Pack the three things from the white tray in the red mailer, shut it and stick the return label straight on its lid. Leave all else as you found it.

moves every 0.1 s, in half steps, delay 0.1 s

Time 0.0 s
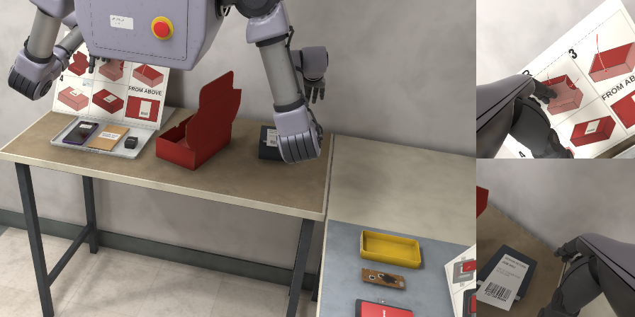C531 R564664605500600500521500598096t515488623i526605624m505606625r484606622l460602603e547639505 L391664663500600500479500402096t515512623i526395624m505394625r484394622l460398603e371637562

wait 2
Lr501511501l501502501
Lr504542494l505524507
Lr505564467l511553495
Lr504553447l512561468
Lr501525456l508541453
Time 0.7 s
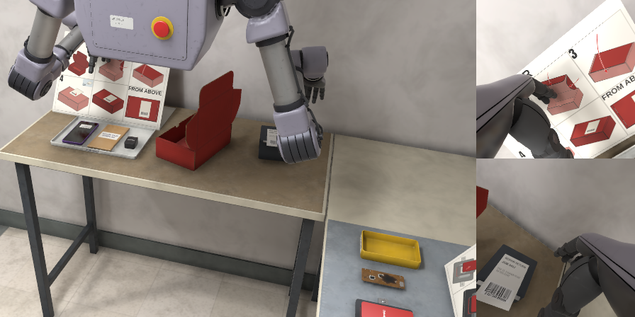C531 R564664605500600500521500598096t515488623i526605624m505606625r484606622l460602603e547639505 L391664663500600500479500402096t515512623i526395624m505394625r487435615l466423610e371637562

Lr500504477l502513464
Lr500501493l499499484
Lr500500495l500499494
Ll500500496
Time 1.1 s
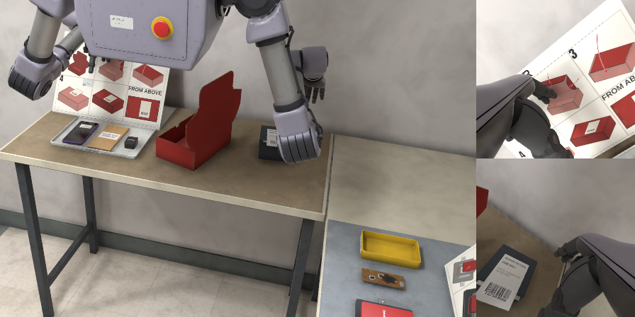C531 R564664605500600500521500598096t515488623i526605624m505606625r484606622l460602603e547639505 L391664663500600500479500402096t515512623i526395624m505394625r489461570l473463564e371637562

Rr501490501l500498501
Rr504458494l505476507 Ll500500499
Rr505436467l511447495
Rr504447447l512439468
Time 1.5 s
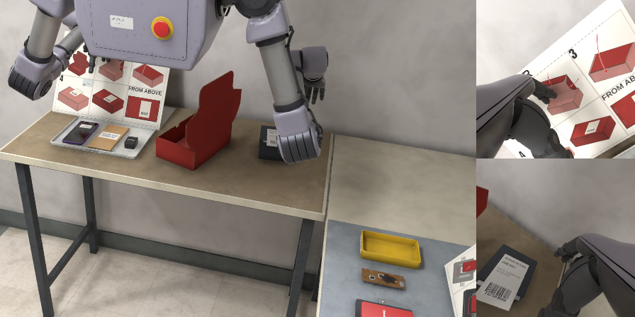C531 R564664605500600500521500598096t515488623i526605624m505606625r485592623l461597606e547639505 L391664663500600500479500402096t515512623i526395624m505394625r489460567l473463560e371637562

Rr501475456l508459453
Rr500495477l502487464
Rr500499493l499501484
Rr500500495l500501494
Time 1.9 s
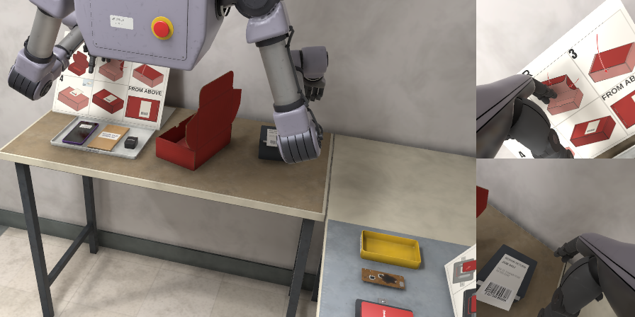C531 R564664605500600500521500598096t515488623i526605624m505606625r489540572l473536566e547639505 L391664663500600500479500402096t515512623i526395624m505394625r489460567l473463560e371637562

Rr500501496l500500496 L498500500500502500500t500497501i500503501m500504500
L496500499500506500500t500493501i499507501m500507500
L492500498500512500500t500490501i499510501m500510500
L491500496500520500500t500489501i499511500m500511500
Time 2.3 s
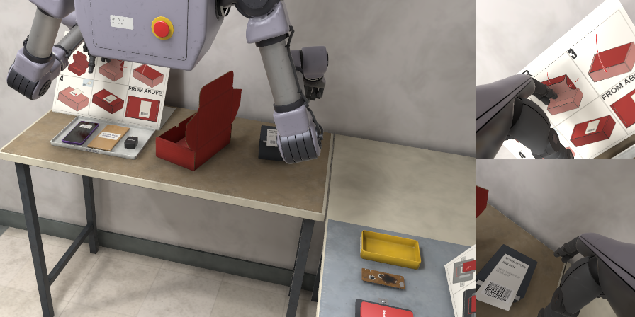C531 R564664605500600500521500598096t515488623i526605624m505606625r489540566l473537560e547639505 L390664663500600500477500403096t515510624i526398625m505397625r489460567l473463560e370637562

L485500495500528500500t500489500i499510500m500511500
L479500493500536498500t500489500i499510500m500511500
L475500492500542498500t500489500i499510500m500511500
L473498492500546498500t500489500i499510500m500511500
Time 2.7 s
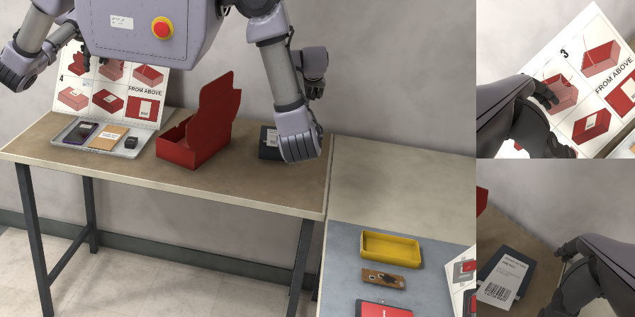C531 R564663605500600500521500598096t515488623i526605624m505606625r489540566l473537560e547639505 L388664662500600500458500409070t515496625i524411626m505411625r489460567l473463560e360631562

L475498492500546498500t500489500i499511500m500512500
L475498494500544498500t500490500i499511500m500511500
L479500495500538498500t500492500i500505500m500505500
L482500496500530498500t500498500i500504500m500504500
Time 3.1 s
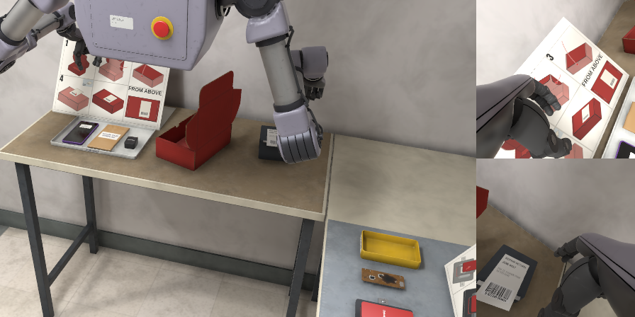C531 R564664605500600500521500598096t515488623i526605624m505606625r489540566l473537560e547639505 L382663660501600501431501428043t515483625i523424626m505425625r489460567l473463560e348620565

L489500495500522500500t500497500
L493500496500514500500t500497499i500504499m500503499r500500499l500500499
L496500499500508500500t501487497i499508498m500507498r500500497l500500498
Lt500498500i500501500m500501500r500500499l500499500
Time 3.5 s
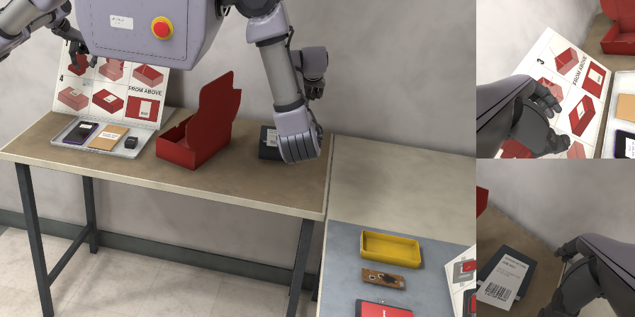C531 R564664605500600500521500598096t515488623i526605624m505606625r489540566l473537560e547639505 L379663659501600501419502441035t515478624i523429626m505429625r489460566l473463560e345617567

L500500500t500502501i500498501m500498501l500500501
Ll500500501
Li500498500r500500501
B498500497
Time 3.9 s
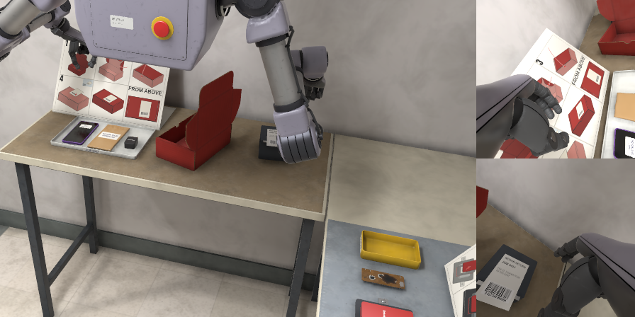C531 R564664605500600500521500598096t515488623i526605624m505606625r489540566l473537560e547639505 L379663659501600501418502442032t515476624i523430626m505429625r489460565l473462560e345616567

B494501491
B489503481
B483505472
B477507462
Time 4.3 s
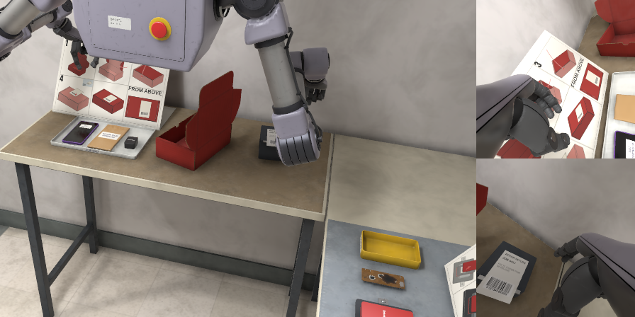C531 R565663600500600500524500597096t515488623i526605624m505606625r489540566l473537560e545639500 L382663659501600501417502445034t515477625i523429625m505429625r489460566l473463560e345617568

B472508453
B467509445
B463511439
B460512432
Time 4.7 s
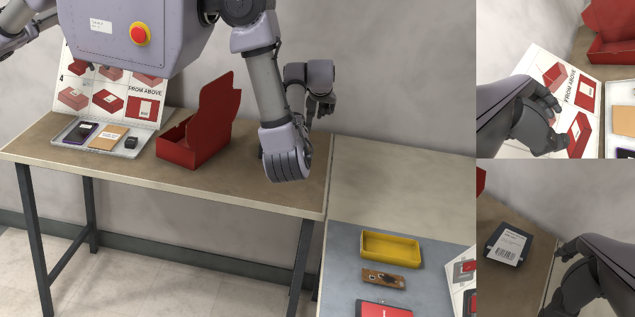C531 R569663575500600500537500593096t515488623i526605624m505606625r489540566l473537560e536639479 L395663658501600501410501456034t515477625i523429625m505429625r489460566l473463560e346617572

B457514427
B455514424
B453515420
B451516417
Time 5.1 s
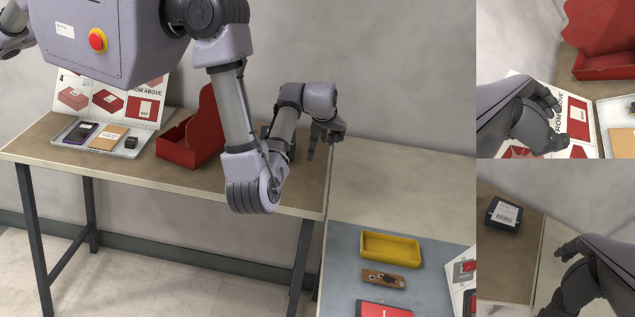C531 R567663535500600500555500583096t515488623i526605624m505606625r489540566l473537560e515639447 L415663653501600500403501476034t515477625i523429625m505429625r489460566l473463560e349617579

B451516418
B450516417
B451515418
B454515421
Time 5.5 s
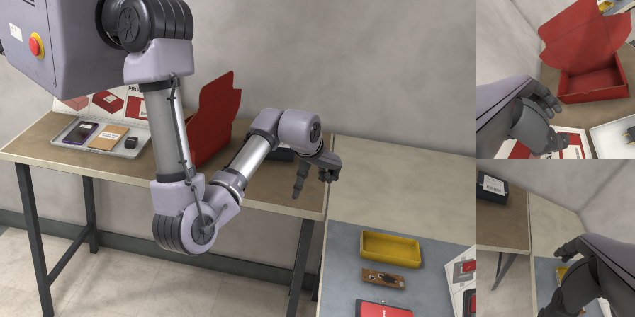C531 R555663490500600500574500567096t515488623i526605624m505606625r489540566l473537560e482639418 L435663641501600500400501500034t515477625i523429625m505429625r489460566l473463560e354617586

B456514425
B459513431
B462512435
B467510444
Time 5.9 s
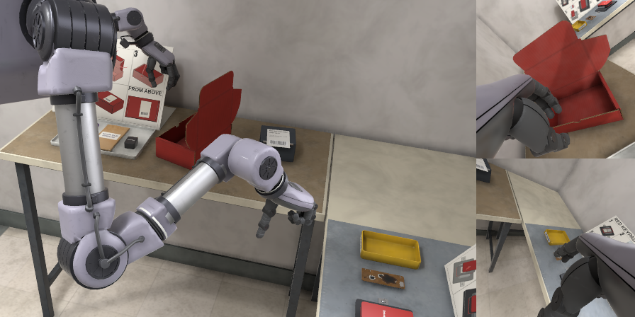C531 R534663452500600500587500549096t515488623i526605624m505606625r489540566l473537560e447639398 L452663626501600500403501523034t515477625i523429625m505429625r489460566l473463560e360617591

B470508451
B475507458
B480505466
B486504477
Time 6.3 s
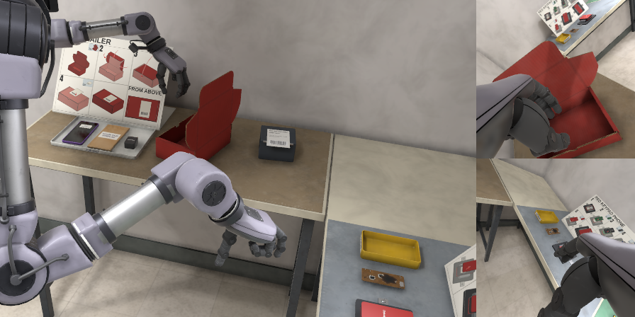C531 R515664430500600500594500535096t515488623i526605624m505606625r489540566l473537560e421639390 L460664614501600499407501537034t515477625i523429625m505429625r489460566l473463560e365617593

B491502486
hold
hold
hold
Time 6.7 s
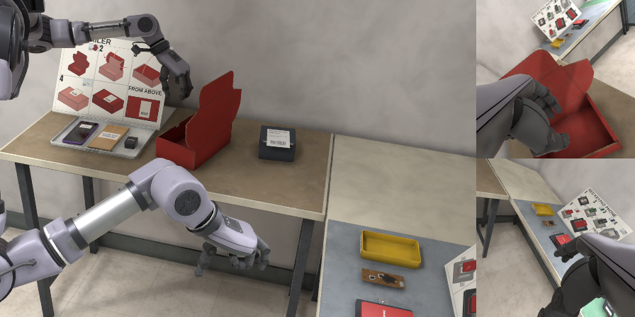C531 R508664423500600500595500531096t515488623i526605624m505606625r489540566l473537560e413639388 L463664611501600499409501542034t515477625i523429625m505429625r489460566l473463560e366617594

hold
hold
hold
L497512503
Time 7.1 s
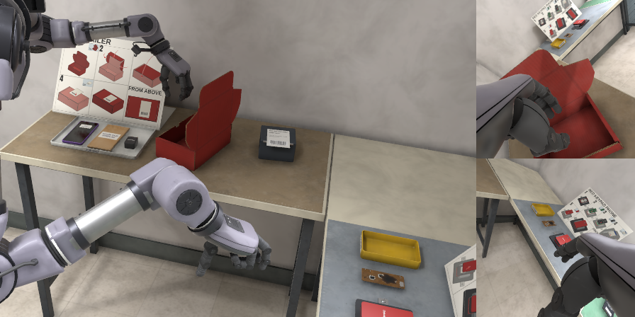C531 R509664424500600500595500531096t515488623i526605624m505606625r489540566l473537560e413639388 L463663611501600499409502542034t515477625i523429625m505429625r489460566l473463560e366616594

L494528507500502500500
L491554512500506500500
L490574518500508500500
L487584520500508500500
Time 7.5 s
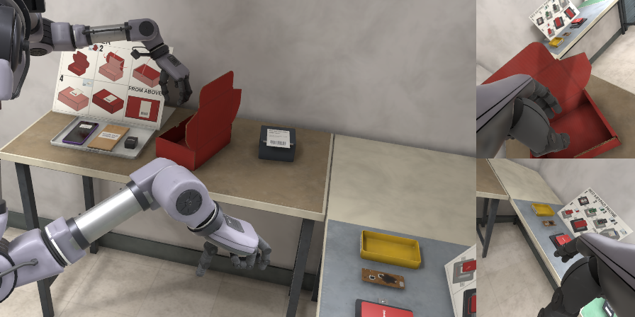C531 R509664424500600500595500531096t515488623i526605624m505606625r489540566l473537560e413639388 L462670612501600499410502544034t515477625i523429625m505429625r489460566l473463560e367619592

L487584522500508500500
L488564516500506500500
L494538509
L497518505502502500500
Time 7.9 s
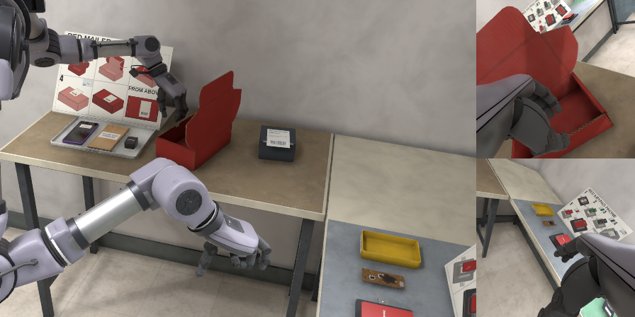C531 R509664424500600500595500531096t515488623i526605624m505606625r489540566l473537560e413639388 L459686616501600498413502548034t515477625i523429625m505429625r489460566l473463560e372624588

hold
hold
hold
L498510500
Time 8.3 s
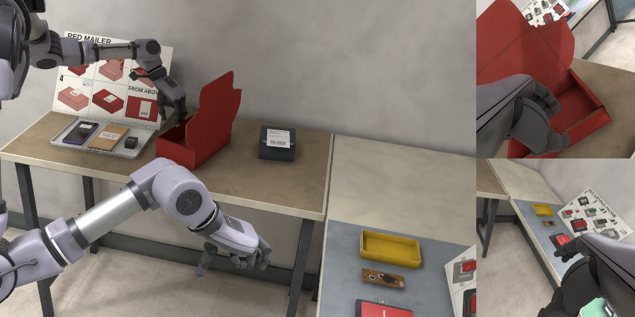C531 R509664424500600500595500531096t515488623i526605624m505606625r489540566l473537560e413639388 L459688617501600499413502549034t515477625i523429625m505429625r489460566l473463560e373625587

L498524500
L498538500
L500546502
L500542502
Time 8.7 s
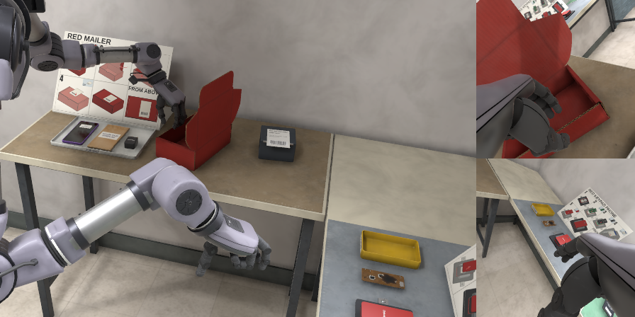C531 R509664424500600500595500531096t515488623i526605624m505606625r489540566l473537560e413639388 L458693617501600499413502549034t515477625i523429625m505429625r489460566l473463560e375626585

L500528500
L498514500
L498506500
hold
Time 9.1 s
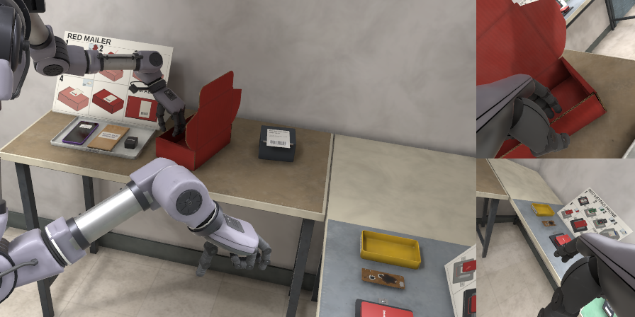C531 R509664424500600500595500531096t515488623i526605624m505606625r489540566l473537560e413639388 L458699617501600499413502549034t515477625i523429625m505429625r489460566l473463560e378628583

Lt500497500i500502500m500502500
Lt500493500i500505500m500505500
Lm500505500
Lt500494500i500505500m500505500
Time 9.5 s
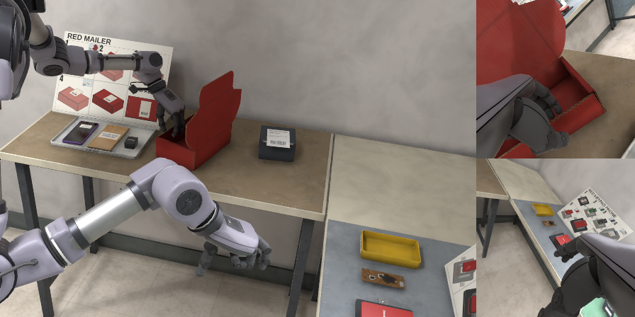C531 R509664424500600500595500531096t515488623i526605624m505606625r489540566l473537560e413639388 L458700617501600499413501549027t515473625i522432625m505432625r489460566l473463560e378628583

Lt500495500i500505500m500505500
Lt500495500i500505500m500505500
Lt500495500i500505500m500505500
Lt500495500i500505500m500505500
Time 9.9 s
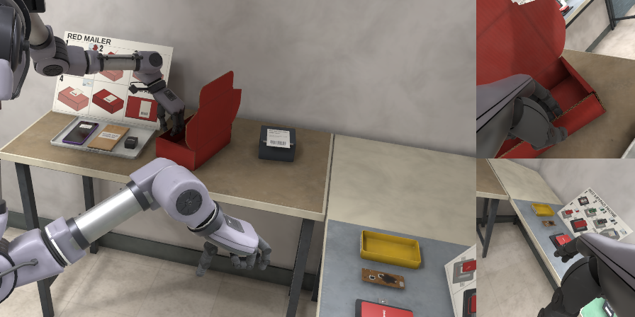C531 R509664424500600500595500531096t515488623i526605624m505606625r489540566l473537560e413639388 L458700617501600499413501549015t515467625i522438625m505438625r489460566l473463560e378628583

Lt499495500i500505500m500505500
Lt499495500i499505500m500506500
Lt500494500i499506500m500506500
Lt500495500i499506500m500506500
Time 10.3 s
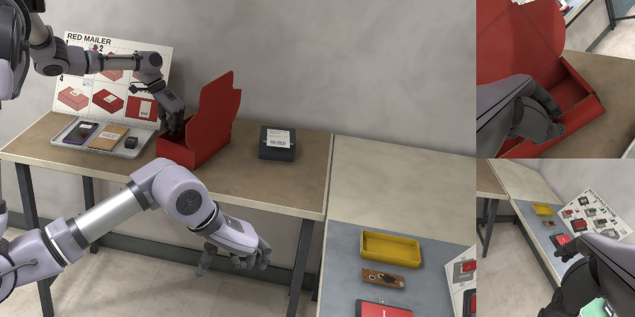C531 R509664424500600500595500531096t515488623i526605624m505606625r489540566l473537560e413639388 L458700617501600499413501549003t515461625i521443626m505444626r489460566l473463560e378628583

Lt500497499i500502499m500501499
Lt501487495i500505497m500505496r500499499l500500499
Lt503476489i499509495m500510494r500500497l500500497
Lt504471486i499514494m500513493
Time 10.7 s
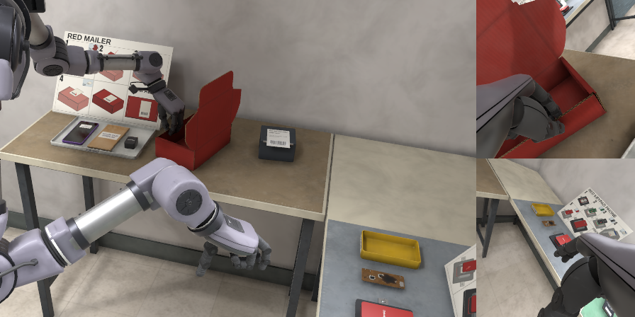C531 R509664424500600500595500531096t515488623i526605624m505606625r489540566l473537560e413639388 L458700617501600499413501549000t514459625i521445625m505445625r489460565l473462559e378628583

Lt504473487r500500497
Lm500514493r500500497l500500498
L502500498500496500500l500500498
L503500495500492500500r500500497l500500498
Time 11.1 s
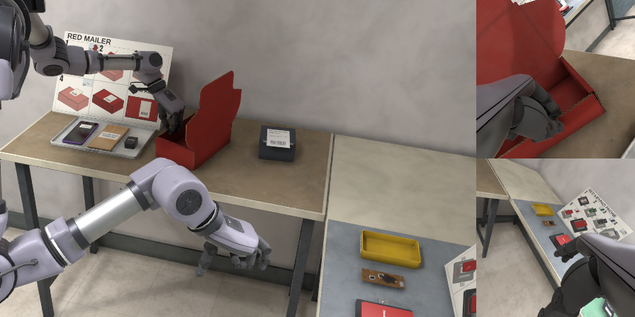C531 R509664424500600500595500531096t515488623i526605624m505606625r489540566l473537560e413639388 L458700617501600499413501549000t514458624i521446625m505446625r489460562l473462556e378628583

L503500486500482500500r500499497l500500498
L504500480500474500500
L505502477500468500500r500499497l500499498
L510500476500464498500
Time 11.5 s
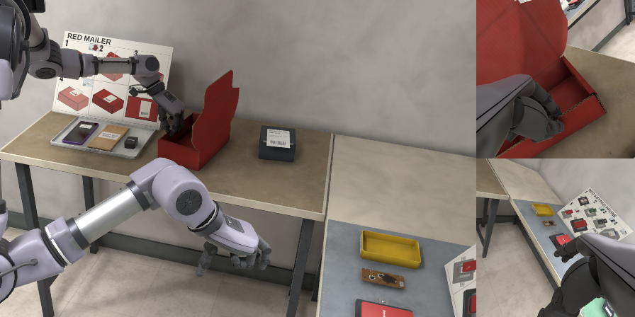C531 R509664424500600500595500531096t515488623i526605624m505606625r489540566l473537560e413639388 L459700614501600499407501536000t514458624i521446625m505445625r488459558l473462554e375630581

L512500476500464498500
L512500476500464500500r500499499l500499499
L514500476500464500500
L516500477500466500500
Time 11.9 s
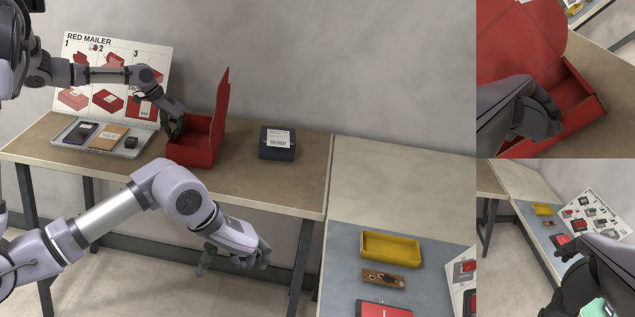C531 R509664424500600500595500531096t515488623i526605624m505606625r489540566l473537560e413639388 L461700609502600499401502510000t514458624i521446625m505446625r488458556l473461552e369634574

L517500477500464500500t505474487r500499500l500499499
L517500479502464500500
L519500478502464500500
L521500478500464500500
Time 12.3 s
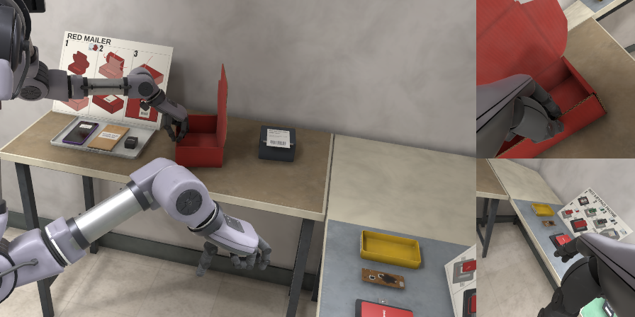C531 R509664424500600500595500531096t515488623i526605624m505606625r489540566l473537560e413639388 L465700604502600500401502484000t514458624i521446625m505446625r488457556l472460551e370639565

L525500481500464500500
L524500485502464500500
L524502485502464500500
L526500485500464500500
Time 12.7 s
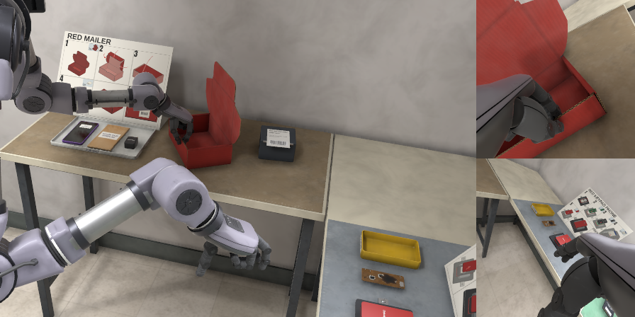C531 R509664424500600500595500531096t515488623i526605624m505606625r489540566l473537560e413639388 L470700601502600501409502458000t514458624i521446625m505446625r488457556l472460551e375643554

L527500488500464500500
L527500488500464500500
L527500490502466500500
L528500492502466500500
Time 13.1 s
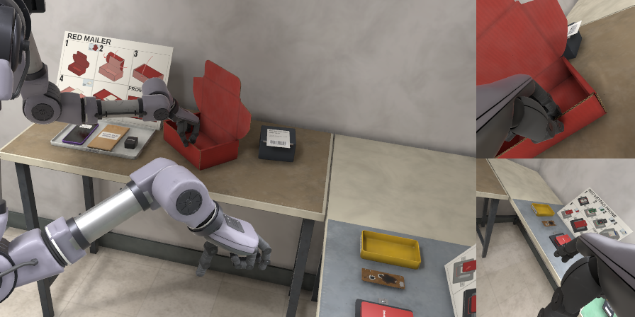C531 R509664424500600500595500531096t515488623i526605624m505606625r489540566l473537560e413639388 L476700598502600501423502436000t514458624i521446625m505446625r488457556l472460551e383645545

L530500493500464500500
L530500495500464500500
L530500496500464500500
L529500498500464502500
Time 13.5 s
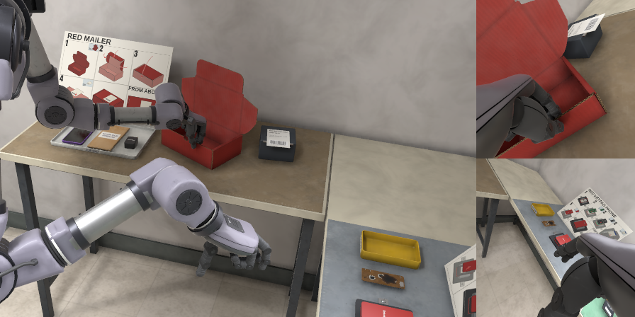C531 R509664424500600500595500531096t515488623i526605624m505606625r489540566l473537560e413639388 L482700597501600501442502418000t514458624i521446625m505446625r488457556l472460551e393645539

L531500501500464502500
L531500501502464500500
L530500503502464500500
L530500505500466500500
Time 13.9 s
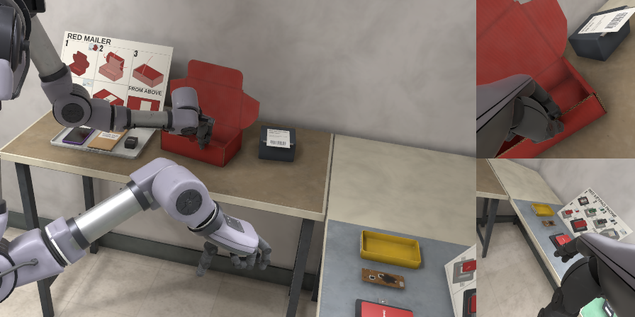C531 R509664424500600500595500531096t515488623i526605624m505606625r489540566l473537560e413639388 L488700597501600502466502406000t514458624i521446625m505446625r488457556l472460551e405642537

L529498507500468500500
L523498505500470500500
L516500504500478500500
L512500503500486500500t504480492i499510496m500510495
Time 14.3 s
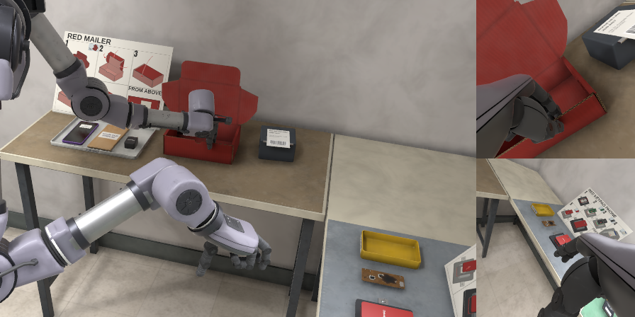C531 R509664424500600500595500531096t515488623i526605624m505606625r489540566l473537560e413639388 L494700598501600502488502401000t514458624i521446625m505446625r488457556l472460551e416637538

Lt501493498i500504499m500504499
Lt500501500i500499500m500499500
hold
Li500499500
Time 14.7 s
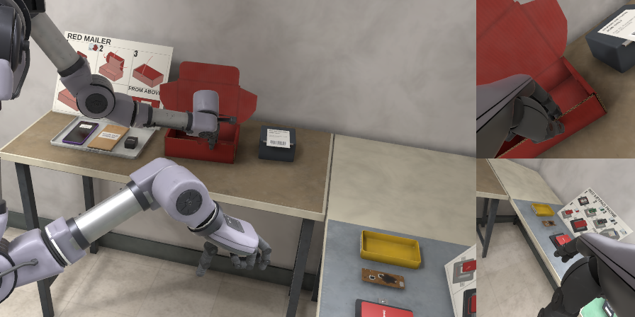C531 R509664424500600500595500531096t515488623i526605624m505606625r489540566l473537560e413639388 L495700598500600502492502400000t514460625i521445625m505445626r488457556l472460551e420635539

Lt500500499i500499500m500499500
Lt500502500i500497500m500497500
Lt500507500i501493500m500493500r500501503l500501502
Lt501511500i501490500m500491500r500501505l500502505
Lt501513500i501489500m500489500r500501505l501502506
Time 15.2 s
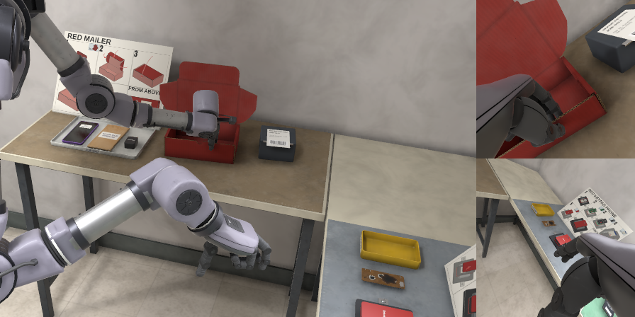C531 R509664424500600500595500531096t515488623i526605624m505606625r489540566l473537560e413639388 L495700598500600502492502400009t514464624i522440625m505440625r488458557l472461552e420635539

Lr500501505l500501505
Lm500496500r500501505l500500504
Lr500501504
Lr500501503
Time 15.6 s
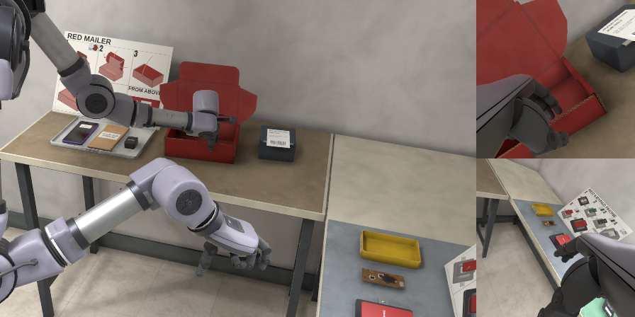C531 R509664424500600500595500531096t515488623i526605624m505606625r489540566l473537560e413639388 L495700598500600502492502400029t515475624i522431625m505431625r489459564l473462558e419635539

hold
hold
L500490500
L500476500
L500458500
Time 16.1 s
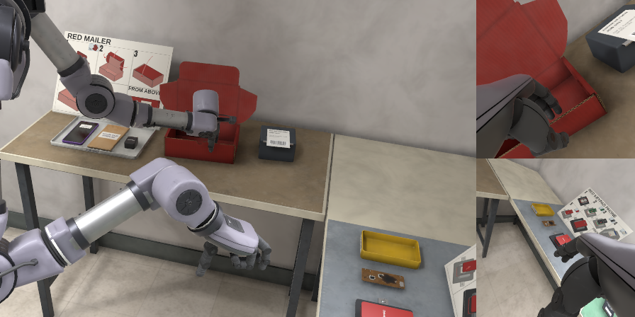C531 R509664424500600500595500531096t515488623i526605624m505606625r489540566l473537560e413639388 L495699598500600502492502400030t515476624i522431625m505431625r489460566l473462559e419636539

L500448500
L500452500
L500468500
L500484500
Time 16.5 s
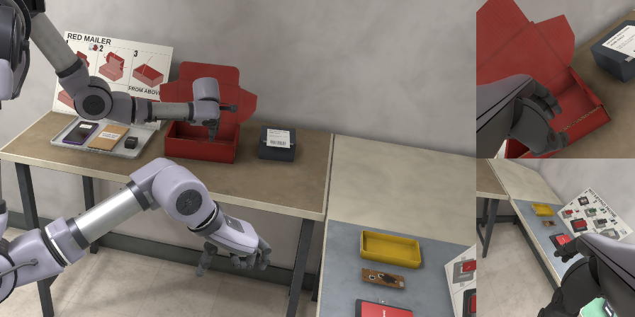C531 R509664424500600500595500531096t515488623i526605624m505606625r489540566l473537560e413639388 L495689598501600502492502400030t515476624i522431625m505431625r489460566l473462559e418636538

hold
hold
hold
B501498505
B505491519
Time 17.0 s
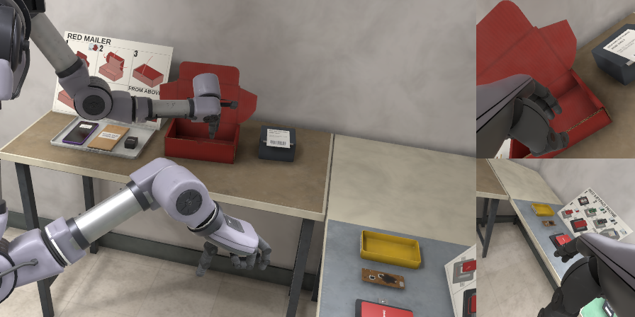C531 R509664424500600500595500531096t515488623i526605624m505606625r489540566l473537560e413639388 L495687598500600502492502400030t515476624i522431625m505431625r489460566l473462559e418636538

B509482537
B513475552
B515473557
B514475553
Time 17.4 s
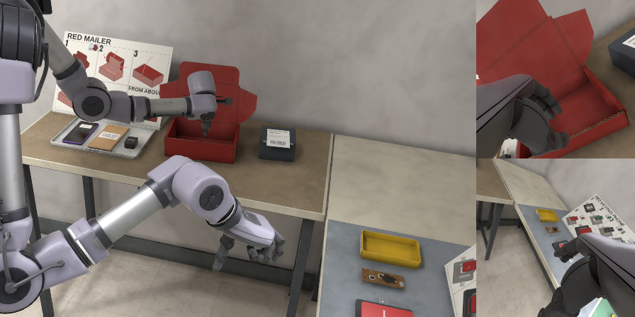C531 R518664430500600500592500540096t515488623i526605624m505606625r489540566l473537560e427639386 L487687603500600502502502400030t515476624i522431625m505431625r489460566l473462559e417636536

B511481541
B506490523
hold
hold
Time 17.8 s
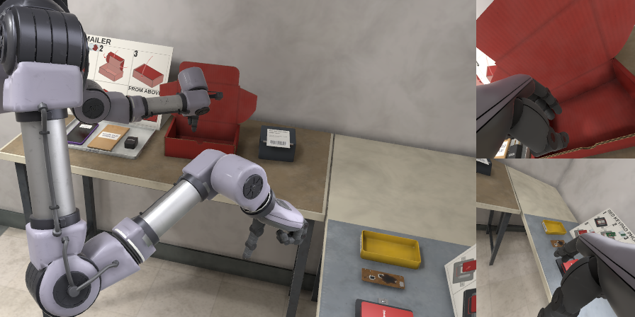C531 R530663441500600500586500551096t515488623i526605624m505606625r489540566l473537560e444639386 L478687608500600502514502401030t515476624i522431625m505431625r489460566l473462559e416636533

hold
hold
hold
hold
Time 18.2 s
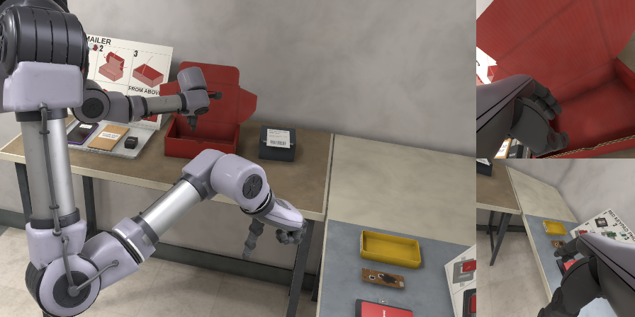C531 R530664441500600500586500550096t515488623i526605624m505606625r489540566l473537560e444639386 L478687608500600502514502401030t515476624i522431625m505431625r489460566l473462559e416636533

L494500501500504500500t500502500i500498500m500498500
L487500503500510500500t500506500i501494500m500494500
L474504506500520500500t500509500i501491500m500491500
L461504510500528500500t500511500i501489500m500489500
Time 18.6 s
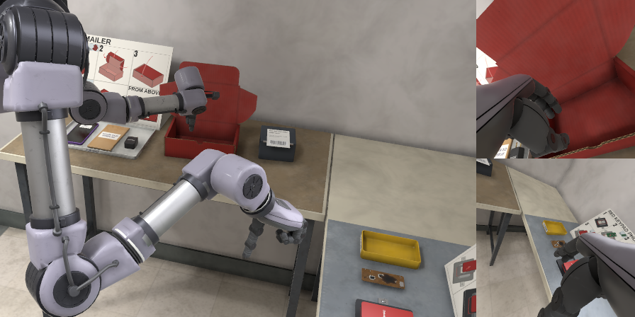C531 R530664441500600500586500550096t515488623i526605624m505606625r489540566l473537560e444639386 L476687609500600502509502400036t515479624i523427625m505427626r489460566l473462559e414637533

L446506510500538500500t500511500i501489500m500489500
L435506514500548500500t500512500i501489500m500489500
L429506515500554500500t500512500i501489500m500489500
L429506517500554500500t500512500i501489500m500489500
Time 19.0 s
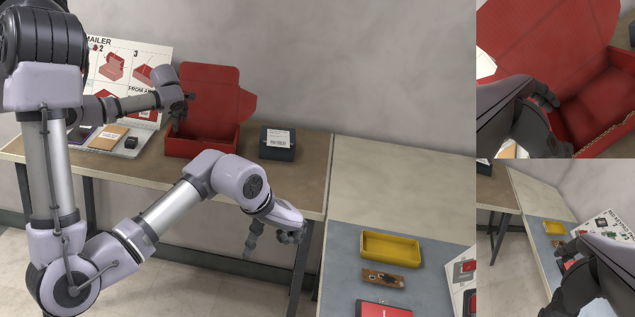C531 R530664441500600500586500551096t515488623i526605624m505606625r489540566l473537560e444639386 L464689611500600502478502402064t515492624i524414625m505414626r489460566l473462559e399643533

L429506517500554500500t500512500i501489500m500489500
L427506516498554500500t500511500i501490500m500489500
L427506516498554500500
L429506517498554498500
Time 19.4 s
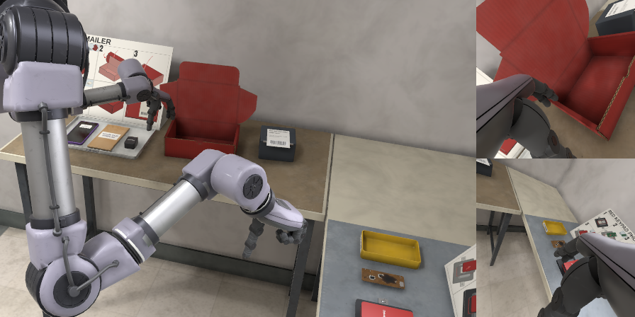C531 R530664441500600500586500551096t515488623i526605624m505606625r489540566l473537560e444639386 L449690615500600502441502419093t515507624i525399625m505400626r489460566l473462559e374643541

L427506516500556498500
L427506516500554500500
L427506516498554500500
L426506518498554500500
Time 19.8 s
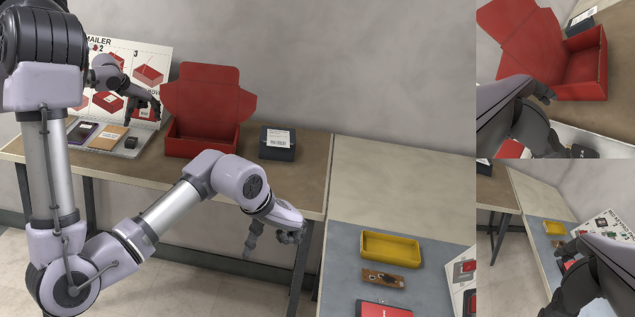C531 R530664441500600500586500551096t515488623i526605624m505606625r489540566l473537560e444639386 L433691618501600502414502450096t515509624i526398625m505398626r489460566l473462559e351633553

L426506518498554500500
L426506518498554500500
L428506519498552500500
L430506517498550500500
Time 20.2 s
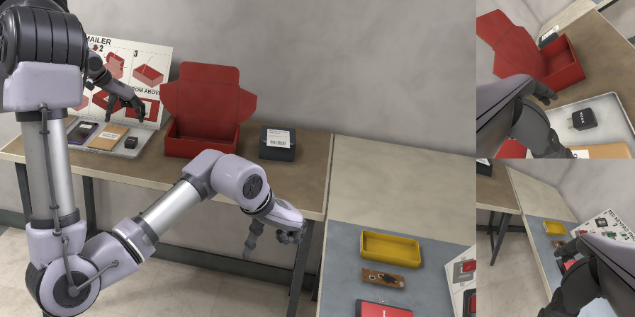C531 R530664441500600500586500551096t515488623i526605624m505606625r489540566l473537560e444639386 L418692621502600501401502488096t515509624i526398625m505398626r489460566l473462559e338616568

L441504515498542502500
L454502512498534502500
L469500509498524500500
L480500506498516500500
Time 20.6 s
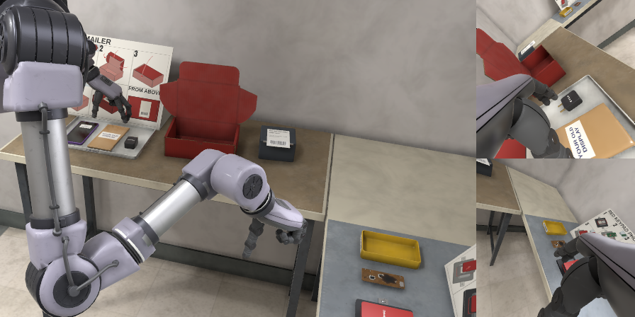C531 R530664441500600500586500551096t515488623i526605624m505606625r489540566l473537560e444639386 L407693623502600500401502517096t515509624i526398625m505398626r489460566l473462559e337607576

hold
hold
hold
hold
L498510500t500499500i500501500
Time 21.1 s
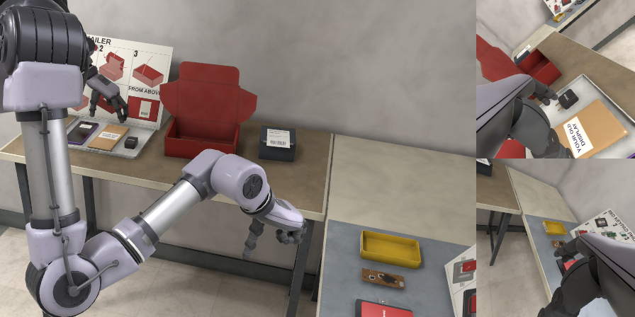C531 R530664441500600500586500551096t515488623i526605624m505606625r489540566l473537560e444639386 L405693624502600499402502521096t515509624i526398625m505398626r489460566l473462559e338606577

L498522500t500493502i500503501m500502500r500500499
L496538499t500499500i500501500m500501500r500500499
L496552501t500496501i500501500
L498556500t500490501i500504501m500504500r500500498l500500498
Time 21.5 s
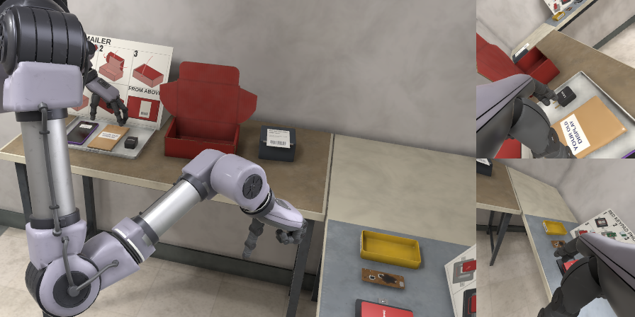C531 R530664441500600500586500550096t515488623i526605624m505606625r489540566l473537560e444639386 L405698624502600499402502521090t515505625i525400626m505399626r489460566l473462559e340610575

L500550498t500502500i500499500m500501500r500500501l500501500
L502540500
L500528500i500498499
L500522500l500500501
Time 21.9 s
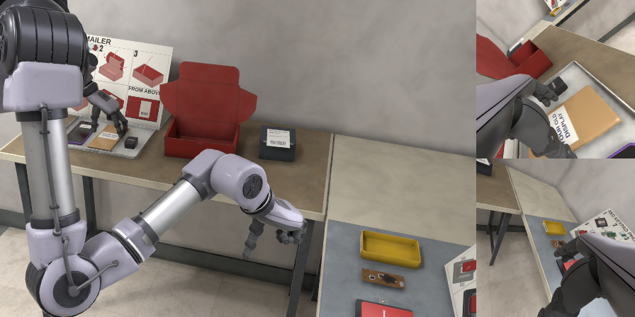C531 R530664441500600500586500550096t515488623i526605624m505606625r489540566l473537560e444639386 L405708624502600499402503521089t515505625i525400626m505400626r489460566l473463559e348619572

L500518500
hold
L500502500
Lt500499500m500499500
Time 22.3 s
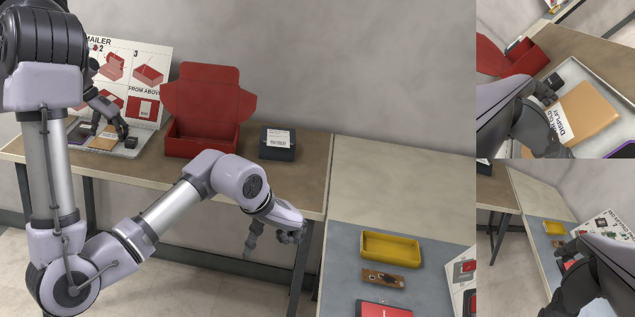C531 R530664441500600500586500550096t515488623i526605624m505606625r489540566l473537560e444639386 L405712624502600499402502521093t515508624i525400626m505400626r489460566l473463560e351621571

hold
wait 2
L500500500t500498500i500502500m500501500
Lt500494500i500505500m500505500
hold
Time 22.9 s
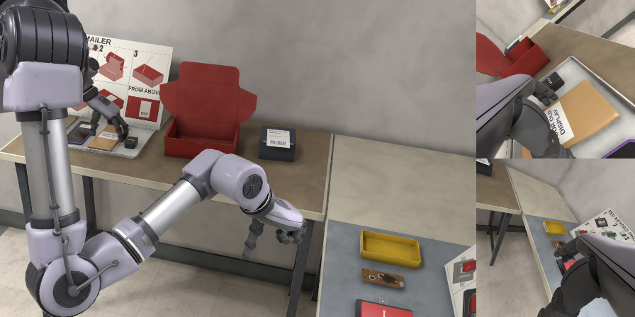C531 R530664441500600500586500550096t515488623i526605624m505606625r489540566l473537560e444639386 L405712624502600499402502521092t515507624i525400626m505399625r489460566l473463560e351621571

Lt500494500i500504500m500505500
Lt500494500i500504500m500505500
Lt500493500i500505500m500505500
Lt500496501i500499500m500505500
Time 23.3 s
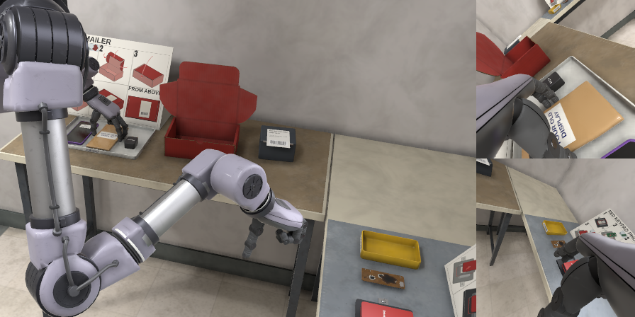C531 R530664441500600500586500551096t515488623i526605624m505606625r489540566l473537560e444639386 L405712624502600499402502521081t515502624i525406625m505406625r489460566l473463560e351621571

Lt500495501i500501500m500501500
Lt500489501i500504500m500503500r500500498l500500499
Lt500483501i499507501m500506500r500500497l500500497
Lt501481501i499507501m500508500
Lr500500497
Li500507501r500500497l500500498
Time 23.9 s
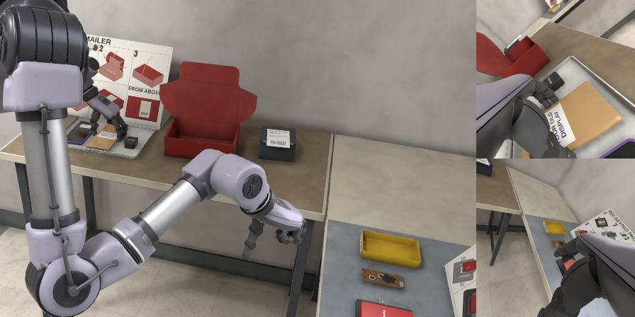C531 R530664441500600500586500551096t515488623i526605624m505606625r489540566l473537560e444639386 L404712624501600499402502521078t515500624i525407626m505407625r489460563l473463557e351621571

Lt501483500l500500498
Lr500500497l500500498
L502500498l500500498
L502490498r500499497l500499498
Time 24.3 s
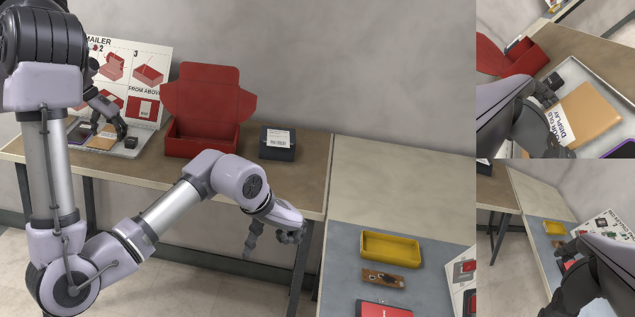C531 R530664441500600500586500550096t515488623i526605624m505606625r489540566l473537560e444639386 L405712624502600499402502521078t515499624i525407626m505407625r489460560l473463555e351621571

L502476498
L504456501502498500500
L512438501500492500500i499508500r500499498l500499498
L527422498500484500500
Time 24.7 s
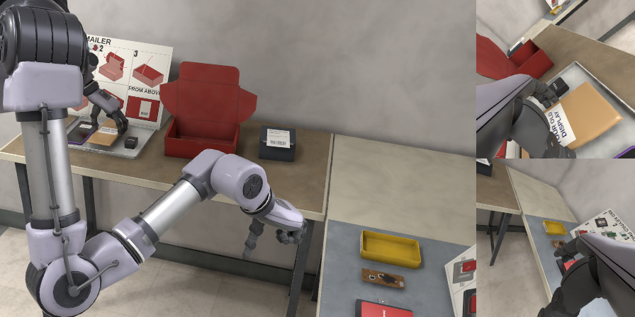C531 R530664441500600500586500551096t515488623i526605624m505606625r489540566l473537560e444639386 L406705624501600500402501520078t515499624i525406626m505406625r488459558l473462553e346618572

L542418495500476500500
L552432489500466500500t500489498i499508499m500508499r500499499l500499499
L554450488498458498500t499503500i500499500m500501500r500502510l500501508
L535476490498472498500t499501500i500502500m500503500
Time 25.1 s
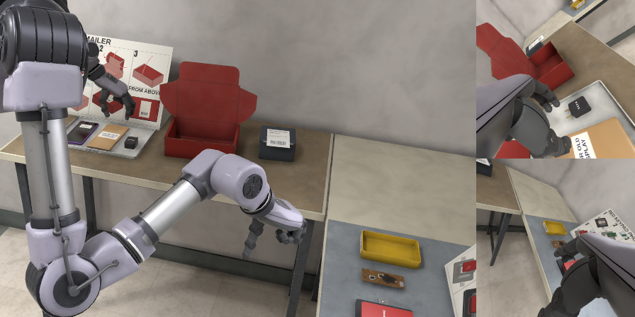C531 R530664441500600500586500551096t515488623i526605624m505606625r489540566l473537560e444639386 L414689622501600500400501500048t516480624i524418625m505417625r488458556l472461551e336608574

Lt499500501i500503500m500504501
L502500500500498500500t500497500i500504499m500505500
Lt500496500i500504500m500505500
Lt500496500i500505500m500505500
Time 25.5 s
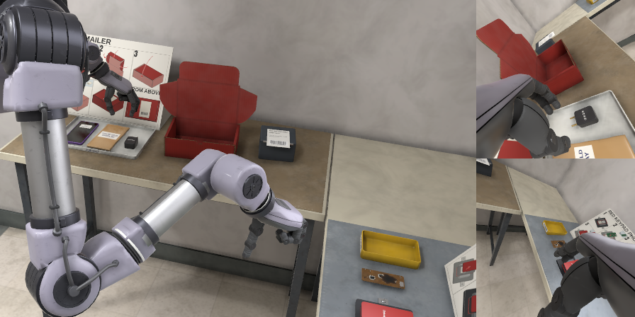C531 R530664441500600500586500551096t515488623i526605624m505606625r489540566l473537560e444639386 L418687622501600500400501491045t515481624i523420625m505421625r489460566l473462559e335608573

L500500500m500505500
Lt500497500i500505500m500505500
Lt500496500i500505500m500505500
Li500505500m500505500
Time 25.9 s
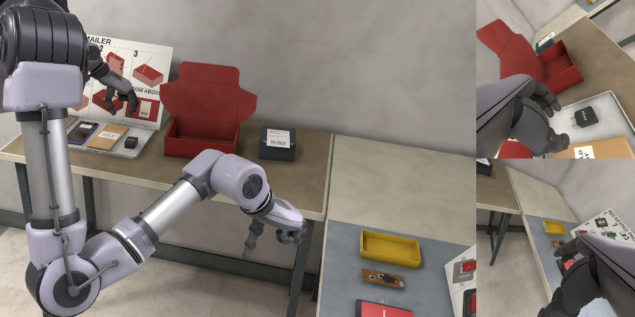C531 R530664441500600500586500550096t515488623i526605624m505606625r489540566l473537560e444639386 L418687622501600500400501491036t515477624i523425625m505427625r489460566l473462559e335608573

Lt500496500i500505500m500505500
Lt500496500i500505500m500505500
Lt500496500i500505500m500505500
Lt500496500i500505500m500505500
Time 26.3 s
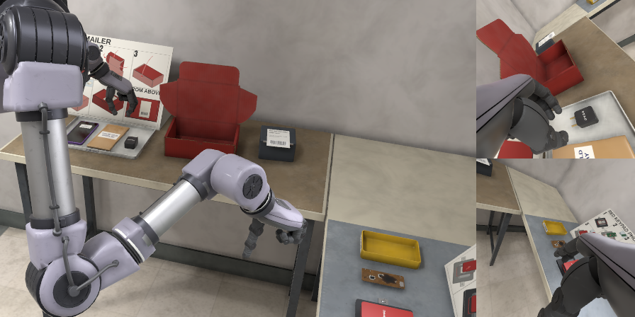C531 R530664441500600500586500550096t515488623i526605624m505606625r489540566l473537560e444639386 L418687622501600500400501491026t515473625i522431625m505433625r489460566l473462559e335608573

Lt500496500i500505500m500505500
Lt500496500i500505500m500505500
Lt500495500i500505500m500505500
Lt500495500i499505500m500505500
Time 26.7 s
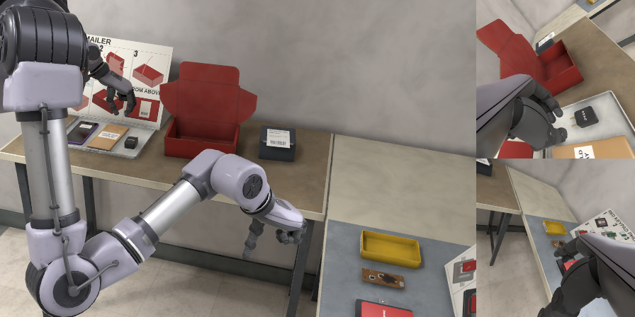C531 R530664441500600500586500550096t515488623i526605624m505606625r489540566l473537560e444639386 L418687622501600500400501491015t515468625i522437625m505439625r489460566l473462559e335608573

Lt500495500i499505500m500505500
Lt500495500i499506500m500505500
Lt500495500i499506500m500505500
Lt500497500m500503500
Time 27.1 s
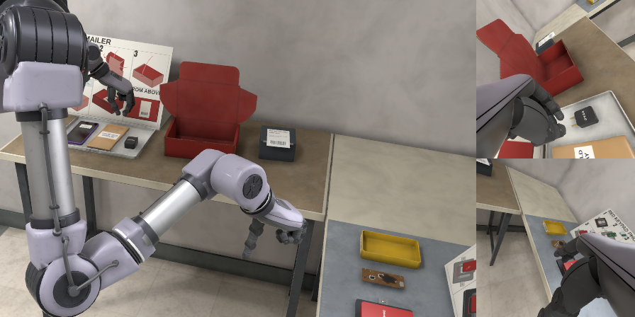C531 R530664441500600500586500551096t515488623i526605624m505606625r489540566l473537560e444639386 L418687622501600500400501491003t515462625i521444626m505445626r489460566l473462559e335608573

L496502501500502500500t500505500i500495500m500494500
L489506502500508500500t500509500i501490500m500489500
L476512505500516500500t500512500i501487500m500487500
L465516509500524500500t500512500i501488500m500488500
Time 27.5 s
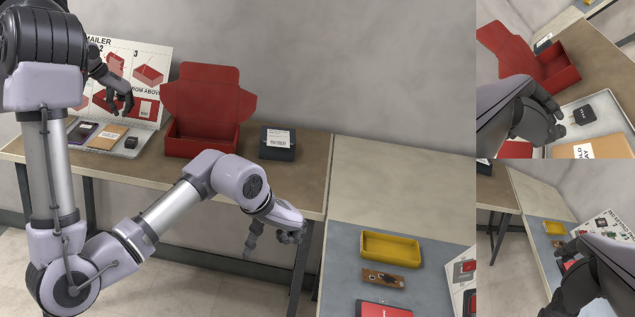C531 R530664441500600500586500550096t515488623i526605624m505606625r489540566l473537560e444639386 L416688622501600500400501495012t515466625i522440626m505439625r489460566l473462559e335608574

L457518509500530500500t500512500i501488500m500489500
L455520508500532500500t500512500i501489500m500488500
L461518508500528500500t500512500i501489500m500488500
L474512504498520500500t500512500i501489500m500488500
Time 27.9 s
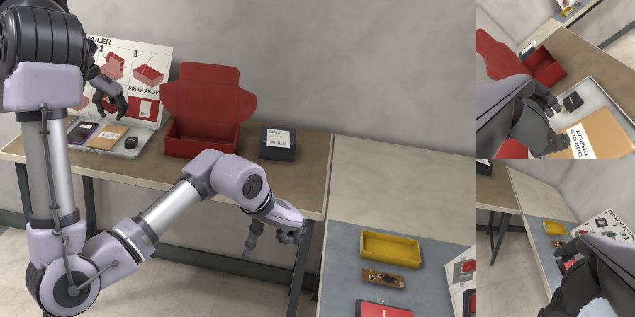C531 R530664441500600500586500551096t515488623i526605624m505606625r489540566l473537560e444639386 L407692624502600500401502516040t515480625i523425626m505425626r489460566l473462559e336606576

L487506503498510500500t500512500i501489500m500489500
L496502501t500512500i501488500m500489500
Lt500512500i501489500m500489500
Lt500512500i501489500m500489500
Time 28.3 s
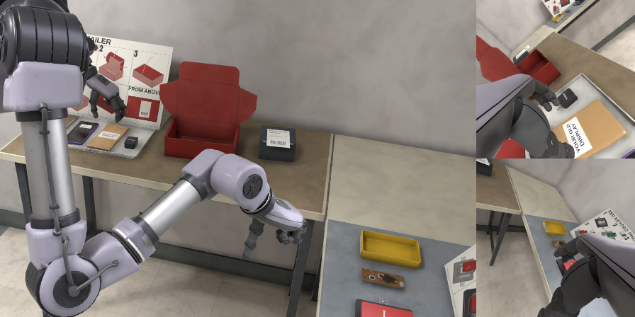C531 R530664441500600500586500551096t515488623i526605624m505606625r489540566l473537560e444639386 L405693624502600499403502523069t515495625i524411626m505411626r489460566l473462559e338606577

Lt500512499i501491500m500489499
Li501492499
Lm500495500
Li500498500
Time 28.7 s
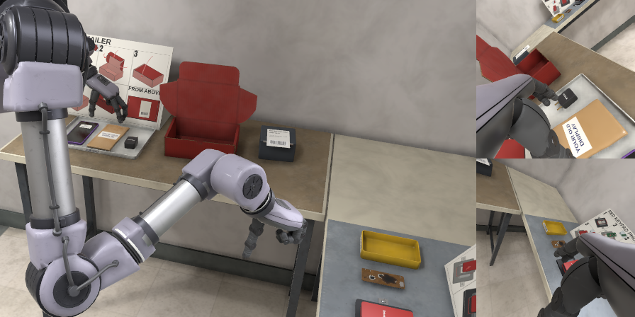C531 R530664441500600500586500550096t515488623i526605624m505606625r489540566l473537560e444639386 L405693624502600499403502522094t515508624i525399625m505399625r489460566l473462559e338606577

Lt500500501m500501500
L500506500t500499500i500502500m500502500
L500516500
L500534500i500501500
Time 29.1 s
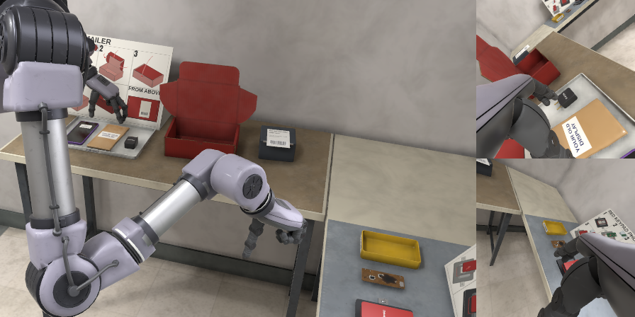C531 R530664441500600500586500550096t515488623i526605624m505606625r489540566l473537560e444639386 L405694624502600499403502522093t515508624i525400626m505399625r489460566l473462559e338607577

L500552502
L500558500
L500554500502500500500
L500542500
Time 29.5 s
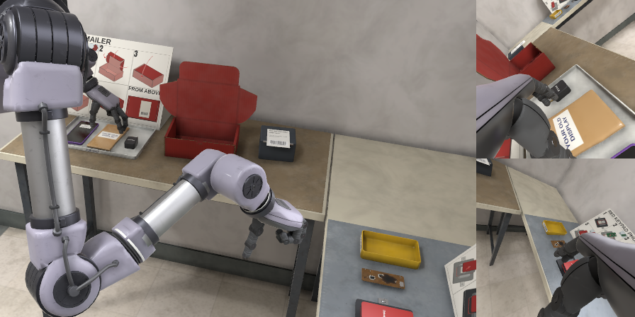C531 R530664441500600500586500550096t515488623i526605624m505606625r489540566l473537560e444639386 L405705624502600499403503522093t515507624i525399626m505399625r489460566l473462559e345615573

L500534500
L500524500
L500520500
L500514500
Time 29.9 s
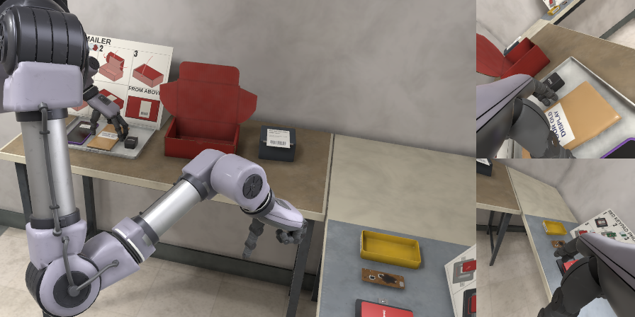C531 R530664441500600500586500550096t515488623i526605624m505606625r489540566l473537560e444639386 L405712624502600499403502522093t515507624i525399626m505399625r489460566l473462559e351620571

hold
L498508498t499499501
hold
hold
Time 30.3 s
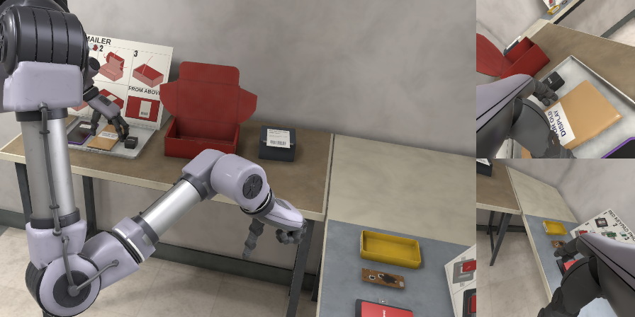C531 R530664441500600500586500550096t515488623i526605624m505606625r489540566l473537560e444639386 L405712624502600500403502523093t516508624i525399626m505399625r489460566l473462559e352621571

L498506498t499498500
L498502498t498499500m500501501
Lt499497500i500503500m500505501
Lt499495500i500504500
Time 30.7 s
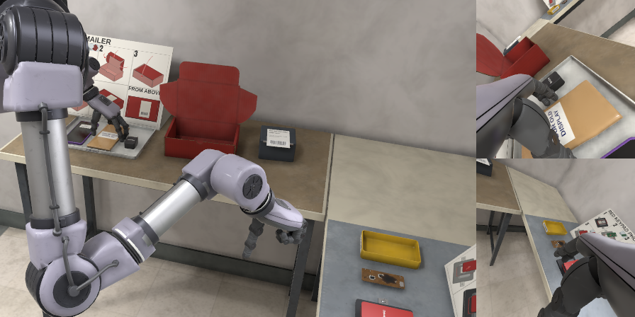C531 R530664441500600500586500550096t515488623i526605624m505606625r489540566l473537560e444639386 L405712624502600500403502522093t515507624i525399626m505399625r489460566l473462559e352621571

Li500504500m500505500
Lt500494500i500504500m500505500
Lt500493501i500504500m500505500
Lm500505500
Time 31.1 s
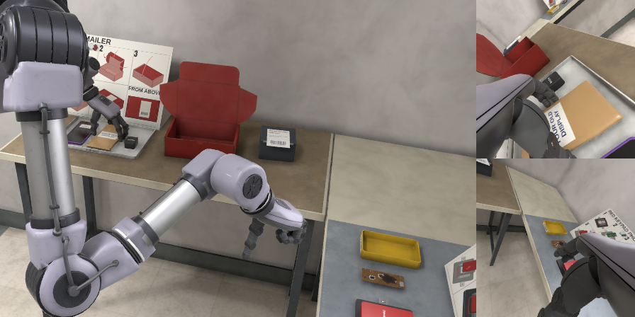C531 R530664441500600500586500551096t515488623i526605624m505606625r489540566l473537560e444639386 L405712624502600500403502522086t515505624i525405626m505403625r489460566l473462559e352621571

Lt500492501i500504500m500505501
Lt500493500m500505500
Lt500499500i500499500m500505500
Lm500505500
Lt501493501i500502500m500501500
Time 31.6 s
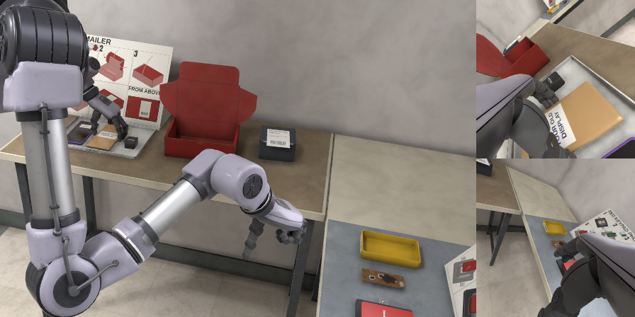C531 R530664441500600500586500550096t515488623i526605624m505606625r489540566l473537560e444639386 L405712624502600500403502523081t514503624i525407626m505407625r489460566l473462559e352621571

Lt501486501i500505500m500503500r500500498l500500498
Lt501481501i499508500m500506500r500500497
Lm500507500l500500497
Lt501482501i499508501m500508500r500500497
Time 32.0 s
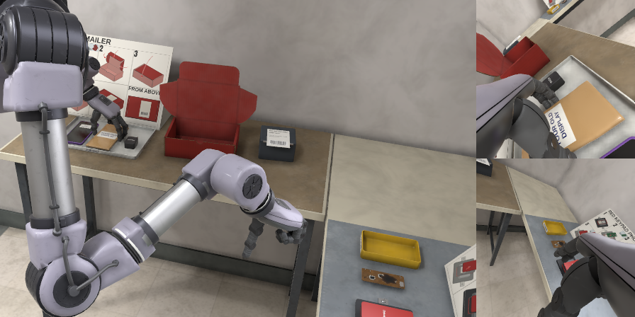C531 R529664441500600500586500551096t515488623i526605624m505606625r489540566l473537560e444639386 L405712624502600500403502523079t515502624i525408625m505407625r489460564l473462558e352621571

Lt501482501m500508500r500500497l500500498
Ll500500498
Lr500500497l500500498
hold
L498506498t501483501r500499497l500499498
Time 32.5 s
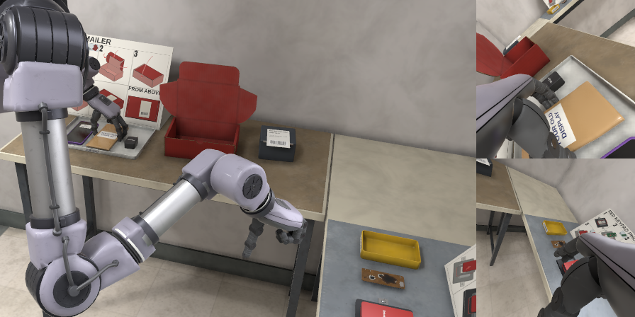C531 R530664441500600500586500551096t515488623i526605624m505606625r489540566l473537560e444639386 L405712624502600500403502523078t514501624i525408626m505408625r489460560l473462555e352621571

L498510498
Lt501484501i500507500m500507500r500499498l500499498
Li500506500m500506500r500499498l500499498
L499510496t500484501r500499499
Lr500499499
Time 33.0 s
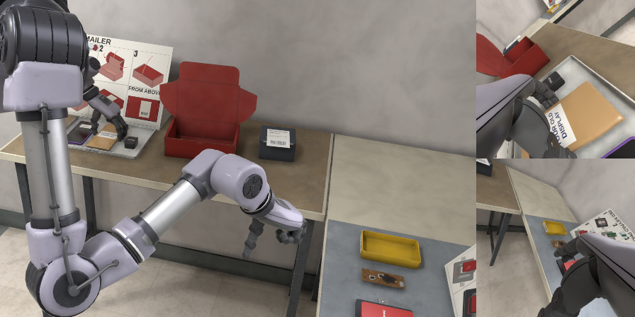C531 R530664441500600500586500551096t515488623i526605624m505606625r489540566l473537560e444639386 L405712625501600500403501523078t515501624i525408625m505408625r488458556l472460552e352621571

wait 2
L499506496
L499504496
L499500496
L498496498
L498490498
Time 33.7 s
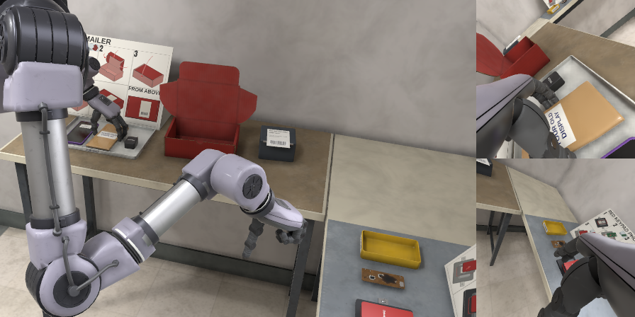C531 R530664441500600500586500550096t515488623i526605624m505606625r489540566l473537560e444639386 L405712624502600500403502522078t514501624i525408625m505408625r488458556l472460551e351621571

L500484500
L500482502
L500482500
L500482500
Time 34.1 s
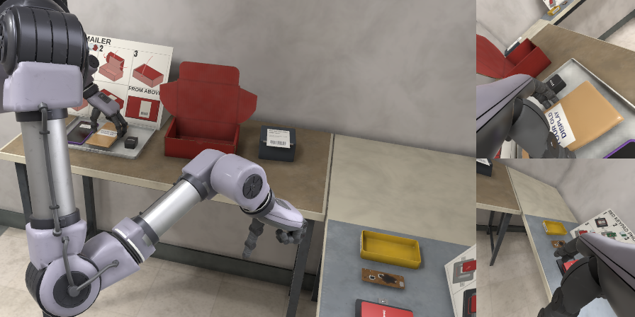C531 R530663441500600500586500551096t515488623i526605624m505606625r489540566l473537560e444639386 L405709624502600500403502522078t514500624i525408625m505408625r488458556l472460551e349619572

L500484500
L500490500t501486501r500499500
hold
hold
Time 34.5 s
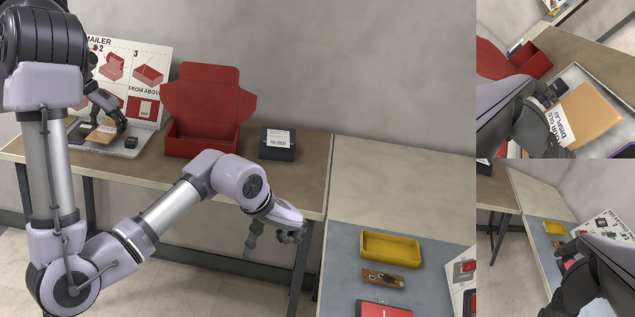C531 R530664441500600500586500551096t515488623i526605624m505606625r489540566l473537560e444639386 L405706624502600500403502522078t514501624i525408625m505408625r488458556l472460551e346617572

L504488501
L508472500500496500500
L520450501500488500500
L533434497500478500500
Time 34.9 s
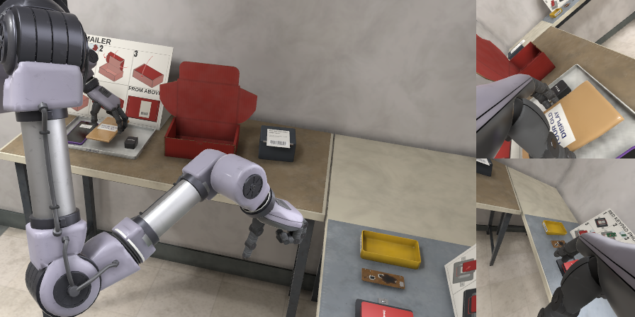C531 R530663441500600500586500550096t515488623i526605624m505606625r489540566l473537560e444639386 L406703624502600500402502521078t514501624i525408625m505408625r488457556l472460551e344615573

L549428493500468500500
L554440488498460500500
L557462484498454498500
L553486485500452498500
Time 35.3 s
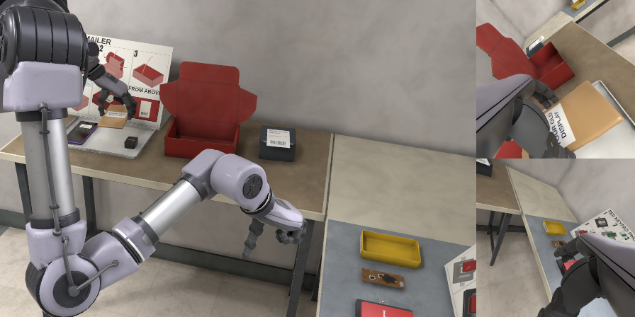C531 R530664441500600500586500551096t515488623i526605624m505606625r489540566l473537560e444639386 L415689623501600500400501499078t514501624i525408625m505408625r488457556l472460551e336607574

L551498485500450498500
L553500485500450500500
L553500485500448500500
L550502487500450500500t502486501
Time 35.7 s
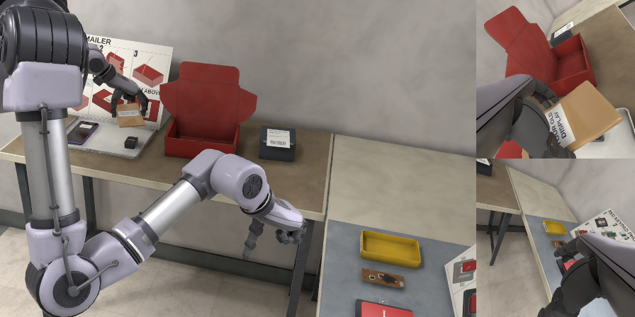C531 R529664441500600500586500550096t515488623i526605624m505606625r489540566l473537560e444639386 L426687620502600500407502464078t514501624i525408625m505408625r488457556l472460551e339619565

L550502487502450500500
L553502485502448500500
L551502485500450500500
L548502486500450502500
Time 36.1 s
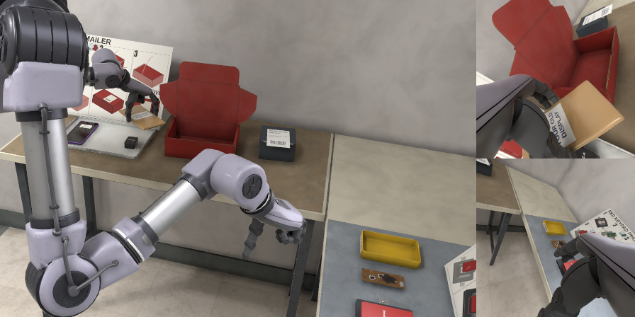C531 R530664441500600500586500550096t515488623i526605624m505606625r489540566l473537560e444639386 L437687617502600501426502433078t515501624i525408625m505408625r488457556l472460551e352634552

L550502487500450502500
L557504484500450502500
L571504487500452502500
L586504493500456502500
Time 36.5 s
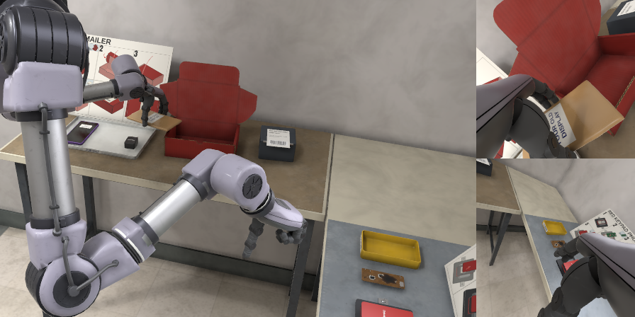C531 R530664441500600500586500550096t515488623i526605624m505606625r489540566l473537560e444639386 L447687614502600501455502411078t515501624i525408625m505408625r488457556l472460551e372643540

L600504500500464502500
L606506504500474502500
L603506505502480500500
L593506505502484500500
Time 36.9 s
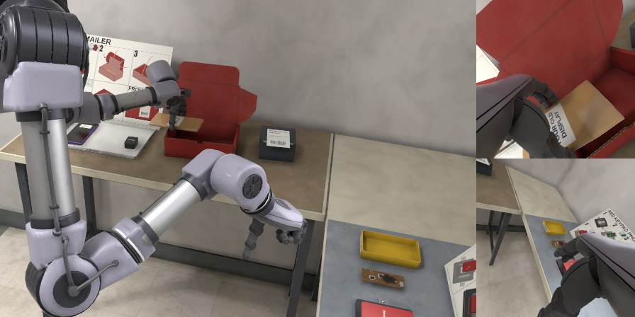C531 R530664441500600500586500550096t515488623i526605624m505606625r489540566l473537560e444639386 L467687614501600501481501402078t515501624i525408625m505408625r488457556l472460551e399642536

L567504503500490500500
L542502503500494500500
L518502502
L504500499
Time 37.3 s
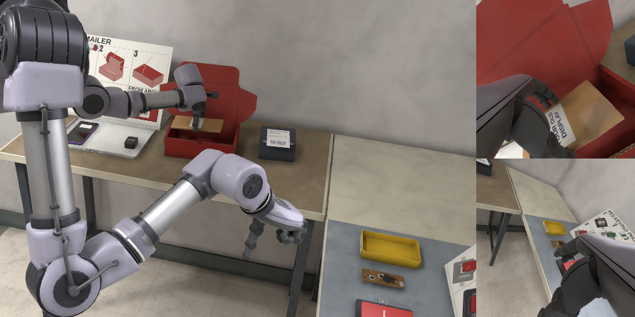C531 R530663441500600500586500550096t515488623i526605624m505606625r489540566l473537560e444639386 L482688615500600502490502401078t515501624i525408625m505408625r488457556l472460551e416635538

hold
hold
L505510503
L511522507
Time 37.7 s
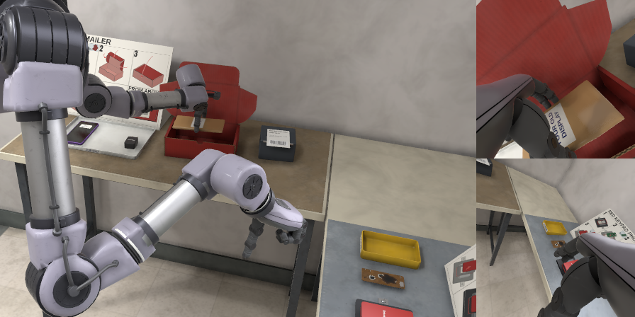C531 R530664441500600500586500550096t515488623i526605624m505606625r489540566l473537560e444639386 L483688615500600502490502401078t515501624i525408625m505408625r488457556l472460551e416635538

L515540507
L515558507t500486501
L509568506
L503570503
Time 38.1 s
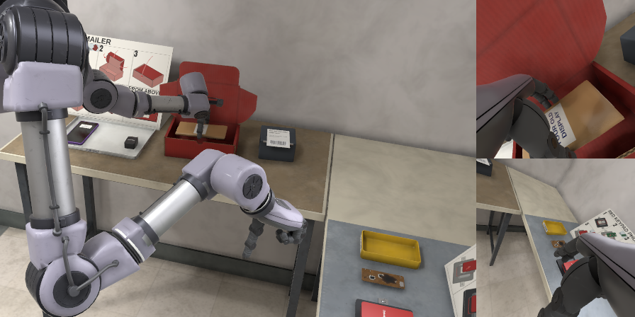C531 R530664441500600500586500550096t515488623i526605624m505606625r489540566l473537560e444639386 L485696617500600502490502401078t515501624i525408625m505408625r488457556l472460551e420632541

L500556500
L500542500t500490501i500505501m500505500
L502530502t500497500i500502500m500502500
L500520502t500501500i500499500m500499500
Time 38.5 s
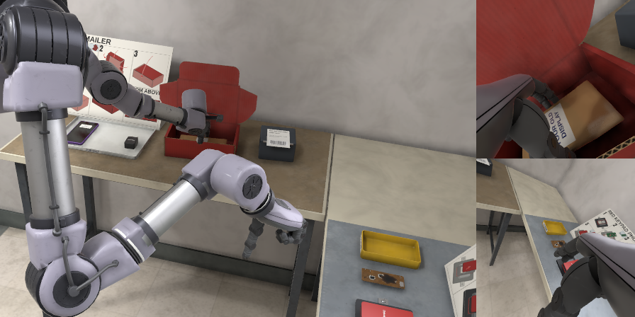C531 R530664441500600500586500550096t515488623i526605624m505606625r489540566l473537560e444639386 L486709617500600502490502401078t514501624i525408625m505408625r488457556l472460551e426627545

L500510500
Li500499500m500499500
Lt501500500i500499500m500499500
Lt500502500i500497500m500497500
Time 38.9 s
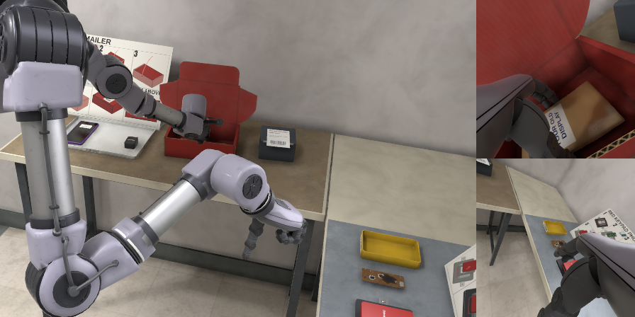C531 R530664441500600500586500550096t515488623i526605624m505606625r489540566l473537560e444639386 L486712617500600502490502401082t514503624i525407625m505406625r488457556l472460551e428625546

Lt501506500i501493500m500493500r500501503l500501502
Lr500501505l500501504
Lt501502500r500501505l501502505
Lr500501505l500501505
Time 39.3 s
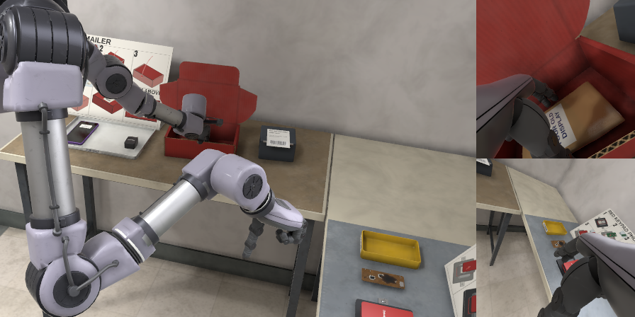C531 R530664441500600500586500551096t515488623i526605624m505606625r489540566l473537560e444639386 L486712617500600502490502401093t515508624i525400625m505400625r488458558l473461553e428625546

Lr500501505l500501504
Lr500501504l500500503
Lr500501503
hold
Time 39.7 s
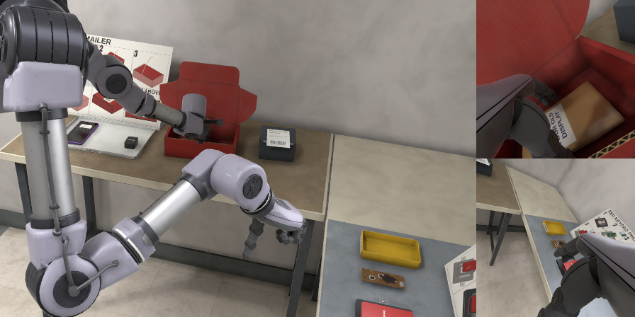C531 R530664441500600500586500550096t515488623i526605624m505606625r489540566l473537560e444639386 L486712617500600502490502401093t515507624i525399625m505399625r489459565l473462559e428625546

hold
L500486500
L500470500
L498446498
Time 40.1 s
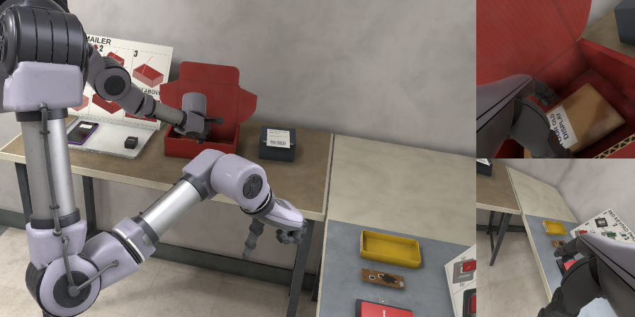C531 R530664441500600500586500551096t515488623i526605624m505606625r489540566l473537560e444639386 L486710617501600502490502401093t515507624i525399625m505399625r489460566l473462559e427626546

L497426497
L480418489
L455424484500502502500t500497500i500502500m500502500
L422448482500510502500i500503500m500501500
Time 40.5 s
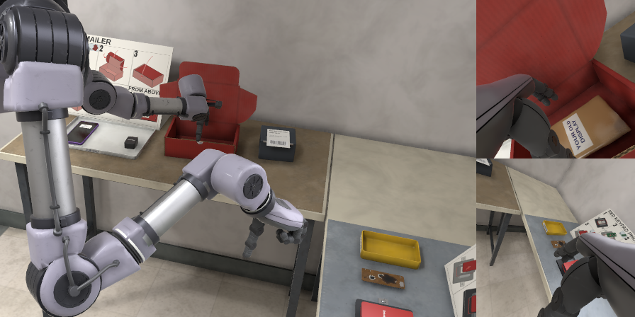C531 R530663441500600500586500551096t515488623i526605624m505606625r489540566l473537560e444639386 L483694616501600502490502401093t515507624i525399625m505399625r489460566l473462559e419633540

L400472490500516502500t500494501m500503500r500500499
L386488495500522500500t500499500m500501500r500500501
L384496498500526500500t500498500i500501500r500500501
L383502502500532502500t500495500i500503500m500502500r500500499l500500499
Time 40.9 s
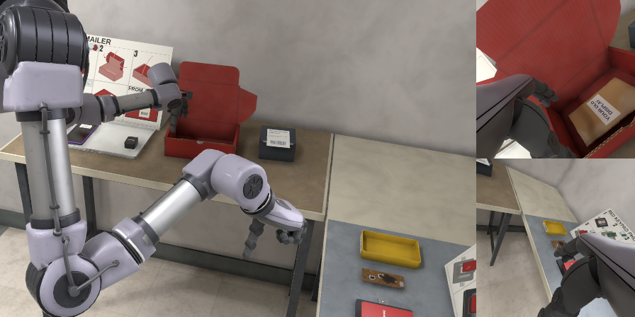C531 R530663441500600500586500551096t515488623i526605624m505606625r489540566l473537560e444639386 L462688613501600503477503403086t515503625i525402625m505401625r489460566l473462559e397643535

L391502508498538502500t499500500i500502500m500501500r500500499l500500501
L400504516498546500500t500501500m500502500
L405506520500550500500i500499500r500500501l500500501
L409508520500550500500t500501500
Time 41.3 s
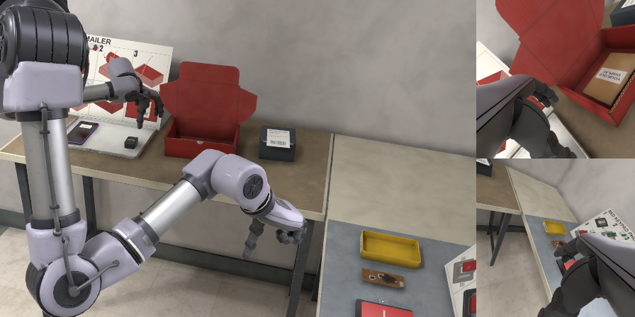C531 R530664441500600500586500551096t515488623i526605624m505606625r489540566l473537560e444639385 L439689615501600502448502414083t515502625i525404625m505403625r489460565l473462560e366642541

L413508521498550500500
L411508523498552500500
L408508524498552500500
L408508524498552500500
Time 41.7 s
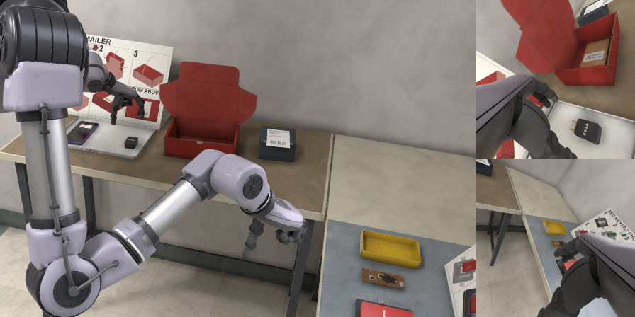C531 R530664441500600500586500551096t515488623i526605624m505606625r489540566l473537560e444639385 L421691619501600501420502440084t515503625i525404625m505403625r489460566l473462560e339626556

L413508523498550498500
L423506522500542498500
L434504520500534500500
L441504517500532502500
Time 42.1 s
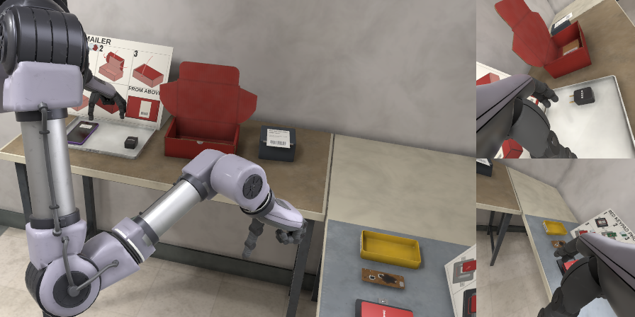C531 R529664441500600500586500551096t515488623i526605624m505606625r489540566l473537560e444639386 L403692623502600501405502470084t515503625i525404625m505403625r489460566l473462560e327603571

L438504519500534502500
L436504518498534500500
L438502519498536500500
L441504517498536500500
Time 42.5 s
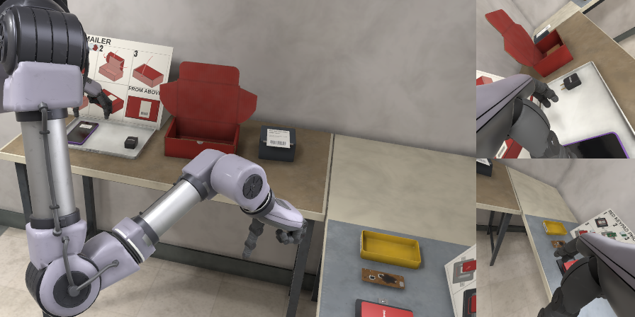C531 R530664441500600500586500551096t515488623i526605624m505606625r489540566l473537560e444639386 L390693626502600500400502495084t515503625i525404625m505403625r489460566l473462560e329591580

L447504515498530500500
L461502510498522500500
L478502505500514500500
L489502502
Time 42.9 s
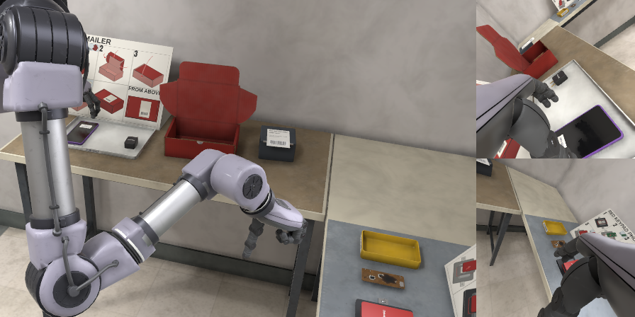C531 R530664441500600500586500551096t515488623i526605624m505606625r489540566l473537560e444639386 L381694629503600500401503516084t515503625i525404625m505403625r489460566l473462560e331593580

hold
hold
hold
L502512502
L502528502
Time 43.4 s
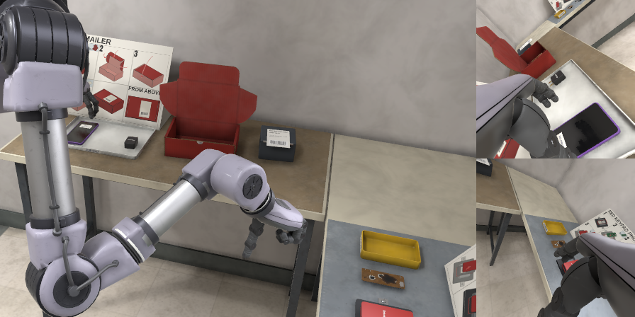C531 R530664441500600500586500550096t515488623i526605624m505606625r489540566l473537560e444639386 L380694629502600500401502517084t515503625i525404625m505403625r489460566l473462560e332593580

L504552499
L504564499
L505562497
L502548498
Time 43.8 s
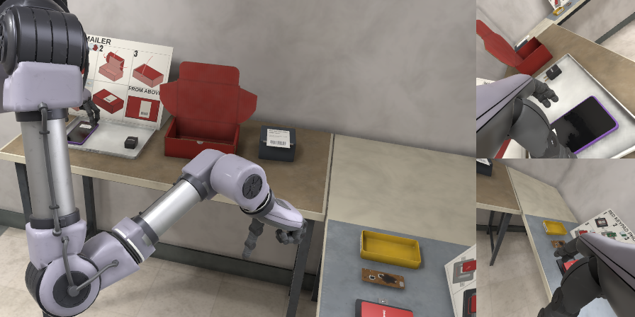C531 R530664441500600500586500550096t515488623i526605624m505606625r489540566l473537560e444639386 L380704629503600499401503517084t515503625i525404625m505403625r489460566l473462560e337606576

L500534500
L500526500
hold
hold
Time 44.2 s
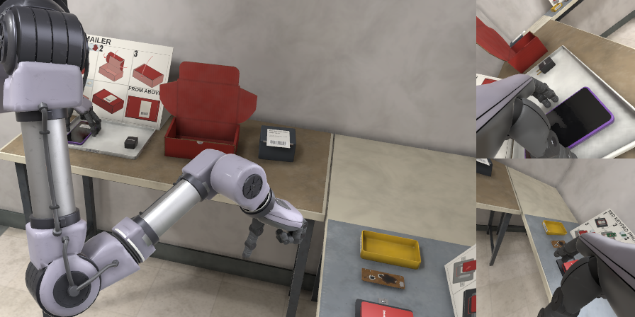C531 R530663441500600500586500550096t515488623i526605624m505606625r489540566l473537560e444639386 L381712629503600499401503517085t516504624i525404625m505403625r489460566l473462560e344613575

L498506498500500500500t499497500i500504500m500503500
Lt499495500i500505500m500505500
Li500505500
Lt499494500i500505500m500506500
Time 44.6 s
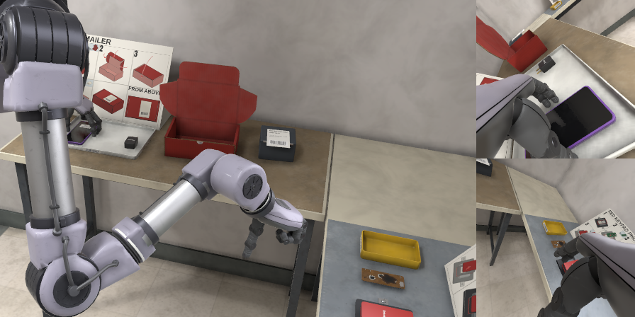C531 R530664441500600500586500550096t515488623i526605624m505606625r489540566l473537560e444639386 L381712629502600500401502517083t516504624i525407625m505404625r489460566l473462560e344614575

Lt499493500i500505500m500506500
Li500505500
Lt499492501i500505500m500505501
Lt499492500i500501500m500505500
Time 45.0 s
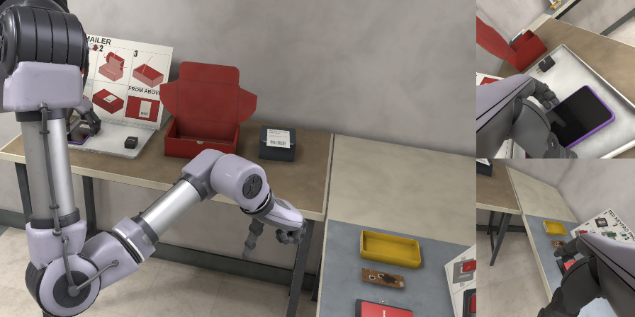C531 R529664441500600500586500551096t515488623i526605624m505606625r489540566l473537560e444639386 L381712629501600500401501517076t516501624i524412625m505409625r489460566l473462560e344614575

Li500499500m500505500
Lm500505500
Lt499492500m500505500
Lt500495501i500502500m500501501
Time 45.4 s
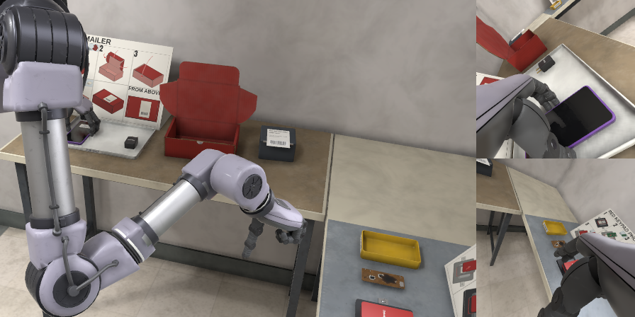C531 R529664441500600500586500551096t515488623i526605624m505606625r489540566l473537560e444639386 L381712629501600500401501517070t515498624i524412625m505413625r489460566l473462560e344614575

Lt500489501i500505500m500503500r500500498l500500498
Lt500484500i499507500m500506500r500500497
Lt500481500i499507500m500507499l500500497
Lr500500497
Li500507500r500500497l500500498
Ll500500498
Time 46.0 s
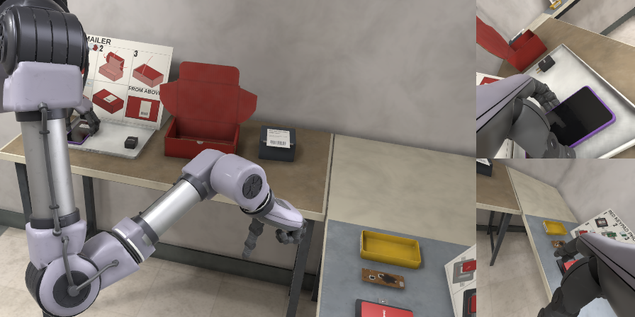C531 R529664441500600500586500551096t515488623i526605624m505606625r489540566l473537560e444639386 L381712629501600500401501517068t515497624i524414625m505414625r489460563l473462557e344614575

Lr500500497l500500498
L501502496
L501494496r500499497l500499498
L500484498
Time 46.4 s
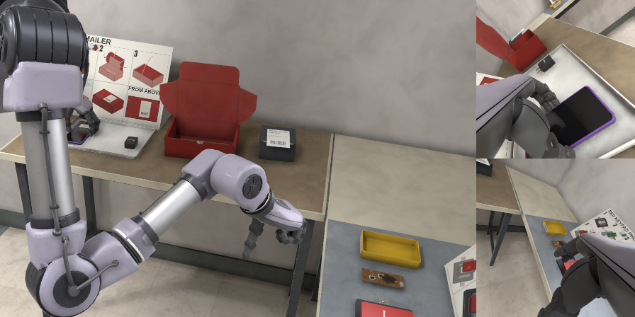C531 R530664441500600500586500550096t515488623i526605624m505606625r489540566l473537560e444639386 L381712629501600500401501517067t515496624i524414625m505414625r489460559l473462555e344614575

L498472502
L502454502500496498500t502483500m500508500r500499498l500499498
L512434501500490500500
L530420496500482500500
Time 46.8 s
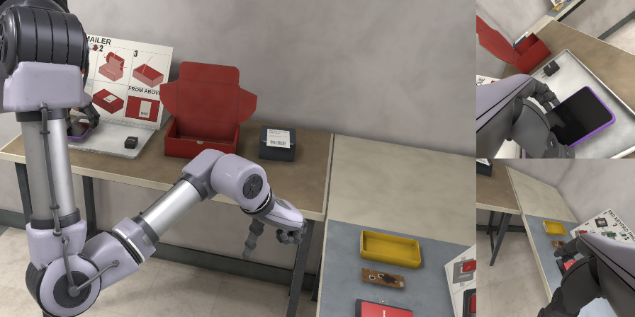C531 R530663441500600500586500551096t515488623i526605624m505606625r489540566l473537560e444639386 L381704629502600500401502514067t515496624i524414625m505413625r488458557l472461553e338608576

L548412495500474498500i499508500m500508499r500499499l500499499
L556430488498470498500
L553462485498472500500
L546488486498474500500
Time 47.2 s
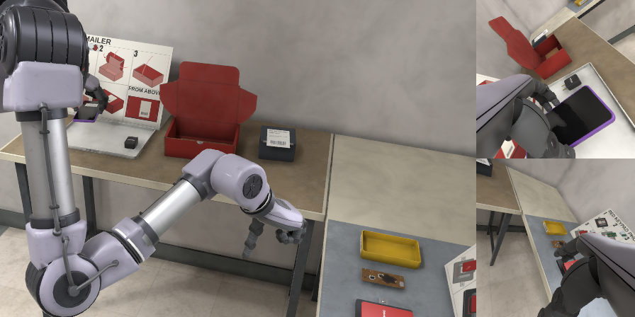C531 R530664441500600500586500551096t515488623i526605624m505606625r489540566l473537560e444639386 L391689627502600500400502496067t515496624i524414625m505414626r488457556l472460551e330585583

L546494488500474500500
L545494490500474498500
L547496490500474498500
L545498490500474498500
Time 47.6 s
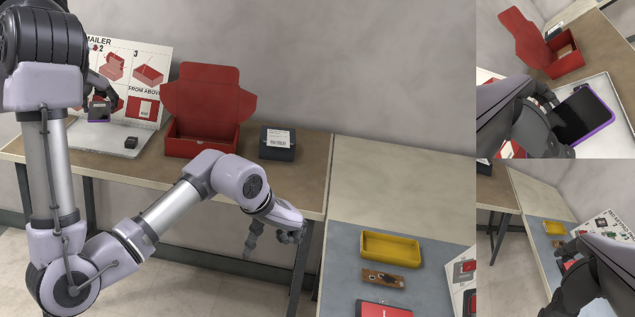C531 R530664441500600500586500550096t515488623i526605624m505606625r489540566l473537560e444639386 L400687625502600500403501477067t515496624i524414625m505414626r488457556l472460551e328586581

L545500490502474498500
L556500490502468500500
L573500484500456500500
L584500480500450498500
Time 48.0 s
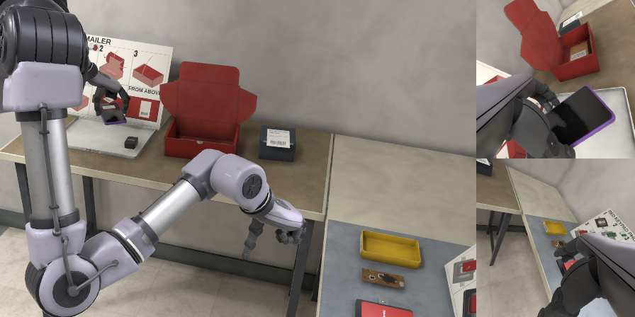C531 R529664441500600500586500550096t515488623i526605624m505606625r489540566l473537560e444639386 L411687622501600500410501457067t515496624i524414625m505414626r488457556l472460551e327603571

L591500480502448498500
L591498480502448500500
L591498480502446500500
L591500480500446502500
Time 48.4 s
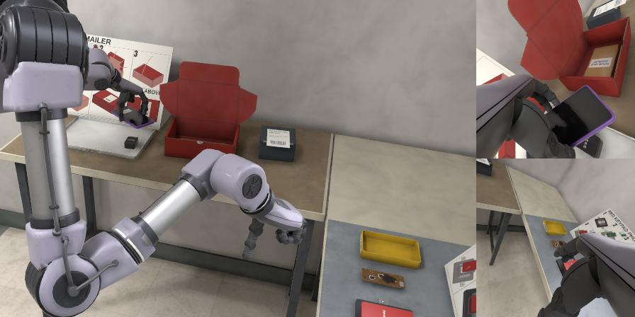C531 R529664441500600500586500550096t515488623i526605624m505606625r489540566l473537560e444639386 L430687618502600501433502426067t515496624i524414625m505414626r488457556l472460551e342629554

L591500478500448502500
L597500481500452500500
L604502487500456500500
L610504494500462502500
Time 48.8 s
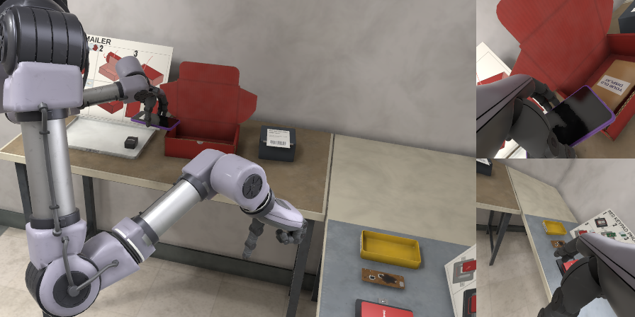C531 R530664441500600500586500550096t515488623i526605624m505606625r489540566l473537560e444639386 L449687614502600502464502407067t515496624i524414625m505414626r488457556l472460551e373643540

L615504499502470502500
L612504503502478502500
L603504505500484502500
L581504506500488500500
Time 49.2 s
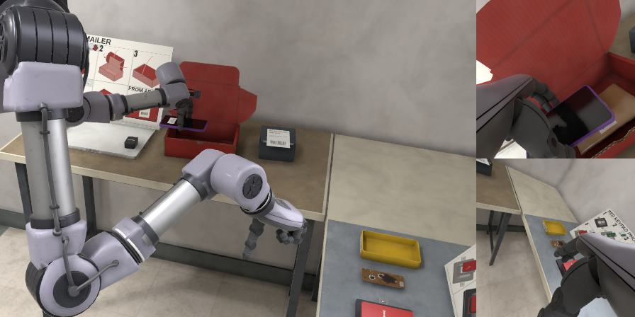C531 R530663441500600500586500550096t515488623i526605624m505606625r489540566l473537560e444639386 L473688614500600502484502401067t515496624i524414625m505414626r488457556l472460551e403641536

L554502504500492500500
L524502501500496500500
hold
L502500500
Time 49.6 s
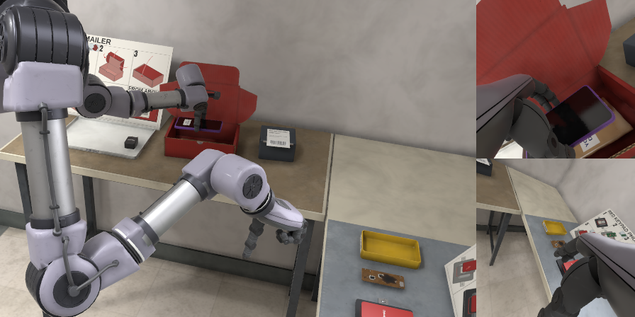C531 R530664441500600500586500550096t515488623i526605624m505606625r489540566l473537560e444639386 L483688615500600502490502401067t515496624i524414625m505414626r488457556l472460551e416635538

Lt502483500
hold
L503504503
L507512504
L513526507
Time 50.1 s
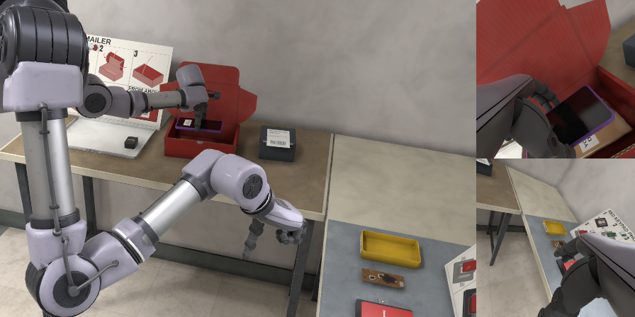C531 R530664441500600500586500550096t515488623i526605624m505606625r489540566l473537560e444639386 L483689615500600502490502401067t516496625i524414625m505414626r488457556l472460551e417635538

L516544510
L515558507
L505562503
L500556500
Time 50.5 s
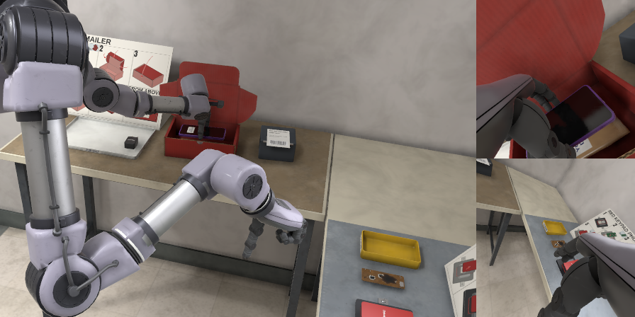C531 R530664441500600500586500550096t515488623i526605624m505606625r489540566l473537560e444639386 L486698617500600502490502401067t516496625i524414625m505414626r488457556l472460551e421631541

L500542502t501484499
L502528502t500492500i500504500m500504499
L500520500t500501500i500499500m500500501
L498514500m500499500
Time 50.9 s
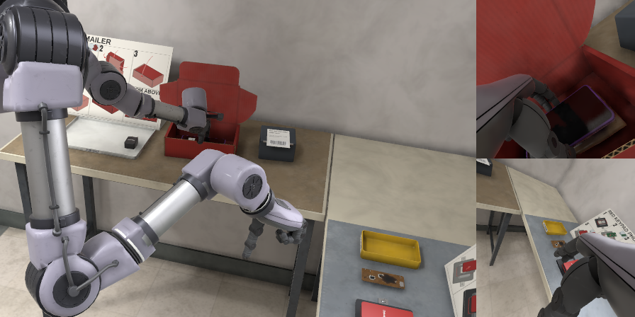C531 R530664441500600500586500550096t515488623i526605624m505606625r489540566l473537560e444639386 L486707617500600502490502401067t516496624i524413625m505414626r488457556l472460551e425628544

Li500499500m500499500
Lt500500501i500499500m500499499
Lt500501500i500498500m500498500
Lt500505500i501494500m500494500r500500501l500500501
L500500500m500493500r500501505l500501504
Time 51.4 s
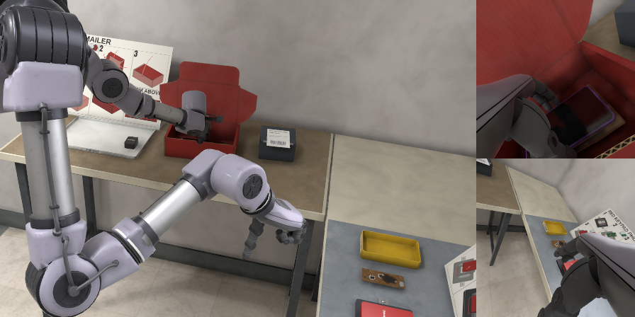C531 R530664441500600500586500550096t515488623i526605624m505606625r489540566l473537560e444639386 L486709617500600502490502401072t516498625i524412625m505412625r488457556l472460551e426627545

Lt499503500i500495500
L500492500t499500500r500501505l500501505
L500480498t499498500r500501505l500501504
L500460498r500501505l500501503
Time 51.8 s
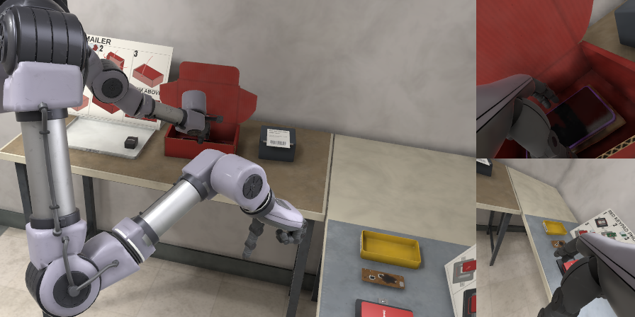C531 R530664441500600500586500550096t515488623i526605624m505606625r489540566l473537560e444639386 L486709617500600502490502401082t515503625i525405626m505405625r488458560l473461555e425627545

L500436498r500501504l500501502
L483426492r500501502
L456428484t500501500l500501501
L426444481500508502500t500498500i500503500m500504500
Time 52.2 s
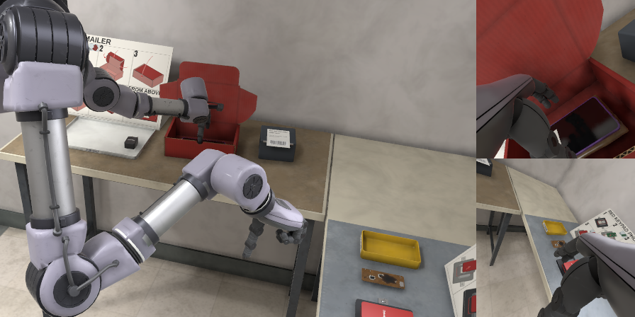C531 R530663441500600500586500551096t515488623i526605624m505606625r489540566l473537560e444639386 L485697616501600502490502401081t515501625i525405626m505405625r489460566l473462559e419633540

L405468487500516502500t500494500i499507500m500507500
L393488494500520500500t500490500i499510500m500510500
L388496497500524500500t500490500i499511500m500511500
L396500499500532502500t500490500i499510500m500506500
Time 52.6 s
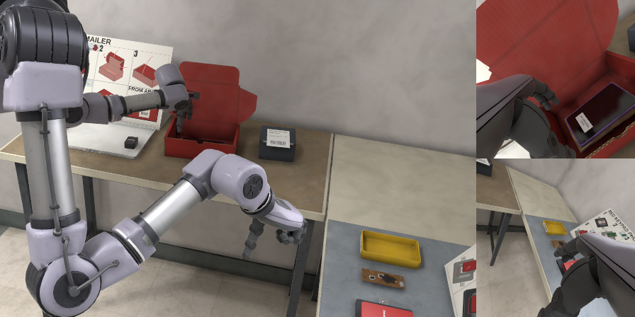C531 R530664441500600500586500551096t515488623i526605624m505606625r489540566l473537560e444639386 L467688613501600502480502402069t515496625i524412626m505411625r489460566l473463559e399642535

L412502498500542502500t500497500i500504500m500505500
L434504499498546500500t500498500i500503500m500504500
L452506502498548500500t500497500
L467508503500548500500t500498500i500502500m500501500
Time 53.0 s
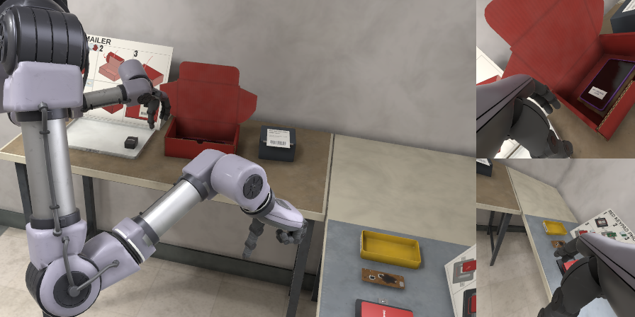C531 R530664441500600500586500551096t515488623i526605624m505606625r489540566l473537560e444639386 L448689613501600502454502411054t515488625i523420626m505419625r489460566l473463559e373644538

L470508504500550500500t500492499i500505499m500503499r500500498l500500498
L469508503498550500500t500499500i500501500m500501500r500500501l500500501
L468506505498550500500i500499500r500500501l500500501
L468508505498550500500m500499500l500500501
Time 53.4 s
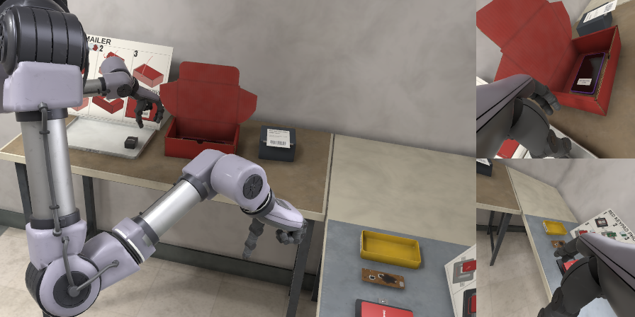C531 R530664441500600500586500551096t515488623i526605624m505606625r489540566l473537560e444639386 L441690613501600502425502434045t515483624i523424625m505422625r489460565l473463558e358638546

L470508504498548498500t500501500m500499500
L470508504500548498500
L468508505500548500500
L468508505498548500500
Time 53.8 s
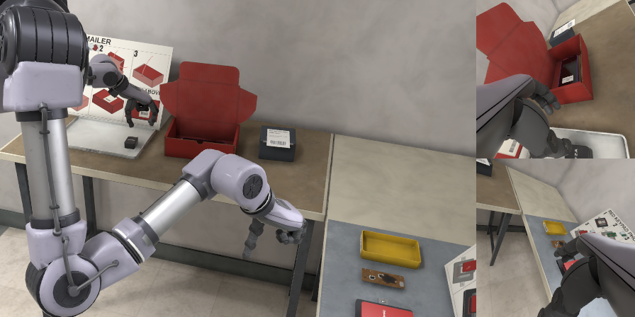C531 R530664441500600500586500551096t515488623i526605624m505606625r489540566l473537560e444639386 L434692613502600501406502465049t515485625i523421625m505421625r489460566l473463560e347630556

L470508505498548500500
L472508504498542500500
L479506503498536500500
L483504502500526502500
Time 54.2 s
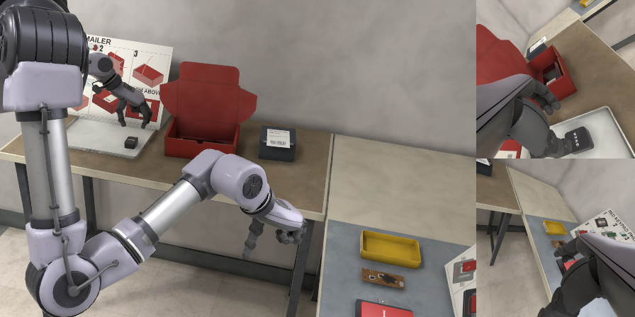C531 R530664441500600500586500551096t515488623i526605624m505606625r489540566l473537560e444639386 L428694614502600500400502499049t515485625i523421625m505421625r489460566l473463559e344622565

L489502504500518500500
hold
L498500502
hold
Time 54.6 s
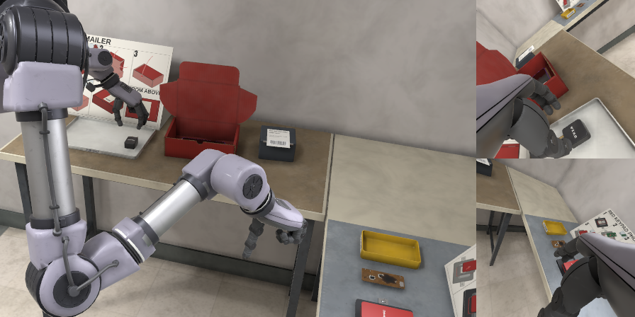C531 R530664441500600500586500551096t515488623i526605624m505606625r489540566l473537560e444639386 L426694614503600500401503513049t515485625i523421625m505421625r489460566l473463559e345620568

hold
L500502500t500499500
L498512502t500497500i500501500m500501500
L496526501t500492499i500503499m500503499r500500498l500500499
L494546499t500498500i500501500m500501500r500500499l500499500
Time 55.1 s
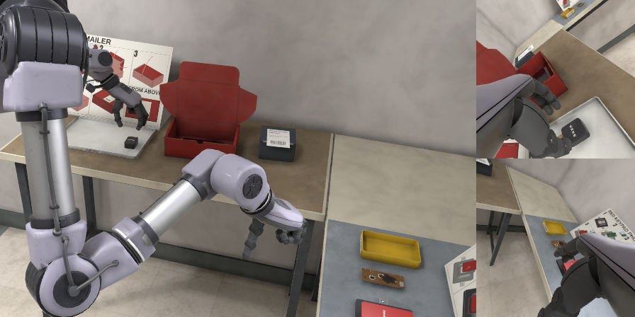C531 R530664441500600500586500550096t515488623i526605624m505606625r489540566l473537560e444639386 L425696615502600500401502513047t515484625i523422625m505421625r489460566l473463559e345621568

L496558499t500501500m500501500r500500501l500500501
L498554500r500500501l500500501
L500544500
L500532500
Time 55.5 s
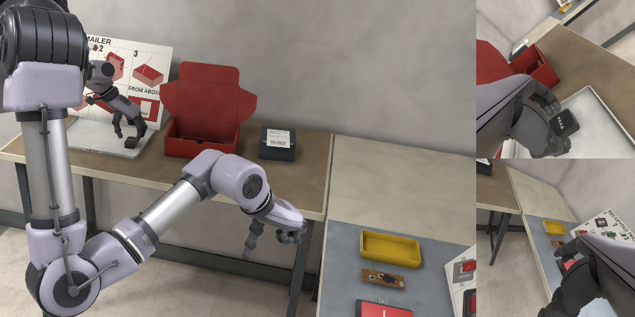C531 R530664441500600500586500550096t515488623i526605624m505606625r489540566l473537560e444639386 L425707614503600499401503513045t515483624i523422625m505423625r489460566l473462560e351626565

L500522500
L500510500
hold
L502500500
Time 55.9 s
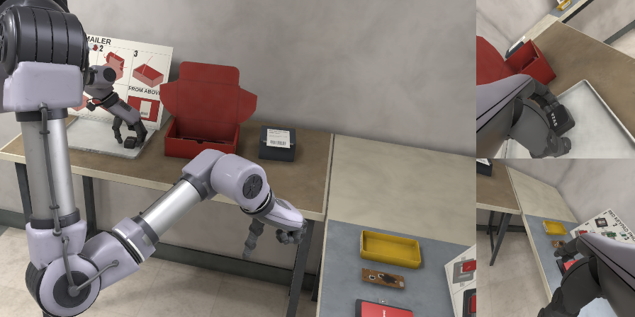C531 R530664441500600500586500550096t515488623i526605624m505606625r489540566l473537560e444639386 L425711614502600500401502513046t515483624i523422625m505423625r489460566l473462560e354628563

Lt500498500i500502500m500501500
L500500500t500495500i500505500m500505500
hold
Lt500495500i500505500m500505500
Lt500495500i500505500m500505500
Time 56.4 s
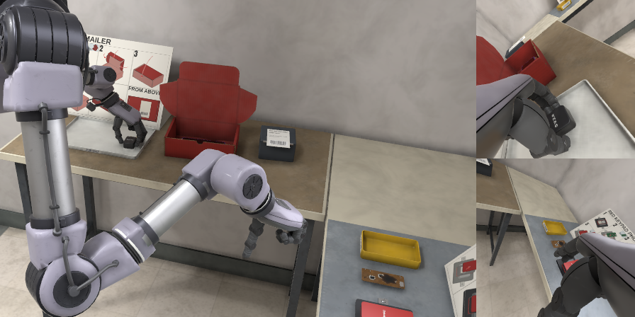C531 R530664441500600500586500550096t515488623i526605624m505606625r489540566l473537560e444639386 L425711614502600500401502513038t515480625i523426625m505427625r489460566l473462560e354628563

Li500505500m500505500
Lt500500499i500501500m500500501
Lt501494498i500502499m500501499r500500499l500500499
Lt501488497i500504499m500503498r500500497l500500497
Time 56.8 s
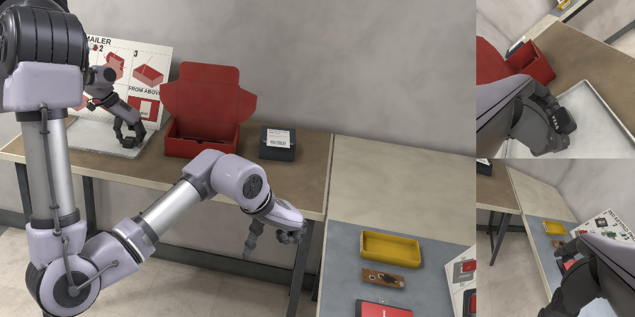C531 R530664441500600500586500551096t515488623i526605624m505606625r489540566l473537560e444639386 L425711614502600500401502513034t515478625i523430626m505430626r489460566l473462560e354628563

Lt501484497i499507499m500506498
Lt501486497m500506498r500500497
Li499508498m500507498r500500497l500500498
Ll500500498
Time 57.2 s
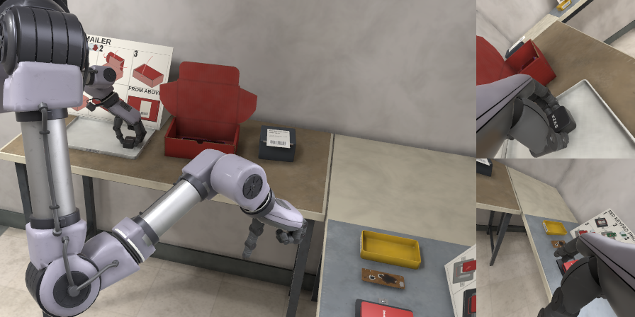C531 R530664441500600500586500551096t515488623i526605624m505606625r489540566l473537560e444639386 L425711614502600500401502513031t515476624i523429626m505429625r489460563l473462557e354628563

Lr500500497l500500498
Lr500500497l500500498
L500498500
L502488500r500499497l500499498
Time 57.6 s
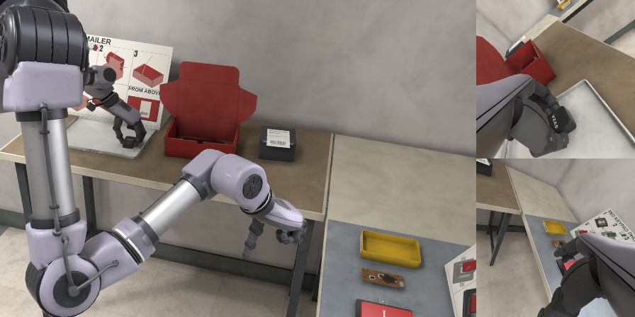C531 R530664441500600500586500550096t515488623i526605624m505606625r489540566l473537560e444639386 L425711614502600500401502513031t515476624i523430625m505430625r489460560l473462555e354628563

L504472501
L504452501500498502500
L502434500500492502500r500499499l500499498
L502416500500480500500
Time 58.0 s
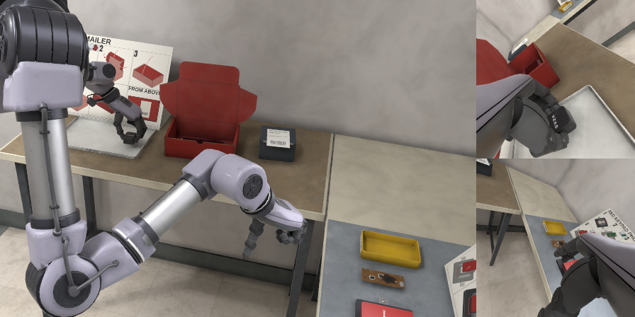C531 R530664441500600500586500551096t515488623i526605624m505606625r489540566l473537560e444639386 L425705614502600500401502512031t515476624i523430625m505430625r488459557l473462553e351626564

L506410499500470500500
L529436498500462500500
L553472500498456498500
L568492499498452498500
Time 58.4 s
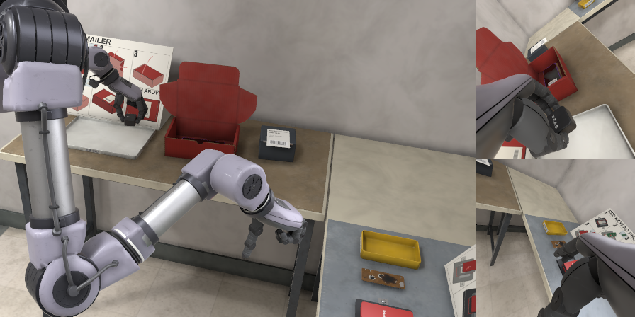C531 R529664441500600500586500551096t515488623i526605624m505606625r489540566l473537560e444639386 L427689615501600501400501493031t515476624i523430625m505430625r488458556l472461551e341619567

L570500499500450500500
L571502502502448500500
L572504500502448500500
L572504500502450500500
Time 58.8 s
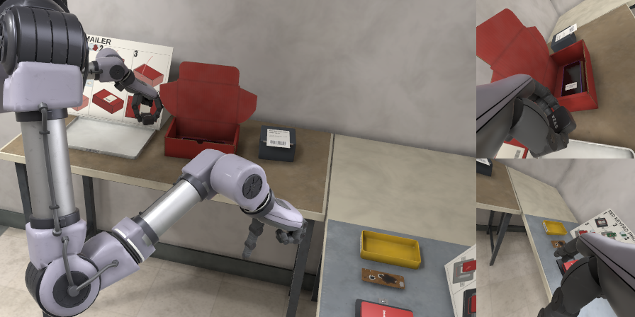C531 R530664441500600500586500550096t515488623i526605624m505606625r489540566l473537560e444639386 L442687615502600500409502458031t515476624i523430625m505430625r488458556l472461551e355633556

L572502500500450500500
L572502500500450500500
L572504500502448502500
L574504498502448502500
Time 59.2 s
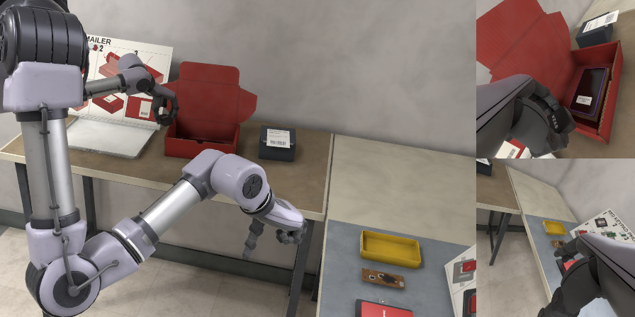C531 R530664441500600500586500550096t515488623i526605624m505606625r489540566l473537560e444639386 L456688615502600501431502428031t515476624i523430625m505430625r488458556l472461551e376642545

L572502498502450502500
L570502498502450502500
L570502498500454500500
L562502498500460500500
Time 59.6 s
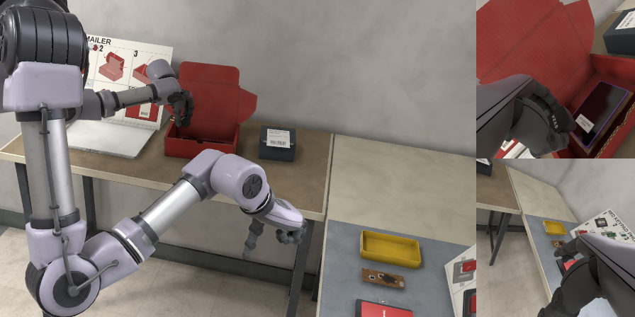C531 R530664441500600500586500550096t515488623i526605624m505606625r489540566l473537560e444639386 L471688615501600502463502407031t515476624i523430625m505430625r488458556l472461551e399641538

L552502497500466502500
L533500497502476502500
L521500499502486500500
L508500500500494500500
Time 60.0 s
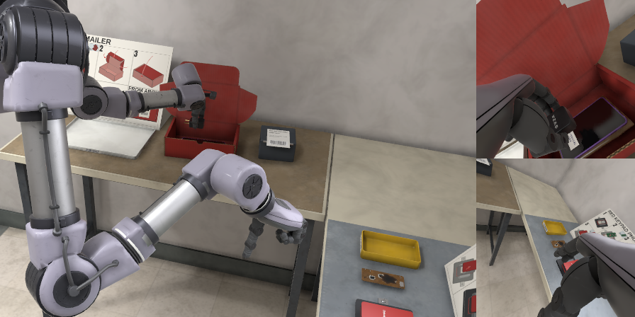C531 R530663441500600500586500550096t515488623i526605624m505606625r489540566l473537560e444639386 L482688615500600502487502401031t515476624i523430625m505430625r488458556l472461551e415636538

L504500499500498500500
hold
hold
L505512503
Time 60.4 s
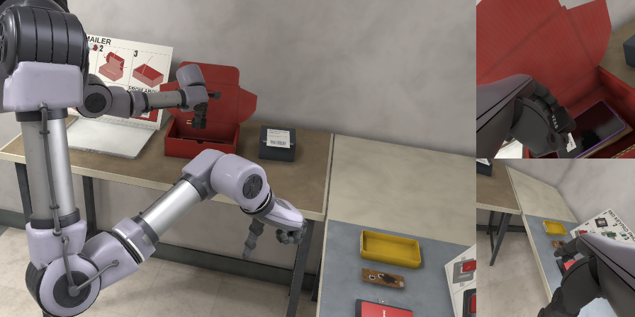C531 R530664441500600500586500550096t515488623i526605624m505606625r489540566l473537560e444639386 L483688615500600502490502401031t515476624i523430625m505430625r488458556l472461551e416635538

L511526507
L514546509
L514560509
L509560504
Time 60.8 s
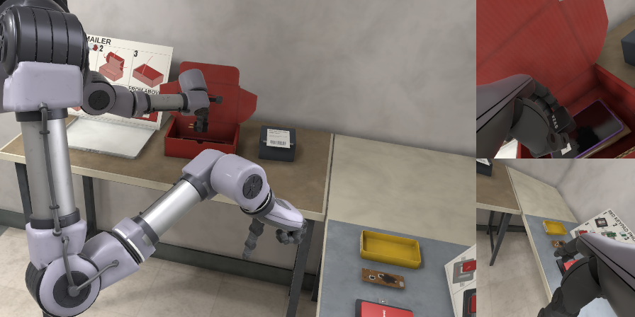C531 R530664441500600500586500550096t515488623i526605624m505606625r489540566l473537560e444639386 L485694616500600502490502401031t515476624i523430625m505430625r488458556l472461551e419633540

L504548501t502490498i500505499m500505498r500499500l500499500
L500534500t501497500i500502500m500502500
L498524500t500501500i500499500m500499500r500501500l500501500
L500512500r500501500l500501500
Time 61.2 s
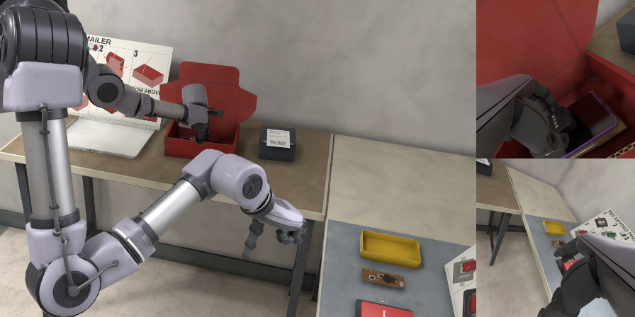C531 R530664441500600500586500550096t515488623i526605624m505606625r489540566l473537560e444639386 L486705617500600502490502401032t515477624i523429625m505430625r488457556l472460551e424629543

L500504500t499500500i500499500m500499500
Lt500501500i500499500m500499500
Lt500503500i500497500m500497500
Lt500505500i500495500m500495500r500501503l500500502
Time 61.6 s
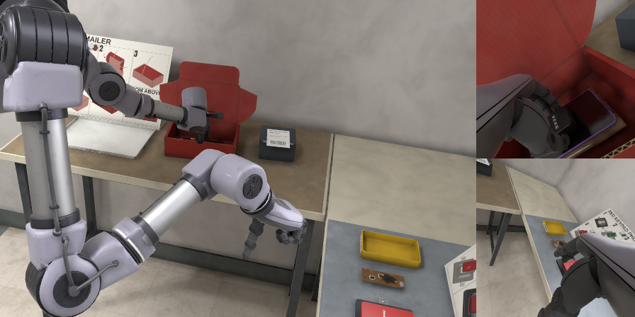C531 R530664441500600500586500550096t515488623i526605624m505606625r489540566l473537560e444639386 L486706617500600502490502401035t515478624i523428625m505428625r488458556l473461551e424629544

Lr500501505l500501505
Lm500497500r500502506l500502505
L500498500r500501506l500501505
L500488500r500500505l500500504
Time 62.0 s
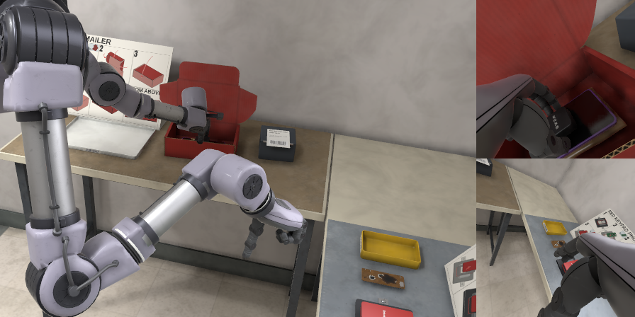C531 R530664441500600500586500550096t515488623i526605624m505606625r489540566l473537560e444639386 L486706617500600502490502401045t514483624i523423625m505423625r489460561l473462555e424629543

L500472500
L497448495
L490428490
L472426479
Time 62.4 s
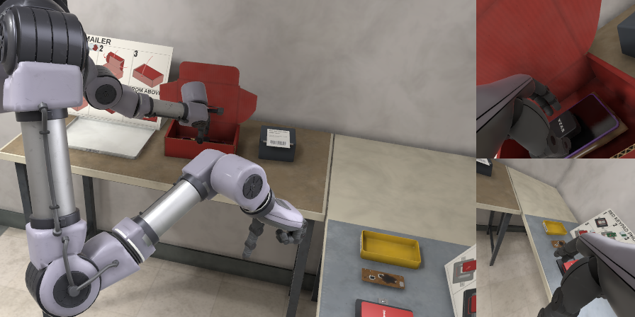C531 R530664441500600500586500551096t515488623i526605624m505606625r489540566l473537560e444639386 L486700617500600502490502401045t514483624i523423625m505423625r489460566l473462559e421631541

L461434473
L465450476
L477470484
L489486493
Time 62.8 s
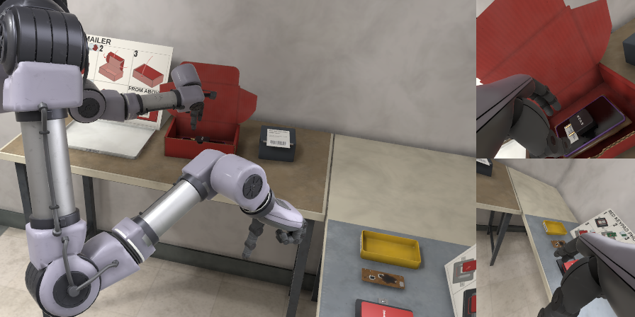C531 R529664441500600500586500551096t515488623i526605624m505606625r489540566l473537560e444639386 L479686612501600502490502401045t514483624i523423625m505423625r489460566l473462559e412638535

hold
hold
hold
L500500498498508502500t501502500i500498500m500498500
L501500496494518501500
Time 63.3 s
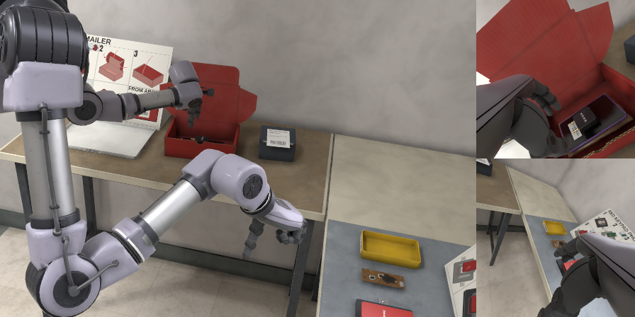C531 R530664441500600500586500551096t515488623i526605624m505606625r489540566l473537560e444639386 L478684611500600502490502401045t514483624i523423625m505423625r489460566l473462559e411638534

L500500492489530502500
L501500488487540501500
L502498484489546502500t500501500
L502498484492550500500
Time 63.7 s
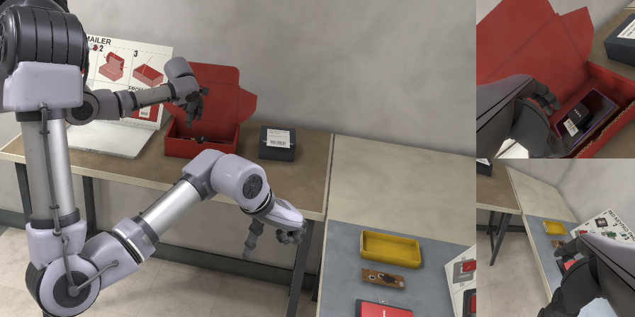C531 R530664441500600500586500551096t515488623i526605624m505606625r489540566l473537560e444639386 L478684609499600496469495405049t515485624i523421625m505421625r489460566l473462559e408639536

L500498482492554498500
L500498484495554497500
L500498484499556496500
L500498482501554494500
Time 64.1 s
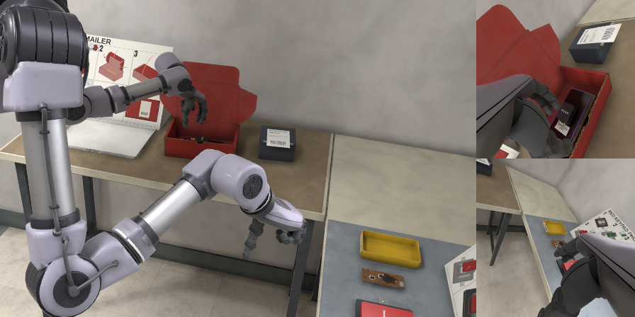C531 R530664441500600500586500551096t515488623i526605624m505606625r489540566l473537560e444639386 L478684605497600492436491424050t515486624i523421625m505421625r489460566l473462559e402640538

L501498480502556492500
L498498481504554493500
L498496483507552489500
L496496481509552488500
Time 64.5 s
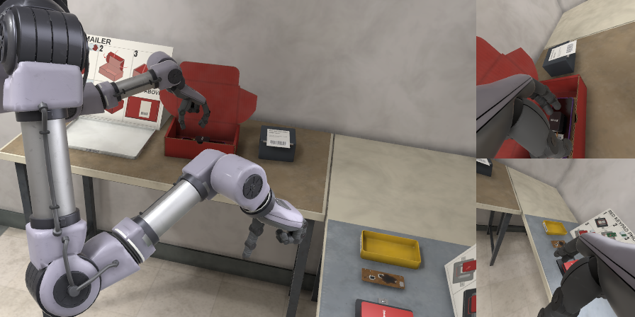C531 R530664441500600500586500551096t515488623i526605624m505606625r489540566l473537560e444639386 L478683601498600495410496456050t515486624i523421625m505421625r489460566l473462559e396641541

L496498481511552486500
L497498479511552486500
L494498480512550484500
L495496478515550481500
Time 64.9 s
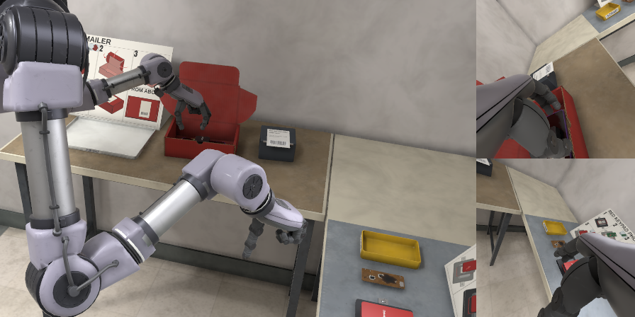C531 R530664441500600500586500551096t515488623i526605624m505606625r489540566l473537560e444639386 L478683597507600503401507493050t515486624i523421625m505421625r489460566l473462559e389641544

L494496480515546479500
L493498478517546479500
L492496480517544477500
L492498480518542475500
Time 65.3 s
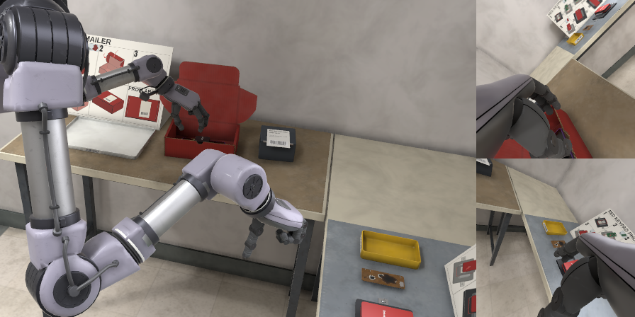C531 R530664441500600500586500551096t515488623i526605624m505606625r489540566l473537560e444639386 L477682593524597510407520530050t515486624i523421625m505421625r489460566l473462559e381641547

L492496480518540473500
L493496478519536471500
L492496480519532471500
L490498479517530471500
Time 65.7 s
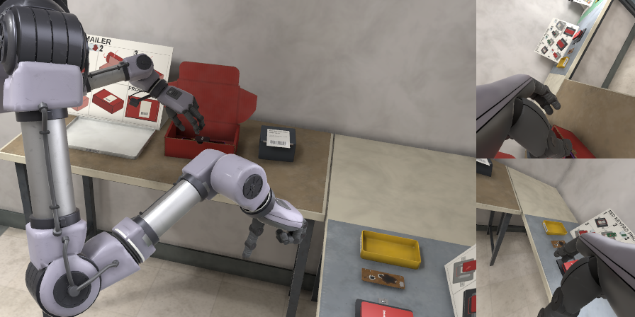C531 R530664441500600500586500551096t515488623i526605624m505606625r489540566l473537560e444639386 L477680588545588513424530558050t515486624i523421625m505421625r489460566l473462559e374639550

L490498479517526469500
L490498479517522469500
L491496477517518469500
L493496478517516469500
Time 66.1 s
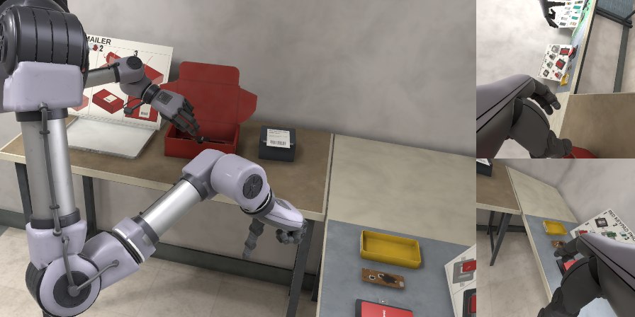C531 R530664441500600500586500551096t515488623i526605624m505606625r489540566l473537560e444639386 L476679584566574514445535576050t515486624i523421625m505421625r489460566l473462559e367638552

L492496480518512467500
L490498479515508469500
L491496477513504468500
L492498480512502472500
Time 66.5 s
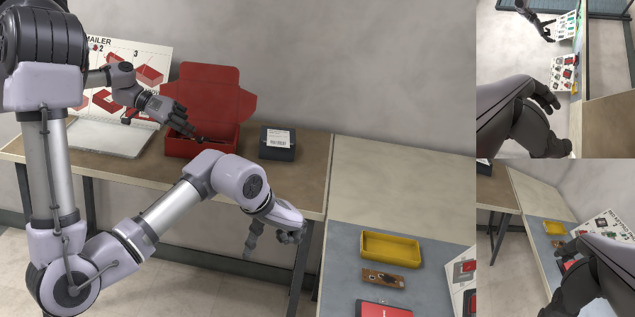C531 R530664441500600500586500551096t515488623i526605624m505606625r489540566l473537560e444639386 L474678579582555516460536584050t515486624i523421625m505421625r489460566l473462559e361637552

L495498485509500477500
L496498491505498485500
L499498496504498493500
hold
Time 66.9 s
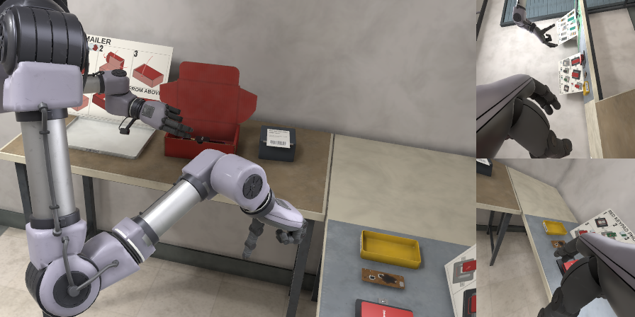C531 R530664441500600500586500551096t515488623i526605624m505606625r489540566l473537560e444639386 L474676576590539519466536587050t515486624i523421625m505421625r489460566l473462559e358637550

hold
hold
B501499503
B505497510
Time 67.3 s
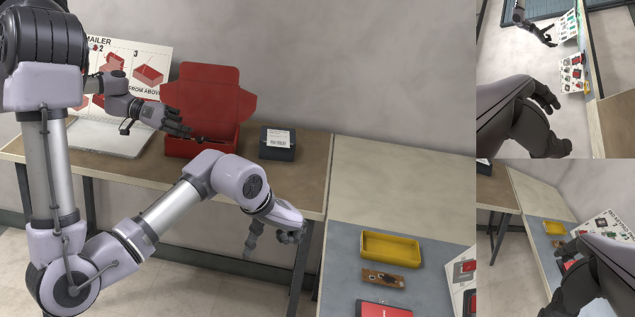C531 R530664441500600500586500551096t515488623i526605624m505606625r489540566l473537560e444639386 L473676576590538520466535587050t515486624i523421625m505421625r489460566l473462559e357637550

L500500500 B510494521
B516491533
B521489544
B526486554
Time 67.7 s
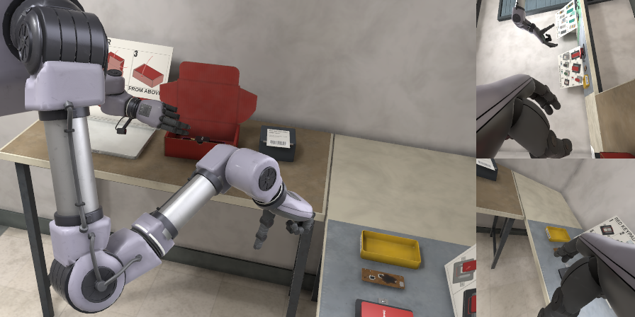C531 R536664450500600500582500557096t515488623i526605624m505606625r489540566l473537560e453639388 L470676581588538526460536584050t515486624i523421625m505421625r489460566l473462559e357637548

B530484562
B533483568
B535482574
B537481578
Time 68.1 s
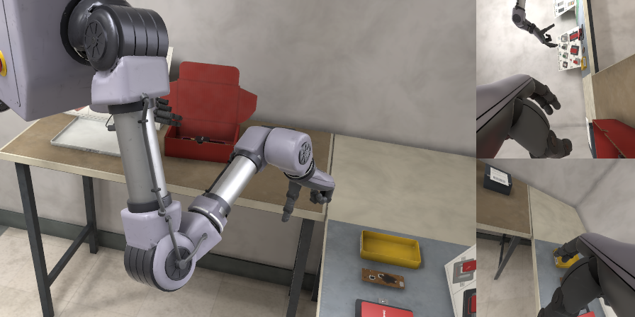C531 R551664478500600500570500571096t515488623i526605624m505606625r489540566l473537560e479639400 L462676593582539542444536575050t515486624i523421625m505421625r489460566l473462559e356637540

B538480579
B539480581
B539480580
B537481577
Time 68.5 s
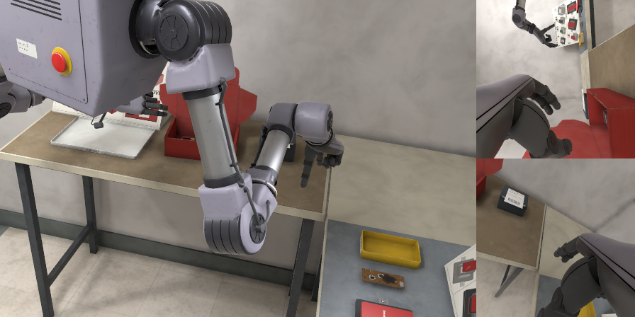C531 R562664515500600500552500586096t515488623i526605624m505606625r489540566l473537560e509639423 L448676606570539560428536560050t515486624i523421625m505421625r489460566l473462559e357637530

B534482571
B531484565
B527486556
B523488548
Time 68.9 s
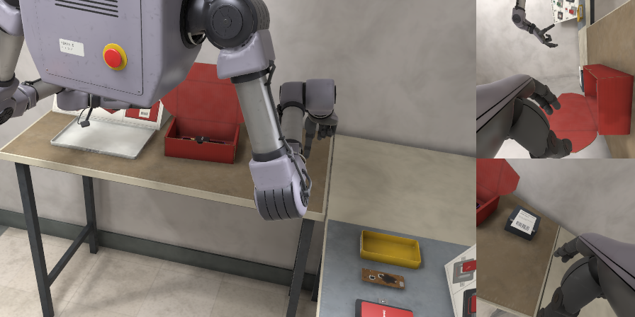C531 R563663549500600500533500594096t515488623i526605624m505606625r489540566l473537560e532639449 L433676615556538573418536544050t515486624i523421625m505421625r489460566l473462559e361637521

B518490538
B513492527
B507496515
hold
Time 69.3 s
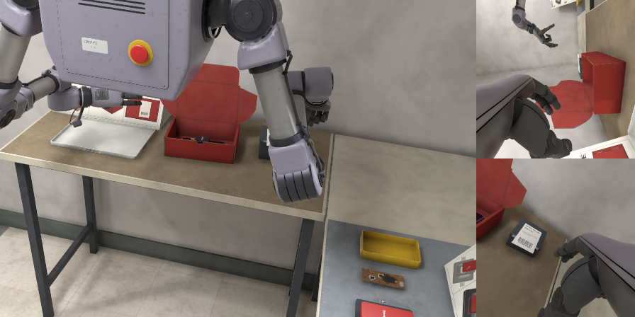C531 R562663566500600500523500597096t515488623i526605624m505606625r489540566l473537560e542639465 L426676618548538579414536535050t515486624i523421625m505421625r489460566l473462559e363637517

hold
hold
hold
hold
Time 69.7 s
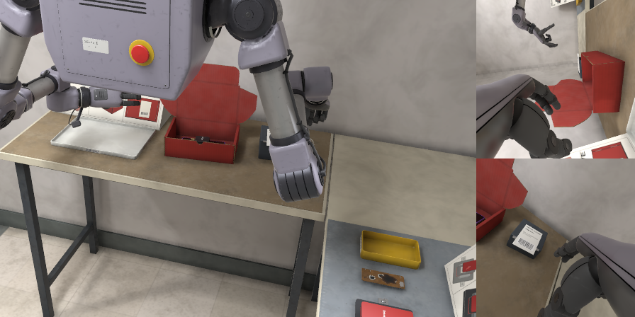C531 R561664566500600500523500597096t515488623i526605624m505606625r489540566l473537560e542639466 L425676618548538579413536535050t515486624i523421625m505421625r489460566l473462559e363637517

hold
R497500503502496498500t500503501i500498501m500497500 L509498504502504500500
R494500507505492497500t500506501i499494501m500494500 L524494512503508503500
R489502514510486494500t500509501i499491501m500491500 L546488525509514506500
R485504521516478491500t500510501i499490500m500489500 L564482533512520509500
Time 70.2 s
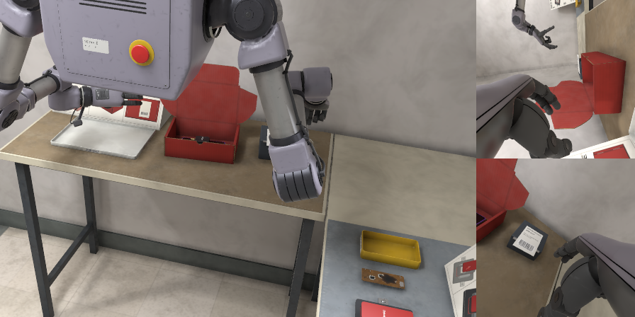C531 R561664567501600502520498598096t515490624i526603625m505604625r489540566l473537560e542639466 L427676619550538578414534538050t515486624i523421625m505421625r489460566l473462559e366638518

R479504528521470488500t500510500i499490500m500489500 L571480539512522511500
R476504535526464485500t500511500i499490500m500489500 L570482536510522510500
R471506538528462484500t500511500i499489500m500489500 L551486528508516508500
R471508538530460484500t500511500i499490500m500489500 L531492517505510505500
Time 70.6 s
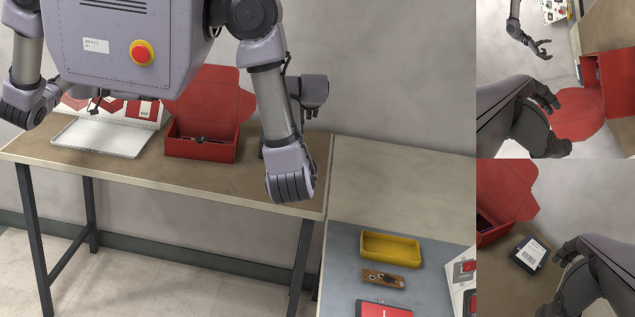C531 R557664574508598517498483599072t515503625i524590626m505590625r489540566l473537560e537641465 L442672627559535573419524554050t515486624i523421625m505421625r489460566l473462559e380641529

R471508538530458484500t500506500i500499500m500498500 L513498505502506502500
R473508539531456482500t501520497i499492499m500491498r500500497l500501498 L506498501
R473508539530458484500t500499500i500498500m500498500r500500499l500501500
R473508539530458484500t500499500i500499500m500499500r500500501
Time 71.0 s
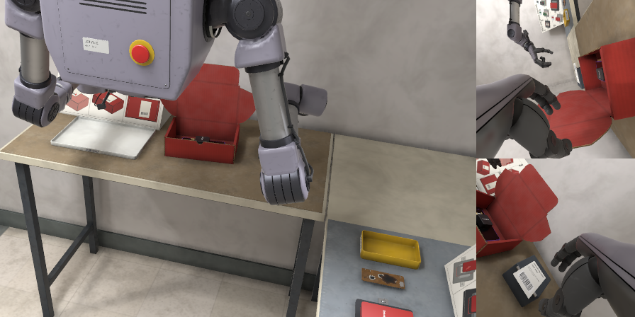C531 R551666583511591541466465587052t515515624i524582626m505582625r489540566l473537559e536641465 L446671629562534571422521558050t515486624i523421625m505421625r489460566l473462559e384641533

R472508541530456484500i500501500m500501501r500500502l500500501
R474508541530456484500r500500501
R474508541530456484500
R474508543531456482500
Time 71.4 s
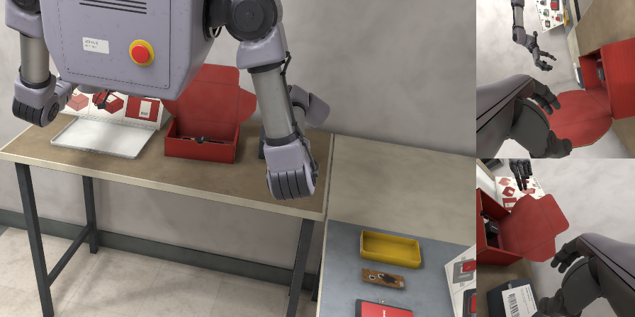C531 R545667592506578562437455563050t515514624i523579625m505579625r489540566l473538559e540641470 L446671629562534571422521558050t515486624i523421625m505421625r489460566l473462559e384641533

R476508542528458484500
R474508543528456484500
R476506544530456484500
R475506546531456482500
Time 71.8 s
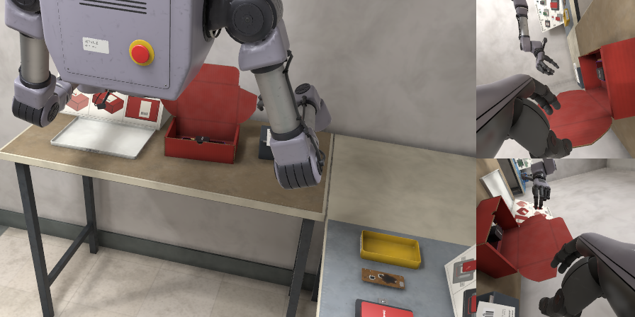C531 R539669602493563577417454531050t515514624i523579625m505579625r489540566l473538559e544640481 L446671629562534571421521558050t515486624i523421625m505421625r489460566l473462559e384641533

R475508546529456482500
R476508544528456484500
R476506544528456484500
R478506542526460483500
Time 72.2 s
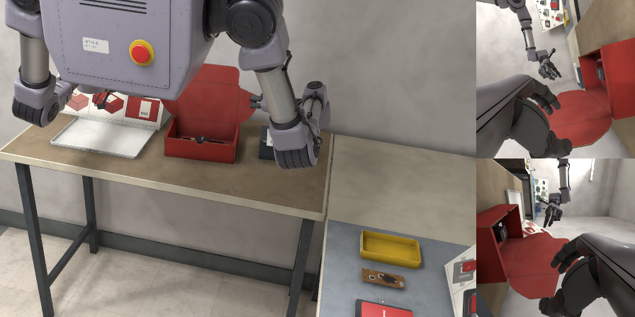C531 R533670611475547584407463493050t515514624i523579625m505579625r489540566l473538559e544639499 L446671629562534571421521558050t515486624i523421625m505421625r489460566l473462559e384641533

R481506537522466486500
R485504529517472489500
R489502520512482492500
R493502511507490495500
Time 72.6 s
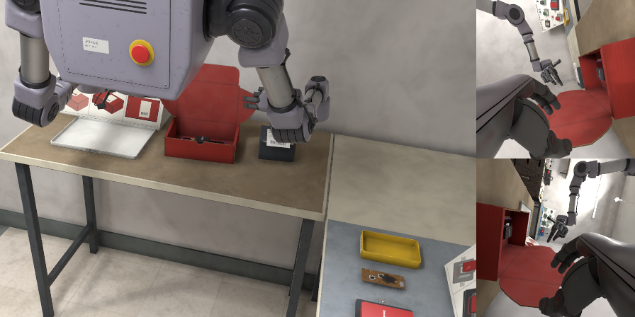C531 R528670619457536583410475464050t515514624i523579625m505579625r489540566l473538559e543633518 L446671629562534571421521558050t515486624i523421625m505421625r489460566l473462559e384641533

R495502503503496497500
R498502502500498498500
R500500500
hold
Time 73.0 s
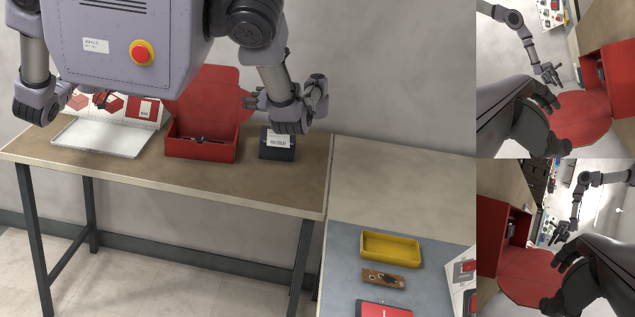C531 R527671620454534582411479459050t515514624i523579625m505579625r489540566l473538559e542631523 L446671629562534571422521558050t515486624i523421625m505421625r489460566l473462559e384641533

R502500502 L500500502
R503502513 L503500513
R504500528 L506500528
R504498546 L508498545
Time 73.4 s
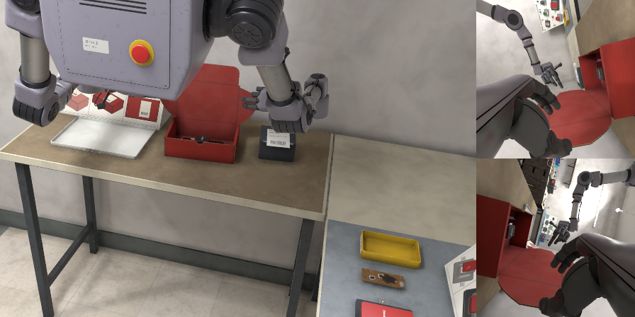C531 R527671621454534582411479459050t515514624i523579625m505579625r489540566l473538559e542630524 L446671629562534571422521558050t515486624i523421625m505421625r489460566l473462559e384641534

R500498553 L511498552
R486498542 L520498539
R474500523 L531500517
R470504505 L531504499
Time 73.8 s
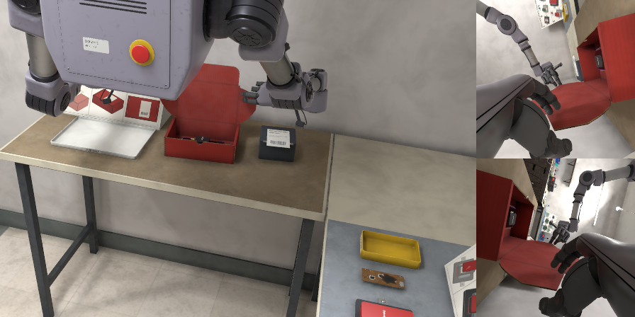C531 R527670631454533582411479459050t515514624i523579625m505579625r489540566l473538559e542620538 L449670639562534571422521558050t515486624i523421625m505421625r489460566l473462559e389638543

R474502504498502500500 L527502498500498500500
R483500504498508500500 L518498500500492500500
R490500500500516500500 L509500496500484502500
R492502492500522500500 L504502491500478500500
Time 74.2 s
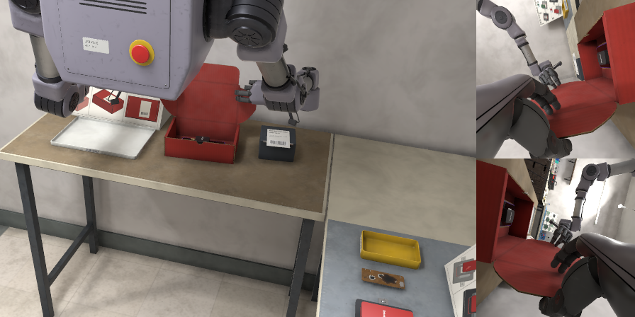C531 R522671633456534583410479461050t515514624i523579625m505579625r489540566l473538559e538624536 L455670639560534572420521556050t515486624i523421625m505421625r489460566l473462559e394639542

R492500490500528500500t500501500 L505502489500472500500
R492500490502532500500 L505500487500468500500t500499500
R491500488502534500500t500501500i500499500m500499500 L507500485500464500500i500502500m500502500
R491500488500536502500t500505500i500498500m500498500 L505500487498464498500t500495500
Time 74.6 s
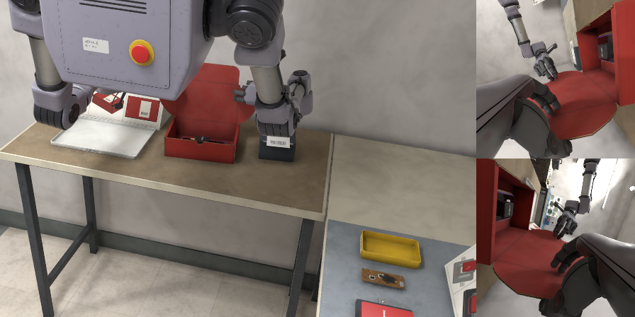C531 R521671631472535590405479478051t515513624i523579625m505579625r489540566l473538559e534635521 L455671638546535582411521541051t515487624i523421625m505421625r489460566l473462559e397643531

R492500488497534503500t501513499i500495500m500495499r500500498l500500498 L503498486497466497500t501487499i500506500m500506499r500500498l500500498
R492500490495530505500t502520497i499491499m500491498r500500497 L505498489495470497500t502479497i499508499m500509498r500500497
R493500486495524505500t502520497i499492499m500491498l500500497 L507498485495476497500t502480497i499508499m500509498l500500497
R487498485495512505500t502519496i499491498m500491498r500500497 L508498483495488497500t502481496i499509498m500510498r500500497
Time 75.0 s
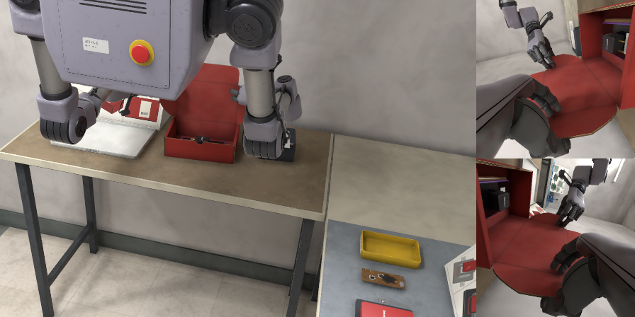C531 R520671629493537593403477502040t515519624i523574625m505575624r489540565l473538558e526642509 L455671635526536590404523518040t515481624i523426625m505425624r489460564l473462558e405646519

R485498484495500505500t501512498i500494499m500494499r500500497l500500498 L510498482495500497500t501485497i499508499m500507499r500500497l500500498
R484500488495494505500t501509498i500495499m500495499l500500498 L512500482495504497500t501488497i499507499m500507499l500500498
R484500488495494505500t500504500i500499501m500498501r500500497l500500498 L514500483493506496500t500493499m500504500r500500497l500500498
R482500488495494505500t501506498i500499500m500499500r500501497l500500498 L516500485493508496500t501492498i500503500m500504500r500499497l500500498
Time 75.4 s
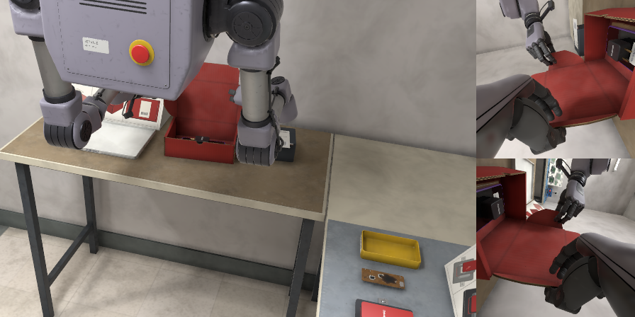C531 R518671625495540592404474506018t516532622i522565623m505565622r489540561l473538556e523643505 L457671632523540589404526513015t516466622i522437624m505435623r489460561l473462555e409646514

R481500492494492507500t500504499i500500501m500501501l500501498 L515498489493508494500t500496499i500501500m500501500l500499498
R487500495495492505500t501507498i500499500m500499500r500501497l500501498 L512498492493506494500t501494498i500501500m500501500r500499498l500499498
R491500496495494505500t500503499i500501500m500501500l500501498 L510500494495506497500t500497499i500499500m500499500r500499498l500499498
R493502496495494505500t501505499i500499500m500499500r500501498l500501498 L508500494494506499500t501494498i500501500m500501500l500499498
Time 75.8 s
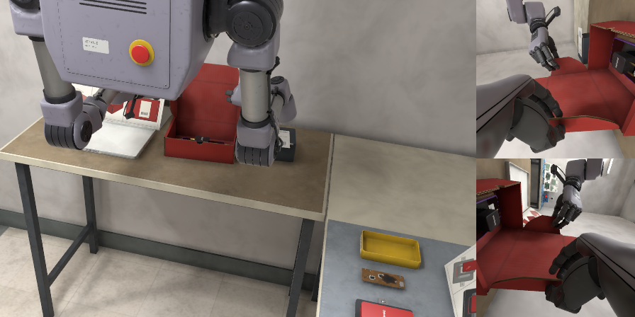C531 R514671623489543589405470503017t516533622i522565624m505565623r488541558l473539553e522643504 L460671629529543585406530516010t516464622i522439623m505438622r488459558l473461553e409646514

R493502496495494503500t500502499i500501500m500501500l500501498 L505500495494506499500t500497499i500499500m500499500r500499498
R495500497495496503500t501505499i500499500m500499500r500501499 L505500497497504497500t501495498i500501500m500501500r500499499l500499499
R495502497497496503500t501506498i500498499r500501499l500501499 L503502497497504497500t500494498i500501500m500501500
R498502498498496502500t501512497i499493499m500493499 L500502498t501489497i500506499m500506499
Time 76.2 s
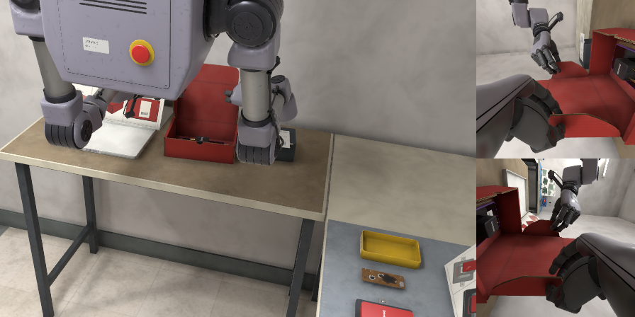C531 R513671622485546587405468501017t515533622i522565624m505565623r488542556l472540551e523643505 L461671628533546583407532519010t516463621i522439623m505438623r488457555l472460551e409646515

R502502500r500501500 L498502500498502500500
Rt501510497i500495499m500494499 Li500505499
Rt501509497i500496499m500496499 L500500500t501492498i500503500m500505499
Rt501508498i500496500m500496500 Li500503500
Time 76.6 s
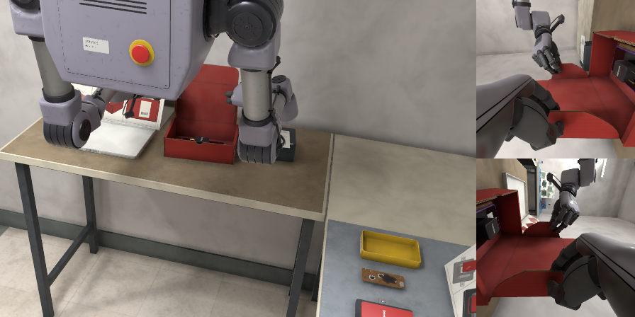C531 R513672622483547587406467499003t516540621i522558623m505559622r488543555l472541550e523643506 L461671627534547582408533520001t516459621i521444623m505441623r488457555l472460551e408646516

Ri500497500m500496499 Lt501491497i500503499m500506498
Rt501509498i500497500m500495499 Lt501489496i500504499m500507498
Rt501510497i500496499m500494498 Li500504499
Rm500493498
Rt501511496i500496499 Lt502489496i500505499m500507497
Rm500492497 Lt502488496
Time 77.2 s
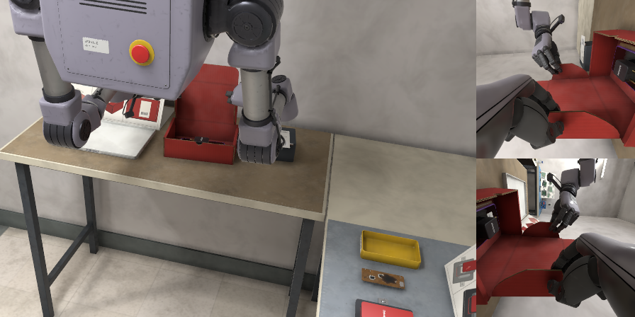C531 R513671622483547587405467499000t515541622i521555623m505557624r488543556l472541550e523643506 L461671628534547582408533520000t515459621i521445624m505443624r488457555l472460551e408646516

Ri500496499 Lm500508497
Rt502512496
Ri500496499 Lt502487495i500505498m500509497
R497502495i500495499m500492497 L501504494i500506498m500509496
R496506489502502502500t502513495m500491496 L498506489500502498500
R494510482503500503500 L498510481503502497500
R495514476505500503500 L497512477503500495500
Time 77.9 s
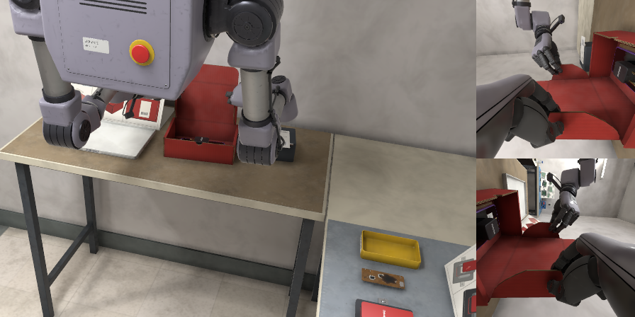C531 R512672621483546587406467499000t515541622i521554624m505557624r488543556l472541550e523643505 L461672626535546581408533520000t515459622i521446624m505443624r488457555l472460551e407646515

R496518472505500505500 L496518472503500495500
R497522469505500505500 L495522468505500495500
R495526466505498505500 L495528466505500495500t504486494
R495530466505498505500t504514495i500495498 L495532468506502493500
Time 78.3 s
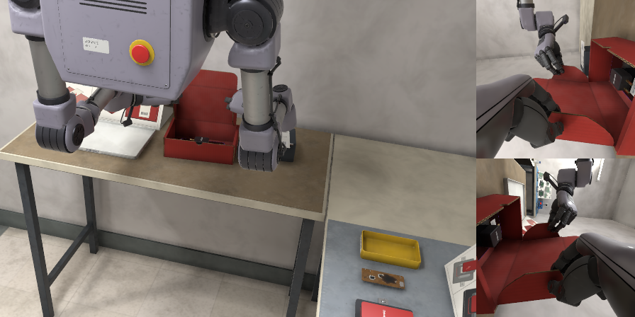C531 R512674616482542589407464498000t514541622i521554624m505557624r488543556l472541550e524644499 L460674621536542583409536522000t514459622i521446624m505443624r488457555l472460551e404647510

R497534469507500506500 L495534468506502493500
R496536472507500506500 L494536472504500493500
R498536475505498505500 L497536477504500493500
R499536479505498505500 L496536481505502495500
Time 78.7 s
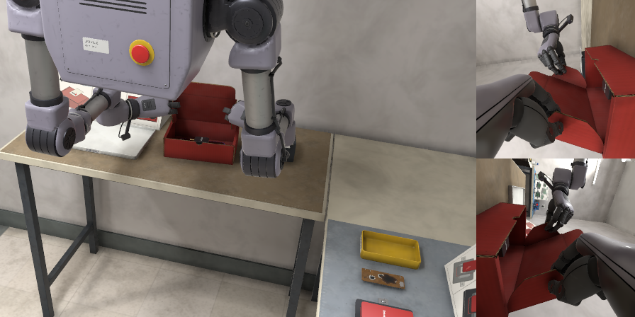C531 R511680609480537591408461496000t514542622i521554624m505557624r488543556l472541550e525645494 L460680615539537584411539524000t514458622i521446624m505443624r488457555l472460551e400647506

R498536483505500505500 L497534485505502495500
R499534487505500505500 L497534487503502495500t506487495m500510496
R498530489503498505500t506514494m500490496 L496530489503502495500
R499526494503498503500 L497526493t505490497i500504499m500508497
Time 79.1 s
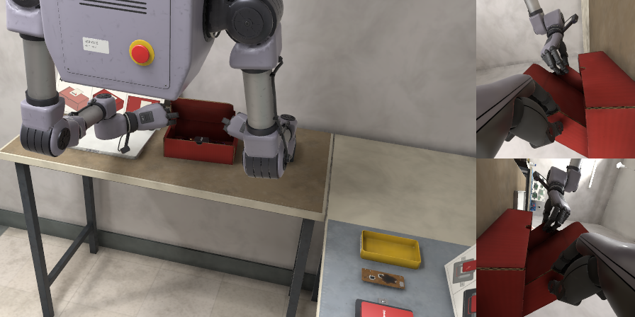C531 R510687606479532592409458494000t514542622i521554624m505557624r488543556l472541550e527645494 L459687611541532585413542526000t514458622i521446624m505443624r488457555l472460551e398647506

L498516498500500498500t501497499i500501500m500503499
R500506500 Lt499500500i500499500m500500499
Lt500501500
Li500499500m500499500
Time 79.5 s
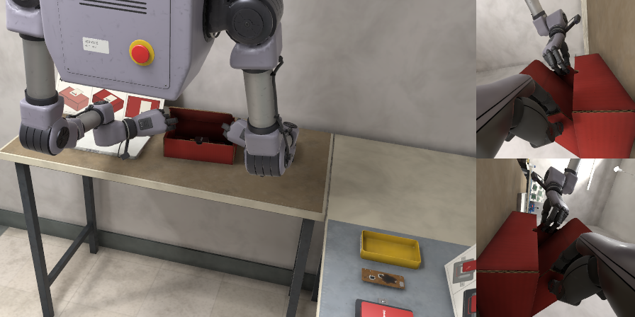C531 R510690605477530593410457492000t514542622i521554624m505557624r488543556l472541550e528644495 L459691610542531586414543527001t514459622i521446625m505442625r488457555l472460551e397646508

Lt501501500i500499500m500499500
Lt501503500i500497500m500497500
Lt501509500i501491500m500493500r500501503l500501502
Lt502512501i501490501r500503506l500501504
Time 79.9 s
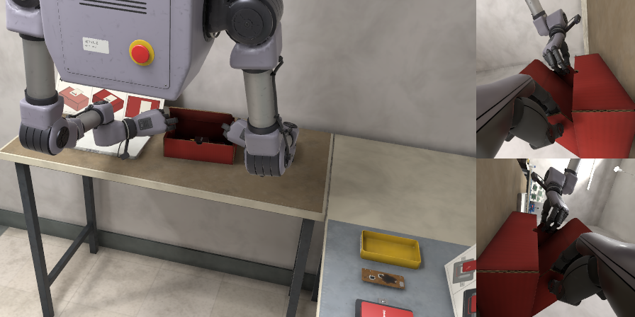C531 R510691605477530593410457492000t514542622i521554624m505557624r488543556l472541550e528644495 L459691610542531585414543527004t513461622i521444624m505440625r488457555l472460551e397646508

Lt502513502r500503507l500501504
Rt507514494 Lt501507502i500496501r500502506l500501505
Lt500502501i500498500r500500505l500501504
Lt500498500l500501504
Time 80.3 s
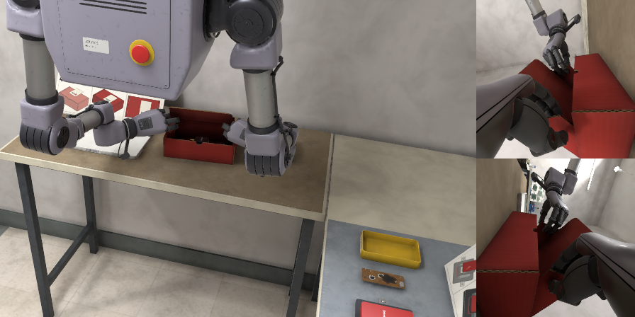C531 R510690605477530593410458492000t514542622i521554624m505557624r488543556l472541550e528644495 L459691610542531585414543527026t515475624i522434625m505434625r489460562l473461555e397646508

hold
Lt500499500r500500501
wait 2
L497500487
L494500472
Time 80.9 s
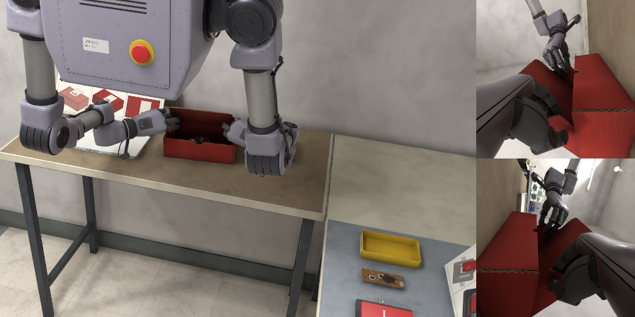C531 R510690605477530593410458492000t515542622i521554624m505557624r488543556l472541550e528644495 L459691610542531585414543527025t515473624i522433625m505434625r489460566l473462559e397646508

L489500457
L482498455
L453496465
L425488485t500502500i500498500m500497500
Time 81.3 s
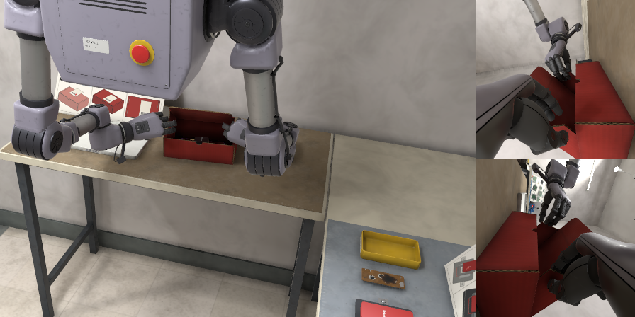C531 R510690605477530593410458492000t515542622i521555624m505557625r488543556l472541550e528644495 L457690602542531585414543526025t515473624i522433625m505434625r489460566l473462559e394646500

Rt507513495m500488495 L425470524493510503500t500506500i501494500m500494500
L444454557487518505500t500509500i501491500m500491500
L464440584482524508500t500511500i501489500m500489500
L479440592477528509500t500511500i501489500m500489500
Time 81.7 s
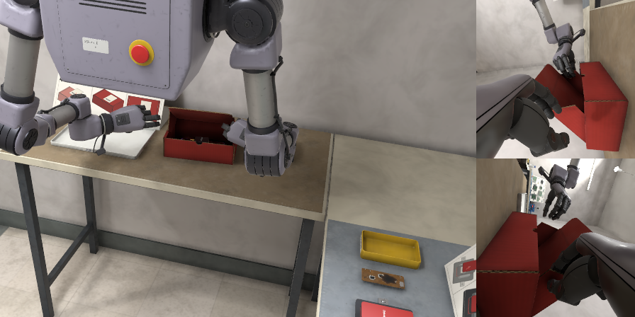C531 R510690605477530593410457492000t516542622i521555624m505557625r488543556l472541550e528644495 L443685605546536581415543530035t515478624i523428625m505428625r489460566l473462559e379643504

L508448592477530511500t500509500i501491500m500491500
L539466583477528511500t500506500
L572490562480524508500
L593508544482522508500
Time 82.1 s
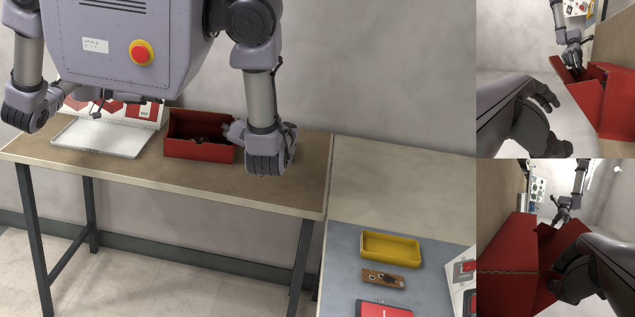C531 R510690605477530593410458492000t516542622i521554624m505557625r488543556l472541550e527644495 L444675623559552562419542541058t515489624i524417625m505417625r489460566l473462559e382642528

L603514536484520509500
L605514536484520509500
L600518529486518507500
L592522521488514506500
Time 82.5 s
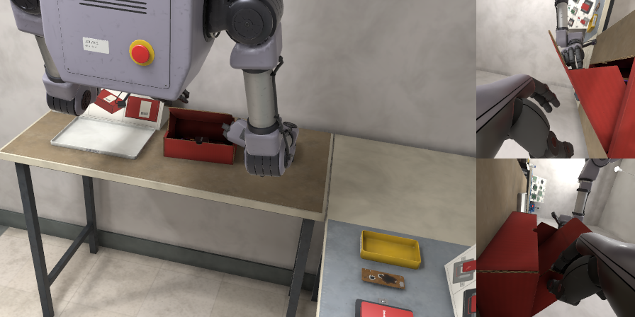C531 R510690605478530593410458492000t516542622i521554624m505557625r488543556l472541550e527644495 L465678632564562545424544548060t515490624i524416625m505416625r489460566l473462559e404638547

L579530504493508505500
L572536492
L557536484
Rt505510496i500496498m500491495 L544530485500500500500
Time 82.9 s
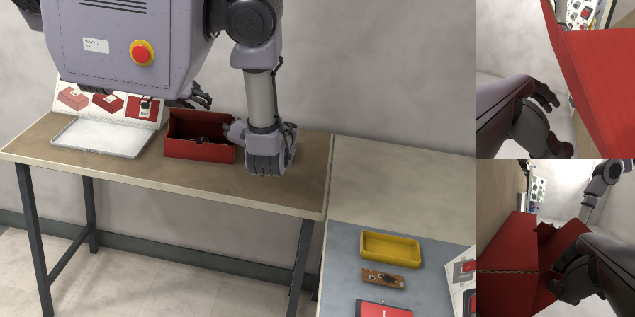C531 R510690605477530593410458492000t516542622i521554624m505557625r488543556l472541550e527644495 L483684633566566537426545551060t515490624i524416625m505416625r489460566l473462559e418629559

Rt502504499i500499500m500497499 L521524488
Rt500499500i500501500m500501500 L507520489
L498520489
Rt501499500i500501500m500501500 L498514491
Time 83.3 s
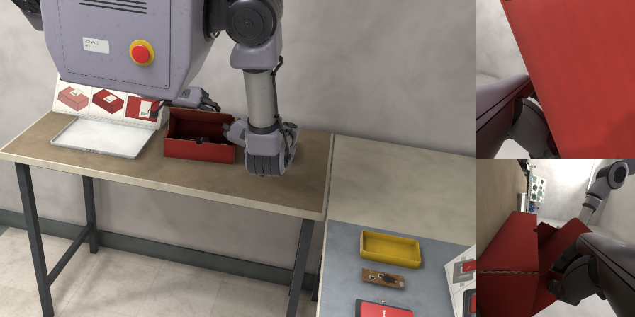C531 R510691605477531593410458492001t515541623i521555625m505558625r488543556l472541550e528644495 L489690630566565537427545551060t515490624i524416625m505416625r489460566l473462559e422627561

Ri500501500 L498510491
Rt501498500i500503500m500503500 L498510491
Rt500492500i501507500m500506499r500499503l500499503
Rt499487501i501509501m500508500r500497506l500499504
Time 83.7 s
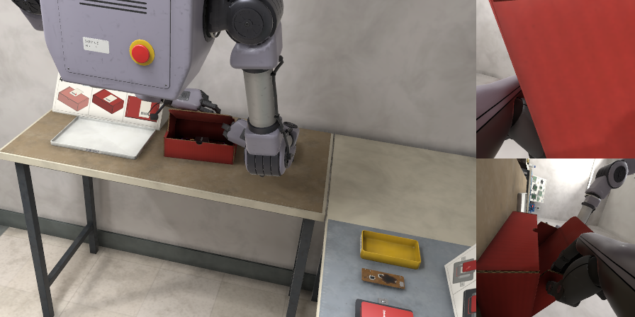C531 R510691605477531592410457492004t516539623i521556624m505559625r488543556l472541550e528644495 L489691630566565538427545551059t514490624i524416625m505416625r489460566l473462559e422627561

Rt499486501i501508501r500497506l500499504 Lt502501500
Rt499489501r500498506l500499505 Li500501501
Rt500497500r500500505l500499504
Rt500502500i500501500l500499504 Lt503502500
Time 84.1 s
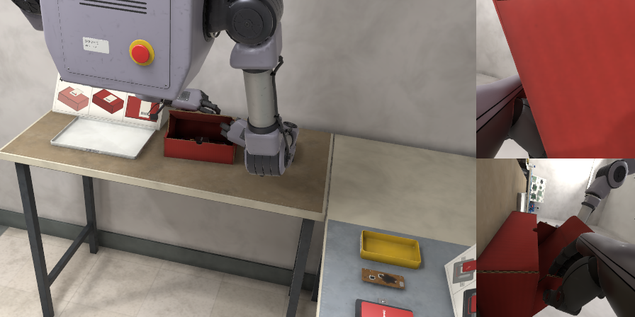C531 R510691605477531592410457492027t515524624i522566625m505567625r489540562l473539555e528644495 L489691630566565538427545551059t514490624i524415625m505416625r489460566l473462559e422627561

R501502496r500500502l500499503
Li500501500
hold
R501500496t500501500 Lt504502501
hold
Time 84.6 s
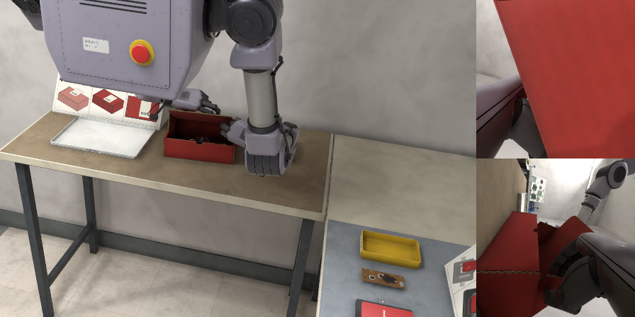C531 R510691605477531592410457492025t515526624i522567625m505567625r489540566l473538560e528644495 L489691630566565537427545551060t514490624i524416626m505416625r489460566l473462559e422627561

Lt504502500
R498500491 Lt504502500
R499500479 L499510494i500501500
R500502465 Lt504502500i500501499
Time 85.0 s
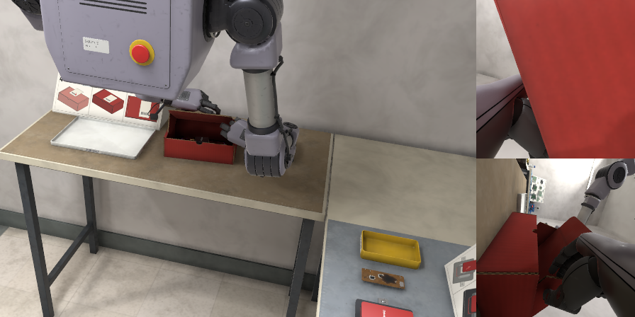C531 R510691604477531592410457492025t515527624i522567625m505567625r489540566l473538560e528644495 L489691630566565538427545551060t514490624i524416626m505416625r489460566l473462559e422627561

R503500451
R522498448
R555496457500498502500
R570484471491498502500t500497500i500503500m500502500
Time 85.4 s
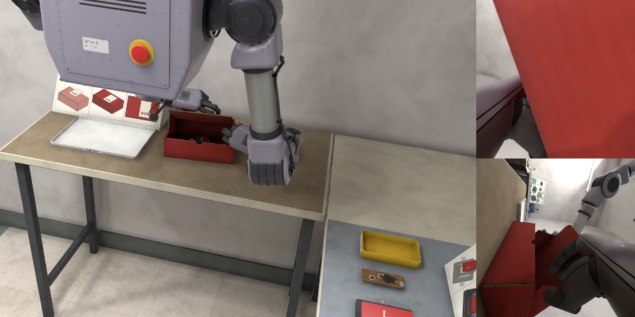C531 R513690594477531592410457492025t515527624i522567625m505567625r489540566l473538560e529645485 L490691630566565538427545551060t514490624i524415625m505416625r489460566l473462559e422627561

R564470482479500503500 Lt505503500
R541456491464500504500m500502500
R524444501452500505500
R517436508443500508500 Li500501501
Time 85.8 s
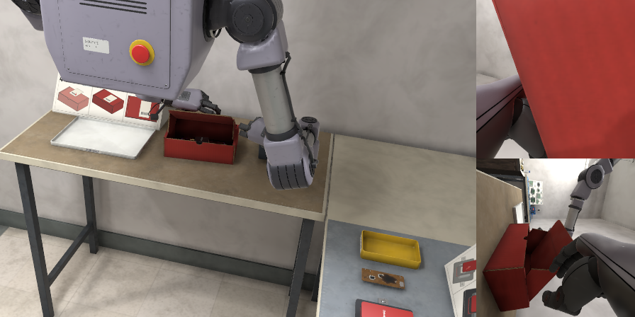C531 R525683591475548584411454500030t515524624i522570625m505569625r489540566l473538560e540642480 L490691630566565538426545551060t515491624i524416625m505416625r489460566l473462559e422627561

R515434507441500509500
R514434509439500509500
R514432509437500508500
R498438510439500509500
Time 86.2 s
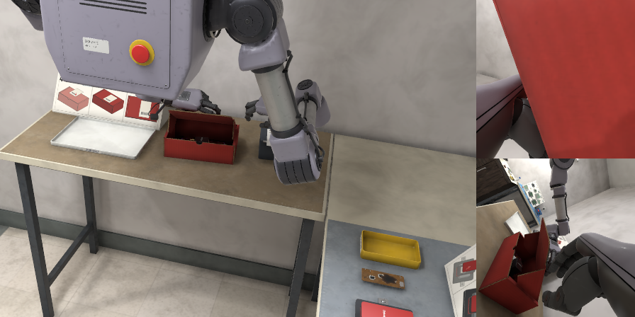C531 R528670592472578556414454521030t515524624i523570625m505569625r489540566l473538560e544640483 L490691630566565538427545551060t515491624i524416626m505416625r489460566l473462559e422627561

R472448506439500509500 Lt505502501
R447456506437500508500 Lt505502501
R431462505437500508500
R425466504441498509500
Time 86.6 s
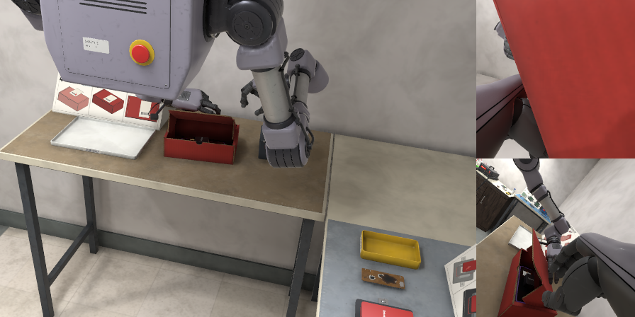C531 R521660592467593516416463540030t515524624i523570625m505569625r489540566l473538560e540640499 L490691630566565538426544551060t515490625i524416626m505416625r489460566l473462559e422627561

R434472501449498507500
R436488500462500506500 Lt505503500
R433510499475500502500 Li500501499
R431528497487498501500
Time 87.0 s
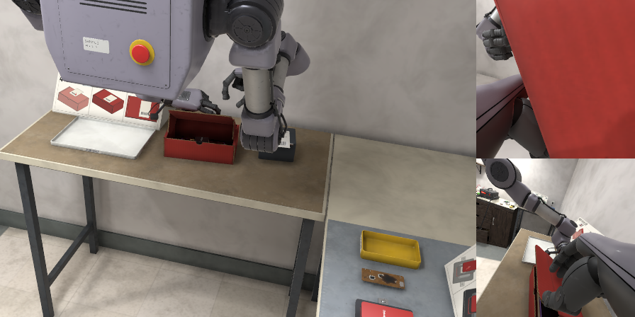C531 R507656592462591486418474550030t515524624i523570625m505569625r489540566l473538560e525640514 L490691630566565538426544551059t515490625i524416626m505416625r489460566l473462559e422627561

R435538498 Lt505503500
R446536496
R462526497
R477522493500500502500 Lt505504500
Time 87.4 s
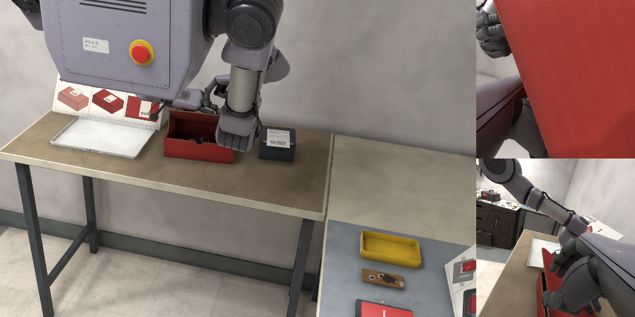C531 R494663591462591482417475551030t515524624i523570625m505569625r489540566l473538560e510640516 L490691630566565538426544551059t515490624i524416625m505416625r489460566l473462559e422627561

R489526485501500504500 Li500501501
R497532477505498505500
R496542470509498506500 L498510491
R491554469515496507500
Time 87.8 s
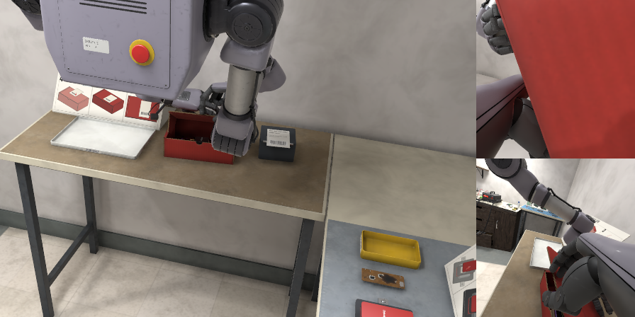C531 R492669589460590484418472549031t515524624i523570625m505569625r489540566l473538560e508642512 L490691630566565538426544551060t515491624i524416626m505416625r489460566l473462559e422627561

R485566466517496508500 L498510491i500499500
R485572468517496508500 L498512491
R485574474517496506500
R486578478523494505500 L498512491
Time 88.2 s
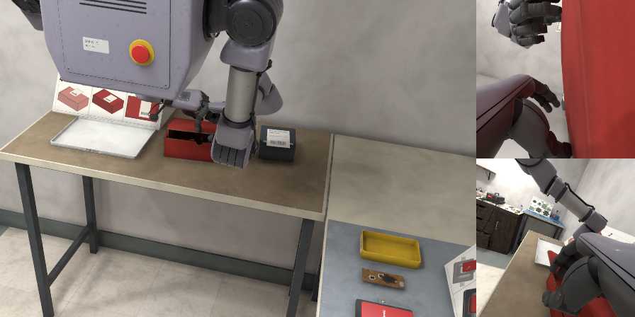C531 R489682583455589493418462543030t515524624i523570625m505569625r489540566l473538560e508644503 L490691630565565538426544552059t514490624i524416626m505416625r489460566l473462559e422627561

R488578483534494502500 L498512491
R491570488542496497500
R495558493548496495500m500501501
R500546498549496493500 Lt507506501
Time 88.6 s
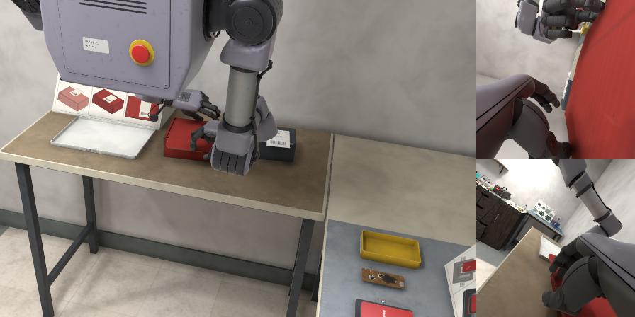C531 R486698581454588515417452528030t515524624i523570625m505569625r489540566l473538560e508646497 L489692630565565538426544552058t513489624i524416626m505416625r489460566l473462559e422627561

R501540504547498490500 Lt508506501
R500540510545500490500
R501534515543502489500 Lt508507500
R502528517539500490500 Lt509507500
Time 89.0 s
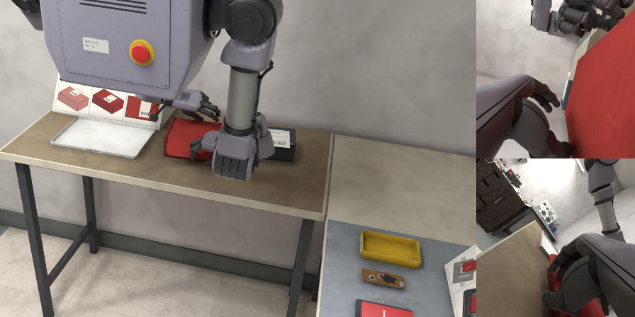C531 R487706583459580544414450509031t515524624i523570625m505569625r489540566l473538560e509646492 L489692630565565538426543552058t514489625i524416626m505416625r489460566l473462559e422627561

R503520521535498491500
R503510523530494495500
R503498521525490499500 Lt510507500
R503484523518488500500
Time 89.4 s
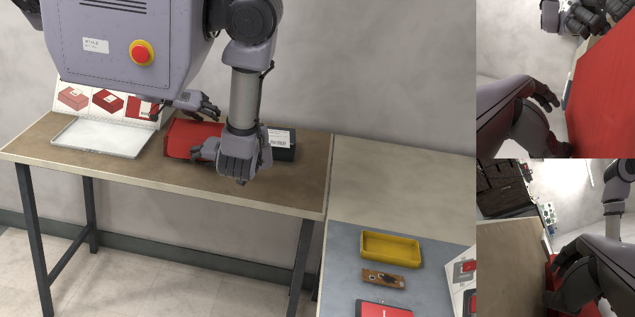C531 R487709587460568561412453495031t515524624i523570625m505570625r489540566l473538560e511646493 L490691630565565538426543552059t514490624i524416626m505416625r489460566l473462559e422627561

R503470521511492498500 L497508493t510508500
R501458521505496497500t498501500 Lt511507500
R500452518t498504499i500498499m500497499
R499450520500500500500t498510498i500495499m500494498r500500498l500500498 L496508491
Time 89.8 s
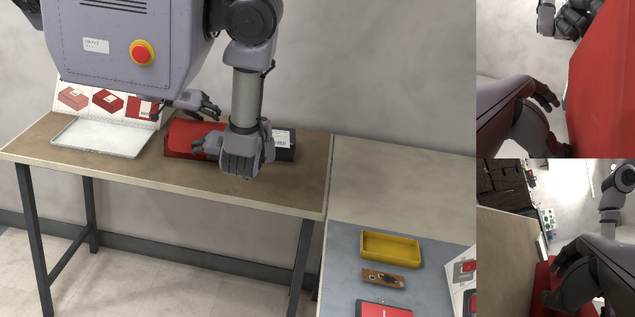C531 R488703590458564564412455487031t517523624i523570625m505570626r489540566l473538560e513646495 L490691630566565538426544552061t514492624i524416626m505416625r489460566l473462559e422626561

R499450522498502502500t499515496i499493498m500492497r500500497 Lt511505500
R501454523496504501500t499516496i499493499m500490497l500500497 L496508491
R501462523498504498500t499512497m500491498r500500497 L494508492t511503500
R501478521502506492500t499505499i500500501m500495499r500500497l500500498
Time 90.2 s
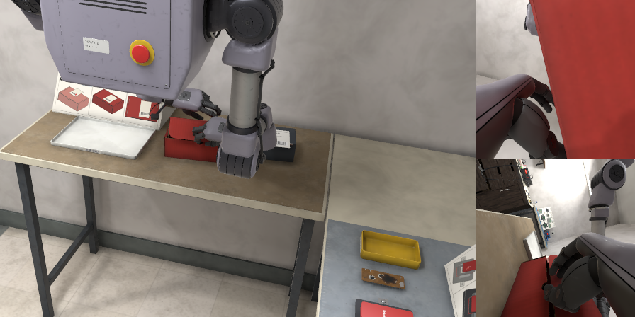C531 R488693594458565564412454489014t518535622i522562624m505567624r489540563l473538557e512646495 L490691630566565538427544552063t515493625i524416626m505416625r489460566l473462559e422626561

R504494517504510484500t498497501i500503500m500499500l500500498 Lt511502500
R509502512505518479500t498493502i500504501m500502501r500500497l500500498 Lt510501500
R512504509502524480500t498492502i500504501m500502501l500500498 Lt503495500i500502500m500503500
R511502505501526486500t499494502i500503501r500501499l500501498 Lt501487499i500506499m500506499r500500497l500500498
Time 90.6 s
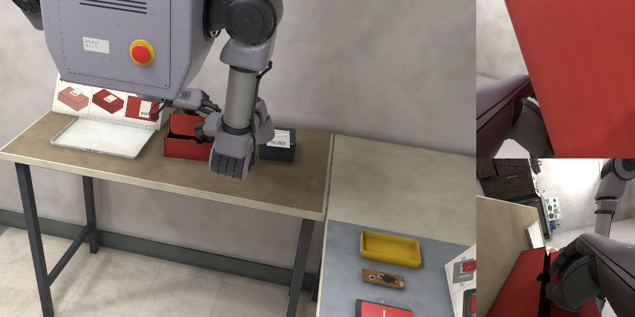C531 R490692597472567569406465496017t516534622i522565624m505567624r489540559l473538555e507646493 L490691630566565538427544552062t516493625i524416626m505416625r489460566l473462559e422626561

R514498503500522490500t499492502i500504501m500502501r500499506l500500505 Lt501479498i499511499m500510499
R512490503499516496500m500501501r500500507l500499505 Lt501484498i499508499m500505499r500500497l500500497
R509484504498508498500m500501501 L498508491498500502500t501493499i500504500m500500501r500500497
R503486503500500500500l500500502 L497508493502502502500t501504501i500501500m500496501l500500498
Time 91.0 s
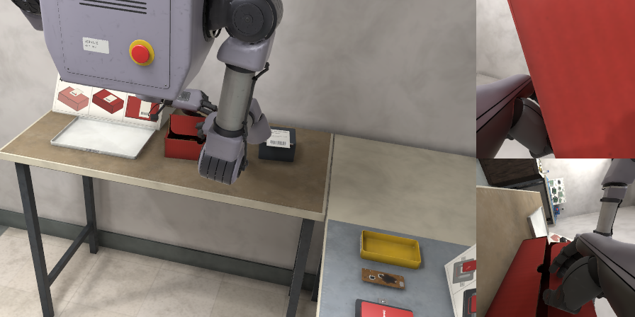C531 R493692597485569571405471509028t515526624i522569626m505569625r489540565l473537558e502646489 L490691630566565538427545551039t515476623i523420625m505424624r489460563l473462557e422626561

R502490502502496502500r500500501 L495510493505504503500t500508501i500499500m500495501r500500497l500500498
R502498500502494502500m500501500 L496512491509504504500t500509501m500496500r500499497l500500498
R500504498502494502500 L496514489511504505500t500507500i500498500m500497500r500499499l500499498
R499508496 L497516487513506507500t500505500m500498500l500499500
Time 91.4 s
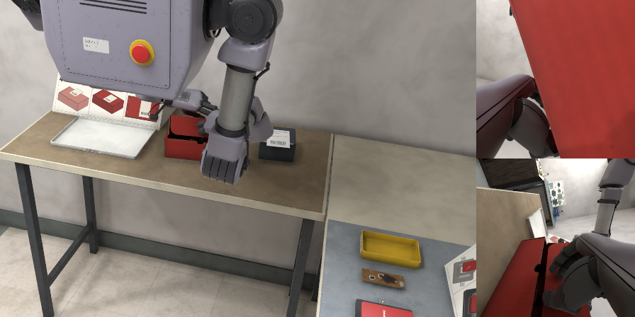C531 R493691597482568571405470505029t515525624i522569626m505569625r489540566l473538560e503646489 L490691629566564540427541554049t515483624i524419625m505419625r488459559l473462554e422627560

R499506496502498500500m500502501 L497516487513506507500t501504500r500500502l500500501
R499504496502498500500 L497516487513504507500t501504500i500498500m500499500r500500503l500500502
R499506496 L497518487513504507500l500501502
R499504496m500503501 L497516487511504507500r500500503l500500502
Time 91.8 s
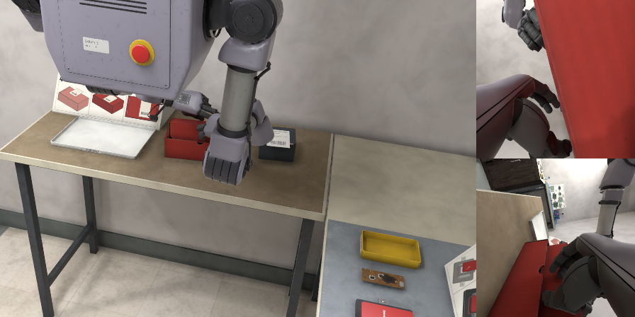C531 R493693595481567572405470503029t515525624i522569626m505569625r489540566l473538560e504646488 L490692629565562544427534560054t515487624i524418625m505417625r489459561l473462555e422629557

Ll500500502
Lt500502501
Lm500499501
Lr500501501
R498494498 Lm500499500l500501501
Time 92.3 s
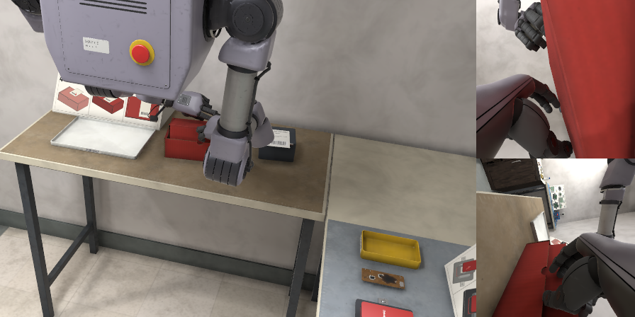C531 R493693595481567571405470503029t515525624i522569626m505569625r489540566l473538560e505646487 L490692629565561546427531561056t515488624i524418625m505417625r489459563l473462557e422630555

R499490485
R507484471m500502501 L496514491501502504500
R523476454500500502500m500499500 L498510491505504503500
R547468447499500504500t500503500i500498500m500496500 L498510491509504504500
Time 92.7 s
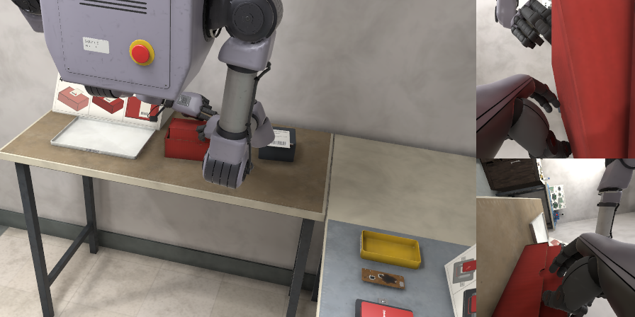C531 R494691592481567572405470503030t515525624i522569626m505571626r489540566l473538560e504646484 L489693628564561546427530562056t513488625i524417625m505416625r489460564l473463558e423630555

R573460449499502506500t501506499i500497499m500497499 L498512491513504507500
R580468463495506515500t500502500i500498500 L498512491514504509500
R574484480489512530500i500499500m500498500 L498512491514502509500
R565500492484518542500 L498510491515502507500
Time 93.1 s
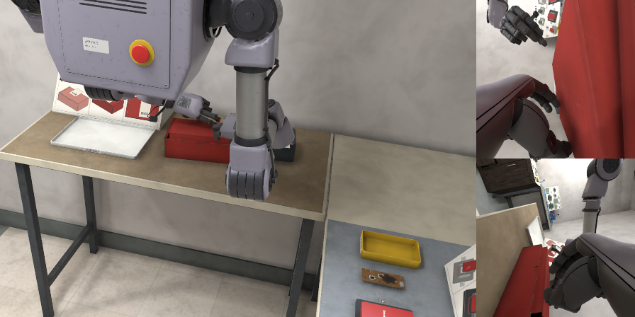C531 R507684582479567571407465506023t515529624i522567625m505568625r489540566l473538560e520646472 L490694628563559550428521566056t513488625i524417625m505416625r489460564l473463558e423632553

R562506498482522545500 L497510493513502507500
R564508500481524547500 L497512493512502509500
R564510500481524549500 L497512493512502509500
R564510500483524547500 L497512493511502507500
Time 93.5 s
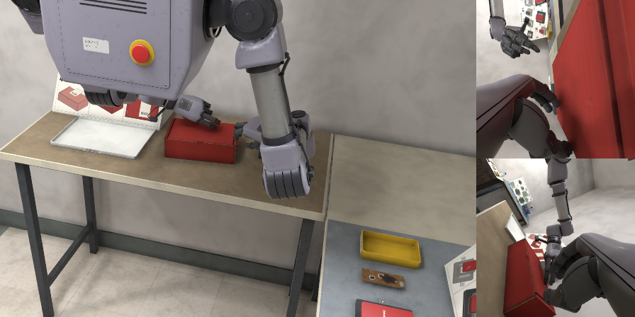C531 R520685581468568566424440525024t515527624i522567625m505567626r489540566l473538560e539641471 L490694627561557555428511568057t514488625i524417625m505416625r489460564l473463558e425634549

R562508500483524547500
R561512502481522547500
R562516506481522547500 Lt500502500i500498501r500500502l500500501
R562522516484522545500 L495512497501500504500
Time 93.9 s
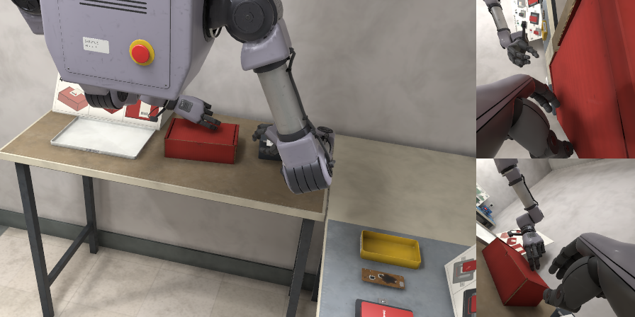C531 R533686581456563564455423545024t515527624i522567625m505566626r489540566l473538560e548638473 L490694627561555557428507569057t515489625i524417625m505416625r489460564l473463558e425634547

R558530525484522545500
R555534531484520542500 Li500497500
R543530526487516532500
R532524520488512524500
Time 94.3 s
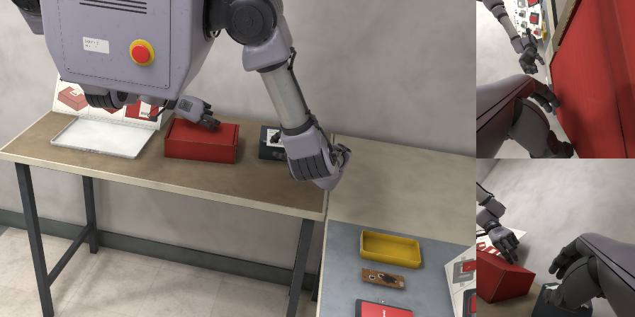C531 R546692587446554564490420559024t515527624i522567625m505566626r489540566l473538560e551637485 L490694627561555557428507569059t515491625i524416625m505416625r489460566l473463559e425635547

R520516511493508515500
R511508505496506507500
R504504499497502503500 Li500498501
hold
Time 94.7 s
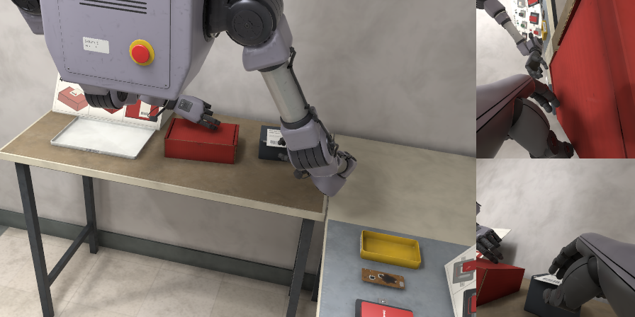C531 R551695590443550565504423564024t515527624i522567625m505566626r489540566l473538560e552636493 L490694627561555557428507569060t515491625i524416625m505416625r489460566l473463559e425635547

hold
Li500497500
R501502504 L499508494
R501504515 L497498493
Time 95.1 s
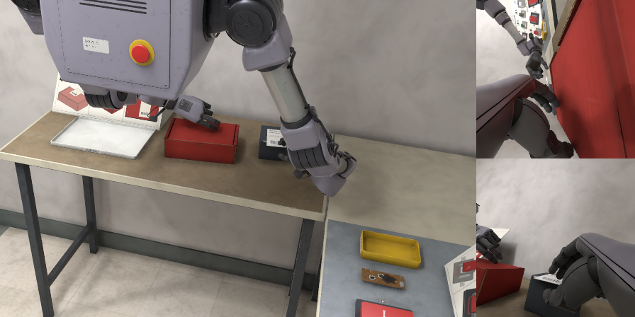C531 R551695590443551565505423564024t515527624i522567625m505566626r489540566l473538560e552636493 L489694627561555557428507569060t515491625i524416626m505416625r489460566l473463559e425635547

R500504527 L490484498
R500504535 L480466508502502502500
R504502538 L459464519500504502500i500501500
R503500531 L430476529500508502500i500502500
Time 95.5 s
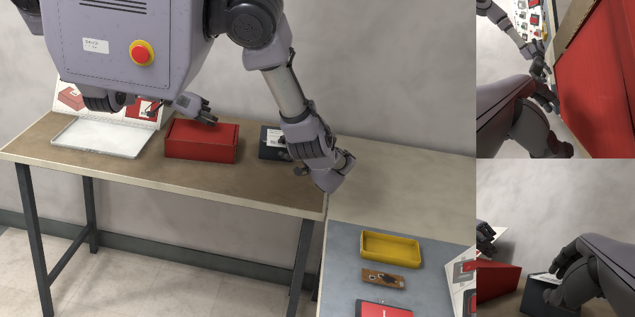C531 R552696596443551565505423564024t515527624i522567625m505566626r489540566l473538560e551635501 L486689628560556557429506570061t515491625i524414626m505416625r489460566l473463559e424636545

R500502518 L417488532500510502500
R498502508 L419492531498510500500
L439492525498508500500
L457494519500506500500
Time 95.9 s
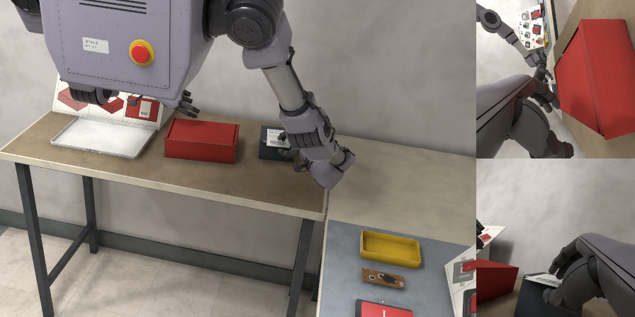C531 R552696600443551565505423564024t515527624i522567625m505566626r489540566l473538560e552632509 L470687634563557552433506574060t515491625i524415626m505416625r489460566l473463559e414634552

L477498509500504500500
hold
R500500500
hold
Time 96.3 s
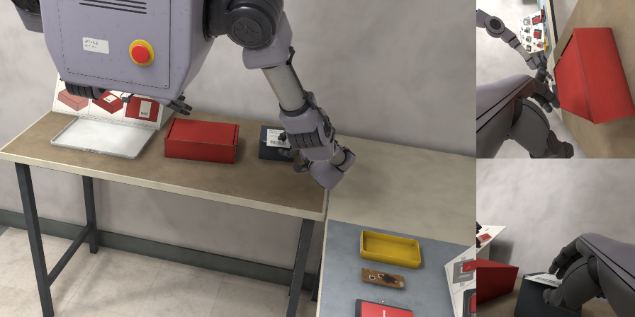C531 R552696599443551565505423564024t515527624i522567625m505566626r489540566l473538560e552632509 L466686636565557551435506576060t515491625i524415626m505416625r489460566l473463559e410632556

Rt500504500i500496500m500496500
Rt500505500i499495500m500494500
Rt500505500i499495500
Rt500505500i499494500m500494500
Rt500505500i499494500m500494500
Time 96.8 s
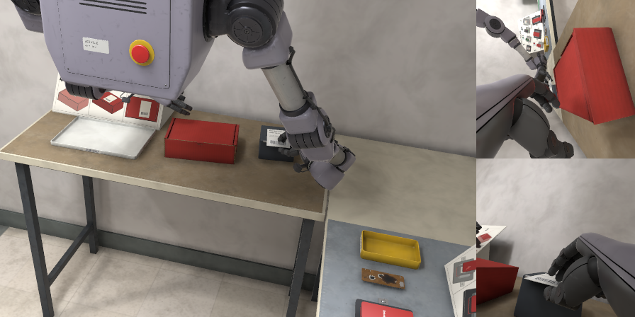C531 R552696600443551565505424564015t515531624i522562626m505561626r489540566l473538560e552632509 L466686636565557551435506576060t515491625i524415626m505416625r489460566l473463559e410632556

Rt500505500i499494500m500494500
Rt500500499i499494500m500499499
Rt500499500i499494500
Rt501505499i500498499m500495498
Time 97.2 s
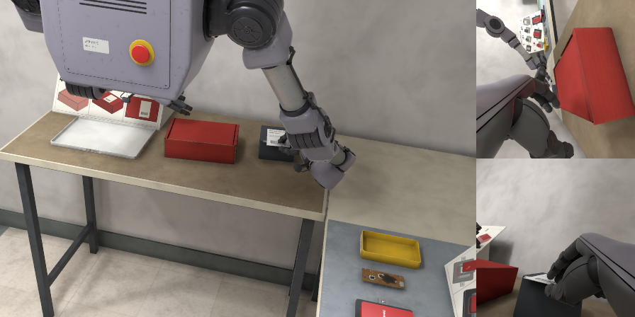C531 R552696599443551565505423564007t515535625i521555626m505559627r489540566l473538560e552632509 L466686636565557551435506576060t515491625i524415626m505416625r489460566l473463559e410632556

Rt501510498i500498498m500492498r500500498l500500498
Rt501514496i500497497m500491497r500500497
Rl500500497
Rt501509497r500500497
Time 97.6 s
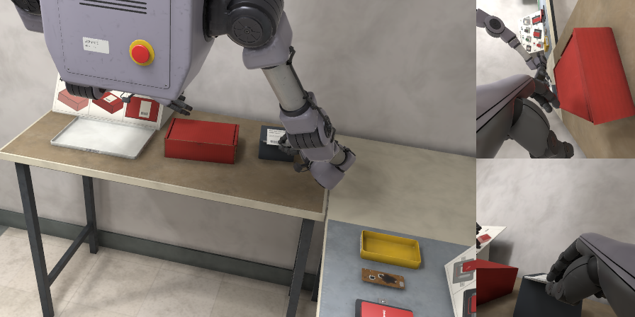C531 R552695600443550565505423564001t515539624i521552624m505559627r489540564l473538558e552632509 L466686636565557551435506576060t515491625i524415626m505416625r489460566l473463559e410632556

Rr500500497l500500498
Rm500491496l500500498
Rr500500497l500500498
Rl500500498
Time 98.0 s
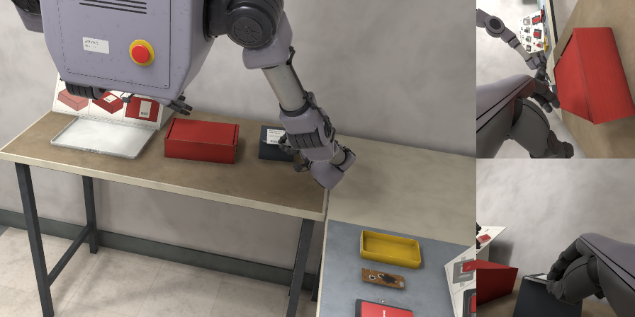C531 R552695600443550565505423564000t515540623i521552624m505559626r489540561l473538555e552632509 L466686636565557551435506576060t515491625i524415626m505416625r489460566l473463559e410632556

R500498498r500501497l500501498
R499486494
R501472488t501507498r500501498l500501498
R502456482i500496499m500495499r500501498l500501498
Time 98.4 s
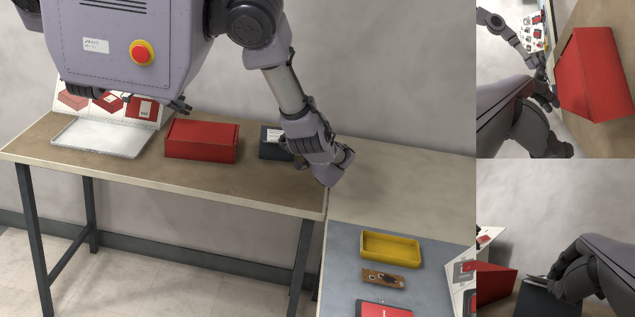C531 R552693600443551565505423564000t515541623i521552624m505555625r488541558l473538553e551634505 L466686636565557551435506576060t515491625i524415626m505416625r489460566l473463559e410632556

R498440481
R494424480t501506498i500494498m500499500r500501499l500501499
R474428486501504504500t501505498i500495498m500501500r500501500l500501499
R443442499502508509500t501504498i500496498
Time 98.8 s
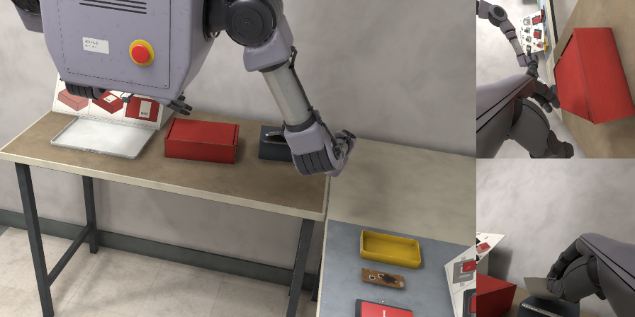C531 R551680595443551565505424565000t515542623i521552624m505552625r488542556l472540551e554636487 L466686636565557551435506576060t515491625i524415626m505416625r489460566l473463559e410632556

R414466517501510513500t501506498r500501500
R397484530500512516500t501505499
R392496533500514518500t501503499i500497499
R390500532500514518500
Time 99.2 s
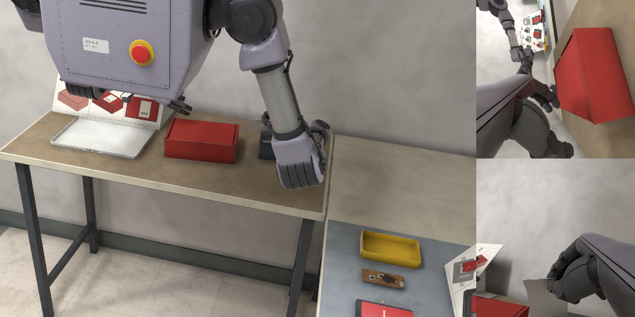C531 R533673599444545569518425564000t515542623i521552624m505554625r488543556l472540551e545640479 L466686636565557551435506576060t515491625i524415626m505416625r489460566l473463559e410632556

R392500533500514516500t501504499i500496499
R392500533500514516500
R397502530501512515500
R403502529501512515500t501505498i500496498m500499500
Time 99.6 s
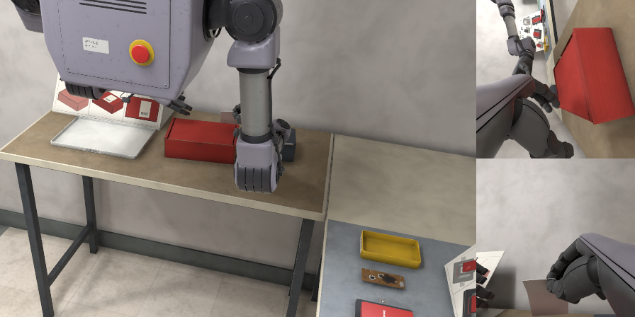C531 R510673607446538575533428561000t515541623i521552624m505554625r488543556l472540551e522646481 L466686636565557551435506576060t515491625i524415626m505416625r489460566l473463559e410632556

R421504523499508512500i500495498
R448508513
R474508504
R492504500500500500500
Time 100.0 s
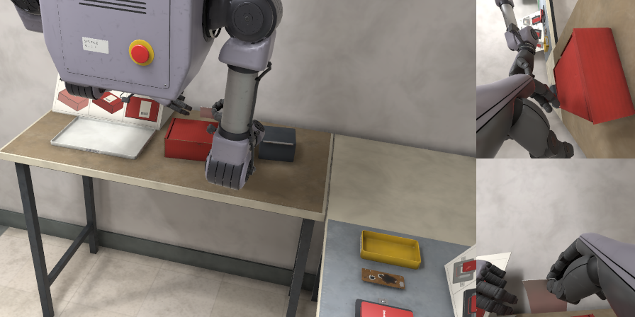C531 R495674611447535577541431559000t515541623i521552624m505554625r488543556l472540551e506647485 L466686636564557551435506576060t515491625i524415626m505416625r489460566l473463559e410632556

hold
hold
hold
hold
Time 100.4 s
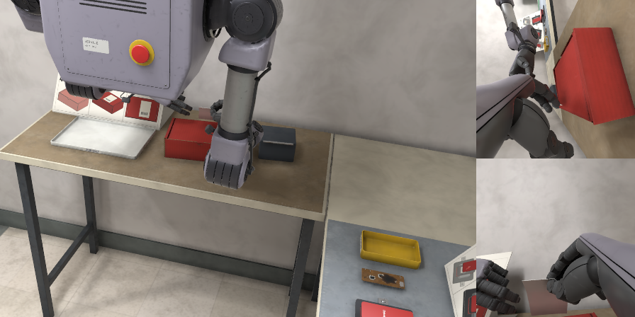C531 R495674611447535578541431559000t515541623i521552624m505554625r488543556l472540551e505646485 L466686636565557551435506576060t515491625i524415626m505416625r489460566l473463559e410632556

R500500502
hold
hold
hold
R500502500499502496500
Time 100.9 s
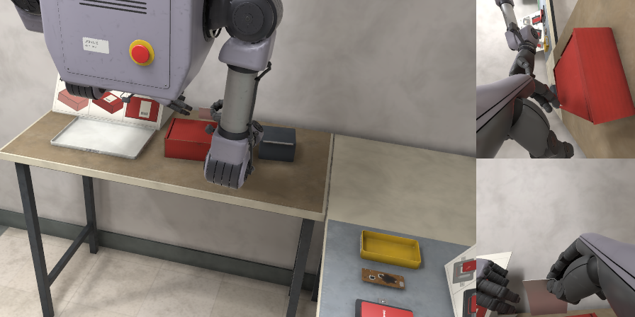C531 R495674611447535577541431559000t515541623i521552624m505554625r488543556l472540551e505646485 L466686636565557551435506576060t515491625i524415626m505416625r489460566l473463559e410632556

R500506500498504491500
R497516493498504491500
R497526485497502493500
R496534481 L512502494
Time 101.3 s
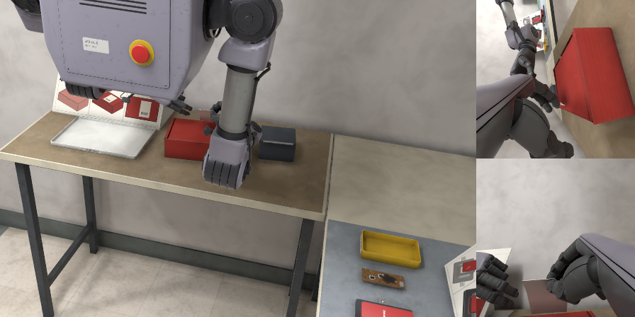C531 R494677610451538578539429559000t515541623i521552624m505554625r488543556l472540551e504646484 L466686636565557551435506576060t515491625i524415626m505416625r489460566l473463559e410632556

R498536481 L523506491500502500500
R500536484 L536508486
R501536488 L545508484502502498500
R499532494 L548510478502504498500
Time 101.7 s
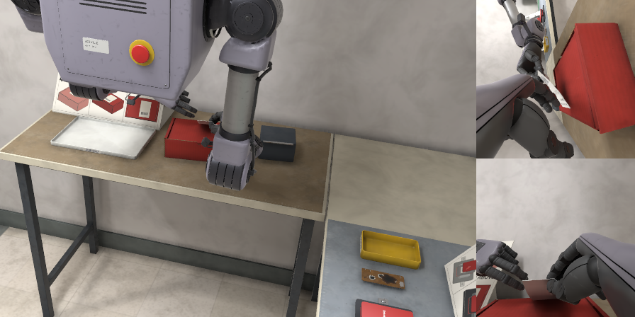C531 R494685606451539578538429559000t515541623i521551624m505554625r488543556l472540551e506647484 L471687634565557550436506577060t515491625i524415626m505416625r489460566l473463559e413632555

R501524496 L548510478500504498500
R500514498 L543510483500504498500
L538512484
L523516487500502498500
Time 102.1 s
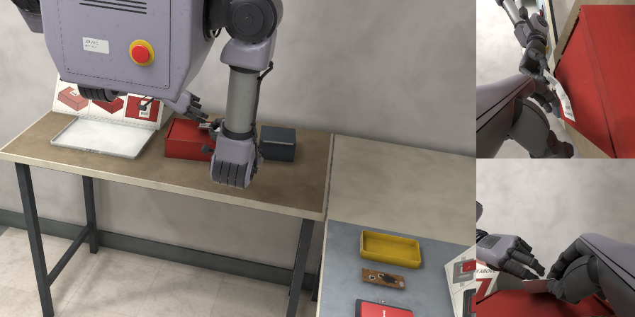C531 R494689605451539578538429559000t515541623i521551624m505554625r488543556l472540551e508647486 L481690629567555549438506578060t515491625i524415626m505416625r489460566l473463559e419632554

L510518490
L501518496500502500500
L500516498
L500512498
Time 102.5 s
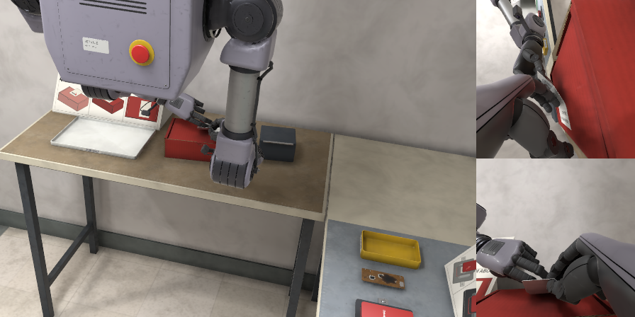C531 R494689605451539578538429559000t515541623i521551624m505554625r488543556l472540551e508647486 L484693628568555548439506579060t515491625i524416626m505416625r489460566l473463559e421631554

R500500500t502504499i500496499
Rt501501499i500499499
Rt500499500i500501500m500501500
hold
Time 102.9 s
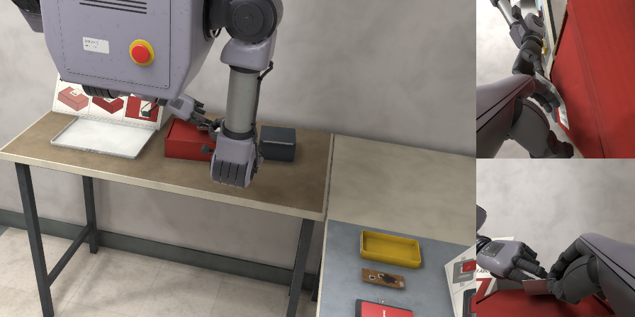C531 R494689606451539578538429559000t515540623i521552624m505553625r488543556l472540551e508647486 L484694628569554548439507579060t515491625i524417626m505416625r489460566l473463559e421631555

Rt500499500i500501500m500502500
Rt500499500i500501500m500502500 Li500498499
Rt500497500i500503500m500504500
Rt501492500i501508500m500508500r500499503l500499502
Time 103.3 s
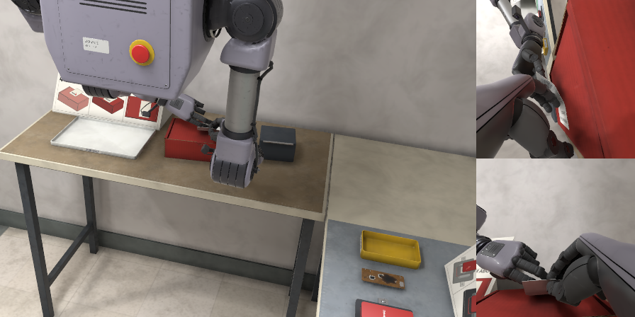C531 R494689606451539578538429559000t514539623i521553624m505555625r488543556l472540551e508647486 L484694628569554548439507579060t515491625i524417625m505416625r489460566l473463559e421631555

Rt501486500i501512501m500511500r500499505l500499504 Li500498500
Rt501481500i501514501m500512500r500499505l500499504
Rt502481500i501511501m500509500r500499505l500499505 L497504497i500498501
Rt501486500r500499505l500499504
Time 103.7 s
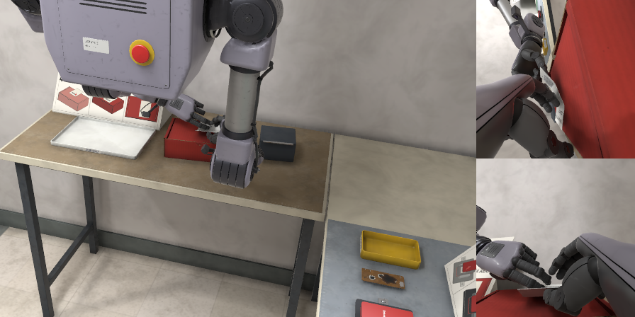C531 R494689606451539578538429559028t515523623i522566625m505568625r488542561l473539554e508647486 L484694628569555548439506579060t515491625i524415625m505416625r489460566l473463559e421631555

Rt501491500r500499504l500499504
Rt501496500r500499503
Rt501500501 L500502498502500500500i500501500
Rt500502501
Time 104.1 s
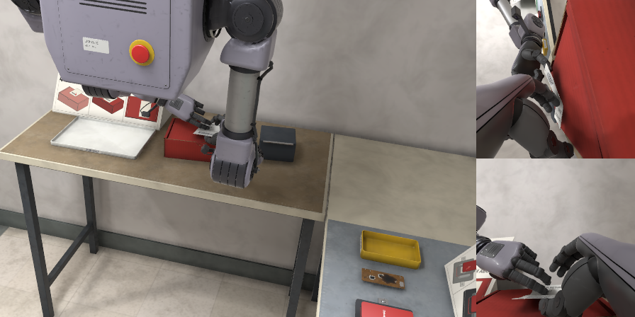C531 R494689606451539578538429559042t516513623i523570625m505571625r489540565l473538559e508647486 L484694628569555548439506579061t515491625i524414626m505416625r489460566l473463559e421631555

Rt500504501
Rt500505500 Li500501500
Rt500506500
Rt499505500
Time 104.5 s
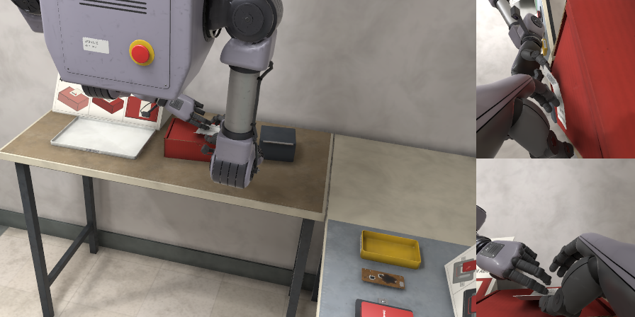C531 R494689606451539578538429559039t516517624i523570625m505571625r489540566l473538559e508647486 L484694627569554548439506579061t515491625i524415625m505416625r489460566l473463559e421631555

Rt499505500 Li500502500
hold
Rt498503500
R502500500t498503500 L500504500
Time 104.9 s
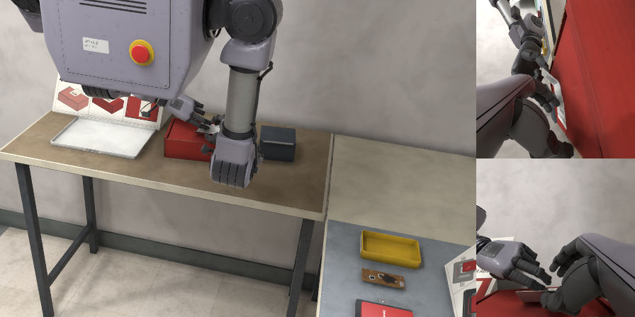C531 R494689606451539578538429559034t516521625i523570625m505571625r489540566l473538559e508647486 L484694627569554548439506579061t515491625i524415625m505416625r489460566l473463559e421631555

hold
R503500503 L498506502i500502500
R505502503
R505502503 L500506500i500503500
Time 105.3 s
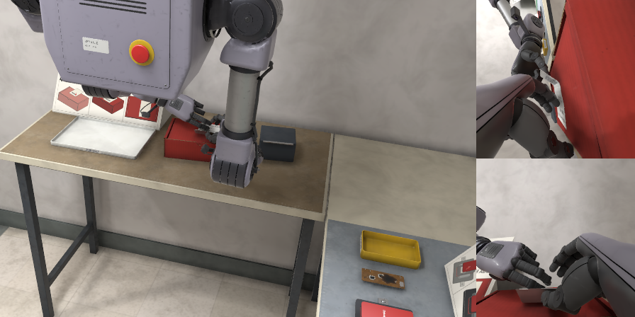C531 R494689606451539578538429559032t516523625i523570625m505571625r489540566l473538559e508647486 L484694627569554548439506579060t515491625i524415625m505416625r489460566l473463559e421631555

R505502503
Rt497500499
R505502503t496499499
R505502503 L498506500
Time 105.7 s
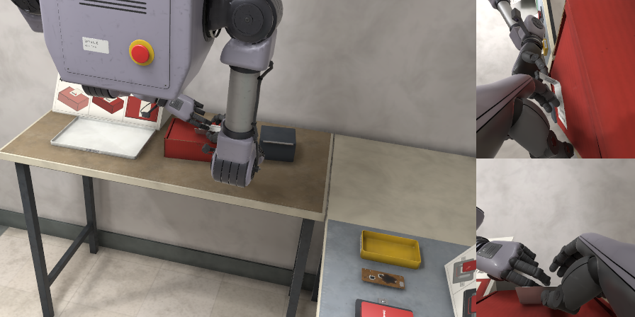C531 R495689607451539578538429559032t517524624i523570625m505571625r489540566l473538559e509647487 L484694627569554548440507579060t515491625i524415625m505416625r489460566l473463559e421631556

R505502503t495499500
R505502503t495499500
R505502503t498499500
Rt502501500 Li500503501
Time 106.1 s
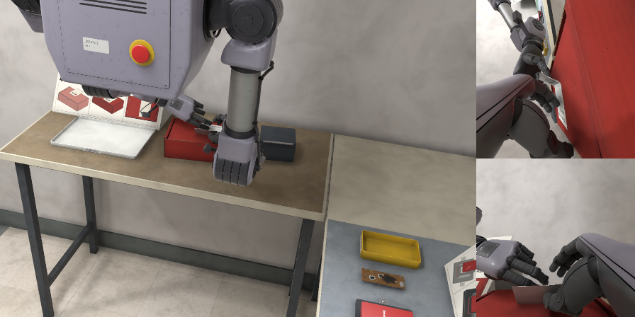C531 R496689608451539578538429559033t512522624i523570625m505571625r489540566l473538559e510647488 L484694627569554548440507579060t515491625i524416625m505416625r489460566l473463559e421631556

hold
hold
hold
hold
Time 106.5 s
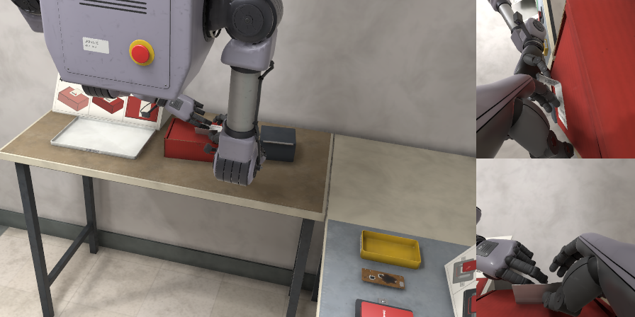C531 R496690608451539578538429559033t514523624i523570625m505571625r489540566l473538559e510647489 L484694627569554548440507579060t515491625i524416626m505416625r489460566l473463559e421631556

R498498498 Li500503500
hold
R498500500
hold
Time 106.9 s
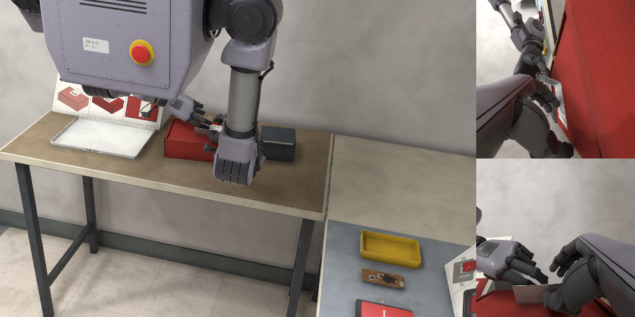C531 R496689607451539578538429559033t514523624i523570625m505571625r489540566l473538559e510647488 L484694627569554548440507579060t515491625i524416626m505416625r489460566l473463559e421631556

Li500503499
hold
L498498502
L491490502
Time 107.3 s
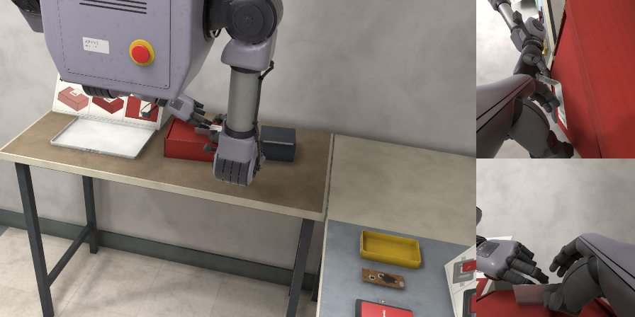C531 R496689608451539578538429559033t514523624i523570625m505571625r489540566l473538559e510647488 L484694627569554548440507579060t515491625i524416625m505416625r489460566l473463559e421631556

L479486501i500501500
L465488500500502500500i500498500
R498500500 L451494499500504500500
R496500501502502498500 L445498498i500498500
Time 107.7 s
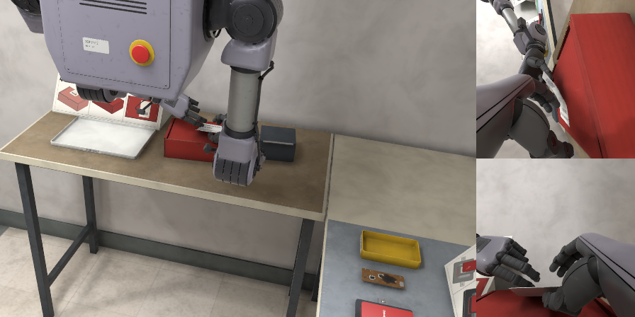C531 R496689608451539578538429560033t514523624i523570625m505571625r489540566l473538559e510647488 L478692627569555547440506580059t515491625i524418625m505416625r489460566l473463559e418633553

R492500500503504497500 L454504496500502498500
R488500497503504495500t501501500i500498500m500499500 L470510497500502498500
R486502497503504495500i500499500 L485514501
R486502497503504495500t501506499i500497499m500498499r500500499l500500499 L496516501
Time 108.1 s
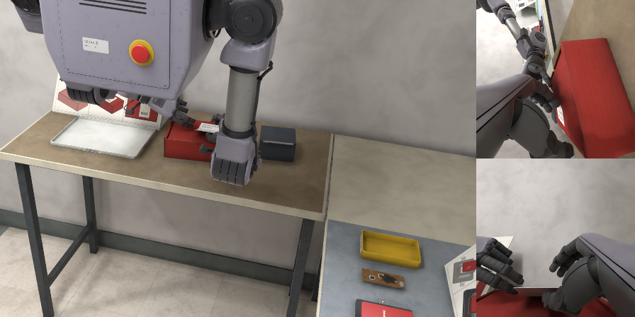C531 R494689607454539580537427557032t515523624i523570625m505570625r489540566l473538559e508647488 L470693627570554547441506581060t515491625i524416625m505416625r489460566l473463559e412634553

R486504497504502493500t500502500i500498500m500498500r500500501l500500501 L500510500
R486504497503502495500t500504500i500496500m500496500
R488504497503502497500m500497501r500500501 Li500499501
R491506496501502496500t500503500i500496500m500496500
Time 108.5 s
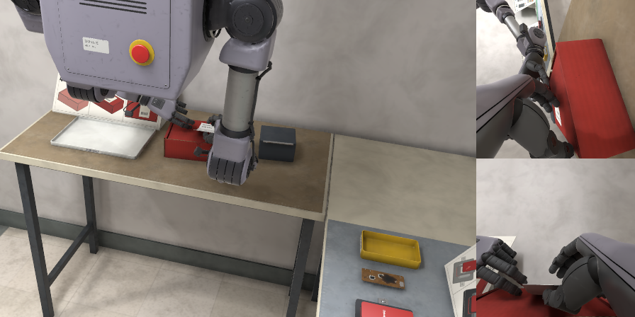C531 R491690607458539582536424554025t515527624i522566625m505567625r489540567l473538560e507646489 L469694627570554546442506581060t515491625i524416625m505416625r489460566l473463559e412633554

R497506495t500503500i500496500m500496500
R499504496500500500500t500503500i500496500m500495500
R499504496t500503500i500496500m500496500
R498504498t500503500i500496500m500496500
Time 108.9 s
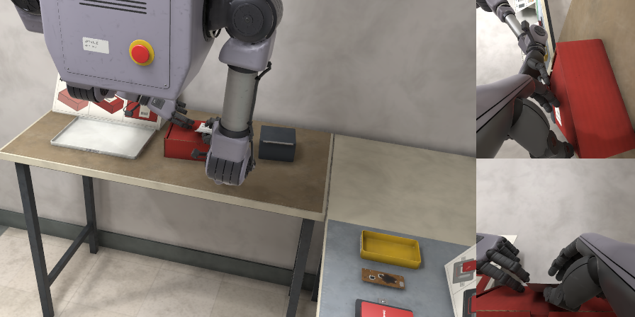C531 R490691606459539582535424554017t515530624i522562625m505562625r489540567l473538560e506646489 L469694627570554546442507581060t515491625i524416626m505416625r489460566l473463559e412633554

R498504498t500503500i500496500m500495500
R499504496t500503500i500495500
R499504496t500503500i500495500m500495500
R499504496t500503500i500495500m500495500
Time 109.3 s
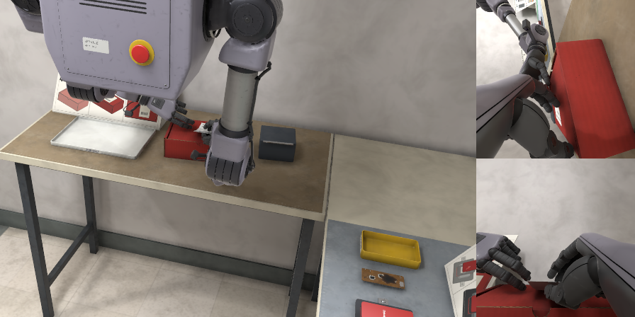C531 R489692606458539582535423554008t516534624i521557625m505557625r489540567l473538560e506646489 L469694627570554546442507581060t515491625i524416626m505416625r489460566l473463559e412633554

Rt499503500i500495500m500495500
R500502500t499504500m500495500
Rt500504500i500497500
Rt500501499m500499499
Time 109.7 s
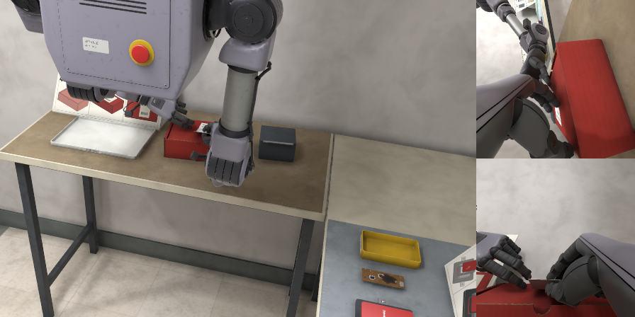C531 R489692605458539582535424554001t515536624i521552625m505553626r489540566l473538560e506646489 L469694627570554546442507581060t515491625i524416626m505416625r489460566l473463559e412633554

Rt501505498i500497499m500497498r500500499l500500499 Li500498499
Rt501509497i500496498m500495497r500500497l500500497
Rt502511497i500496498m500494497
Ri500496498r500500497
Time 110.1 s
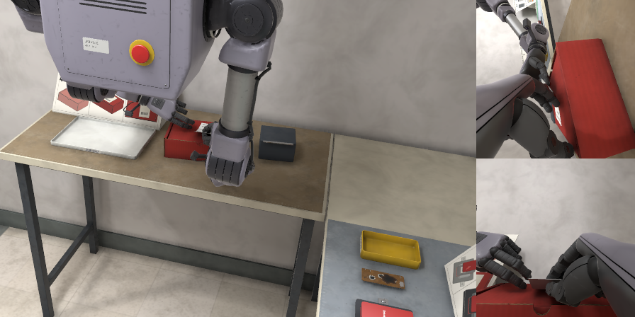C531 R489692605458539582535423554000t515538624i521549625m505552625r489540565l473538558e506646489 L469694627570554546442506581060t515491625i524416625m505416625r489460566l473463559e412633554

Rm500494497r500500497l500500498
Rt501509497l500500498 Li500499501
Rr500500497l500500498
R500498498r500500497l500500498
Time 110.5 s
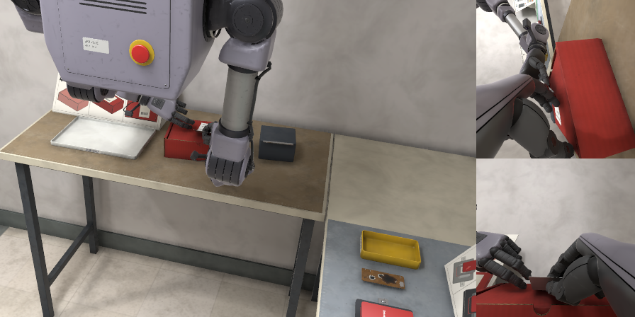C531 R489692606458539582535423554000t515539624i521549625m505552625r489540561l473538556e506646489 L469694627570554547442506581060t515491625i524416625m505416625r489460566l473463559e412633554

R500492498l500501498
R500484498r500501497l500501498
R500478498
R500476500l500501498
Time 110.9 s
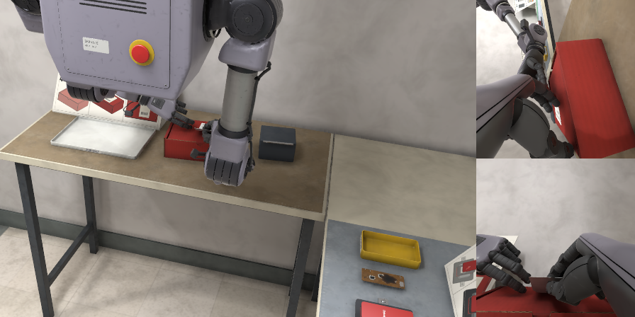C531 R489690606459539582535423554000t515539624i521549625m505552625r488541558l473539553e505646488 L469694627570554546442507581061t515491625i524415626m505416625r489460566l473463559e412633554

R501472504m500494497r500501499
R503470507 Li500502500
R503470507
R502468509 Li500504500
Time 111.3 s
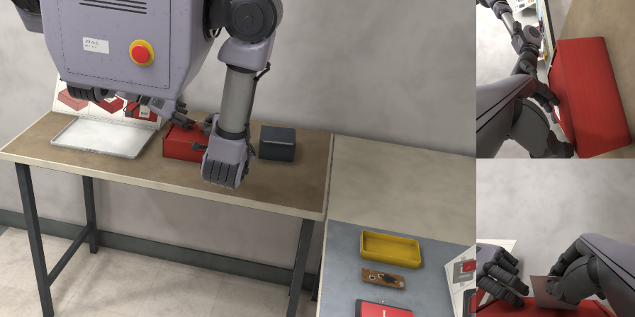C531 R490685607458539582535424554000t515539624i521550625m505550624r488542556l472540552e503646485 L470694627570554546442507581062t515491625i524412625m505416625r489460566l473463559e412633554

R502470511i499494497m500496498r500501499l500501499 Li500505500
R501468513
R501472513 Li499506500
R502476511
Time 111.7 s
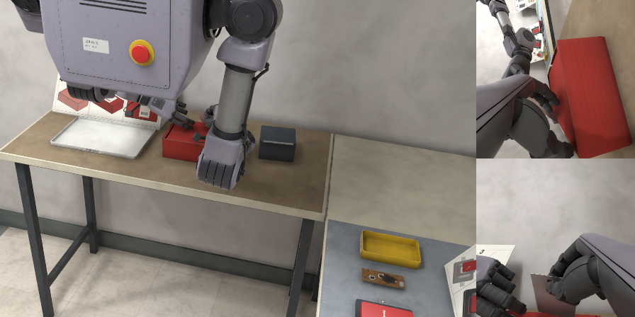C531 R490678609458539582535423554000t515539624i521550624m505550624r488543556l472540551e501646483 L470694627571554546442507581061t515491625i524413625m505416625r489460566l473463559e412633554

R501486506 Li499506500
Li499507500
hold
hold
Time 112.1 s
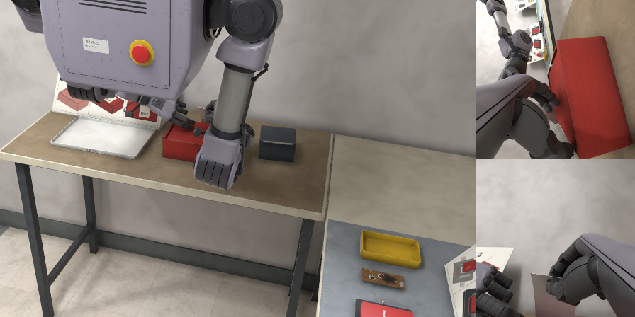C531 R490675610458539582535424554000t515539624i521550624m505550624r488543555l472541551e500646484 L470694627571554546442507581061t515491625i524414625m505416625r489460566l473463559e412633554

R500502500501496496500
R500504498503494495500
R502504498504490491500t502509497i499493498m500497499 Li499506500
R502506498505486487500
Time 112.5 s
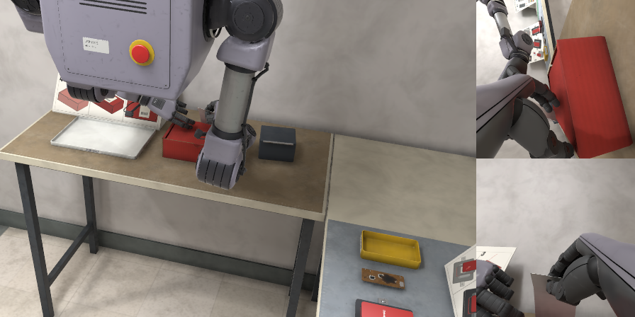C531 R490676610457539581531422554000t515539624i521550624m505550624r488543555l472541551e501646484 L470694627571554546442507581060t515491625i524416625m505416625r489460566l473463559e412633554

R502508500505486487500
R502512498505488489500
R500518492504492493500
R499526487
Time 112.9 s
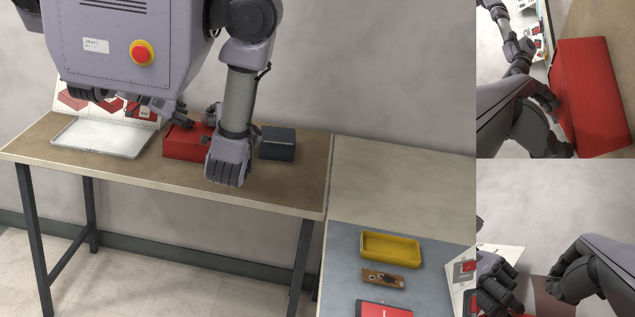C531 R491678609453540579519418553000t515539624i521550625m505550625r488543555l472541551e505646486 L470694627571554546442507581060t515491625i524417625m505416625r489460566l473463559e412633554

R496530483 Li500504500
R496528483
R496530483
R497530485 Li500503500
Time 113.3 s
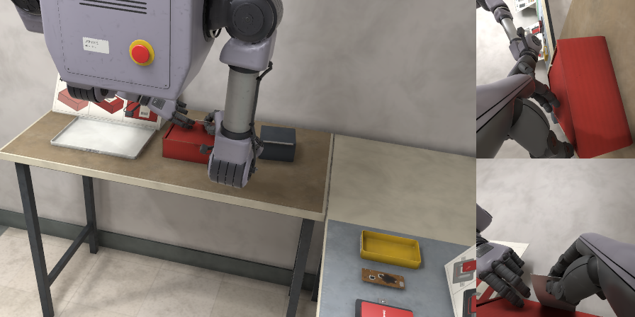C531 R490684606453540579518417553000t515539624i521550625m505550625r488543555l472541551e507647486 L470694627571554546442507581060t515491625i524417625m505416625r489460566l473463559e412633554

R498532489
R498530491
R499524494
R499520496
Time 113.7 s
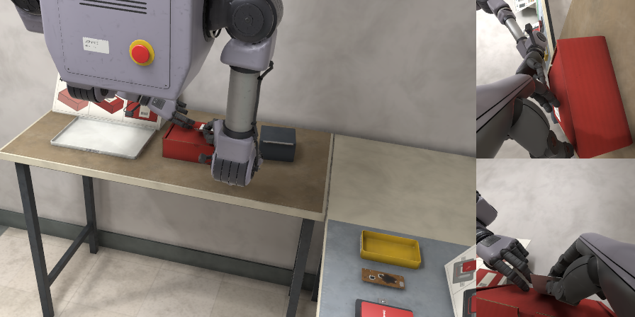C531 R490691604453540579518417553000t515539624i521550625m505550625r488543555l472541551e509647488 L470694627571554546442507581060t515491625i524417625m505416625r489460566l473463559e412633554

Li500503500
hold
Li500502500
hold
L498504500
R498502500 L498494500
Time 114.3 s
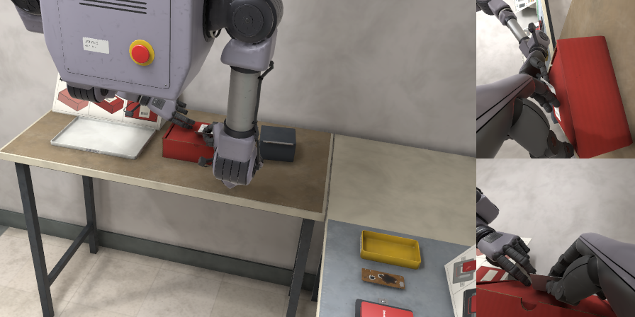C531 R490692603453540578518417553000t515539624i521550625m505550625r488543555l472541551e510646489 L470694627571554546442507581060t515491625i524416625m505416625r489460566l473463559e412633554

R498504500 L502486500
R500504502 L523484505502500502500i500499500
L545490510499500504500i500498500
L560494516497502503500
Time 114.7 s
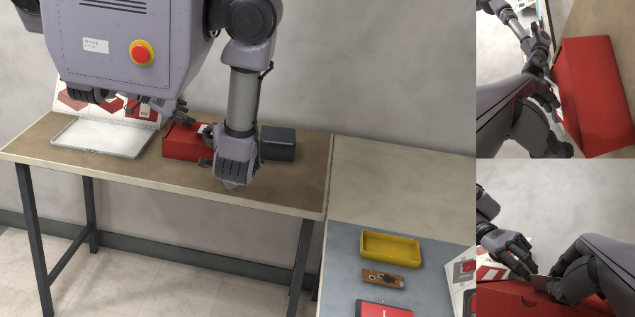C531 R489693603453540578518417553000t515539624i521550625m505550625r488543555l472541551e510646490 L471692627570554547441506581059t515491625i524418625m505416625r489460566l473463559e413634553

R500500500 L562496516497502503500
L550502513i500499500
L536510506499500504500
L520516504
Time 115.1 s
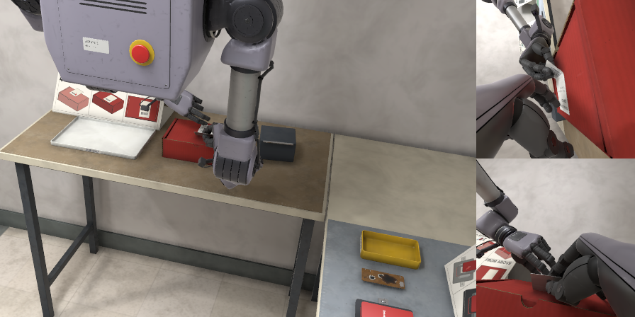C531 R489693603453540579518417553000t516539624i521550625m505550625r488543555l472541551e510646490 L483692630569556545442506581060t515491625i524416626m505416625r489460566l473463559e421627560

L508516502
Rt500509497i499493497m500498499 L500512500
R500502500t500507498i500494498m500499500
Rt500502499i500498499
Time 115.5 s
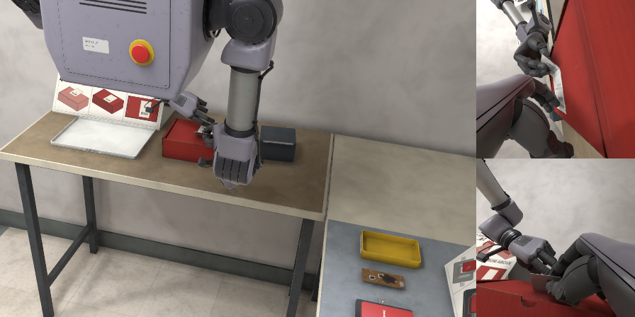C531 R489693603453540578518417553000t515539624i521550625m505550625r488543555l472541551e510646490 L486694631569557545442506581060t515491625i524415625m505416625r489460566l473463559e424623565

Rt500499500i500501500m500501500
hold
Rt500499500i500501500
Ri500501500m500502500
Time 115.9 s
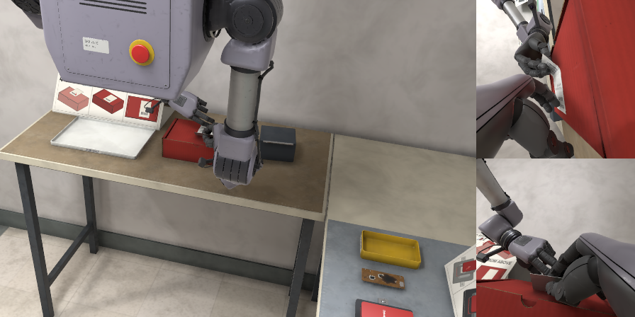C531 R490693603453540578518417553000t515538624i521551625m505551625r488543555l472541551e510646490 L486694631569557544442507581060t515491625i524416625m505416625r489460566l473463559e424623565

Rt500496500i500503500m500503500
Rt500491500i501509500m500509500r500499503l500499502 Li500501500
Rt500485500i501514500m500512500r500497506l501498505
Rt500484500m500512500r500498507l501498506
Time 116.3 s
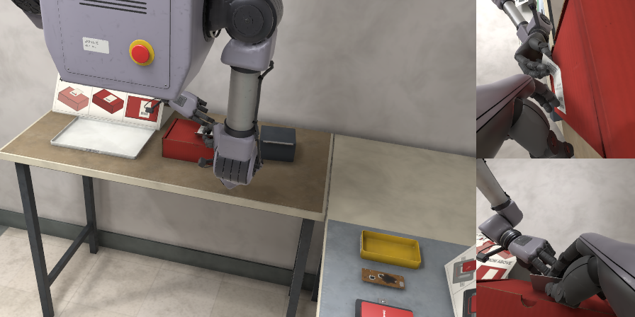C531 R490693603453540578518417553004t516535623i521554625m505555625r488543556l472540551e510646490 L486694631569557544442507581060t515491625i524416625m505416625r489460566l473463559e424623565

Rt499485500i501508500r500498506l501498506
Rt499486501r500500505l500499504
Rt499486501
R498508491r500500502
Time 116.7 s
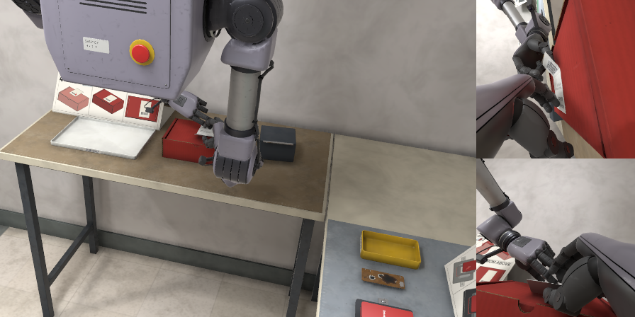C531 R490692604453540579518417553024t516527623i522566625m505566625r489540564l473537558e510646490 L486694631569557544442507581060t515491625i524415625m505416625r489460566l473463559e424623565

R498508491t498486501l500500501
R497506493t498486502 Li500502501
R499504494t497485502
R499504496
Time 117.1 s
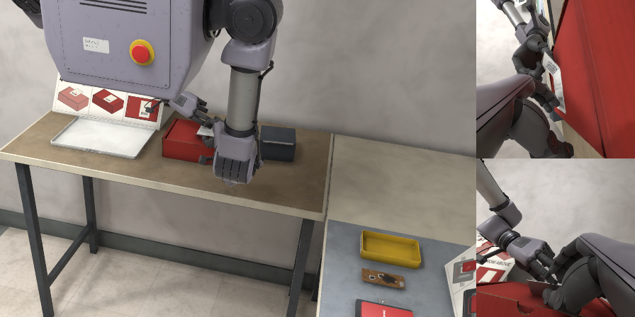C531 R490692605453540579518417553025t516526623i522567625m505566625r489540566l473537559e510646490 L486694631569557544442507582060t515491625i524415625m505416625r489460566l473463559e424623565

R501502496
R500502498
R500502498t498489501
R500502498
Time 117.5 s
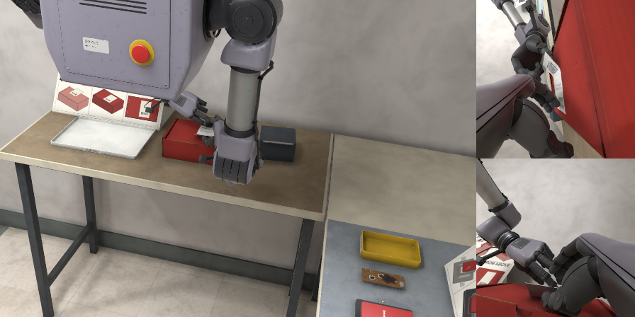C531 R490691605453540579518417553029t515523624i522567625m505566625r489540566l473538560e510646490 L486694631569557544442507581060t515491625i524416626m505416625r489460566l473463559e424623565

R500502498t497492501
R500502498 Li500502500
Rt497494501
Rt497495500
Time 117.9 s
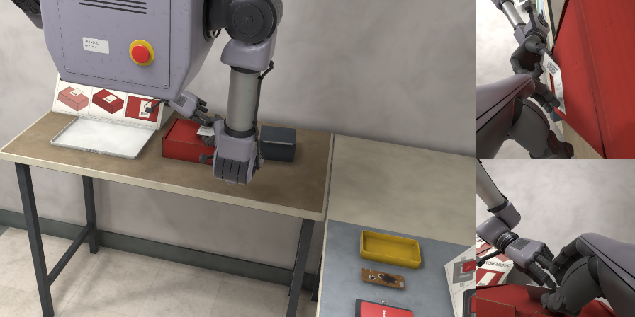C531 R490690605453540579518417553031t515520625i522567625m505566625r489540566l473538560e510646490 L486694631569557544442507581060t515491625i524416626m505416625r489460566l473463559e424623565

Rt497496500
Rt498497500 Li500501499
R499498494t498498500
R498494489
R498494483t498500500 L497508497
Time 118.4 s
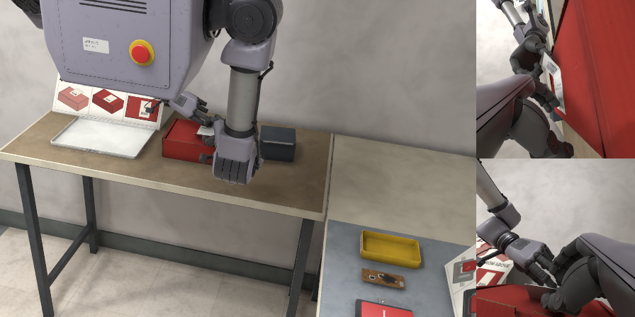C531 R490690605453540578518417553032t514520625i522567625m505566625r489540566l473538560e509647489 L486694631569557544442507581060t515491625i524416625m505416625r489460566l473463559e424623565

R496496481t501504500 Li500502501
R495500478t502506499
R495500476t502507499
R498498475
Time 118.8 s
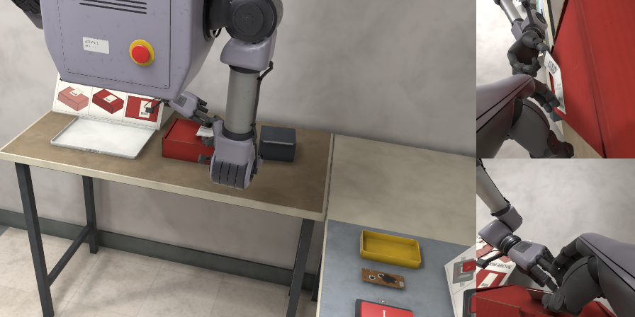C531 R489689601453540578518417553030t514522625i522567625m505566625r489540566l473538560e508647485 L486694631569557544442507581060t515491625i524416625m505416625r489460566l473463559e424623565

R500498471t500503500
R508490463
R523478454
R548462449
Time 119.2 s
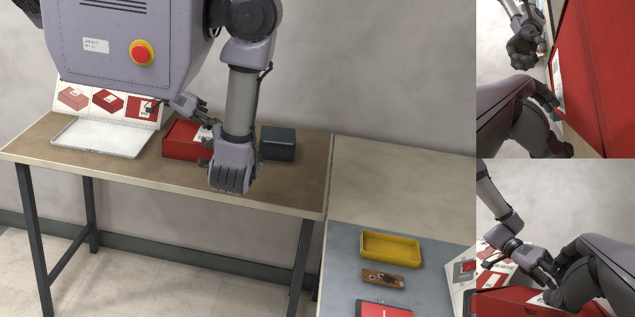C531 R490688595453540578518417553025t515527624i522567625m505566625r489540566l473538560e508646478 L486694631569557544442507581060t515491625i524416625m505416625r489460566l473463559e424623565

R568450452t500497500i500503500m500503500 L498506498
R574446455t500494500i501506500m500507500 L498498498
R565450459t500491500i501509500m500510500 L497490493502502500500
R548464470t500489500i501511500m500511500 L496486474503508497500i500499500
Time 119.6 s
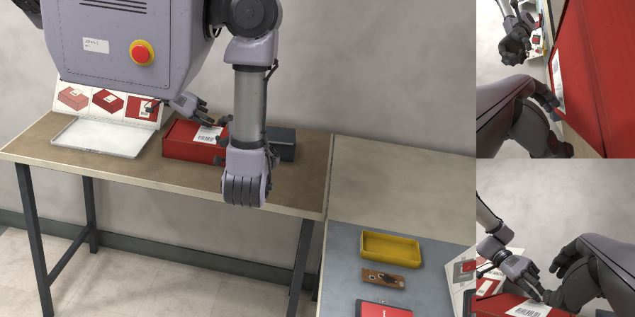C531 R502679585453541578518417554029t515524624i522569625m505569625r489540566l473538560e517644463 L486694631569557545442506581060t515491625i524417626m505416625r489460566l473463559e424624564

R529480482t500488500i501511500m500511500 L493494457503514495500
R512492492t500488500i501512500m500511500 L493504457503514495500
Rt500488500i501511500m500511500 L496508470503510497500
Rt500488500i501511500m500511500 L499512485502506498500
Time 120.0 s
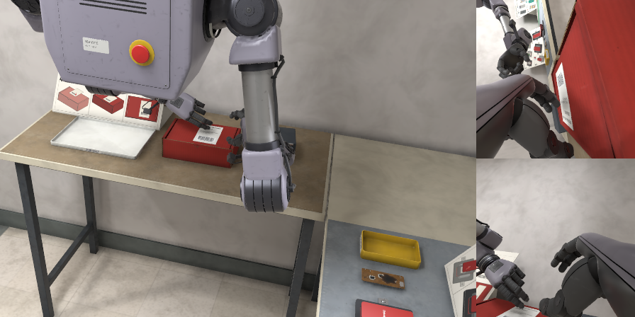C531 R509673580453541578518417554056t515511624i524583625m505583625r489540566l473538560e525642457 L485692623574554540449506586060t515491625i524416626m505416625r489460566l473463559e422630557

R500500500t500488500i501511500m500511500 L499516494
Rt500489500i501509500m500511500 L500512500
R500500500t501489499i501510500m500511500 L500504502
Rt501491498i501508499m500510500 L500496500
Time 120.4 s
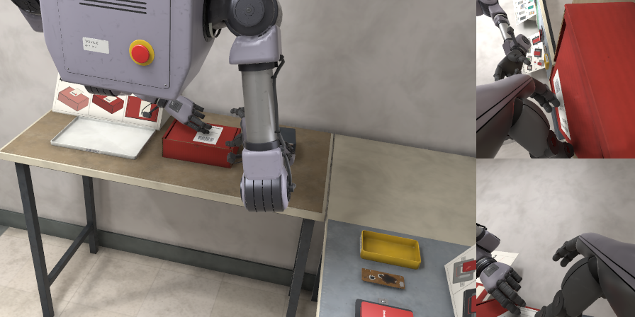C531 R509673580453540578518417553085t514496624i525596625m505597625r489540566l473538560e525642457 L485694622575553538451506587060t515491625i524415625m505416625r489460566l473463559e422629557

Rt501495499i501506499 L499486494500502500500
L498486475501508496500
Rt500499500 L493494459503514495500
L493504459503514495500
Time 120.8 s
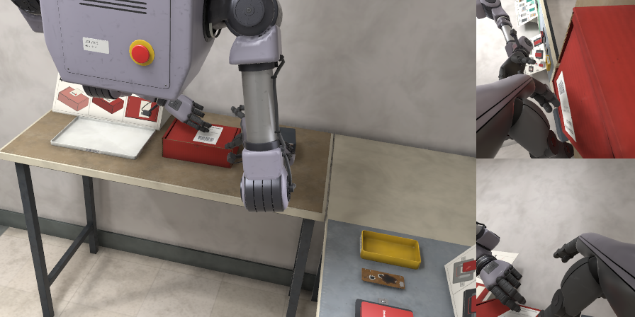C531 R509673580453540578518417553096t515488623i526603625m505606625r489540566l473538560e525642457 L485692619577553537454506588060t515491625i524416626m505416625r489460566l473463559e421632554

L496510472501510496500
L499514485500506498500
L499516494
hold
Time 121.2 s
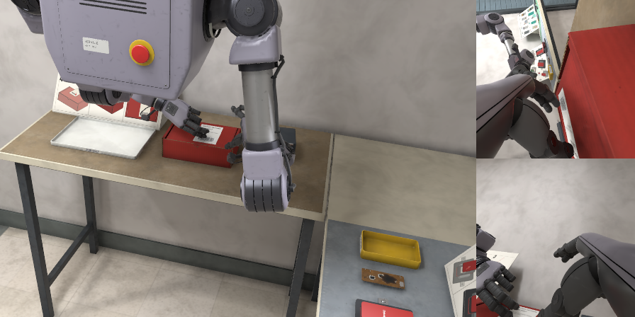C531 R509673580453540578518417553096t515488623i526604625m505606625r489540566l473538560e525642457 L484694613581550531461506592060t515491625i524416626m505416625r489460566l473463559e421634551

L498502502
L496492501
L493482503
L491474502
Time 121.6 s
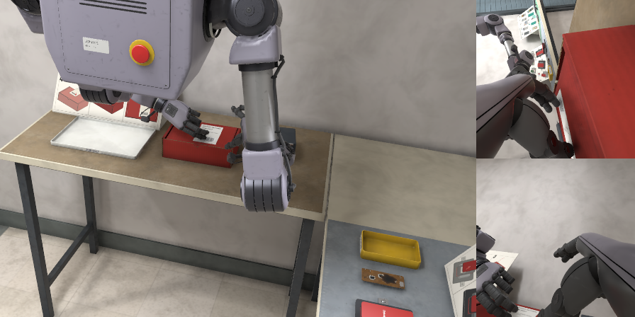C531 R510673580453540578518417553096t515488623i526604625m505606625r489540566l473538560e525642458 L484694613581550531461506592060t515491625i524415626m505416625r489460566l473463559e420633551

L493474503
L496484499
hold
hold
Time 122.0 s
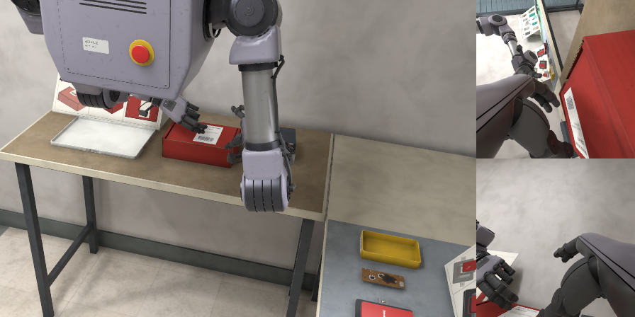C531 R509673580453540578518417553096t515488623i526604625m505606625r489540566l473538560e525642458 L482689613581550531461506592060t515491625i524416626m505416625r489460566l473463559e419635549

L500500502
hold
hold
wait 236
L492494500t500503500i500497500m500497501
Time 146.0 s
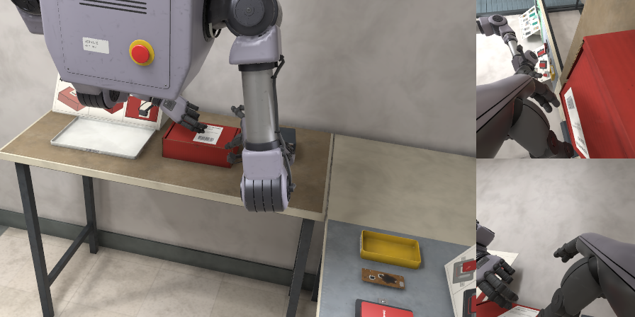C531 R509673580453540578518417553096t515488623i526604625m505606625r489540566l473538560e525642458 L482689613581550531461506592060t515491625i524416626m505416625r489460566l473463559e419635549

L482488500t500506500i501494500m500494501
L465480502t500509500i501491500m500490500
L450470505t500511500i501490500m500489500
L435462508t500511499i501490500m500489499
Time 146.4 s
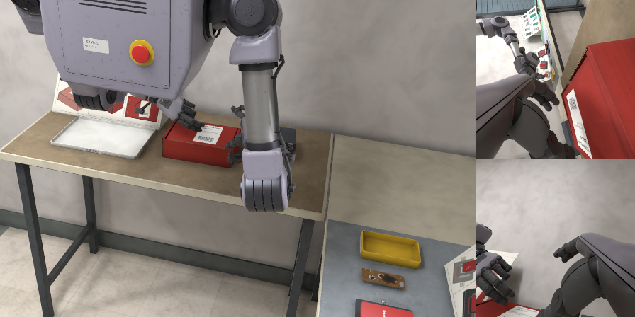C531 R510673580453540578518417553096t515488623i526604625m505606625r489540566l473538560e525642458 L478687613581550531461506592071t515496625i524410626m505410626r489460566l473463559e416636547

L426456508t500511499i501489500m500489500
L431458507t500509499i501491499m500491500
L441464505m500494500
L460476503
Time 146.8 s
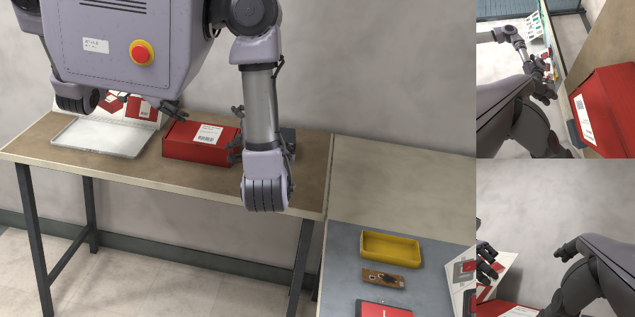C531 R509673580453540578518417553096t515488623i526604625m505606625r489540566l473538560e525642458 L464678615581550531461506592096t515510624i526396625m505396626r489460566l473463559e405638546

L475484502
hold
L498498502
hold
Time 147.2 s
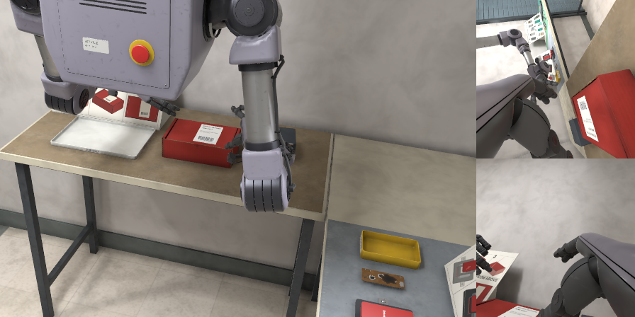C531 R509673580453540578518417553096t515488623i526604625m505606625r489540566l473538560e525642458 L457674615581550531461506592096t515512623i526394624m505394625r489460566l473463559e400638546

hold
hold
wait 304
L513504499t500495501i500504501
L528510496t500492501i499507501m500504500
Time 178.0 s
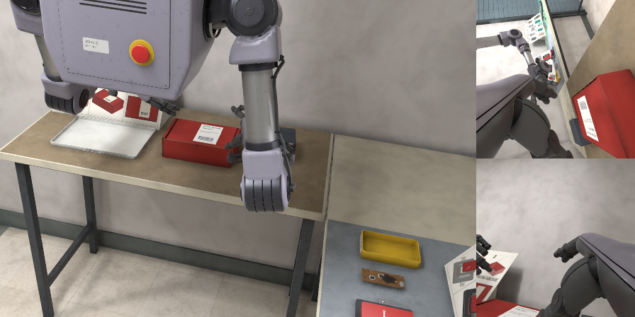C531 R509673580453540578518417553096t515488623i526604625m505606625r489540566l473538560e525642458 L457674615581550531461506592096t515512623i526394624m505394625r489460566l473463559e400638546

L546518494t500489501i499510501m500507500
L559524491t500489500i499510500m500510500
L566526490t500489500i499510500m500511500
L568528491t500494500i499510500m500511500
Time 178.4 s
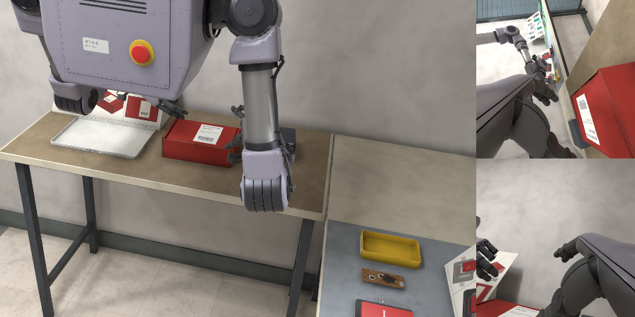C531 R509673580453540578518417553096t515488623i526604625m505606625r489540566l473538560e525642458 L466677614581550531461506592083t515501624i525405626m505401625r489460566l473463559e407638545

L568528491t500494500i500505500m500511500
L568528491t500496500i500504500m500505500
L565530492i500502500m500505500
L559534491t500495500i500502500m500501500r500500499
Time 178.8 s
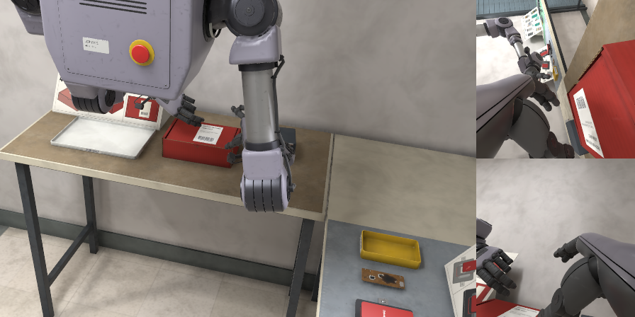C531 R509673580453540578518417553096t515488623i526604625m505606625r489540566l473538560e525642458 L481684612581550531461506592064t515493624i524414626m505413625r489460566l473463559e418637546

L543538493t500499500m500501500r500500499
L526542496m500501500r500499500
L511532498r500500501
L502522500
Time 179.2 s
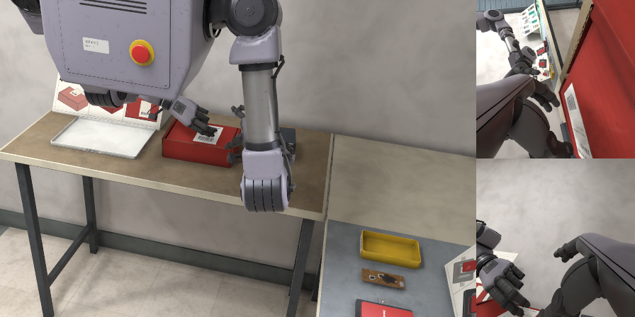C531 R509673580453540578518417553096t515488623i526604625m505606625r489540566l473538560e525642457 L491692611581550531461506592060t515490624i524416625m505415625r489460566l473463559e425633549

L498514500
L498504500
L498494500
L499486504500498502500
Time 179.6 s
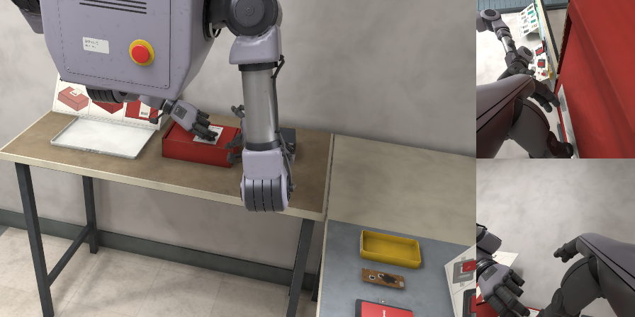C531 R509673580453540578518417553096t515488623i526604625m505606625r489540566l473538560e525642458 L491694611581550531461506592060t515491624i524415625m505415625r489460567l473463559e425632551

L503484521499492504500
L508490539499486506500
L507498541499486504500
L503506531497490503500
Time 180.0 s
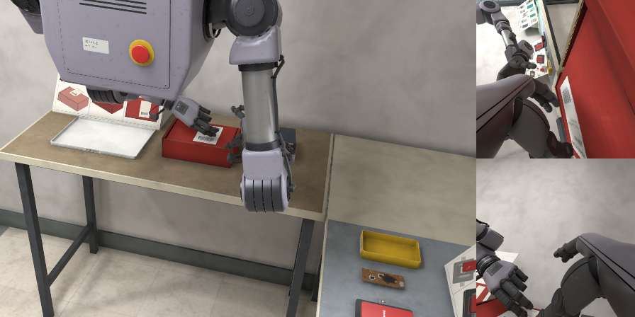C531 R509673580453540578518417553096t515488623i526604625m505606625r489540566l473538560e525642457 L491692615578552535456506590060t515491624i524416625m505415625r489460567l473463559e426632552

L500512518
L500514508
L500510500
hold
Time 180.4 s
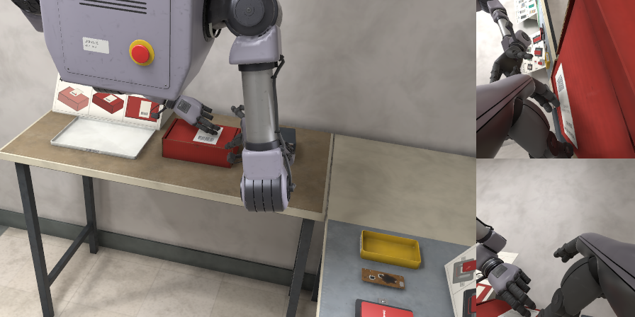C531 R509673580453540578518417553096t515488623i526604625m505606625r489540566l473538560e525642457 L492694620576553538452506587060t515491624i524416625m505415625r489460567l473463559e426628557

L500496498
L500486502502498502500
L503484521499492504500
L506492538497486505500
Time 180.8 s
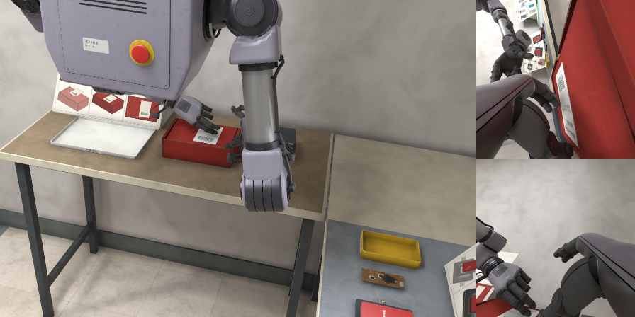C531 R509673580453540578518417553096t515488623i526604625m505606625r489540566l473538560e525642458 L492693620575554538451506587060t515491624i524416625m505415625r489460567l473463559e426629556

L506498545499484506500
L505506532499488504500
L503512515
L501514506
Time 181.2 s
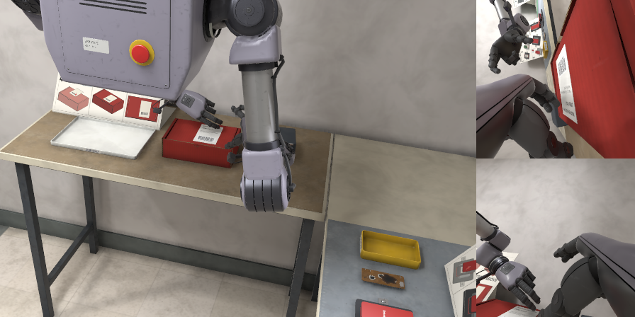C531 R509673580453540578518417553096t515488623i526604625m505606625r489540566l473538560e525642458 L493693628569557544443506582060t515491624i524416625m505415625r489460567l473463559e428624561

L500510502
L498506500
L498496500
L492486500
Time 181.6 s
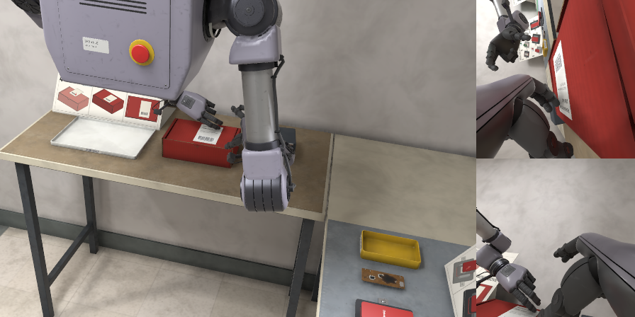C531 R509673580453540578518417553096t515488623i526604625m505606625r489540566l473538560e525642458 L493694629569557544443506582061t515491624i524414625m505415625r489460567l473463559e428621565

L470486504
L449494509
L442502509
L451506509
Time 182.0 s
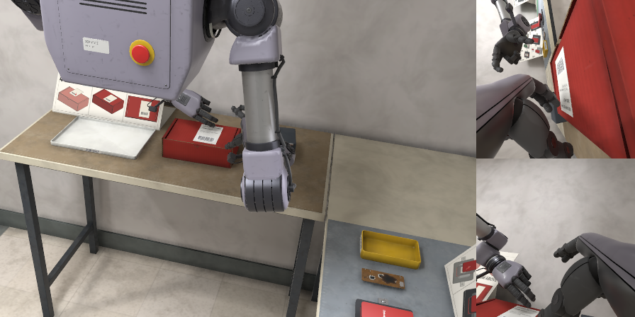C531 R510673580453540578518417553096t515488623i526604625m505606625r489540566l473538560e525642458 L487692630569557544443506582060t515491624i524416625m505415625r489460567l473463559e424626561

L474512504
L491516502
L500512502
L500506500
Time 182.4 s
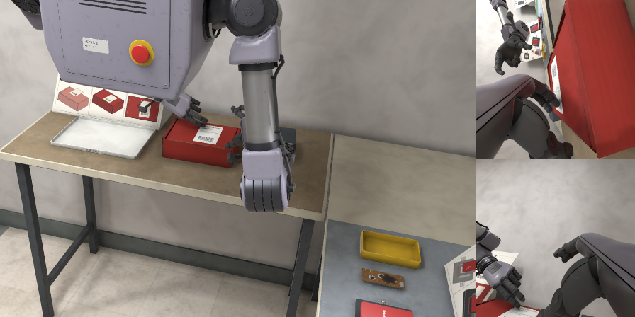C531 R509673580453540578518417553096t515488623i526604625m505606625r489540566l473538560e525642457 L481694631569557544443506582060t515491624i524416625m505415625r489460567l473463559e420625563

L500498498
L499488494i500502500
L497488477502506498500
L495494460503514495500
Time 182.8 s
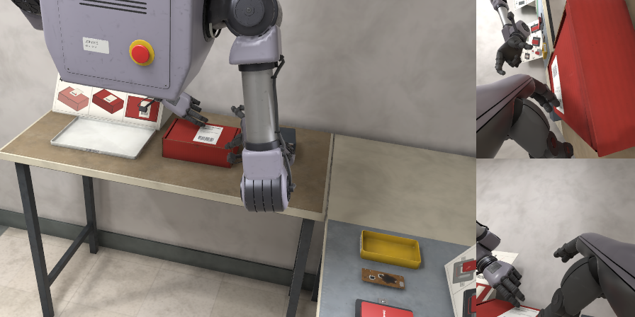C531 R509673580453540578518417553096t515488623i526604625m505606625r489540566l473538560e525642458 L480693631569557544443506582060t515491624i524416625m505415625r489460567l473463559e420627562

L495502460503514495500
L495508470503512497500
L498514483
L499516494
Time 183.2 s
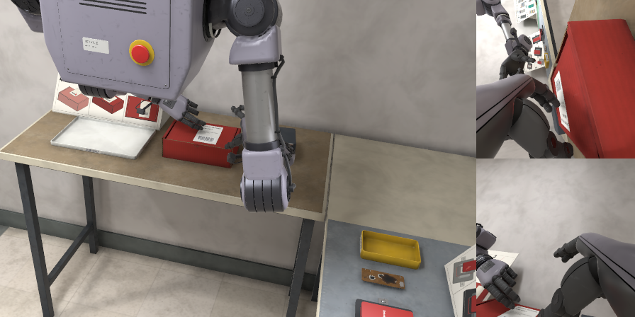C531 R509673580453540578518417553096t515488623i526604625m505606625r489540566l473538560e525642458 L479693623575554539451506587060t515491624i524416625m505415625r489460567l473463559e419631556

hold
L500504502500500500500i500499500
L500496500
L499488496500502500500
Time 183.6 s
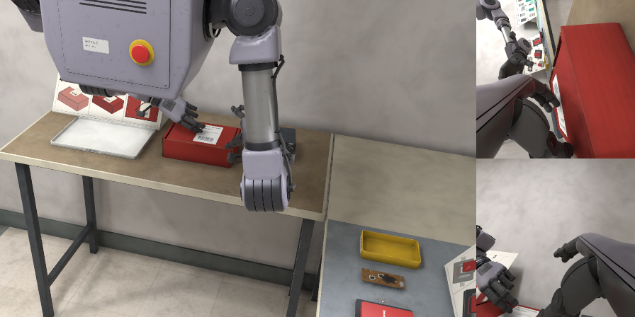C531 R509673580453540578518417553096t515488623i526604625m505606625r489540566l473538560e525642458 L479694622576553538452506587060t515491624i524416625m505415625r489460567l473463559e419630557

L497488477500508498500
L494494462503512495500
L495502458503512495500
L497508469501510496500
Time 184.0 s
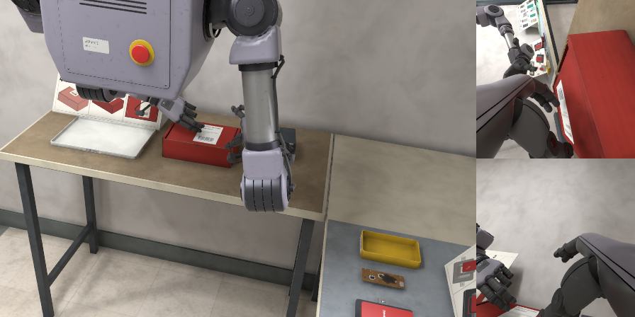C531 R509673580453540578518417553096t515488623i526604625m505606625r489540566l473538560e525642458 L479692618578552535456506590060t515491624i524416625m505415625r489460567l473463559e418633553

L497512485501506496500
L497516493
hold
L500504500
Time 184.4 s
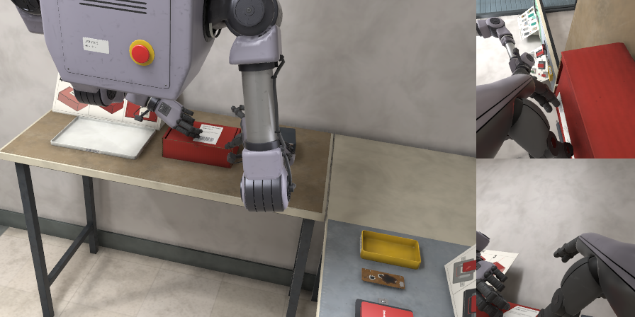C531 R509673580453540578518417553096t515488623i526604625m505606625r489540566l473538560e525642458 L478694613581550532460506592060t515491624i524416625m505415625r489460567l473463559e417634551

hold
hold
hold
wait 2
L500492500i500501500
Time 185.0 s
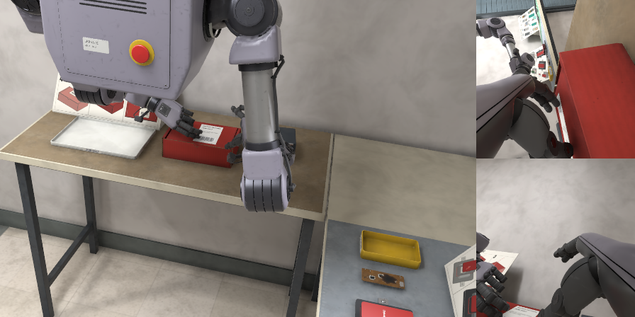C531 R509673580453540578518417553096t515488623i526604625m505606625r489540566l473538560e525642458 L478694613581549531461507592060t515491624i524415625m505415625r489460567l473463559e417634552

L498480500t500502500i500499501m500499500
L489462502t500505500i500495500m500495500
L475452502t500508500i501492500m500492500
L449446507t500511500i501490500m500489500
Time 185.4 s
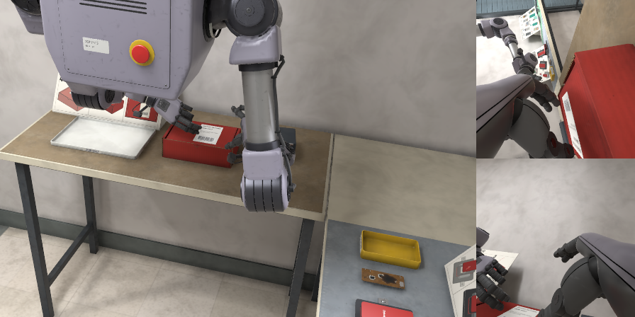C531 R510673580453540578518417553096t515488623i526604625m505606625r489540566l473538560e525642458 L477689614581550532460506592066t515493624i524413626m505413625r489460567l473463559e416636549

L431446507t500512500i501489500m500489500
L426450508500502500500t500512500i501489500m500489500
L437456506t500510499m500490500
L456468504i501494499m500493500
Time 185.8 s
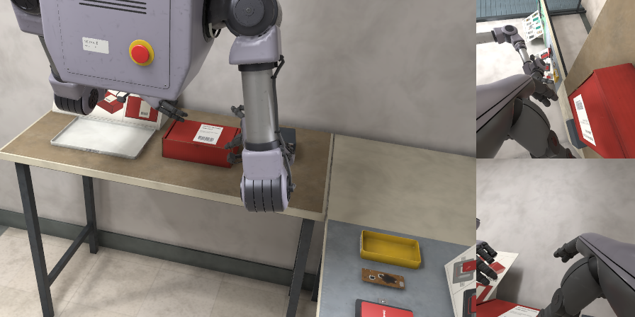C531 R509673580453540578518417553096t515488623i526604625m505606625r489540566l473538560e525642458 L463678615581550531461506592094t515508624i526398625m505399626r489460567l473463559e406638546

L471480502
L487490501
hold
hold
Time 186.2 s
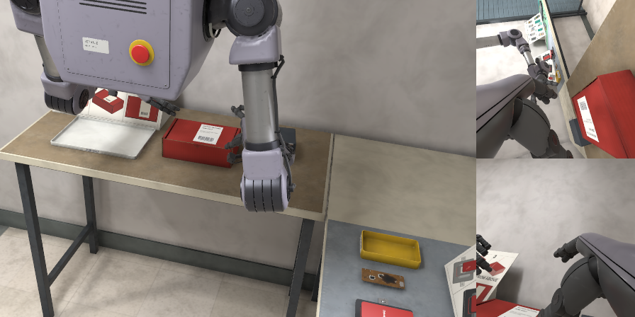C531 R509673580453540578518417553096t515488623i526604625m505606625r489540566l473538560e525642458 L458674615581550531461506592096t515512623i526395625m505394626r489460567l473463559e400638546

hold
hold
hold
hold
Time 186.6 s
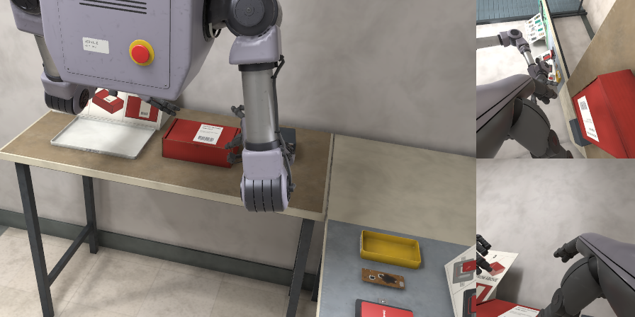C531 R509673580453540578518417553096t515488623i526604625m505606625r489540566l473538560e525642458 L458674615581550531461506592096t515512623i526395625m505394626r489460567l473463559e400638546

hold
hold
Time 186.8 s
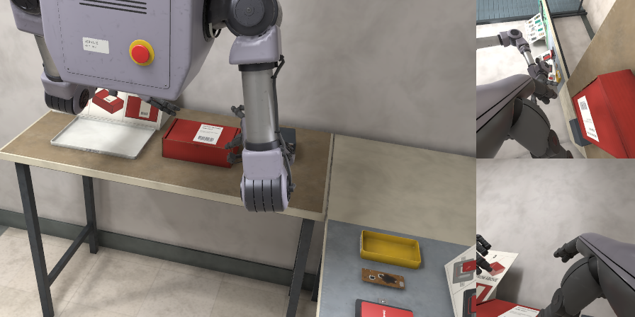C531 R509673580453540578518417553096t515488623i526604625m505606625r489540566l473538560e525642458 L458674615581550531461506592096t515512623i526395625m505394626r489460567l473463559e400638546

hold
hold
hold
hold
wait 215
done
